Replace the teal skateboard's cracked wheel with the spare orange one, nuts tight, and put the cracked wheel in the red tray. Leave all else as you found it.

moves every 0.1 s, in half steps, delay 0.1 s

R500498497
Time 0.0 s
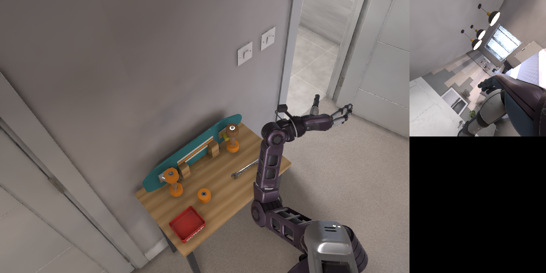C552 R582685421561491579577486438080t513490603i518589604m503590605r489590602l476588586e531749364

Rm500499500
Ri498500500m500484499r500491501l500498501
Ri496500500m500463488r500464495l502480506
Ri496500500m501453468r502447473l505455497
Ri497500500m502465463r502458456l506449473
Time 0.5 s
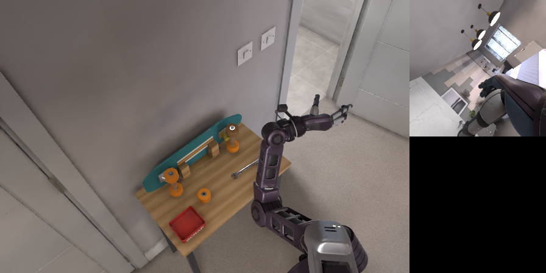C552 R582685421561491579577486438072t513490603i515589604m503561599r489564601l478575591e531749364

Rm501485474r502481463l503469461
Rl501491471
Rm500499495l500500487
Rt500501500i500499500m500500496r500501496l501500495
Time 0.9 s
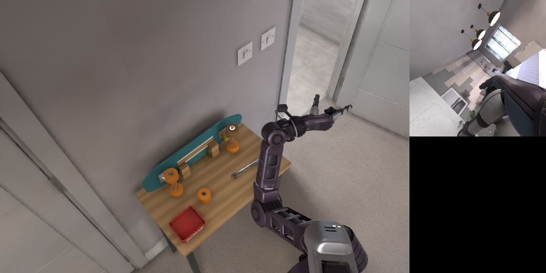C552 R582685421561491579577486438060t513489603i513589604m505536566r491533559l482533554e531749364

R498502496t500508501i500491500
R498504496t500512496i500486493
R500504497t500514490i500485487
Rt500512487i500489488
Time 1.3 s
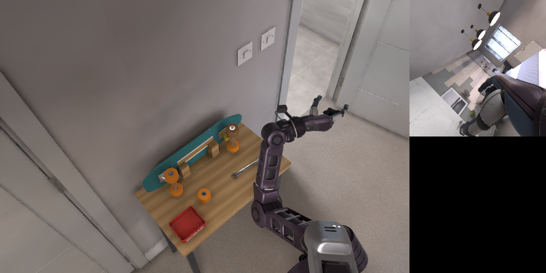C552 R582686420561491579577486438043t513500602i513575601m505536563r491534556l482533550e531750363

Rt500511490i500490494
Rt501511495i501490498
Rt501510498i501495500
Rt501504500i501495500
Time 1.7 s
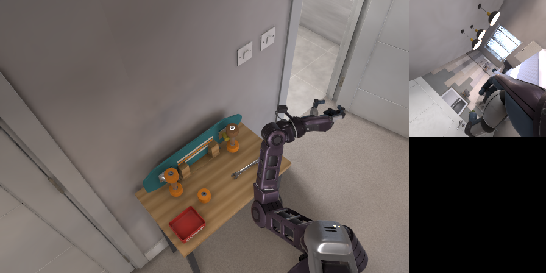C552 R582686421561491579577486438020t514516591i514561591m505536563r491534556l482533550e532750363

Rt500501500i501496500
R498498496
R498496493t500502500i500498500
Rt500504500
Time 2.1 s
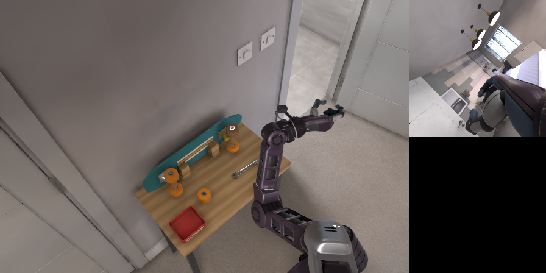C552 R582686420561491579577486438017t514517591i515558591m505536563r491534556l482533550e532750363

R498498496t500502499i500497499
Rt500507498i501492497m501500498r500500498l500500498
Rt500502499i500498499m501500500r500500499l500500499
Rt500500501i499503501r500500501l500500501
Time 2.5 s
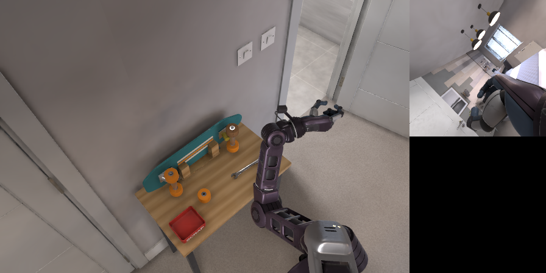C552 R582685420561491579577486438008t514523589i515552590m506536561r492534554l482533549e531750363

Rt500498501i499505502m500500501r500500501l500500501 B499496504
B497489509
B495480516
B493472522
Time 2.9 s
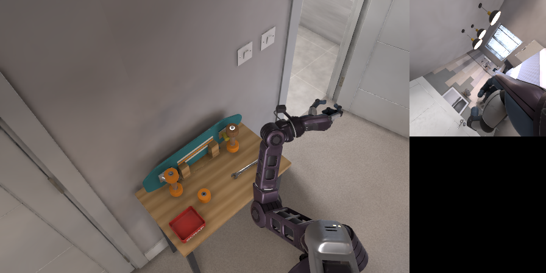C552 R582685422559491580579486440012t514522590i514557592m506536562r492534555l482533550e533750365

B492464529
B491458535
B490452539
B488446544
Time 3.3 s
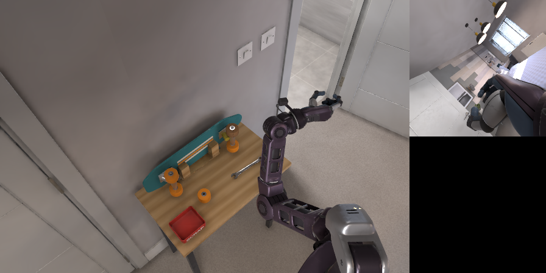C552 R582685434552491585584486448012t514522590i514557592m506536562r492534555l482533550e539750372

B487441547
B487438550
B487436552
B487434554
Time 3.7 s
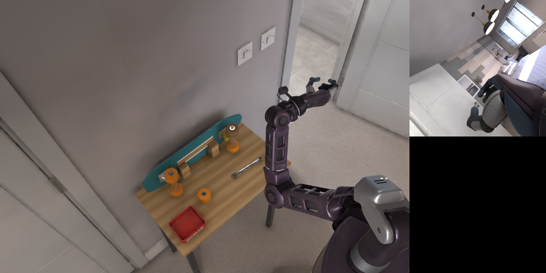C552 R581685451539491592591486460012t514522590i514557592m506536562r492534555l482533550e546750384

B487433555
B486433555
B486434553
B487437551
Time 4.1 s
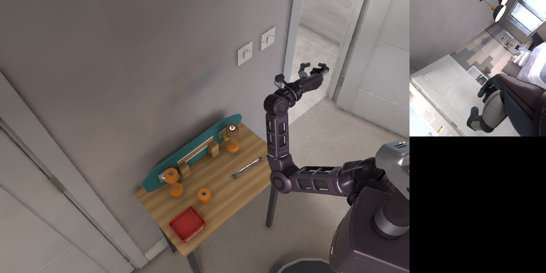C552 R577686468526491596595486473012t514522590i514557592m506536562r492534555l482533550e551750394

B488440549
B488444546
B489450541
B490455537
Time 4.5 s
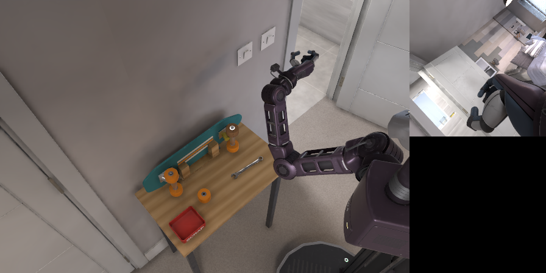C552 R571686483513491599598486486012t514522590i514557592m506536562r492534555l482533550e555750407

B491463531
B492469525
B495477518
B497484512
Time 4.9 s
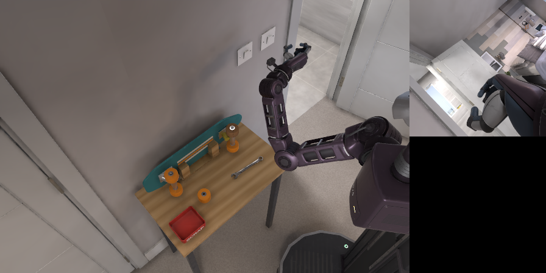C552 R566686493505491599599486494012t514522590i514557592m506536562r492534555l482533550e557750416

B498492507
hold
hold
hold
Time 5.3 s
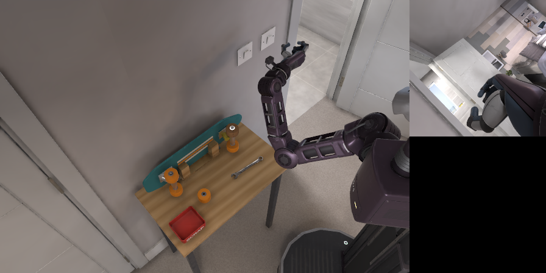C552 R565685494503491600599486496012t514522590i514557592m506536562r492534555l482533550e558750418

hold
hold
hold
hold
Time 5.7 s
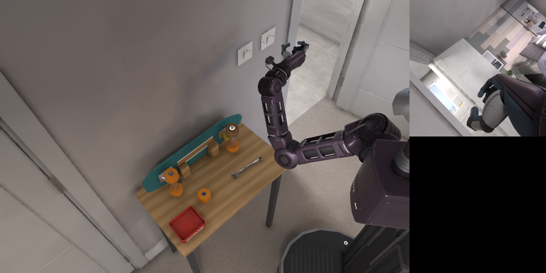C552 R565685494503491600599486496012t514522590i514557592m506536562r492534555l482533550e558750418

hold
R501492498e500492500
R501478498e500478500
R503460497e499462502
R501446496e496452505
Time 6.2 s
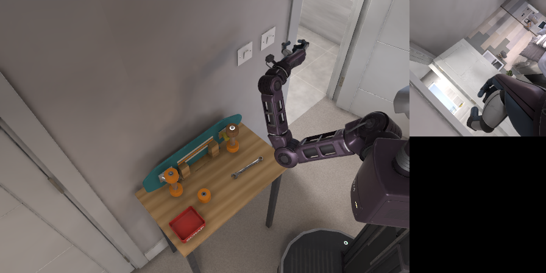C552 R565681494503491600599486496012t514522590i514557592m506536562r492534555l482533550e557746418

R501444496e496450505
R500450497e497452503
R501456498e500458500
R503462497e503460500
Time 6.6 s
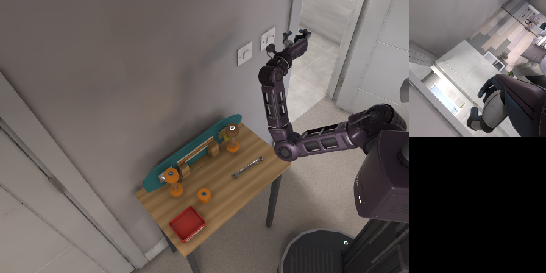C552 R565671494503491600599486496012t514522590i514557592m506536562r492534555l482533550e557736419

R503472497e508470497
hold
hold
hold
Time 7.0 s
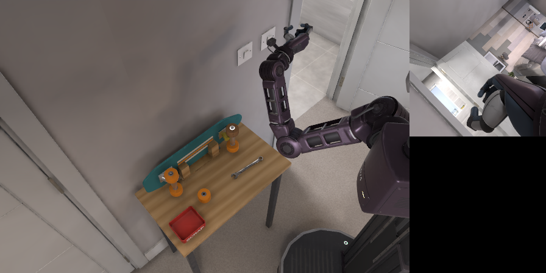C552 R565668494503491600599486496012t514522590i514557592m506536562r492534555l482533550e558732418

hold
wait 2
R501498496501500498500
R497494495505500491500
R488490492513500479500e517518502
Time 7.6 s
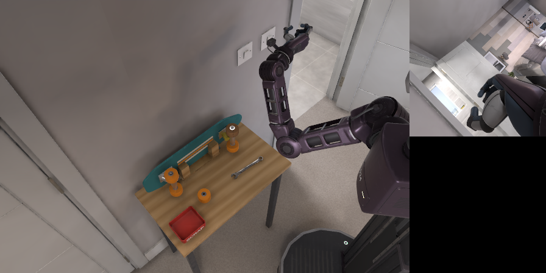C552 R565668494503491600599486496012t514522590i514557592m506536562r492534555l482533550e558732418

R478486489520498467500e528528501
R465486483527496454500e541540499
R449488477531492440500e555548500
R427500468535488427500e569556499
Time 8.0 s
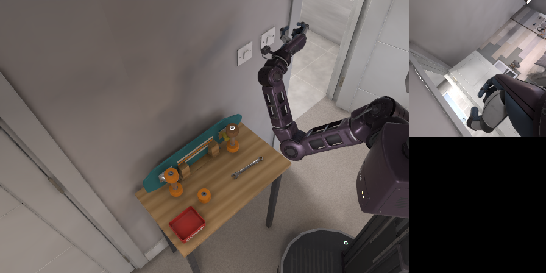C552 R560665492499479598594466494012t514522590i514557592m506536562r492534555l482533550e563737418

R404518459538482414500e585558500
R382550450537474402500e598558500
R363588442535466393500e609556499
R353632431529458387500e612548496
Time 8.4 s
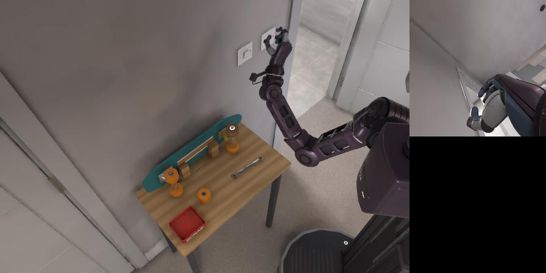C552 R541669485470464588562422489012t514522590i514557592m506536562r492534555l482533550e578749418

R353674420519446387500e606536494
R363714410499438391500e592526492
R386740406476438394500e573518489
R420746409455448402500e550510488
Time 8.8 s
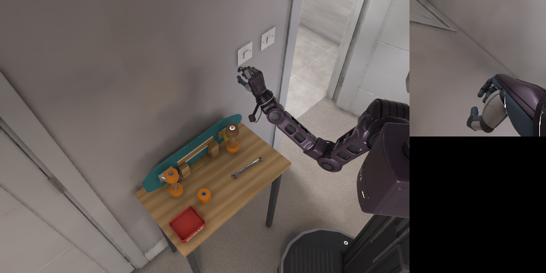C552 R508709467421503562487402489012t514522590i514557592m506536562r492534555l482533550e601757415

R456732422440466411500e533506486
R486712434434486421500e520504489
R511684451436508431500e512504489
R530662462443524440500e509502489
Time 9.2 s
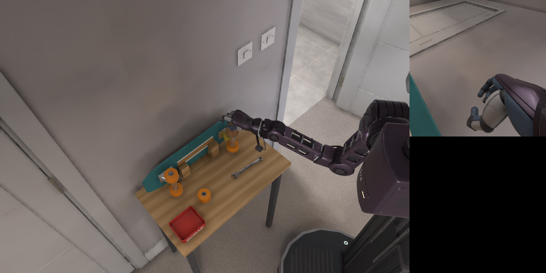C552 R500751452429561534439422513012t514522590i514557592m506536562r492534555l482533550e606758413

R544636474452536448500e506502490
R551614484460544455500e504502490
R555590492471548464500e502502491
R555572495480548472500e504502490
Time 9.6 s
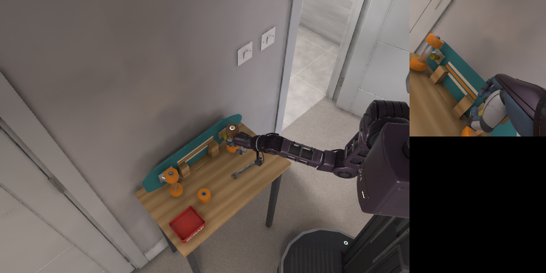C552 R510783446467593517425463554012t514522590i514557592m506536562r492534555l482533550e608759410

R552554498487544478500e502500491
R543538500492538485500e501500493
R533524502496530489500e501500496
R523516501498522493500e500500497
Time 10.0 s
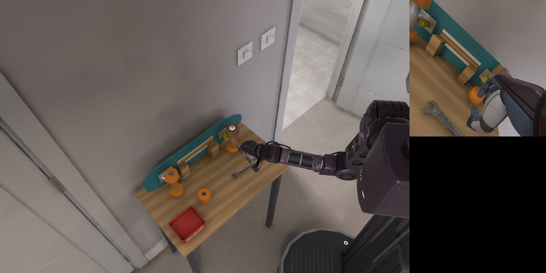C552 R520793446484597516438477575012t514522590i514557592m506536562r492534555l482533550e609759408

R514508499501512496500e501500498
hold
hold
hold
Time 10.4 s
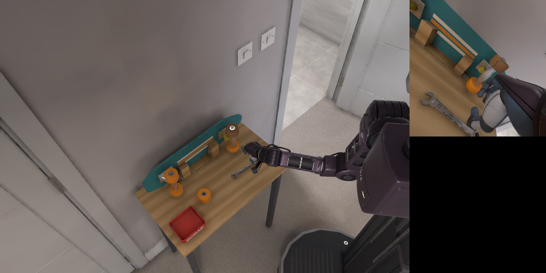C552 R523795447489598517445479581012t514522590i514557592m506536562r492534555l482533550e609759408

hold
hold
R497500500
hold
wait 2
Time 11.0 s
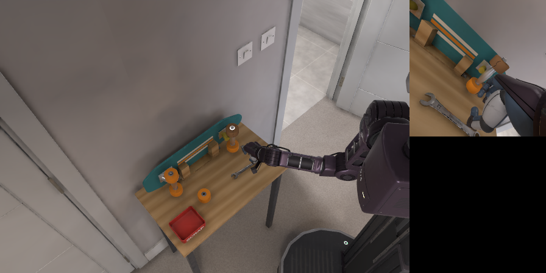C552 R523796447489598517445479581012t514522590i514557592m506536562r492534555l482533550e608759408

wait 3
R498502499497500500500
R498508499494500498500e497498519
R498518499490500494500e492496533
R497528497485498490500e489492543
R496538499479498484500e480490544
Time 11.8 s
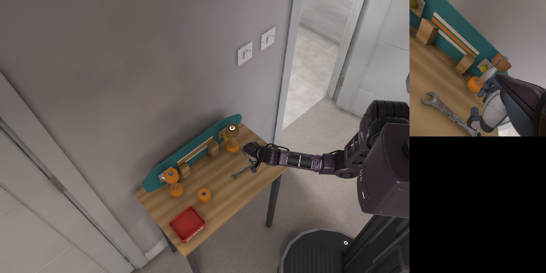C552 R523798447491599512445485582012t514522590i514557592m506536562r492534555l482533550e607758413

R496544499475498481500e471490536
R496548499472498481500
R494548498473498482500
R496544499476498485500
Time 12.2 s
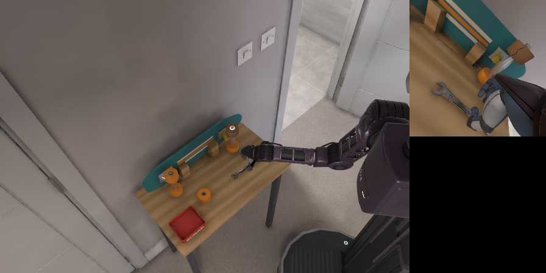C552 R523806446502600497443503582012t514522590i514557592m506536562r492534555l482533550e603757418

R496540499482498487500
R498532499490500494500
R500522497
R500510497500500500500
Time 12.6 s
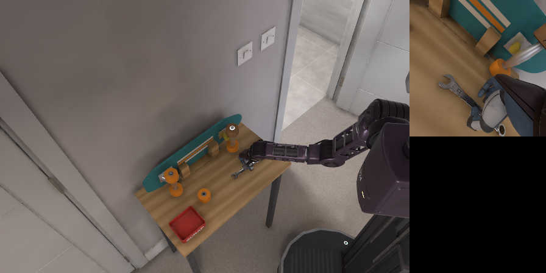C552 R522815446511598484443519580012t514522590i514557592m506536562r492534555l482533550e596755420

hold
hold
R501502498
R501506498
R501510498
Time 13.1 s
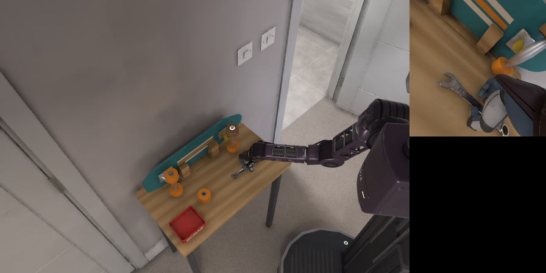C552 R522816446511598485443519580012t514522590i514557591m506536562r492534555l482533550e596755420

R501506498
hold
R501502498i499502502
hold
R501504498i499503502
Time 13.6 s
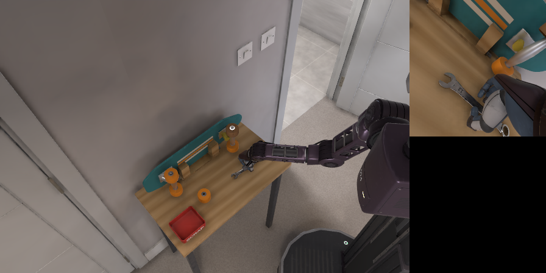C552 R522816446510598485443518580012t514522590i514556591m506536562r492534555l482533550e596755420

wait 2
Rt500505500i500497501
Ri500496501
hold
Rt500498500i500496501
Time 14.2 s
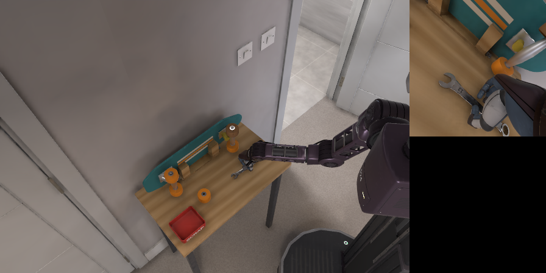C552 R522816446510598485443518580007t514525590i515553591m506536562r492534555l482533550e596755420

Ri500496500
Ri500495500
Ri500496501
R501502496i500496501
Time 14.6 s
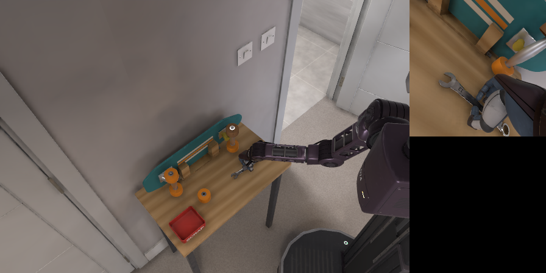C552 R522816446511598485443519580007t514523590i515548591m506536562r492534555l482533550e596755420

Ri500496501
Rt500501500i500499500
Rt501507498i501495497m500500499r500500499l500500499
R503504497t502516493i503489491m500500498r500500497l501500498
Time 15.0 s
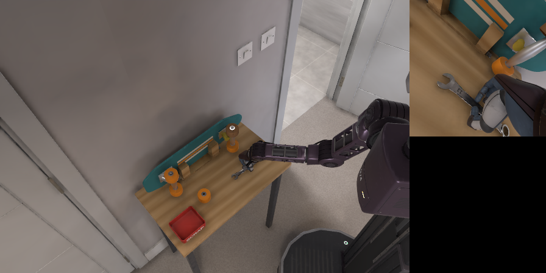C552 R522816446511598485443519580005t514523591i516545592m506536562r492534555l482533550e596755420

R503506497t503522488i504482486m500500497
Rt503521487m500500497l501500498
R501508498i505481485m500500497r500500498l501500498
Rm500500497r500500498
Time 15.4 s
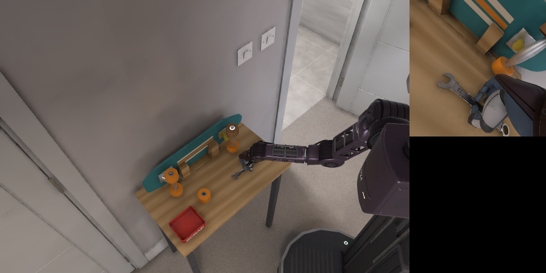C552 R522816446511598485443519580004t514525591i516546592m506536558r492534552l483533547e596755420

Rr500500498l500500498
Rm500500497r500500498l500500498
R501508498
Rm500500498r500500498l500501498
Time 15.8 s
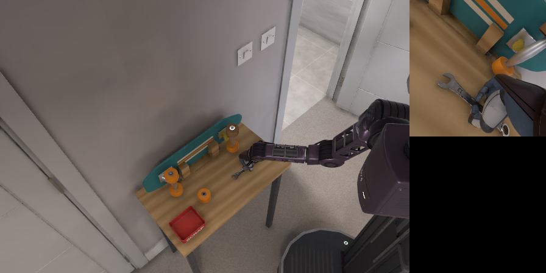C552 R522816446511598484443519580004t514525592i516546592m506537555r492534550l482533545e596755420

hold
Rm500501498r500501498
R501506498
hold
hold
R501508498
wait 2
R501498498
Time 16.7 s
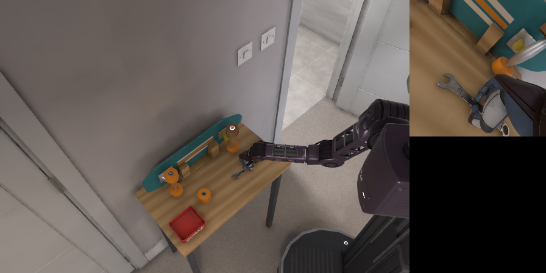C552 R522816446511598484443519580004t514525592i516546592m506537553r492534548l482534543e596755420

R501490498
R501486498508502507500
R500486497515502513500t502521484i504482486r500501499l500501499e524504500
R502488494522502517500t502523484i503485492e533504502
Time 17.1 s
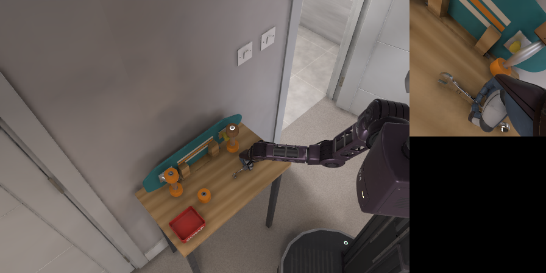C552 R522814446508599487443515581000t516528590i517540588m506537553r492534548l482534543e597755419

R503490497527504521500t501521486e534506495
R503494497529506525500t501520488i503484490r499501500e534510482
R501496496529504525500i504483486e530508484
R502496494526502522500e525504495
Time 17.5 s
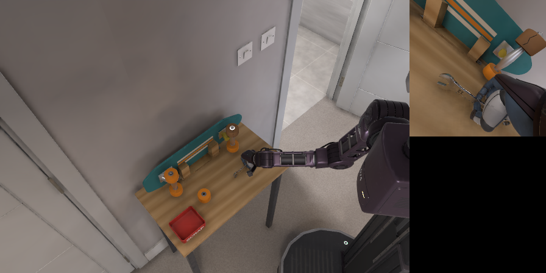C552 R522813446491599508445489583000t513531589i516541591m506537553r491536547l482535542e605757417

R501496496521502518500
R500498497515502513500
R501500496509502508500
hold
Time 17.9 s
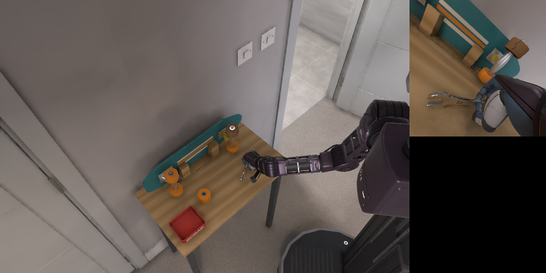C552 R522812446482597519448475582000t510532588i517539590m506537553r491536547l482535542e608758416

hold
hold
R498506499t509516490e498500509
R498510499t510517492i503489490e495498512
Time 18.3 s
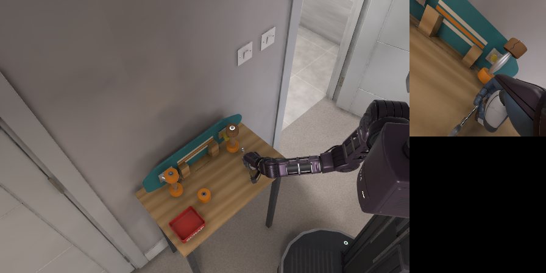C552 R522813446482596519448474582000t507536586i518533586m506537553r491536547l482535542e608758416

R500512500502500501500t510512496i501496497e494496513
R500512500t508511496i500500501m500500501l500500501e495496512
Rt507505498i499505504m500500502r500500501l500500502e496498507
Rt508495501i497516506m500499506r500498505l500499502
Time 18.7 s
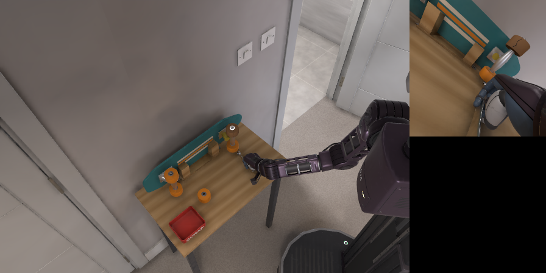C552 R522815446481596520449473581000t506537588i518531584m506537553r491536547l482535543e607757418

Rt507488503i497518506m500498506r500499505l500499504
Rt507487503i496522507m499500506r500499503
Rt507491501i497518505m499500504r500500502
Rt505494500i498512502m500500502r500500502l500500501
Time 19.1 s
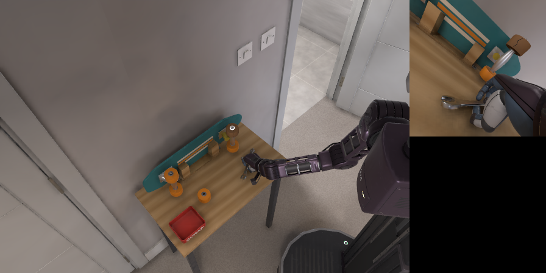C552 R522815446481596520449473581009t513524591i514555592m505536561r491534552l481534547e607757418

Rt502499500i500502500m500500502l500500501
Rt499496499i500502499r500500502l501500501
Ri500501499l501500501
R501496498l501500501
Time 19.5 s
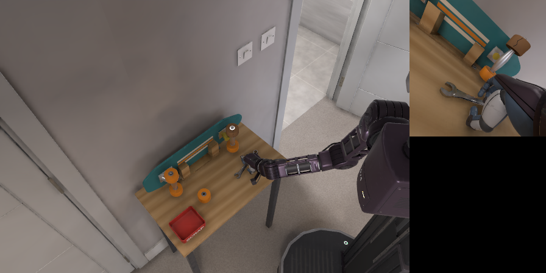C552 R522815446481596520449473581014t515521590i514559592m505536563r491534554l482534548e607757418

R501490498498500499500t499498500r500499501l500500501
R501484498497500497500i500501500
R504480501495500493500
R507482504489498488500
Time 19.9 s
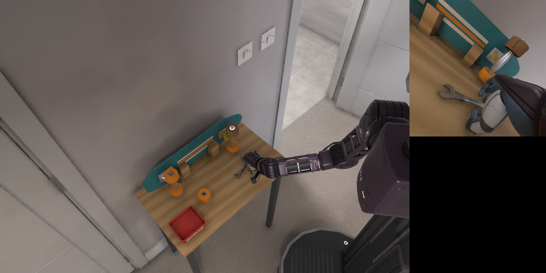C552 R522813446482597518448475582018t514518590i514560591m505536563r491534556l482534549e607757419

R509482505483496483500
R509484505482494481500
R509486505483494483500
R509490502485496484500
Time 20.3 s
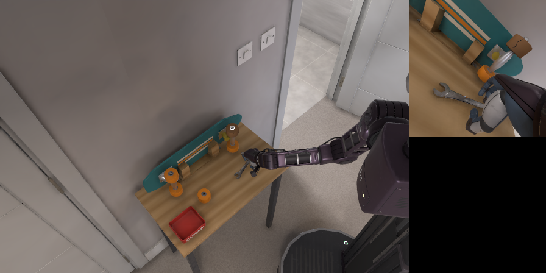C552 R524809447494600506443492582018t514518590i514561591m505536563r491533556l482534549e608755424

R507492501489498488500
R503494500492498493500
hold
hold
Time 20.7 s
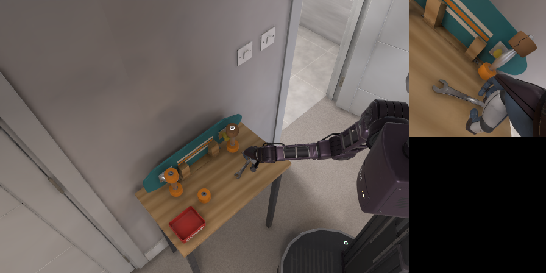C552 R526808448500600500442500581018t514518590i514561591m505536563r491533556l482534549e607755426

hold
Rt500500501i500501502
Rt501496507i500507508m500501509
Rt501486513i501517513m499508527
Rt499477512i503523510m499532539
Rt499477506i505519504m500550531
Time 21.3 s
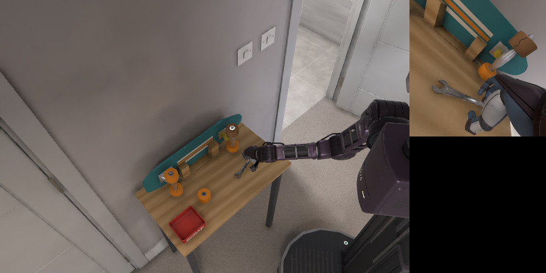C552 R526808448500600500442500581035t515509601i514575603m504539583r491533556l482534549e607755426

Rt498486500i505509500m501539514
Rt499494498i503503499m501524501
Rm501510499
hold
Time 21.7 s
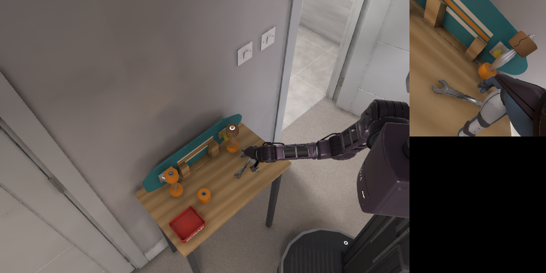C552 R526808448500600500442500581080t513491603i519587605m505586605r491533556l482534549e607755426

Rt500499500
Ri501503499
hold
hold
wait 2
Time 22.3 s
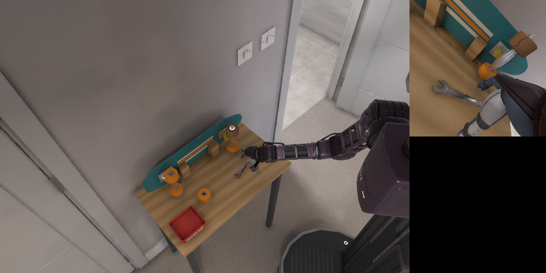C552 R526808448500600500442500581080t512489603i520587605m505590605r491533556l482534549e607755426

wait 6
Ri499502499m500497501
Ri497502499m499480498
Ri495502499m499457484
Ri494502499m500454463
Ri496502499m500471463
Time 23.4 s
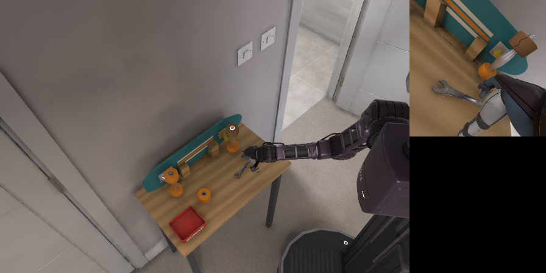C552 R526808448500600500442500581065t512489603i515588604m504547588r491533556l482534549e607755426

Rm501490478
hold
Rm500499496
Rt500502501i500498501
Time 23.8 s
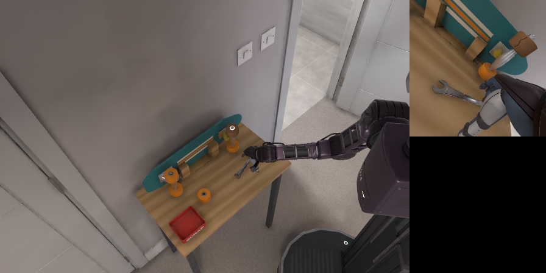C552 R526808448500600500442500581061t512489603i513589604m505537565r491533556l482534549e607755426

R500500500498498499500m500500497
R499500502497496497500t500505501i500497501l501499501
R495500503497490495500t500508499i499496501
R492500503494484492500t500506499i499493499
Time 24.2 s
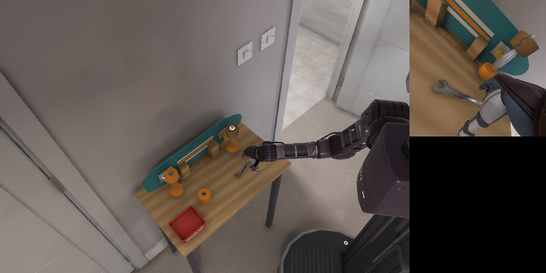C552 R525809448501600499440502580055t513493604i513586605m505537562r491533556l482533550e607754427

R490502505489478491500t501508495i500488490
R489502506486474488500t500512488i500488487
R489502506488474487500t500511488i501491488
R489502506488478489500t500510491i501490494
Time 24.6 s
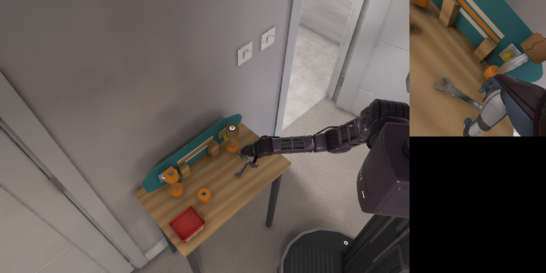C552 R523809449511599492428513568032t513509594i513570593m505537562r491533556l482533550e603751433

R492502503492484493500t500509496i501490498
R494500500495488496500t501506499i501495500
Ri501495500
R500498500498498499500i500496500
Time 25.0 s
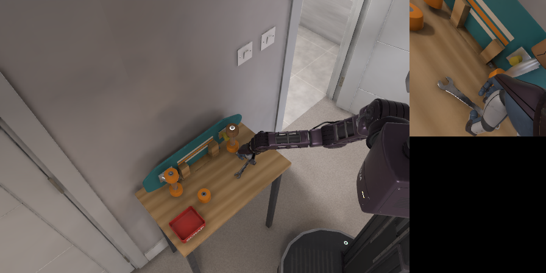C552 R522810450515598489423519561019t514517590i514561591m505537562r491533556l482533550e601749436

hold
Rt500502500
Rt500504500
Rt500504499i501496499r500500499l500500499
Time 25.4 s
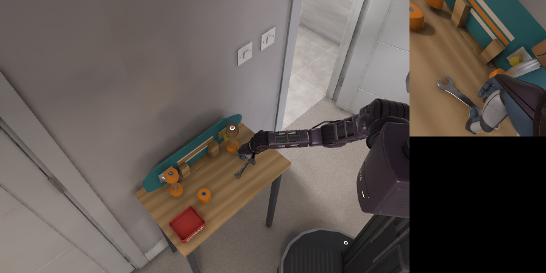C552 R522809450515598488423519560015t514519591i514558591m505537562r491533556l482533550e600749436

Rt500501500i500499500l500501500
Rt500503499i500497499l500500499
Rt500501501i499502501l500500501
hold
Rt500499500r500500501
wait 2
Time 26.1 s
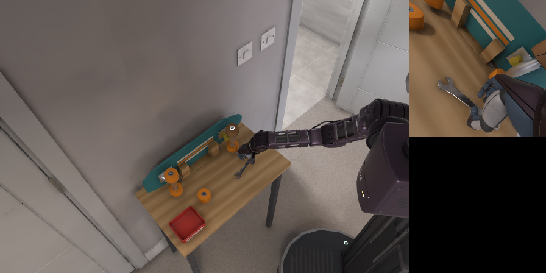C552 R522809450515598488423519560013t514522590i514557592m505537562r491533556l482533550e600749436

R498504499
R498510499500498500500
R498520499
R498524499500496500500
R498522499
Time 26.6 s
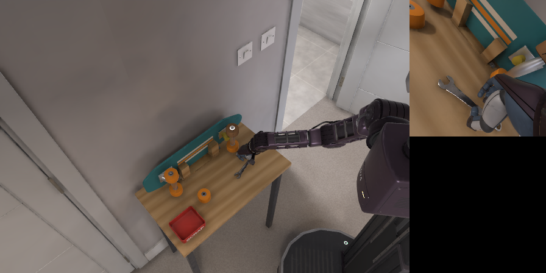C552 R522812450515598488422519560013t514521590i514557592m505537562r491533556l482533551e599749435

R501516498
R501508498
hold
hold
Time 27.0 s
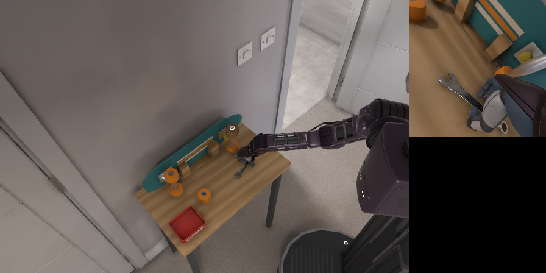C552 R522815450516598488421519559013t514521590i514557592m505537562r491533556l482533551e599750435

hold
R500504497
R500508497
R500510497
hold
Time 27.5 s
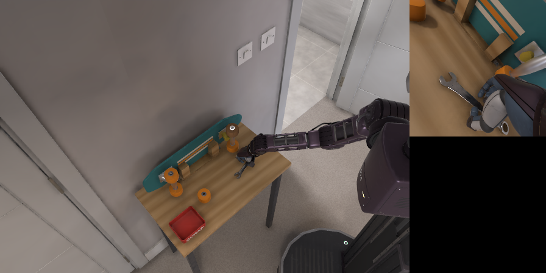C552 R522816450515598489421519559012t514521590i514556591m505537562r491533556l482533551e598750434

R501504496500500500500i500501501
hold
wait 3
Rt500505500i500496501
hold
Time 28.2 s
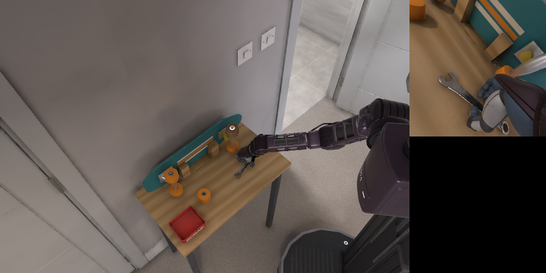C552 R522816450515598489421518559012t514521590i514557591m505537562r491533556l482533551e599750434

hold
R503502497i500496500
Rt500502500i500496500
Rt500497501i500496501
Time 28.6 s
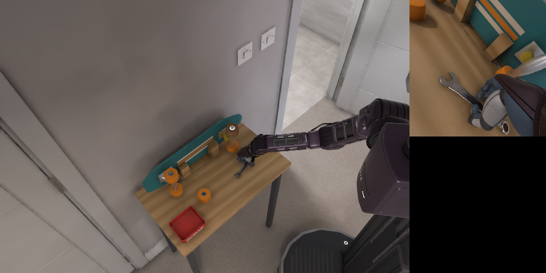C552 R522816450515598489421519559005t514526590i515552591m505537562r491533556l482533551e599750434

Rt500496500i500496501
Ri500496501
Ri500495500
Ri500495500
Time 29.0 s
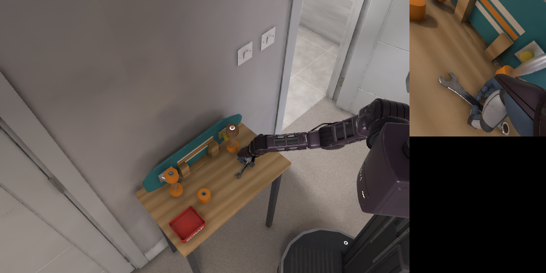C552 R522816450515598489421519559006t514523590i515547592m505537562r491533556l482533551e599750434

Rt500502500i500498499r500501499l500500499
R500502497t501511496i502492494m500500498r500501498l500500498
R500504497t502519491i503486489m500500497r500500497
R500506497t503522487i504482486r500500498l501500498
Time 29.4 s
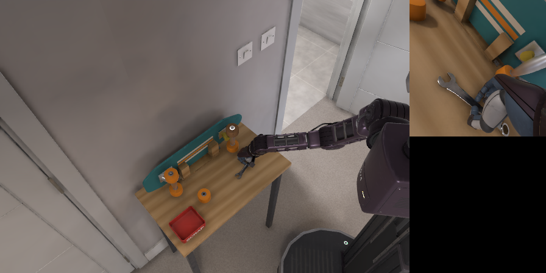C552 R522816450515598489421519559005t514524591i516545591m505537562r491534555l482533550e599750434

Rm500500497r500500498l501501498
R500508497r500500498
Rm500500497r500500498l500500498
hold
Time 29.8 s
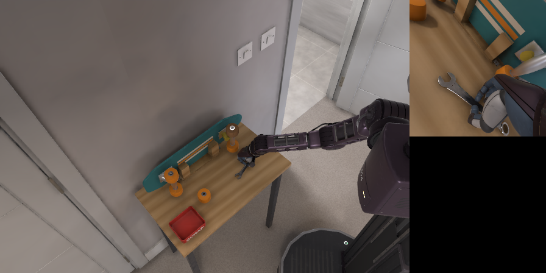C552 R522816450515598489421519559004t514525591i516546592m505537558r492534552l482534547e599750434

Rm500500497r500500498l500500498
R500506497
Rm500500498r500501498l500501498
hold
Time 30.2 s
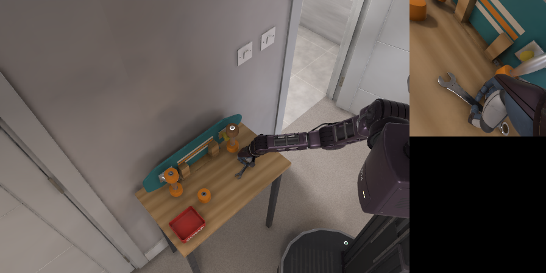C552 R522816450515598489421519559004t514525592i516546592m505537554r492534550l482534545e599750434

hold
Ri504481485m500501499r500501498l500501499
R498508499
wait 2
R500498497
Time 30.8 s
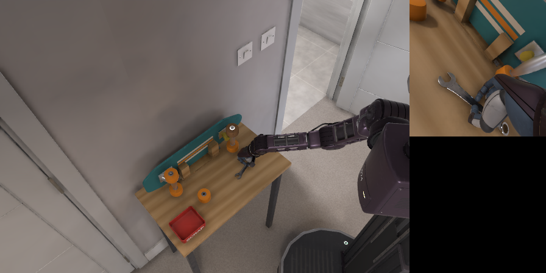C552 R522816450515598489421519559004t514525592i516546592m505538553r492535547l481535543e598750434

R500490497502502501500
R500486497506506505500
R501486493509512511500t502521484i504482486r500501500
R501490490514516517500t502525481i504481488
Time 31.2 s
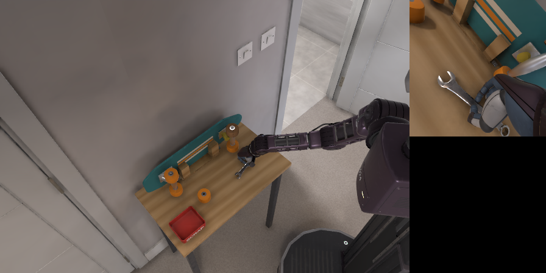C552 R522814449512599491423515562000t516528590i517540588m505538553r492536547l481535543e601751433

R502494489517520520500t502522485i503485492
R502496489519522524500
R502498489519524524500t502518489i504483487
R502498489519524524500
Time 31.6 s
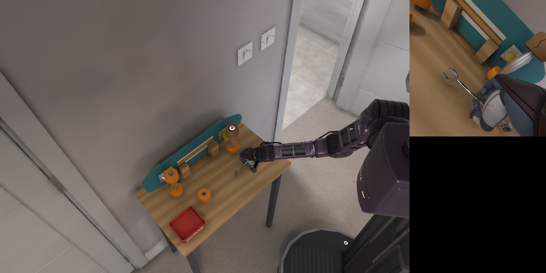C552 R522813448498600501431498572000t515531589i516541591m505538553r492536547l482535543e605754428

R501498487520524523500
R502498489517520520500
R501498490515516516500e505508476
R501498493511512512500e502502494
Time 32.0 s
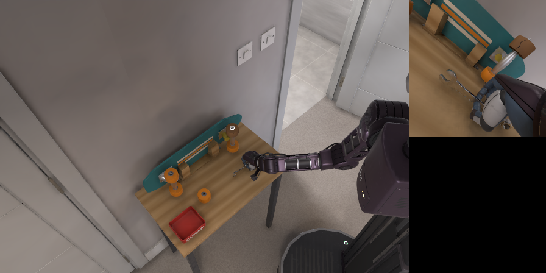C552 R522813447484598514444479581000t514531589i516541591m505538553r492536547l482535543e607757418

R501498496506508508500
R500500497
R500500497502500501500
hold
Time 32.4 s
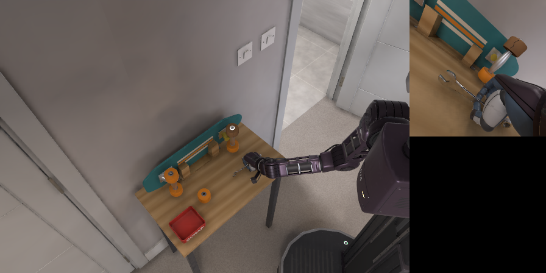C552 R522813446480596519449474582000t514531589i516541591m505538553r492536547l482535543e608757416

hold
hold
R500502500501502498500
R500506500
R500510497501504496500e489498504
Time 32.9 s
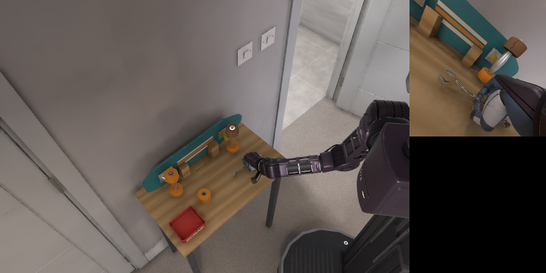C552 R522813446480596519449473582000t514531589i516541591m505538553r492536547l482535543e608757416

R500510497501506496500e488498508
R501508498503506497500e488496511
R500508500501504498500t502514492i503486490e491498508
R500504500t501505498i501495497e495498506
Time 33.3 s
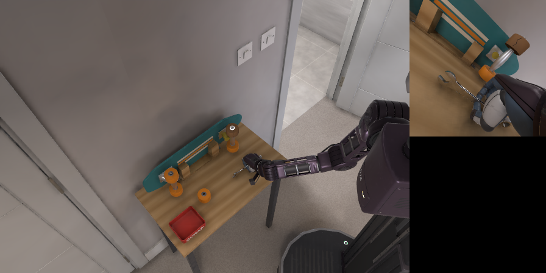C552 R522815446483596521452473584000t514531589i516541591m505538553r492536547l482535543e605757418

Rt500499500i500501500
Rt500497500i499503501
Rt500495499i499504500
Rt500489502i498514499m500500502r500498502l501498502
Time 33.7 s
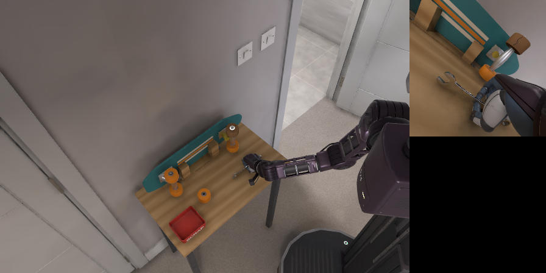C552 R522816446483596521452474584000t514529589i516543592m505538553r492536547l482535543e605757418

Rt500490501m500499506r500499503l500499502
Rt500491502i499507500m500500506r500498506l500499504
Rt500489501i499506500m500500505l500499503
R500502497t500490500m500500504r500500503l500500502
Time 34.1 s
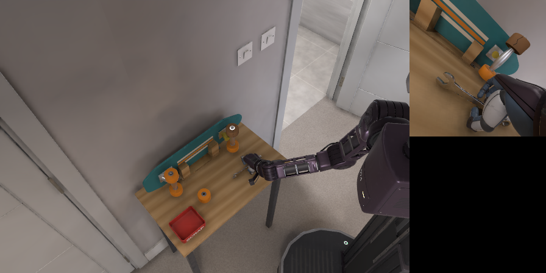C552 R522815446483596521452474584013t514520590i514556591m505537558r492534551l482534545e605757418

R501500496t500490500r500500502l500500501
R503494497r500500502l500500501
R503488497498500499500t501499500i500501500m500500501l501499503
R504482501494496495500t500503500
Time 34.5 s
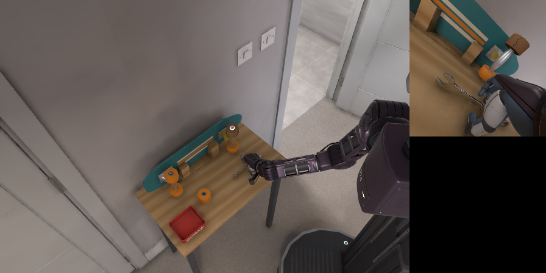C552 R522814446484597521452474584026t513510591i514560591m505537562r492534555l482533548e606757418

R506480502489494488500t500505500
R509482505485492484500t500504500
R510484506480492483500t500504500
R509488505480492483500t500503499i501496499l500500499
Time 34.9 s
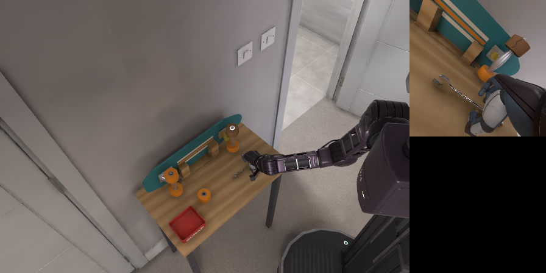C552 R524811447491599512447485584021t514515591i514561591m505537562r492534555l482533550e607756423

R507490504483492486500t500502500i500500501
R504492501488494489500i499501500
R504494501492496493500i499502500
Ri500501500l500500501
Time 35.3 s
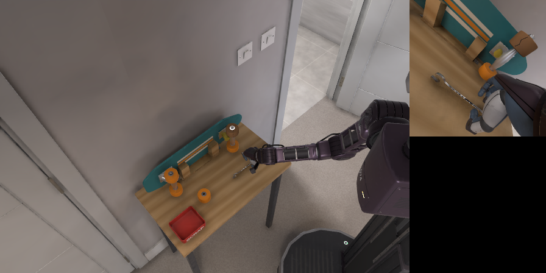C552 R525809448499600502443498582018t514518590i514560592m505537562r492534555l482533550e607755426

hold
hold
Rt500499501i500501502m500500501
Rt501495507i500507508m499500510
Rt501485513i501517513m499510528
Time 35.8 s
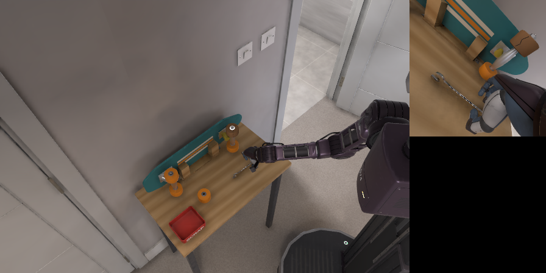C552 R526809448500600500442500581021t514517593i514563595m505536565r492534555l482533550e607754427

Rt501477512i503523510m499535539
Rt500477505i506519504m501546531
Rt498486499i503507500m501538513
Ri503503499m501523501
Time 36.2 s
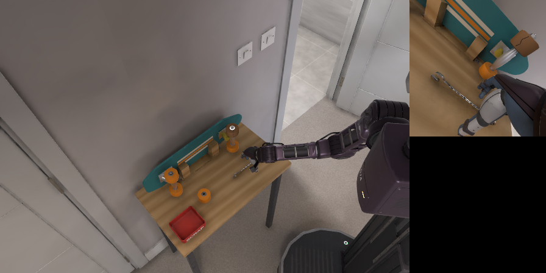C552 R526809448500600500442500581079t514491604i518587605m505579606r492534555l482533550e607754427

hold
Rm500505500
hold
hold
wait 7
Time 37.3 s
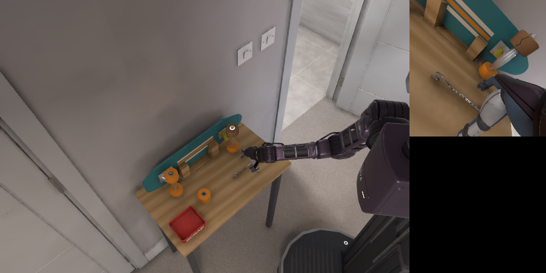C552 R526809448500600500442500581080t513490603i520588605m505589605r492534555l482533550e607754427

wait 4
R500500500500498500500t500505502i500497501m500497500
R500500500500496500500t500518502i500488501m500488500
R497504500500492500500t500516501i500489500
R497508500502492501500i500492499m500489500
R498512499500494500500t500508499i501492499m500488500
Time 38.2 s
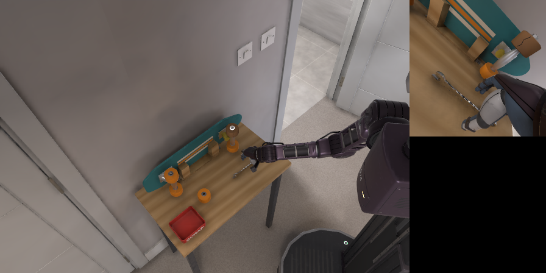C552 R525810448500600500439500579059t513505605i519576606m505579605r492534555l482533550e607754428

R501514498t500513500i500489500m500488500
Rt500514500i500488500m500488500
Rt500511500i500488500m500488500
R500500497t500508500i500488500m500488500
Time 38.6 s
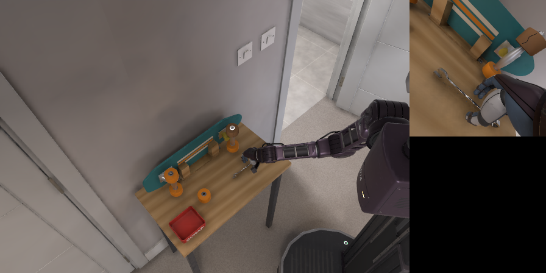C552 R525812448500600500438500578029t513520605i520562605m505562606r492534555l482533550e607754428

Rt501507498i500495499m500495498r500500499l500500499
Rt500502500i500496500m500496500r499500500
Rt500502500i500495500m500495500r500500501
Ri500496501m500496501r500500501
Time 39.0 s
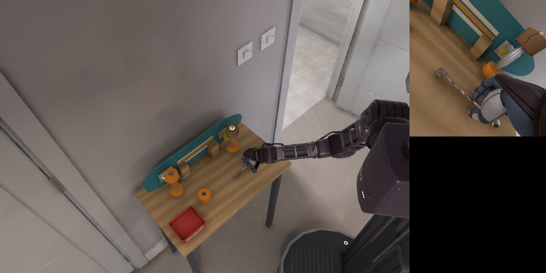C552 R525812448500600500438500578016t513525604i520554605m505554605r491534555l482533550e607754428

Rt500503500i500495500m500495500
Rt500504500i500494500m500495500
Ri500494500m500495500l500500501
Rt500504501i500494500m500495500
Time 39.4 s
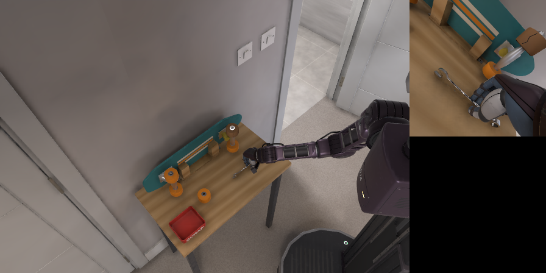C552 R525812448500600500438500578008t513528604i520548606m505549605r492534556l482533550e607754428

Rt500504500i500495499m500495499
Rt500505500i500496499m500495500
Rt501510497i499494498m500496498r500500499l501500499
Rt502523489i497488495m499491494r500500498l501500498
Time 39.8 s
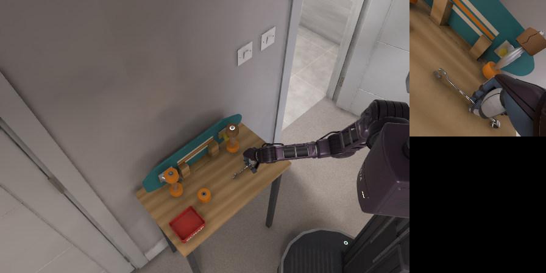C552 R525812448500600500438500578001t513530605i521544606m505544606r492534556l482533550e607754428

Rt505534480i494482491m499485489r500500497
Rt505535478i493482490m499484489l501500498
Rm499483489r500500498l501500498
Rt505534479i493482490r500500498
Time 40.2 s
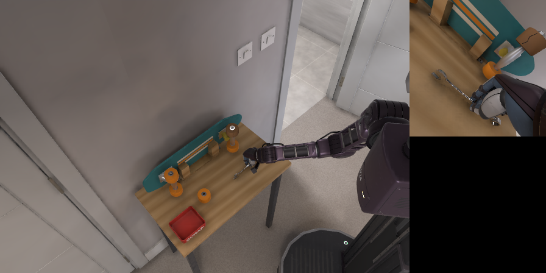C552 R525812448500600500438500578000t513533604i521543605m505544605r492534553l483533548e607754428

Rr500500498l500500498
Rr500500498l500500498
hold
Ri494481490r500500498l500500498e501496508
R498498499e498488527
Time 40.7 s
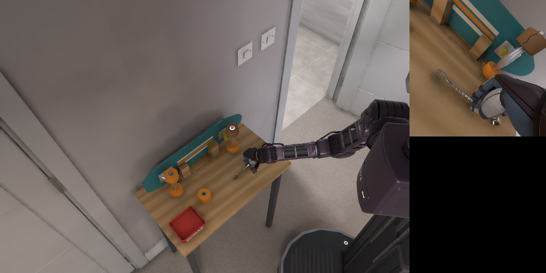C552 R525812448500600500438500578000t512533604i521543605m506544605r492533550l483533545e607754428

Re495480546
Rt506533480r500501498l500501499e491474553
Re488470553
Re486470549
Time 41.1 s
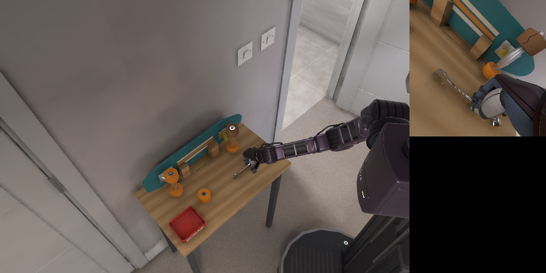C552 R525812448500600500438500578000t512533604i519543606m506544605r492534548l482533544e605749438

R501492498e490476539
R501482498500498500500e497484524
R501462496503494500500r499501499l500501500e506486521
R499442492507486495500
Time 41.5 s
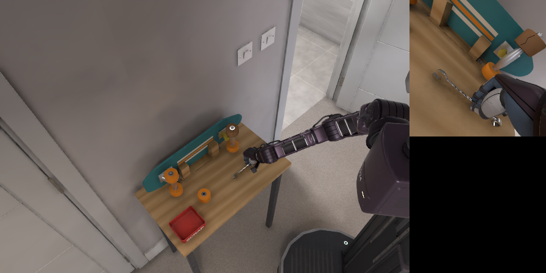C552 R525810448500600500437500578000t513533604i519543606m506544605r492534548l482534543e604745444

R499422486514472491500
R499410480520456489500
R500404476526446485500
R500406473527444484500
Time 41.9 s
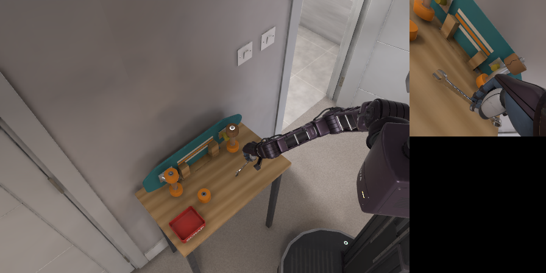C552 R525794446505599512421496562000t513533604i519543606m506544605r491535547l482535543e605740451

R498416475526446483500e478448547
R495424475524448484500e455414567
R497434479526450485500e441390571
R499438483527448484500e444392558
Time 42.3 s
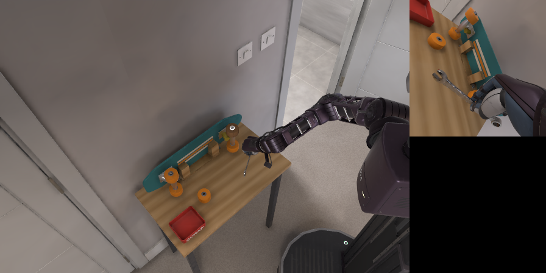C552 R525777441507594532404498528000t513533604i519543606m506544605r491535547l482535543e597725463

R500444484530446484500e461420535
R496450483531444482500e476450519
R495460485533446484500e484468510
R491468486534446485500
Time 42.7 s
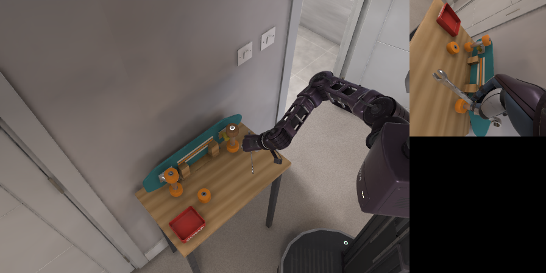C552 R524768439502586551400505496000t513533604i519543606m506544605r491535547l482535543e592714467

R491476489534446485500
R491482489536446486500
R492486491536446486500
R489490491537446487500
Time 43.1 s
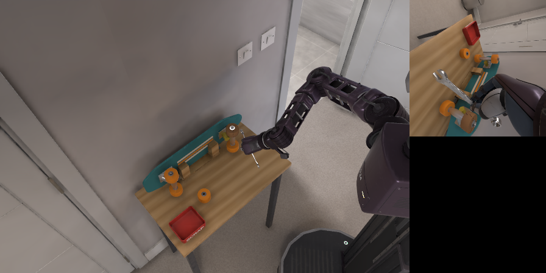C552 R522762438485570570412522459000t513533604i519543606m506544605r491535547l482535543e589710468

R490492494537448487500
R490494494539448489500
R490496494539448489500
R488500495540446490500
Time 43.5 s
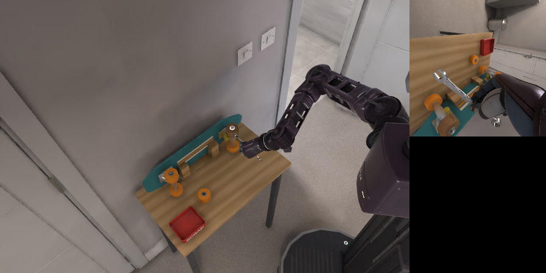C552 R519760437463552577433543439000t513533604i519543606m505544605r491535547l482535543e588708469

R487502497540448490500
R487502497539448492500
R486502498539448492500
R486504501541450493500
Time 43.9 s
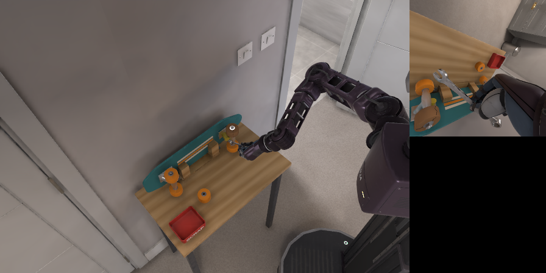C552 R516760436441537572457562434000t513533604i519544606m505544605r491535547l482535543e588706469

R485506502543450493500
R483506504543450493500
R481506507542448494500
R479508509542448494500
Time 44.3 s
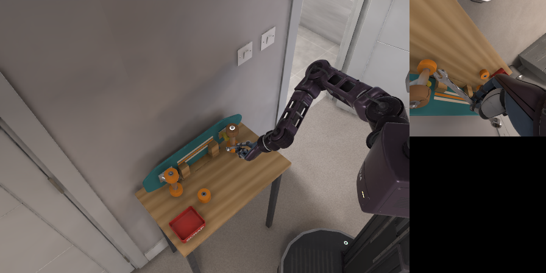C552 R511761437418520553486583447000t513533604i519544606m505544605r491535547l482535543e588703470

R479510509542450494500
R478508510541450496500
R478506510538454496500
R481506510535460496500
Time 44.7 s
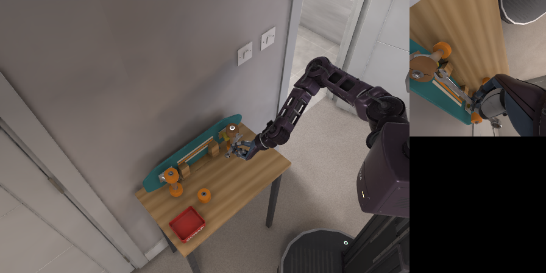C552 R506762438404511525503596471000t513533604i519544606m505544605r491535547l482535543e587700471

R485504505528468495500
R490502502520478496500
R494500500511488496500
R498500499506494500500
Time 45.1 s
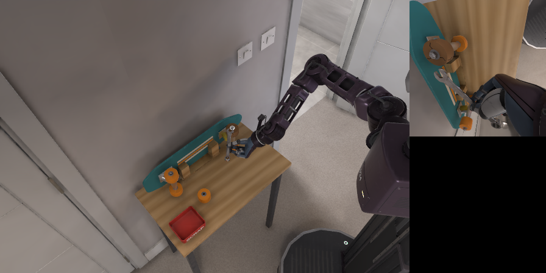C552 R503763439401511508510599489000t513533604i519544606m505544605r491535547l482535543e586698471

hold
hold
hold
hold
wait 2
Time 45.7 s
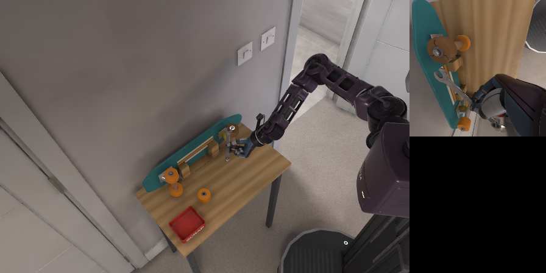C552 R503763439401511506510599491000t513533604i519544606m505544605r491535547l482535543e586698471

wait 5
R503498497
hold
hold
hold
R503502505500498500500
R507506514500496500500
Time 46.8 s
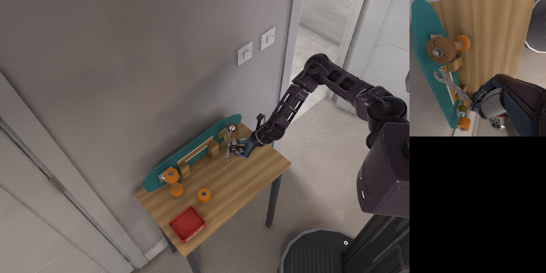C552 R503763439401511506510599491000t513533604i519544606m505544605r491535547l482535543e586698471

R511520518498496499500
R510532516496496499500
R505534510489496501500
R503528503486498501500
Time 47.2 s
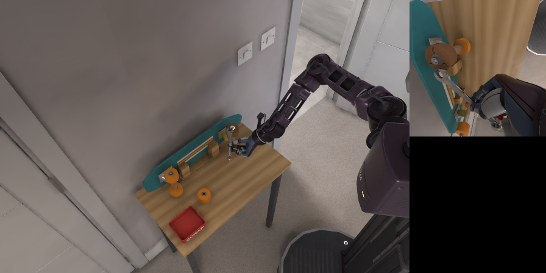C552 R505768443401511503511599489000t513533604i519544606m505544605r491535547l482535543e588699471

R501520498489500501500
R503512497492500501500
R501504498494500500500
R501500498
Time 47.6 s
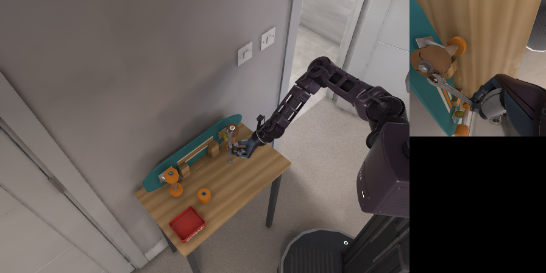C552 R505772443401511502510598481000t512533604i519543605m506545605r491535547l482535543e589702471

Rt507532481m498481488r500501500
hold
hold
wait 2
R501500498
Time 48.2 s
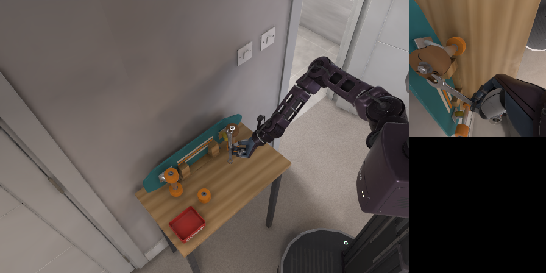C552 R505772443401511502510598481000t511533604i519543605m505545605r491536547l482535543e590702471

R506500502503500500500
R508502507
R508500509
R505500510
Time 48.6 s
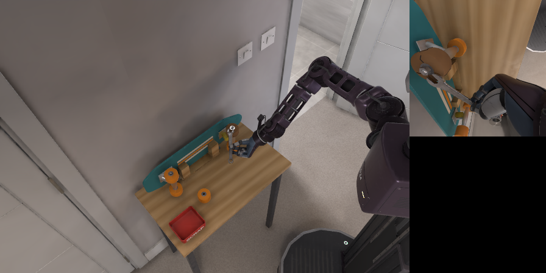C552 R506772444401511502511598482000t511533604i519542605m505545605r491536547l482535543e590702471

R505500510500498500500t508532481i495482490
R505500510
R506500511
R505498510
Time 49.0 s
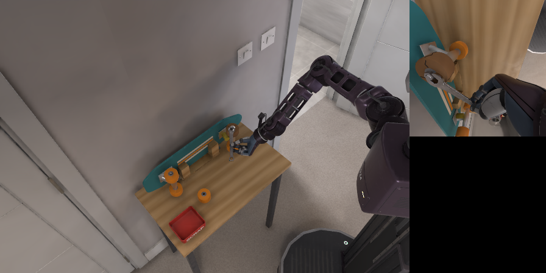C552 R507772446401511501511598482000t512533604i520542605m505545605r491536547l482535543e592702472

R505498510
R505498512
R500500497
hold
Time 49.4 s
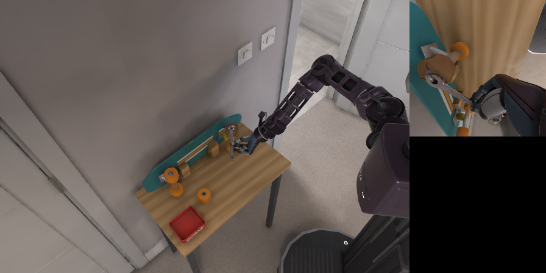C552 R507772447401511500511598482000t511533604i520542605m505545605r491536547l482535543e593701472

Rt509533481i494483491m499480487
hold
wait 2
R500498500
R500498503
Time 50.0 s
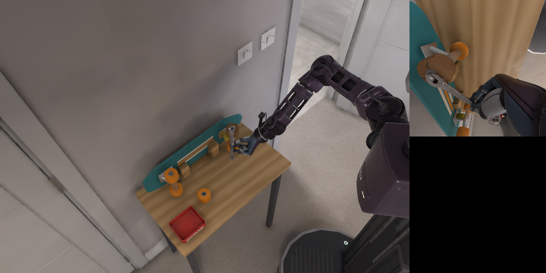C552 R507772447401511501511598482000t512533604i521542605m505545605r491536547l482535543e592701472

R502498507502500501500
R503498508
R505498507
hold
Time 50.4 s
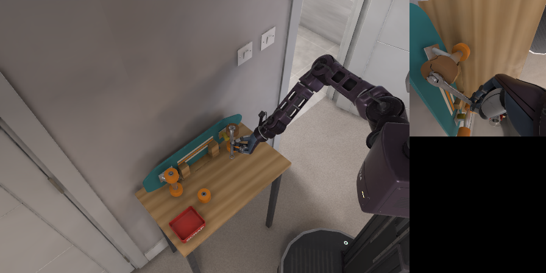C552 R508772448401510501510598483000t512533604i521542605m505545605r491536547l482535543e593701472

hold
R504500501500496500500
R510500501500490500500
R516500503500484500500
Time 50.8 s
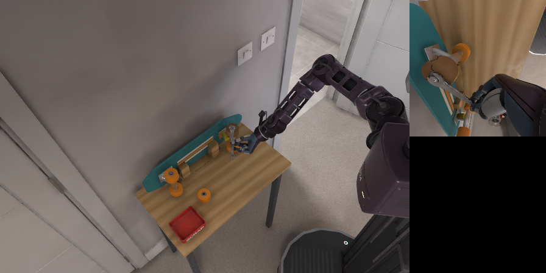C552 R508772448401510499510598483000t512533604i521542605m505545605r491536547l482535543e593701473

R517498504500480500500
R520498504500480500500
R524498505500480500500t510533480
R529500506500476500500
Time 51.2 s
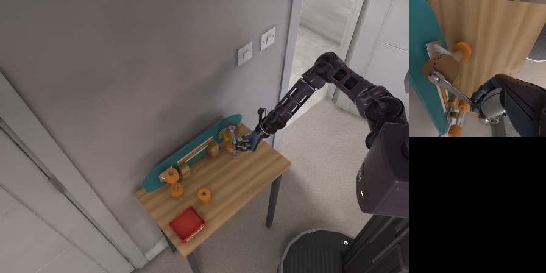C552 R510772448401510486512598484000t512533604i521542605m505545605r491536547l482535543e596699474

R531500511500470500500
R531500513500468500500
R529498515501468498500
R527498515501468498500
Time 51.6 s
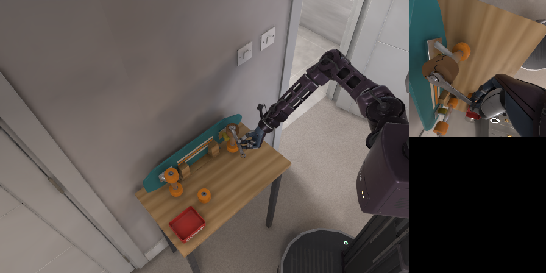C552 R515772449406510467515598487000t513533604i521542605m505545605r491536547l482535543e599698475

R524500515500468500500
R521500516500468500500
R519500514500472500500
R511498509500482500500
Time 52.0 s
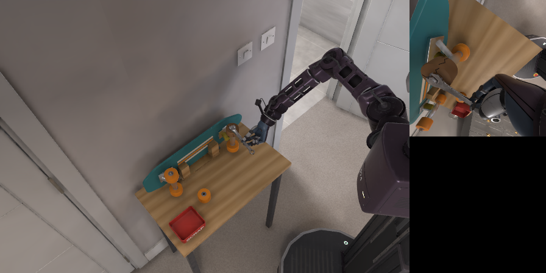C552 R520772452416511448518598491000t513533604i521542605m505545605r491536547l482535543e601697475

hold
R500498500500498500500
hold
hold
R498500499i494482490m499480486
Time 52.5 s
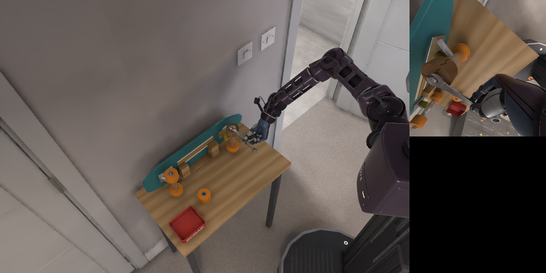C552 R521772453419511443518598492000t513533604i521542605m505545605r491536547l482535543e601697475

R497500497500504500500
R495500493500506500500
R498498490500506500500
R501498487498504499500
R503498484
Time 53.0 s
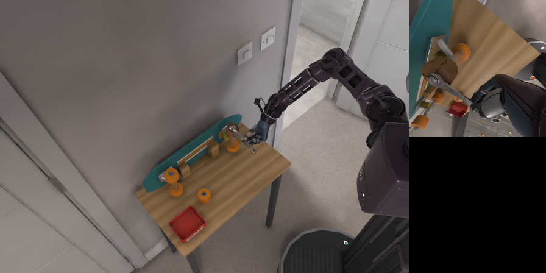C552 R520772452417511445518598492000t513532604i520542605m505544605r491536547l482535543e601697475

R503500484500502500500
R503500484500502500500
R505500485
R505498485
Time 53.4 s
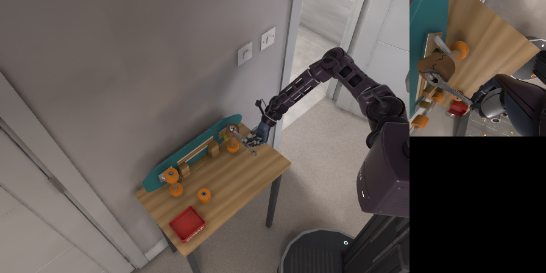C552 R521772449416511447518598491000t513532604i520542605m505544605r491536547l482535543e601697475

R505498485
R503498487
hold
R501500496
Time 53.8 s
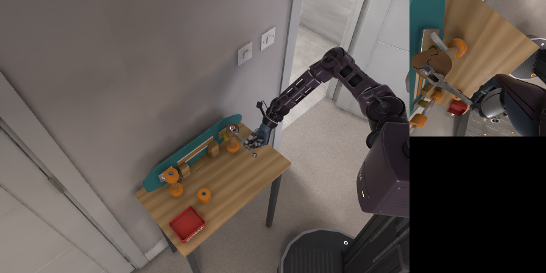C552 R522772447416511447518598491000t513532604i520542605m505544605r491536547l482535543e602696476

hold
hold
R500492497
R500484494
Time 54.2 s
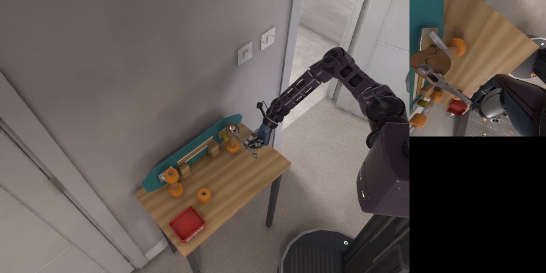C552 R522772447416511447518598491000t513532604i520542605m505544605r491536547l482535543e602696475

R501474493
R502468489
R503464484
R504464480
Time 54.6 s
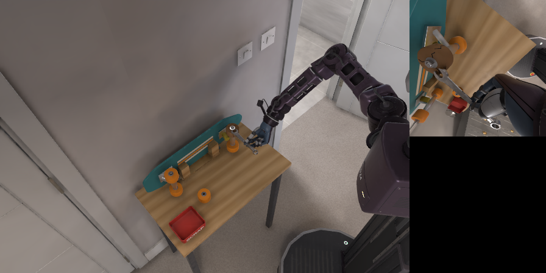C552 R522767446416511447518598491000t514532604i520543606m505543604r491536547l482535543e603693476

R504470480500500500500
R503480484t505533480i494480489m499484488
R502488491t501533481i494478489m499490493
Rt494530483i494477487m500497499
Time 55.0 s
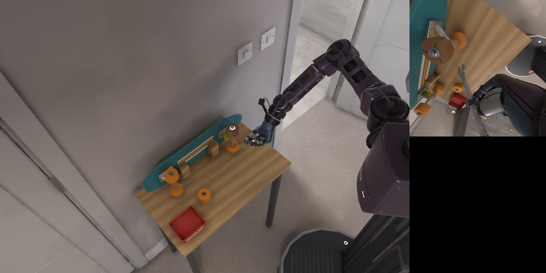C552 R523762442416511447518598491000t526537602i520545606m504530596r491536547l482535543e604689477

R500498497t490526485i493475486m500503503
Rt488524486i493476487
Rt486523488i495479489m499498499
hold
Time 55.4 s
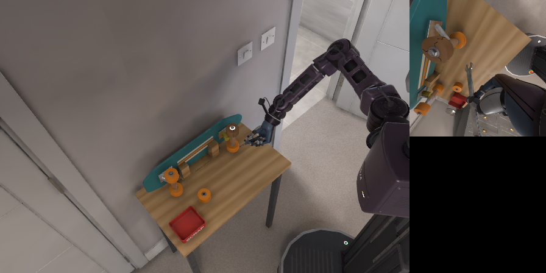C552 R523762442416511447518598491000t527539602i519544606m504532598r491536547l482535543e604689477

Rt485523487i495480490
R498496496497502500500t484524486i495480489m500499499
R495494493494506500500
R492490488489510501500t483524486i495480490
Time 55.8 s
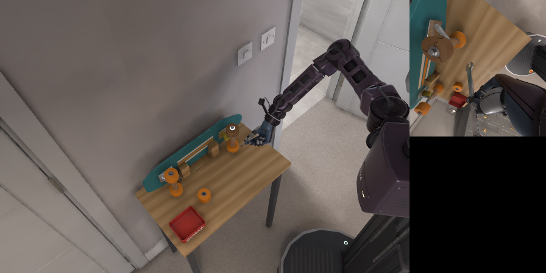C552 R522762442416510447518598489000t527539602i519544606m504530597r491536547l482535543e604689477

R488488484486516501500
R484484478480522501500
R481482476475524502500
R481482476470526501500t483524485i495480490
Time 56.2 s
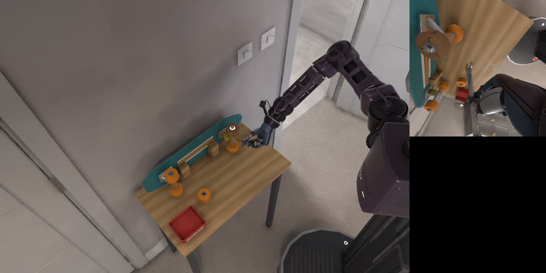C552 R519759439409503459515595473000t527539602i520545606m504530597r491536547l482535543e605692477

R481482476469526502500
R481482476469526502500
R481482479470526501500
R481482479470526501500
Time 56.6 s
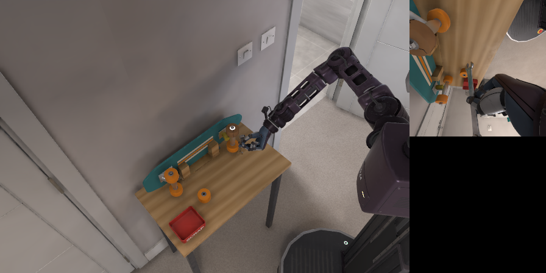C552 R515755435403495477507587452000t526539602i519545606m504530597r491536547l482535543e607699476

R481484479470526501500
R483486480469526502500
R483486483469524502500
R485486484467524501500t483525484
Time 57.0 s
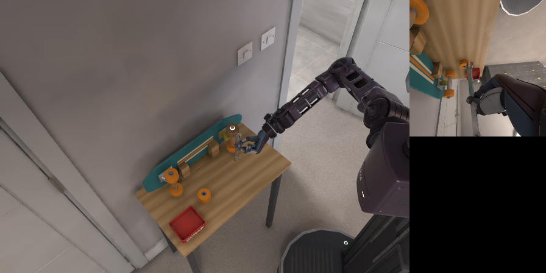C552 R512753433401492493498577436000t526539602i519545606m504530597r491536547l482535543e610706474

R485488484469524499500
R488490487469524499500
R489492488467524501500
R491492489466522500500
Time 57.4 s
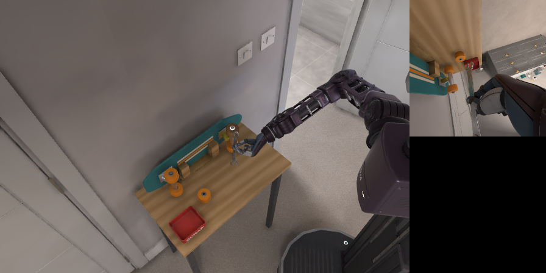C552 R509751431401493512487561422000t526539602i519545606m504530597r491536547l482535543e612717470

R491494489466522500500e516558463
R491494492466522500500
R491496492466522500500
R492496493469522499500
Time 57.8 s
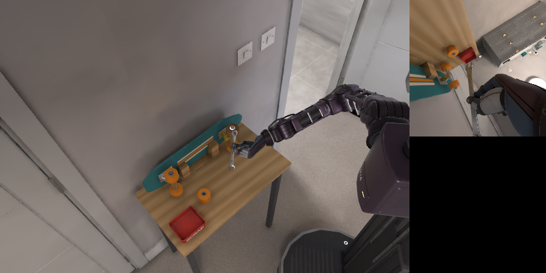C552 R507750430405500530472538412000t526539602i519545606m504530597r491536547l482535543e616731461

R495498493469522499500
R495498496466522500500
R495498496466522500500
R497498497469522499500
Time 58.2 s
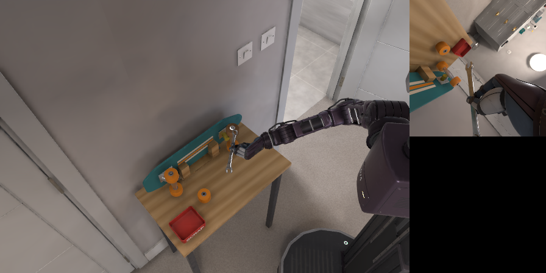C552 R506750430410509543459517410000t526539602i519545606m504530597r491536547l482535543e618740451

R497498497469522499500
R497498500467522501500
R497500500466524500500
R499500502467524498500
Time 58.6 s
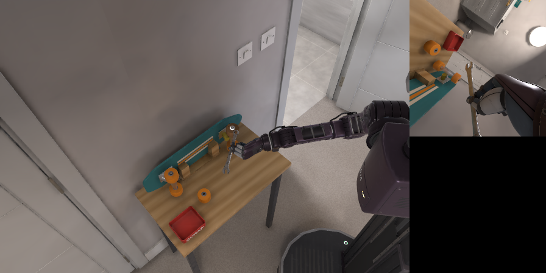C552 R506750430417519552447500415000t526539602i519545606m504530597r491536547l482535543e618746443

R499498502467524498500
R500500503469522499500
R502502504469522499500
R503502505469524499500e492526430
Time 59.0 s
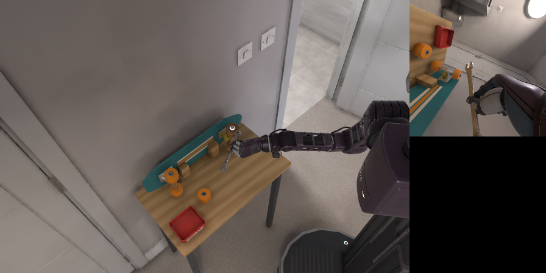C552 R506751431426532559435483426000t526539602i519545606m504530597r491536547l482535543e618753431

R502502507466524500500
R503504505469524499500
R502508507469524499500e488510453
R505510507469526499500e490506465
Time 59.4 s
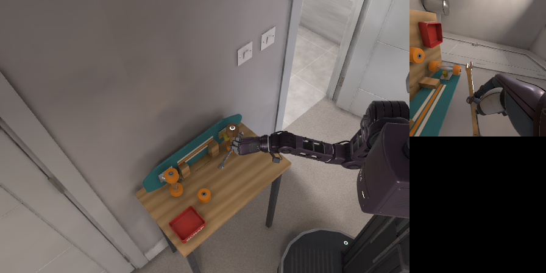C552 R507752433436547561423468444000t526539602i519545606m504530597r491536547l482535543e616757418

R505514510470528501500e491504474
R506516508470528501500e492504472
R506520508472528499500e493504475
R509522508472528499500e493504478
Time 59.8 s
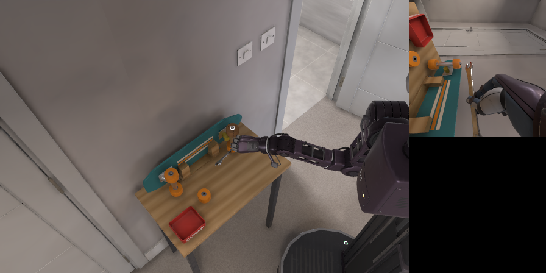C552 R509757436449561560414458470000t526539602i519545606m504530597r491536547l482535543e614759410

R509526511473530500500e494504479
R509530511473530500500e494502482
R509532511473530500500e495500485
R511534509473530500500e496500489
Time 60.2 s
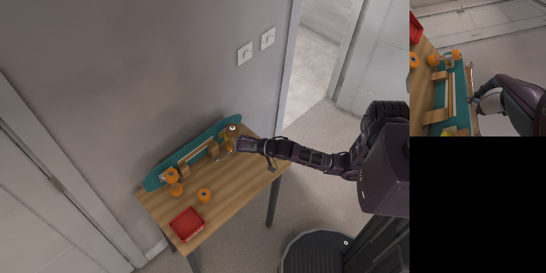C552 R511763438461573557411455497000t526539602i519545606m504530597r491536547l482535543e613759407

R512534511476528500500e495500493
R509524505484518500500e498500496
Re498500499
hold
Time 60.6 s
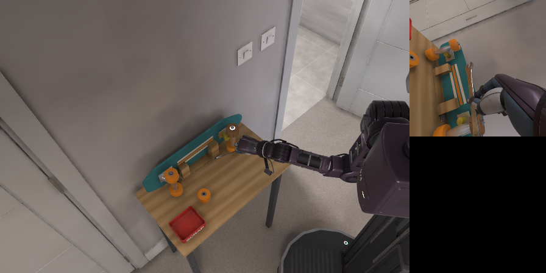C552 R513768439468579552412455514000t526539602i519545606m504530597r491536547l482535543e612759406

hold
hold
R505516504490512499500e499500502
R511534509482524500500e496500505
R514546512476532500500e496500507
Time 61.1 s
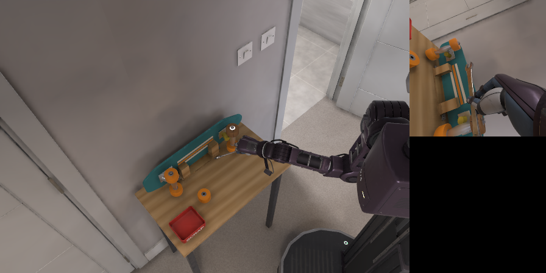C552 R514769440470580551412456517000t526539602i519545606m504530597r491536547l482535543e612759406

R515548513476532500500e495498512
R515550513474532499500e494498516
R517552514474532499500e496498520
R518554513473532500500e495498524
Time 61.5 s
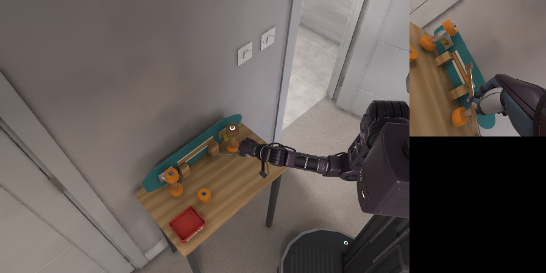C552 R517779442480588543418461543000t526539602i519545606m504530597r491536547l482535543e611759408

R518552513475530502500e495496527
R518552513473530500500e495494530
R518552513473530500500e492494530
R517552514473530500500e492494527
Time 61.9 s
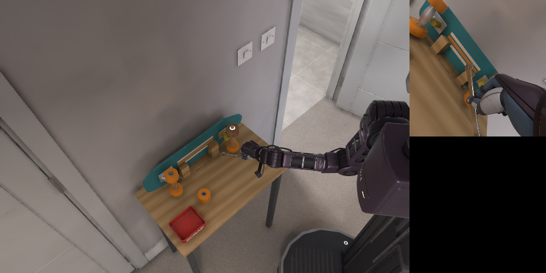C552 R521790445488595529430471565000t526539602i519545606m504530597r491536547l482535543e610758413

R517552514473528500500e492496525
R514552512476524500500e491496519
R513554509482522500500e491498511
R507548504489514501500
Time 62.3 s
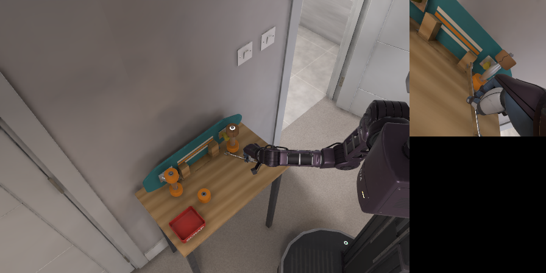C552 R524803448492599512446486583000t526539602i519545606m504530597r491536547l482535543e608757418

R504540501494506500500
R501530498
R501522498
R500512497
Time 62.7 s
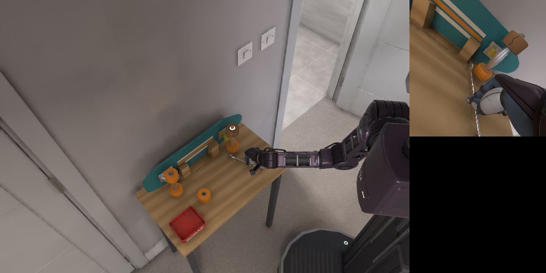C552 R525811448492599508450489586000t526539602i519545606m504530597r491536547l482535543e607757417

R498504499
hold
hold
R501498498
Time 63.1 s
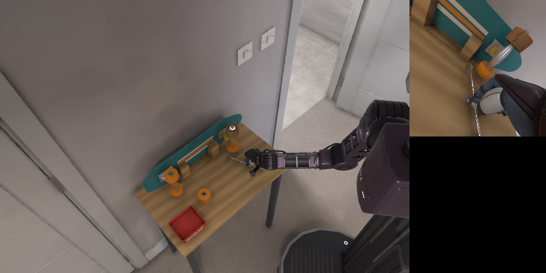C552 R525812448492599508450489586000t526539602i519545606m504530597r491536547l482535543e607757417

Rt493514493i498490496
Rt500499500i500499500m500499500
Rt500498500i500502500m500502500
Rt499496501i500504500m500505501
R501496498t495489501i500512499m500513503r500500501l500500501
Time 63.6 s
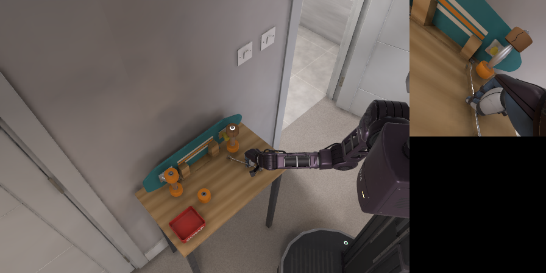C552 R525812448492599508450489586000t528536602i519546607m504531597r491536547l482535543e607757417

R501492498t491479502i501519498m500521506r500499504l500499503
R501486498t487480502i500512497m501520506r500499503l500499502
R500478497t490491501i501507499m501517505r500499505l501499504
R500474497t494499500i501500500r500499504
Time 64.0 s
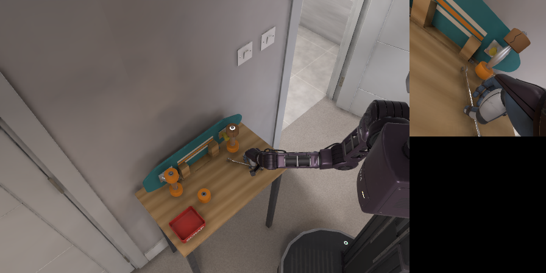C552 R525810448492599508450489586027t517517604i519561605m504553603r491535551l482534546e608757418

R498474499m501505501r500499504l501499503
R498478499t499501500r500500502
R498482499m500501500r500500501l500500502
R501490498m500501500
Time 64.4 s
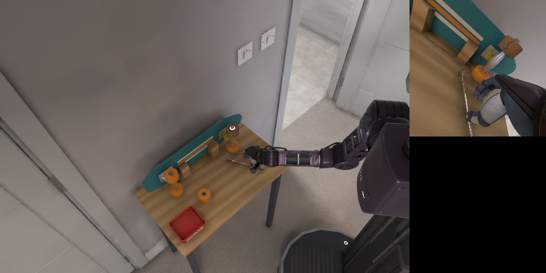C552 R525806448492599508450489586030t513518604i520561605m505560605r492534555l482533549e608757418

hold
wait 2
Rt500499501i500501501
Rt499493501i498508502m499493497
Rt499484501i496518501m499479481
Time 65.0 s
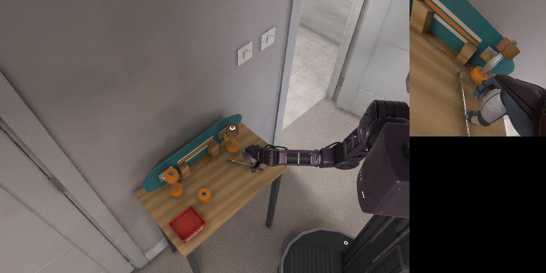C552 R525804448492599508450489586033t513516605i520564606m505559604r492534555l482533550e609757418

Rt500477499i495523499m499478468
Rt500479498i495519497m501487467
Ri496510497m501496480
Rm501498491
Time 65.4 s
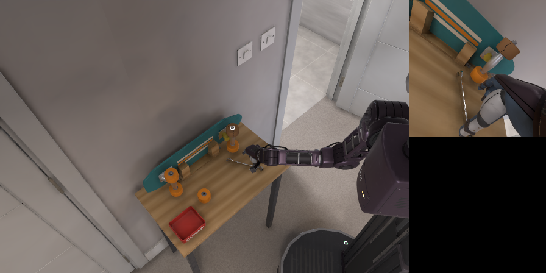C552 R525804448492599508450489586058t512491604i514587604m505537568r492534555l482533550e609757418

Rm500499495
Rm500500496
hold
hold
hold
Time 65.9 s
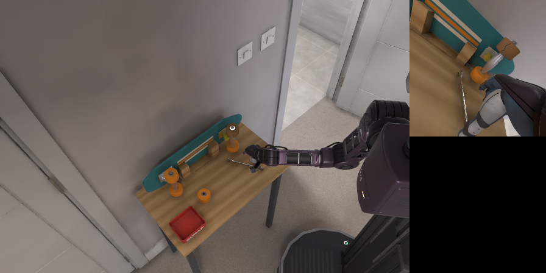C552 R525804448492599508450489586058t512490603i513586605m505537562r492534555l482533550e608757418

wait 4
R498488499t500505502i500497501
R500476500t500514503i500490502m500500499r500500499l500500499
R502456507500504500500t500506501i500497500m500500501r500500501l501500500
R507440517498510499500t501506497i500494494m500500501l501500500
R511432539497520500500t500506491i500493487r500500501
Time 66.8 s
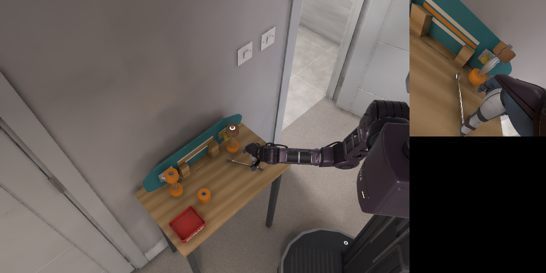C552 R526798449492599508451489587047t512498605i513579606m505536562r492534555l482533550e609757419

R516436561496532499500t500505493i500491486e475496502
R518442577496538499500i501492491m500500499e449502461
R520446578494540498500i501490497e423502427
R522450578495540496500t499495489i501490499e403492423
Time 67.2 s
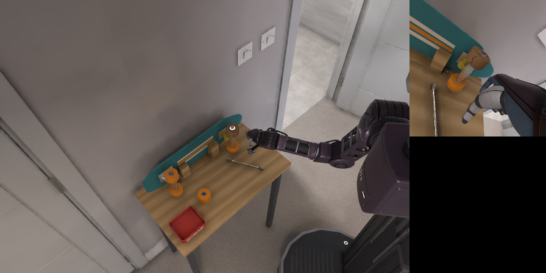C552 R529786462494600506471492595030t513509607i513567592m505537563r492534556l483533550e600757413

R524452576495540496500t499502488i500495500e394476445
R524454576497540497500t500509491i500496500e393464471
R524452579497540497500t500510495e397454493
R522452578495540496500t501510498e403448514
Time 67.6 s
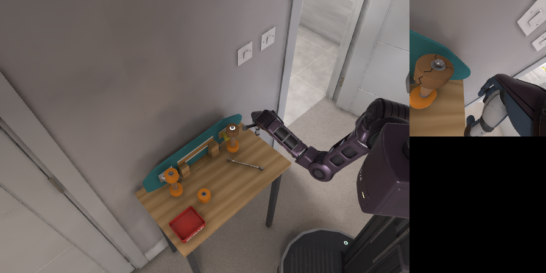C552 R533777476497600504495496600025t513510593i514559592m505537562r492534556l483533550e584753406

R522452575495540496500t501504499i500499500e413442530
R519458564497534497500i500499500e429446536
R517462554500528497500t500502500e447452536
R511472539500520497500t500504500e464464529
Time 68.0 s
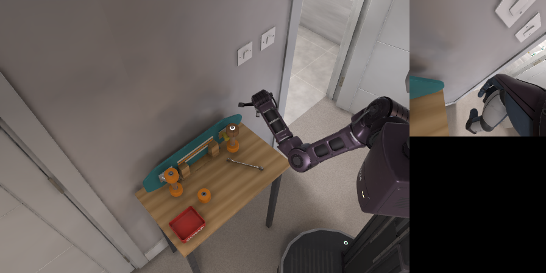C552 R537769491499600500521500598016t514518590i514557592m505536562r492534556l483533550e567742411

R507482522498514499500t500503499i501496498r500500499l500500499e476474519
R505490510t501507498i502492497m500500498r500500497l500500498e488488508
Rt500501500i500498500m500500501r500500499l499500500
R501498498i499504502m500500501r500500501l500500501
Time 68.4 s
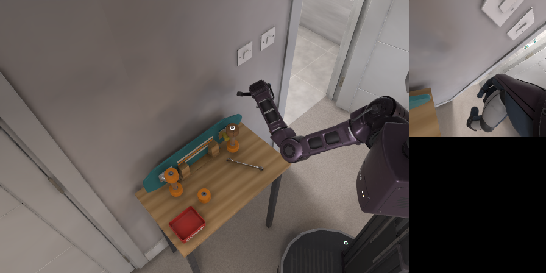C552 R539765497500600499531501595010t514522590i515553590m505536561r492534555l482533549e561737415

Ri499505502
hold
B502503500
B509511500
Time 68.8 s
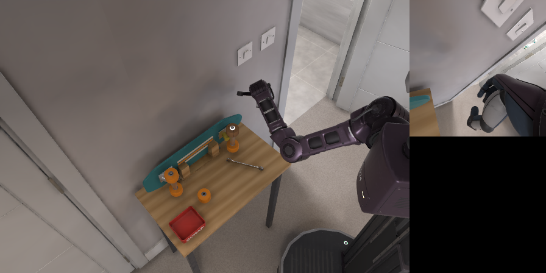C552 R539765497500600499531501595012t514522590i515557592m505536562r492534556l482533550e561737415

B520523500
B530535500
B536543500
R492500493501500498500 B538547500
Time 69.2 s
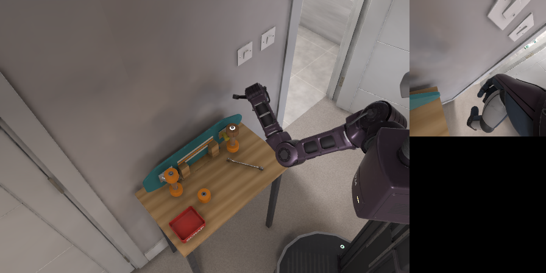C552 R529765488500600499531501595012t514522590i515557592m505536562r492534556l482533550e549737404

B537545500
B533539500
B525530500
B515518500
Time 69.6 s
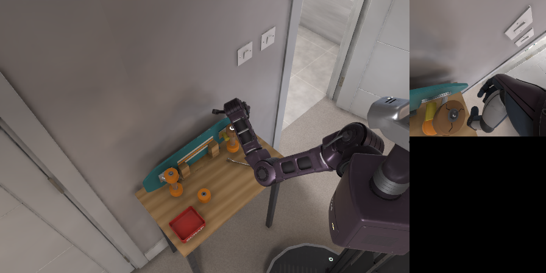C552 R511765473500600500531500595012t514522590i515557592m505536562r492534556l482533550e533737390

hold
hold
hold
hold
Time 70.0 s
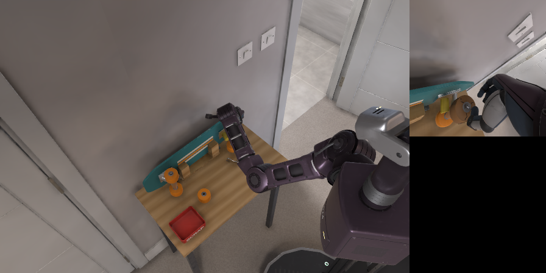C552 R509765471500600500531500595012t514522590i515557592m505536562r492534556l482533550e531737389

hold
hold
hold
R503498500
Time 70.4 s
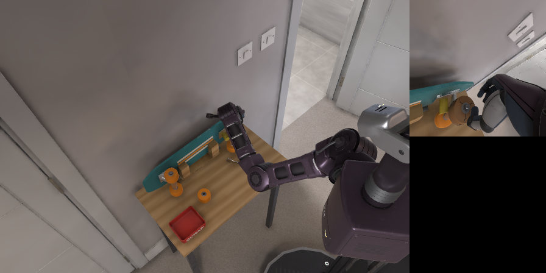C552 R508765470500600500531500595012t514522590i515557592m505536562r492534556l482533550e531737389

hold
hold
R500506497
R500516497e497498495
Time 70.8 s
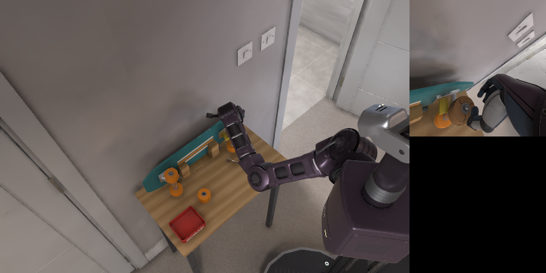C552 R509765471500600500531500595012t514522590i515557592m505536562r492534556l482533550e531737389

R501530498e495498490
R501536498t500505500i500495500e499500492
R501532498
R500524497t501504500i501495500
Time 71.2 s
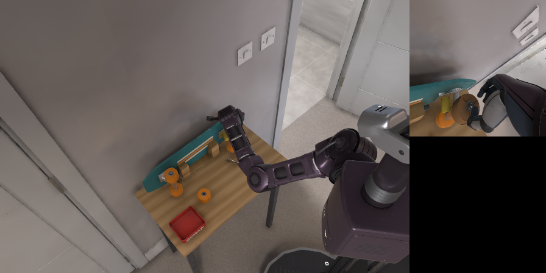C552 R508771471500600500531500595008t514524590i515554592m505536562r492534556l482533550e531737387

R501512498i501495500
Rt501500500i500495500
R501500498500498500500t500496500i500495500
R501500498500496500500t500498500i500499499
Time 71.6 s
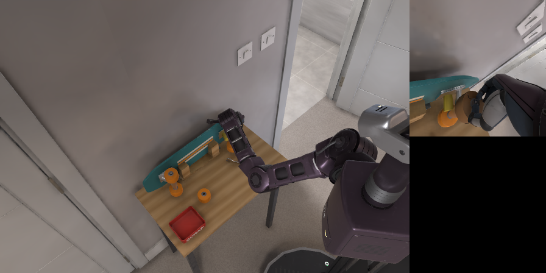C552 R508773471500600500531500595004t515526590i515549592m505536562r492534556l482533550e531738387

R501498498500484500500t500503499i501497498m500500499r500500499l500500499
R500498497502468501500t500507498i501495497m500500497r500500497l500500498
R500498497502442501500t500508497i501493496
R500500500500422500500m500500497l501500498
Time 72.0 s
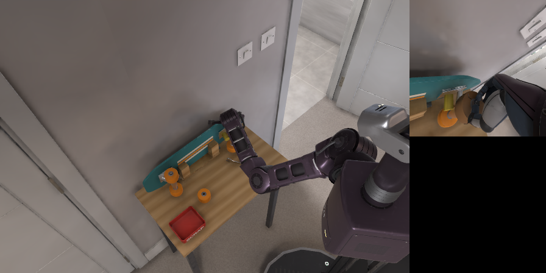C552 R508773471500600500520500598003t515526590i516548591m505536561r492534554l482533549e533739387

R500500500500410500500t501507497i502492496m500500497r500500498l501501498
R500500500500408500500r500500498
R500500500500408500500m500500497r500500498l500500498
R500500500500408500500r500500498l500500498
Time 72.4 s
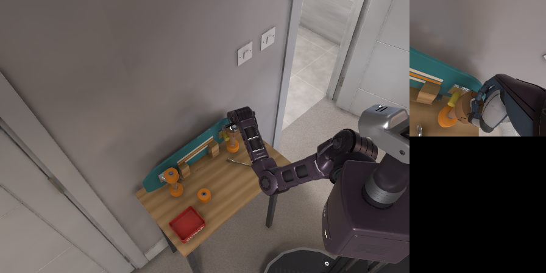C552 R508773471500600500457500590003t515526590i517547591m505537557r492534551l483534547e545747392

R499498502502408501500e586518580
R498498499502408501500m500500498r500500498l500500498e621508608
R500500497500408500500e620488618
R500502497498408499500e590462610
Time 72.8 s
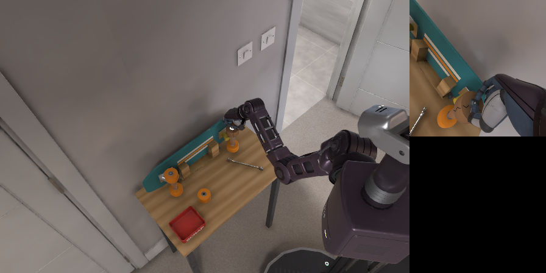C552 R508773471500600501412499548003t515526590i517547592m505537554r492534549l482534544e565748410

R500502497498408499500i500493496m500501499r500501499l500501499e560446602
R500502497497412500500e536436592
R501502498497428500500e519438575
R503502500499450502500e506452551
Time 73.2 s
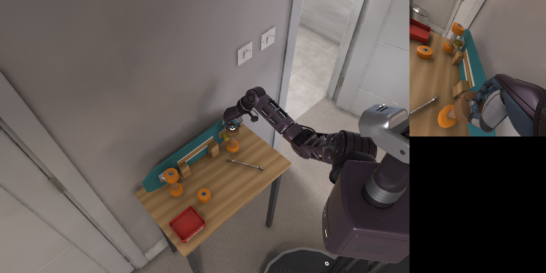C552 R507773471500600500401500488004t515526590i516547592m505537553r492535548l482534543e573737428

R503500500500474500500t500508497r499501499
hold
hold
R502502501500494500500t500506498i501494497e499490510
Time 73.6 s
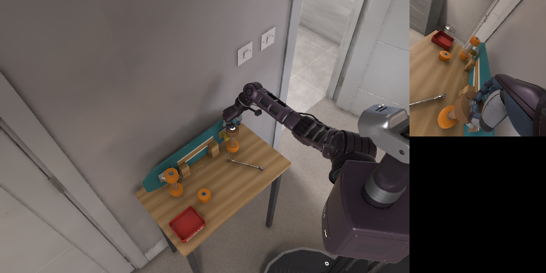C552 R507773471500600500404500472003t516526590i516548592m505538553r491535547l482535543e573734431

Rt500502499i500498499e504486514
R503502503500514500500t500499500i500501500e523492510
R503502503500540500500t500496500i500503500e546500505
R503500500500566500500t500494501i500505500
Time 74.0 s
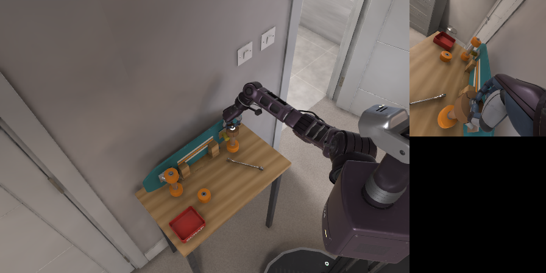C552 R507773471500600500403500476005t516526590i516549592m505538553r491535547l482535543e578732433

R503498497500582500500t499494500i499509499m500499504r500499504l500500502
R502498494500590500500t499499500i498507499m500500505r500499503l500499503
R501498496500592500500t499501500i499503500m500500505r500499506l501498505
R501500498500594500500m500500505
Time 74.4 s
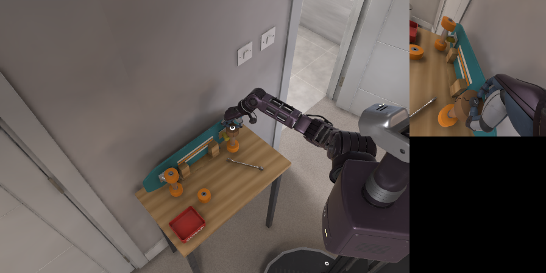C552 R508773471500600500403500523014t515520590i515557591m505537556r491534550l482534545e584737429

R501500498500594500500m500499504r500500504l500500502
R501498498500594500500l500500501
R500498497500590500500t500505500i500495500m500500502l500500502e451522465
R493496496502572501500e494472537
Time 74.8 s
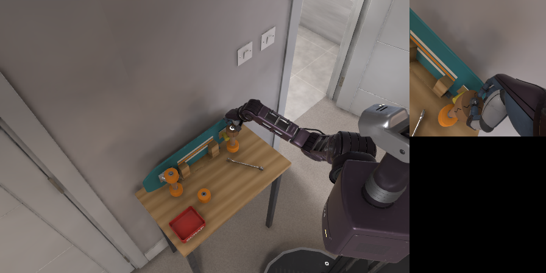C552 R508773471500600500442500582012t515522591i515557592m505536562r491534555l482533549e577746418

R491496495502552501500i500495500e533404614
R501502498498542499500i501495500e532360640
R510506498497542497500t500496500i501495500e498356612
R508502497497542497500i501495500e471374579
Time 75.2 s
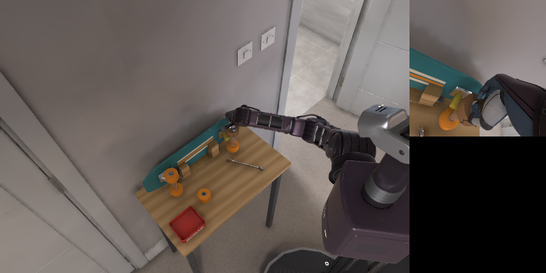C552 R507773470499600501472499596004t515527591i515551592m505536563r491534555l482533550e581731434

R507498498498540499500i500497500e458390554
R508500499498540499500t500503499i500497498m500500499e453410533
R510500501498538499500t500507498i500494496m500500497r500500498l501500498e449426519
R508500499498538499500t500509497i501492495e448438511
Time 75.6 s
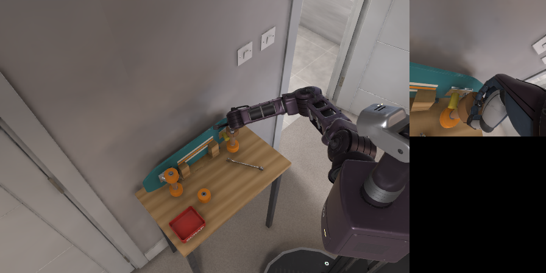C552 R507773471500600501502499600006t515525590i515549592m505537562r491534555l482533550e571706447

R508498497497538500500m500500497r500500498l501500498e448446505
R507498495500540500500m500500497r500500498l501500498e446456498
R505496497500528500500r500500498e460462497
R505496497500498500500m500500497r500500498l500500498
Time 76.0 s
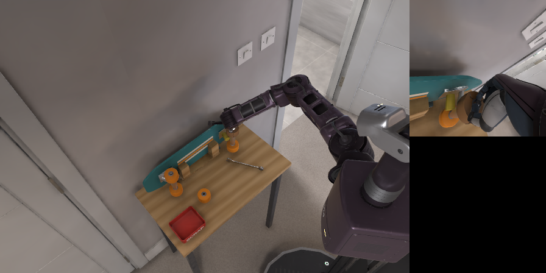C552 R508774471500600500525500597003t516527590i515549592m505537559r491534553l483533548e563698447

R504496498498464499500i502492496r500500498l500500498
R506498500498434499500
R504498498500416500500m500500498r500500498l500500498
R503498500500406500500
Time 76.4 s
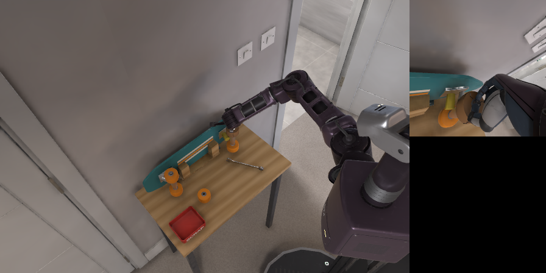C552 R508773471500600500500500600003t516526590i516548592m505537556r492534550l482533545e569694449

R501498498500406500500
R501498498500406500500i500493496m500501498r500501498l500501499
R501498498500406500500
R501500498500404500500
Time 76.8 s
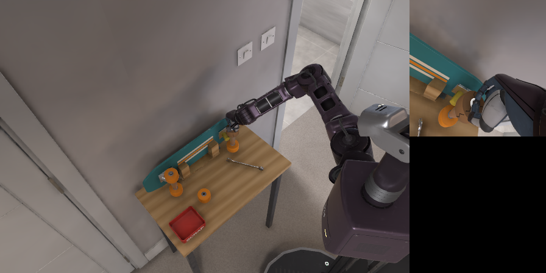C552 R508773471500600500447500585003t515527590i516548592m505537554r492534549l482533544e577691451

R503498500500414500500
R503498500502434501500
R502498501502452501500
R502498501500458500500
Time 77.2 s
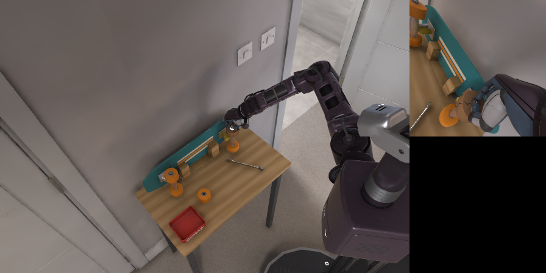C552 R508773471501600500408501540003t515527590i515549592m505538553r492535548l482534543e582689452

R502498501500460500500
R502498501502458501500
R502498501502456501500
R500498500502456501500
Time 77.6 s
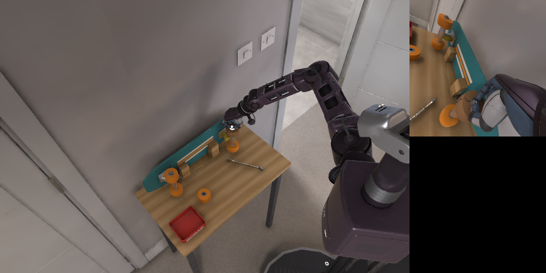C552 R508773471501600500401501517003t516527590i515549592m505538553r492535548l482534543e581690451

R500498500500454503500
R500498500500456503500
R500498500502456501500
R500498500502466501500
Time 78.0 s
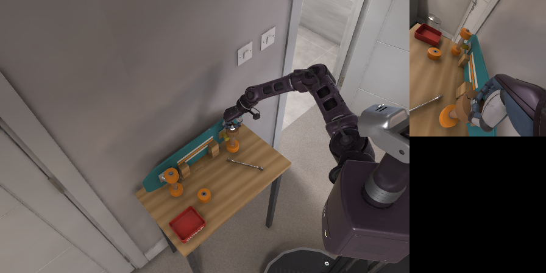C552 R508773471501600500401500487003t515527590i515549592m505538553r492535548l482534543e579693451

hold
hold
hold
R500498500500492500500t500503499i501496498r500501500
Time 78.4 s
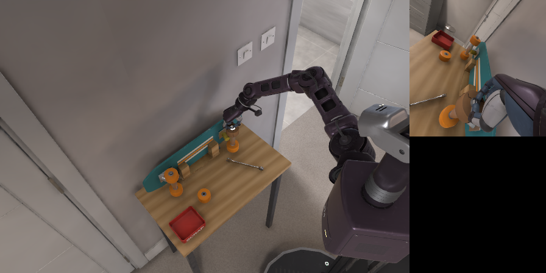C552 R507773471500600500404500472003t515527590i515549592m505538553r492535548l482534543e577694451

Rt500499500i500499500r500500499
R500498500502512501500t500498500i500502500r500499500
R502498501502536501500t499495500i499504500r500499500
R502498501502548501500t499494500i499508499m500499502r500500502l500500501
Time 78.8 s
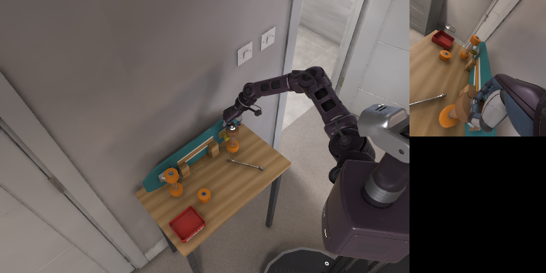C552 R508774471501600500402501480007t515525590i515551592m505538553r492534548l482534543e578693451

R501498498500548500500t499497501i499508500m500499506r500500503l501498502
R500498497500546500500i499507500m500498506r500499503l500499504
R498498496500544500500i500502500m500500505r500499505
R500498497500544500500m500500504r500500504l500500502
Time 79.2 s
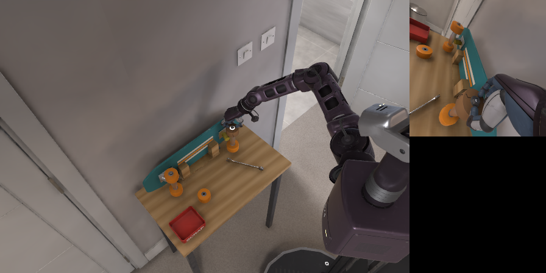C552 R508774471501600500400501508013t514522590i514559591m505536558r492534551l482532546e581691451

R500498497500542500500m500501504r500500504l501500503
R500498497500542500500t500504499i500497499m500500502r500501501
R500498497502540501500t501507498i501494498m500500498r500501498l500501500
R500498497502548501500t500501500i500499500m499500500r500500501l500500501
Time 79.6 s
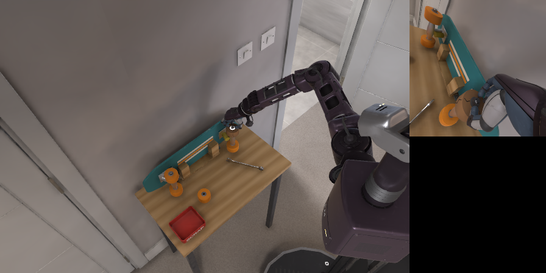C552 R508773471501600500408501539008t515525590i515556590m505536561r492534554l482533549e582689452

R501498498500566500500t500497501m500500501l500500501
R500498497500584500500t499495501i499502502
R500498497502592501500t500497500
R500498497502594501500t500504500i500496500
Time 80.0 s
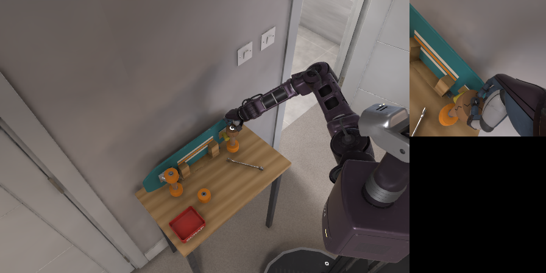C552 R508773471500600500439500580012t514522590i514557592m505536562r492534556l482533550e579691451

R500500497502594501500i501495500
R500500497500594500500i500495500
R503500497500592500500t500499500i501495500
R501500496498586499500t501497500i501495500
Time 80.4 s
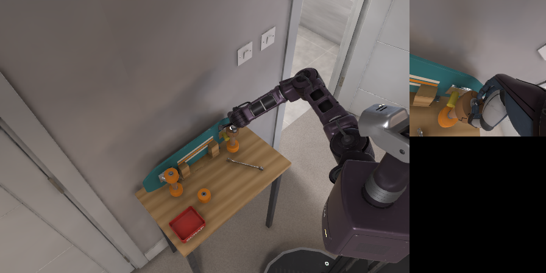C552 R508773471499600500499500600006t514525591i515551592m505536562r492534556l482533550e569696449

R501502496500568497500i501495500e445512484
R500500497500540497500t500500499i500499499e458490490
R500496497500502500500t500504499i500497498m500500499r500500499l500500499e482476500
R500498497500466500500t500508498i501495497m500500497r500500497l500500498e512476508
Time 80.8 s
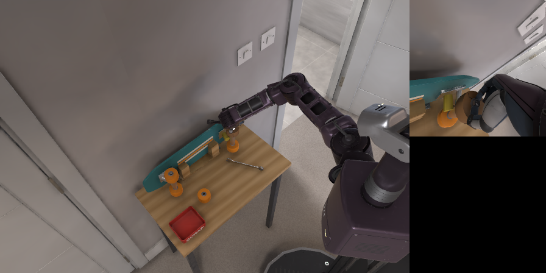C552 R508773471500600500530500595006t515523590i516548592m505536562r492534556l482533550e561697447

R501498498500436500500t500508497i501494496l501500498
R501498498500416500500i501494496m500500497r500500497l501500498
R501498498500408500500t501507497i502492496m500500497l501500498
R500498500500406500500r500500498l500500498
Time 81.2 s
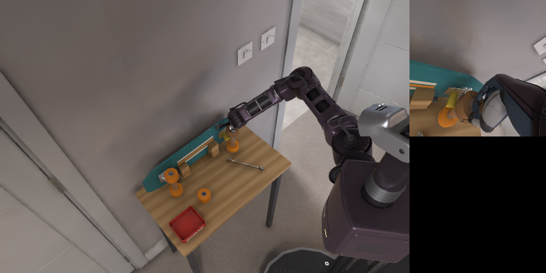C552 R508773471500600500477500597003t515526590i516548591m506536558r492534552l483533547e571692450

R500498500500406500500i501492496m500500497r500500498l500500498
R498498499500406500500
R501500498500406500500m500500497r500500498l500501498
R501500498499414502500
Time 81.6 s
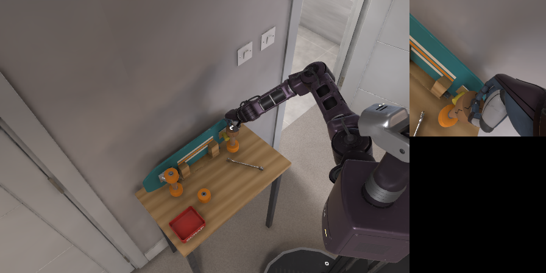C552 R508773471501600500429500570003t515526590i515548592m506536555r492533550l482533545e578690451

R501500498499434502500
R501500498500454500500m500501499r500501499l500501499
R501500498500462500500
R503500500500462500500
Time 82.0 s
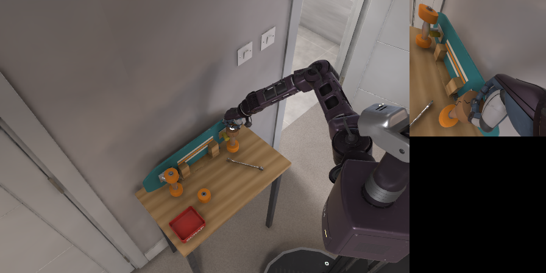C552 R508773471501600500405501531003t515527590i515548592m506537553r492534548l482534544e581689452

R503500500500462500500r499501499l500501499
R503500500500460500500
R501500498500458500500
R501500498500456500500
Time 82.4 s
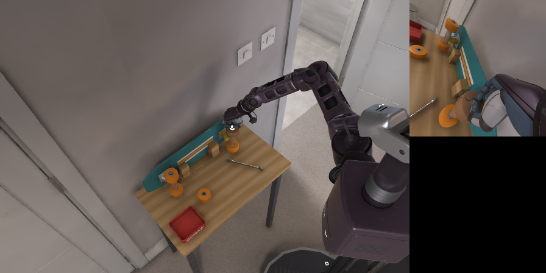C552 R507773471501600500400501504003t516527590i515548592m506537553r491535548l482535543e580690451

R501500498500456500500t499506498r500501499
R501500498499456502500
R501498498499462502500
R501498498500478500500
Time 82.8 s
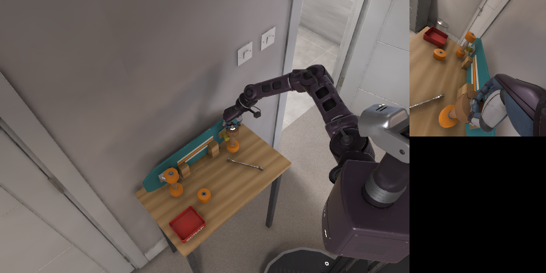C552 R507773471500600500403500475003t516527590i515548592m506537553r491536547l482535543e577693451

R501498498500492500500
hold
hold
R502500501500494500500t499504498i501494497
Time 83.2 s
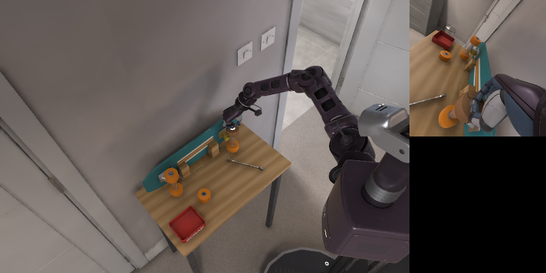C552 R507773471500600500404500472003t515527590i515548592m506537553r491536547l482535543e577694451

Rt500501500i500499500
R503498500500512500500t500498500i500501500
R503500500500536500500t500496500i500504500
R503500500500548500500t499494500i499508499m500500501r500500501l500500501
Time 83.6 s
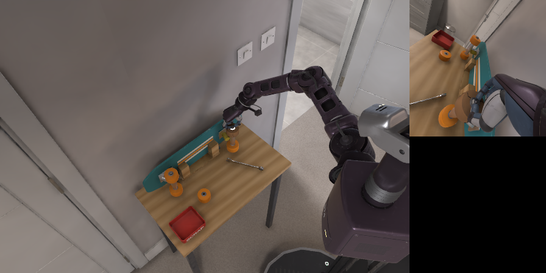C552 R508773471501600500402501479006t516525590i515550592m506537553r491536547l482535543e578693451

R501498498500548500500t499496500i499508499m500499505r500500503l500499503
R501498496500546500500t499499501i499507500m500500505r500497504
R500498494500544500500i500502500m500500505r500498505l501498504
R501498496500542500500i500499500m500500505r500500503l500499502
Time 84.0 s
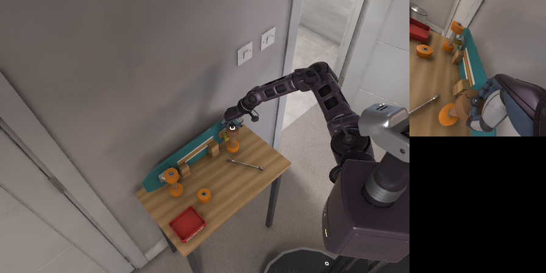C552 R508774471501600500400501508013t515522591i514558591m506537558r492534550l482534545e580690451

R500498497500542500500r500500503
R500498497500540500500r500500503l500500501
R500498497500540500500r500500502
R501498498500546500500r500500502l500500501
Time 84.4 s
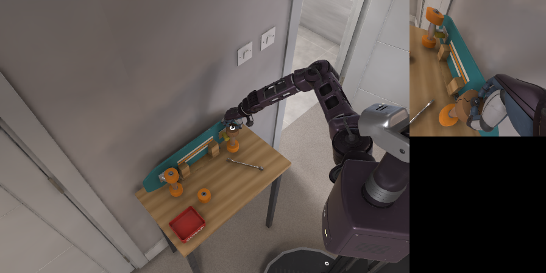C552 R508773471501600500406501534012t514522591i514557591m506537562r492534554l482533548e581689452

R501500498500564500500r500500501l500500501e500514497
R500498497502580501500l500500501
R500498497502592501500l501499502
R498496499502594501500t500505500i500496501
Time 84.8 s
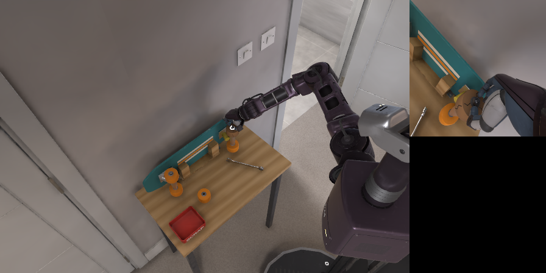C552 R508773471501600500431501572012t514522591i514557591m506537562r492534556l482533549e581691451

R500500497502594501500
R501500496500594500500i501495500
R501500496500592500500t500498500i501494500
R500500497501588498500i501495500e435518483
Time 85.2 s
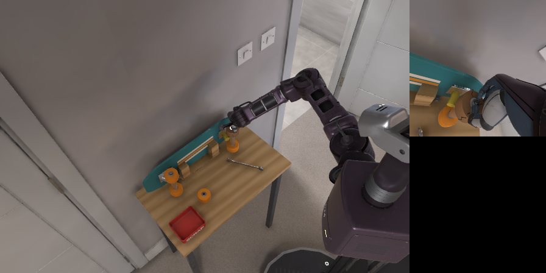C552 R508773471499600500488500599006t514525591i515552592m506537562r492534556l482532550e572695450

R500500497500570497500i500495500
R500498497498546499500t500502499i500498499e451490489
R501498496500508500500t501505498i501497497m500500499r500500498l500501499
R500498497502474501500t501508497i501494496m500500497l500500498e508478507
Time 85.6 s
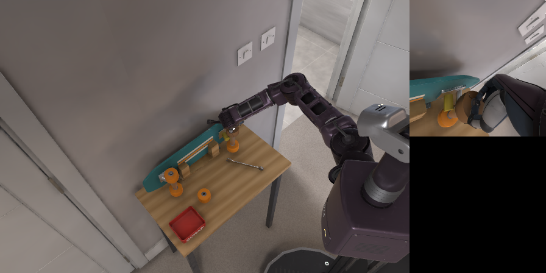C552 R508773471500600500530500595005t514525591i515548592m506537562r492534556l482532550e562697447

R501500498500440500500r500500497l501500498
R501498498498420499500t500507498i501492497m500500497l501500498
R501498498500408500500t500507497m500500497r500500498l501500498
R501498498500408500500r500500498l500500498
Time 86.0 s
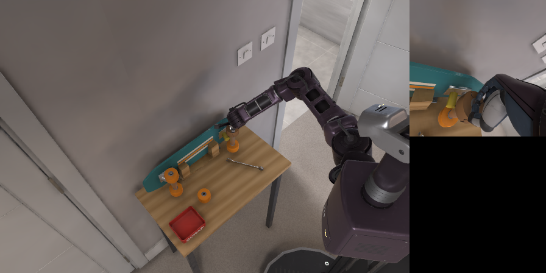C552 R508773471500600500488500599003t515526590i515548592m506537558r492534553l483533547e567693449

R501500498500406500500m500500497r500500498l500500498
R500500500500408500500
R501500498500406500500i502492495m500500498r500500498l500500498
R501500498500412500500
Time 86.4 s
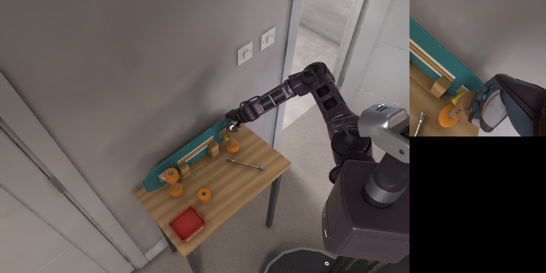C552 R508773471501600500425501567003t515527590i515548592m506537555r492533550l482533545e580690451

R503500500500430500500m500501498r500501498l500501498
R501500498500450500500
R501500498500460500500
R503500500500462500500
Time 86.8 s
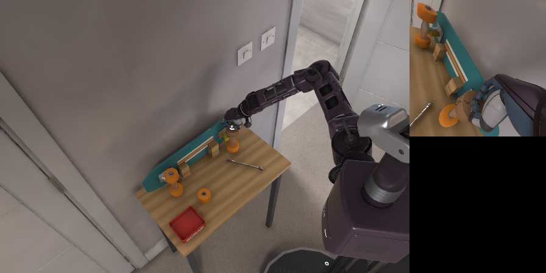C552 R508773471501600500406501535003t515527590i516548592m506538553r492534548l482534543e582689452

R503500500500462500500r500501499l500501500
R502500501500460500500
R500500500500458500500
R501500498502456501500
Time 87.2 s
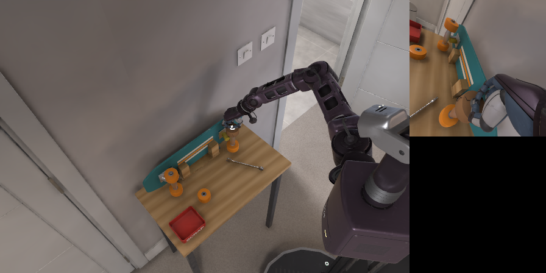C552 R507773471501600500400501505003t515527590i516548592m506538553r492535548l482535543e580690451

R501498498500456500500r499501499
R501498498499458502500
R500498500499462502500
R501498498500474500500
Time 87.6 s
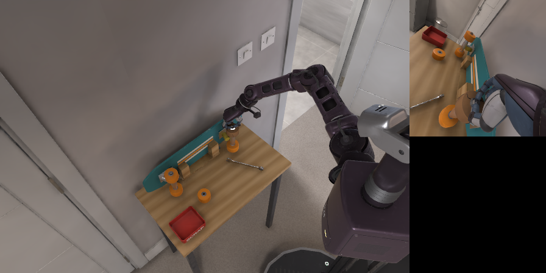C552 R507773471500600500402500479003t515527590i516548592m506538553r491536547l482535543e578693451

hold
hold
hold
R502498501499496502500t500503499i500496498
R502498501499494502500t500499500i500499500
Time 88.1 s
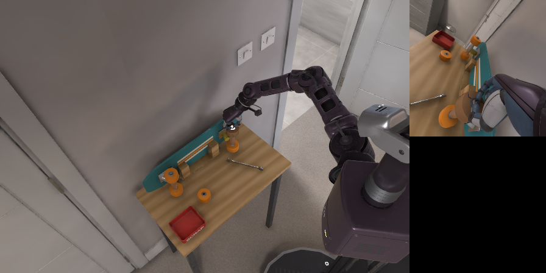C552 R507773471500600500404500471003t515527590i516548592m506538553r491536547l482535543e577694451

R502498501500512500500t500498500i500502500
R503500500501536498500t499495501i500504500
R504500498500548500500t499494501i499508499m500499502r500500501l500500501
R503498497500548500500t500497500i499508499m500500505r501497503l500499503
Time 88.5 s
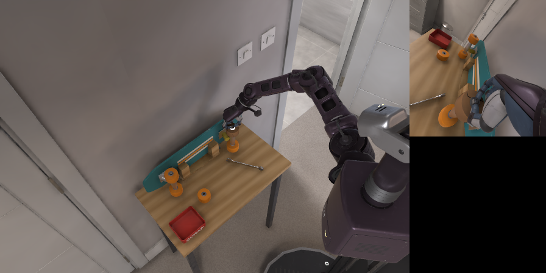C552 R508773471500600500402501480007t515524590i516551592m506538553r491536547l482535543e578693451

R500498497500544500500i498505500m500500505r500498505l500499502
R498498496500544500500t500501500i499501501m500500505r500499503l501499504
R500498497500542500500i499499500m500499504r500500502l500500503
R501498496500542500500i500499500m500499504r500500502
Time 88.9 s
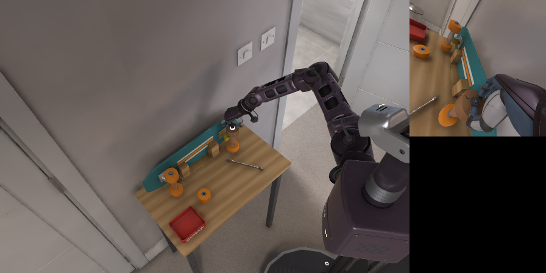C552 R508773471500600500401500515013t515522590i515557592m506537559r491534551l482534547e581689452

R501498496500540500500
R501498496500540500500r500500502l500500501
R500498497500546500500r500500502
R501500498500564500500
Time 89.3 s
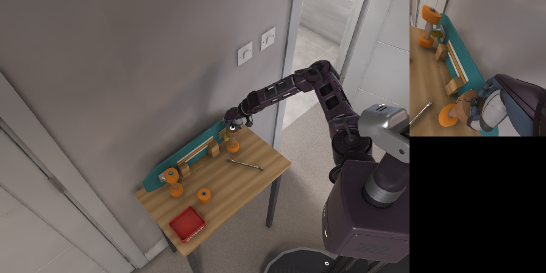C552 R508773471501600500409501541012t514522591i514557591m506536562r492534554l481534549e582689452

R500500500502580501500r500500501l501499501
R498498499502590501500r500500501
R500498497502594501500t500505500i500495500
R500498497500594500500
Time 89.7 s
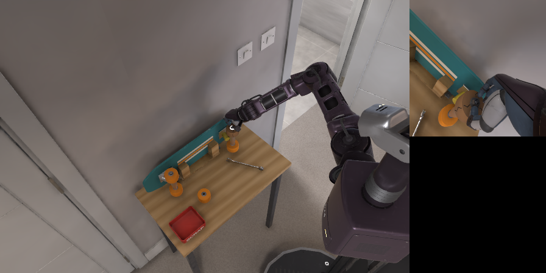C552 R508773471500600500444500583012t514522591i514557591m506536562r492534555l482533550e577692451

R503500497500594500500i500495500
R503500497500594500500t500498500i501495500
R501500496501588498500i500495500
R498500496500570497500i501495500
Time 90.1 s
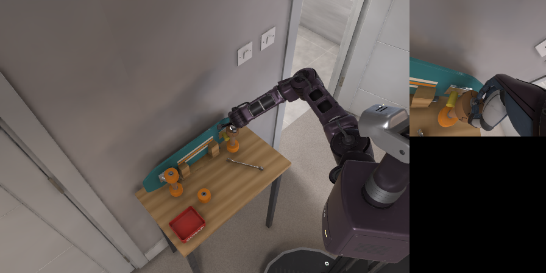C552 R509773471499600500504500600006t514524591i515550592m506536562r492534555l482533550e566696449

R498500496498546499500e460496489
R500498497500508500500t500503498i500498498
R500498497500474500500t501506498i501496497m500500498r500500498l500500498e510476506
R503500497500440500500t501508497i501494496m500500497
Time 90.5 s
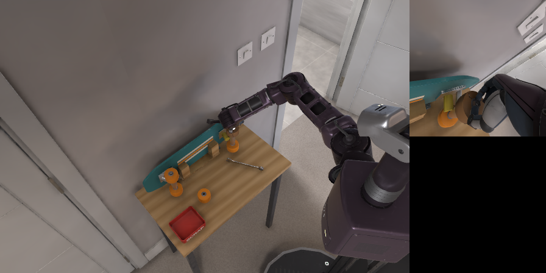C552 R508773471500600500529500596005t514524590i515548592m506536562r492534555l482533550e561696447

R501498498500418500500r500500497l501500498
R501498498500408500500i501492496m500500497l501500498
R501498498500408500500t500506498r500500498
R500498500500408500500m500500497r500500498l500500498
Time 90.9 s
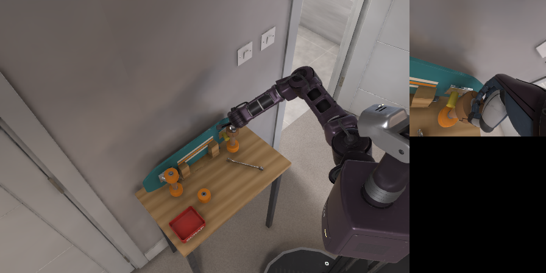C552 R508773471500600500480500598003t515526590i515548591m506536559r492533553l483533547e570692450

R501498498500406500500r500500498l500500498
R501500498500406500500
R501500498500410500500m500500497r500500498l500501498
R501500498500432500500
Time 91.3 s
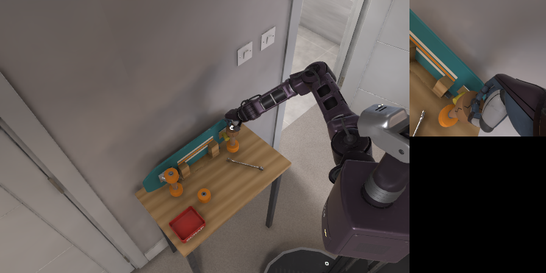C552 R508773471501600500420501561003t515527590i515548591m506536556r492533550l482533545e581689452

R501498498500450503500t500507497i502491496r500501498
R501498498499460502500
R503498500500462500500m500501499l500501499
R503498500500462500500
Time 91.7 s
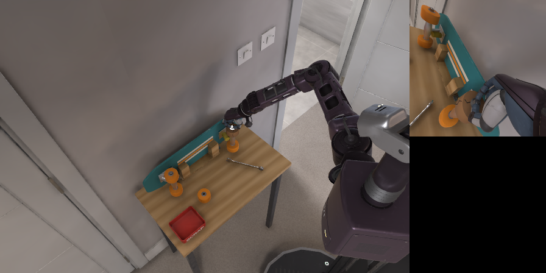C552 R508773471500600499404501529002t515527590i517547592m506536554r492534548l482534544e581689452

R501500498502460501500
R501500498500458500500r500501499
R501498498500456500500
R501498498500456500500
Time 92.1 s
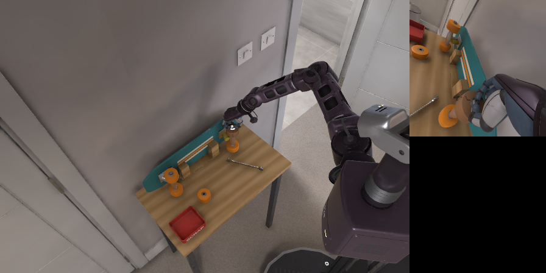C552 R507773471501600500400501501003t515527590i517547592m506537553r492535547l482535543e580691451

R501498498500458500500
R501498498500460500500r499501500
R501500498499474502500
hold
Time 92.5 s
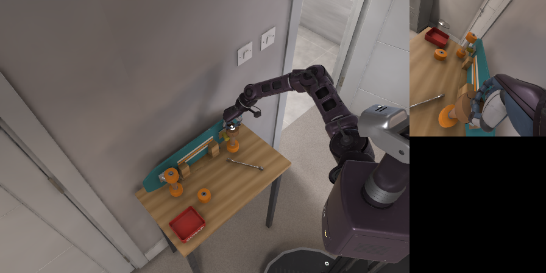C552 R507773471500600501404500474003t515527590i517547592m506537553r492535547l482535543e577694451

hold
hold
R503498500500494500500t500503499i500496498
Rt500501500i500499500
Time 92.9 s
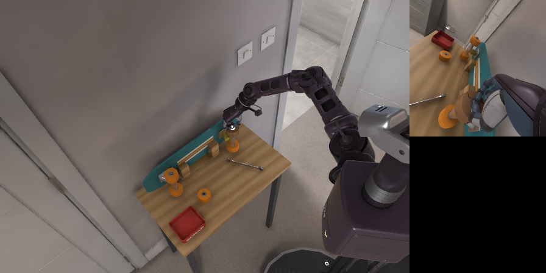C552 R507773471500600500404500470003t515527590i517548592m506537553r491536547l482535543e577694451

R503498500500512500500t500498500i500502500
R503500500501536498500t500495501i500504500
R503500500501548498500t499493500i499509499m500499502r500500501l500500501
R501498498500548500500t499496500i498509499m500500505r500499504l501498502
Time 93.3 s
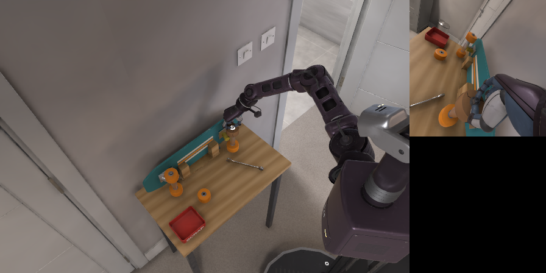C552 R508774471500600501401501488010t515522591i517553592m506537553r491536547l482535543e579692451

R500498497500544500500t499500500i498508499m500499507r500499503l500498504
R498498496500544500500t500501500i498502500r500499505l500499503
R501498496500544500500i499498500m499500504r500499504
R501498496499542502500r500499504l500500501
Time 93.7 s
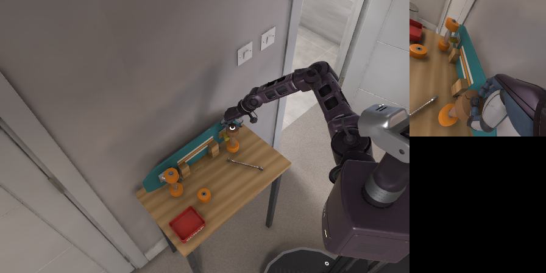C552 R508773472501600500401500515013t514522590i515559591m506536560r491534552l482533547e581690452

R501498496500540500500m500500502r500500502l500500501
R500498497500540500500m500500501l501500501
R500498497500544500500r500500501l501500501
R501500498500562500500l500500501
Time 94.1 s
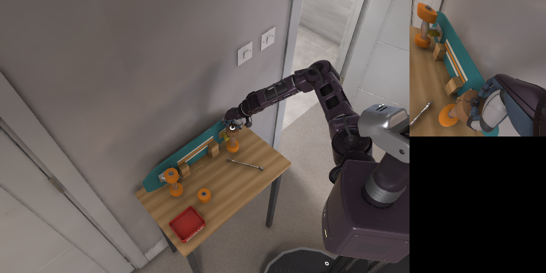C552 R508773471500600500409501541012t514522590i514557591m505536562r491534555l482533548e582689452

R501498498502580501500l500500501
R498498499502592501500l500500501
R500498497502594501500t500505500i500495500l501500502
R500500497500594500500
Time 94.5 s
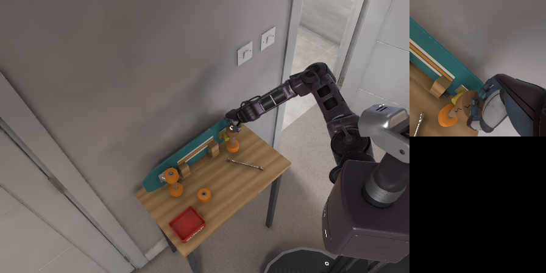C552 R508773471500600500451500587011t514523590i514556591m505536562r491534556l482533549e577692451

R501500496500592500500i500495500
R501500496501592498500t500498500i500495500
R501500496501590498500i501495500
R500500497498572499500i501495500
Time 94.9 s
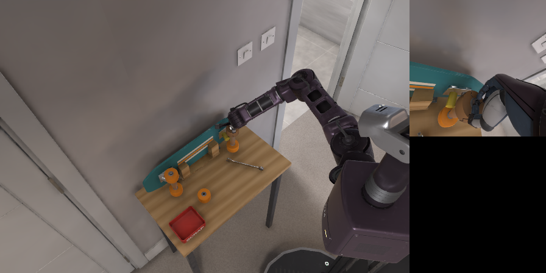C552 R508773471500600501503499600006t514524591i515550592m505536562r491534556l482533550e569695449

R501500496498546499500i500495500e460498489
R501498496500508500500t501502499i500498499
R501498498500474500500t501505498i501497497m500500499r500500498l500500498e508476507
R501500498500440500500t501507498i501494496m500500497r500500497
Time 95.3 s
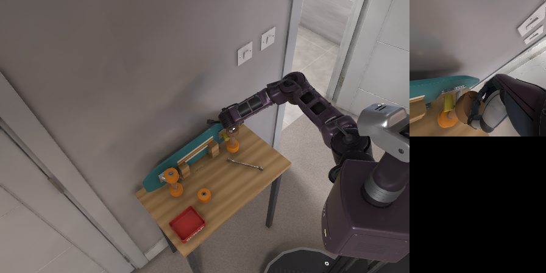C552 R508773471500600500523500597004t515525590i515548592m505536562r491534555l482533550e562695448

R501498498500420500500t500506498i501493496l500500498
R501498498500408500500t500507498i501492497m500500497r500500498l501500498
R501498498500406500500m500500497r500500498
R501498498500406500500r500500498l500500498
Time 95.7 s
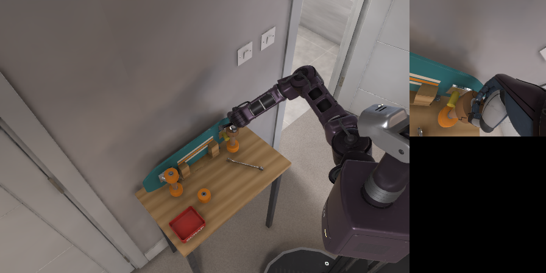C552 R508773471500600500465500594003t515526590i515547592m505536558r492533552l483533547e573691451

R501498498500408500500t500507497m500500497r500500498l500500498
R501498498500408500500r500500498
R501500498500412500500
R501500498499428502500m500500498r500501498l500501498
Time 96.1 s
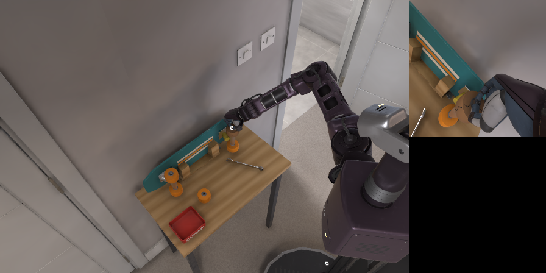C552 R508773471501600500421501561002t515527590i515547592m505536555r492533550l482533545e580690451

R501498498499448502500
R501498498500460500500
R503500500500462500500m500501499r500501499l500501499
R503500500500462500500
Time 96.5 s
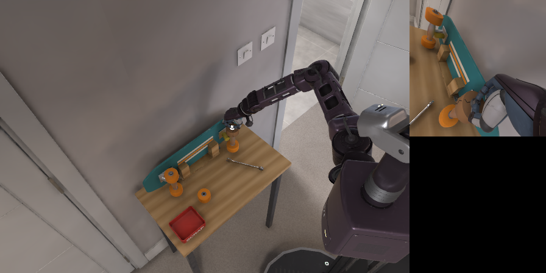C552 R508773471501600500403501525002t515527590i515547592m505537553r492534548l482534543e581689452

R503498500500460500500
R501498498500458500500
R501498498500456500500i502492495r500501499
R501498498499454502500
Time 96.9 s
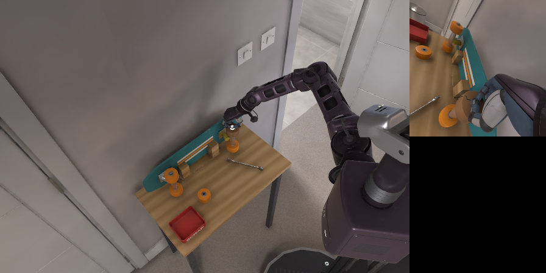C552 R507773471501600500400501501003t515527590i515547592m505537553r492535548l482535543e580690451

R501498498499456502500
R501498498499462502500
R501498498500476500500
hold
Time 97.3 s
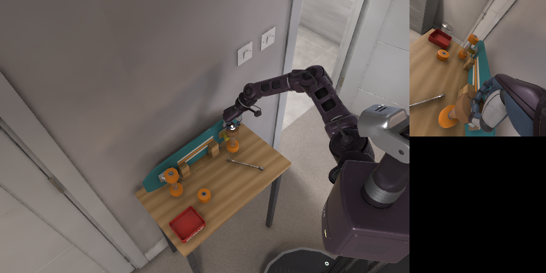C552 R507773471500600500404500473003t515527590i517547592m505537553r492536547l482535543e577693451

hold
Ri500492496
R503498500500494500500t500503499i500496498
Rt500499500i501500500
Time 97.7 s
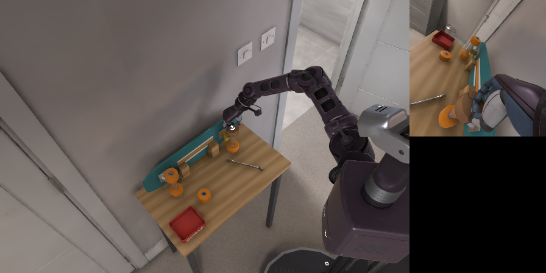C552 R507773471500600500404500471003t515527590i516547592m505537553r492536547l482535543e577694451

R502498501499514502500t500498500i501502500
R502500501500538500500t500495500i501504499
R503498500500548500500t499493501i499509499m500499503r500500501l500499502
R503498497500546500500t499497500i498509499m500500505r500497503l501498503
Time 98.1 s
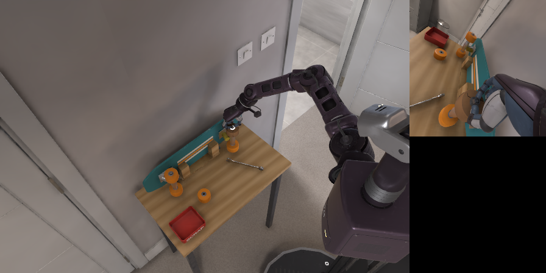C552 R508774472501600500401501485009t515523590i517551592m505537553r492536547l482535543e578693451

R501498496500544500500i498505500m500500505r500498505l500498504
R501498496500544500500t500502500i499500500m500500505r500499503
R500496497500542500500m500500504r500500502l500500502
R500498497500542500500m500500503r500500502
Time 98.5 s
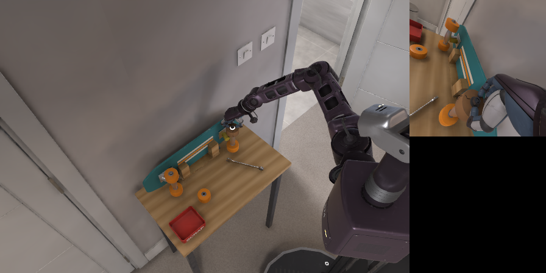C552 R508773472500600500401500515013t514521590i515557591m505537560r492534552l482533547e581690452

R500498494500540500500m500500502l501500501
R501498496500540500500r500500502l500500501
R501498498500544500500r500500502l500500501
R500500500500564500500l500500502
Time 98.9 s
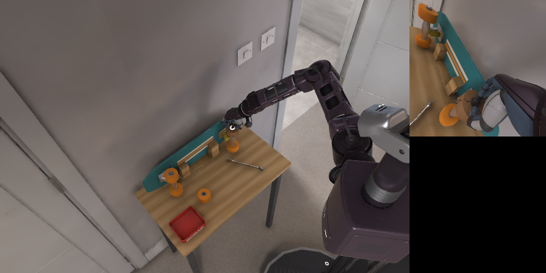C552 R508773471501600499410501544012t514522590i515557591m505537562r492533554l482533549e582689452

R498500499502582501500
R500498497502592501500
R500496497502594501500t500505500i500496501e463526494
R500498497502594501500
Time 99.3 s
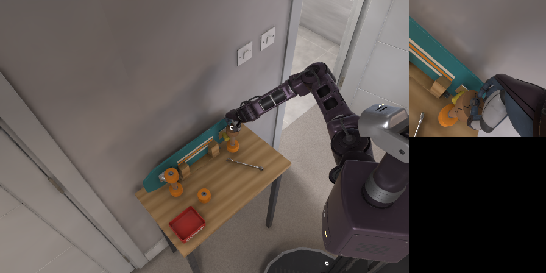C552 R508773471500600500444500583012t514522590i515557591m505537562r492534555l482533550e579691451

R503502497500592500500i500495500
R501500498501592498500t500498500i500494500
R500500497500588497500i501495500
R500500494498572499500i501495500e442512484
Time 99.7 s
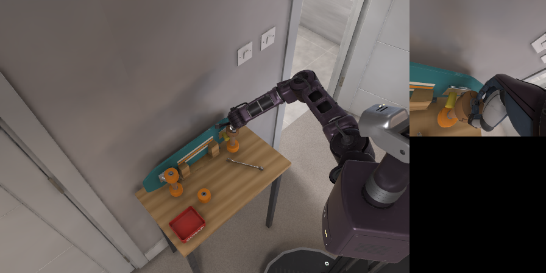C552 R509773471500600500504500600006t514524591i515550592m505537562r492534555l482533550e570696449

R500500494500546500500i501494500e451488489
R500498497500508500500t501502499i500498498
R500498497500472500500t501505498i501496497m500500499r500500499l500500499e508476507
R503498497500440500500t501507497i501494495m500500497r500500497l501500498
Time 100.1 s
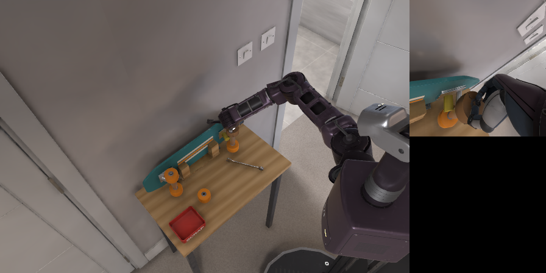C552 R508773471500600500527500596005t514524590i516547592m505537562r492534555l482533550e561696447

R501498498500418500500t500507498i501493496
R501498498500408500500t500507498i501492496m500500497l501500498
R501498498500408500500m500500497r500500498l500500498
R501498498500408500500r500500498
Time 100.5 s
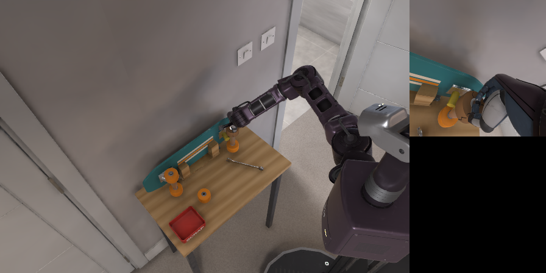C552 R508773471500600500465500594003t515526590i515547592m505537558r492533552l483533547e573691451

R501498498500406500500t500507497m500500497r500500498l500500498
R501498498500406500500r500500498
R501498498500410500500
R501498498499428502500m500500498r500501498l500501498
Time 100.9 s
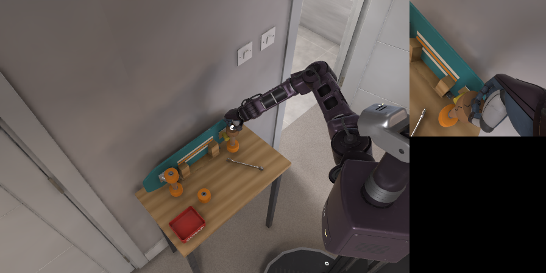C552 R508773471501600500416501555003t515527590i515547592m505537555r492533550l482533545e581689452

R501498498499448502500
R503498500500460500500
R503498500500462500500m500501499r499501499l500501499
R503498500502462501500
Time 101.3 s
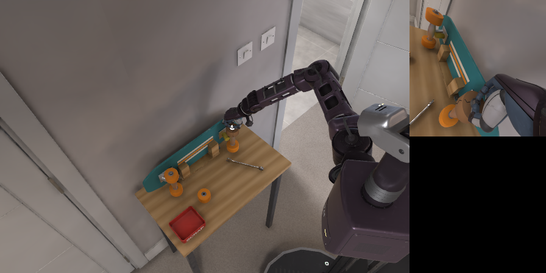C552 R508773471501600500403501526003t515527590i515547592m505537553r492534548l482534544e581689452

R503498500502458501500
R503498500500458500500
R501498498500456500500
R501498498499456502500r500501499
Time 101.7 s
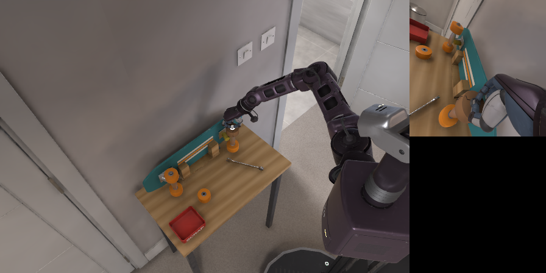C552 R507773471501600500400501501003t515527590i515547592m505538553r491535547l482535543e580690451

R501498498499456502500
R501498498499462502500
R503498500500476500500
hold
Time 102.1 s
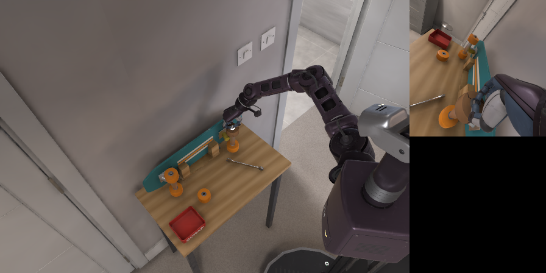C552 R507773471500600500404500473003t515527590i515547592m505538553r491536547l482535543e577693451

R502498501
hold
hold
R503498500500496500500t500503499i501496498
R503498500500492500500t500499500i500501500
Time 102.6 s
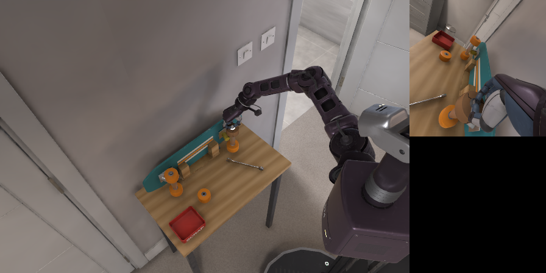C552 R507773471500600500404500471003t515527590i515547592m505538553r491536547l482535543e576694451

R503498500500504500500t500497500i500502500
R502498501500528500500t500495500i500503499
R503498500500546500500t499493500i499508499m500499503r500500501l500500501
R501498498502548501500t499498500i498509499m500500505r500499503l501498503
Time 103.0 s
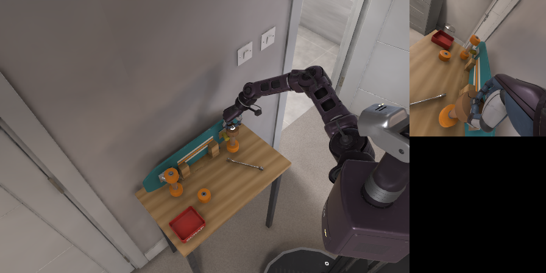C552 R508773471501600500402501480009t515523590i515551592m505538553r491536547l482535543e579692451

R501498496502546501500i499506500m500500505r500498506l500498504
R500498497500546500500i500501500m500500505l500499502
R500498497500546500500m500499504r500500503l500500501
R501498496500544500500m500499503r500501503l501500501
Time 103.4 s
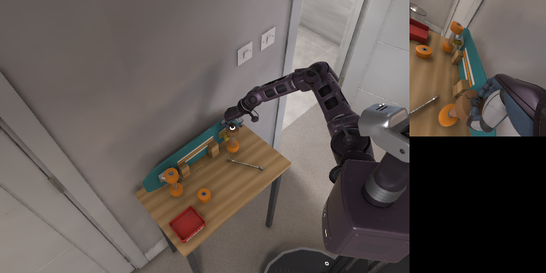C552 R508773472501600500401501512013t514522590i514558591m505537560r492534552l482533547e581689452

R501498496500540500500r500500502
R501498496500540500500m500500501r500500502l500500501
R500498497500544500500l500500501
R501500498500560500500l500500501
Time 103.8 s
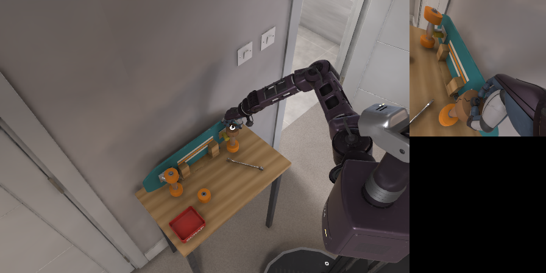C552 R508773471501600500407501536012t514522590i514557591m505536562r492534555l482533548e582689452

R500498500502578501500l500500501e489514498
R498498499502590501500l500500501
R500498497502594501500t500504500i500496500l500500501
R500498497502594501500
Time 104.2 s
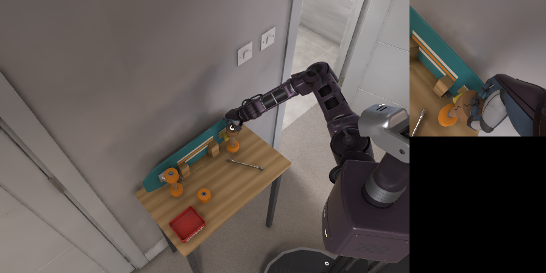C552 R508773471500600500434500575012t514522590i514557591m505537562r492534555l482533549e580691451

R501498496500594500500i500495500
R501500496500592500500t500500501i500495500
R501500496500592500500t500497500i500495500
R500502497500576497500i500495500
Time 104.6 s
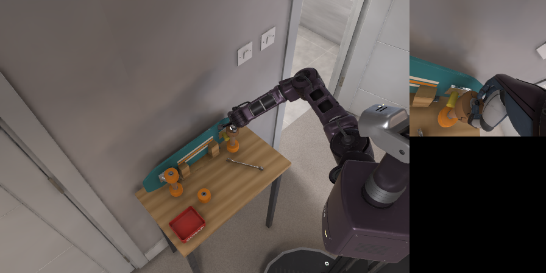C552 R508773471499600500493500600007t514525590i515552591m505537562r492534555l482533549e570695450

R501500496498552499500t500498500i500495500e452498488
R503498497500514500500t500501500i500499500e476480497
R501496498500480500500t501504499i501498498m500500499r500500499l501500500
R501498498500446500500t501507498i501495496m500500497r500500497l501500498e529480512
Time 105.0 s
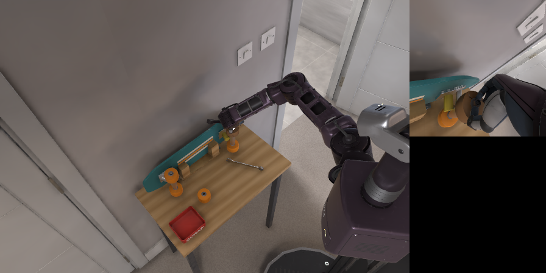C552 R508773471500600500527500596007t514523590i515548592m505537562r492534555l482533549e562695448

R501498498500424500500t501507497i501493496
R501498498500410500500i501494497m500500497l501500498
R501498498500406500500t500507498i501493497m500500497r500500498l501500498
R500498500500408500500i501492497r500500498
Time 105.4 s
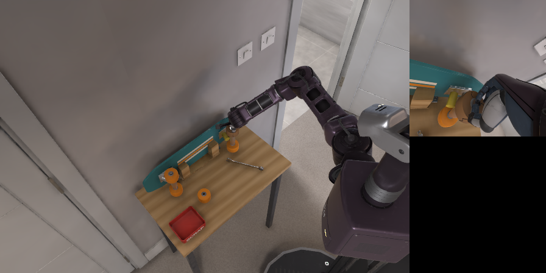C552 R508773471500600500476500597004t515526590i515548591m506537558r492534552l483533547e573691451

R498498499500408500500m500500497r500500498l500500498
R500498497500406500500t500506497r500500498l500500498
R501500498500408500500t501507497i502492496m500500498r500500498
R501500498499426502500
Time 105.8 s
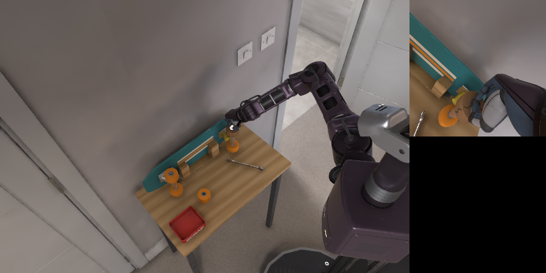C552 R508773471501600500423501563003t515527590i515547592m506537555r492534550l482533545e581689452

R501498498500446503500m500501498r500501498l500501499
R501498498500458500500
R501498498500462500500
R501500498500462500500
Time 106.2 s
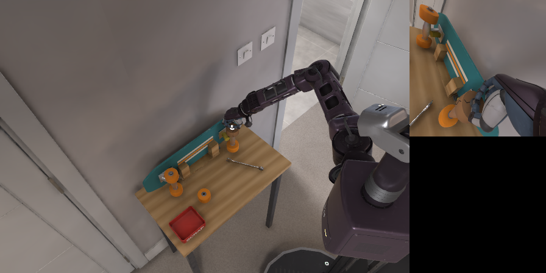C552 R508773471500600500406500533003t515527590i517548592m506537553r492535548l482534544e582689452

R501500498500460500500
R501500498500456500500
R501498498500456500500
R501498498499456502500
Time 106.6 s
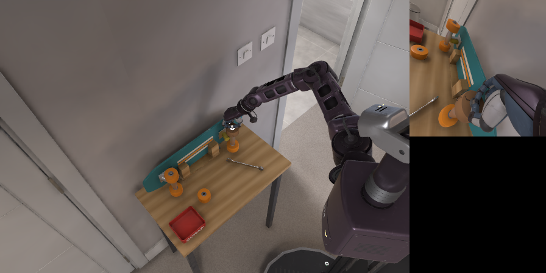C552 R507773471501600500400501502003t515527590i517547592m506538553r492535548l482534544e580691451

R501498498499458502500
R501498498499460502500
R501498498500474500500
R501498498500488500500
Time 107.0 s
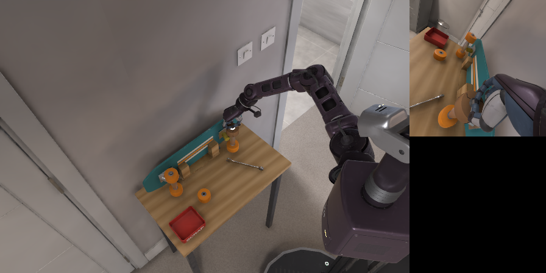C552 R507773471500600500403500477003t515527590i517548592m506538553r492535548l482534544e577693451

hold
hold
R501498498498496499500t500505498i500493496r500501499
R503498497500494500500t500502499i500497499
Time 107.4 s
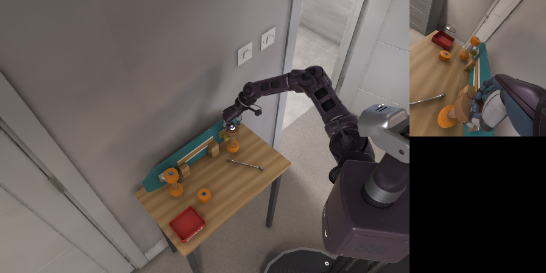C552 R507773471500600500404500471003t515527590i517547592m506538553r492535548l482534544e576694451

R503498500500512500500t500499500i500501500r500499500
R503500500500536500500t500497500i500503500r500499501
R503500500498548499500t500495501i500504500
R503498497500548500500t499494500i499508499m500499504r500500502l500499503
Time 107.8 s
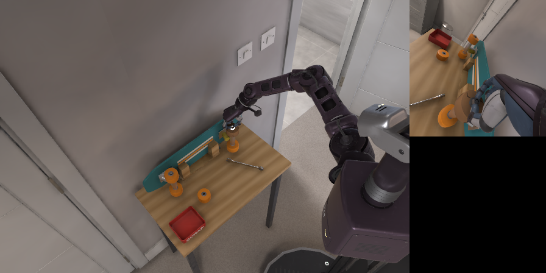C552 R508773471500600500401500484007t515525590i517550592m506538553r492534548l482534544e579692451

R503498497500546500500t499498500i498508499m500500505r500499505
R501498496500546500500i498504500m500500505
R501498496500544500500m500500505l500500503
R498496496500542500500i499499500m500499504r500500502
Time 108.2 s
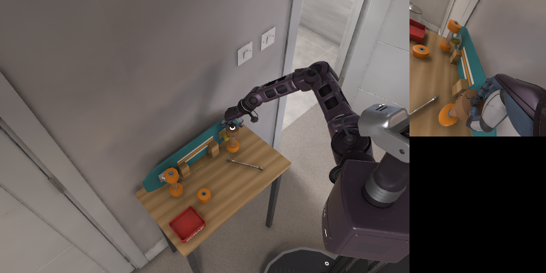C552 R508773472501600500401501512014t515521590i515558592m506537558r492533552l482533546e581690452

R500498494500540500500l500500502
R500498497500540500500r500500502
R501500498500548500500m500500501l500500501
R501500498500568500500e494512498
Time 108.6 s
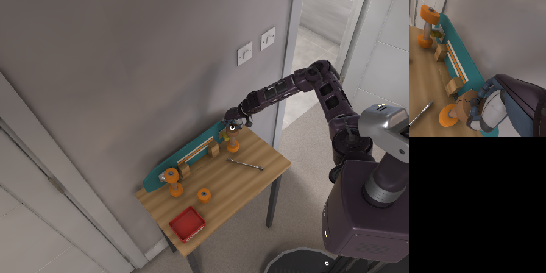C552 R508773471501600500409501542012t514522590i514557592m506536562r492533555l482533549e582689452

R501498498502584501500
R500498497502592501500
R498498499502594501500t500505500i500495500
R500500497500594500500
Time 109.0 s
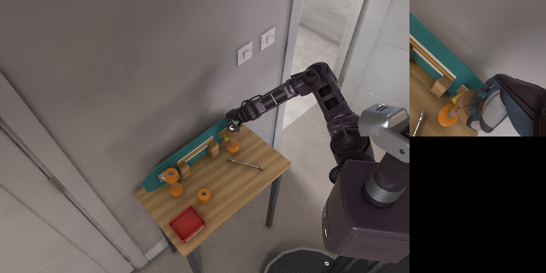C552 R508773471500600500440500580012t514522590i514557592m506536562r492533555l482533550e579691451

R503500497500592500500i501495500
R501500496501592498500t500498500i501495500
R500500497501586498500i501495500
R500500497498568499500i500495500e447510485
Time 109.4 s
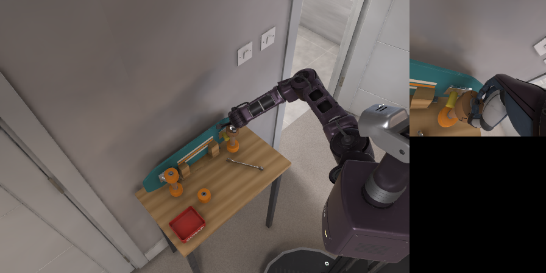C552 R509773471499600500499500600006t514525591i515551592m506536562r492533555l482533550e569696449

R501500496498538499500t500500499i500499499e460488491
R501496496500502500500t500504499i500498498m500500499r499501499
R500496497500466500500t501507498i501495497m500500497r500500498l501500498e515478507
R501498498500436500500t501507498i502494497r500500497
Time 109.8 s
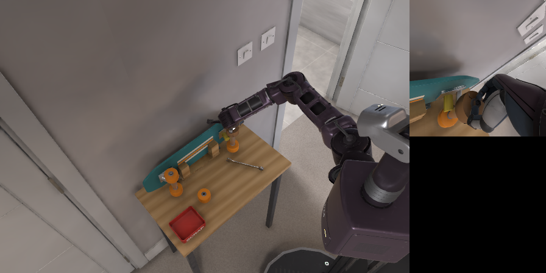C552 R508773471500600500526500597005t514525590i515548591m506536562r492534555l482533550e562694448

R501498498500416500500m500500497
R501498498500408500500t500507497i501492496m500500497r500500498l500500498
R500498500500408500500r500500498
R500498500500406500500m500500497r500500498l500500498
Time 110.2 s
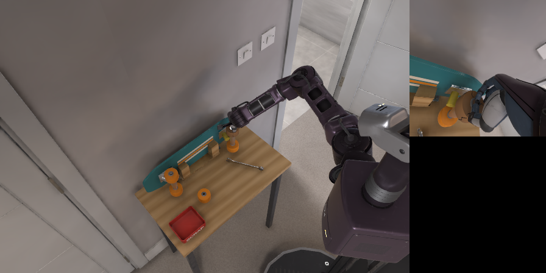C552 R508773471500600500470500595003t515527590i516548591m506536558r492533552l482533547e574691451

R500498500500406500500r500500498l501501498
R501498498500408500500
R501498498499416502500m500500498r500501498l500501498
R501498498499434502500
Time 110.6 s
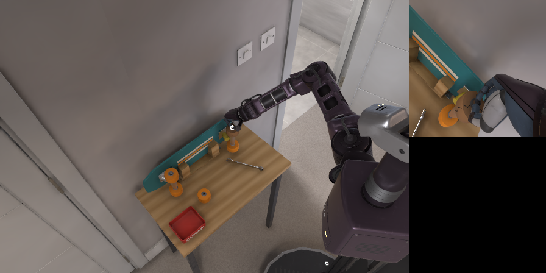C552 R508773471501600500419501558002t515527590i515548591m506536555r492533550l483534545e581689452

R501498498500452503500
R503498500500460500500m500501499r499501499l500501499
R503500500500462500500
R502500501500462500500
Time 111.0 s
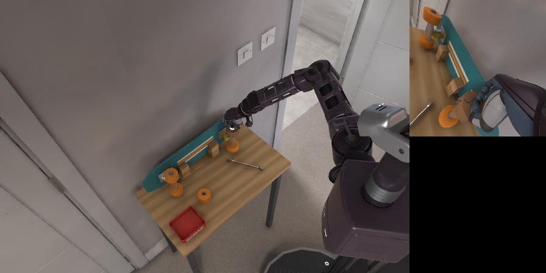C552 R508773471500600500405500530003t515527590i515548591m506537554r492534548l482535543e582689452

R503498500500460500500
R501498498500456500500r500501499
R501498498500456500500
R501498498499456502500
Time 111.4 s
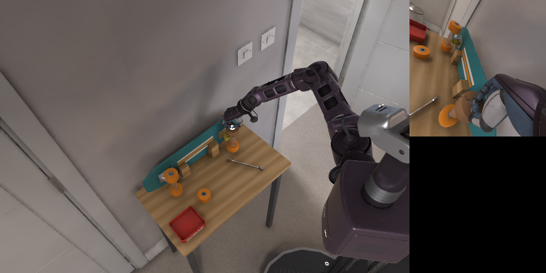C552 R507773471501600500400501503003t515527590i515548591m506537553r491535547l482535543e580690451

R501498498499458502500
R501498498499464502500
R501498498500480500500
hold
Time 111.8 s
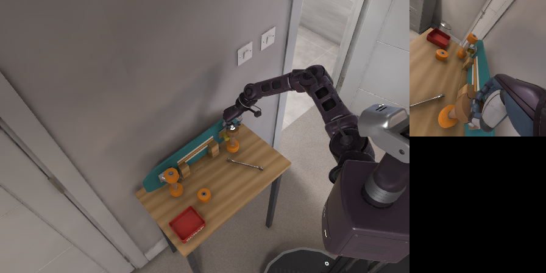C552 R507773471500600500403500475003t515527590i515548591m506537553r491536547l482535543e577693451

hold
R502498501500494500500t500504499i501495498
Rt500501500i500499500
R503498500497512500500t500498500i500502500
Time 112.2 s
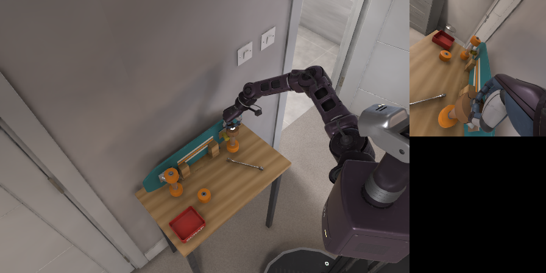C552 R507773471500600501405500470003t515527590i515548591m506537553r491536547l482535543e577694451

R503498500498538499500t500496500i500503500
R503498500498548499500t499493500i499508499m500500501r500499501l500499501
R501498498500548500500t499497500i499508499m500499505r500498503
R501498496500546500500i499505500m500499506r500499505l500498504
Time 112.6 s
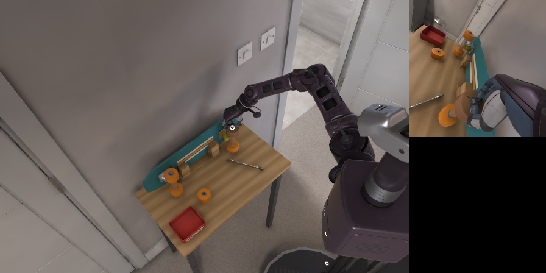C552 R508773472501600500400501492012t515521590i515554591m506537554r492535548l482535543e580691451

R500498494500546500500m500499506r500499504l500499503
R500498494500544500500m500500504l501499505
R501498496500542500500t500500501i500499500m500500503r500500502
R500498497500540500500r500500502
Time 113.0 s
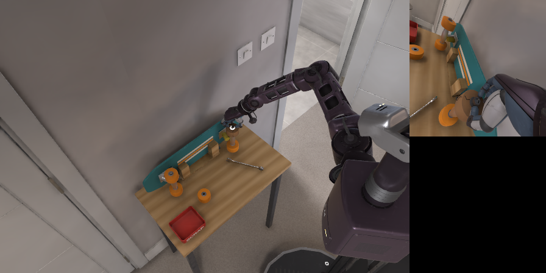C552 R508773471501600500403501522012t514522590i514557592m506536561r492534552l482533548e582689452

R500498497502540501500
R500498497502548501500r500500502l500500501
R501500498500568500500
R501498498500586500500
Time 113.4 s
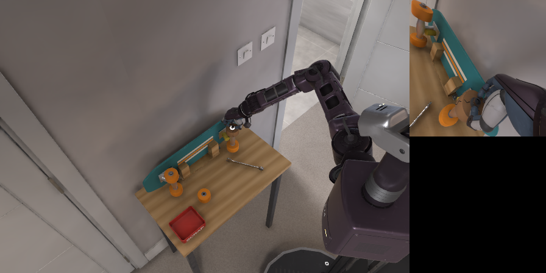C552 R508773471500600500411500546012t514522591i514557592m506536562r492534554l482533550e582689452

R500498500502592501500
R501498498502594501500t500505500i501495500
R500500497500592500500
R501500496500592500500i500495500
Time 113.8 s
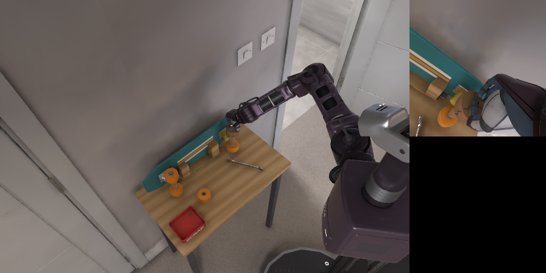C552 R508773471500600500461500592008t514524591i515554592m506536562r492534555l482533550e574693451

R501500496501594498500t500498499i500495500
R500500497501586498500i500495500
R498500496498566499500i501495500
R501500496498538499500t500501500i500499499e465494491
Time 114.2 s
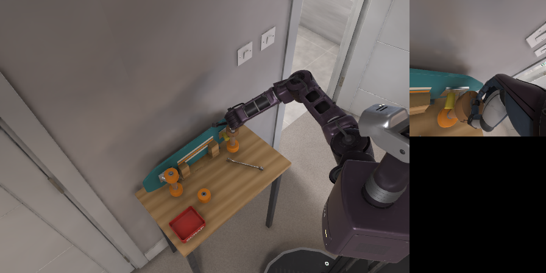C552 R508773471500600500520500598006t514523590i515549592m506536562r492534555l482533550e563697448

R501498496500502500500t501504499i501497498m500500499r500500499l500500499
R500496497500466500500t501507498i501495496m500500497r500500497l500500498e509476508
R501498498500436500500i501494496l501500498
R501498498500416500500t500507498i501492496m500500497r500500498l501500498
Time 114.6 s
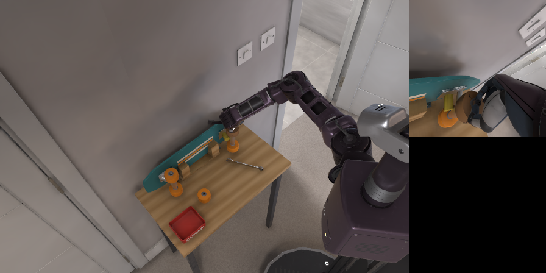C552 R508773471500600500521500598004t515526590i516548591m506536561r492534554l482533549e562694448

R501498498500408500500m500500497r500500498l501501498
R501498498500406500500r500500498
R500498500500408500500m500500497r500500498l500500498
R500498500500408500500r500500498l500500498
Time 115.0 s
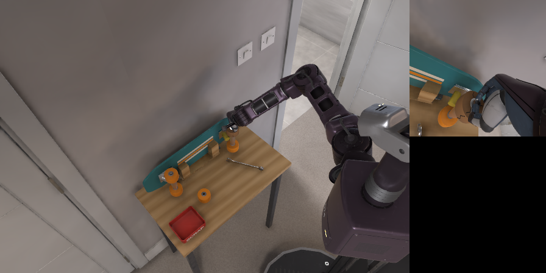C552 R508773471500600500462500592003t515527590i515547591m506536557r492534551l483534547e574691451

R501498498500408500500
R501498498499414502500m500501498r500501498l500500498
R501498498499434502500
R501498498499452502500
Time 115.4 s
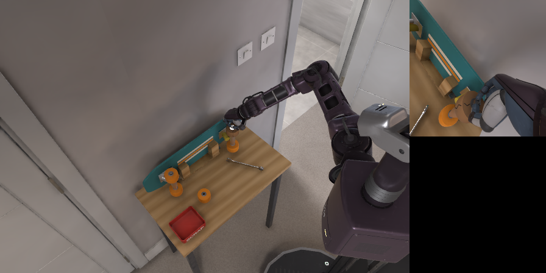C552 R508773471501600500412501547003t515527590i515548591m506537554r492534549l482533544e582689452

R501498498500460500500
R503498500500462500500m500501499r500501499l500501499
R503498500502462501500
R503498500500460500500
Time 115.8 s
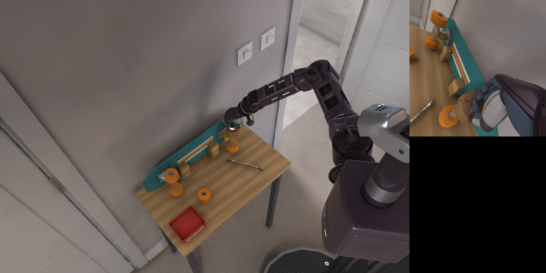C552 R508773471501600500402501521003t515527590i515548591m506538553r492535548l482534543e581689452

R501498498500456500500
R501498498499456502500
R501498498499456502500
R501498498499458502500
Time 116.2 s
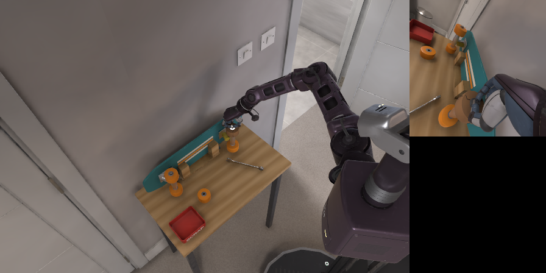C552 R507773471501600501400501495003t515527590i515548591m506538553r492535547l482534543e580691451

R501498498500464500500
R501498498500480500500
hold
hold
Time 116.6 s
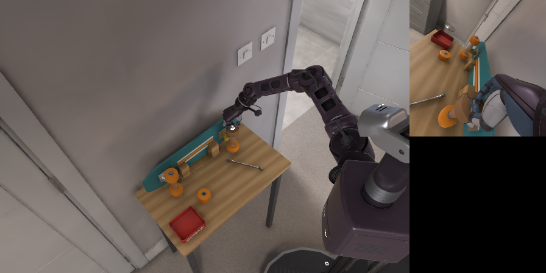C552 R507773471500600501404500472003t515527590i515548591m506538553r492535547l482534543e577693451

R502498501497494500500t500504498i501495498
Rt500501500i500499500
R503498500500512500500t500498500i500502500
R503498500501536498500t500496500i500503499
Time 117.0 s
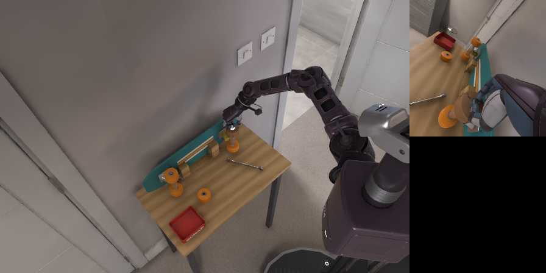C552 R507773471500600500405500469004t516526590i515549592m506538553r492535547l482534543e577693451

R503498500500548500500t499493500i499508499m500499501r500500501l500500501
R501498498500550500500t499496500i499508499m500499504l501498502
R501498496500548500500t499499500i499505500m500500505r500499505l500499504
R500498494500546500500m500500505r500499504
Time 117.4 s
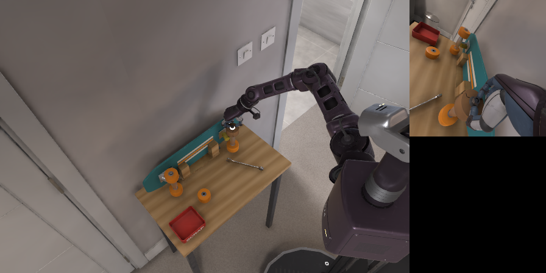C552 R508773472501600501400501500013t515521590i514557591m506537555r492535548l482533544e581690451

R501498496500542500500m499500505l500500502
R501498496500542500500i500499500r500500502l500500503
R501498496500540500500m500499503
R500500497500542500500r500500502
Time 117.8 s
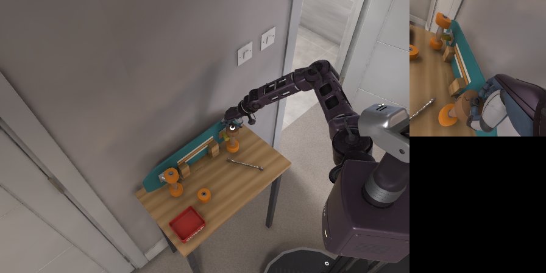C552 R508773471501600500404501529013t514522590i514557591m505537561r492534553l482533548e582689452

R501500498500548500500
R500498497500568500500r500499502l501500501e494512498
R500498497502584501500
R500498497502592501500
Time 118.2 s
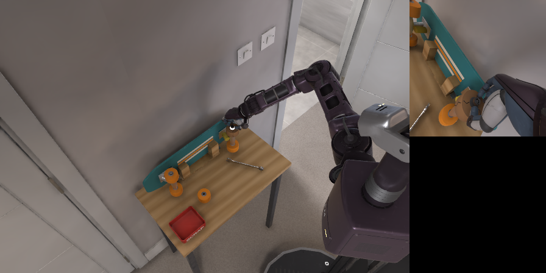C552 R508773471501600499423501563012t514522590i514557591m506536562r492534555l482533550e581690451

R498498499502592501500t500505500i500496500
R501498498502592501500
R503500497500594500500i500495500
R503500497500594500500t500498500i501495500
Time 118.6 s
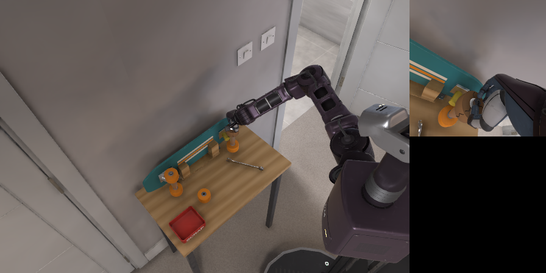C552 R508773471500600500467500595008t514525590i515554591m506536562r492533555l482533550e575693451

R500500497500586500500t500497500i500495500
R498500496500568497500i500495500e442508484
R500500497500540497500i500495500e458488490
R500496497500502500500t500501499i500499499e482476500
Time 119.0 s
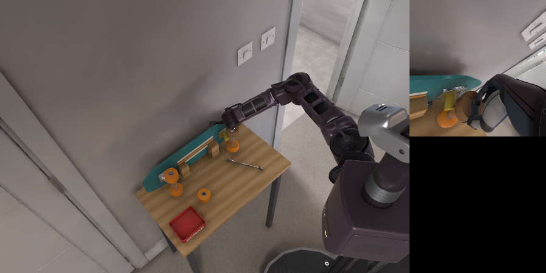C552 R508773471500600500528500596007t514523591i515549592m506536562r492533555l482533550e561696447

R501498498500466500500t501504499i501497498m500500499r500501499l500500499e512476508
R501498498500434500500t501507498i501495497m500500497r500500497l500500498
R501498498500416500500t501507498i502493496
R501498498500408500500t500507497i501492496m500500497l500500498
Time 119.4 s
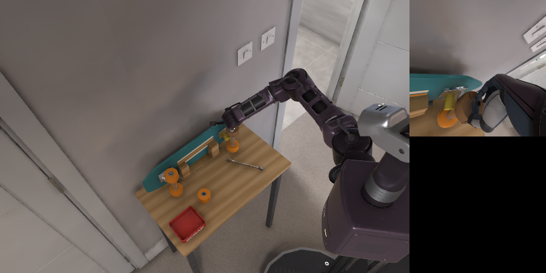C552 R508773471500600500509500600004t515525590i516548591m506536561r492534554l482533549e564693449

R500498497500408500500t500507497m500500497r500500498l501500498
R500498497500408500500r500500498
R501498498500408500500m500500497r500500498l500500498
R501498498500408500500r499500498l500500498
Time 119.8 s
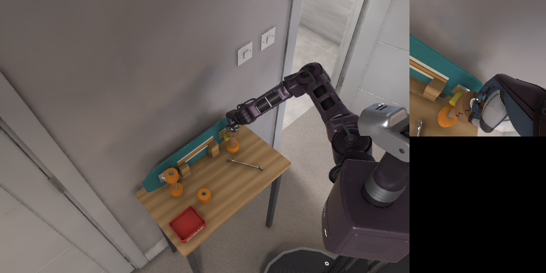C552 R508773471501600500441500581003t515527590i515547591m506536557r492533551l483533546e579690451

R501498498499416502500
R501498498499432502500m500500498r500501498l500500498
R501498498499450502500
R501498498500460500500
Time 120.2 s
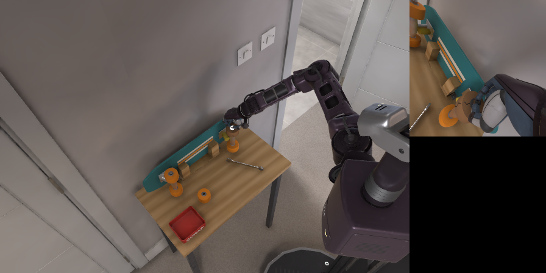C552 R508773471501600500408501540002t515527590i515547591m506536554r492534549l482533544e582688452

R503498500500462500500m500501499r500501499l500501499
R503498500500460500500
R503498500500458500500
R501498498500456500500
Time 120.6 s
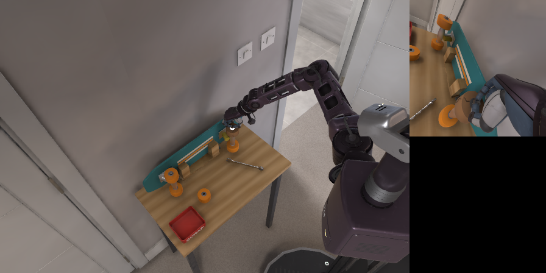C552 R508773471501600500401501517003t515527590i515547591m506537553r492535548l482534543e581689452

R501498498499456502500r499501499l500501500
R501498498499456502500
R501498498499458502500
R501498498500466500500
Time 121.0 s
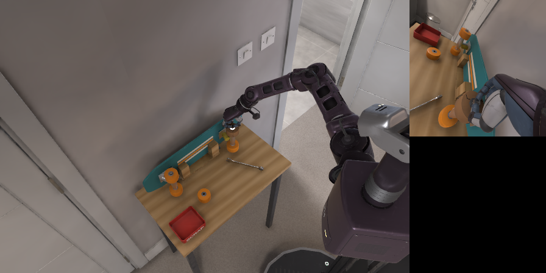C552 R507773471500600500401500487003t515527590i515547591m506537553r491536547l482535543e579692451

R501498498500482500500
hold
hold
R503498500499494502500t499505498i501493497
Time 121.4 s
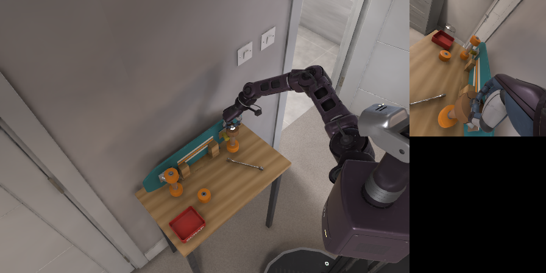C552 R507773471500600501404500472003t515527590i515547591m506537553r491536547l482535543e577693451

Rt500502499i501497499
R503498500498512499500t500499500i500501500
R503498500498536499500t500497500i500503499
R503498500498550499500t499494501i499504499
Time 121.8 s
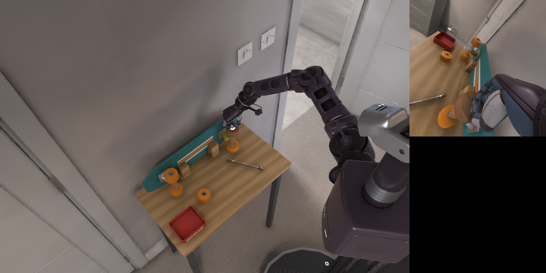C552 R507773471500600500403500475005t515526590i515549592m506537553r491536547l482535543e578692451

R501498498500548500500t499494501i499508500m500499504r500498502l500500502
R501498498500546500500t500498501i499508500m500500505r500498505l500500503
R501498496500544500500t500501500i500504500m500500505r500499505l500499503
R501498496500544500500m500500505r500500503l501498504
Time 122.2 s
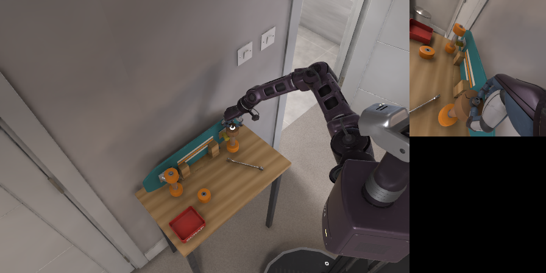C552 R508773472500600500400500508014t515521591i514558592m506537557r491534550l481535545e581689452

R500498494500542500500i500499500m500500504r500500502
R500498494500542500500r500500502
R500498497500540500500m500500502l500500501
R501498498500548500500r500500502l500500502e504510498
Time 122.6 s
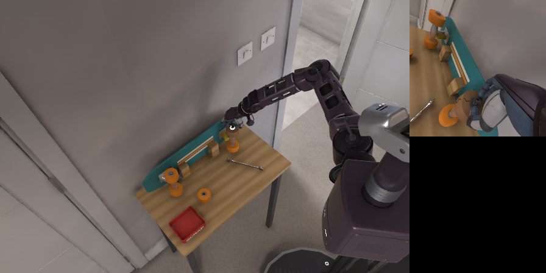C552 R508773471501600500407501536012t515522590i514557591m506537561r491534554l482533548e582688452

R501500498500566500500
R501498498502584501500
R498496499503592503500
R500498497502594501500t500505500i501495500
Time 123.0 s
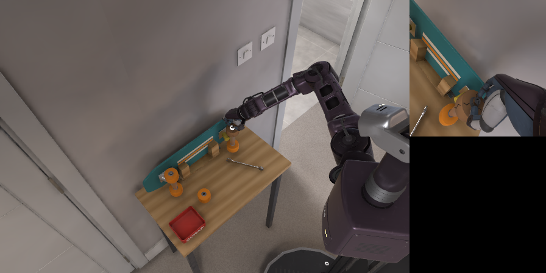C552 R508773471500600500433500574012t515522590i514557591m506537562r491534555l482533550e579691451

R500500497500594500500
R500500497500592500500i500495500
R501500496501594498500t500497500i500495500
R501500496500586497500i500495500
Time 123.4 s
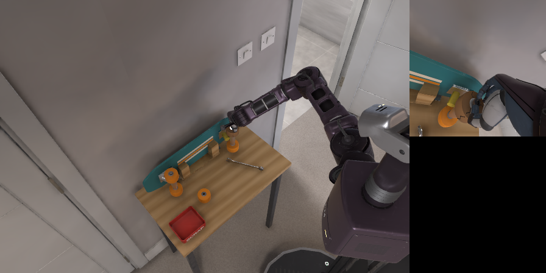C552 R508773471499600500491500600006t514525591i515552592m506537562r491534555l482533550e569696449

R501502496498566499500i500495500e447508485
R500500497500538500500t500501499i500499499e463488491
R500496497500502500500t500504499i500498498m500500499r500500499l500500499e484478500
R500496497500466500500t500507498i501495497m500500497r500500497l501500498e512478508
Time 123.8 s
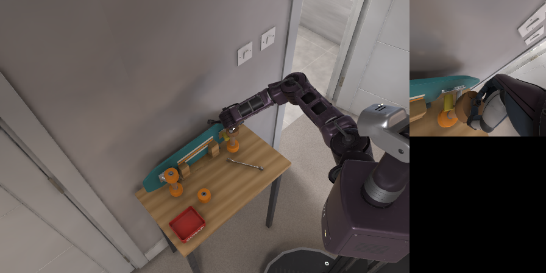C552 R508773471500600500529500596007t514523590i515548592m506537562r491534555l482533550e561696447

R501498498500434500500t500507498i501494497
R501500498500416500500t501506498i502492497m500500497l501500498
R501498498500410500500t501507497m500500497r500500498l501500498
R501498498500406500500i501492496r500500498
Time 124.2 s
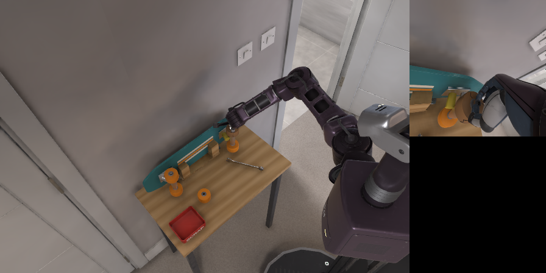C552 R508773471500600500485500599003t515526590i516548591m506537559r491534552l483533548e571691450

R500498500500408500500m500500497r500500498l500500498
R500498500500406500500r500500498l500500498
R501498498500408500500
R501498498500416500500m500500498r500501498l500500498
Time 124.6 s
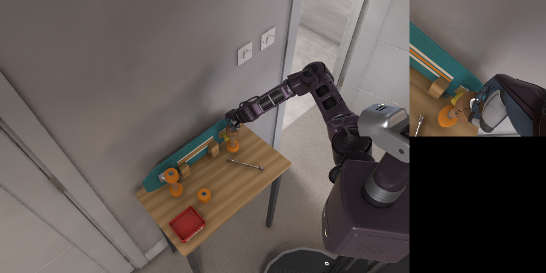C552 R508773471501600500429500570003t515527590i515547591m506537556r492533550l482533545e580689452

R501498498499434502500
R501498498499450502500
R501498498500458500500m500501498r500501499l500501499
R503498500502462501500
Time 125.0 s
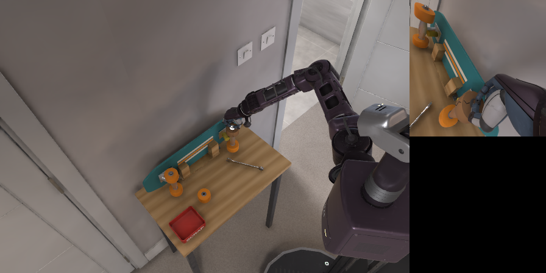C552 R508773471501600499406501533003t515527590i515547591m506537554r492534548l482533544e582688452

R503498500502460501500
R503498500500458500500
R501498498500456500500r500501499l500501500
R501498498500456500500
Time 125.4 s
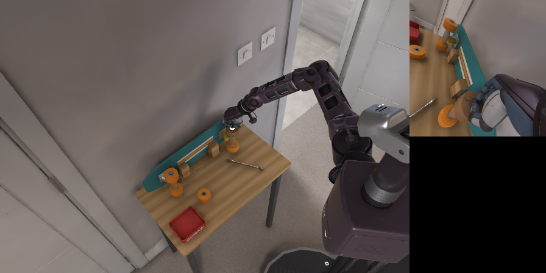C552 R507773471501600501400501509003t516527590i515547591m506538552r492535548l482534543e581689452

R501498498500456500500
R501498498499458502500
R501498498499466502500
hold
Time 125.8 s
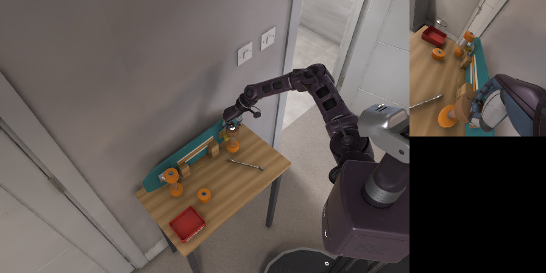C552 R507773471500600501403500477003t516527590i515547591m506538552r492536547l482535543e577693451

R503498500500494500500
hold
hold
hold
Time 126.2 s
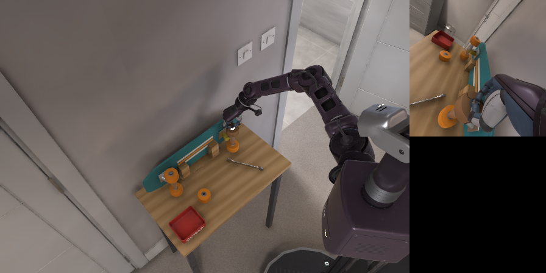C552 R507773471500600501404500472003t516527590i515547591m506538552r492536547l482535543e577693451

hold
R503496500
R503494500
hold
R501498498500500500500
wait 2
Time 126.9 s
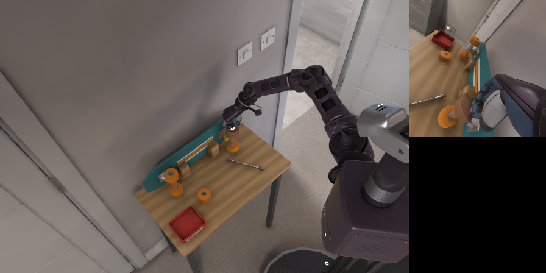C552 R507773471500600501404500471003t516527590i515547591m506538552r492536547l482535543e577693451

Rt499506498i502492496
hold
hold
R503498500
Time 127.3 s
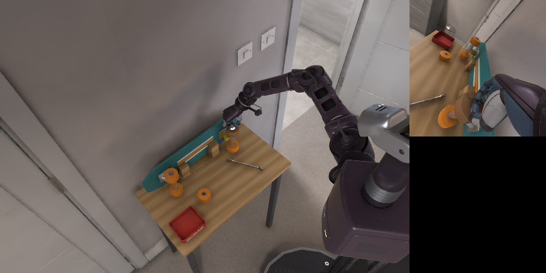C552 R507773471500600501404500471003t515527590i517547591m506538552r492536547l482535543e577693451

R503498503497496500500t500503499i500496498
R503498503497494500500t501500500i499500500
R503500503497512500500t500497500i499502500
R503500503500536500500t500495500i500504499
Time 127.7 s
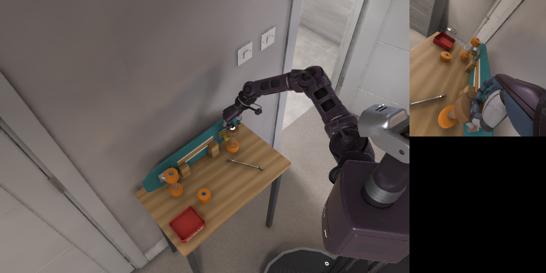C552 R507772471500600499405500469004t515527590i517549592m506538552r492536547l482535543e576694451

R504500501501550498500t499493500i499508499m500499503r500500501l500500501
R503498497501548498500t500497500i499508499m500499506r500499503l501498503
R501496496500546500500i498506500m500499507l501498504
R500498494500544500500t500501500i499501500m499500506r500498505l500499502
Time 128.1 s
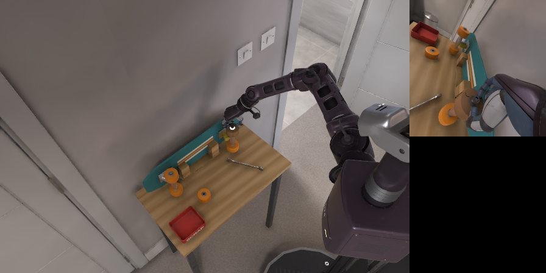C552 R508773472501600500400501497013t514520590i516556591m506537555r492536548l482534544e580691451

R500498497500544500500r500500503l500500501
R501498496500542500500m500500502r500500503l500500501
R501498496500540500500r500500502
R501500496500540500500m500500501l500500501
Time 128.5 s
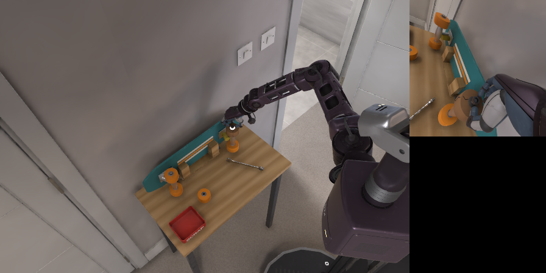C552 R508773472500600499403501526013t514521590i515558591m505537561r492535553l482533547e582689452

R500500497500546500500r500500502l500500501
R501498498500564500500l500500501
R500498500500582500500r500500501l500500501
R498498499502592501500l501500502
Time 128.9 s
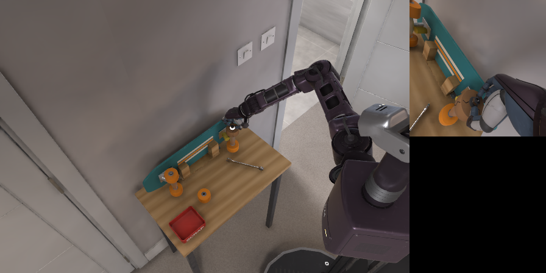C552 R509773471501600499417501556013t514522590i515557591m505537562r492534555l482533548e582689452

R500498497503594500500t500505500i500496500
R501498496501594498500
R500498497500594500500i500496500
R500500497500592500500t500497500i500496500
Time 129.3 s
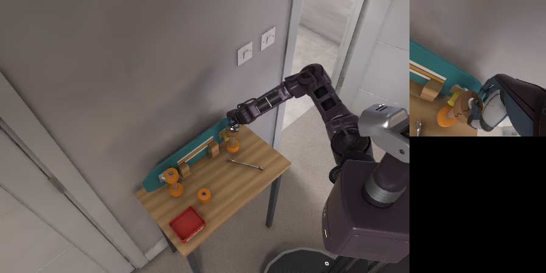C552 R509773471500600499467501594009t514524590i515555591m505537562r492534555l483533550e574692451

R500500497500586497500i501496500
R500500497500570497500t501498500i501495500e442510484
R500500497498544499500i500495500
R500498497500506500500i500495500
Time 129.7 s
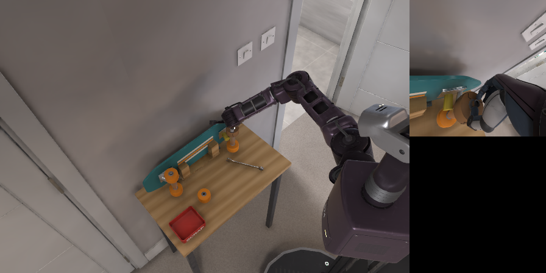C552 R509773471500600499524501597009t514522590i516550591m505537562r492534555l483533550e563696448

R503500497500470500500i500495500
R503498500500438500500i500499500
R501498498500418500500t500503499i500498498
R501498498500408500500t500506498i501496497m500500498r500500498l500500498
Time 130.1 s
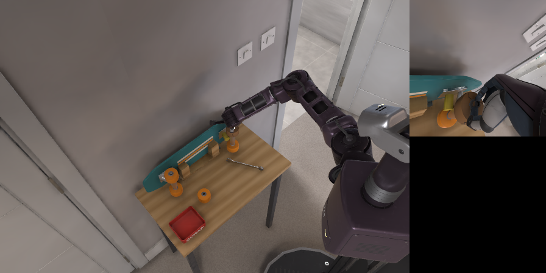C552 R508773472500600499510501599007t514522591i515546592m505537562r492534555l483533550e565694449

R500498497500406503500t500508497i501493496m500500497
R498498499500408503500r500500497l500500498
R500498500499408502500t501507498i502491496m500500497l500500498
R500500500500406500500t501506498r500500498
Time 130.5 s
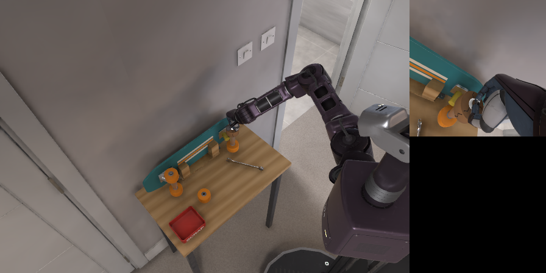C552 R508773471500600499450501586003t514526590i516546591m505537559r492534553l482533548e577691451

R501500498500412500500m500500497r500500498l500500498
R501498498499432502500i498492495r500500498
R501498498499450502500
R503498497499458502500m500500498r500500498l500501498
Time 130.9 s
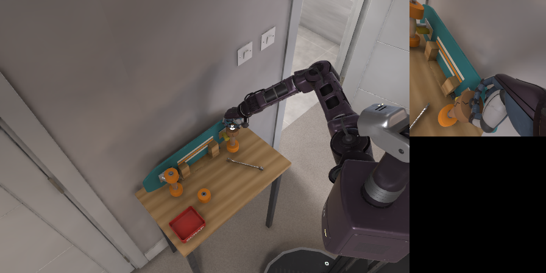C552 R508773472501600499409501540003t514526590i517546592m505537556r492534551l482533546e582689452

R503500500502460501500
R503500500500458500500
R503498500500456500500m500501498r499501498l500501499
R503498497499454502500
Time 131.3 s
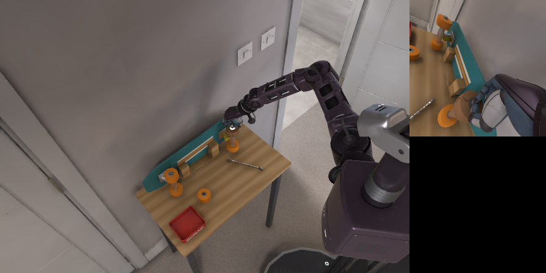C552 R508773472501600500401501516003t515526590i515547592m505537554r492534549l482534544e582690452

R503498497499454502500
R503498497499456502500
R503498497499458502500
R504498498499470502500
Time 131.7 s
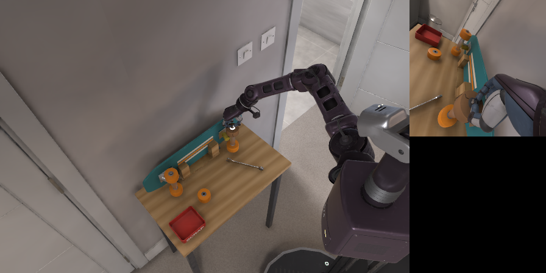C552 R507773471500600500402500482003t515526590i515547592m505538553r491535547l482535543e578693451

R504498498
hold
hold
hold
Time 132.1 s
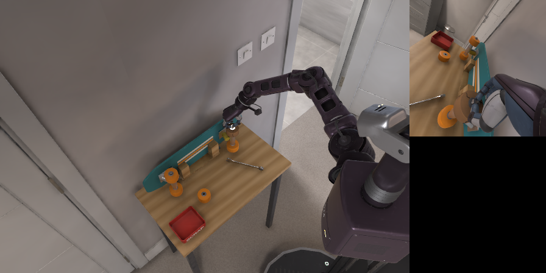C552 R507773471500600500404500472003t515526590i515547592m505538553r491535547l482535543e577694451

hold
R504496498
R504494498
hold
R506492500
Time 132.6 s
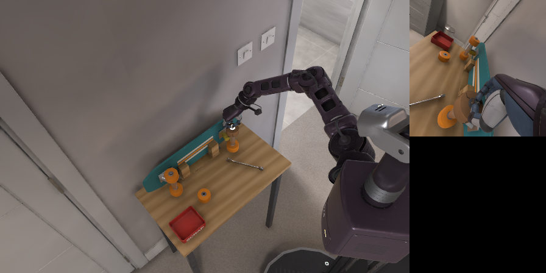C552 R507772471500600500404500472003t515526590i515547592m505538553r491535547l482535543e577694451

R504490501
R504488501
R503490497
R500492494
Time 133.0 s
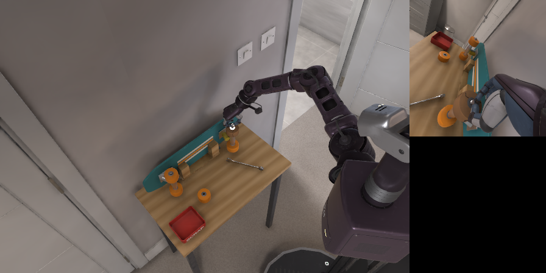C552 R508771472500600499404500472003t515526590i516546592m505538553r491535547l482535543e578693451

hold
hold
hold
hold
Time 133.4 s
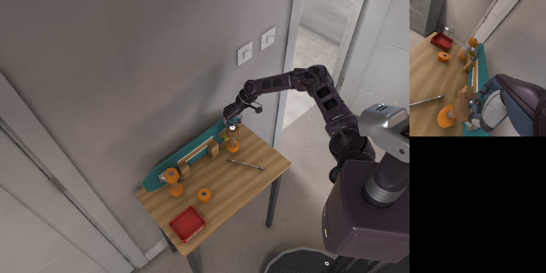C552 R508770472500600499404499472003t515526590i516546592m505538553r491535547l482535543e578693451

hold
R500490497
R501480496
R503468487501506498500
R510466474500514500500
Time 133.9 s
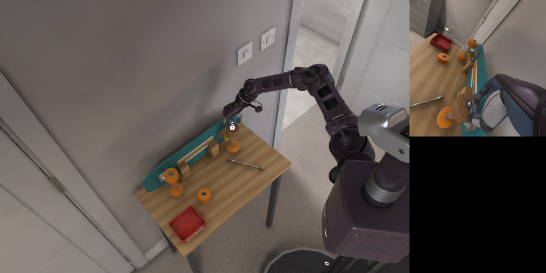C552 R508768471500600499404499473003t515526590i516546592m505538553r491535547l482535543e579692451

R514482456502526501500t500505498i502491494r500501499
R518504446502532501500
R515522447500530503500
R512534455499524502500
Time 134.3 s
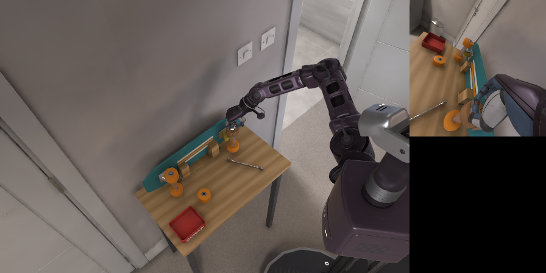C552 R511767462499600500400499492003t515526591i516546591m505538553r491536547l482535543e588687452

R511540460499522502500
R510542461502522501500
R509544463502520501500
R509544465499518502500
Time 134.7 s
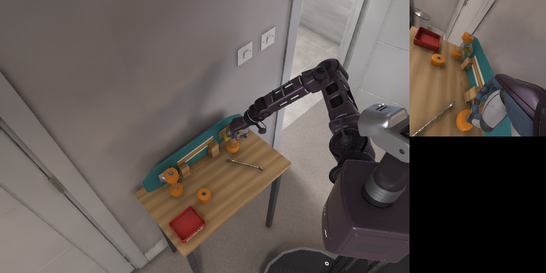C552 R513775455498600501400498507004t515526591i516546591m505538553r491536547l482535543e588689452

R509544468499518502500
R510554464502522501500
R512572455502528501500e488552492
R513586445502532504500
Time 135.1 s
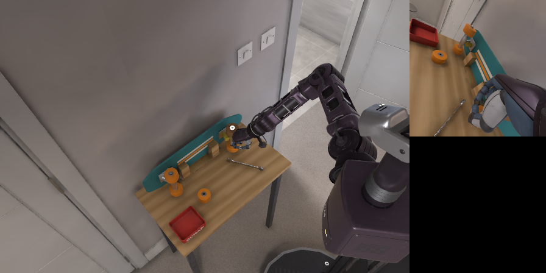C552 R515787448498600501402497521004t515526591i516546591m505538553r491536547l482535543e585695451

R517594444502534504500
R515588447502532504500t500506497i501492496
R514584454500528503500
R510572467499520502500
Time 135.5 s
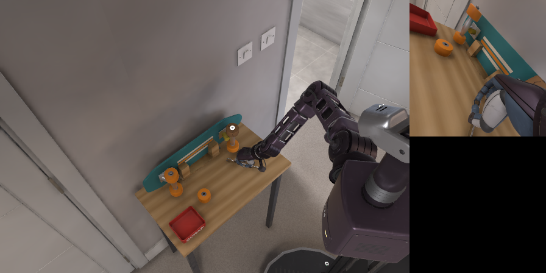C552 R518803438496600502408495540003t514526591i516546591m505538553r491536547l482535543e583708448

R506558481500510500500
R502544491
R501532496
R500520497t500503499i501495498
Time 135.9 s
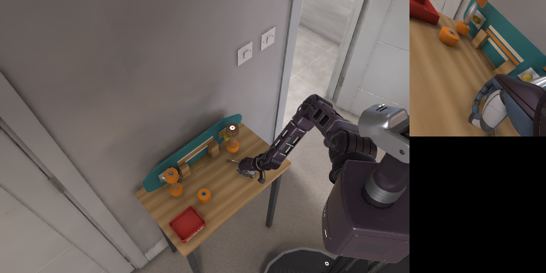C552 R519814435496600502411495546003t514526591i516546592m505538553r491536547l482535543e581719443

R498508499500502500500t500501500i500499500
Rt500498500i500502500
Rt500496500i500504499
Rt500492501i499510499m500499502r500500501l500500501
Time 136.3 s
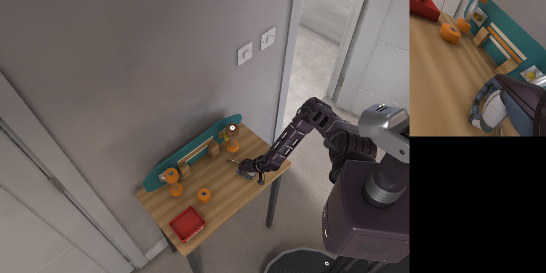C552 R519816435495600502412495547007t514523591i515549592m505538553r491536547l482535543e580721441

Rt500493500i499510499m500500505r500499503
Rt500500499i499506500m500500505r500497504l500498504
Rm500500505r500499505l500499503
Rm500500504
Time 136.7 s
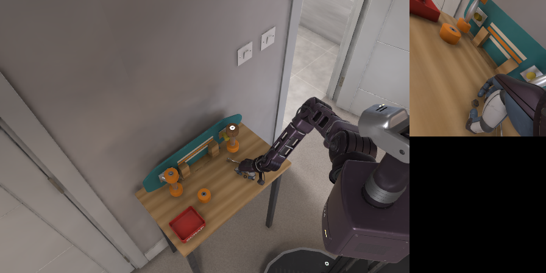C552 R519816435496600502412495547015t514520590i514558591m505537558r492533551l481534546e580721441

R501500498m500499504r500500502l501499503
Rr500500502
Rt500501500
Rr500500502l500500501
hold
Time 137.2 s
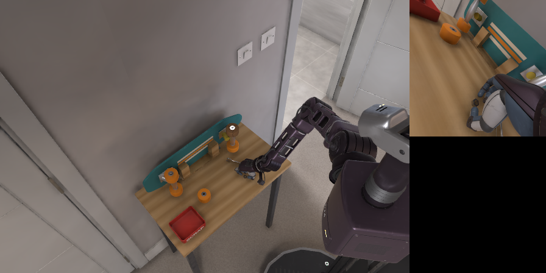C552 R519816435496600502412495547013t514522590i514558592m505536562r492534555l482533549e580721441

Rl500500501
R498498499
hold
hold
R498500499
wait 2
R500490500
R500478500
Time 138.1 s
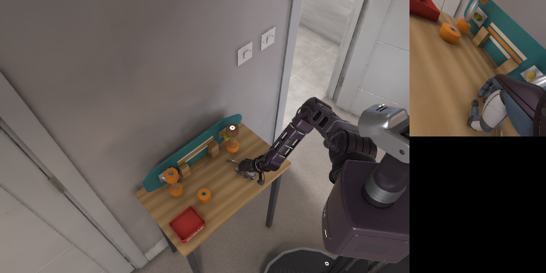C552 R519816435496600502412495546012t514522590i514558592m505536562r492534555l482533550e580721441

R502458501499502502500
R502442504497506503500
R502430515492516509500
R503428524488524514500
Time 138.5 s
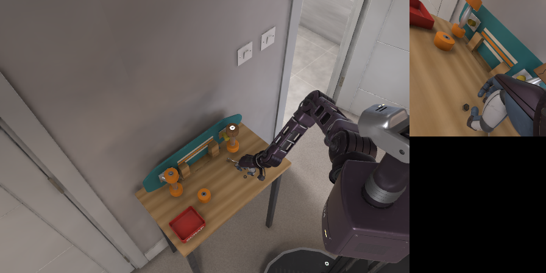C552 R519805437493600500414494551012t514522590i514558592m505536562r492534555l482533550e583713445

R505432531486530517500
R505438531486530517500
R505444531486530517500
R504444532486530517500
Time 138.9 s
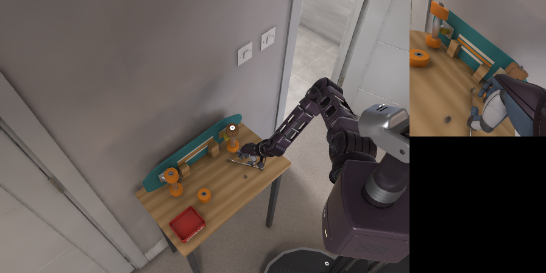C552 R520792443481598493427491568012t514522590i514558592m505536562r492534555l482533550e588703449

R504444532486532517500
R502444534487532518500
R500444537487532518500
R496444539484530518500
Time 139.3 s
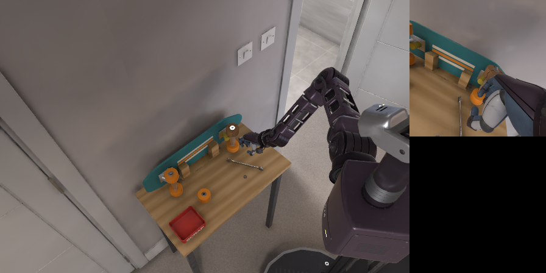C552 R520781450467594489445490583012t514522590i514558592m505536562r492534555l482533550e591694451

R493444544484530518500
R489444549486530517500
R482446554486530517500
R477448560486530517500
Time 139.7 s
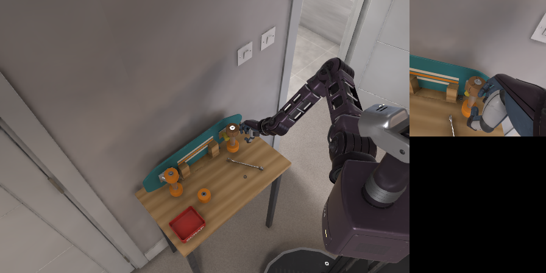C552 R518770460454588488465495594012t514522590i514558592m505536562r492534555l482533550e592685451

R476454558488526514500
R478462550491520511500
R484472534493514508500
R490482521498510506500
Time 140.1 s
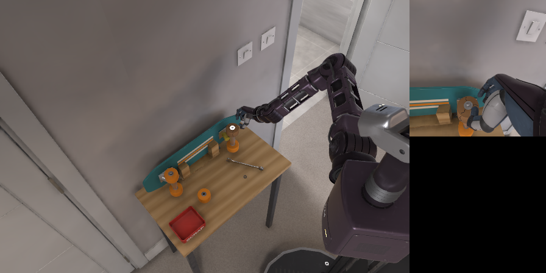C552 R513762470445583489480500598012t514522590i514558592m505536562r492534555l482533550e593682451

R495492509
hold
R498500499500500500500
hold
R500498497
Rt500499501i500501502m500500501
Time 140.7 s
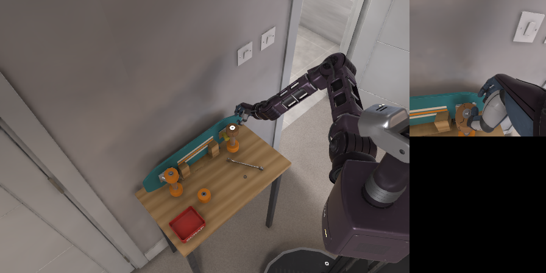C552 R512761472443582490482500598012t514522590i514558592m505536562r492534555l482533550e593682451

Rt501494507i500507508m499501510
Rt500483513i501519513m499512529
Rt500475512i504526510m499531539
Rt499475505i504522503m501549530
Rt499484500i504511499m501537513
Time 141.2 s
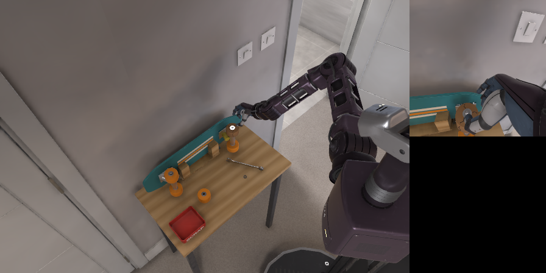C552 R512761472443582490482500598055t514501604i516582605m504555599r492534555l482533550e593682451

Ri503504499m501523501
Rt499497500m500510500
Rm500506500
hold
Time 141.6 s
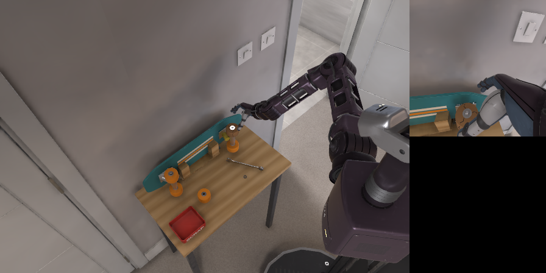C552 R512761472444582490482500598080t513489603i520589604m505588605r492534555l482533550e593682451

hold
R497506497t500501501i500499501m500498500
R493516496t500506501i500494501m500495500
R487534497t500505501m500495500
R484546497i500497501m500499500
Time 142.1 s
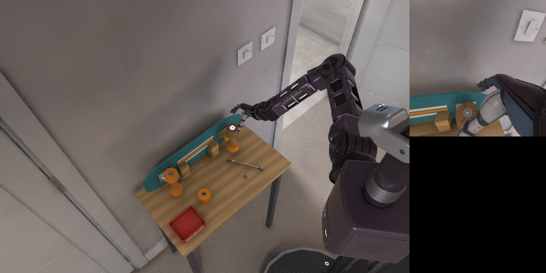C552 R512763472443582490482500598080t513492604i520585605m505586605r492534555l482533550e592686451

R485548495t500509502i500496501m500496500r500500499l500500499
R485542495t500502500i500497500m500495500r500501500l501500500
R490532496r500500501
R493522496r500500501
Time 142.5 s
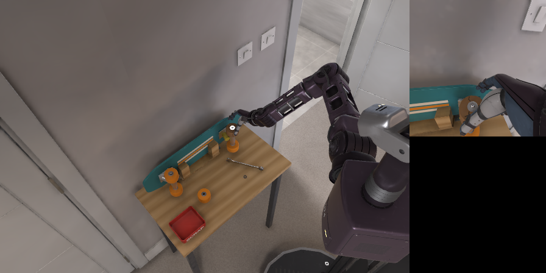C552 R509772471444582490482500598070t513498605i520580606m505581605r492534555l482533550e589695451

R497512497t500500499
Rt500503500i500497500m500497500r500500499l500500499
Rt500501500i500499500m501500500l499500500
R500498497t500504500i500495500m500495500
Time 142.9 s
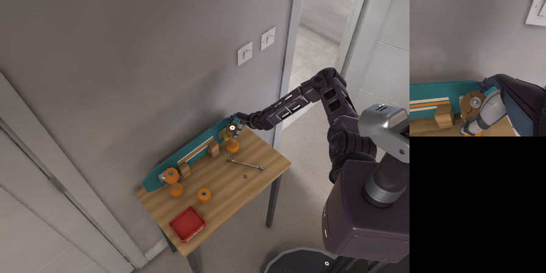C552 R508775471444582490482500598067t513499605i520579605m505579605r492534555l482533550e588696450

Ri500495500m500495500
Rt500503500i500495500m500495500r500500501l501500500
Rt500504500i500495500m500495500
Rt500504500i500495500m500495500
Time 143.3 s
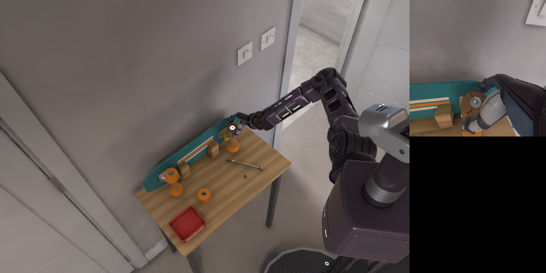C552 R508775471444582490482500598058t513503605i520573605m505573605r492534556l482532550e588696450

Ri500495500m500495500
Rt500504500i500495500m500495500
Rt500499500i500495500m500501500
Rt500503500i500499500m500498500
Rt500513500i500496500m500494499r500500498l500501499
Rt501522498i499491499m500490498l500500498
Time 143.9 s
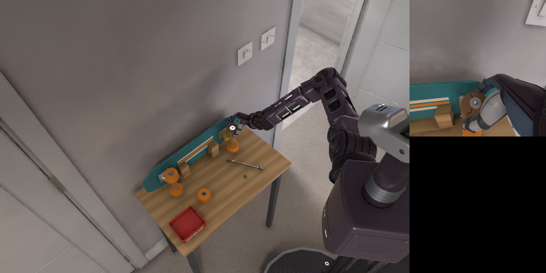C552 R508775471444582490482500598050t513506605i520568605m505569605r492534555l482533549e588696450

Rt501524497i499489498m500489497r500500497
Rt502524496i499488498m500488497l501500498
Ri499488498m500487497r500500498l501500498
Rr500500498
Rr500500498l500500498
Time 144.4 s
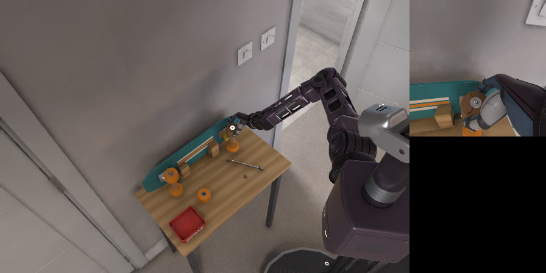C552 R508775471444582490482500598049t513507605i520567605m505569605r492534552l483533547e588696450

hold
Rr500500498l500500498
hold
Rr500500498l500501498
R500492497
R500482497
R500468497r500501499l500501499
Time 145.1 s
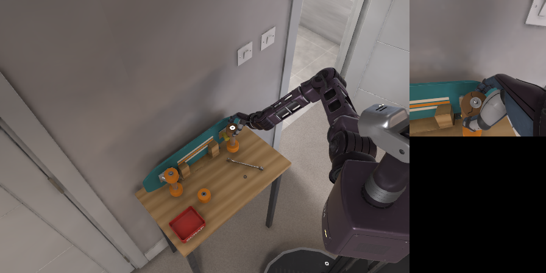C552 R508774471444582490482500598048t513507604i520567605m505569605r492533549l482534544e588696450

R501452498
R500440497
R498434496
R497438473500494500500r499501499
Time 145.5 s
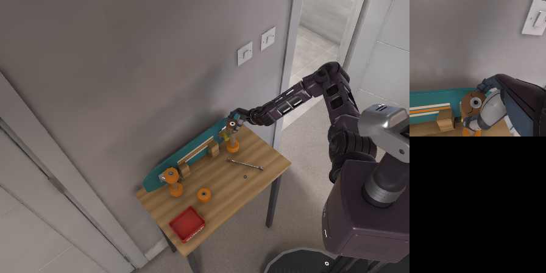C552 R508765471444582490482500598048t513507604i520567605m505569605r492534548l482535543e591687451

R497452436500484500500
R495468403498476499500
R495476387498472499500
R490482383500470500500
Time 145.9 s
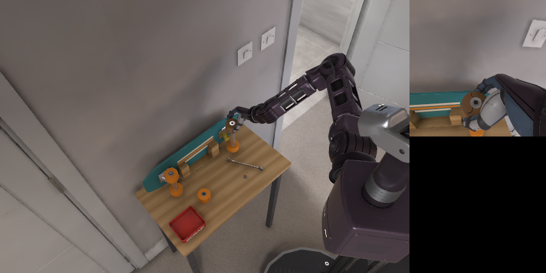C552 R507756457445582483471500596048t513507604i520567605m505569605r491535547l482535543e592682451

R483490382499468502500
R472502386499466502500
R460514391500462500500
R449526397500462500500e463574494
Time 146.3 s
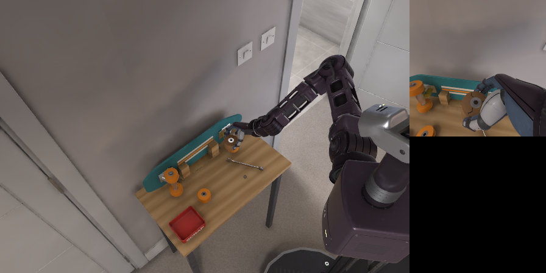C552 R504755434450582472451500587048t513507604i520567605m505569605r491535547l482535543e590689451

R441536401500462500500e451578489
R434544408500462500500
R432550417500462500500
R428554424500462500500
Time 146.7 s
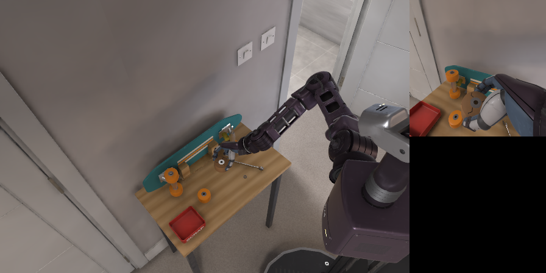C552 R492763415460582460429500571048t513507604i520567605m505569605r491535547l482535543e579706448

R428558427500464500500
R425558427499464502500
R425558427499464502500
R425558427500464500500
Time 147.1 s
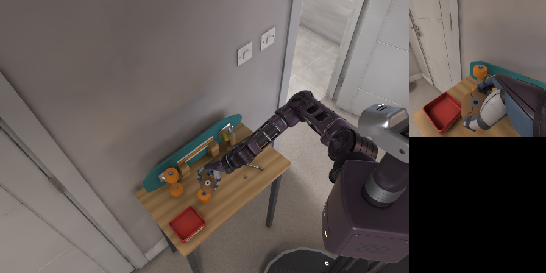C552 R479773402470582451415500553048t513507604i520567605m505569605r491535547l482535543e568716442

R425560427500464500500
R432556432500466500500
R442546442500472500500
R457534458500478500500
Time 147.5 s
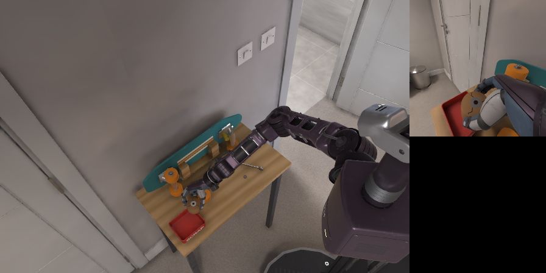C552 R463786385484582444404500527048t513507604i520567605m505569605r491535547l482535543e544720429

R471522472502486501500
R485510487502492501500
R495502493
hold
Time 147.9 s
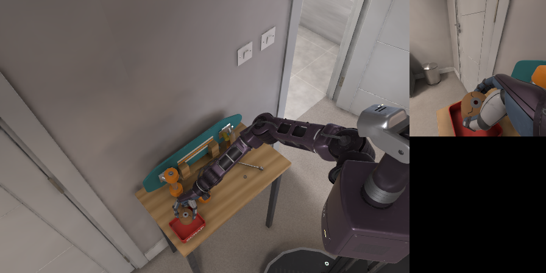C552 R458790380489582443402500518048t513507604i520567605m505569605r491535547l482535543e536717424

hold
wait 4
R504498498
hold
hold
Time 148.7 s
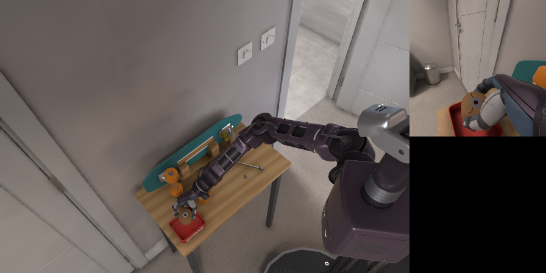C552 R458790380489582443402500518048t513507604i520567605m505569605r491535547l482535543e536718424

hold
R503508497
R505520497
R508540497501500498500
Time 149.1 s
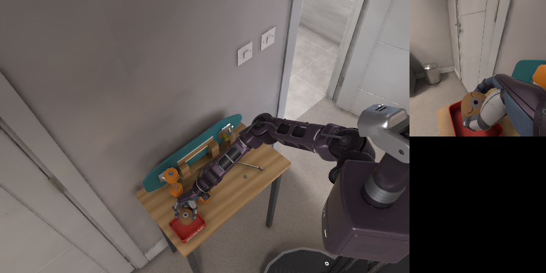C552 R459792380489582443402500518048t513507604i520567605m505569605r491535547l482535543e536719423

R508554497
R507562495
R503558497
R501544498
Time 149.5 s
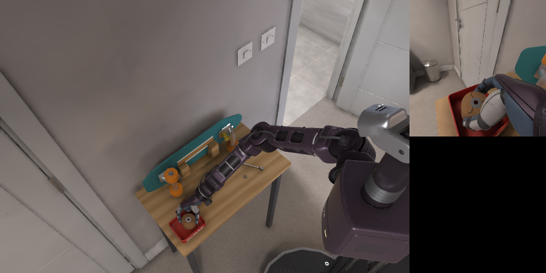C552 R460804380490582444402501518048t513507604i520567605m505569605r491535547l482535543e534724416

R501528498t502518498i499491499m500491498r500501500
Rt500506500i500497500m500497500
Rt500499500i500501500m500501500r500499500
R501498498t500497500i500503500m500503500r500499500
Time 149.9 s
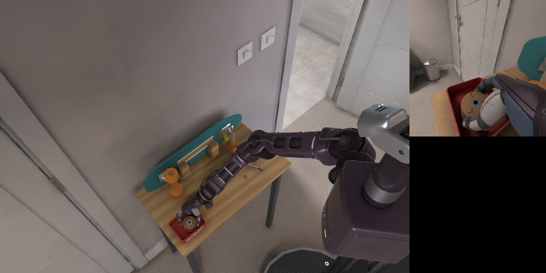C552 R460808380490582444402500518050t513506604i520568605m506569605r491536547l482535543e532725413

Rt500496500i500505500m500505500
Rt500496500i500507500m500506500r500500503l500500502
Rt500499500m500504500r500499503l500499503
Rr500499506l500498505
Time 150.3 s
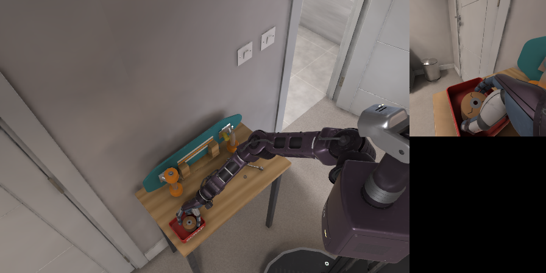C552 R460808380490582444402500518061t513501604i520575605m506576605r491534549l482534544e532725413

Rl500499503
Rt500501500l500500503
Rr500500502
hold
Rr500500502l501500501
hold
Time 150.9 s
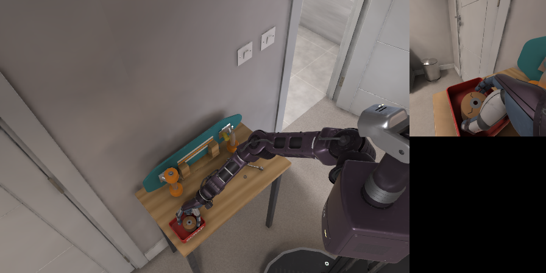C552 R460808380490582444402500518061t513502604i520576605m506576605r492533555l482533549e532725413

R501494498
R501486498l500500501
R501470498
R503450500500502500500
R512440513500508500500
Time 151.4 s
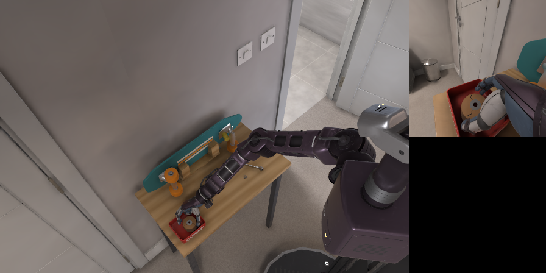C552 R460805380490582444402500518061t513502604i520576605m506576605r492534556l482533550e533724415

R525440535499520502500e578512563
R534448556499530502500e592522556
R537460567499536502500
R540472569500538500500
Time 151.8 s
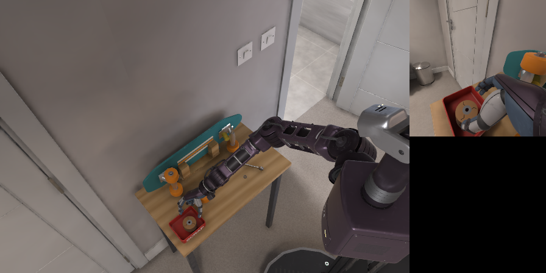C552 R464793388481582446406500533061t513502604i520576605m506576605r492534556l482533550e551727429

R540482569500538500500
R539492568500538500500t500498500i500503500m500503500
R537504567500538500500
R535516560502534501500t500495500i500505500m500505500
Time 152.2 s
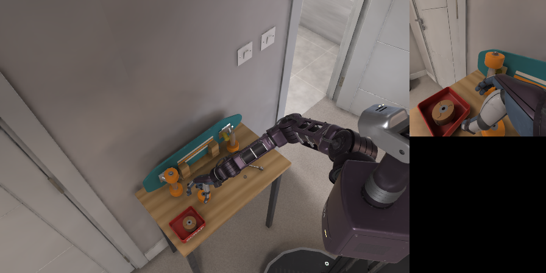C552 R471790401470582451416500554062t513502604i520577605m506577605r492534556l482533550e563730432

R532524552502528501500
R524526537500522500500t500496500i499503500m500503500
R514520523500516500500
R506512511i500501500
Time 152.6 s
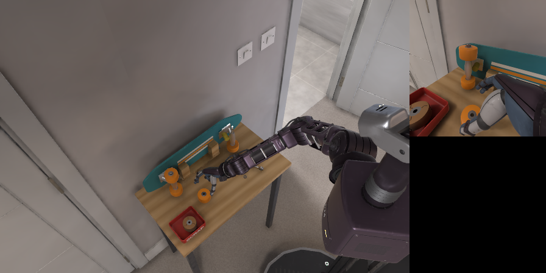C552 R477794412460582459428500570072t513497604i520582605m506581605r492534556l482533550e571733431

R502504504
hold
R501500498500502500500
hold
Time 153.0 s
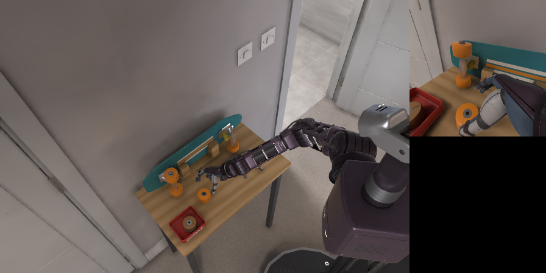C552 R477795414459582460431500572074t513496604i520583605m506582605r492534556l482533550e573735430

R500500497500500500500
hold
R500498497
hold
R501500498
R498506496
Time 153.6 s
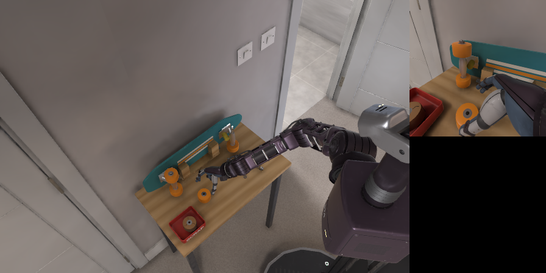C552 R477795414459582460431500572074t513496604i520583605m506582605r492534556l482533550e573735430

R495516493
R492532491e486514483
R489544488t500502500i500499500m500499500e481520476
R491548486t500501500i500498500
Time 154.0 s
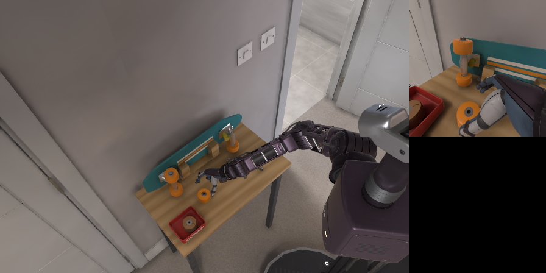C552 R477799413459582460431500572074t513496604i520583605m506582605r492534556l482533550e571736428

R491544486t500501500i500499500
R494534492t500501500i500499500
R494522495
R497510497
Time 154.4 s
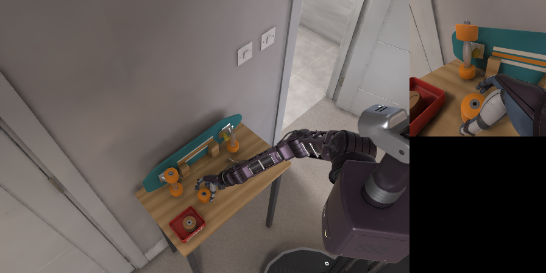C552 R475808411459582460431500572070t513498605i520581605m506581605r492534556l482533550e568741421

hold
hold
Rt500505500i500495500m500495500
hold
Rt500505500i500495500m500495500
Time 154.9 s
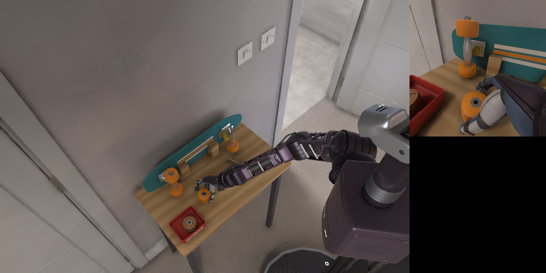C552 R474809411459582460431500572065t513501605i520578605m506579605r492534556l482533550e567742421

Rt499505500i500495500m500495500
Rt499505500i500495500m500495500
Rt500504500i500495500m500495500
Rt500504500i500495500m500495500
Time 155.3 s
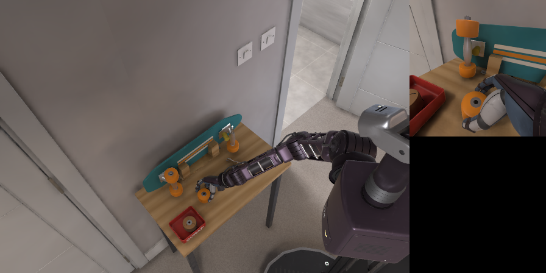C552 R474809411459582460431500572054t513506605i520572605m506573605r492534556l482533550e567742421

Rt500499500i500495500m499500500
Rt500505500i500498500m500498500r500500499
Rt501515499i499495500m500494499r500500498l500500498
Rt502524497i499491499m500489498r500500497
Rt502524497i499490499l501500498
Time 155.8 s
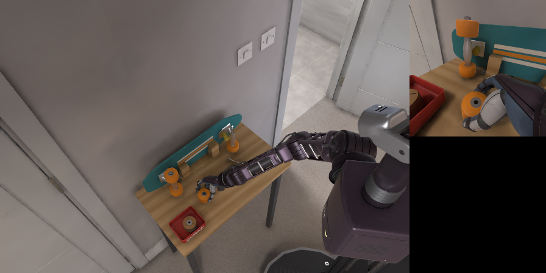C552 R474809411459582460431500572050t513508605i520570605m505571605r492534555l482533549e567742421

Rt501524496i499487498m500487497r500500498l501501498
Rr500500498
Rr500500498l500500498
Ri499488499r500500498l500500498
hold
Rt502524496r500500498l500500498
hold
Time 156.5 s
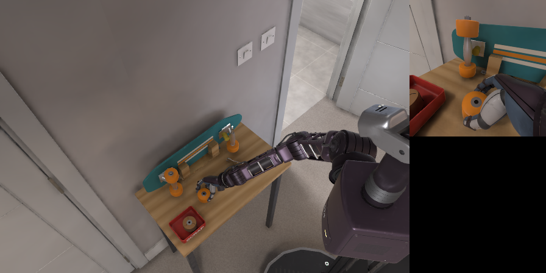C552 R474809411459582460431500572048t512509605i520569605m506571605r492533550l482534545e567742421

hold
Rr500501499l500501499
hold
R498500499
hold
Rm499488498r500501499l500500499
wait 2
R500490497
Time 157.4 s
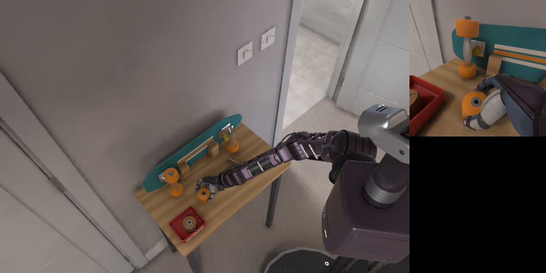C552 R474809411459582460431500572049t513509605i520569605m505571605r492535547l481535543e567742421

R501478498
R506458505500502500500
R511440515500504500500
R522424532500510500500
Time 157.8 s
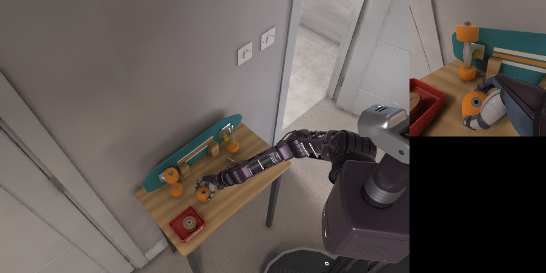C552 R474805412458582461431500573049t513509605i520569605m505571605r492535547l481535543e568740424

R535418549500514500500e541450557
R542418558501518498500e544442559
R543416561501518498500e542436555
R543416561501520498500e540434551
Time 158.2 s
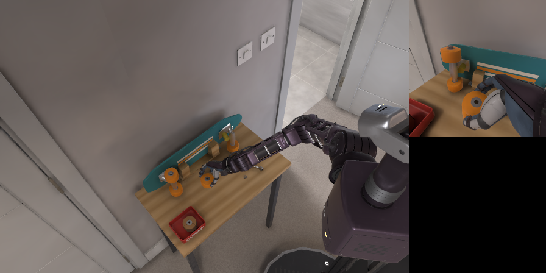C552 R480789421455582465438500579049t513509605i520569605m505571605r492535547l481535543e576731434

R543416561501520498500
R544418562501520498500
R544418565498518499500
R546422566498520499500
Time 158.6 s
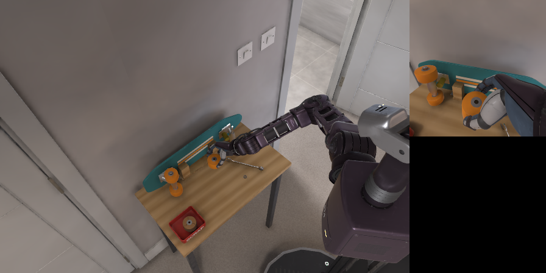C552 R489773434452583472450500586048t513509605i520569605m505571605r492535547l481535543e584717444

R547428568501522498500
R550436573503524497500
R554450578501524498500
R555480583501524498500
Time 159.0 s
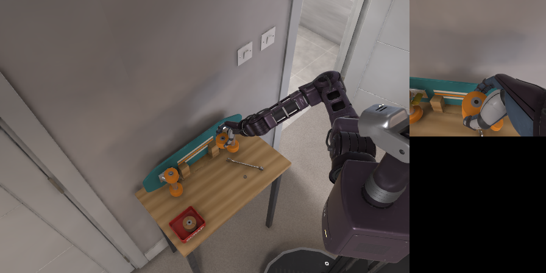C552 R500757450449584481465500594048t513509605i520569605m505571605r492535547l481535543e591690451

R554506584501524498500
R538524575500520497500
R517528563501516498500
R500524540
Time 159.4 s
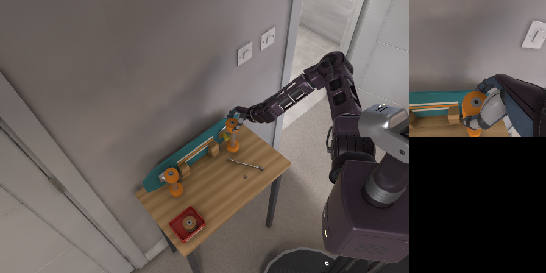C552 R509758467447584488479501598048t513509605i520569605m505571605r492535547l481535543e591683452

R492514522
R492504509
R496500502
hold
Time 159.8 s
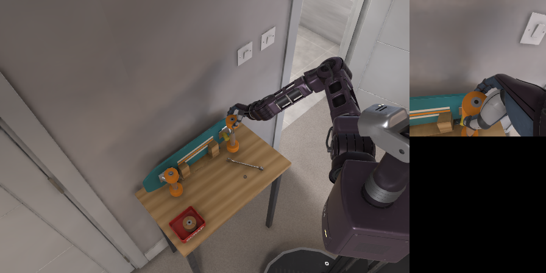C552 R508761471447584490482500598048t513509605i520569605m505571605r492535547l481535543e591687451

hold
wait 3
R500504494
R500508494
R500512494
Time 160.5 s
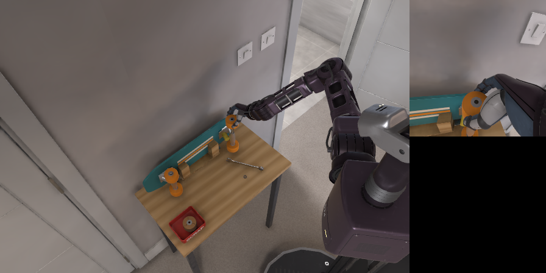C552 R508762471447584490482500598048t513509605i520569605m505571605r492535547l481535543e591688451

R500514497
R500512497
R500508497
Rt500524496m501488498r500501499
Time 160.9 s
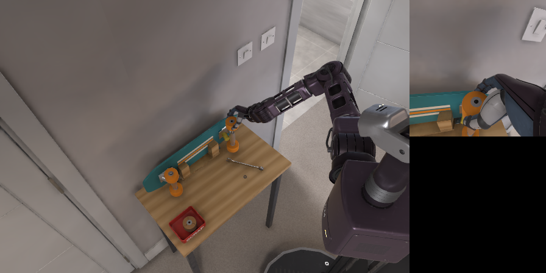C552 R508764471447584490482500598048t513509605i520569605m505571605r492535547l481535543e591691451

hold
R500506497
hold
hold
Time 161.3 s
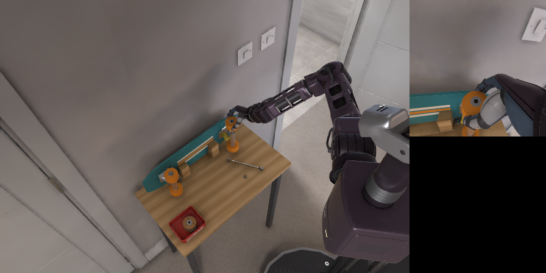C552 R508764471447584491482500598048t514509605i521569605m506571605r492536547l481535542e591691451

R498506499
R497506500
R496504499
R497504497
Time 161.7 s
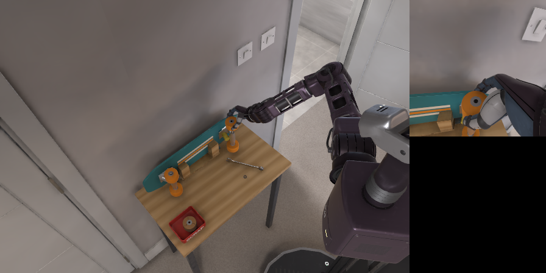C552 R507764471447584490482500598048t514509605i521569605m506571605r492536547l481535542e591691451

R498506496
R501504493
Rt499524496
R504504495
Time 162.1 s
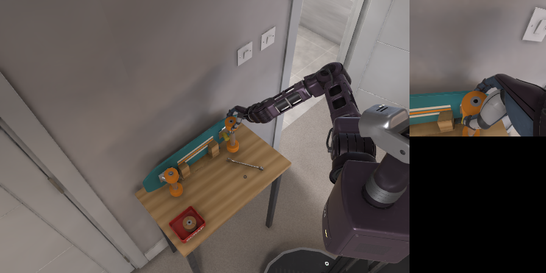C552 R507765470447584490482500598048t512509605i521569605m506571605r492536547l481535542e591692451

hold
R504498498
hold
R503498503t503523496
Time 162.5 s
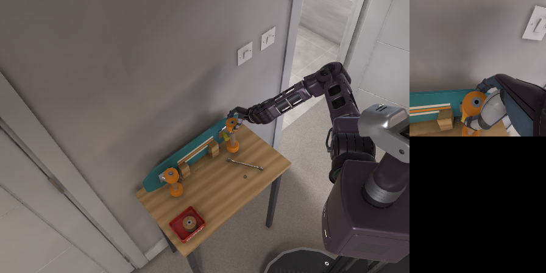C552 R508765470447584490482500598048t511509605i521569605m506571605r492536547l481535542e591691451

hold
R500498503
R497498503
hold
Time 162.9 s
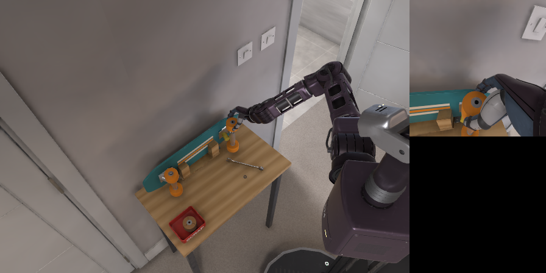C552 R508765471447584490482500598049t512508605i520568605m506570605r492536547l481535542e591691451

R496498502
R496498499
R497498497
R501500496t503525496m499489498
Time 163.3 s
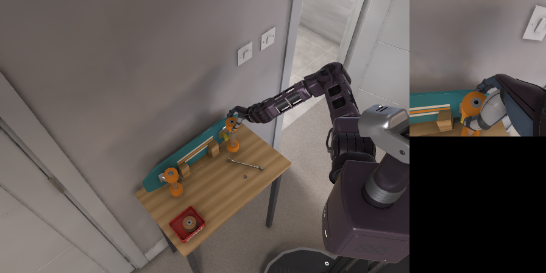C552 R507765471447584490482500598049t512508604i520568605m506570605r492536547l481535542e591692451

hold
hold
hold
R500508497
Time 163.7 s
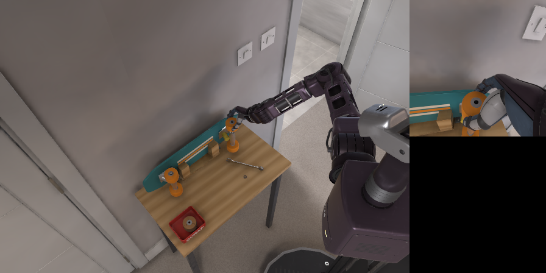C552 R508765471447584490482500598049t513508605i520568605m505570606r492536547l481535542e591691451

R500520497
R500534497
R500540497
R500536497
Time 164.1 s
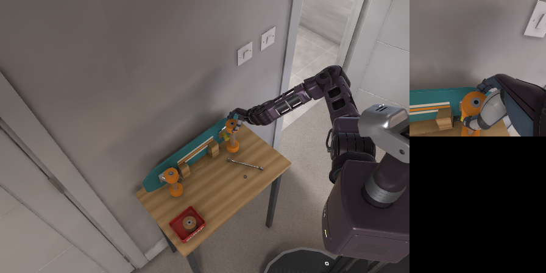C552 R508770471447584490482500598049t513508605i520568605m505570606r492536547l481535542e592698450

R500526497t501519498i499492499m500492499
R498514499t500506500i500497500m500497500
Rt500499500i500501500m500501500
Rt500497500i500503500m500503500
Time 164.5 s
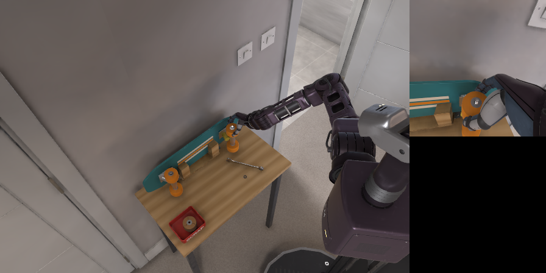C552 R508775471447584490482500598050t513507605i520569605m505570606r492536547l481535542e592702449

Rt500496500i500505500m500505500
Rt500488500i500513500m500513500r500499503l500499503
Rt500490500m500510500
Rt500495499m500506499r500498506l501499505
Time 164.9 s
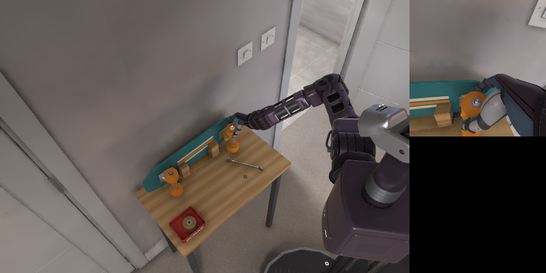C552 R507775471447584490482500598063t513501605i520576606m505577606r492536547l481535543e592702449

Rr500499503l501499502
Rt500501500l500500501
R501496498r500500502l500500501
R504490498
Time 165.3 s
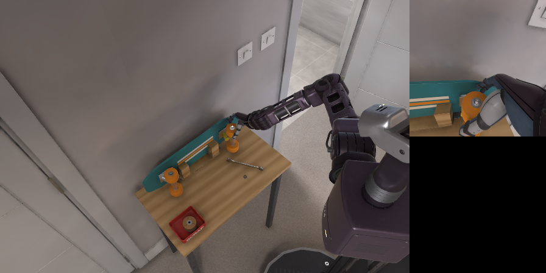C552 R507775471447584490482500598074t513496604i520583606m505583605r492534552l482533547e592702449

R506480500
R508464499r500500502l500500501
R513448501l500500501
R516440500l500500501
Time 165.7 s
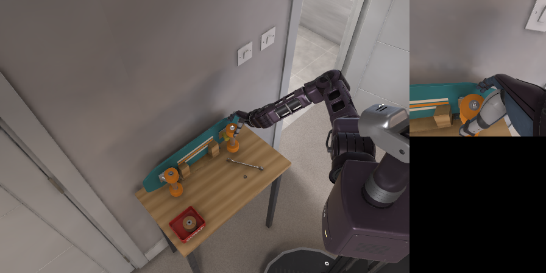C552 R509770471447584491482500598074t513496605i520583606m505583605r492534555l482533548e592693451

R514442499l501499502
R511454499
R508470499
hold
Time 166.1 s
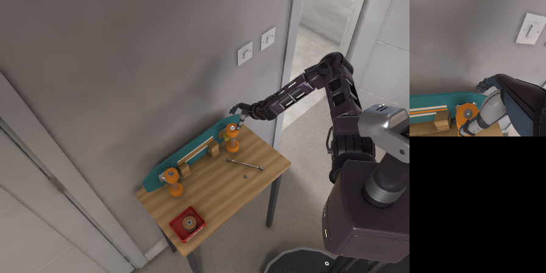C552 R512759472447584491482500598074t513496605i520583606m505583605r492534555l482532550e590678452

R501494498
hold
hold
hold
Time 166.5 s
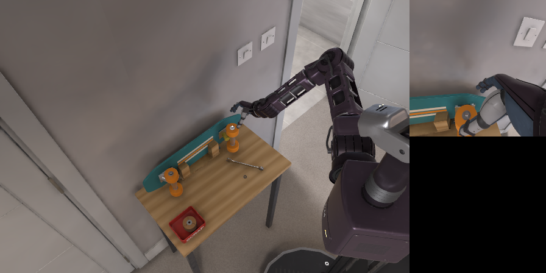C552 R512758472447584490482500598074t513496605i520583606m505583605r492534555l483532550e590677452

Ri499500500m500499500
Rt500498500i498502500m499488499
Rt500496499i495504499m499469488
Rt500495499i494505499m500459469
Rt500495499i495504499m501470463
Rm501486475
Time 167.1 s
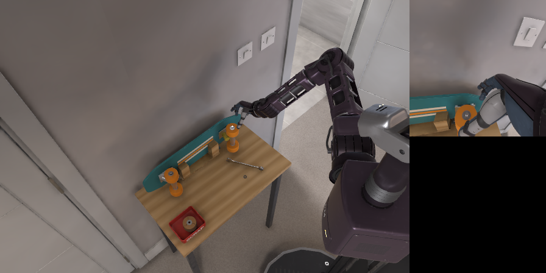C552 R512758472447584490482500598062t513491604i515588604m504544583r492534555l483532550e590677452

hold
Rm500499494
hold
Rm500500497
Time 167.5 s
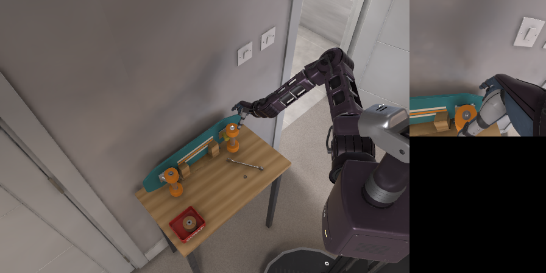C552 R512758472447584490482500598061t513489603i513589604m505537565r492534555l483532550e590677452

hold
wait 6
R500500497t500502501i500498501
R501500493501498498500t500509500i499489498
R505502485504494495500t500513496i500484491
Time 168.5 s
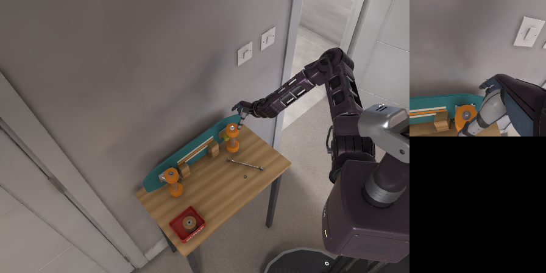C552 R512758472447584490482500598059t513490603i513588604m505537563r492534555l483532550e590677452

R509508471507488492500t500512494i500486488
R513514458509480489500i501490489
R517520444512474486500i501490495
R522526435513470485500i501490498
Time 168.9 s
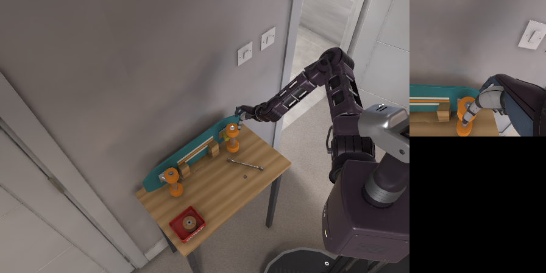C552 R515761464454588489469495595029t514510606i513566592m505537563r492534555l483532550e590677452

R522530432514468483500t499495490i500495500
R519536432514466483500t499502487i500495500
R515542437514466483500t500509491
R513550442514466483500t501510495
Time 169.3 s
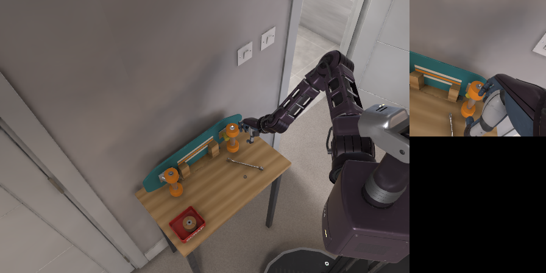C552 R519769451467594490448491585025t513510593i514559592m505537563r492534555l483532550e591682452

R506558450516466482500t501510498
R501564453516466482500t500504499i500499500
R496572459514466483500
R495580464514466483500t500502500
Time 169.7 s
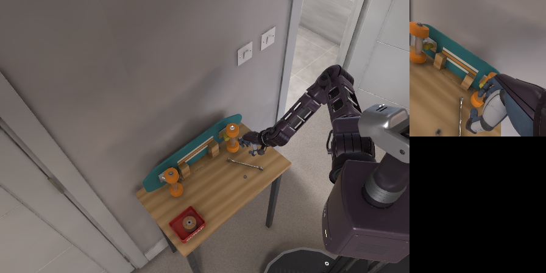C552 R521782442481598494428490569016t513518590i514558592m505537562r492534555l483532550e594699449

R491584468516466482500t500501500i500499500
R489584470516466482500t501503499i501496498m500500499r500500499l500501499
R491578474513472485500t501502500i500499500m500499500r499500500e483566474
R494572479509480489500t500503499i500497499e481554476
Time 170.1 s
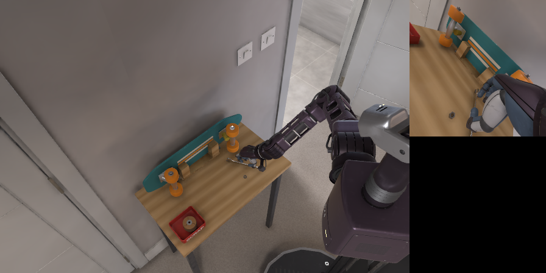C552 R519798436493600501414494551012t514521590i515555591m505537562r492534555l482533550e593715444

R498554487505488494500t500501501i499502501m500500501l500500501
R500534494
R501514498
Ri500501500
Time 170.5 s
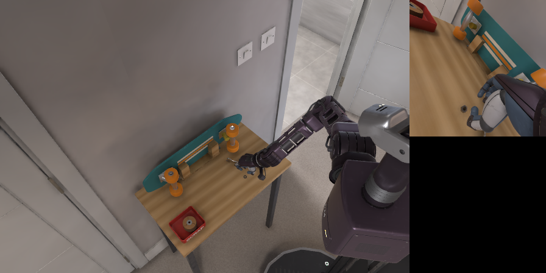C552 R519806435496600503411495546012t514522591i514557592m505536563r491534555l482533550e591721441

R498500499
hold
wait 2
R500508497
R501520496
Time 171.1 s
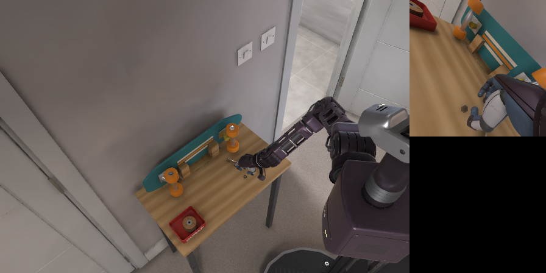C552 R519807435496600503411495546012t514522591i514558592m505537563r491534555l482533550e591721441

R501536496
R500544494
R500538494
R500526497
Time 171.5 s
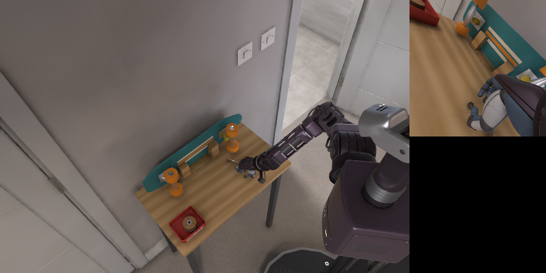C552 R519814434496600503411495546012t514522591i514558592m505537563r491534555l482533550e590727437

hold
R498504499
hold
Rt501505500i501495500
hold
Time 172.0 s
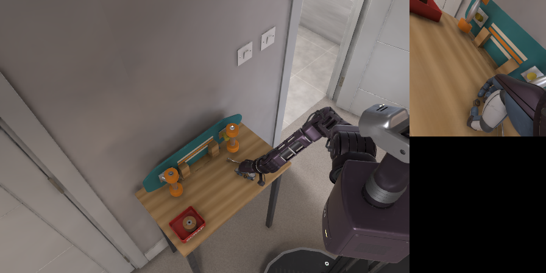C552 R519816434496600503411495546013t514522591i514558592m505537563r491534555l482533550e590729436

Ri500495500
Rt500502500i500495500
Ri500495500
Rt500498500i501495500
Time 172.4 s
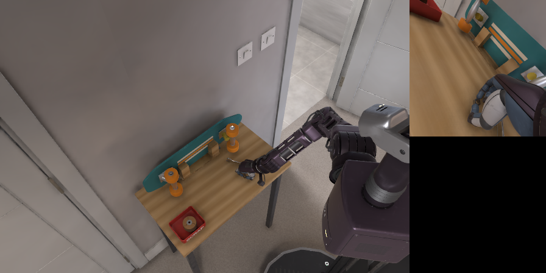C552 R519816434496600503411495546004t515527591i515551592m505537563r491534555l482533550e590729436

Rt500499499i500499499m500500499
Rt500503498i500497498m500500498r500500499l500500498
Rt501507497i501495497m500500497r500500497
Ri501495497m500500497l501500498
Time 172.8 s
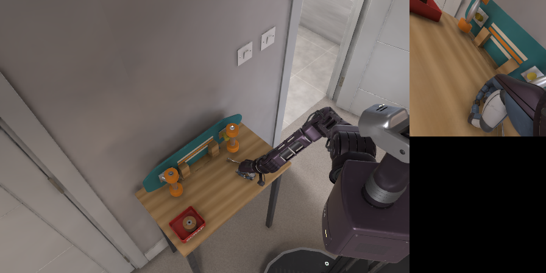C552 R519816434496600503411495546004t515526590i515549591m505537562r491534555l482533550e590729436

Rt501508497i501493497m500500497r500500498l501500498
Rm500500497r500500498
Rr500500498l500500498
Rm500500497r500500498l500500498
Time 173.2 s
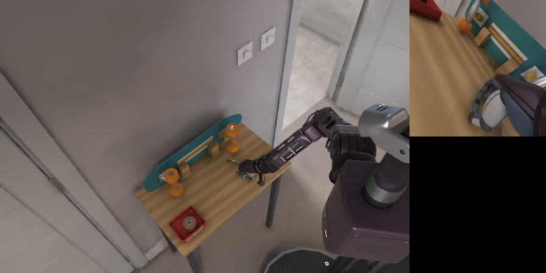C552 R519816434496600503411495546003t515527590i515549591m505537558r491534552l482533547e590729436

Rr500500498
Rm500500498r500501498l500501498
R501492498m500500498r500501498
R500484497
R498468499
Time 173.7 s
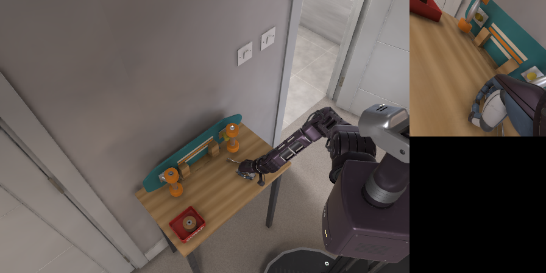C552 R519815434496600503411495546003t515527590i515549592m505537554r491534549l482534544e590728437

R497454500m500501499r500501498l500501499
R497434513500492500500
R493418526498482499500
R489410540500472497500
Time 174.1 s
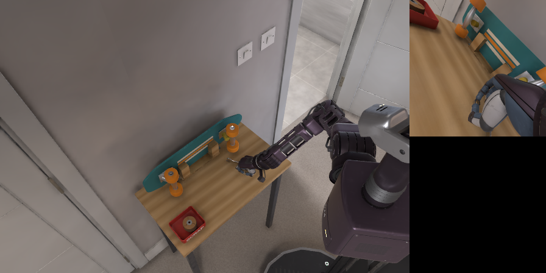C552 R519807435496600503411495545003t515527590i515549592m505538553r491535547l481535543e591722441

R485406548500466497500
R484406552500464497500
R485410551500466497500
R488424545500470497500
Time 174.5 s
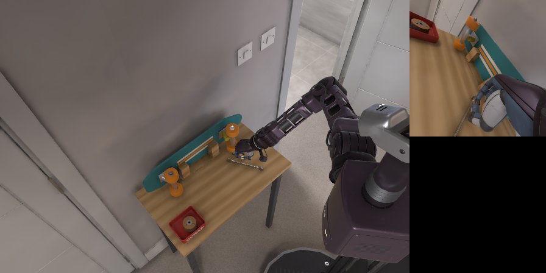C552 R516787446497600502402497521003t515527590i515549592m505538553r492535547l481535543e590697450

R490440536498474499500
R491448532498478499500
R491452532500478497500
R491456532500478497500
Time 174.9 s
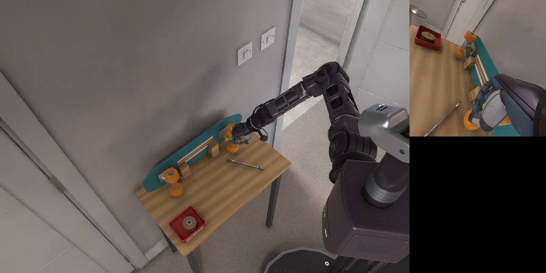C552 R514774454498600501400498504003t515527590i515549592m505538553r492535547l481535543e590689451

R491460532500476497500
R488464535498472499500
R485474542498468499500
R482488545498468499500
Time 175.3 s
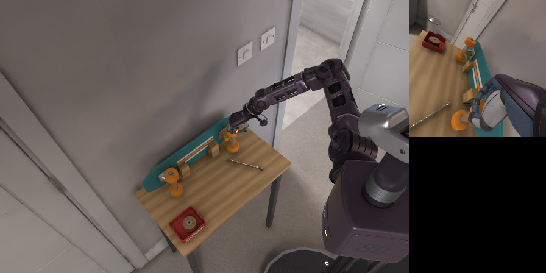C552 R512768461500600501401500490003t515527590i515549592m505538553r492535547l481535543e590688451

R479504545500472500500
R480514535500482500500
R486516522501490498500e468530494
R492512509e479514497
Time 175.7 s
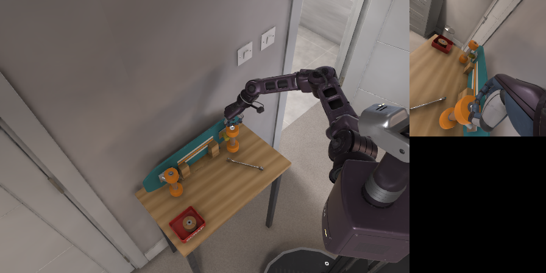C552 R509767470500600499404500472003t515527590i515549592m505538553r492535547l481535543e583696451

R496506502
hold
hold
hold
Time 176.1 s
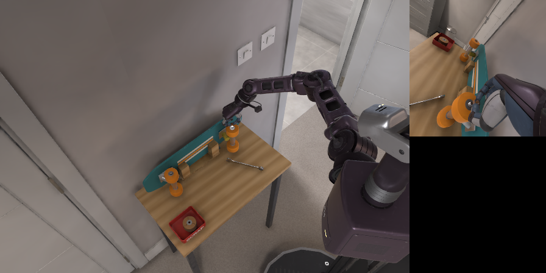C552 R507769471501600500405501470003t515527590i515549592m505538553r492535547l481535543e581698450

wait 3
R501506496
R500512494
R500514494
R500512497
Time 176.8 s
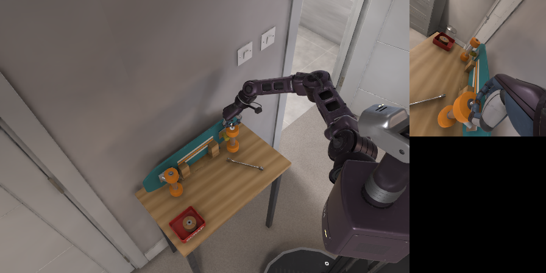C552 R507771471501600500405501470003t515527590i515549592m505538553r492535547l481535543e580699450

hold
hold
hold
R501502498502516501500
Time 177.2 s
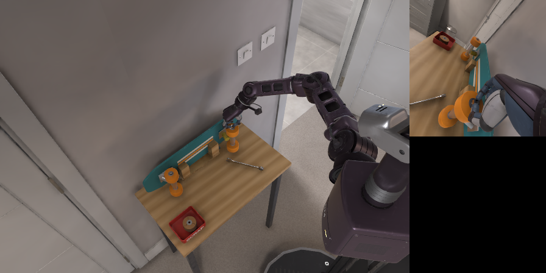C552 R507772471500600500405500470003t515527590i515549592m505538553r492535547l481535543e580699450

R501504498502532501500
R503504500500546500500
R503504500498552499500
R503504500500556500500t501507498i502492496r500501500
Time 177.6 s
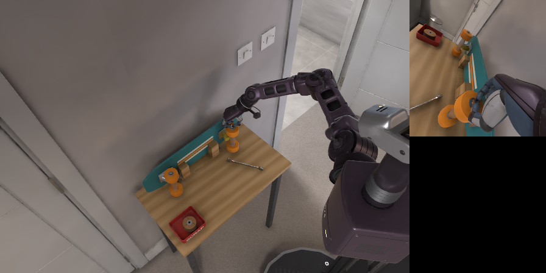C552 R508772471500600500400500492003t515527590i515549592m505538553r492535547l481535543e582697451

R501504498500556500500
R501502496500554500500
R501500496500552500500
R501502496500554500500
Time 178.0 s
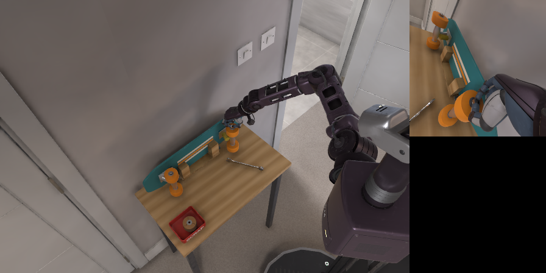C552 R508773471500600500406500534003t515528590i517548591m505538553r492536547l481535543e585693451

R501502496500568500500
R501500496500584500500
R500500497502592501500
R500500497502594501500
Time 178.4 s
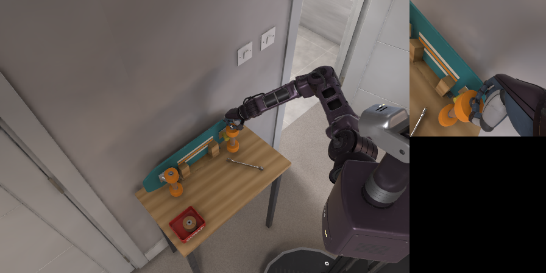C552 R508773471500600500436500577003t515527590i517548591m505538553r492536547l481535543e583696451

R500500497502594501500
R500500497500590500500
R500500497501572498500
R500500497500552497500
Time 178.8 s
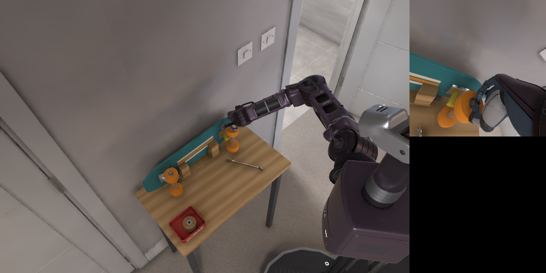C552 R509773471499600500489500599003t514527590i517548591m505538553r492536547l481535543e575704448

R498500496498542499500e461504493
R497502495498540499500e449474498
R498502496498540499500e442456500
R498500496498540499500e439454497
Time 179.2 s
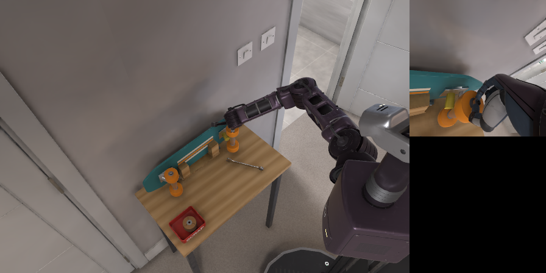C552 R509773471500600500517500598003t514527590i517548591m505538553r492536547l481535543e567700448

R500498497500534500500e456462496
R498494499
R500492497
Rt503507497
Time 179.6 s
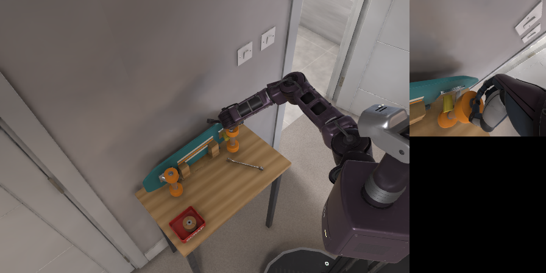C552 R508772471499600501532500595003t514527590i517548592m505538553r492536547l481535543e561696447

hold
hold
R500498497500506500500t501504498i500496498
R500500497500508500500t499500500i500499500e484492497
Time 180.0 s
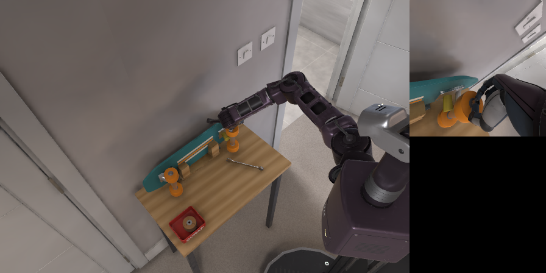C552 R508772471499600500533500594003t515527591i517548592m505538553r492536547l481535543e561696447

R500502497500488500500t499498500i500502500e496484502
R498500499500460500500t500496500i500504500
R502500501498434499500t500493500i499508499m500499502r500500501l500500501
R503500500500418500500t500495500i498508499m500500505r500500503l501498503
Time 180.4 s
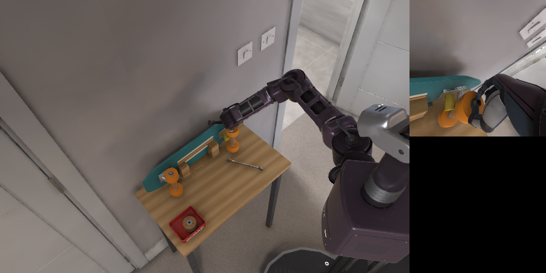C552 R508773471500600500511500599010t514523591i516553592m505537553r492536547l481535543e564693449

R503498500500410500500t500499500i498504500m500500505r500499503l500499503
R501498498500406500500i499501500m500500505r500498505l501498503
R498498499500408500500m500500504l501498503
R498500499500408500500m500499504r500500503l501499502
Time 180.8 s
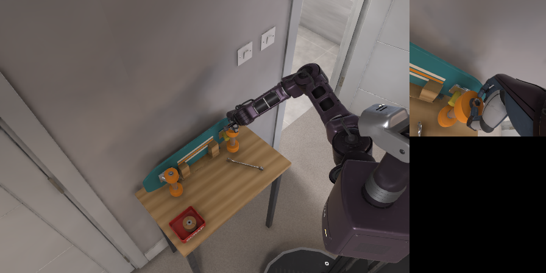C552 R508773471500600500457500590013t514522591i514557592m505537559r492534552l482533547e573691451

R498500499500408500500r500500502
R501500498500412500500t500505500i500495500r500500502l500501502
R498498499499428502500
R498496499499446502500i500495500
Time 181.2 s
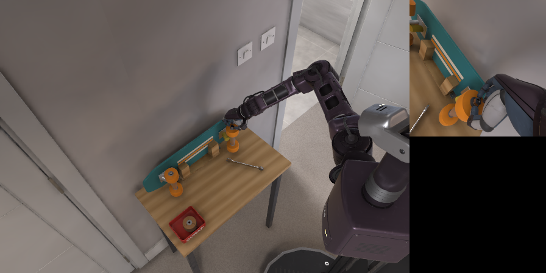C552 R508773471501600500410501545007t514525591i515554592m505536562r492534555l482533550e582689452

R498498499502458501500i501495500
R500500497502462501500t500497500i501495500
R500500497500462500500i501495500
R498498496500458500500t500500499i500498499
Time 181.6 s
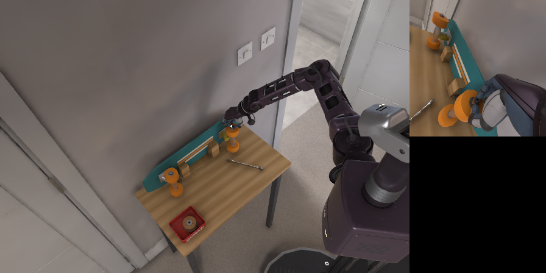C552 R508773472500600500402500519006t514524591i515549592m505536562r492534555l482533550e581689452

R500498494500454500500t501505498i501496497m500500498r500500498l500500498
R501498493500452500500t501507497i501494496m500500497
R501498493500452500500t501506497i501494496r500500498l501500498
R501498493500454500500m500500497r500500498l501500498
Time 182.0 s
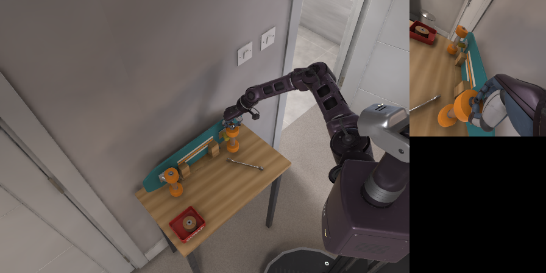C552 R507773472500600500401500487003t515527589i515549591m505536560r492534553l482533548e579692451

R501496493500468500500t500506498i501492496m500500497r500500498
R501496496500496500500t500504499i501494498r500500498l500500498
R503496497500524500500t500501500i500496499m500500497r500500498l500500498
R503498497500540500500i500497499r500500498
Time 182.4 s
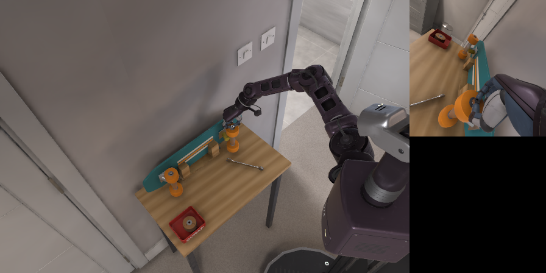C552 R507773471500600500402500478002t514527590i515548591m505536557r492534551l482533546e577693451

R503498497502544501500i501496498m500501498r500501498l500501499
R504498498502546501500t501503499l500501499e509478505
R503498497500546500500t501504498i501495497m500501499l500501499
R503498497500542500500t501505498i501494497r500501498l500501499
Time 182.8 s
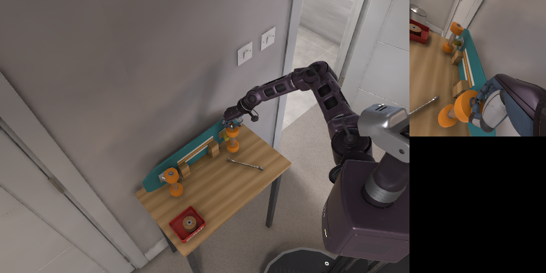C552 R508773472500600500401500512003t514527590i516549591m505537554r492535549l482534544e580688452

R502498494500540500500t501506498i501493497m500500499l500501499
R502498494500538500500t501503499i501496498
R501498496500538500500t501502500
R503498497500544500500t501503499
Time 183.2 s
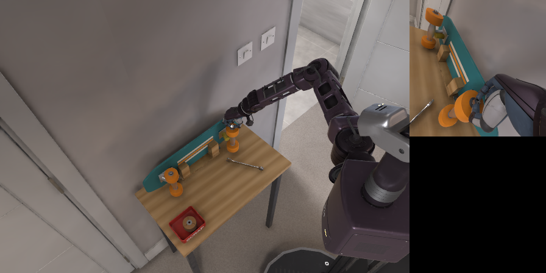C552 R508773471500600500406500534003t514527590i516549591m505537553r492536548l482535543e581687452

R503498497500564500500t501504498i501494497
R501498496502582501500t501505498
R501498496502592501500t501506498i501493497
R501498496502594501500i501493496r499501499l500500499
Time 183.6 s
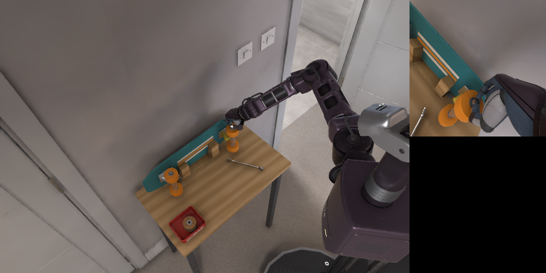C552 R508773471500600500437500578003t514527590i516548591m505537553r492536547l482535543e578689451

R501498496501594498500m500501499
R500498494501596498500t502508497i501492497
R498498496501596498500e431512485
R500498494500588500500
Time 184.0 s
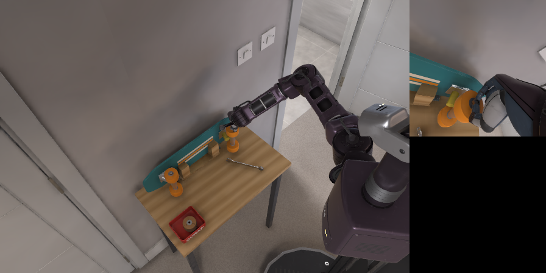C552 R509773471499600500488500599003t514527590i516548592m505538553r491536547l482535543e570691450

R498498496498570499500
R500500494498546499500e458504487
R498500496498524499500
hold
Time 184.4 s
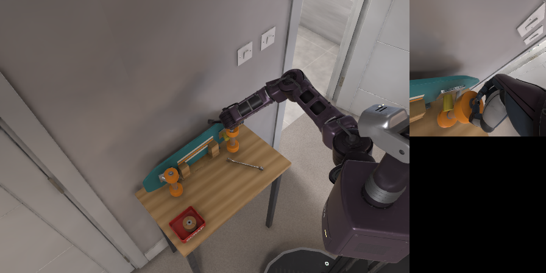C552 R509773471499600500530500595003t514527590i516547592m505538552r491536547l482535543e560693447

hold
R498500496500506500500i501493496
R498500496500508500500t501503498i501497498
R497500497498488499500t500499500i500501500e502488501
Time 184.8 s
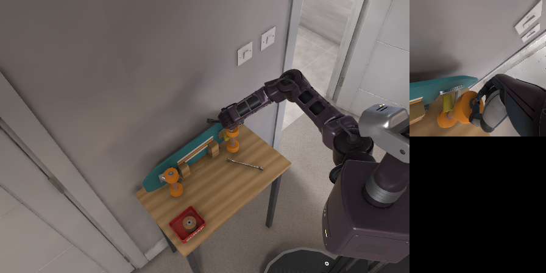C552 R509773471499600501535499594004t514527590i515548592m505538552r491536547l482535543e558693447

R498498499498460499500t500497500i500502500
R498498499498434499500t500495501i499504500
R501500498500418500500t500493501i499509499m500499503r500500501l500500501
R503500500500410500500t500497500i499507499m500498506r500498505l501498505
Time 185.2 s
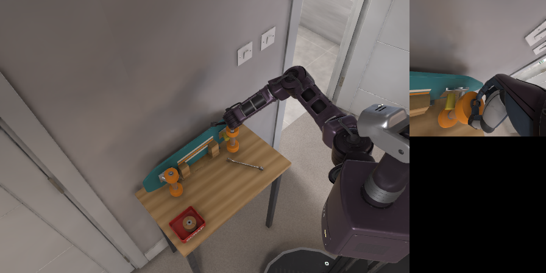C552 R508773471500600500496500600011t513521591i515553592m505538553r491536547l481535543e565690449

R501498498500408500500t501500500m500498506r500499504l500499503
R501498498500408500500t501502499i500501500m500500506r500498505l501499504
R500498497500408500500r500499504l500499503
R498500499500406500500m500500503r500499504l501499503
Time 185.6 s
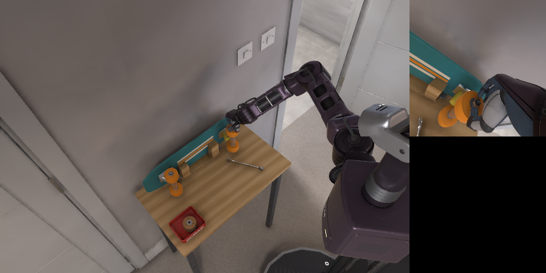C552 R508773471500600500444500583013t514521591i514557591m505536560r491534552l482534547e575689451

R498500499498410499500t500505500i500495500m500500502l500500502
R498498499499430502500
R498496499500452503500i500495500l500500501
R498498499502462501500i501495500
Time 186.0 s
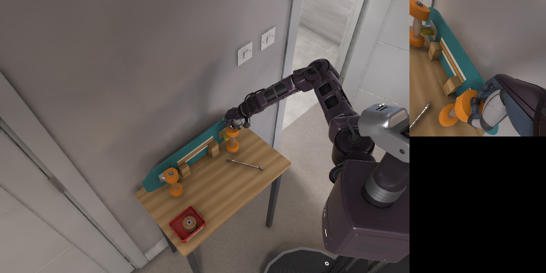C552 R508773471500600500408500538006t514525591i515552592m505536562r491534555l482533550e581687452

R500500497500464500500t500497500i500495500
R498500499501466498500i501495500
R500500497501464498500t500501499i500498499
R500498494500458500500t501505498i501497497m500500498r500500498l501500498
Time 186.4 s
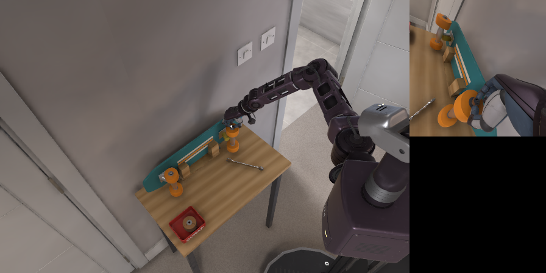C552 R508773472501600501401500515006t514524590i515549592m505536563r491534555l482533550e580688452

R501498493500454500500t501507497i501495496m500500497
R501496493500452500500t501506498r500500497
R499496492500454500500i501494497m500500497l501500498e491522495
R499496492499458502500t500505498i501493497r500500498
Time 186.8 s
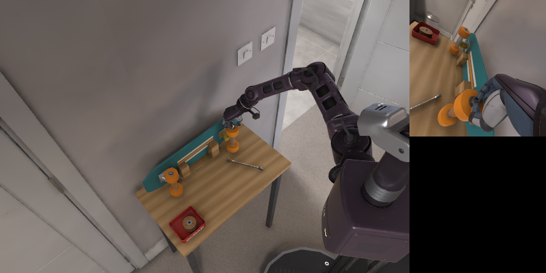C552 R507773472500600501401501484002t514528589i515548591m505537559r491534553l482533548e578691451

R501496493499478502500t501506498m500500497r500500498l500500498
R502498494500508500500i501492497r500500498l500500498
R504498493501532498500t501506498m500500497r500500498
R504498493501542498500r500500498l500501498
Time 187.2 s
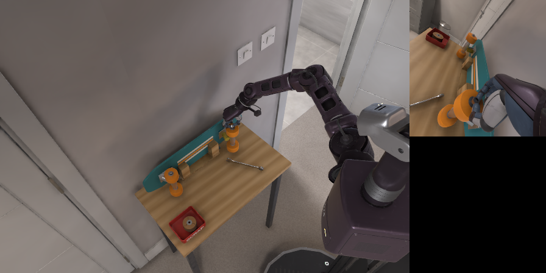C552 R507773472500600500401500484001t514528590i515548591m506537556r492533550l482533545e578692451

R504498493500546500500
R502498494500546500500t503506497m500501498r500501498
R502498494500544500500
R502498491500542500500
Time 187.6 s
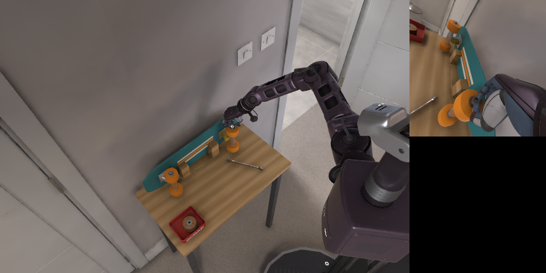C552 R508773472501600500401501515001t513529589i515547591m506538553r492534548l482534544e581689452

R501498490500540500500t502506498r500501499l500501499
R501498490502538501500
R499498492502540501500
R501498490500556500500
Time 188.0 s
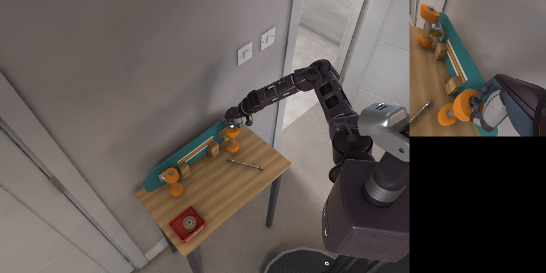C552 R508773472501600500407501538001t513529590i515547591m506538553r492535547l482535543e582688452

R499498492502576501500e484502500
R498498493502588501500
R497496492503592503500
R497498492502592501500
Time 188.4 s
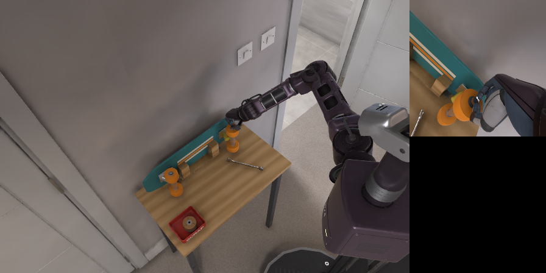C552 R509773472501600499438501579001t513529590i515547591m506538553r492535547l482535543e579689451

R495498493502594501500
R495498493502594501500e430514486
R492496493502592501500e429512484
R491496495503576500500e441510483
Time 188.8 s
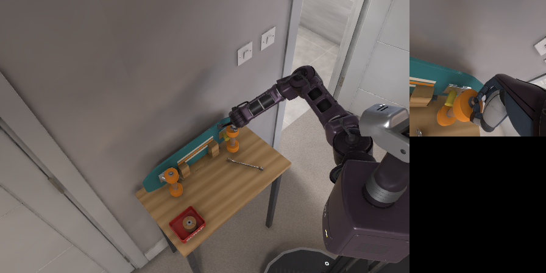C552 R509773471500600500506500600001t513529590i515547591m506538553r492535547l482535543e566692449

R493498496502556501500e454506486
R494498495502532501500
R494496498502514501500
hold
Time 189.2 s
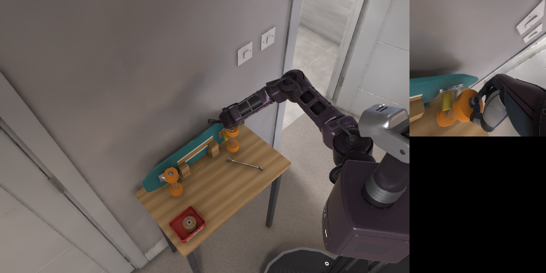C552 R509773471500600500532500595001t513529590i515547591m506538553r492535547l482535543e560693447

hold
Rt504506497r500501499
R498500499500500500500
hold
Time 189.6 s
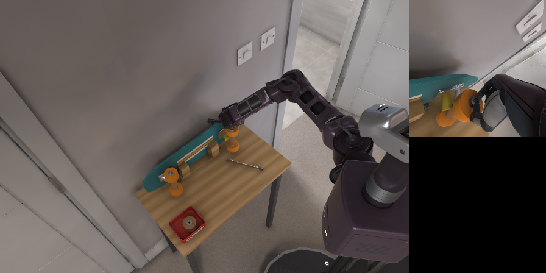C552 R510773471500600499532501595001t514529589i515547591m506538553r492536547l482535543e560693447

hold
R496498499
hold
R493498499502502501500t501503499i501497498
R490496499502508501500t499500500i500499500
R490496499503498500500t500498500i500502500e491492498
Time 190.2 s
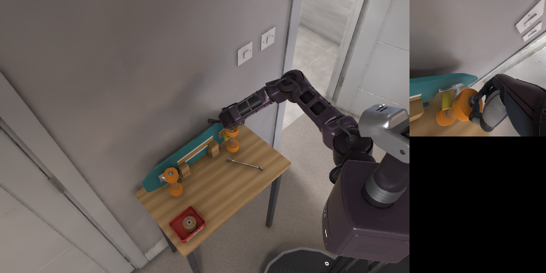C552 R509773471500600499534501594002t514528589i515547591m506538553r492536547l482535543e559694447

R493496499503474500500t501496500i500504500e505486504
R494498500502446501500t501493501i499509499m500499502r500500501l500500501
R497498500500426503500t501492501i499508499m500500505r500498505l500499503
R500498500502412501500t500496501m500500505r500499504
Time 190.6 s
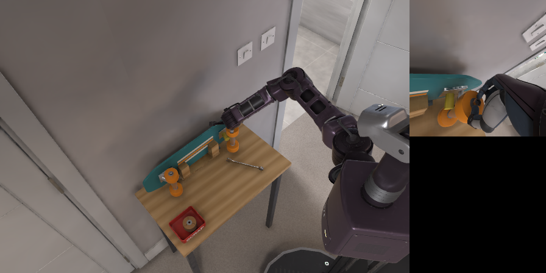C552 R508773471500600500511500599010t514522590i515554591m506537554r492536547l482535543e561691448

R500496500502408501500t500501500i500501500m500500505r500498504l501499504
R500496500500406500500m500499504r500499504l500500503
R498498499500406500500i500499501m500499503r500500504
R498498499499408502500m500500502l500500501
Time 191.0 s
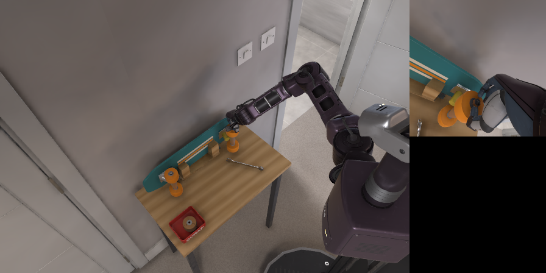C552 R508773471501600500444500583012t514522590i515557591m506536561r492533554l482534548e576689451

R500500497499408502500l501499502
R498498499499420502500t500504500i500495500
R498498499502440501500t500504500
R498498499502456501500t500504500i500495500
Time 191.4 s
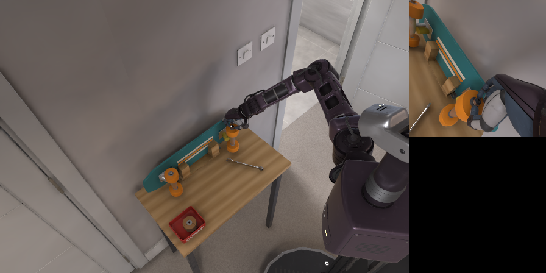C552 R508773471500600500411500545009t514524590i515554592m506537562r492534555l482533550e581688452

R500500497500462500500i500495500
R498498499500464500500t500502500i501495500
R498498499501462498500t500497500
R498498496501458498500t500500499i500498498
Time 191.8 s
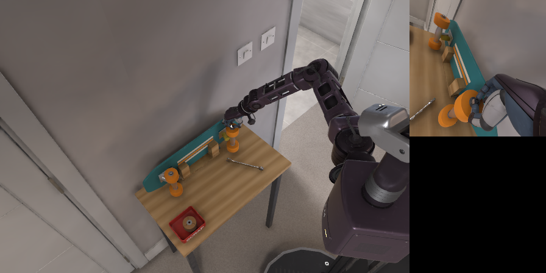C552 R508773472500600500401500517005t514526591i515549592m506537562r492534555l482533550e580688452

R500498494500456500500t501504498i501496497m500500498r500500498l500500498
R501498493499454502500t501507497i501494496m500500497
R500498494499454502500t500504499i501496498r500500497
R498498493500456500500t500502500m500500497l501500498
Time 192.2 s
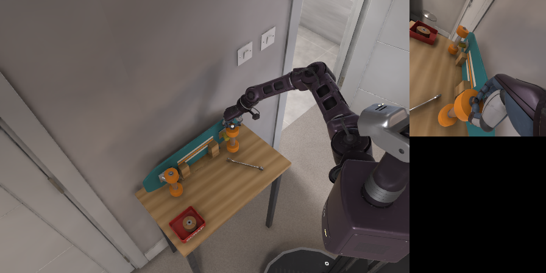C552 R508773472500600500400500490003t515527590i515549591m506537560r492534553l482533548e579690451

R500496494502470501500i501496499r500500498
R501496493502498501500m500500497r500500498l500500498
R501498496500526500500t500503498r500500498
R503498497500542500500t501504498i501495497m500500498r500500498l500500498
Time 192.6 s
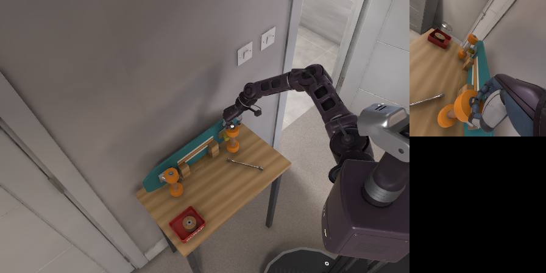C552 R507773471500600500402500482004t514526590i516548592m506537556r492534551l482533546e578692451

R503498497500546500500t501505498i501494497m500500498r500501498l500501498
R503498497501546498500t501506498i501494497
R503498497500544500500i501493496m500501498r499501498l500501499
R502498494502542501500t501506497l500501499
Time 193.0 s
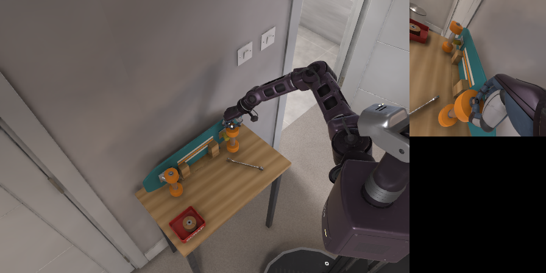C552 R508773472501600500400501508003t514527590i516548592m506537554r492535549l482534544e580690451

R502498494502540501500
R502498494500540500500r500501499l500501499
R501498496499540502500t502506498
R501498496500548500500
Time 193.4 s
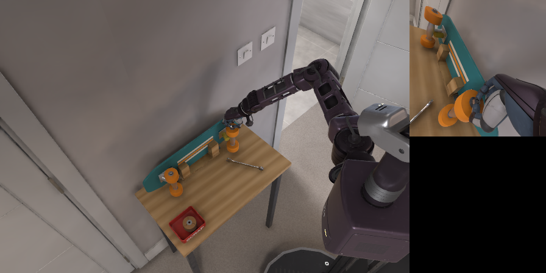C552 R508773472501600500406501535003t514527590i516548591m506538553r491536547l482535543e581688452

R501498496500568500500
R501498496502586501500
R501498496502592501500
R501498496502594501500
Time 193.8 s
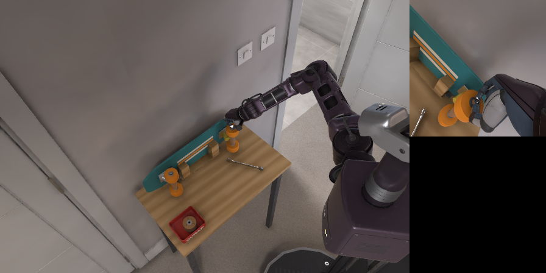C552 R508773471500600500440500580003t514527590i516548591m506538553r492536547l482535543e578690451

R500498494500594500500e438510492
R500498494500594500500
R498498496501594498500
R500498494500584497500
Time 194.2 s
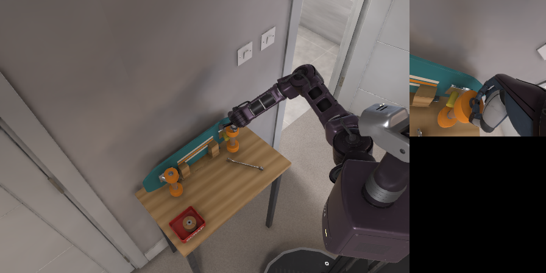C552 R509773471499600501500499600003t514527590i516547591m506538553r492536547l482535543e566692449

R498498493498564499500
R500498494498542499500e467502490
R498498496500520500500
R498498496500508500500
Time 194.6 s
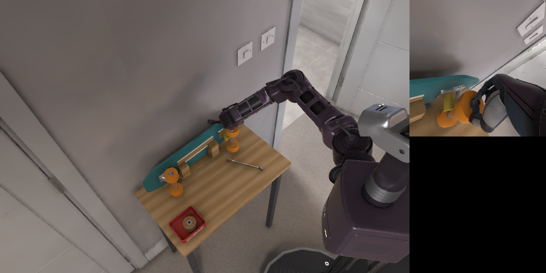C552 R509773471500600501531499595003t514527590i516548591m506538553r492536547l482535543e559693447

hold
R498498496498500499500
Rt503507497
hold
Rt502506498i500495498
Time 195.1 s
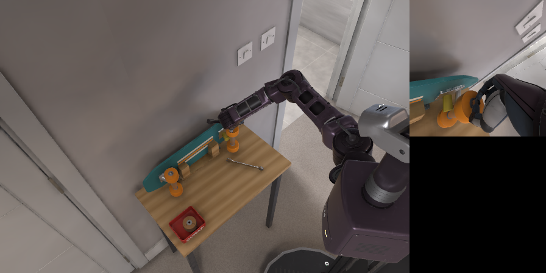C552 R509773471500600501532499595003t514527590i516548591m506538553r492536547l482535543e559693447

R498498496500506500500t500502499i500498499
R498498496500508500500t499499500i500501500e487494497
R498498499498490499500t500497500i501503500e499486502
R498498499498464499500t500495501i500505500
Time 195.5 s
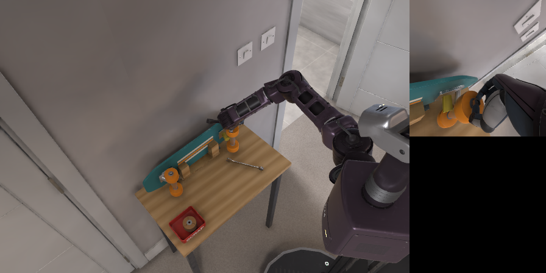C552 R508773471500600501535499594005t513526590i515549592m506538553r492536547l482535543e558692447

R501500498498436499500t500494500i499508499m500499504r500498502l500500502
R503500500500418500500t501498500i499506500m500500505r500498505l500498504
R503498500500410500500i499503500m500500505r500498505l500499503
R501498498500408500500m500500505r500500503l501499504
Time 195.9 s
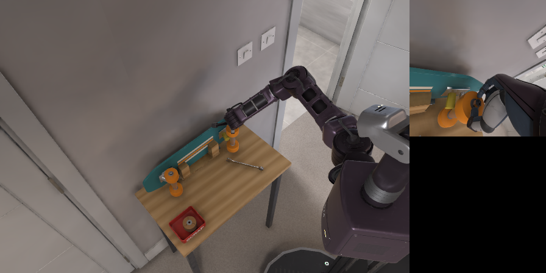C552 R508773471500600501490499599013t514521591i515556591m506537557r492534550l482534546e568690450

R500498497499408502500r500500502l501499503
R498500499499408502500m500499503r500500502
R498500499500406500500
R500500497498410499500t500505500i500495500r500500502l500500501
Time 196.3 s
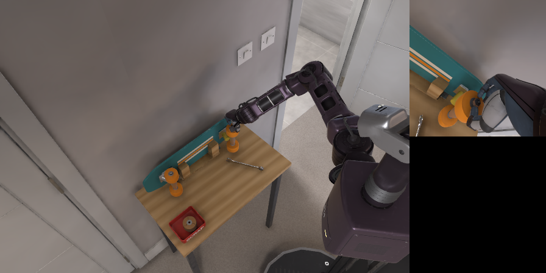C552 R508773471500600500438500579012t514522591i515557591m506537561r492534553l482533549e577689451

R498498499499428502500l500500501
R497496500500450503500i500495500
R498498499500462500500t500502500i500495500e490490502
R500498497500466500500t500497500i501495500
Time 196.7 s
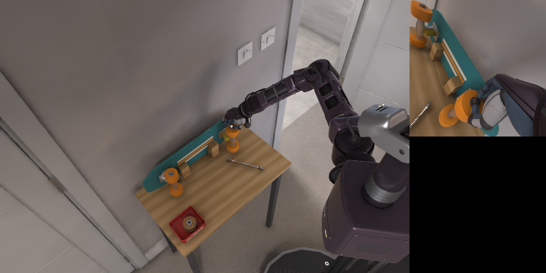C552 R508773471500600500407500536006t514526591i515551592m506536562r492534555l482533550e581687452

R498498499500466500500t500498499i500499499
R500500497501464498500t500502498i500498498m500500499r500500499l500500499
R500500494501460498500t501506498i501495497m500500497r500500498l500500498
R501498493500456500500t501507498i501494497r500500497l501500498
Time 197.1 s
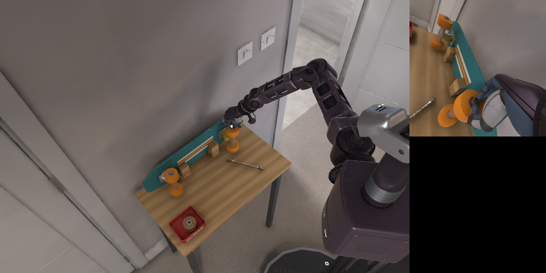C552 R508773472501600500401501513005t514525590i515549591m506536562r492534555l482533549e579688452

R501498493499452502500t501502499i501497498m500500497l501500498
R501496493499454502500t500503499i501495498m500500497r500500498l501500498
R499496492502456501500r500500498l500500498
R501496493502472501500t500504499i501494498m500500497r500500498l500500498
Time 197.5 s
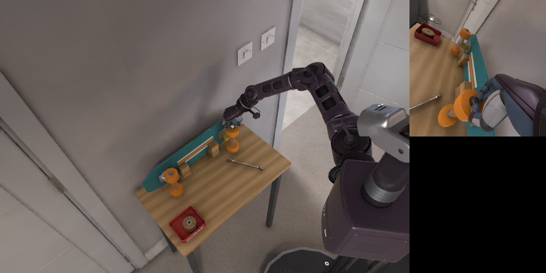C552 R507773472500600500401500486003t515527589i515549591m506536558r492534552l483533547e578691451

R502498494500502500500t501505498i501493497r500500498l500500498
R504498495500528500500m500500497r500500498
R504498495501540498500t501507497i501492496r500501498l500501498
R504498493501544498500m500501498
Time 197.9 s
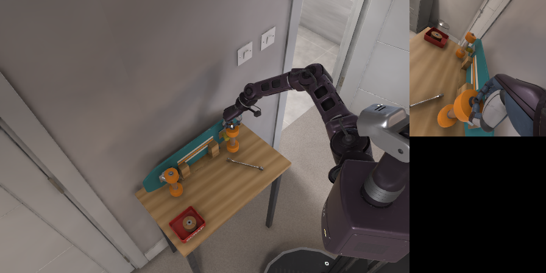C552 R507773472500600500401500486002t514528589i515548591m506536554r492533549l482533545e579691451

R504498493500546500500
R504498493500544500500t502506498m500501499r500501499l500501499
R502498491500542500500
R502498491500538500500
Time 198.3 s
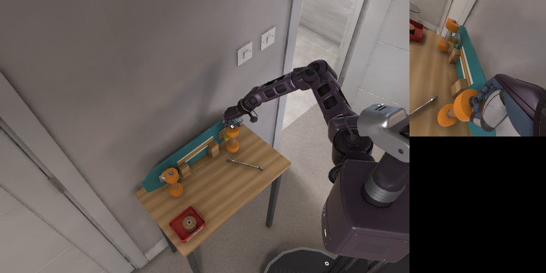C552 R508773472501600500401501517001t513529589i515547591m506537553r492535548l482534543e580688452

R501498490499538502500
R501498493499538502500t503506498r499501499
R501498493500546500500
R499498492503564500500
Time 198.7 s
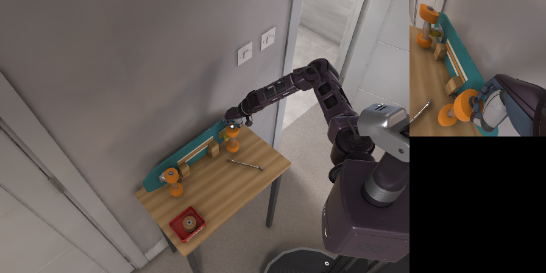C552 R508773472500600499409501542001t513529590i515547591m506538553r492535547l482535543e581688452

R499498492502582501500
R498496493503590503500
R497498492502592501500
R495498493502594501500
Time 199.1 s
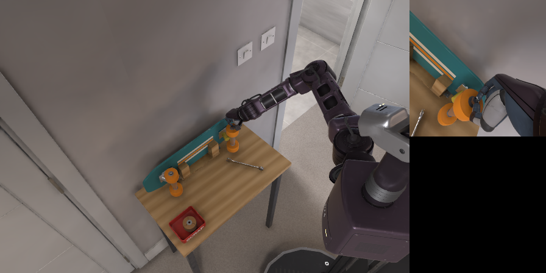C552 R509773472501600500438501579001t513529590i515547591m506538553r491536547l482535543e578689451

R495498493502594501500
R494498495502594501500e424510484
R492498493502586501500e431510482
R491496495503568500500e444508483
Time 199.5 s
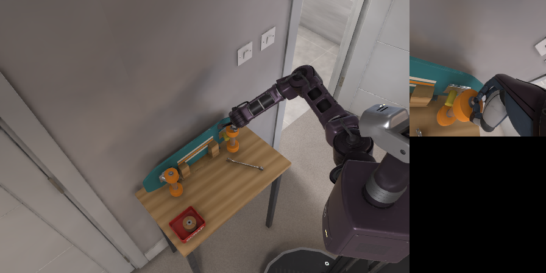C552 R509773471500600499505501600001t513528590i516547591m506538553r491536547l482535543e563692449

R494498495501546498500e461508487
Re480500493
R493498496502508501500
hold
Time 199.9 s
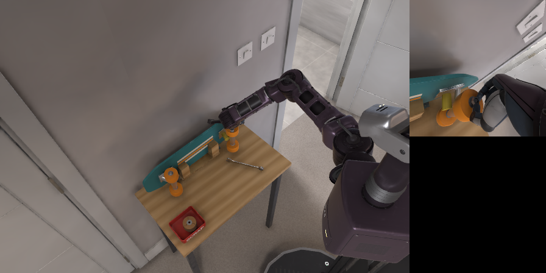C552 R509773471501600499532500595001t513529590i516547591m506538553r491536547l482535543e559693447

R493498499502500501500
R498500499500500500500
Rt504506497i501494498
hold
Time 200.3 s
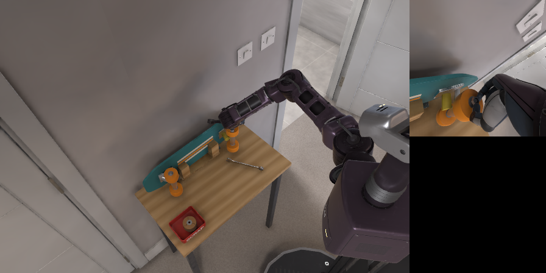C552 R510774470501600499533501595001t514529590i516546591m506538553r491536547l482535543e559693447

hold
hold
R492496501502504501500t501503499i501497499
R490496499503506503500t499500500i500501500
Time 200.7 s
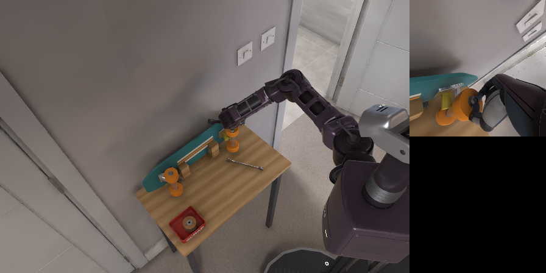C552 R510773470501600499533501594001t515529589i516547591m506538553r491536547l482535543e559693447

R490496499503488503500t500497500i500502500
R492498501502460501500t500495500i499504499e522488508
R494498500502434501500t501492501i499508499m500499503r500500501l500500501
R497496500502416501500t501493501i499508499m500500505r500499503l500499502
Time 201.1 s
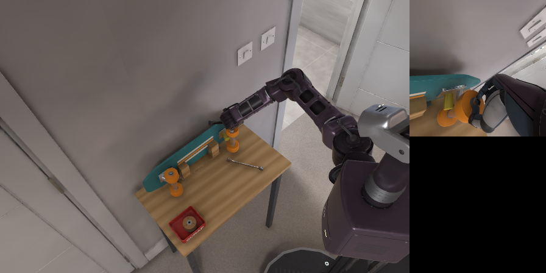C552 R508773471500600500511500599009t514523590i515552591m506537553r491536547l482535543e562691448

R500498500500408500500t500497500i499505500m500500505r500498506l501498505
R500496500500406500500t500501500m500500505l500499503
R500498500500408500500t500503500m499500504
R498498499499408502500m499500504r500500502l500500501
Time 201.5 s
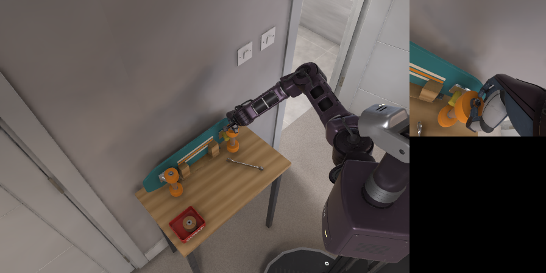C552 R508773471501600500450500587013t514521590i514557591m505537560r491534552l481533547e575689451

R498500499499408502500
R500500497499410502500t500504500i500496500r500500503l501499503
R500498497500428500500
R498496499502450501500i500495500
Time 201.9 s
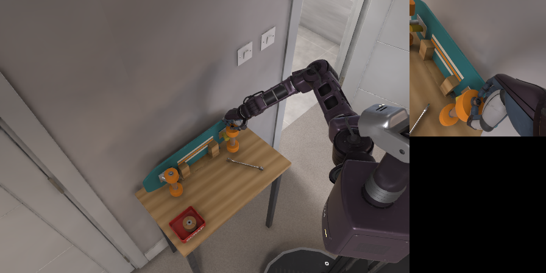C552 R508773471501600500411501545009t514524591i514555591m505537562r491534555l482532549e581688452

R498498499502462501500t500502500i500495500
R500500497500464500500t500502500i500495500
R498500499500464500500t500502500i500495500
R500498497500462500500t500502500i500495500
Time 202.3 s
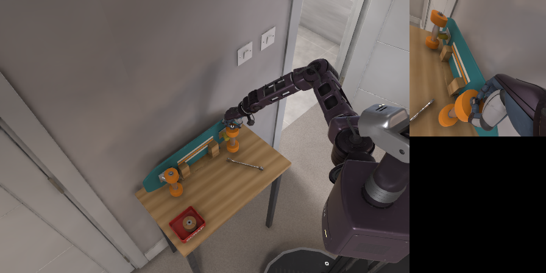C552 R508773472500600500402500521004t514526591i515550592m505537562r491534556l482532550e580688452

R498498496500458500500t500499499i500499499
R500498494500456500500t500502498i500497498m500500499r500500499
R498498493500454500500t500505497i501494496m500500497r500500497l501500498
R498498493500456500500t501504498i501495497
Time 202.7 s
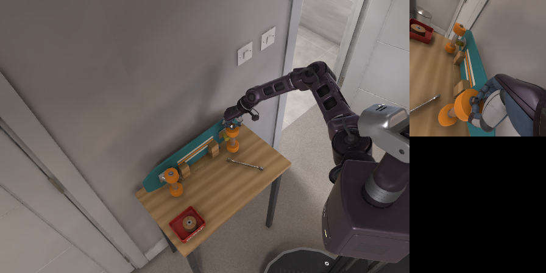C552 R508773472501600500400501492003t514527590i515549591m505537561r491534555l482532549e579691451

R498496493499458502500t500501500i500498499m500500497l501500498
R501496493500478503500t501502499m500500497r500500498l500500498
R502496494502508501500i501497499r500500498
R503498497501532498500m500500497r500500498l500500498
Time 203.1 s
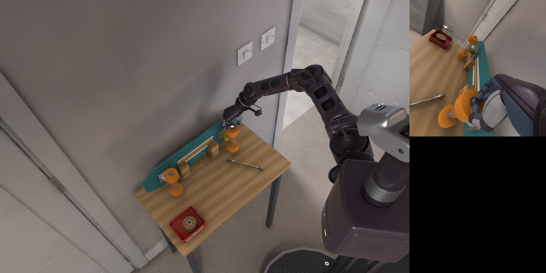C552 R507773471500600500403500475004t514526590i515549591m505537557r492534552l482532547e577693451

R503498497501542498500r500500498l501501498
R503498497500546500500t501504499i501496498m500500498r500500498
R503498497500546500500t501505498i501495497m500501498r500501498
R501498496500544500500t501505498i501494496r500501498l500501499
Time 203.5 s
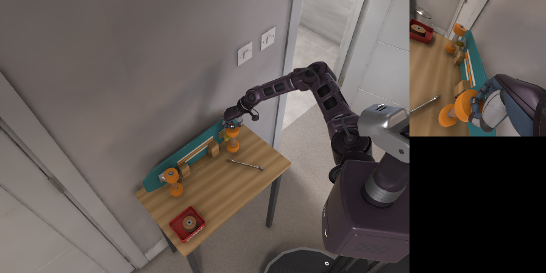C552 R508773471501600500400501507003t515527590i516549591m505537554r492534550l483533545e580689451

R501498496502540501500t501505498
R501498496502538501500t501507498i500493497r500501498l500501499
R501498496500538500500m500500499l500501499
R501498496500538500500
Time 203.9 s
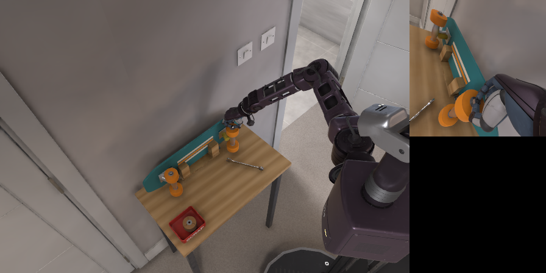C552 R508773471501600500406501533003t514528590i515548591m505538553r492535548l482535543e581688452

R501498496500550500500r500501499
R500498497502570501500
R500498497502586501500
R500498497502592501500
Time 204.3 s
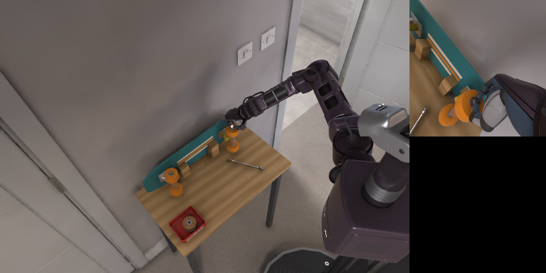C552 R508773471500600500424500564003t514528590i515548591m505538553r492536547l482535543e581689452

R500498497500594500500e451508495
R500498497500594500500
R500498497500594500500
R500500497501592498500
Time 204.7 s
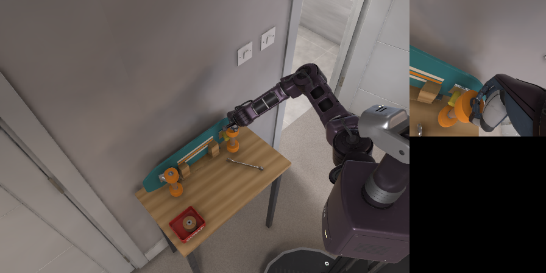C552 R508773471499600500485500599003t514527590i515548591m505538553r492536547l482535543e569691450

R500498494501582498500e434510482
R500498494498564499500
R500498497498542499500
hold
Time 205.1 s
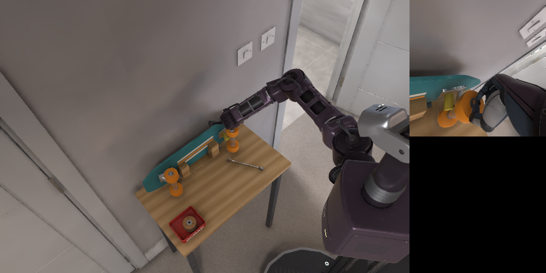C552 R509773471500600500530500595003t514527590i515548591m505538553r492536547l482535543e560693447

hold
R500498497500500500500
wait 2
R498498499500506500500t502505498i501495498e491496498
R498498499500508500500t501502499i501498499e487492497
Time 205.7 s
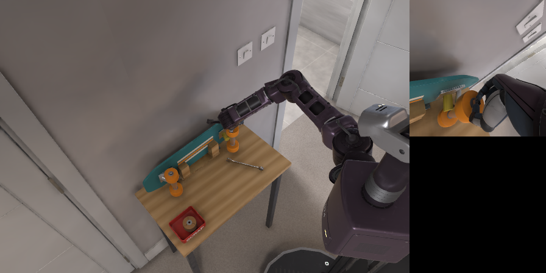C552 R509773471500600500532500595003t514527590i515548591m505538553r492536547l482535543e558693447

R498498499500488500500t500499500i500501500e503490503
R498498499500460500500t500497500i499503500
R500500500500434500500t500495501i499505500
R503500500500418500500t500494500i499508499m500499504r500500503l500499501
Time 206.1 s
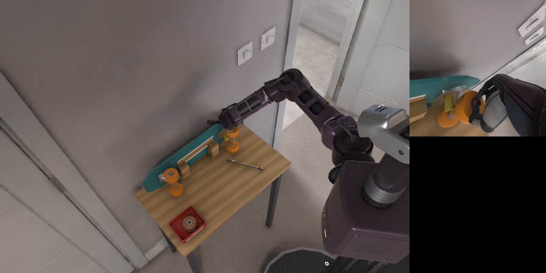C552 R508773471500600500523500597006t513526591i515550592m505538553r492536547l482535543e560692448

R503498500500410500500t500498500i499506500m500498506r500499503l500498505
R501498498500408500500t501500500m500499507r500498506l500499503
R498498499500408500500t501501500m500500505r500500503
R498500499500408500500m500500504r500500503l500500501
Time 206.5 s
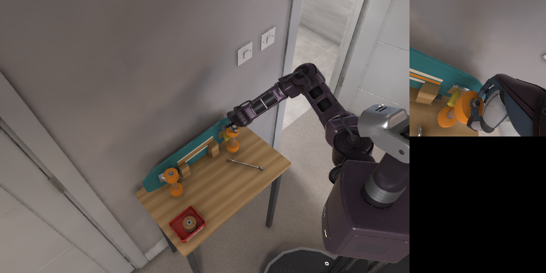C552 R508773471500600500465500594012t514522591i514557592m505536558r492534551l482533546e572690451

R500500497500408500500m500500502
R501500498498410499500t501505500i501495500r500499503l501499504
R498498499499430502500t500505500
R497498500500452503500i500495500
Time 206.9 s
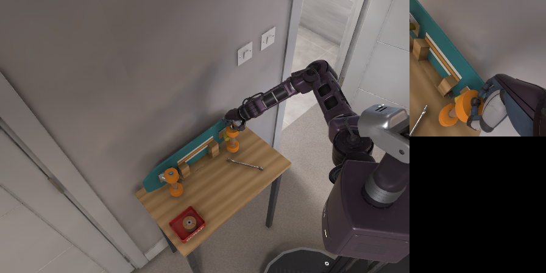C552 R508773471501600500416501554011t514523591i514556592m505536562r492534554l482533548e581688452

R500500497500462500500i500495500e490490502
R500498497500464500500t500497500i501495500
R498498499500466500500t500497499i500499499
R500500497500464500500t500501498i500498498r500500499l500500499
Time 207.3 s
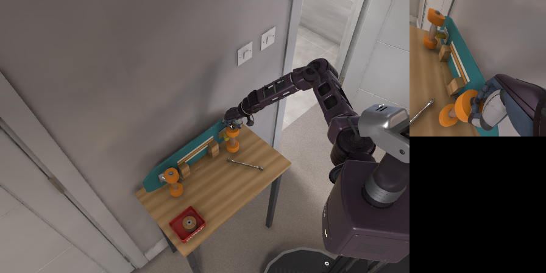C552 R508773471500600500404500527005t514525591i515551592m505536562r492534556l483533550e580687452

R500500494501460498500t500504498i500497497m500500498r500500497l500500498
R500496494500454500500i501496498m500500497
R498496493500454500500t501503499i501496498r500500497l501500498
R500496494500454503500t501500500i500498499m500500497l501500498
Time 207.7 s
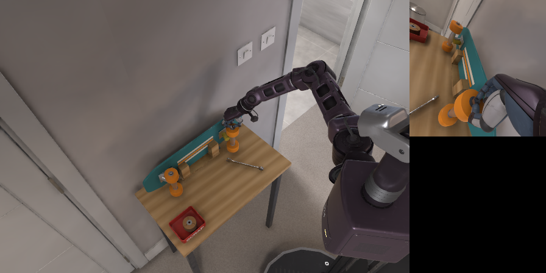C552 R508774472501600500400501501004t514526589i515550591m505536560r492534553l482533549e579689451

R500496494502456501500r500500498l500500498
Rt500501500m500500497r500500498l500500498
R501498496500506500500i500499500
R503498497500532500500t499503500i500497500m500501498r499501499l500501499
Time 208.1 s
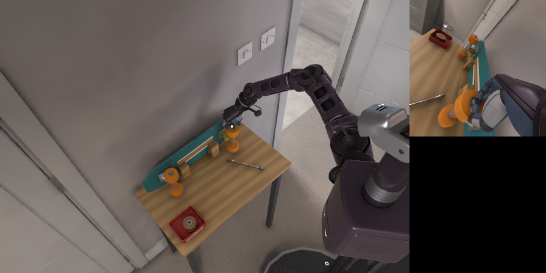C552 R507773471500600500403500474004t515526590i515549590m505536556r492534551l483533546e577692451

R503498497500542500500t500503499
R501500498500544500500
R501500498500546500500t501503499i501496499r500501499l500501499
R503500497500544500500m500500501
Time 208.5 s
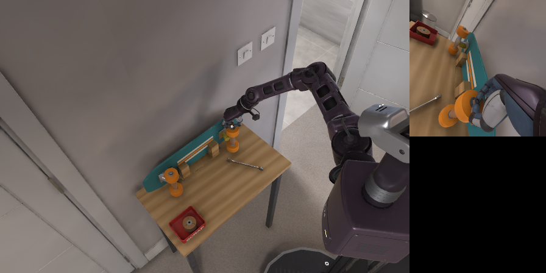C552 R508773471500600500400500499003t514527590i515549591m505537555r491534550l482534545e579690451

R503498497500540500500
R501498496500538500500
R501500496500538500500i500496498
R501500496500538500500
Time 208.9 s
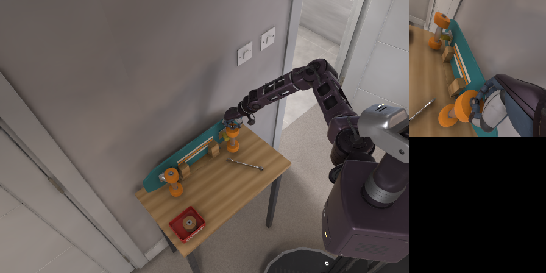C552 R508773471500600500404500529003t514527590i516549592m505537556r492535549l482534544e580687452

R503500497500548500500t501504499m500500499
R503498497500568500500t501504498i501495498
R501498498502586501500t501505498i501494497m500500498r500501499l500500499
R500498497502592501500t501505498
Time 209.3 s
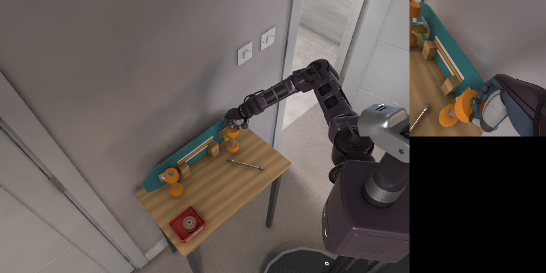C552 R508773471501600499418501557003t514527590i515549591m505537555r492535549l482534544e580688452

R500498497503594500500t501506497i501493496r500501498l500501499
R500498497501594498500t501507497m500501499
R500498497500594500500
R500498497500594500500t502507497e434512485
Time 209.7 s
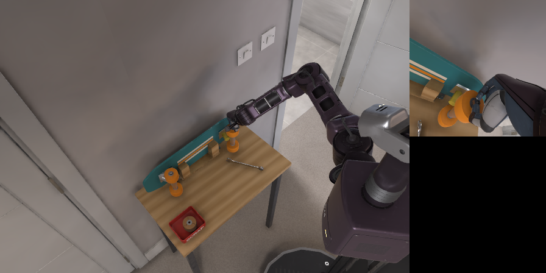C552 R508773471500600500475500597003t514527590i515548591m505538553r492536547l482535543e570691450

R500498494500586500500
R500498494500566497500
R500498494500542497500e465502488
R500498497498520499500
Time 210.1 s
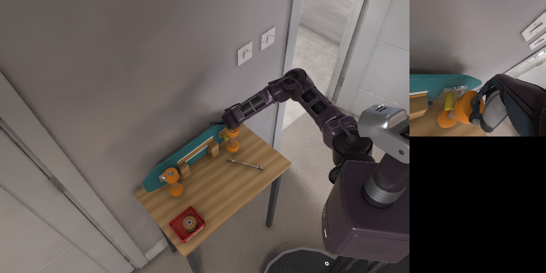C552 R509773471499600500523500597003t514527590i515548591m505538553r492536547l482535543e561693448

R498498499500508500500
hold
Rt502506498i501495498
Rt502505498
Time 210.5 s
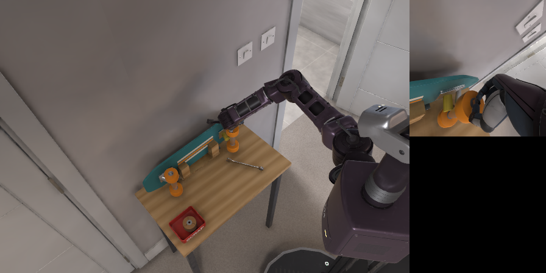C552 R509773471500600501532499595003t514527590i515548591m505538553r492536547l482535543e559693447

R500498497500504500500t500502499i500498499
R500498497500508500500t500499500i500501500e487496497
R498500499498490499500t500497500i500503500
R498498499498464499500t500495500i499505499
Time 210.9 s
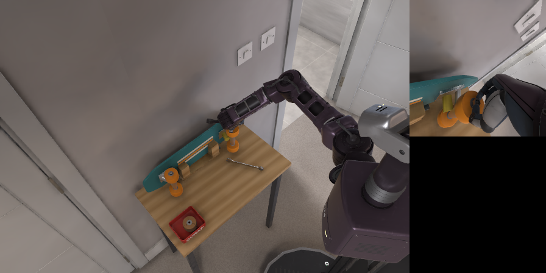C552 R509773471500600501535499594005t513526590i515549592m505538553r492536547l482535543e558693447

R501500498500436500500t500494501i499508500m500499504r500500502l500500501
R503498500500418500500t500498500i499506500m500500505r500500503l501498503
R503498500500410500500t501500500m500500505r500497504l500499503
R501498498500408500500m500500505r500498505l500498504
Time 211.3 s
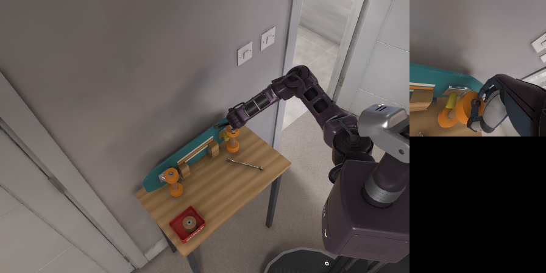C552 R508773471500600500482500598013t514521590i514557591m505538558r492535550l482534546e568690450

R500500497500406500500m500499504r500500503l500499503
R498500499499408502500m500499503r500501503
R498498499499408502500r500500502l501500501
R498498499499412502500t500505500i500496500m500500501r500499502l501500502
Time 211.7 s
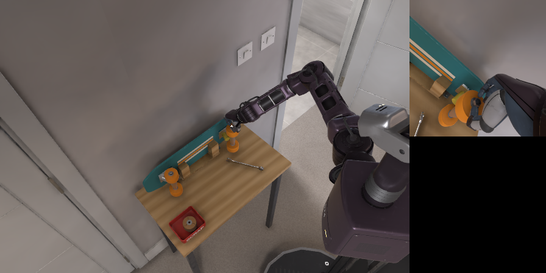C552 R508774471500600500432500573013t514522590i514557591m505537562r492535554l482533549e577689451

R498498499500428500500
R500498500500450500500i500495500l500500501
R498498499500462500500i500495500
R500500497500464500500t500497500i501495500
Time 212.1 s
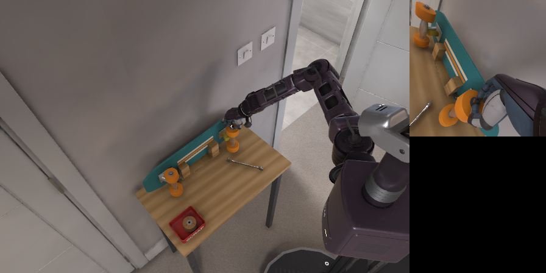C552 R508773471501600500407501536006t514526590i515553592m505537562r492534555l482533550e581688452

R498500499502464501500i501495500
R500500497500464500500t500499500i500499500
R500498494500460500500t500503499i500498498m500500499r500500499l500500499
R501498493500456500500t501507498i501496497m500500497r500500498l500500498
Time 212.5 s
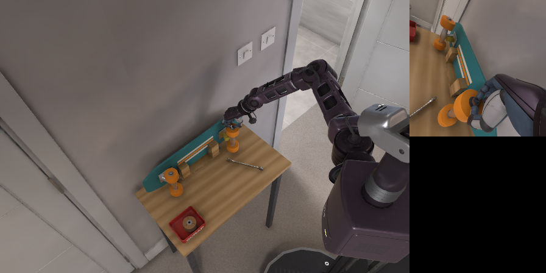C552 R508773472500600500401500513007t514524591i515549592m505537562r492534555l482533550e580688452

R500498494500454500500t501507497i501493496r500500497l501500498
R500498494500454500500m500500497l501500498
R499496492500456500500t500505498i501492497m500500497r500500498l501500498
R499496492502472501500r500500498l500500498
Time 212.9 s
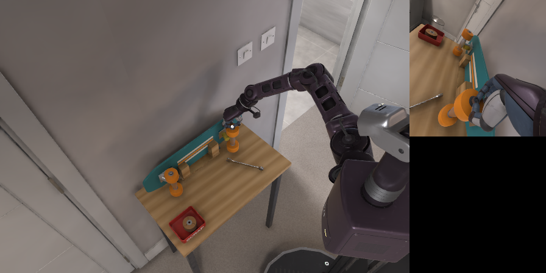C552 R507774472500600500402500482002t515528589i515549591m505537559r492534553l483533548e578692451

R501496493500502500500t501506498m500500497r500500498l500500498
R504498493500528500500r500500498l500500498
R505498494500540500500t502507498i502493497m500500498r500500498
R505498494500544500500m500500498r500500498l500501498
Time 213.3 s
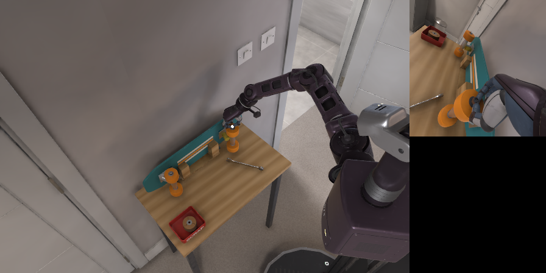C552 R507774472500600500400500490001t513528590i516548591m505537555r492534550l482533545e579691451

R502498494501546498500
R502498491500544500500
R502498491500540500500i500492496m500501499r499501499l500501499
R502498491500538500500
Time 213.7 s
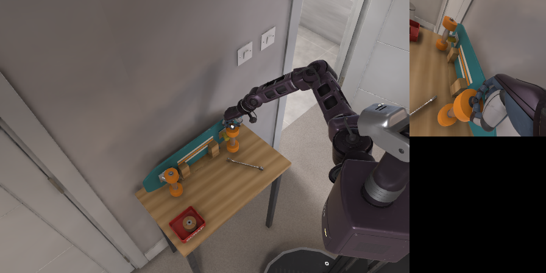C552 R508773472500600500401500517001t513529590i517548592m505537554r492534548l482534544e580689452

R501498490500538500500
R501498490502538501500
R501498490502546501500t504506497r500501499
R499498492502564501500
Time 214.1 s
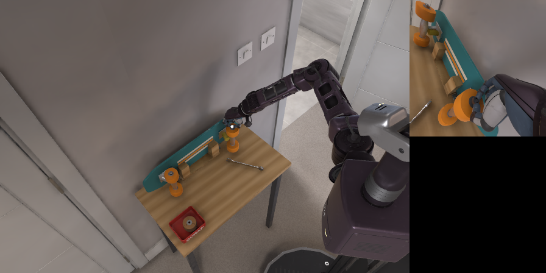C552 R508773472501600500411501546001t513529590i517548592m505538553r491535547l482535543e581688452

R499498492502582501500
R498496490502592501500
R497496492502594501500e449508495
R494498492502592501500e438510492
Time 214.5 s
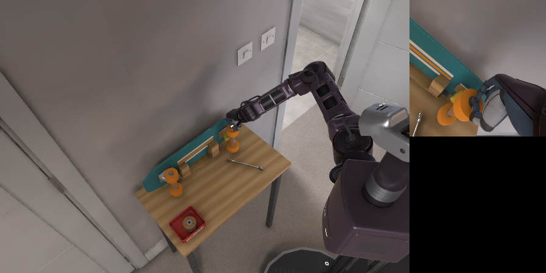C552 R509774472501600499452501588001t514529590i517547592m505538553r491535547l482535543e576690451

R494496492502592501500e435510489
R494498492502592501500e434514485
R492496493502586501500e431512482
R491498495502568501500
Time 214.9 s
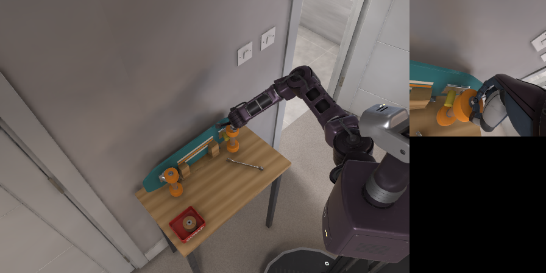C552 R510774471500600499505501600001t514528590i517547592m505538553r491535547l482535543e567692449

R491496495503546500500
hold
hold
hold
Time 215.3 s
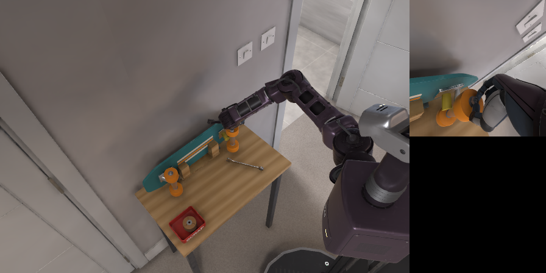C552 R509773471501600500532500595001t514529590i517547592m505538553r491535547l482535543e559693447

R491498498502500501500
R498500499500500500500
hold
hold
hold
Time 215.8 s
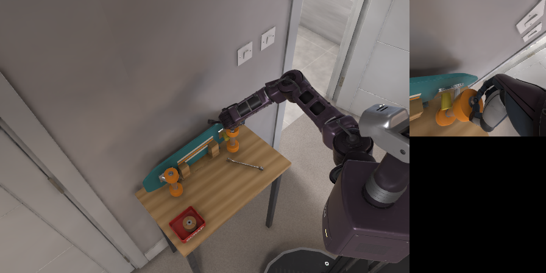C552 R510774470501600499532500595001t514528590i517546591m505538553r491535547l482535543e559693447

hold
R491496498502506501500t502503499i500497498
R489496498503508503500t500501500i500500501
R489496501502488504500t500498500i500502500e499488502
R492498501500460503500t500495501i500503500e519480509
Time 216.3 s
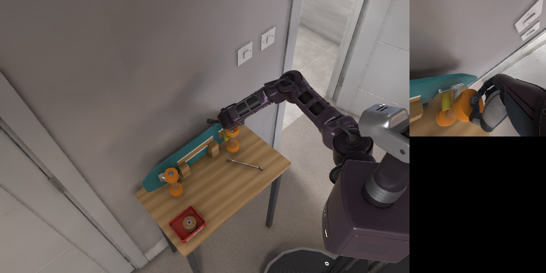C552 R509773471501600500535500594003t514528590i516548592m505538553r491535547l482535543e558693447

R494498500502434501500t500492500i499509499m500499502r500500501l500500501
R497498500502418501500t501493500i499509499m500499505r500499505l501498502
R500496500500410500500t500497500i498506500m500499506r500499504l500499504
R500496500500406500500t501501500i499501500m500500506l500499503
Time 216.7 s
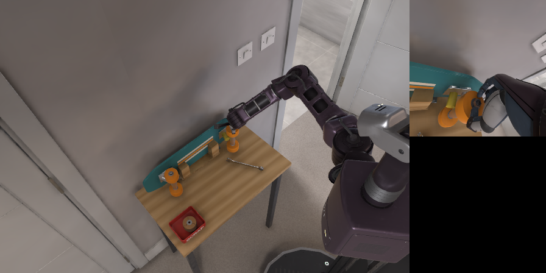C552 R508773471500600500489500599015t514520590i516557591m505537556r492534550l482534544e565690449

R498498499500406500500t500503500m500500504r500500502
R498500499499406502500m500500503l500500501
R498500499499408502500t500501500r500500502l500500501
R500498497499412502500t501504500i500495500r500500503l501500503
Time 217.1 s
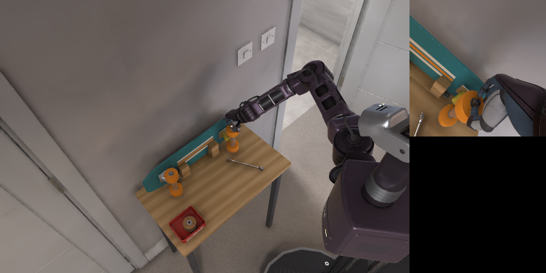C552 R508773471501600500431501572012t514522590i515557591m505536562r492534552l482533547e577689451

R500498497502430501500
R498498499502450501500i500496500
R498500499500462500500t500502500i501495500
R497498497500466500500t500502500
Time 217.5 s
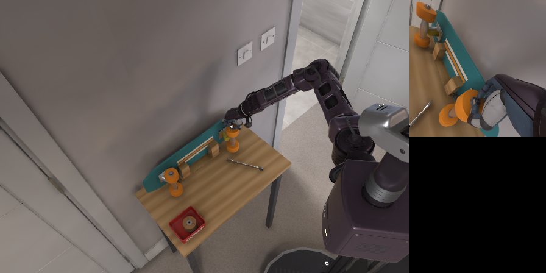C552 R508773471500600500407500536006t515525590i515552591m505536562r492534555l482533550e581688452

R500498497500468500500t500502500i501495500
R500498497500464500500t500498500i500497500
R501500496500460500500t500501499i500498499
R500498494500456500500t500505497i500496497m500500498r500500498l500500498
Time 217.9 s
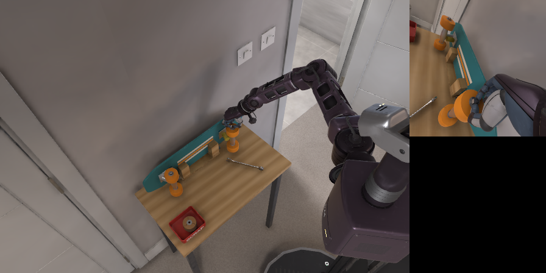C552 R508773472500600500401500513005t515525591i515549592m505536562r492534555l482533550e579688452

R500498494500454500500t500507497i501494496m500500497
R500496494502454501500r500500498
R500496494502456501500t500504499i501494498m500500497r500500498l501500498
R500496494500472500500t500502500i500496499r500500498
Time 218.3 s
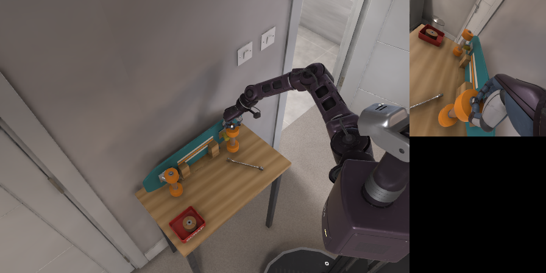C552 R507773472500600500402500482003t515527590i515549591m505537559r492534553l482533548e578691451

R501498496500502500500m500500497r500500498l500500498
R503498497500528500500r500500498l500500498
R503498497500542500500t501503498m500500498
R503498497500544500500t501504498i501496498m500501498r500501498l500501499
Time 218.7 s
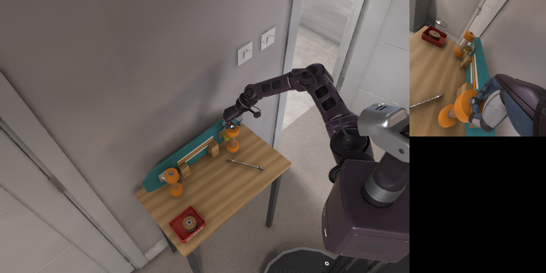C552 R507773471500600500401500490003t514527590i515548592m505537556r492534550l482533545e578691451

R504498498502546501500t501505498i501495497l500501499
R503498497502544501500i501494497m500501498r500501498l500501499
R501498496500542500500t501505498l500501499
R501498496500538500500t501506498i501493497r500501498l500501499
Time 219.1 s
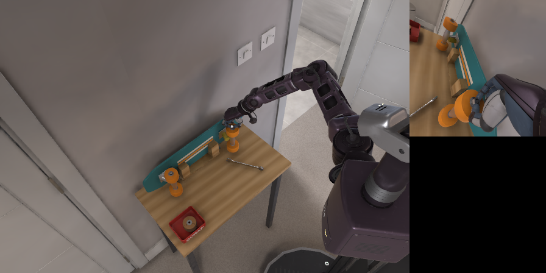C552 R508773471500600500402500520003t514527590i515548591m505538554r492535548l482535544e580688452

R501498496500536500500m500500499
R501498496500536500500t501507497i501493496l500500499
R503498497500544500500
R503498497500564500500
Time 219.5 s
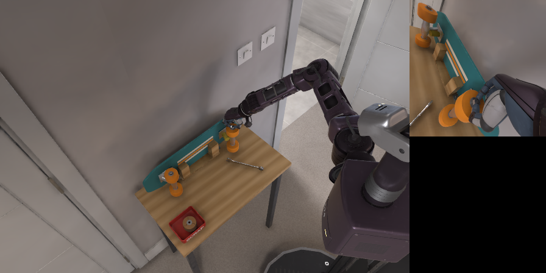C552 R508773471501600500409501541003t514527590i515548591m505538553r492536547l482535543e581688452

R503498497502582501500
R501498496502592501500
R501498496502592501500
R501498496500594500500e443508493
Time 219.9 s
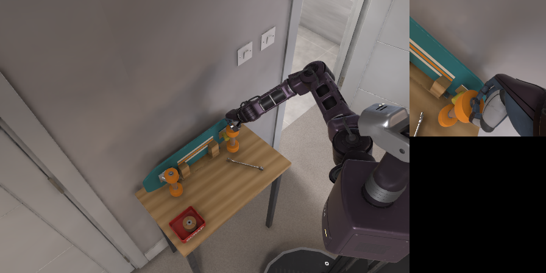C552 R508773471499600500450500587003t514527590i515548591m505538553r492536547l482535543e576690451

R500498497501594498500
R498496496501594498500
R500498494501588498500
R500498494498570499500
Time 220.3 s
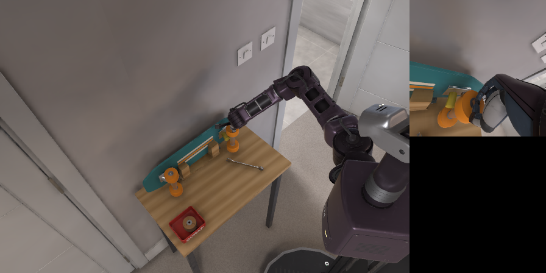C552 R509773471499600501511499599003t513527590i515548591m505538553r492536547l482535543e564692449

R500498494498548499500e461502487
hold
R498496496500508500500
hold
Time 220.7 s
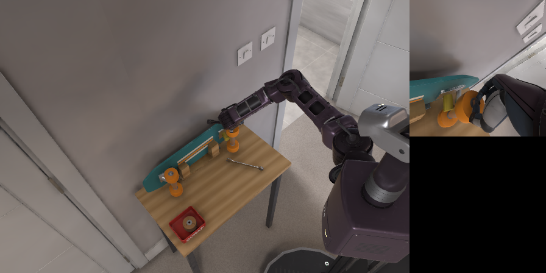C552 R509773471500600500532500595003t513527590i515548591m505538553r492536547l482535543e559693447

Rt503507497
Rt503506497i501494497
R500498497500504500500t501503499i500497499
R500498497500510500500t499500500i500501500
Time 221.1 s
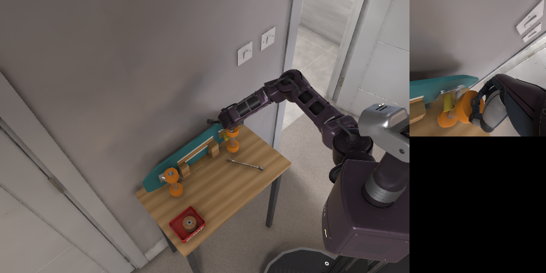C552 R509773471499600500532500595003t514527590i515548592m505538553r492536547l482535543e559693447

R498498499498496499500t500497500i500502500e497492500
R498498499498470499500t500496500i500504499
R500498500500440500500t500493500i499508499m500499503r500499502l500500501
R503500500500420500500t500497500m500499506r500498505l501498505
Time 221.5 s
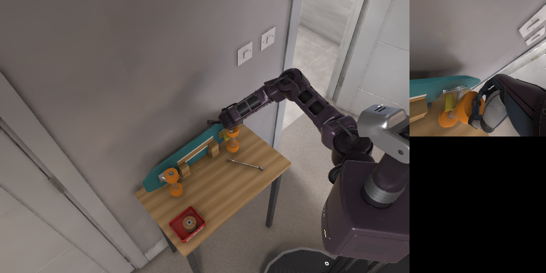C552 R508773471500600500516500599010t513522590i515553591m505537553r492535547l481535543e561691448

R503498500500410500500t501500500i499504500m500498506r500500504l500499504
R501498498500408500500m500500505r500500502l501498503
R500498497500408500500m500500504r500500502l501499502
R498500499500408500500l500500503
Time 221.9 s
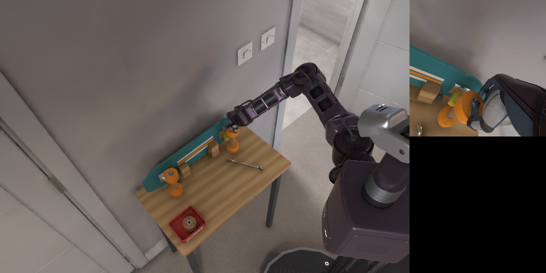C552 R508773471500600500462500592012t514522590i514557591m505536560r492535551l482533547e571690451

R500500500500408500500e540486506
R501500498500408500500t500502500i500498500m500500501r500499503l500500502
R498498499499424502500t500505500i500496500
R498498499499446502500i500496500
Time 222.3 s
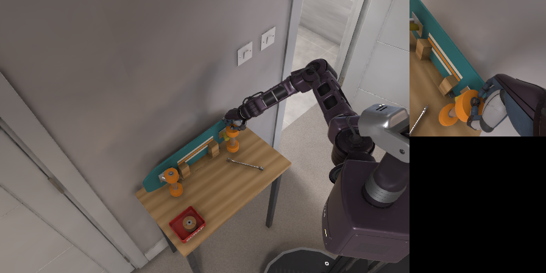C552 R508774471501600500412501547009t514524590i514555591m505536562r492533555l482533550e580687452

R498498499499462502500i500496500
R498498496500466500500t500497500i500495500
R498498499503466500500
R498498499503464500500
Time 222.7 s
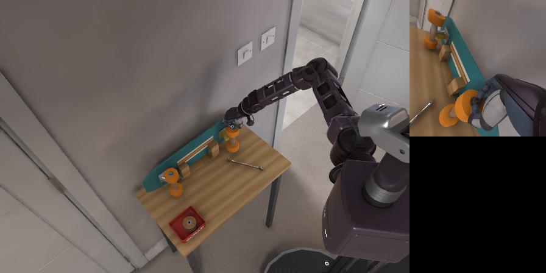C552 R508773472500600500403500524007t514524591i515550592m506536562r492533555l482533550e579686452

R500500494500462500500t500502499i500499499l500500499
R501498493500456500500t501507498i501496498m500500498r500500498l500500498
R500498494500454500500t501509497i501494497m500500497r500500497l501500498e498526496
R500498494500454500500l501500498
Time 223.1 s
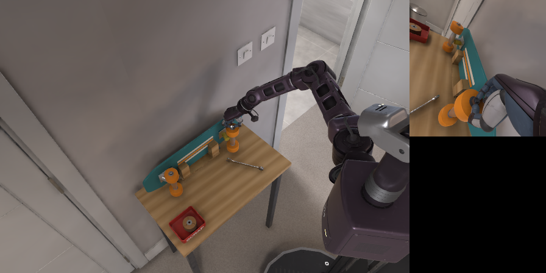C552 R508773472500600501400501496003t515527589i515549591m506536561r492533554l482533549e579690451

R501498493499456502500i501493497m500500497r500500497l501500498
R500496494499464502500m500500497l500500498
R500496494502494501500r500500498l500500498
R500498497503522500500t500502499i500496498m500500497r500500498l500500498
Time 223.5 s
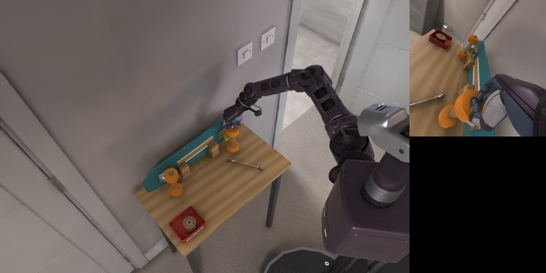C552 R507774471500600500403500475002t515527590i515548591m506536557r492533551l483533546e577693451

R503498497501540498500i500498499l500501498
R503498497500544500500i501497499m500501498r499501499
R503498497500544500500t501502500
R501498498500544500500t501503499i501496498l500501500
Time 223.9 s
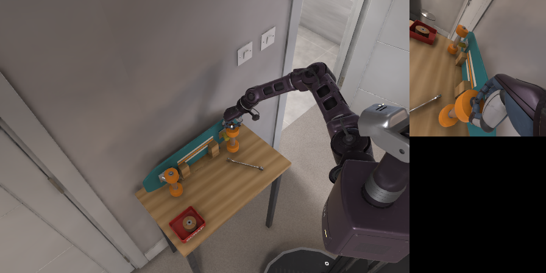C552 R508773471500600500400500503003t514527590i516549592m506537554r492534549l482534544e580690451

R503498497500542500500r500501499
R501498496500538500500i500497499
R501498496500536500500m500500501r500501500
R501498496500536500500
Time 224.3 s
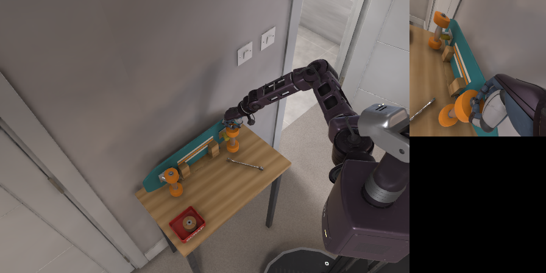C552 R508773471501600500404501527003t514527590i515549591m506537554r492535549l482534544e580688452

R501498496502538501500
R501500496502554501500i501496498
R501498498502576501500t501504499i501495497m500500499r500501499l500500499
R500498497502590501500t501505499i501494497m500500498e470506498
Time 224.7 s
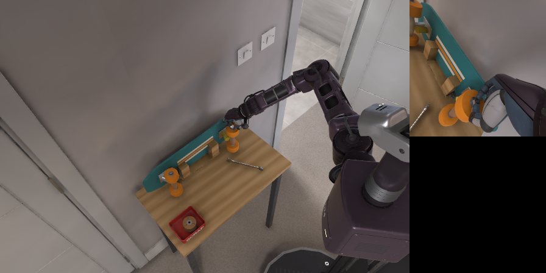C552 R508773471500600500422500562003t514527590i516549591m506537555r492535549l482534544e580689452

R500498497502592501500t502506498i501494497r500501498
R500498497500594500500t502507497i501493496
R500498497500594500500l500501499e437510490
R498498496500594500500i501494497m500501499
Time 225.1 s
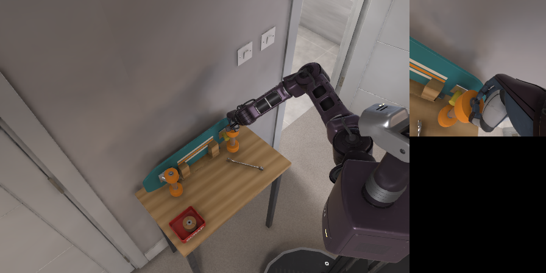C552 R509774471499600500474500596003t514527590i515548591m506537553r492536547l482535543e571691450

R498496496501592498500
R500498494500578497500
R500498494498558499500e449504485
R498498496500534500500
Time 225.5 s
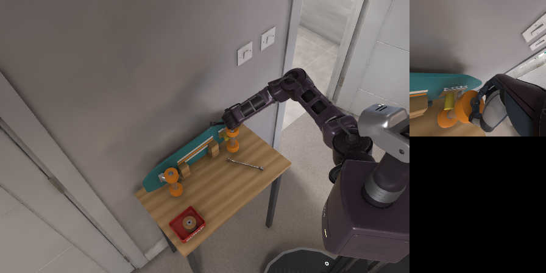C552 R509774471500600500526500597003t514527590i515548591m506538552r492536547l481535543e560693447

R498496499500514500500
R500498497
hold
hold
hold
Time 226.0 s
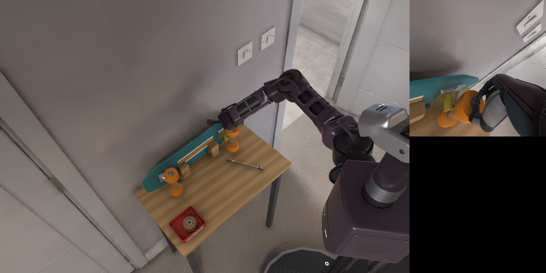C552 R509773471500600500532500595003t514527590i515548592m506538552r492536547l481535543e558692447

R498498499500506500500t501504498i501496498
Rt500501500i500499500
R498498499500488500500t500498500i500502500
R498498499500462500500t500496500i499504500
R500498500500434500500t500494500i499508500m500499501r500499501l500499501e542484515
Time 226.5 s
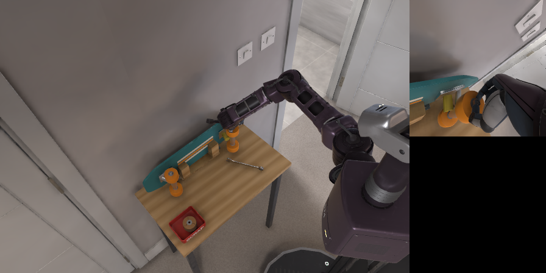C552 R508773471500600500528500596006t514526590i515550592m506538552r492536547l481535543e560692448

R503500500500418500500m500499505r500499504l501498502
R503500500500410500500t500499500r500499503l501497503
R501498498500408500500m500500505r500499505l501499504
R500498497500408500500m500500505r500499504
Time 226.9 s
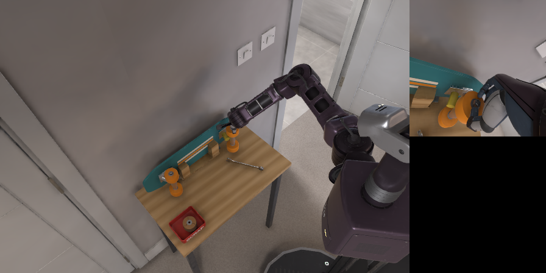C552 R508773471500600500473500596013t514521590i514557592m506537557r492535550l482533545e572689451

R500500497500408500500r500499504l500500502
R501500498500408500500m500500503r500500502l500500501
R501500498498410499500t501504501i501494500r500500502l500500503
R498498499500430500500i501495500l500500502
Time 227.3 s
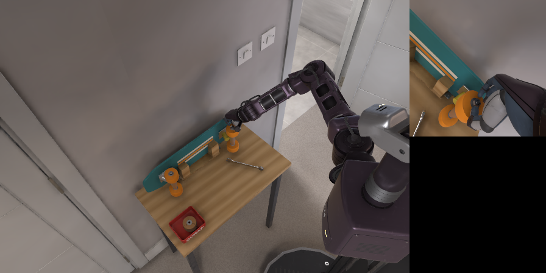C552 R508773471501600500421500561012t514522590i514557592m506537562r492534555l482533548e580688452

R497498500500452503500t501504500i501495500
R498500499500464500500i500495500
R500500497500466500500t500500499i501495500
R500498497500466500500t499497500i500495500
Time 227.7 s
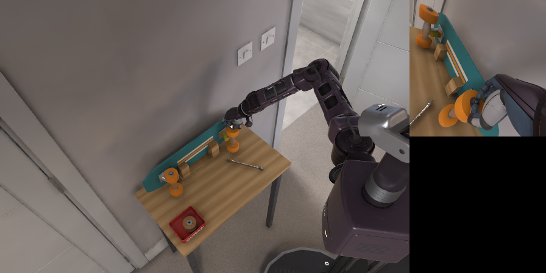C552 R508773471500600500405500531005t515526591i515551592m506537562r492534556l482533550e580687452

R500500497500464500500t499501499i500498498r500500499
R500500494501460498500t500504498i501495496m500500498r500500498l500500498
R500498494500456500500t501507497i502494496m500500497r500500497l501500498
R500496494500454500500i501494497
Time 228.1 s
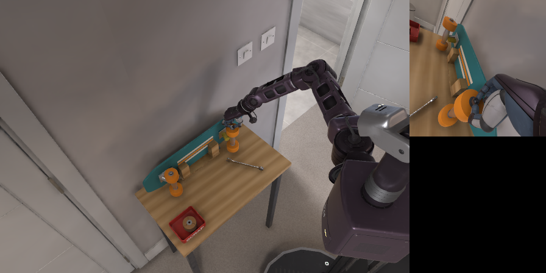C552 R508774472501600500400501506004t514527590i515549591m506537561r492534554l482533549e579689451

R499496492499454502500t501506498i501493497m500500497r500500498l501501498
R499496492502456501500i501492497r500500498
R501496493502470501500t501506498m500500497r500500498l500500498
R501496493500498500500r500500498l500500498
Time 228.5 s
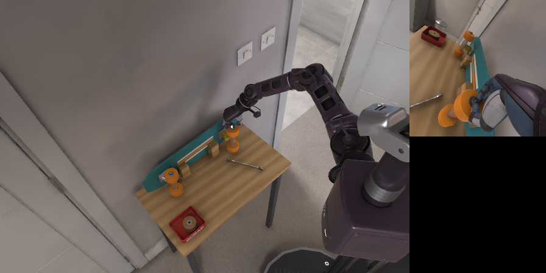C552 R507773472500600501403500476003t514527590i516548592m506537558r492534552l483534546e576692451

R504498493500526500500t501507497m500500497r500500498
R505498494500540500500
R505498494500544500500m500500498r500500498l500501498
R505498494500546500500
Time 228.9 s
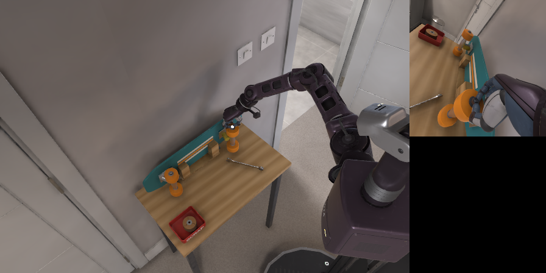C552 R507774472500600500400500493002t513528590i516547592m506537554r492534550l482534545e579690451

R504498493500546500500
R502496491500542500500t502505498m500501499r500501499l500501499
R502496491500538500500
R502498491500536500500
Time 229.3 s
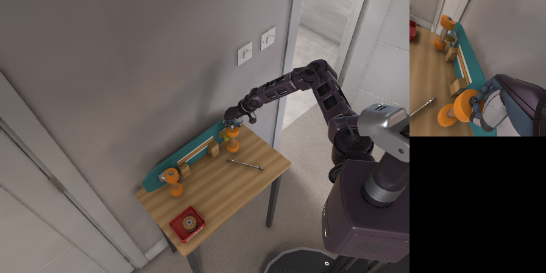C552 R508774472500600500402500519001t513528590i516547591m506537553r492534548l482535543e580688452

R501498490502536501500
R499498492502540501500r499501499
R501498493500558500500
R499496492500578500500
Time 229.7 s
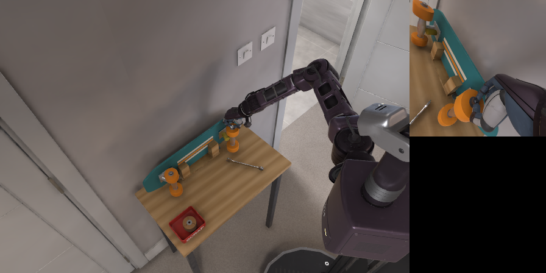C552 R508774472501600500410500544002t513528590i516547591m506538553r492535547l482535543e581688452

R499496492502590501500
R498496493503592503500
R497496492503592503500e443508493
R495496493502594501500t503506497r500501500e433506489
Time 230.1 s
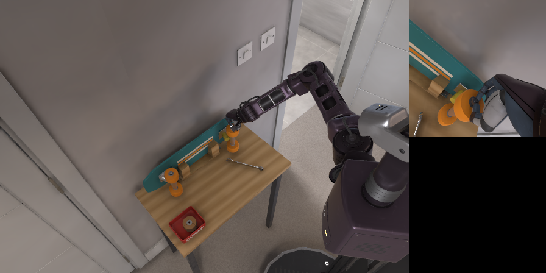C552 R509774472501600500448501585002t513528590i516547591m506538553r491535547l482535543e576690451

R495496493502594501500
R494496492502590501500
R492496493502574501500
R494496495502552501500e454504486
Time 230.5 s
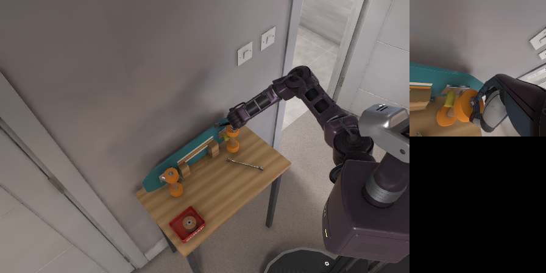C552 R509774471500600500515500599002t513528590i516547591m506538553r491536547l482535543e562692448

R493496496502528501500
hold
hold
R500500497500500500500
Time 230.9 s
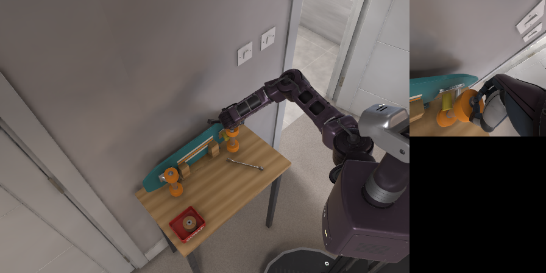C552 R509773471500600500532500595002t513528590i516547591m506538553r491536547l482535543e559692447

hold
hold
Rt503508497i501493497
R498500499500500500500
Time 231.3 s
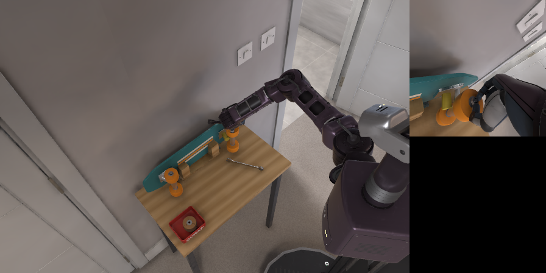C552 R510774470501600499532501595001t514528590i516546591m506538553r491536547l482535543e559692447

hold
hold
hold
hold
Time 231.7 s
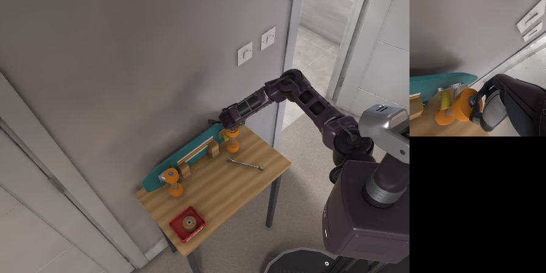C552 R510774470501600499532501595000t514529590i516545591m506538553r491536547l482535543e559692447

R492496501502506501500t501503499i500497499
R489494501503506503500t500499500i500501500
R489496501503488503500t500498500i500502500
R492496501503460503500t500496500i500504500e519488509
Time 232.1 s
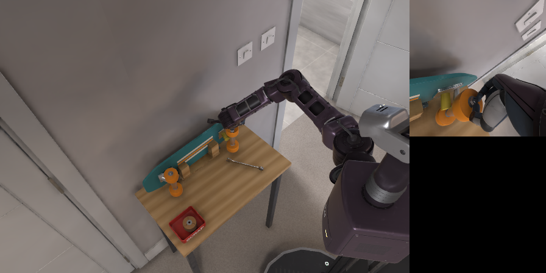C552 R509773471501600499534500594002t513528590i516547591m506538553r491536547l482535543e558692447

R494496500502434501500t500492501i499509500m500499503r500499502l500499502
R496496502502416501500t501492501i499510500m500499506r500498503l500499503
R500498500500410500500t501495500i499507500m500498506r500498505l501498505
R500498500499408502500t501501500i499502500m500500505r500499503l500499503
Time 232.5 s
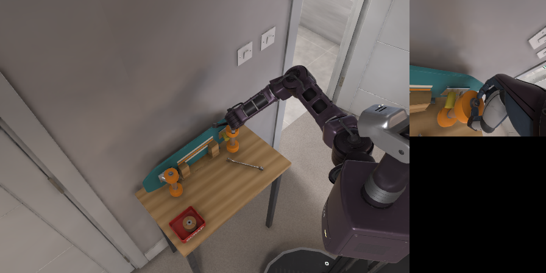C552 R508773471501600500496500600013t513520591i515555591m506537556r492535549l482535544e565690449

R498498499499406502500m500500504l500500503
R498498499502406501500t500503500i500499500r500500502l500500501
R500500497500408500500l500500501
R500500497500412500500t500504499i500495500r500500503l501499502
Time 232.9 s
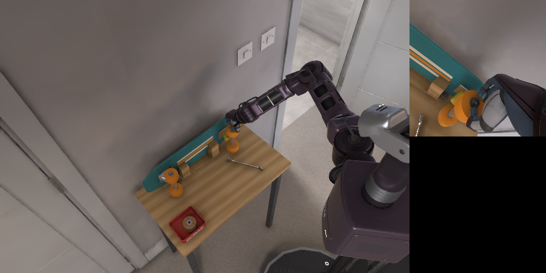C552 R508773471500600500437500578013t514521591i514557591m506537562r492534552l482534548e577689451

R498498499499430502500
R498498499500450503500t500503500i500495500
R498498499500462500500t500502500i500495500
R500498497500464500500t500502500i500495500
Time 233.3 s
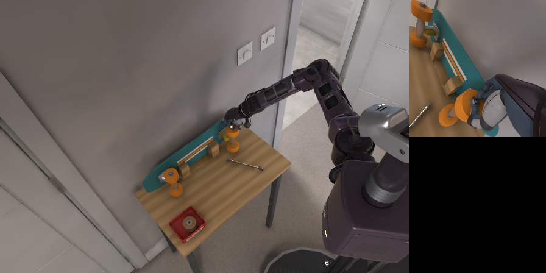C552 R508773471500600500407500536007t514525590i515552592m506537562r492534555l482533550e581687452

R500498497500466500500t500502500i500500501
R500500497500464500500t500503500i500501500
R500500494501458498500t500499500i500498499
R500498494500454500500t500501499i501495498m500500499r500500499l500500499
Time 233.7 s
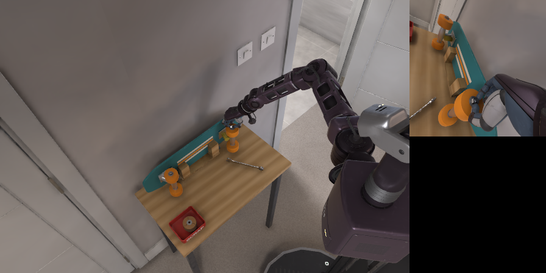C552 R508773472500600500401500516004t514527591i515551592m506537562r492534555l482533550e580688452

R498498493500454500500t501504497i502492496m500500497r500500497l500500498
R498498493499454502500t501506497i502491496e491526495
R500498494502456501500m500500497l501500498
R502496494t501507498m500500497r500500498l501500498
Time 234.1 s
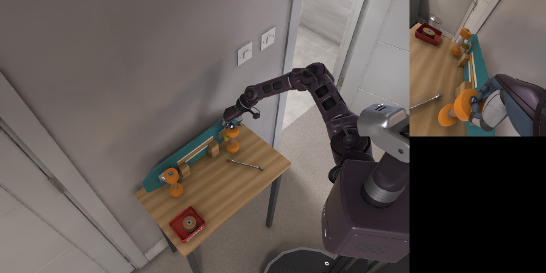C552 R507773472500600500401500485002t514527590i516548591m506537560r492534553l482533548e578692451

R502496494500504500500i501492496r500500498
R504498493500530500500m500500497r500500498l500500498
R504498493500544500500r500500498l500500498
R504498493500546500500
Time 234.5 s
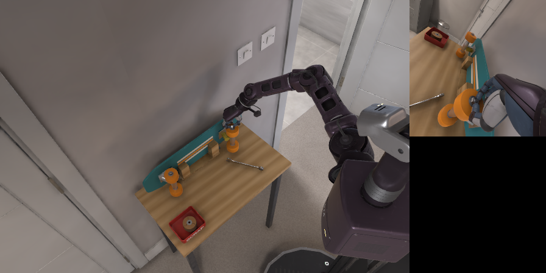C552 R507773472500600500401500487002t514528590i516548592m506537556r492534550l483533546e579692451

R504498495500546500500m500500498r500501498l500501498
R502498494500544500500
R502498494500542500500
R501498493500540500500t502506497m500501499r500501499l500501499e497488503
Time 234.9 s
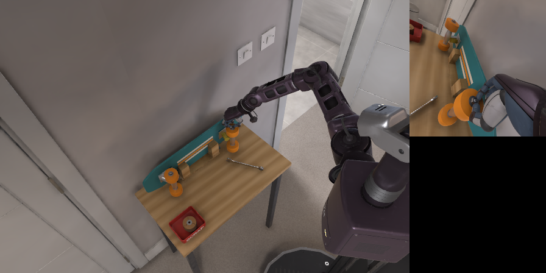C552 R508773472501600500401501514002t514528590i516548592m506537554r492534548l482534544e581690452

R501498493502538501500
R499498492502538501500
R501498493502552501500
R501498493502570501500r499501499l500501500
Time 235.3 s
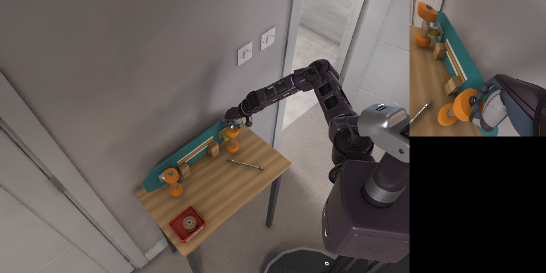C552 R508773472501600500410501543002t514528590i516548592m506538553r492535548l482535543e581689452

R498498493502584501500
R498496493500590503500
R498496493500590503500
R497496495502592501500e438510492
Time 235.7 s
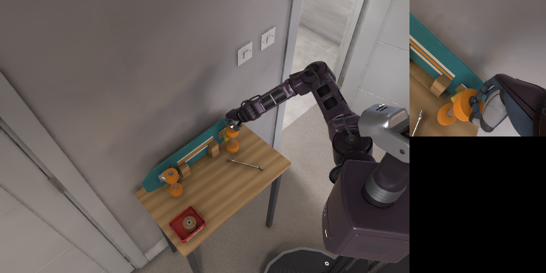C552 R509774472501600500441501581002t514527590i516548591m506538553r491536547l482535543e578690451

R495496493502592501500
R494496495503590500500
R495498496502576501500
R495498496502558501500
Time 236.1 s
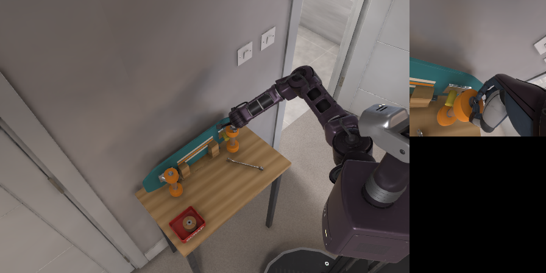C552 R509773471501600499507501600003t514527590i516548592m506538553r491536547l482535543e564693449

R494498498502534501500e468500491
R494498498503516500500
R494496500
hold
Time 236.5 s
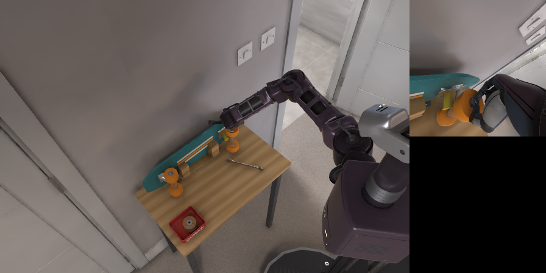C552 R509773471500600500528500596003t514527590i516547591m506538553r491536547l482535543e560693447

Rt504507497i501494497
hold
Rt502505498i500496498
R494498498502506501500t500501500i500499500
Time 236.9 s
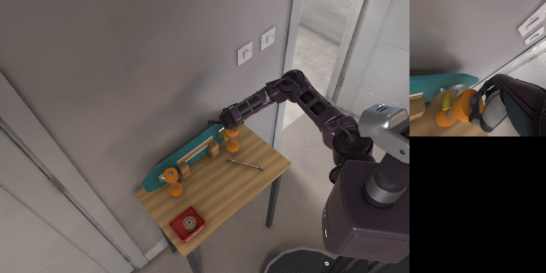C552 R509773471501600500528500596003t515527590i516548591m506538553r491536547l482535543e560693447

R494498498502504501500t499498500i500501500e491494498
R496498499502482501500t499496501i500503500e507486504
R496496502500456503500t499494500i499508499m500500501r500500501l500500501
R499498502499432502500t500494501i499509499m500499504r500499504l500498502
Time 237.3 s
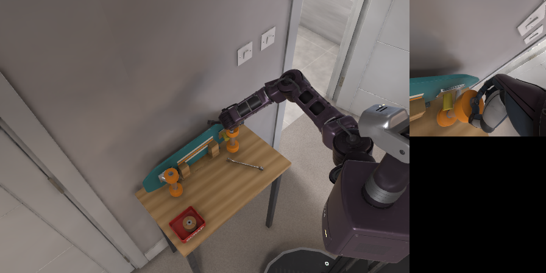C552 R509773471500600500522500598007t513524591i516550592m506538553r491536547l482535543e561692448

R500498500500420500500t501499500i499506500m500498506r500499503l501497503
R501498498502414501500i499502500m500499506r500499505l500499503
R498498499502412501500m499500505r500500503l500500502
R498498499500412500500i500499500r500501503
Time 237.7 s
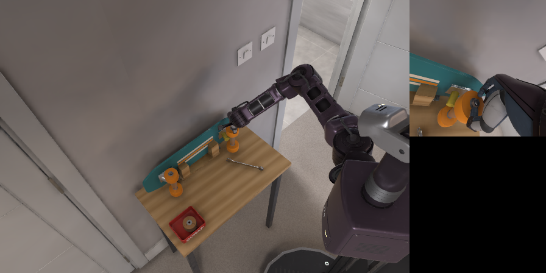C552 R508773471500600500468500595013t514521591i514558591m506536559r491535552l481533546e573690451

R498498499500414500500r500500502l501500501
R500498500499414502500m500500501l501500501
R500498500499420502500t500505500i500495500r500499502l501499503
R498498499500438500500
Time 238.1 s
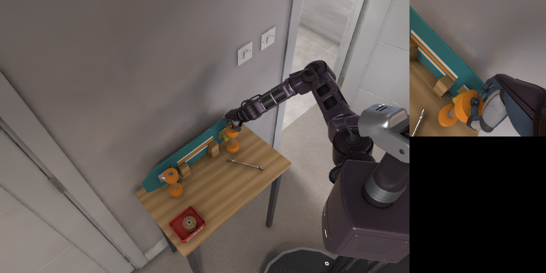C552 R508773471500600500420500560012t514522591i515557591m505536562r491535554l482533548e581688452

R497498497500454500500i500495500
R498500496500464500500i500495500
R500498497500466500500t500501500i500495500
R500498497500466500500t500497500i500499500
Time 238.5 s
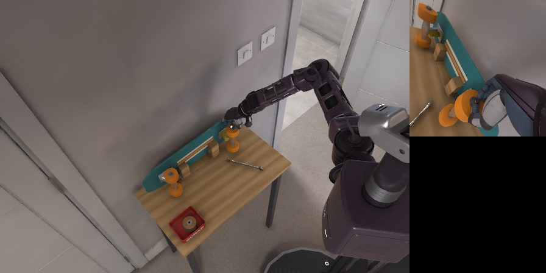C552 R508773471500600500405500532004t514526591i515551592m505536562r491534556l482532550e581688452

R500500497502464501500t500500499i500498498r500500499
R501500496502462501500t501503498i501495497m500500498r500500497l500500498
R500498494500460500500t501506497i501494496m500500497l501500498
R500496494500460500500i501494497l501500498
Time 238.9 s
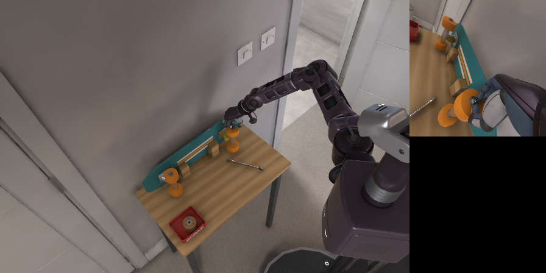C552 R508774472500600500400500508003t515527590i515550591m505536561r491534554l482532549e580690451

R500496494500460500500t500506498i501492497m500500497r500500498l501501498e495522496
R501496493500460500500r500500498
R501498493500480500500m500500497r500500498l500500498
R501498496500508500500t501506498r500500498l500500498
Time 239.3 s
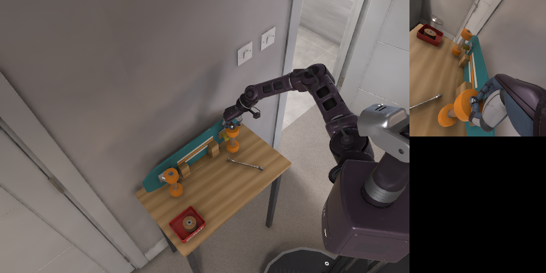C552 R507773472500600500401500484002t514528589i515549592m505536558r491534552l483533547e579693451

R504498495500532500500m500500497r500500498
R504500495500540500500r500500498l500500498
R504500495500542500500
R504500495501540498500m500501499r500501498l500501499
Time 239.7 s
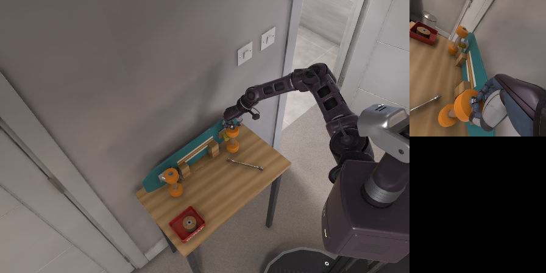C552 R508773472500600500400500501002t514528590i515549592m505536554r492534549l482533544e581691451

R502500494501540498500
R502500494500540500500
R502498494500540503500
R501498496502538501500
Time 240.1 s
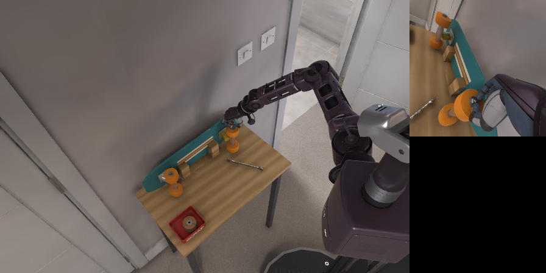C552 R508773472501600500404501528002t514528590i515549592m505537553r492535548l482534543e582689452

R500500494502540501500
R500500494500554500500
R500498494500572500500i502492495m500501499r500501499l500501499
R500498494502584501500e470506498
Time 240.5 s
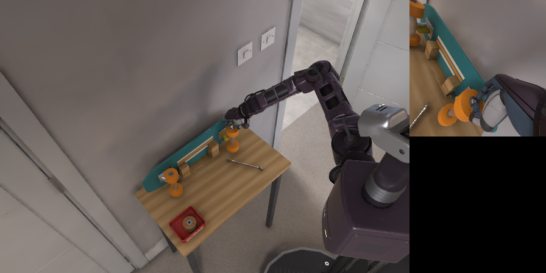C552 R508773472501600500419501558002t514528590i515549592m505537553r492535548l482534543e581690452

R500498494502586501500
R498498496502586501500
R498500496500588500500
R498498496502588501500e438514489
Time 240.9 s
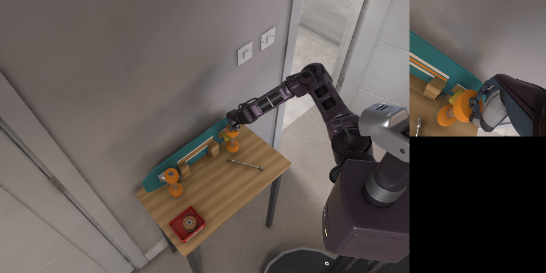C552 R509773471500600500458500591003t514528590i516549591m505538552r492536547l482535542e575691451

R498498496502586501500
R495498496500572500500
R495500496500556500500
R497500497500532500500e468500491
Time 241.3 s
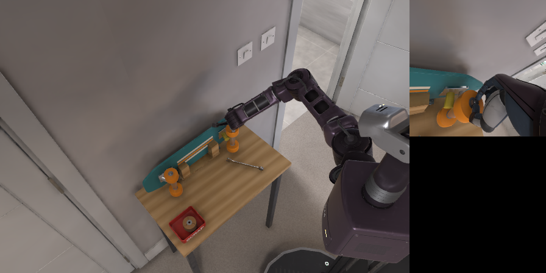C552 R509773471500600500518500598003t513527590i516548591m505538552r492536547l482535542e563695448

hold
R496498499
hold
hold
R496498499500506500500t502504498i500496498
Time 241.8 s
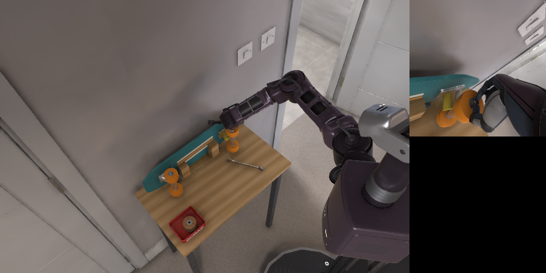C552 R509773471500600500527500596003t513527590i516548591m505538552r492536547l482535542e561694447

R496498499500508500500t500501500i500499500
R496500499500490500500t500498500i500502500e499490502
R497500500500470500500t500496500i500504500e518484507
R500498500500456500500t500494500i499508500m500500501r500499501l500500501
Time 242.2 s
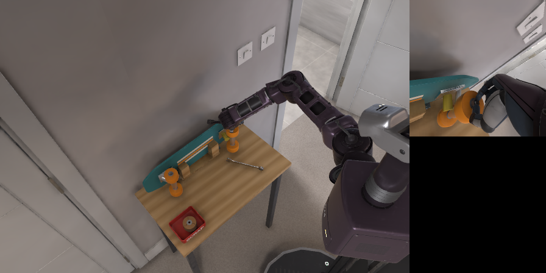C552 R508773471500600500525500597006t513525590i516549591m505538552r492536547l482535542e561693448

R501498498500454500500t501494500m500499505r500498503
R501498498500452500500t501499500i499504500r500499505l500499503
R501498498500452500500m500500505r500499504l501498505
R500498497500452500500m500500505
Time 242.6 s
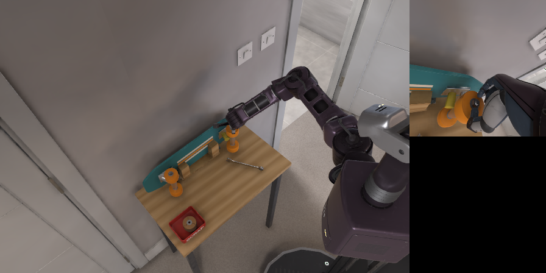C552 R508773471500600500493500600013t514521590i515556592m505537557r492534551l481534545e568691450

R500498497500452500500r500500502l500500501
R498498499499452502500m500499503r500500502l500500501
R500498500499452502500t501505500i500495500r500500503l500500503
R500498500502452501500
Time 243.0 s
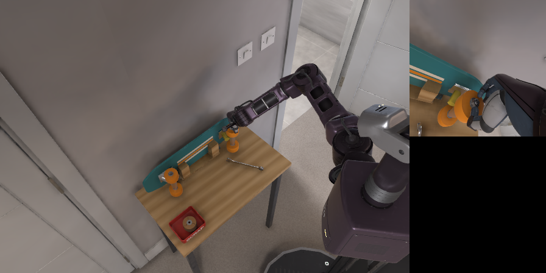C552 R508773471500600500460500592012t514522590i515556592m505537562r492534554l482533548e575690451

R501500498502454501500i501495500
R498500499500454500500t500501500i500495500
R498500499500454500500t500497500i501495500
R498498499500460500500i501495500
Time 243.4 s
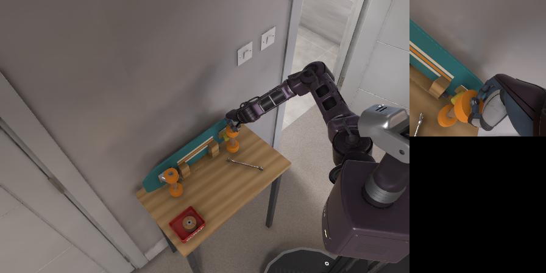C552 R508773471500600500436500577005t514526590i515551592m505536562r492534555l482533550e578690451

R501498498500468500500t500499500i500499499
R500498497500480500500t500504499i500497498m500500499r500500499l500500499
Rt501507498i501495496m500500497r500500497l500500498
Rt501508497i502493496l501500498
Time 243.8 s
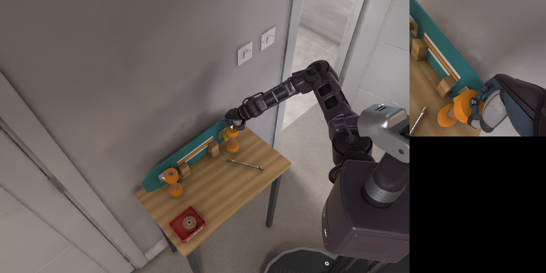C552 R508773471500600500420500560004t514525590i515548592m505536561r492534555l482533550e581689452

Rm500500497l501500498
Ri501492496m500500497r500500498l501500498
Rt500506498r500500498
Rm500500497r500500498l500500498
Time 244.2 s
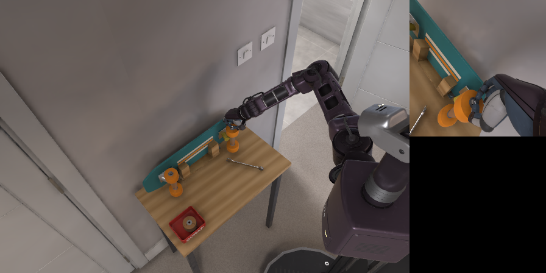C552 R508773471500600500420500560003t515527590i516548591m505536558r492534552l483533548e581689452

Rr500500498l500500498
hold
R503500497t501507497m500501498r500501498l500500498
hold
hold
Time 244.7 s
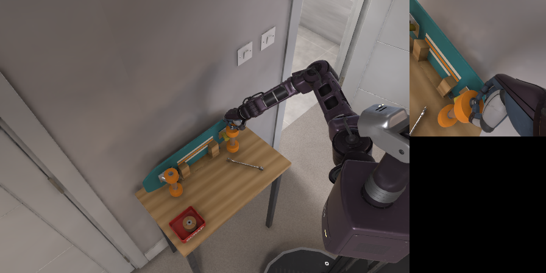C552 R508773471500600500420500560003t514527590i515548592m505537554r492534549l482533544e581689452

R501500496500514500500
R503500497500532500500m500501499r499501499l500501499
R504500495500554500500
R502500494500568500500
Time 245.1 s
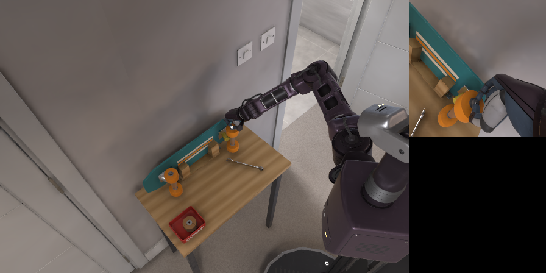C552 R508773471500600500433500574003t514527590i515548592m505538553r491535548l482534543e579690451

R501500496500564500500e466504497
R501500496500548500500
R501500496500526500500
hold
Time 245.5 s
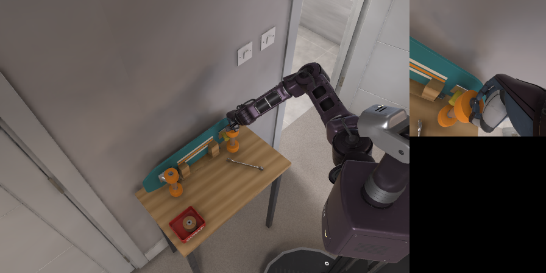C552 R508773471500600500461500592003t514527590i515548592m505538553r491535548l482534543e574690451

hold
R501500496500516500500
R501500496500534500500
R501500496500560500500
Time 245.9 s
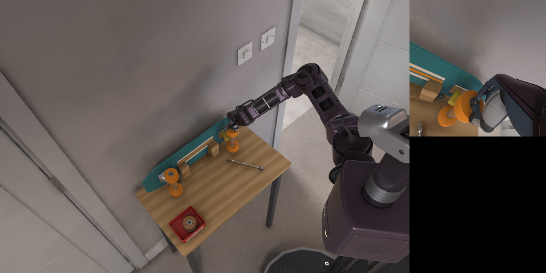C552 R508773471500600500472500596003t514527590i515548592m505538553r491535548l482534543e572691451

R501500496500574500500
R500500494501568498500
R498498496501552498500
R498498496500528500500
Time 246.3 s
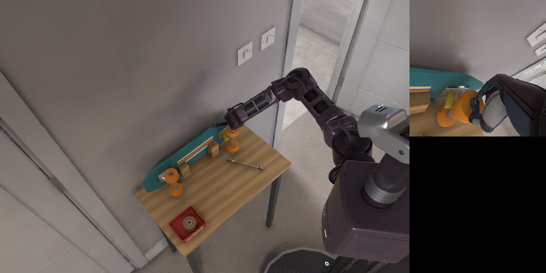C552 R509773471500600500512500599003t514527590i515548592m505538553r491535548l482534543e565693449

hold
R500500497502502501500
hold
hold
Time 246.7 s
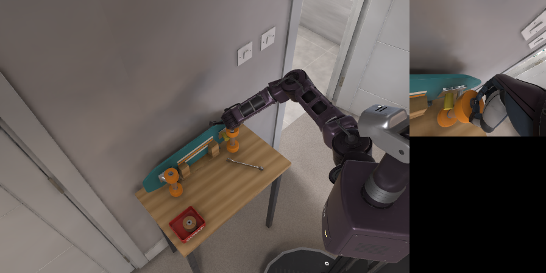C552 R509773471500600500521500598003t514527590i515548592m505538553r491535548l482534543e562694448

Rt502506498r500501499l500501500
R500498497500502500500t501503499i501496498e493494499
R500498497500508500500t499500500i500499500r500499500l500499500
R498500499500500500500t500498500i500502500r500499501l500499500
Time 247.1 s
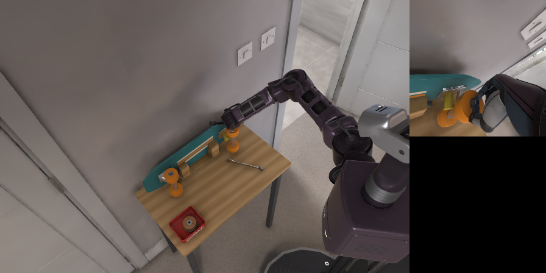C552 R509773471500600500521500598004t514527590i515548592m505538553r491536547l482535543e562693448

R498500499500476500500t500495501i500504500
R500500500500446500500t500493501i499508499m500499502r500500502l501500501
R503498500500426500500t500496500i499508499m500499506r500500503
R503498500500416500500t501500500i499505500m500498506l501499504
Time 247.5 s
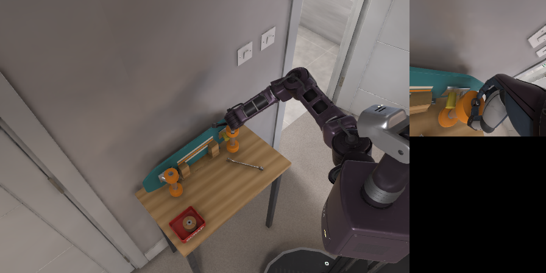C552 R508773471500600500500500600012t513521591i515555592m505538554r491535549l482534544e564693449

R501498498500412500500i500501500m500499506r500499505l500499503
R498498499500412500500m500500504
R498498499500412500500i500499500r500499504l500500501
R500498500500416500500m500500502r500500502l500500501
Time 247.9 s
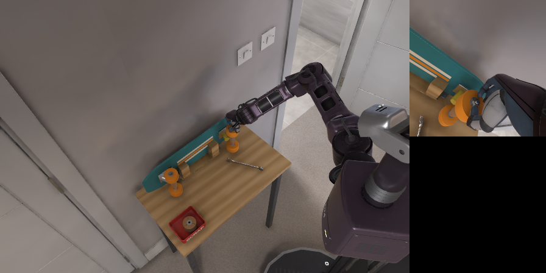C552 R508773471500600500443500582012t514522591i515557591m505536561r492534554l482533547e576690451

R501500498500420500500m500500501l500500501
R498500499499428502500t500504500i500495500l501500503
R498498499499442502500e499492502
R498498499502456501500t500504500i501495500
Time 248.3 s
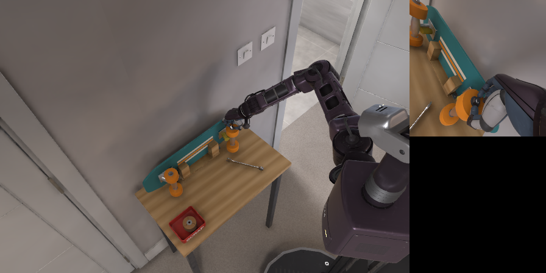C552 R508774471500600499409501542009t514524591i515555592m505536562r492534555l482533549e582689452

R497498497502462501500i501495500
R498500496500464500500t500502500i501495500
R500500497501462498500t500497500i500499500
R500500494501456498500t500500498i500498498l500500499
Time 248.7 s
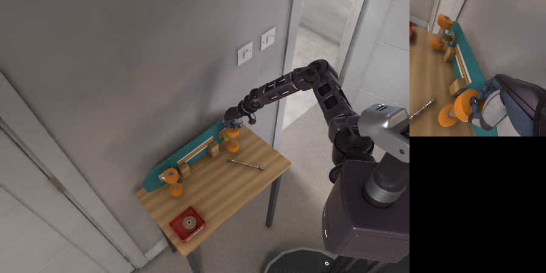C552 R508773472500600500401500517004t514526591i515550592m505536562r492534555l482533550e580688452

R501498493500448500500t501503498i501496497m500500497r500500498l500500498
R501498493499446502500t501507497i501493496
R500498494499450502500m500500497r500500497l501500498
R501498493500464500500t500505498i501492496m500500497l501500498
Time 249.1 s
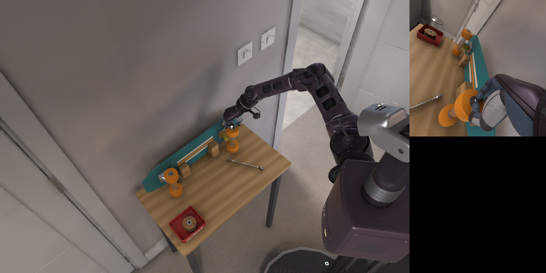C552 R507774471500600500401500483003t515528589i515550591m505537560r492534554l482533548e578691451

Ri501492497r500500498
Rm500500497r500500498l500500498
R503498497r500500498l500500498
Rt501506498m500500498r500500498
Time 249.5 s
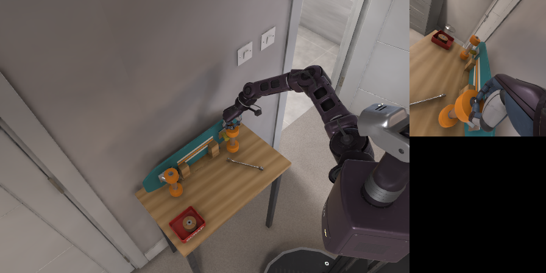C552 R507773471500600500404500472002t515528589i515549592m505537556r492534550l482533545e576693451

Rm500500498r500500498l500500498
R503498497500506500500
R503498497500522500500
R504498498500536500500m500501499r500501499l500501499
R504498498502542501500
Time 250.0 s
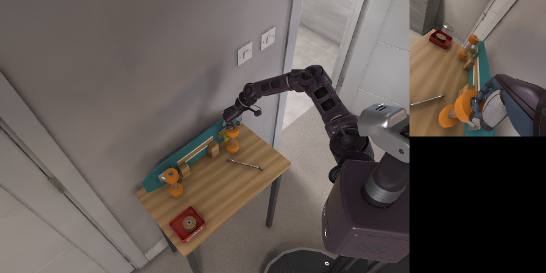C552 R507773471500600500403500478002t515528590i515549592m505537554r492533549l482533544e577693451

R504498498500544500500
R503498497500546500500
R503500497500544500500m500500499r500501499l500501499
R504498495500540500500
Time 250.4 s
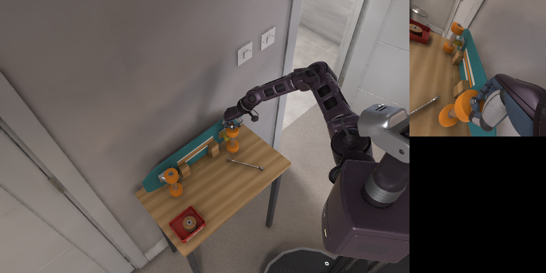C552 R508773471500600500401500511003t515528590i515550592m505538553r492534548l482534543e581689452

R502498494500538500500
R501498496500536500500
R501500496502538501500
R501500496500552500500t500504498r499501499
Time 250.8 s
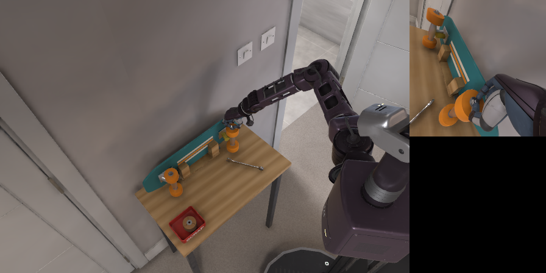C552 R508773471501600500406501533002t515528590i515550592m505538552r492535547l482535542e581688452

R503498497500570500500t500503498i502493496
R503498497502582501500t501504498
R501498496502586501500t502506498i502492496
R501498496502586501500e456508496
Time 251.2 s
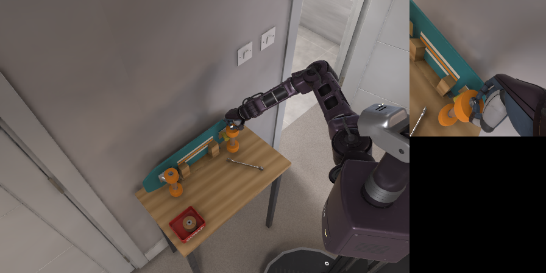C552 R508773471500600500434500575004t514527590i516549592m505538552r491536547l482535542e579690451

R500500494500586500500t502507497i500493496
R498500493500586500500
R497500495498586499500
R497500495498574499500
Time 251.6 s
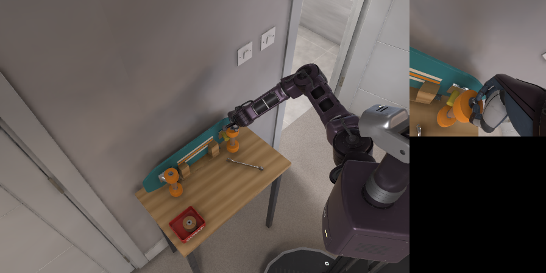C552 R509773471499600500479500598003t513527590i515548591m505538552r491536547l482535542e571691450

R497500495498556499500
R497500495501532498500
hold
Rt505508496i501495498
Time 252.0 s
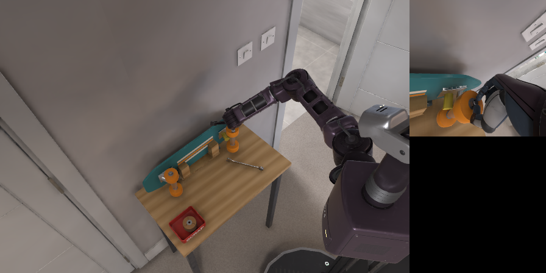C552 R509773471500600501520499598003t511527590i516548591m505538552r491536547l482535542e563694448

hold
hold
R498500499500500500500
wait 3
Rt503505498i500497499
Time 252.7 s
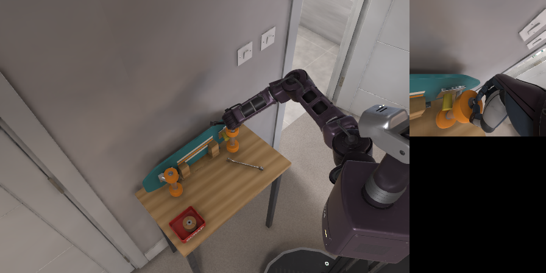C552 R509773471499600502520499598003t513527590i515548591m505538552r491536547l482535542e563694448

R495500496t501502500i500499500
R494502495496500499500t500499500i500501500
Rt500496500i500504500
Rt500494501i499507500m500500501
Rt501491502i499511500m500499505r500500501l500500502
Rt501496500i499507500m500498506r500498505l500499503
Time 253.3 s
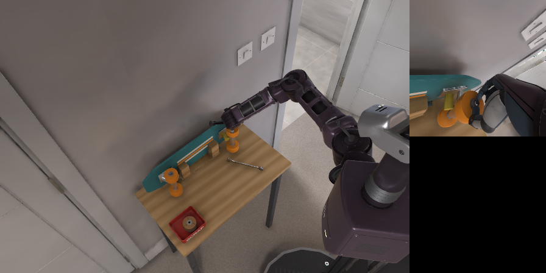C552 R508773471500600500520500598011t513522591i515553591m505537553r491536547l482535542e562694448

Rm500499506r500499504l501498505
R501496498t501502499m500500505r500499506l500499503
R501488498l501498503
R501478498m500501502r500499504l501499502
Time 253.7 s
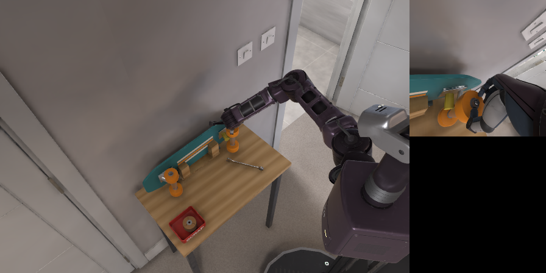C552 R508773471500600500520500598015t514519590i514559591m505536560r491534552l482533547e562694448

R500464497r500500502l501499502
R500454497m500500501
R501458498e509478505
R501470498l500501501e507480504
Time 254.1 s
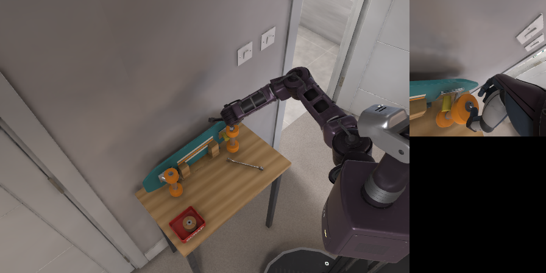C552 R508767471500600500520500598014t514520590i514559591m505537562r491534555l482532549e565692449

Re502490501
hold
R500498497
hold
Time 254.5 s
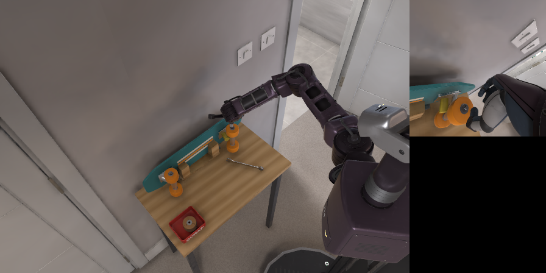C552 R508763471500600500520500598014t514520590i514559591m505536562r491534555l482533550e565689449

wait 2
B499499500
B493492500
B483480500
B473468500
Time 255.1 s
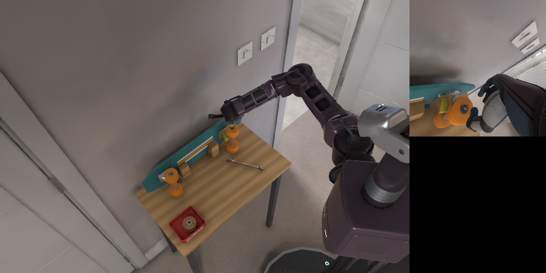C552 R509763471500600500520500598014t514520590i514559591m505536562r491534555l482533550e566689450

B468461500
B469462500
B475470500
B486483500
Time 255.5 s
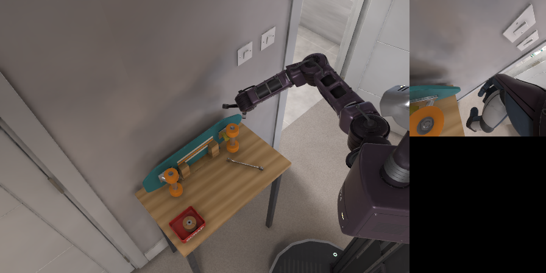C552 R524763484500600499520501598014t514520590i514559591m505536562r491534555l482533550e580689462

hold
hold
hold
hold
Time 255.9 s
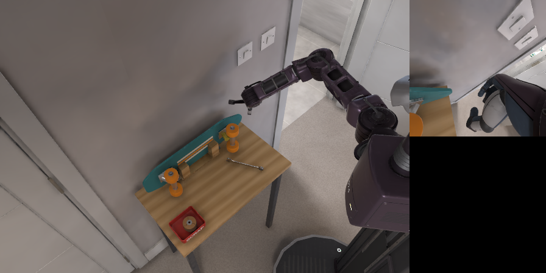C552 R527763487500600500520500598014t514520590i514559591m505536562r491534555l482533550e584689466

hold
hold
hold
hold
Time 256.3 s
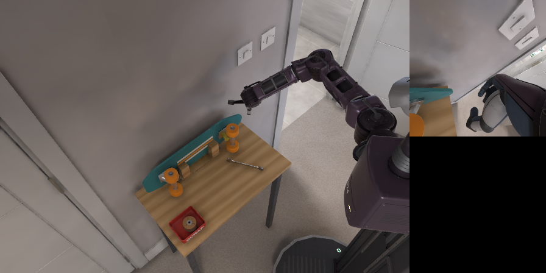C552 R528763487500600500520500598014t514520590i514559591m505536562r491534555l482533550e584689466

hold
hold
R501492498
R501484498e499488502
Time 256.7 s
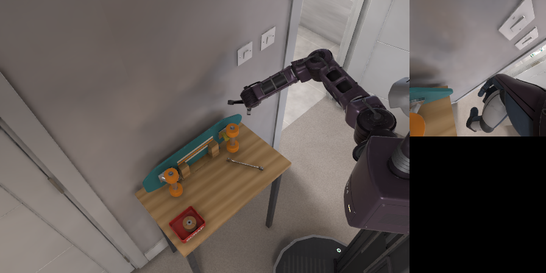C552 R527763487500600500520500598014t514520590i514559591m505536562r491534555l482533550e584689466

R500472497e503474503
R500464497e500466503
R501468498e503470503
R501476498e500478503
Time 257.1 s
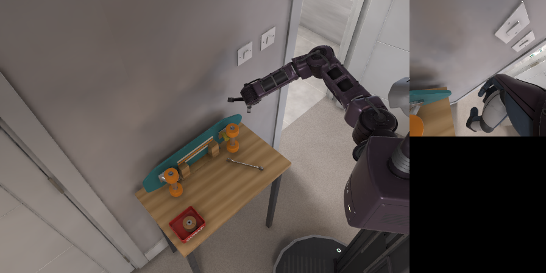C552 R527758487500600500520500598014t514520590i514559591m505536562r491534555l482533550e584683466

hold
hold
hold
R500492494
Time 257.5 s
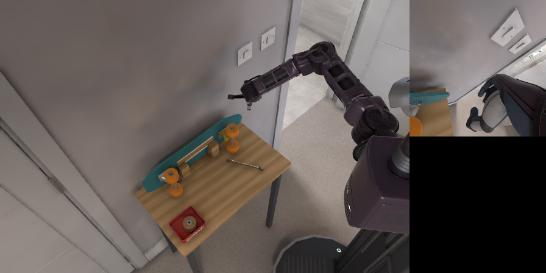C552 R528756487500600500520500598014t514520590i514559591m505536562r491534555l482533550e584682466

R499492489
R498508475503502500500
R496532459504504498500
R493554444505504497500e447504485
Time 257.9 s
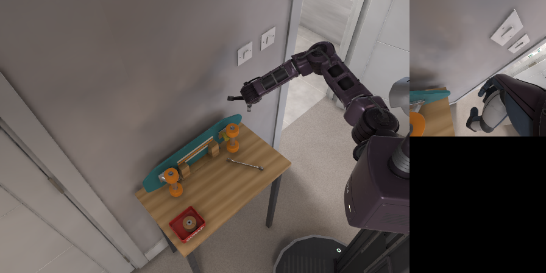C552 R527758483500600501521499598014t514520590i514559591m505536562r491534555l482533550e582682465

R494568434507506498500
R494576428506506500500
R493580425506506500500e433538468
R493578425507506498500e431540461
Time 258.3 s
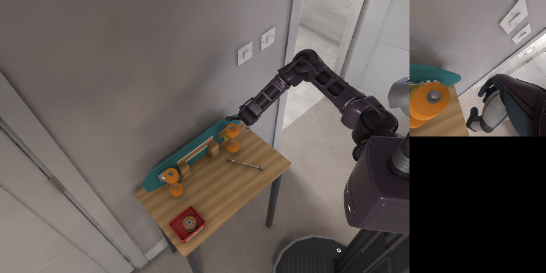C552 R526773470501600505525494597014t514520590i514559591m505536562r491534555l482533550e569687460

R493576425507506498500e427548453
R495576427505506497500e437554451
R494572431504506498500e442554447
R494562439504506498500e454548449
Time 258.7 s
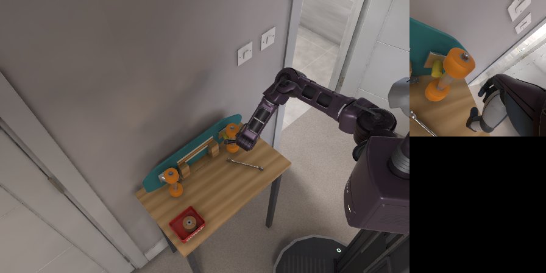C552 R525786457503600509529490595014t514520590i514559591m505536562r491534555l482533550e558695453

R495550451504504501500e464542456
R498536466503502500500
R500522479
R501508490500502500500
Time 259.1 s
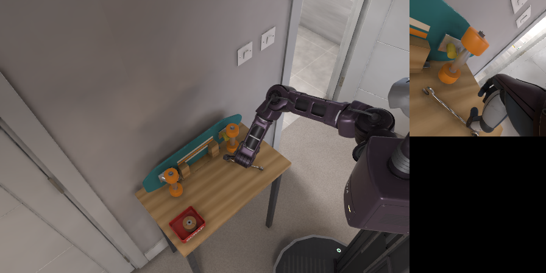C552 R524796449504599512531488594014t514520590i514559591m505536562r491534555l482533550e550703444

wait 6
R501498498
hold
hold
Rt500499501i500501502
Rt500495507i500507509m499501510
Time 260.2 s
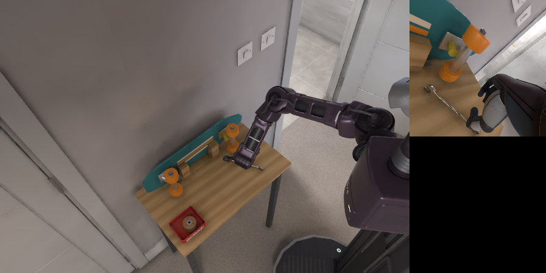C552 R524797448504599512532488594015t514520591i514559592m505536562r491534555l482533550e550704443

Rt500484513i501519513m499512529
Rt502477512i503525510m499532539
Rt499476505i505521503m501548530
Ri502511499m501541513
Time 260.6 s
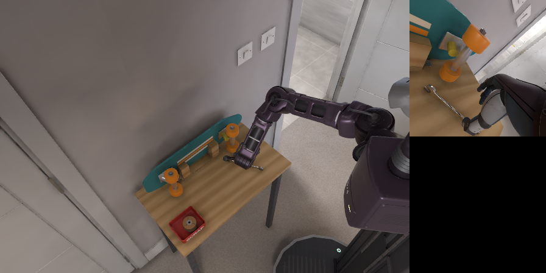C552 R524797448504599512532488594055t515501604i516583605m504556599r491534555l482533550e550704443

Rt498492499i503504499m501524502
Ri502501500
hold
hold
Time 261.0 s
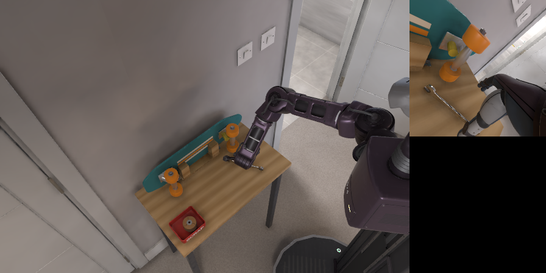C552 R524797448504599512532488594080t513490603i520590604m505589605r491534555l482533550e550704443

hold
R501506498499500502500t500511501i500488501m500488500
R500516500496500502500
R500534500489500504500t500514501i500488500m500489500
R500546500485500505500t500512500i500489500m500488500
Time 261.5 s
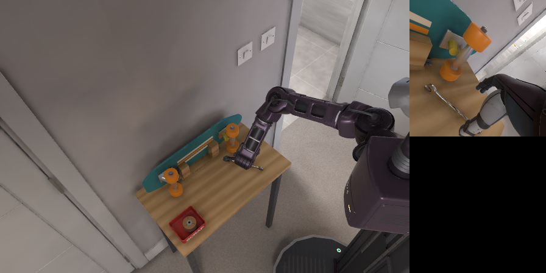C552 R523799448503599510532490594066t513500605i520578605m505579605r491534555l482533550e551706443

R503552500485500505500t500512500i500488500m500488500
R501548498490498505500t500512500i500488500m500488500
R501536498t500511500i500488500m500488500
R501526498499500502500t500510500i500488500m500488500
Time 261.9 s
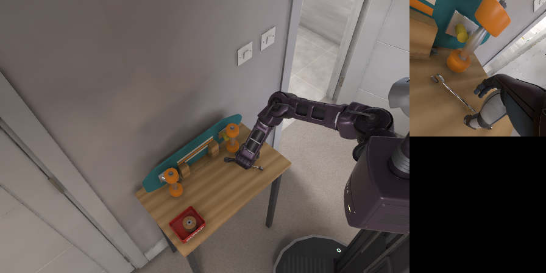C552 R523809448500600501532499595037t513514605i520563605m505564606r491534555l482533550e552712441

Rt500509500i500494500m500494500
Rt500504500i500496500m500495500
Rt500500499m500498500
Rt501509497i499493498m500494498r500500499l500500499
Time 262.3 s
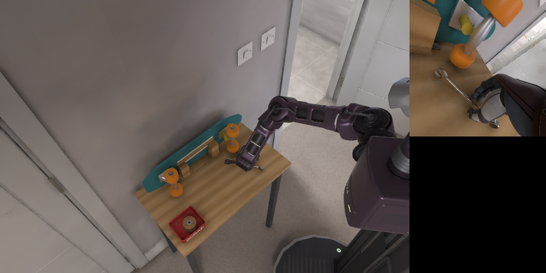C552 R523811448500600500532500595019t513523605i520555606m505555606r491534555l482533550e552714441

Rt500504500i500494500m500494500r500499500l500499500
Rm500495500
Rt499500501i501497500m500496500r500500501
Rt499503500i500495500m500495500l500501500
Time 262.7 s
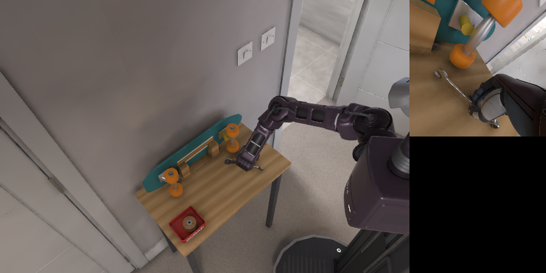C552 R523811448500600500532500595009t513527604i520549606m505549605r491533555l482532550e552714441

Rt500505500i500495500m500495500
Ri500495500m500495500
Rt500503500
Rt501514495i498493497m499494496r500500498l501500499
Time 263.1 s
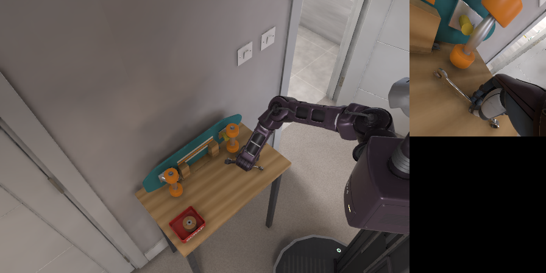C552 R523811448500600500532500595002t513529605i520544606m505544606r491534556l482533550e552713441

Rt503528486i496487493m499488492l501500498
Rt505536478i495483490m499484489r500500497
R500500497t506534480l501500498
Ri495481490m499483489r500500498l500500498
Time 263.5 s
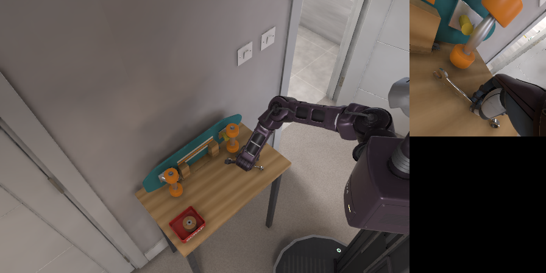C552 R523811448500600500532500595000t512532604i520543605m504543605r491534554l482533548e552714441

Rr500500498l500500498
Rt505533480r500500498l500500498
hold
Rr500500498l500501498
R501498498
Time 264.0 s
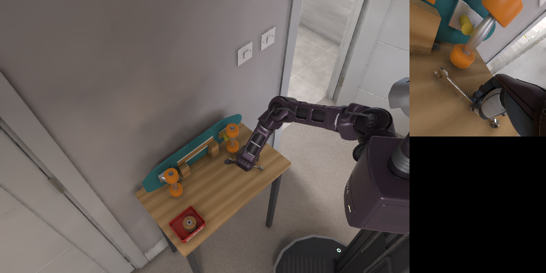C552 R523811448500600500532500595000t513533604i520543605m506543605r492534551l482533545e552714440

R501490498
R501480498500496500500r500501498l500501499
R501472498500488500500
R503470500500480500500
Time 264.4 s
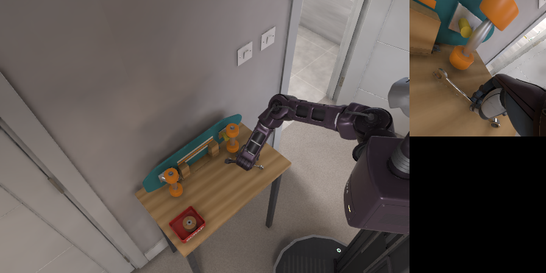C552 R523808448500600500529500596000t513533604i520543605m506543605r492534548l482535544e553711443

R504472498500472500500
R503474497500466500500e522484527
R504478495500462500500e525488527
R504482498500462500500e527492526
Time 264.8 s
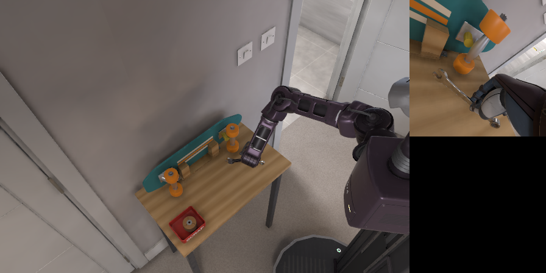C552 R524804448500600500507500600000t513533604i520543605m506543605r492534548l482535543e556707448

R504484498500462500500e530494526
R503484497500462500500
R504486495500460500500
R503486497500460500500e533494523
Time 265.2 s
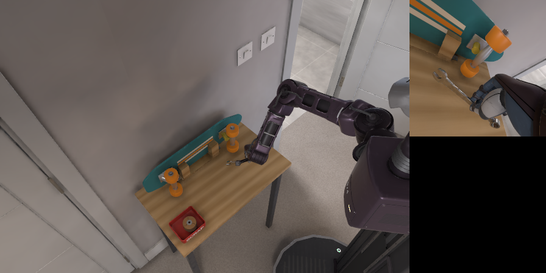C552 R524801448500600500480500598000t513533604i520543605m506543605r492534548l482535543e562705452

R504488498500462500500e541500525
R506486500500462500500e543502524
R505488497500462500500
R503486497499462502500
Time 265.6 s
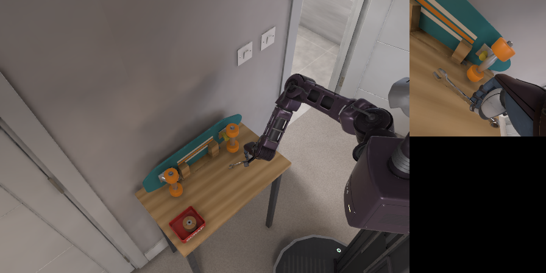C552 R525799448501600500457500590000t513533604i520543605m506543605r492534548l482535543e568705456

R503488497499468502500e532494518
R501490498502474501500e528496514
R503494500502482501500e519498509
R501496498500488500500
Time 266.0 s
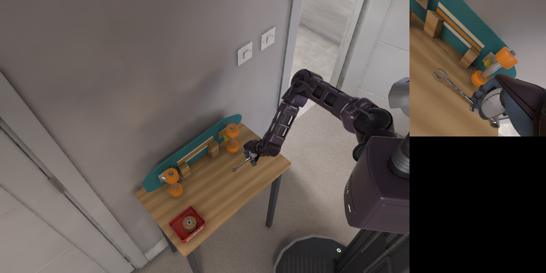C552 R525797447500600501438499579000t513533604i520543605m506543605r492534548l482535543e574703460

hold
R500498497
hold
hold
R501492496503494500500
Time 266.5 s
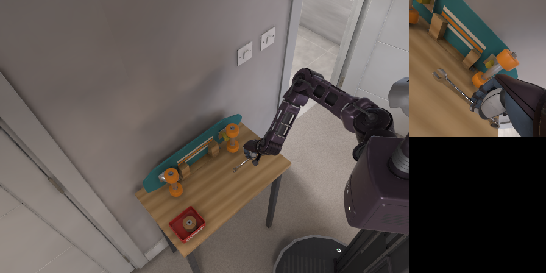C552 R525796447500600500436500577000t513533604i520543605m506543605r492534548l482535543e574703460

R501484493505488497500
R502468489511476494500
R503454484515466489500e521482513
R503440479520454486500
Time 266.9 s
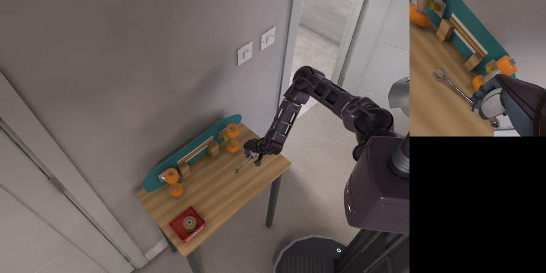C552 R526792446503600506428498569000t513533604i520543605m506543605r492534548l482535543e575701461

R503432476526446483500
R501430474529440482500r500501499l500500499
R503434476529440482500
R501438477530440484500
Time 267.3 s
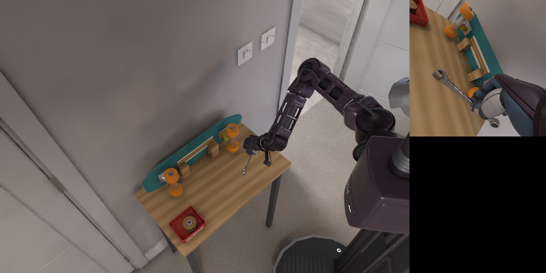C552 R526778442508596528405499532000t513533604i520543605m506543605r492535547l481535543e579694464

R503442479530440484500
R500448479531442482500e516480509
R500452482531442482500e522488508
R498460485533442484500e516490506
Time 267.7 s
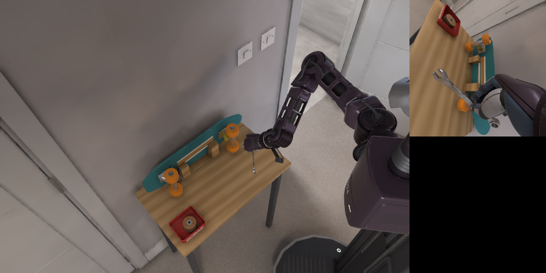C552 R526766439503586551401508492000t513533604i520543605m506543605r492535547l481535542e582690465

R496468486534442485500e510492504
R495478488534442485500e507498501
R494484489536442486500e509500502
R492490491536442489500
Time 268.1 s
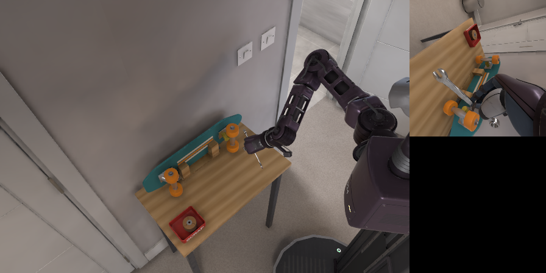C552 R525761437487572568413524458000t513533604i520543605m506543605r492535547l481535542e584689466

R491492492536442489500e510500504
R491494495538444490500e509500502
R491496495540444490500e509504502
R490498494539444492500e510508501
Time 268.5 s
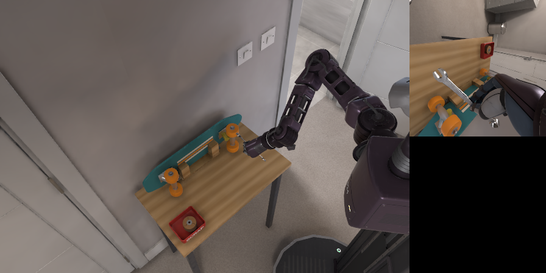C552 R522759437466558574433540438000t513533604i520543605m506543605r492535547l481535542e585689466

R488500495539444492500
R489502498541446493500e511506502
R487504499542446494500
R486506501542444494500
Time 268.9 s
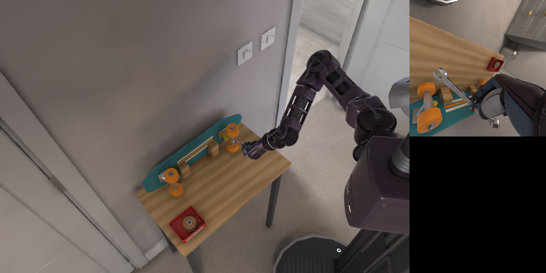C552 R519759436437537568465565432000t513533604i520543605m506543605r492535547l481535542e586691466

R483504501542444497500e511502502
R482506503542446497500e511504502
R482508506544446498500e511504502
R479508509544446498500e510504501
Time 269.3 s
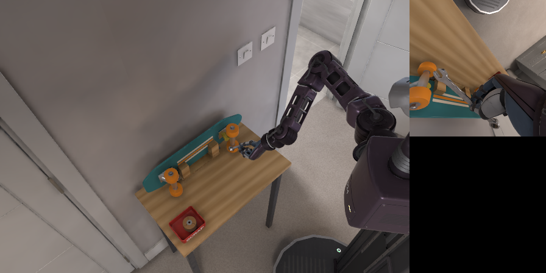C552 R514760437415521548490583446000t513533604i520543605m506543605r492535547l481535542e588691466

R478510510543446500500
R477510512543446500500
R477510512543448500500e504500501
R478506510538454499500
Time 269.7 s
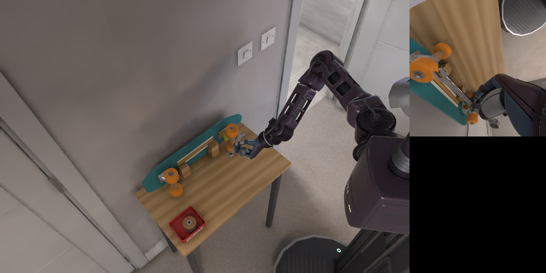C552 R509762438402511519506596472000t513533604i520543605m506543605r492535547l481535542e589692466

R482506508531462498500
R486504504523472498500
R490502502514482499500e500500500
Re503504500
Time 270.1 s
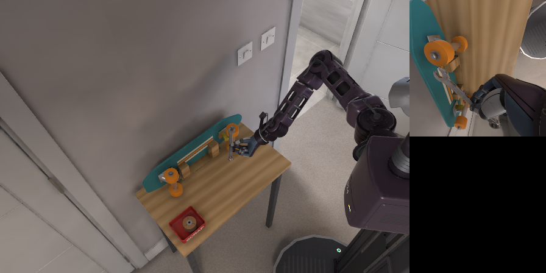C552 R506763439401511500511599490000t513533604i520543605m506543605r492535547l481535542e588691466

R500498500503498500500
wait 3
Rt505532481r500501500
hold
hold
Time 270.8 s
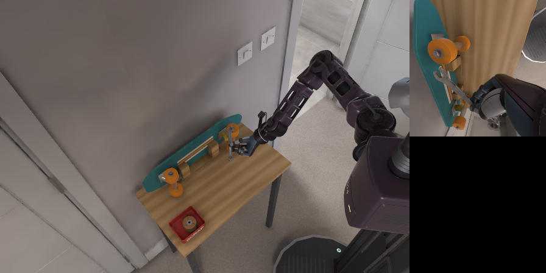C552 R506763439401511499511599491000t513533604i520543605m506543605r492536547l481535542e588691466

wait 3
R500500497
hold
R500500497
hold
hold
R503500505500498500500
R506506511500494500500
R507520517500494500500
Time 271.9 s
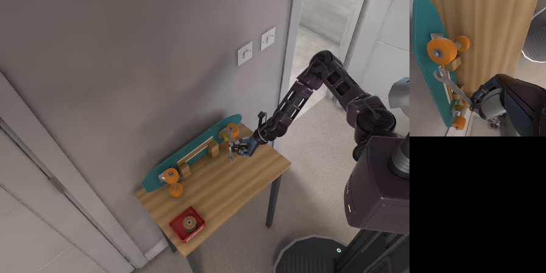C552 R506763439401511498511599491000t513533604i520543605m506543605r492536547l481535542e589691466

R504532514494494500500
R502534507490496499500
R502530501487498499500
R501518498487500499500
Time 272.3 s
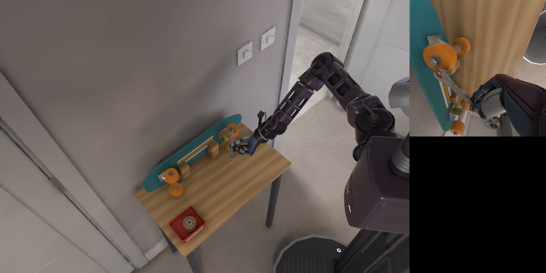C552 R507769442401511494511599488000t513533604i520543605m506543605r492536547l481535542e590694466

R503510500490500499500
R501504498i495483491m497481488
hold
hold
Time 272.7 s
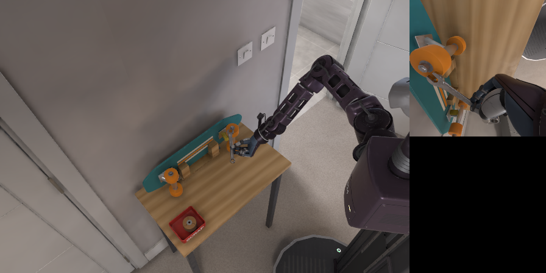C552 R507772443401511493512598482000t512533604i520542605m506544605r492536547l481535542e590696466

hold
hold
Rm498480486
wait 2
R500500500
R503500503503500500500
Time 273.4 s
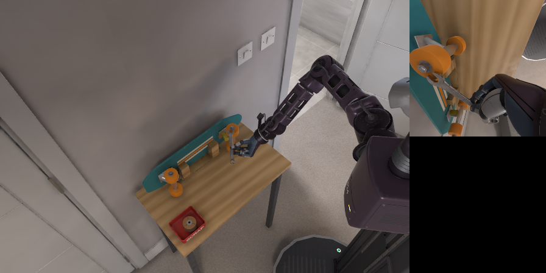C552 R507772443401511493512598482000t511533604i520542605m505544606r492536547l481535542e590696466

R505502507
R503500508
R504500511
R504500511
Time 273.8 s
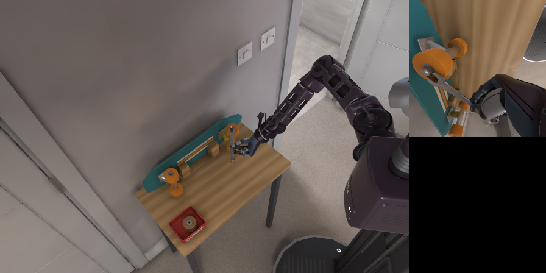C552 R508772444401511493512598483000t511533604i520542605m505544606r492536547l481535542e591696466

R505500510t508532481
R503498508
R502498510
R502498510
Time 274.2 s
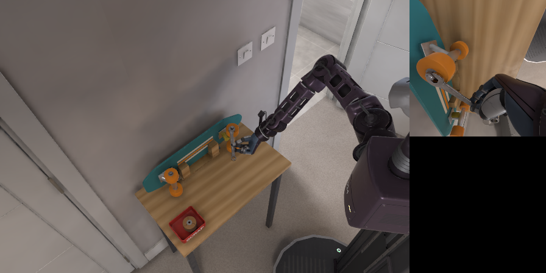C552 R509772446401511493512598483000t511533604i520542605m505544606r492536547l481535542e592696466

R500498497
hold
R498500493
hold
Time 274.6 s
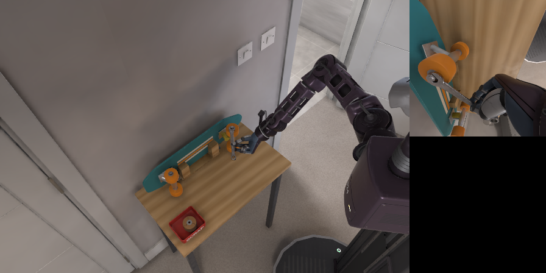C552 R509772447401511494512598483000t512532604i520542605m505544606r492536547l481535542e592696466

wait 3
R501498498
R502496504
R502496504502500501500
R502498504
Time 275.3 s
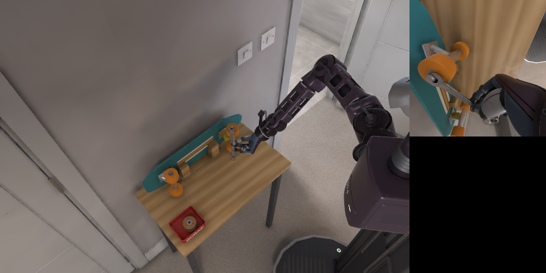C552 R509772447401511493512598483000t511532604i520542605m505544605r492536547l481535542e593696466

hold
hold
R499498502
R494498500499506502500
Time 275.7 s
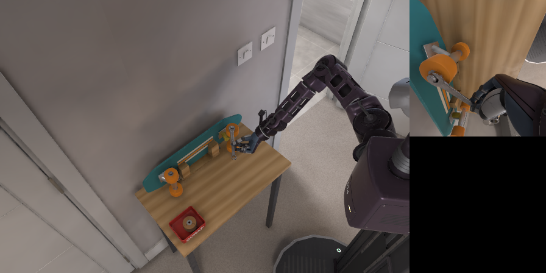C552 R509772447401510493512598484000t511532604i520542605m505544605r492536547l481535542e593696466

R490498499499512502500
R485498495500518500500
R481498494500524500500
R477498496500530500500
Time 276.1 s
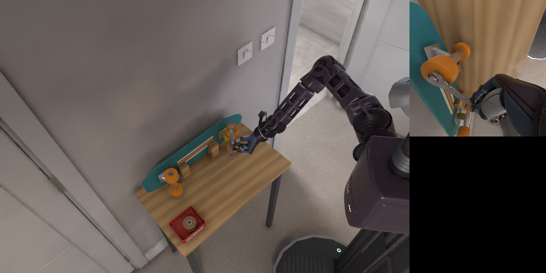C552 R507772448401510502510598483000t512532604i520542605m505544605r492536547l481535542e591697466

R473498498498532499500
R470498501500534500500
R470500501500534500500
R475500502500530500500
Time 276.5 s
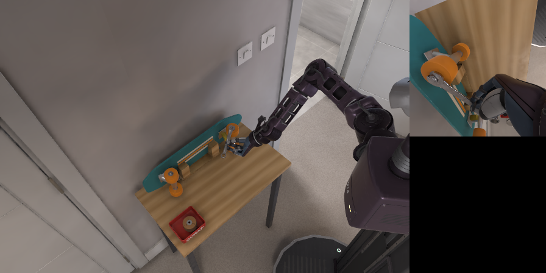C552 R502772449404510524505598481000t512532604i520542605m505544605r492536547l481535542e585698464

R477498502500524500500t509532481m499480486
hold
hold
hold
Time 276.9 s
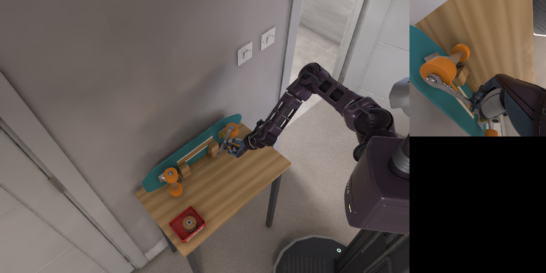C552 R500772449408510537503598480000t512532604i520542605m505544605r492536547l481535542e579700462

R490500499499506502500
R486500501499510502500
hold
hold
hold
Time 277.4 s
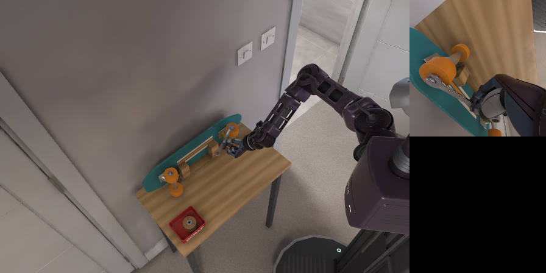C552 R499772450410510541502598480000t512532604i520542605m505544605r492536547l481535542e578701462

R490498502500504500500
R487498502500508500500
R487498502500508500500
hold
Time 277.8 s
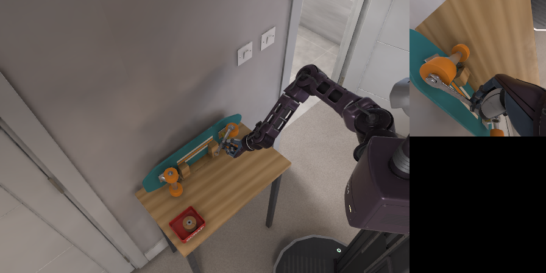C552 R498772450411511545502598480000t512532604i520542605m505544605r492536547l481535542e576701461

hold
hold
R492500501499502502500
R490500502499504502500
hold
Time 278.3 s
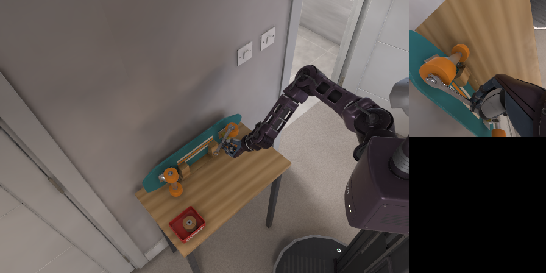C552 R498772450412511546501598479000t512532604i520542605m505544605r492536547l481535542e576702461

R490498502500502500500
hold
hold
hold
R492500501500502503500
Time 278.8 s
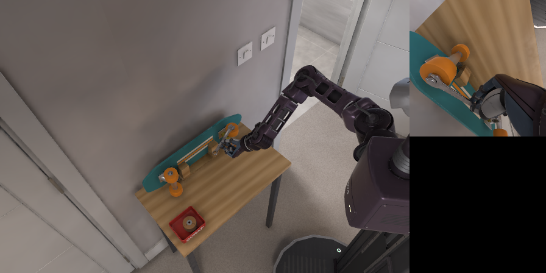C552 R497772450413511547501598480000t512532604i520542605m505544605r492536547l481535542e576702461

R490500502500506503500
hold
R492498501500502500500
R493498502
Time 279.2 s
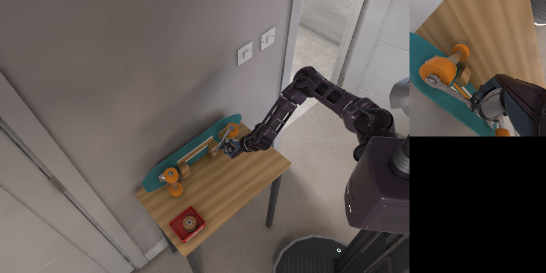C552 R497772451414510550500598480000t512532604i520542605m505544605r492536547l481535542e575702460

hold
hold
R490500502500502500500
R490500502500504500500
R490498502
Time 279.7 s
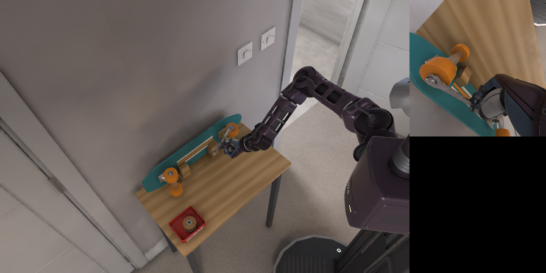C552 R497772451414511551500598480000t512532604i520542605m505544605r492536547l481535542e574702460

hold
hold
hold
R492500503499504502500
R489500504499506502500
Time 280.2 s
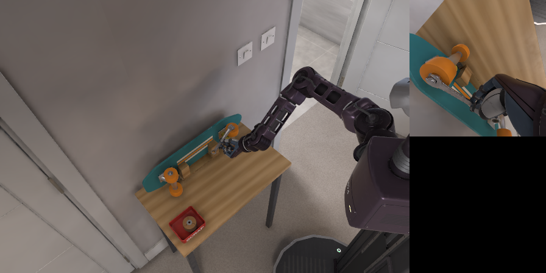C552 R496772451415511552500598480000t512532604i520542605m505544605r492536547l481535542e574702460

hold
hold
hold
R492498503500502500500
R490498502500504500500
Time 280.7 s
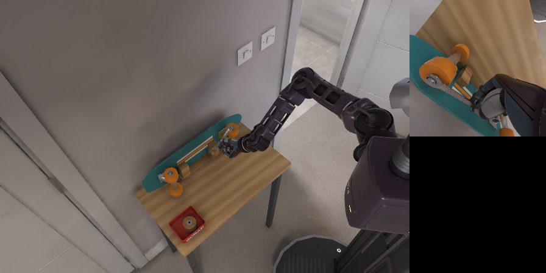C552 R496772451416511554499598479000t512532604i520542605m505544605r492536547l481535542e573703459

R490498502502504501500
hold
hold
R496500502499494502500
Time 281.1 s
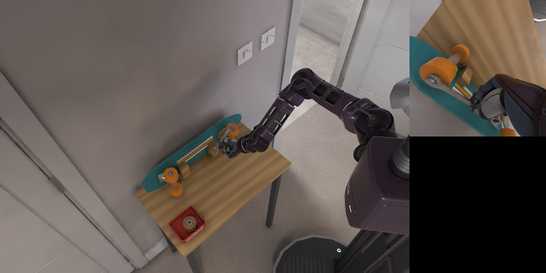C552 R496772451417510556499598480000t512532604i520542605m505544605r492536547l481535542e572703459

R500500500499488502500
R504500498500486500500
R505498497500486500500
R503498497
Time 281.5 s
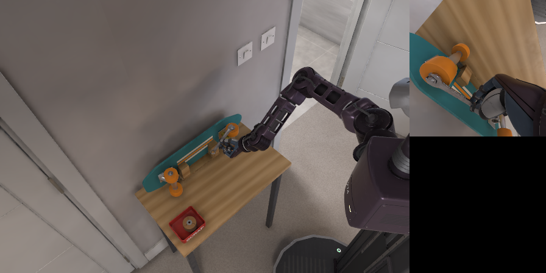C552 R497772451414510550500598480000t512532604i520542605m505544605r492536547l481535542e575702460

hold
hold
R501498498500498500500
R503498497500494500500
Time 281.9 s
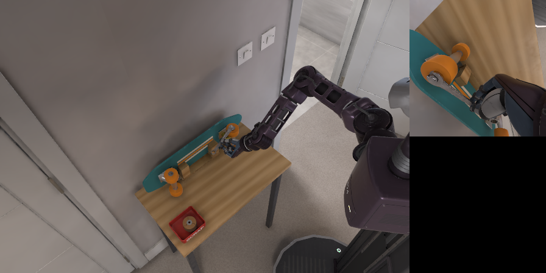C552 R497772451412510547501598480000t512532604i520542605m505544605r492536547l481535542e576702461

R502498494500494500500
R499500492500494500500
R496500489
R493500486500496500500
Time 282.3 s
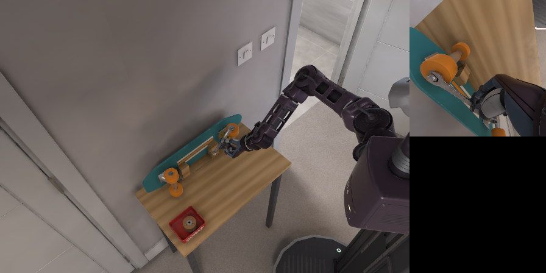C552 R497772450411510544501598480000t512532604i520542605m505544605r492536547l481535542e576702461

R493498486
R493498486499498502500
R494498489e490498496
R494500489
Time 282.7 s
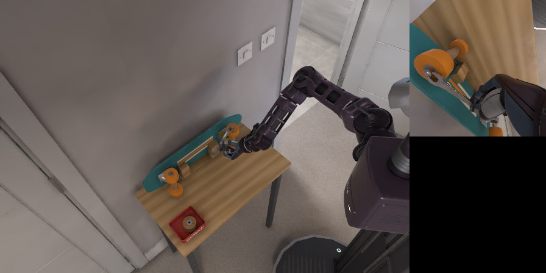C552 R495772447410510543501598479000t512532604i520542605m505544605r492536547l481535542e574702460

R494498489
R495500490
Rt509533480m498480485
hold
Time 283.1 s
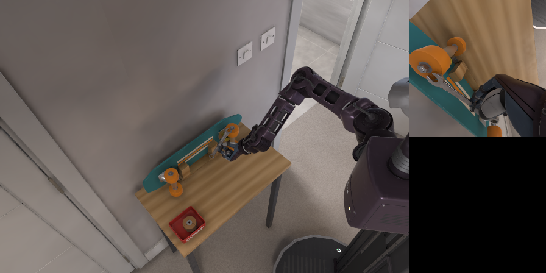C552 R494772446410510543501598480000t512532604i520542605m505544605r492536547l481535542e573702459

hold
R500492497
R500484497
R497474495
R495468493
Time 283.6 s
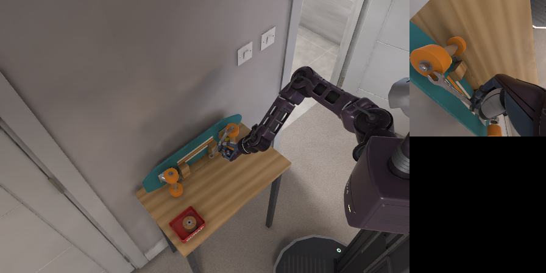C552 R494770446410510543501598479000t513532604i520542605m505543605r492536547l481535542e573701460

R491464489
R489464485
R489472485t506533481i494481490m498482488
R491480486
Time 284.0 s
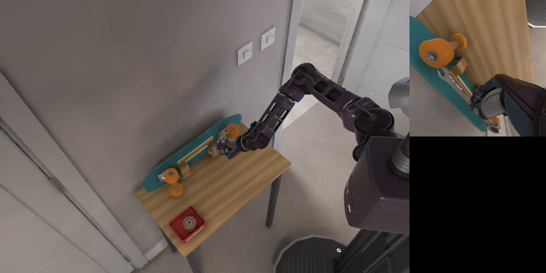C552 R492764444410510543501598479000t516532604i520544606m505541603r492536547l481535542e573698460

Rt502533481i494479489m499487491
R498494496t499533481m499490493
Rt497532481i494478488m499492495
hold
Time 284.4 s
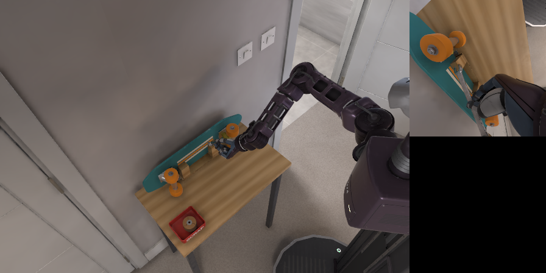C552 R491762443410510543501598479000t521533604i520545606m504536601r492536547l481535542e572697460

hold
R503500497499500502500t495531482m499493495
R505502497495502503500
R510504495488506505500t494531481i494477487
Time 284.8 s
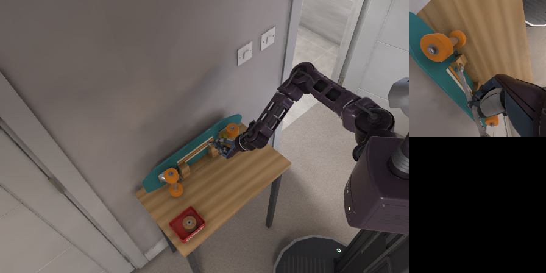C552 R491762443410510543501598479000t521533604i520545606m505536602r492536547l481535542e572697460

R514506496482510508500
R518508494477514512500t493531481m499494496
R522510493471516515500
R522512493467516516500t492531481i494477488m499494496
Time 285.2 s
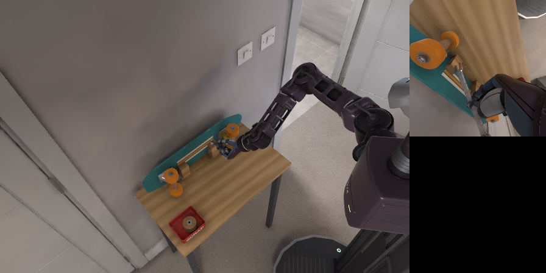C552 R493763442412510547494595468000t520533604i520545606m505537602r492536547l481535542e575699461

R524512494467518516500
R522510493468518515500
R522510493468518515500t491531481
R521512494468516515500
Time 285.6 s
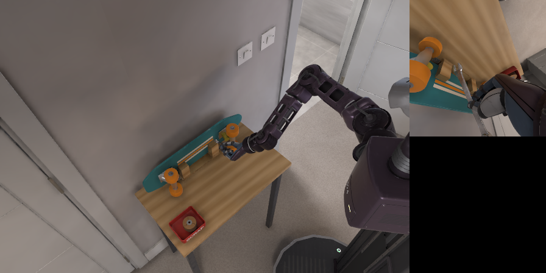C552 R498766442417513555479584449000t519534603i520546606m505538603r492536547l481535542e580703462

R521512494468516515500
R520510496468518515500t490531481m499493496
R520508496468518515500
R520510496467518514500
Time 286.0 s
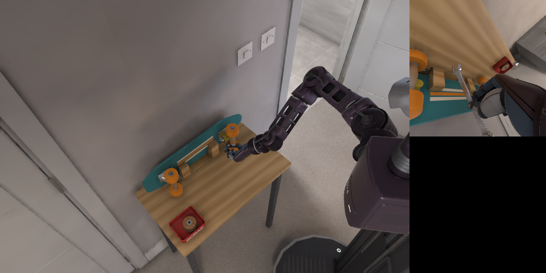C552 R503769441424518562462566435000t517534604i520546606m505540604r492536547l481535542e586706463

R520510496467518514500t492530482m499487492e517506502
R518508500467520514500t498527484i494480489m499480487
R518508500467520514500t510518492i497489494m497475483
R516508500465520512500t516514493i500500501m498484490
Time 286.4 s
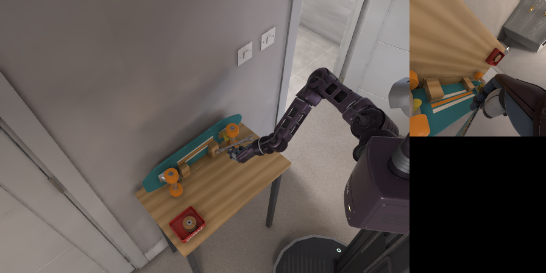C552 R506771441429525566450548428000t499550594i515526597m505541604r492536547l481535542e589707463

R516510500467518511500t516515492i501502502
R516510500467520511500t516516491i500501500
R516510500468520512500t516516491
R516510500468520512500
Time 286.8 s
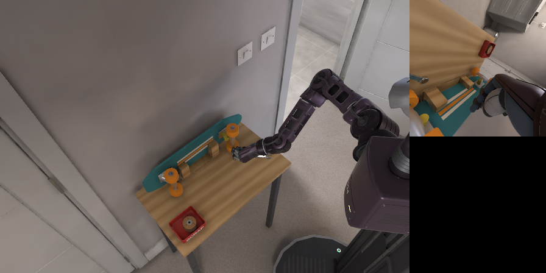C552 R510773442437537568435523427000t500549595i515526597m505539604r492536547l481535542e593710463

R516510503468520512500i500500501
R516510503467522511500t514509496i501503503m498489493r499501498l500501499
R514512502468522509500t513501501i502506504m499494496
R514512502468522509500t512491506i503510505m500499499l500501498
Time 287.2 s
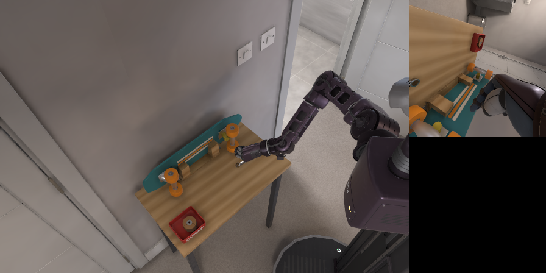C552 R514776443443548567424502435000t500549596i515528599m506540604r491537546l481536542e596712462

R513512503470522511500t511486508i503511505m500502500l501500500
R515514505468522512500t510488507i502507503r500499502l501499502
R515516505470522511500t510489505r500499503l501498503
R515520507470524511500m499500500r500499504l501498503e501510496
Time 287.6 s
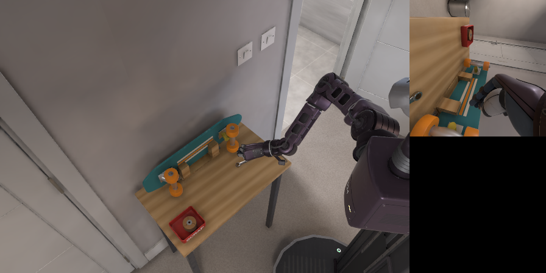C552 R517779444449558564416483449000t501545598i519539604m507543605r491536547l482535542e598714461

R513522506471524512500m499500500r500499503l501499503
R512524508471524512500t510490504m500501500
R513530509472526510500t510490504m501501500l500500501
R513532509472526510500m501501501
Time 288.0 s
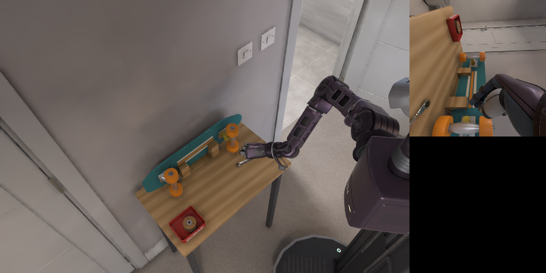C552 R519783445454566559411469466000t501544597i519539604m506542605r491535550l482534545e598716460

R512536511472526510500t509490504m500502501
R511538512474526512500m500502501
R511544512474528512500
R511544512474528512500
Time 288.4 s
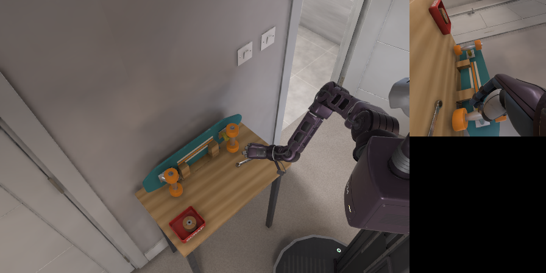C552 R522792448460575553410457493000t506537599i519539604m507544607r491535550l482534546e599723457

R511544512474526512500t503504498i499497499m500497498r500500501l501500501
R509538511478524510500t503518491i497491496m498490494
R508532509482520508500t501492502i501502501m500501501r500499505l500499504
R506522505488514505500l500499504
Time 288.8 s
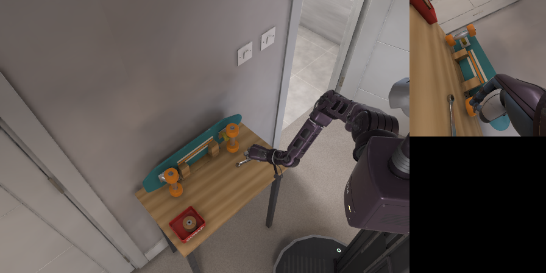C552 R524801450463580547415451516000t509537599i516538604m507543606r491535551l482533547e599728453

R503514503492508503500t502491502i504503501
Rt501495501m499500500
Rt501498501
Rt501498501m499499499
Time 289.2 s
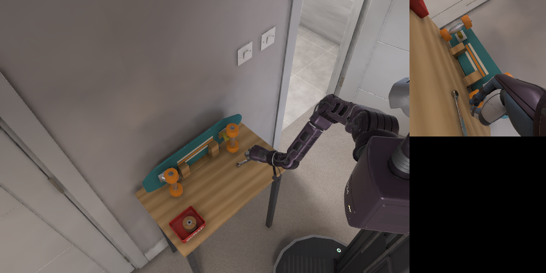C552 R525803451463582544417450523002t511527602i519539604m507545607r491534555l482533550e599730452

Rt501500501m499499499
Rt501498501i500502501m499498499
R500498500500502500500t501508498i499498499m499493497r500500499l500500499
R500500500497504500500t500502501i501503501m500499500r501500500l501500500
R502500501493508496500t500503501i501511502m500506500
R503500503488512495500i501509502
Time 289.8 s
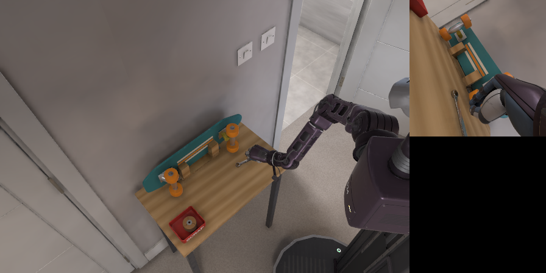C552 R525803451464582544417450524000t512530603i519539604m505540605r492534555l482532550e599730452

R503498505484518494500t501500501i500508501m500507500
R503500505480524493500i500503499
R503498508478528492500t500498500i500503499m500504500e489490506
R502498510477528490500t500498500
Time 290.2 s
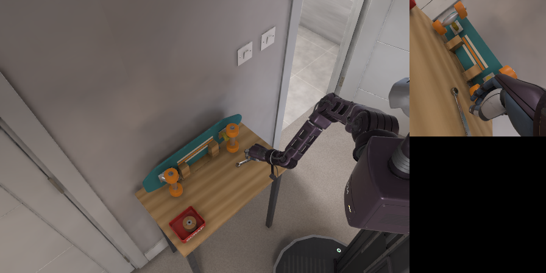C552 R526804452472588539419457539007t513529604i520549606m506549605r492534555l483532550e599729453

R505500510477528490500t500497500i500504500m500504500
R505500510477528490500
R505500510477528490500t500496500i500504500m500504500
R505498510475528492500
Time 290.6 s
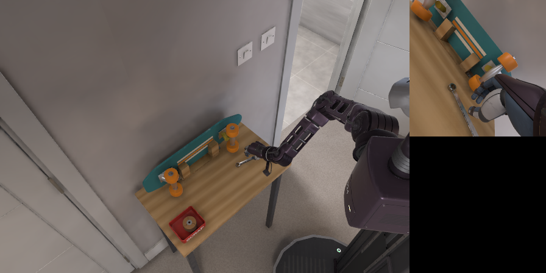C552 R527804454486595526428472563014t512526604i520553605m506553605r492534555l483532550e597726454

R505500510475530492500t500496500i500504500m500503500
R505500510477530490500
R505500510477528490500t500496500i500504500m500503500
R506500508477528490500i500502500
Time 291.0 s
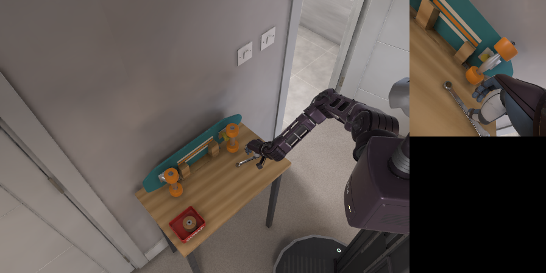C552 R529804456496599512441488580022t512522604i520557605m506557605r492534555l483532550e596725455

R506500508478526492500t500497500i500503500m500503500
R503500508480522493500
R502498507485516495500t500498500m500502500
R502498504491510495500
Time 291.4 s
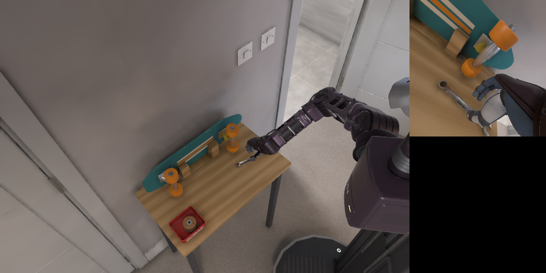C552 R530804457501600498454502589028t512519604i520560605m506559605r492534555l483532550e595724456

R502500501497506497500
R501500498
hold
R501498498500500500500
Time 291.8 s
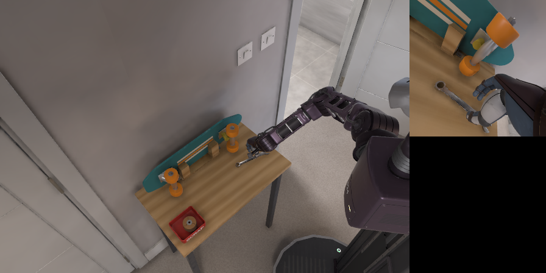C552 R530804458503600494459507591030t512518604i520560605m506561605r492534555l483532550e594724456

hold
hold
R500500497
Rt500497501i499504501m499497498
Rt500488502i497514502m499486489
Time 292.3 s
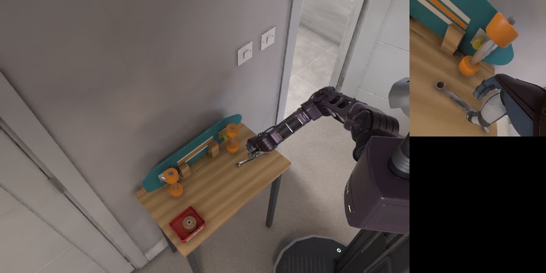C552 R530804458503600494459507591031t512517604i520561606m505560605r492534555l483532550e594724456

Rt500479500i495522500m499478474
Rt501477498i494522497m500481467
Rt501483497i496514496m501490473
Ri498507498
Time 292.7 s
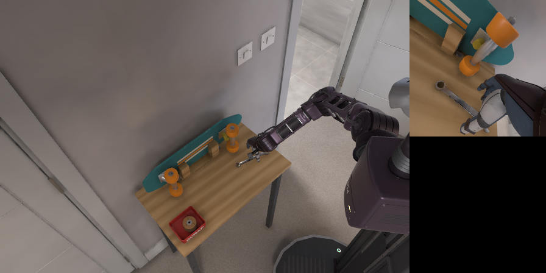C552 R530804458503600494459507591053t512496605i514585605m505537574r492534555l483532550e594724456

Rm500499494
Rm500500496
Rm500501497
hold
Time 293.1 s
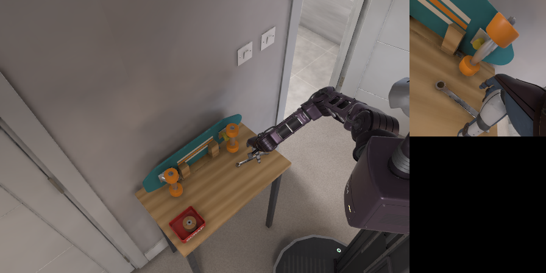C552 R530804458503600494459507591060t513490603i513589604m505536563r492534555l483532550e594724456

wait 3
R501502498498500499500t500507500i499491499r499500500
R501504498496500499500t500513497i499483491
R498508499493500496500t500516490i500484488
R498512499490500496500t500513488i501489489
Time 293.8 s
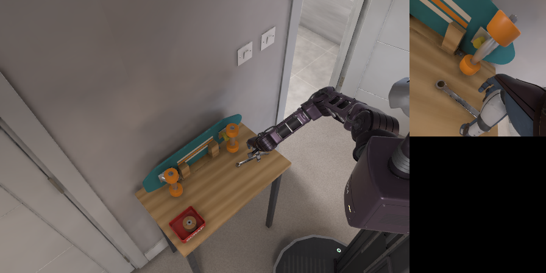C552 R530805458504600492459509591043t513500602i512574599m505537563r492534555l483532550e594724456

R498514499488500495500t500511491i501490495
R500514497490500496500t501511495i501490498
R500510497493500496500t501510498i501495499
R500508497494500498500t500504499i500495500
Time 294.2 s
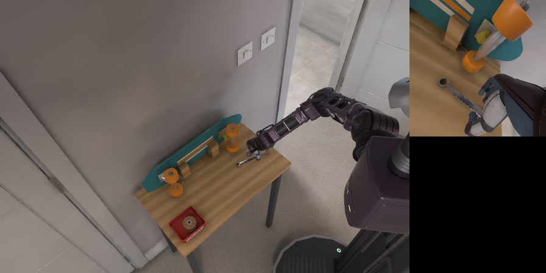C552 R530808457507599485459517590021t514515591i514561591m505537563r491534555l483532550e593724455

Ri500497500
hold
Rt500501500
Rt501504500i500499500
Rt501505499i501495498m500500499r500500499l500500499
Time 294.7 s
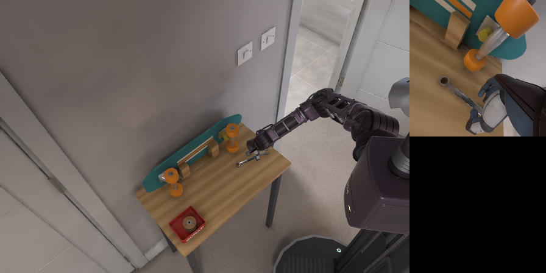C552 R530809457507598483460519590017t513518590i514558591m505537563r491534555l483532550e593724455

Rt501502500i500499500m500500499r501500500l500501500
Rt501504499i501495499r500500499l500500499
Rt500500501i500502501m500500501r500500501l500500501
hold
R500502500500498500500i499503501
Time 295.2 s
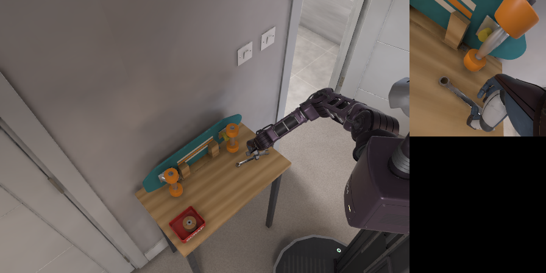C552 R530809457507598483460519590010t515523590i515555591m505536562r492534555l482533550e593724455

R499508502
R499516504500496500500
R499524504500494500500
R499526504e488508492
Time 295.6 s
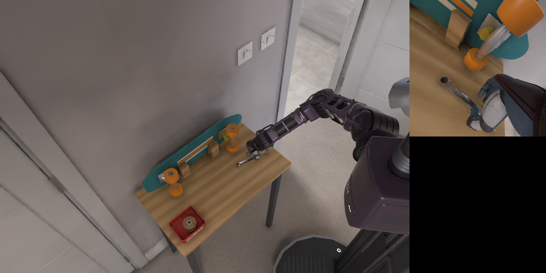C552 R530811458508598483458519589012t514522591i514557592m505536563r492534556l482533551e592726454

R499522502
R498512499
hold
R501500498
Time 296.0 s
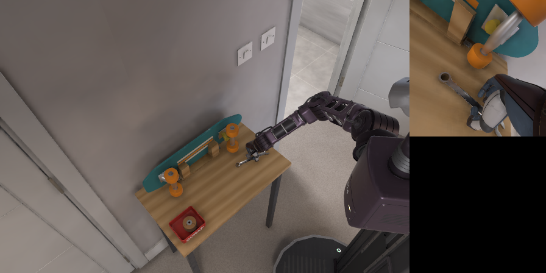C552 R530815459508598483457519588012t514522591i514557592m505536563r492534556l482533551e591727453

hold
hold
R500502497
R500506497501498498500
R500508497
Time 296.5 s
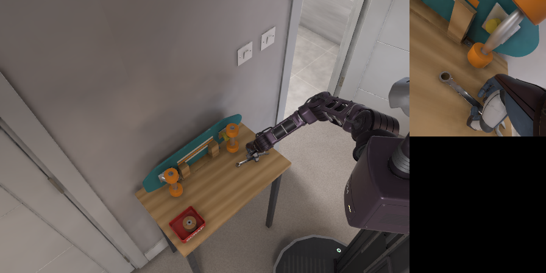C552 R530815458508598483457519588012t514522591i514557592m505536563r492534556l482533551e591727453

R501508498
hold
R501504496
R501502496i500502502
hold
Ri499503502
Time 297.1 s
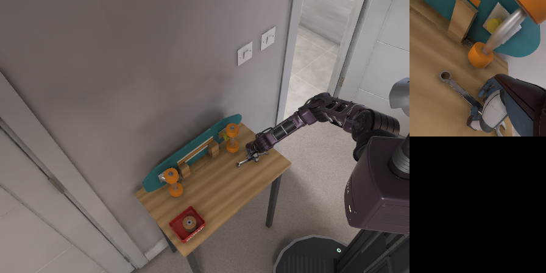C552 R530816459509598484456518588012t514522591i515556591m505536563r492534556l482533551e591727452

Ri499503502
hold
Ri499503502
hold
Rt500505500i500497502
Ri500496501
Ri500495501
Rt500498500i501495500
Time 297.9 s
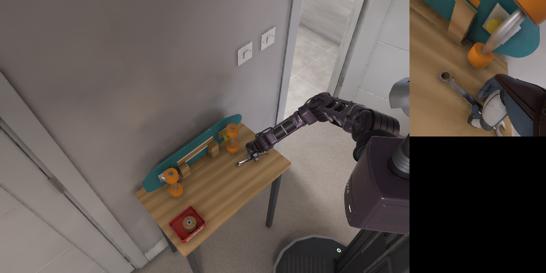C552 R530816459509598484456518588007t514525591i515554592m505536563r492534556l482533551e591727453

Ri501495500
Rt500497500i501495500
Ri500495501
Ri500496501
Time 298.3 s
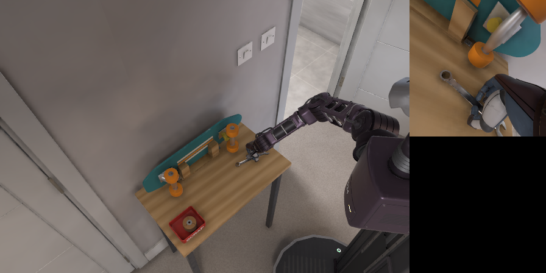C552 R530816459509598484456519588006t514523591i516546591m505536563r492534556l482533551e590727452

Ri500496500
Rt501507498i501496497m500500499r500500499l500500499
R501504496t502516493i503489491m500500497r500500497l500500498
R501506496t502523488i504483486l501500498
Rt502522487i504482485m500500497l501500498
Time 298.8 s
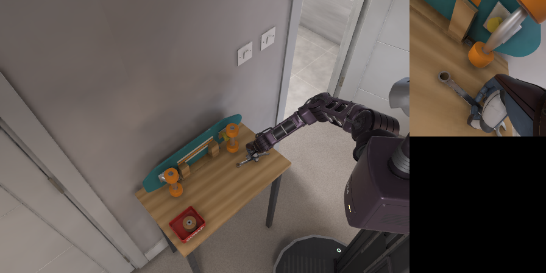C552 R530816459509598483456519588004t515524591i516546592m505537561r492534554l482533549e590727452

Rm500500497r500500498l501500498
R500508497r500500498
Rm500500497r500500498l500500498
hold
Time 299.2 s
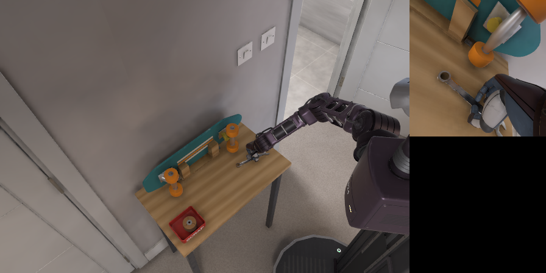C552 R530816459509598483456519588004t515525592i516546592m505537557r492534552l483533547e590727452

R500506497m500500497r500500498l500500498
hold
hold
Ri504481485m500501498r500501498l500501498
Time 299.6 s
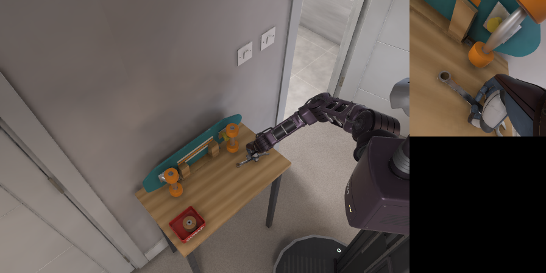C552 R530816458509598483456519588004t515525592i516546592m505537554r492534550l482533545e591727452

hold
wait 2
R500498497r499501499l500501500
R500490497
R497484495507500504500
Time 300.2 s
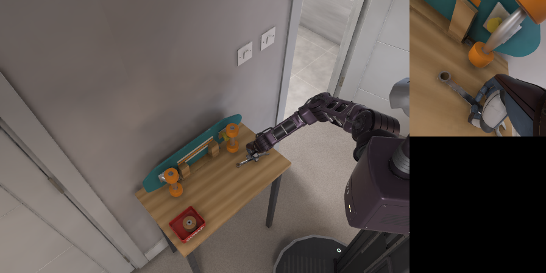C552 R530816458509598483456519588004t515525592i516546592m505538553r492535548l482534543e591727453

R495484490516498509500t502521485i504482486r500501499
R495488488525494514500t503523484i503485492
R493492486530492518500
R492494482531492519500i503484490
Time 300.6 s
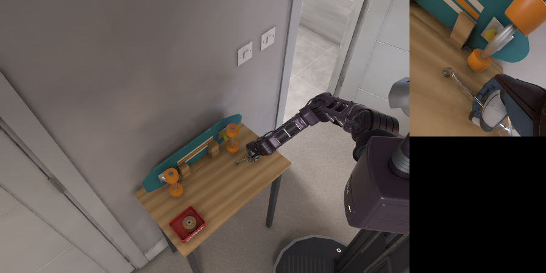C552 R529813457501600498452502588000t515530590i516541591m505538552r491536547l482535543e593729452

R492494482533494520500t502519487i504483487
R493494483528494519500i504483486
R493496486524494515500
R495498490518496510500
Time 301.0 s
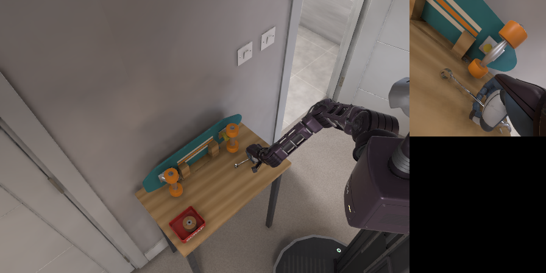C552 R527812455488598517449479584000t515530590i516541591m505538552r491536547l482535543e594733448

R497498495510498506500
R500498497506500502500
hold
R500500497
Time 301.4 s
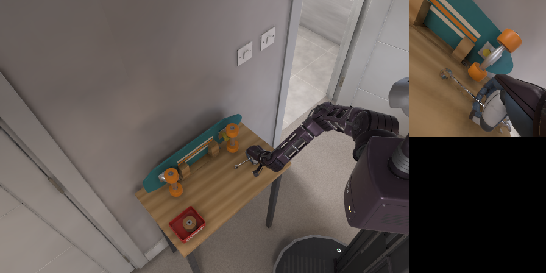C552 R526812455485596522450473582000t515530590i516541591m505538552r491536547l482535543e594735447

hold
hold
R500500497502498501500
R500500497505496504500
R501500496509494511500
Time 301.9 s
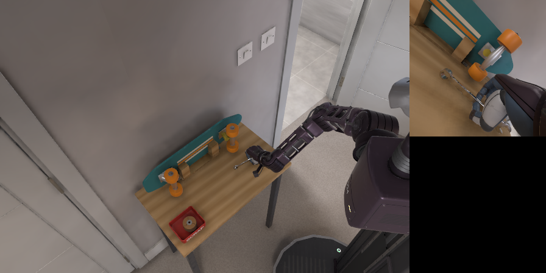C552 R526812454485596523449473582000t515530590i516541591m505538552r491536547l482535543e594735447

R500500494514492515500
R500500494520490517500
R498500493524488521500
R498502493524486524500
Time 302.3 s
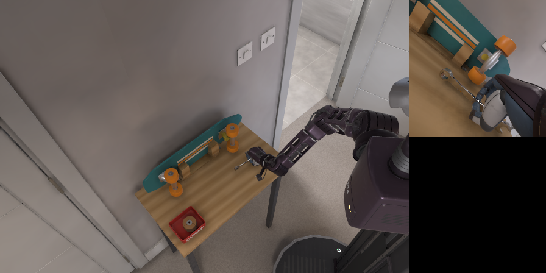C552 R525812454471590533448456573000t515530590i516541591m505538552r491536547l482535543e596738444

R498502490524486524500
R497502492526486525500
R498504493526488522500
R498504493521490518500e503526469
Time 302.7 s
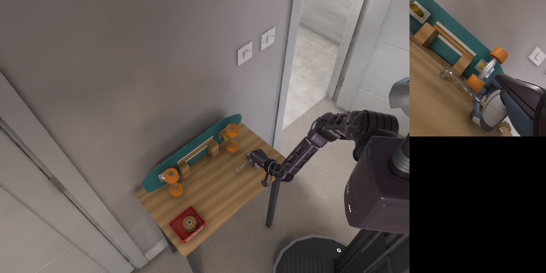C552 R524812453454577544450436559000t515530590i516541591m505538552r491536547l482535543e596743439

R498504496515492513500
R500510497509494508500e503518476
R500516497t502515491i503487490e501516477
Rt501505498i501495497e503512481
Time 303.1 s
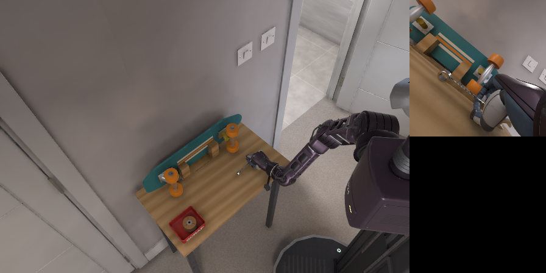C552 R524812452447570547453429552000t514532588i516542591m505538552r491536547l482535543e597746434

R500512500500500500500t501497501i500499500
R503508500t501494502i500501500
R505506497t501495502i501498499e512508492
R507502492t500492502i500499499e516508490
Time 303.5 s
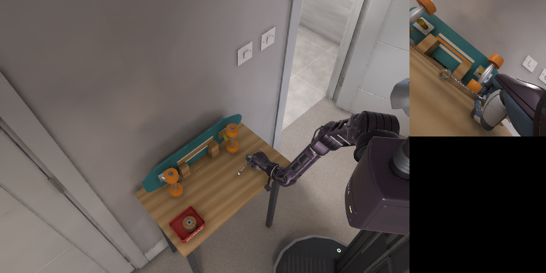C552 R524812452447570547453429552000t515533588i516545593m505538552r491536547l482535543e598746434

R509500489t500485502i499510498m500499502r500500501l500500501e518506492
R509496489t499480503i498515498m500499506r500497503l500499503e515504495
R508494491t499479503m500499507r500498505l500499502e515502498
R505492494498500499500t498479503i499505500m500500506r500499503l501499504e514498502
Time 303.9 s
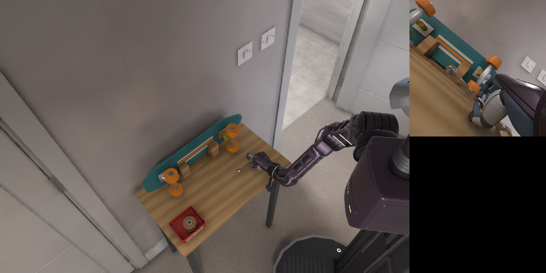C552 R526811451447570547453429552007t515527588i515556591m505536556r492534549l482534545e602747433

R503492497498500496500t499481501i500499500m500500504r500500502l500500503
R501492498494500492500t500484500r500500502
R501492498488500487500
R500490500481498479500t501494499m500500501r500500502l500500501
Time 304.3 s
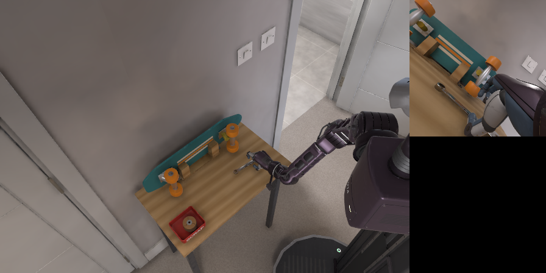C552 R526809451451575544449434555027t514507591i514557591m505536562r492534553l481534548e605745436

R498490499480498474500t501504499r500500502
R498492499477498472500t501512500
R498494499474498472500r500500502l501499501
R498496499474498472500t500509500r500500501
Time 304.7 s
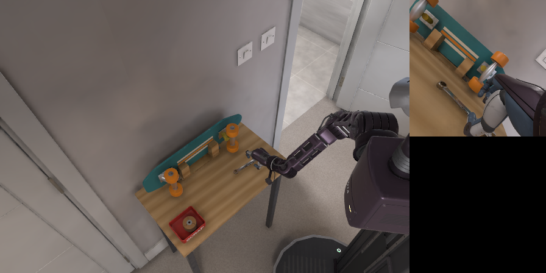C552 R527808450465589530438454564018t515516591i514557591m505536562r492534555l482533549e606739443

R498498499474498472500t499506499
R497498500475498471500
R497498500475498471500
R498500499475498471500
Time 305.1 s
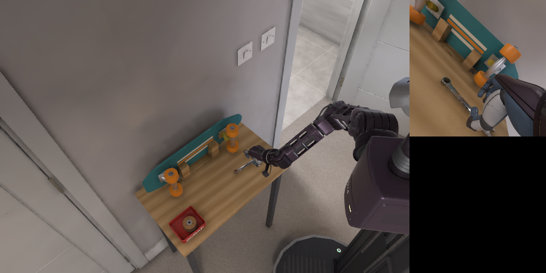C552 R527808450484598513430479569012t514522590i514557591m505536562r492534555l482533550e604733449

R498500499474498472500
R498502499474498472500
R498502499475498473500
R498500499478498476500
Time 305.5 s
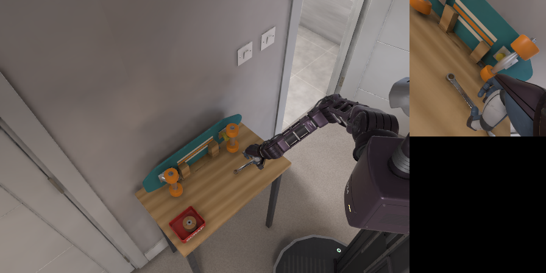C552 R527809449500600498428502569012t514522590i514557591m505536562r492534555l482533550e600729452

R500498500483500480500e475482513
R501500498489500485500
R500500500494500492500
R500500497495500496500
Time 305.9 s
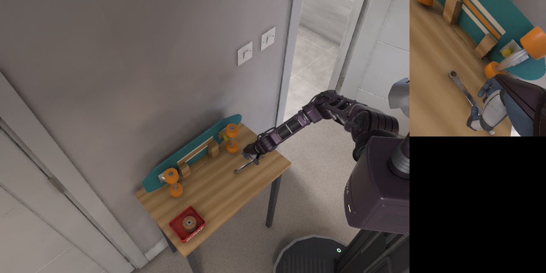C552 R527809449513598487429518568012t514522590i514557591m505536562r492534555l482533550e595726454

R500500497498500499500
hold
hold
R500500500500504500500
R499502502500508500500
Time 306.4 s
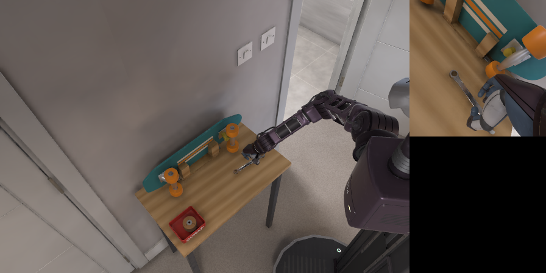C552 R527809449514598486429519567012t514522590i514557591m505536562r492534555l482533550e595726454

R496508505500516500500
R493512508501522498500
R492516506501524498500
R493518508503524500500
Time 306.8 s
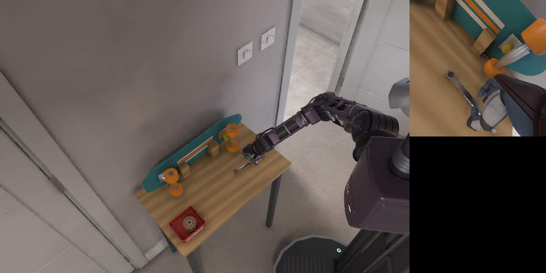C552 R527810450513598485436520574012t514522590i514557591m505536562r492534555l482533550e594728453

R497522503502516501500
R500522500500508500500
R500514497500502500500
hold
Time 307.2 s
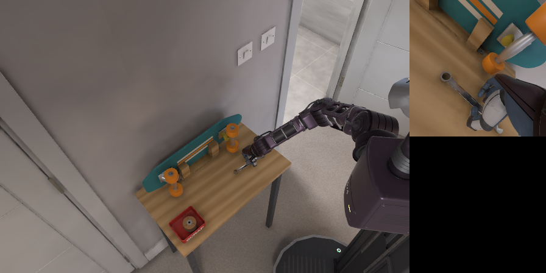C552 R526814451511598484445519581012t514522590i514557591m505536562r492534555l482533550e592732450

hold
hold
R500502500
R500506500
R500508497
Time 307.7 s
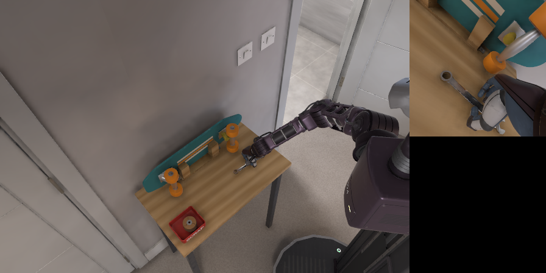C552 R526815451511598484445519581012t514522590i514557591m505536562r492534555l482533550e592732449

R501508496
R501506496
R501504496
Ri499501502
R501502496
hold
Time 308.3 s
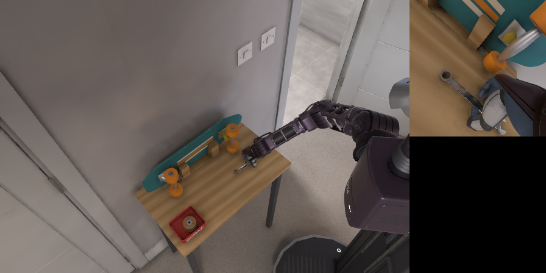C552 R526816452510598485445518581012t514522590i514557591m505536562r492534555l482533550e592733449

Ri499501502
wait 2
Rt501505500i501496501
Ri501495500
hold
Ri500495500
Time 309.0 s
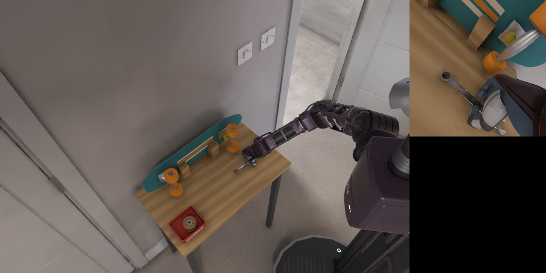C552 R526816452510598485445518581007t514525590i515554591m505536562r492534555l482533550e592733449

Rt500501500i500496501
Rt499496500i500496501
R501502498t500498500i500500501
R501504498t501507497i501494497m500500499r500500499l500500499
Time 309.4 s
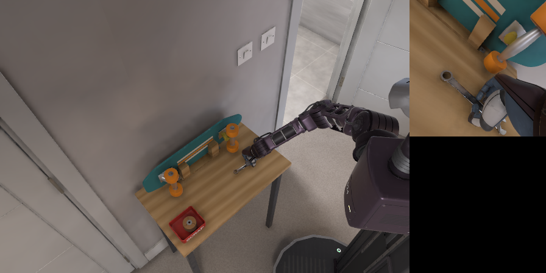C552 R526816451511598485445519581005t514525590i515548591m505536562r492534555l482533550e591733449

Rt502517492i503487491m500500497r500500497l500500498
R501504496t503522488i504483488l501500498
R501506496m500500497l501500498
Rt503522487i504481487m500500497r500500498l501500498
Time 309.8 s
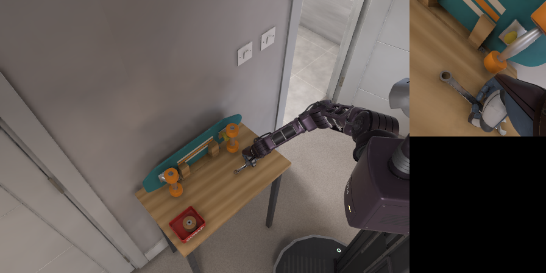C552 R526816451511598485445519581003t515526591i515548591m505536560r492534553l482533548e591733449

Rr500500498
Rm500500497r500500498l500500498
R501508496
Rm500500497r500500498l500500498
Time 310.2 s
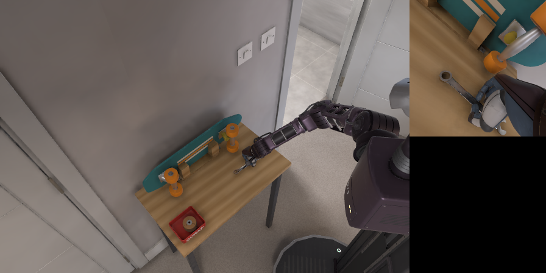C552 R526816451511598485445519581003t515526591i516548591m506536556r492533551l482533546e591733449

hold
hold
Rm500501499r500501499l500501499
R501506496
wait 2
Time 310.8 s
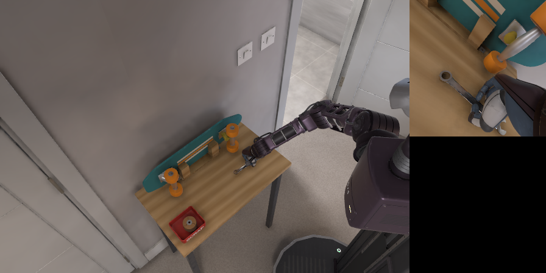C552 R526816451511598485445519581003t515526591i516548591m506537553r492534548l482534544e591733449

Rt503522486r500501499l500501499
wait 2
R501502496
R501494496r499501499
R502488494496500499500
R502482494494498498500
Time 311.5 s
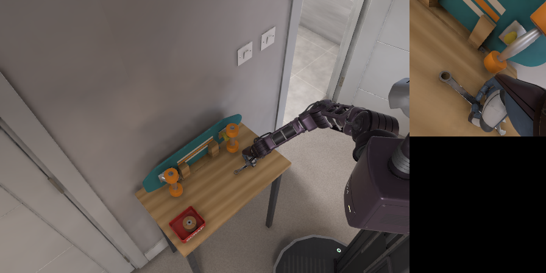C552 R526815451511598484445519581003t515526592i516547591m506537553r492536547l482535543e592733449

R502482491491496495500t502523484
R502486491490494494500t502523483i504483488
R504492493491496495500t502523483i502487494
R502496494494496495500
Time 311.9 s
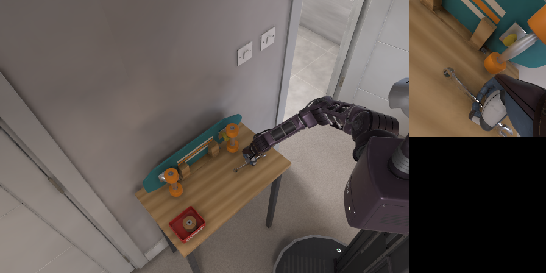C552 R527812450515596478444527578000t516531589i516543589m506537553r491536547l482535543e592730451

R501498496497498497500t502520487i503485491
R500498497i504482487
hold
hold
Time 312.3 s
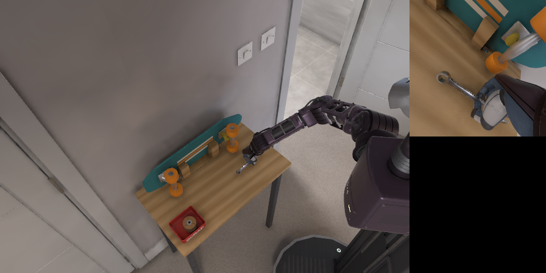C552 R527812449516596476443529577000t514534588i516543591m506537553r491536547l482535543e592730451

R501498498500498500500
R500498497498494499500
R501498496498486496500
R500498494497478495500
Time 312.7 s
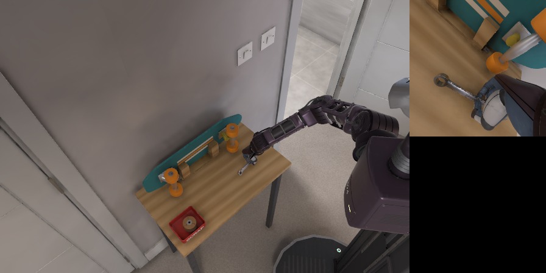C552 R527812449519595476440530574000t513534588i516543591m506537553r491536547l482535543e591729451

R501498493495470493500
R504496493495466493500
R504496493497464492500t505517489i505482485
R502496491497462492500
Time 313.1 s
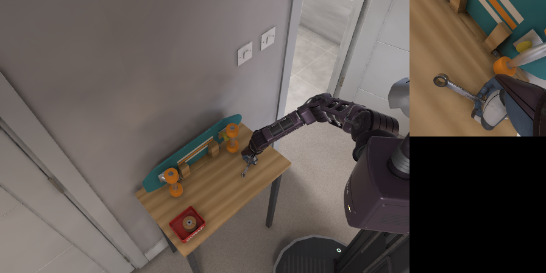C552 R528812448527594478428534561000t513534588i516543591m506537553r491536547l482535543e591728452

R502498489495460490500
R501498490495460493500
R502498491495462493500
R502496491497462495500
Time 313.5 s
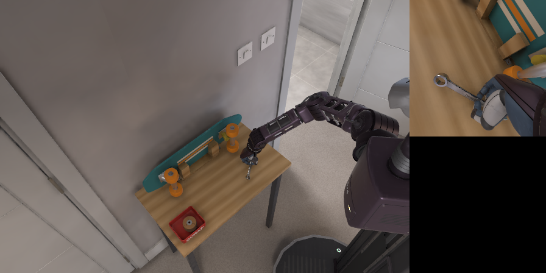C552 R528812447537592484417540538000t514533589i516543591m506537553r491536547l482535543e589726453

R502496491497462495500
R502498491498460496500
R501498490498460496500
R501500490500460497500
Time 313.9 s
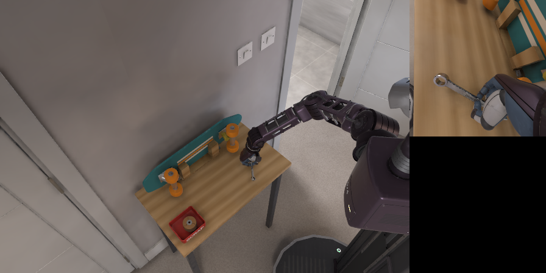C552 R529811446543590494411544514000t514533589i516543591m506537553r491536547l482535543e587725453

R501498493500462500500
R500498494500462500500
R500498494500460500500
R498498493500460500500e489492501
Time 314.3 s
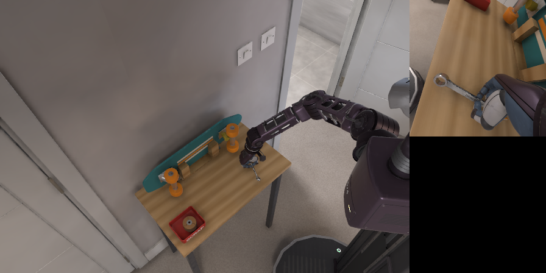C552 R529811445544590507412544486000t514533589i516543591m506537553r491536547l482535543e585725453

R500498494500460500500
R500498494500462500500
R500500494500462500500
R498498496500460500500
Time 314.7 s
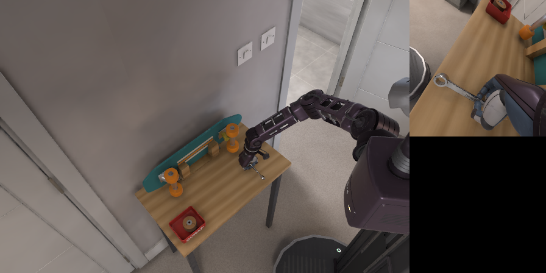C552 R528811444540590519418544463000t514533589i516543591m506537553r491536547l482535543e583724453

R498498496500460500500
R498498496500460500500
R498500496500460500500t505517490
R497498497500460500500
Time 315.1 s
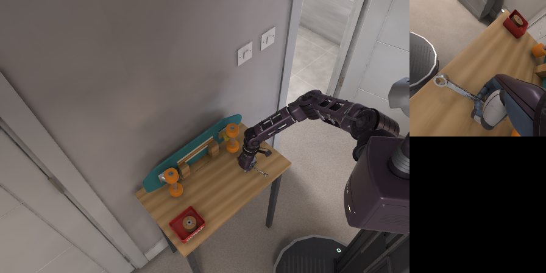C552 R528811444533590529432544441000t514533589i516543591m506537553r491536547l482535543e581724453

R497498497500462500500
R497498497500462500500
R497500497500460500500
R494498498500460500500
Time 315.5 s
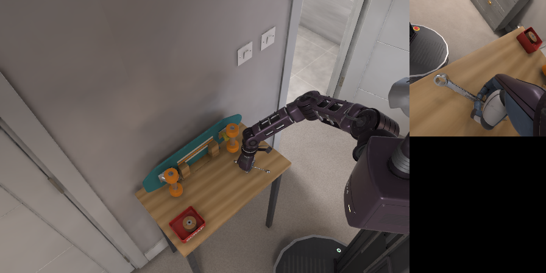C552 R527811444524590537450544425000t514533589i516543591m506537553r491536547l482535543e580724452

R494498500502460501500
R496498499502460501500
R496500499500460500500
R496498499500460500500
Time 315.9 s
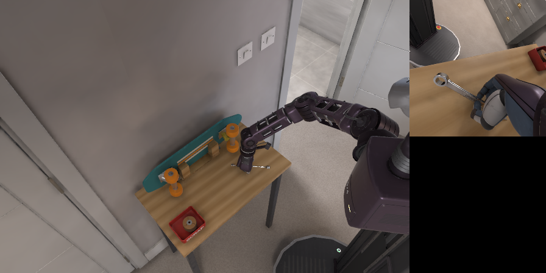C552 R525811445513590542473544415000t514533589i516543591m506537553r491536547l482535543e578724451

R494498500500462500500
R494500500500462500500
R496502502498460499500
R497502500498460499500
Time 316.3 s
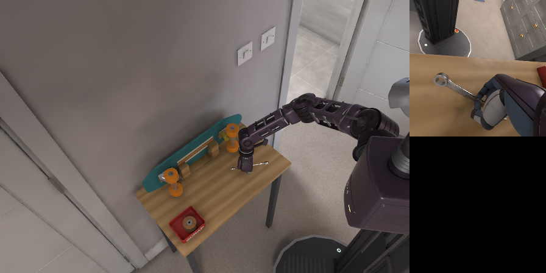C552 R524812445501590544497544410000t514533589i516543591m506537553r491536547l482535543e575725450

R496500499498460499500
R496500502500462500500
R496500502499462502500
R496502502497460500500
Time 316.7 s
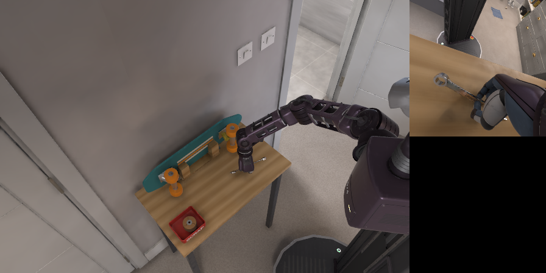C552 R522812446491590542519543412000t514533589i516543591m506537553r491536547l482535543e573725448

R494504500498460499500
R496504502498466499500t506518490i505483484e482498493
R497502500500478500500
hold
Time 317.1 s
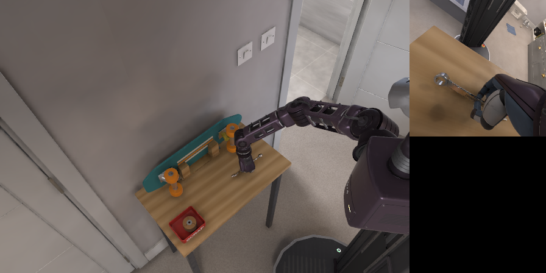C552 R521813446481591537541542419000t514533589i516543591m506537553r491536547l482535543e571725447

hold
hold
R500500500500492500500
R500502500500486500500
R498508499500488500500
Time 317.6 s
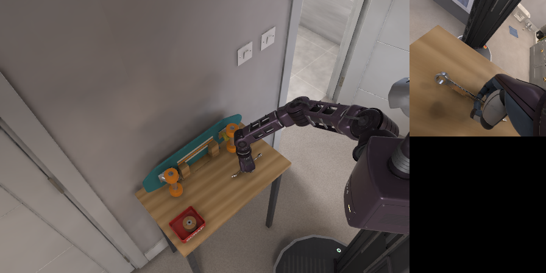C552 R521813446479591536545542421000t514533589i516543591m506537553r491536547l482535543e570725446

R498512499500494500500t504513493i503486488
R501508498t501505498i501494497
R503500497t500499500i500501500
R505496494t500497500i500503500
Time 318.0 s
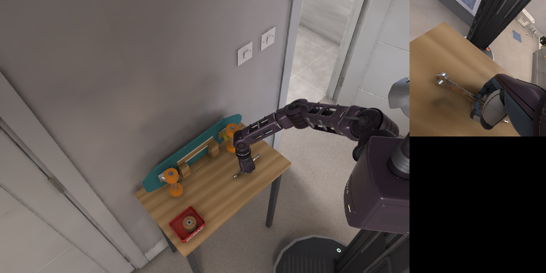C552 R521815446478591535548541423000t514532589i516543591m506537553r491536547l482535543e569726445

R507492492t500501499i500500499
R508490491t500499500i500501500
R506488490t499492500i498511500m500499502r500500501l500500501
R506488490t500487501i498515499m500500505r501497503l500498504
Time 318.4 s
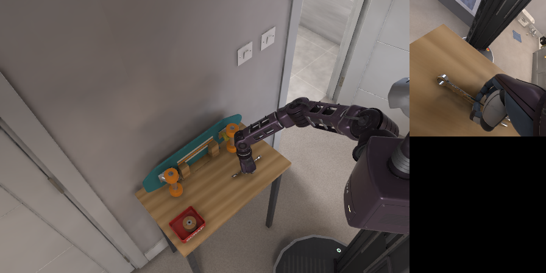C552 R522814445478591535548542423000t514530590i516546591m506537553r491536547l482535543e571725447

R505486491t500492501i499510500m500499506r500498505l500499503
R504490495t501498500m500500505r500499503l501498503
Rt500502500i500499501m500500504r500500502l501499504
Rt500501500m500500503r500500502
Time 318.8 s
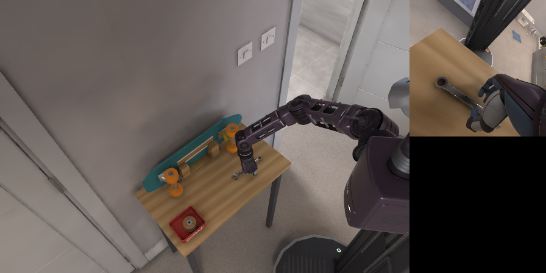C552 R522812444478591535548542423014t514521590i514558591m506536560r492534551l482533546e572724448

hold
Rr500500502
R501494496t500499500i500501500r500500502
R502486494l500500501
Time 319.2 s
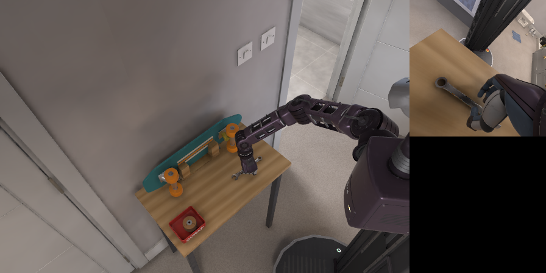C552 R522812444478591535548541423012t514521590i514557592m506536562r492533554l482532549e572724448

R506468490t500496500i500504500
R513450485r500500501
R518430476t499492501i499508500
R523414467t499494500
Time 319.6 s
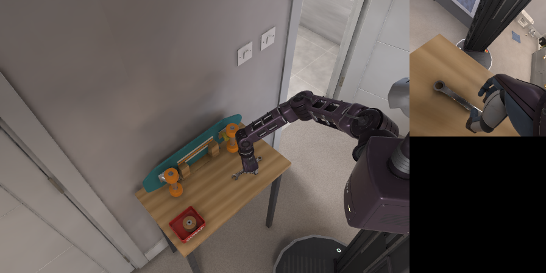C552 R524806442478591535548542423017t514518590i514560592m506536562r492533555l482532550e574721452

R523412464t498493500i499507499
R523422467
R518440473t500496501i499504501
R513460482
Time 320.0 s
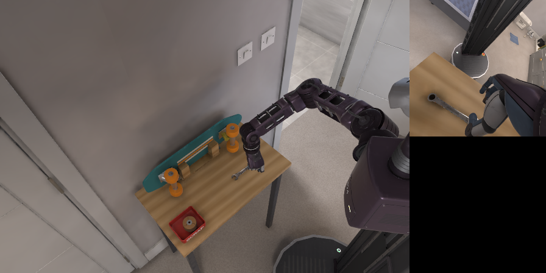C552 R529788436477591535548542423030t512510591i513569591m506536562r492533555l482532550e581712459

R506478490
hold
R500498497
hold
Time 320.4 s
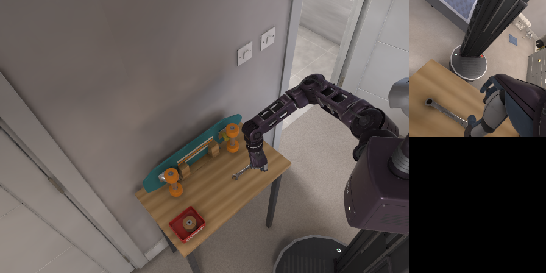C552 R530784434478591535548542423032t513508592i512571593m506536562r492533555l482532550e581711460

hold
hold
hold
hold
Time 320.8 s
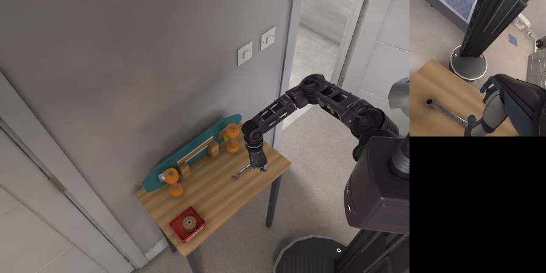C552 R530784434478591535548541423032t513508592i512571593m506536562r492533555l482532550e581711460

hold
hold
hold
hold
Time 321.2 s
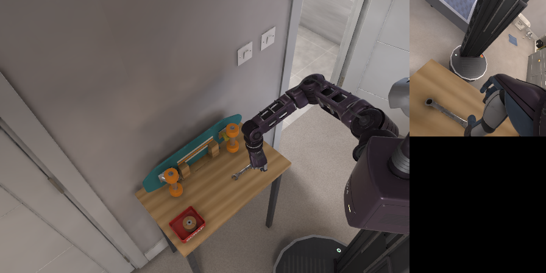C552 R530784434478591535548541423032t513508592i512571593m506536562r492533555l482532550e581711460

done
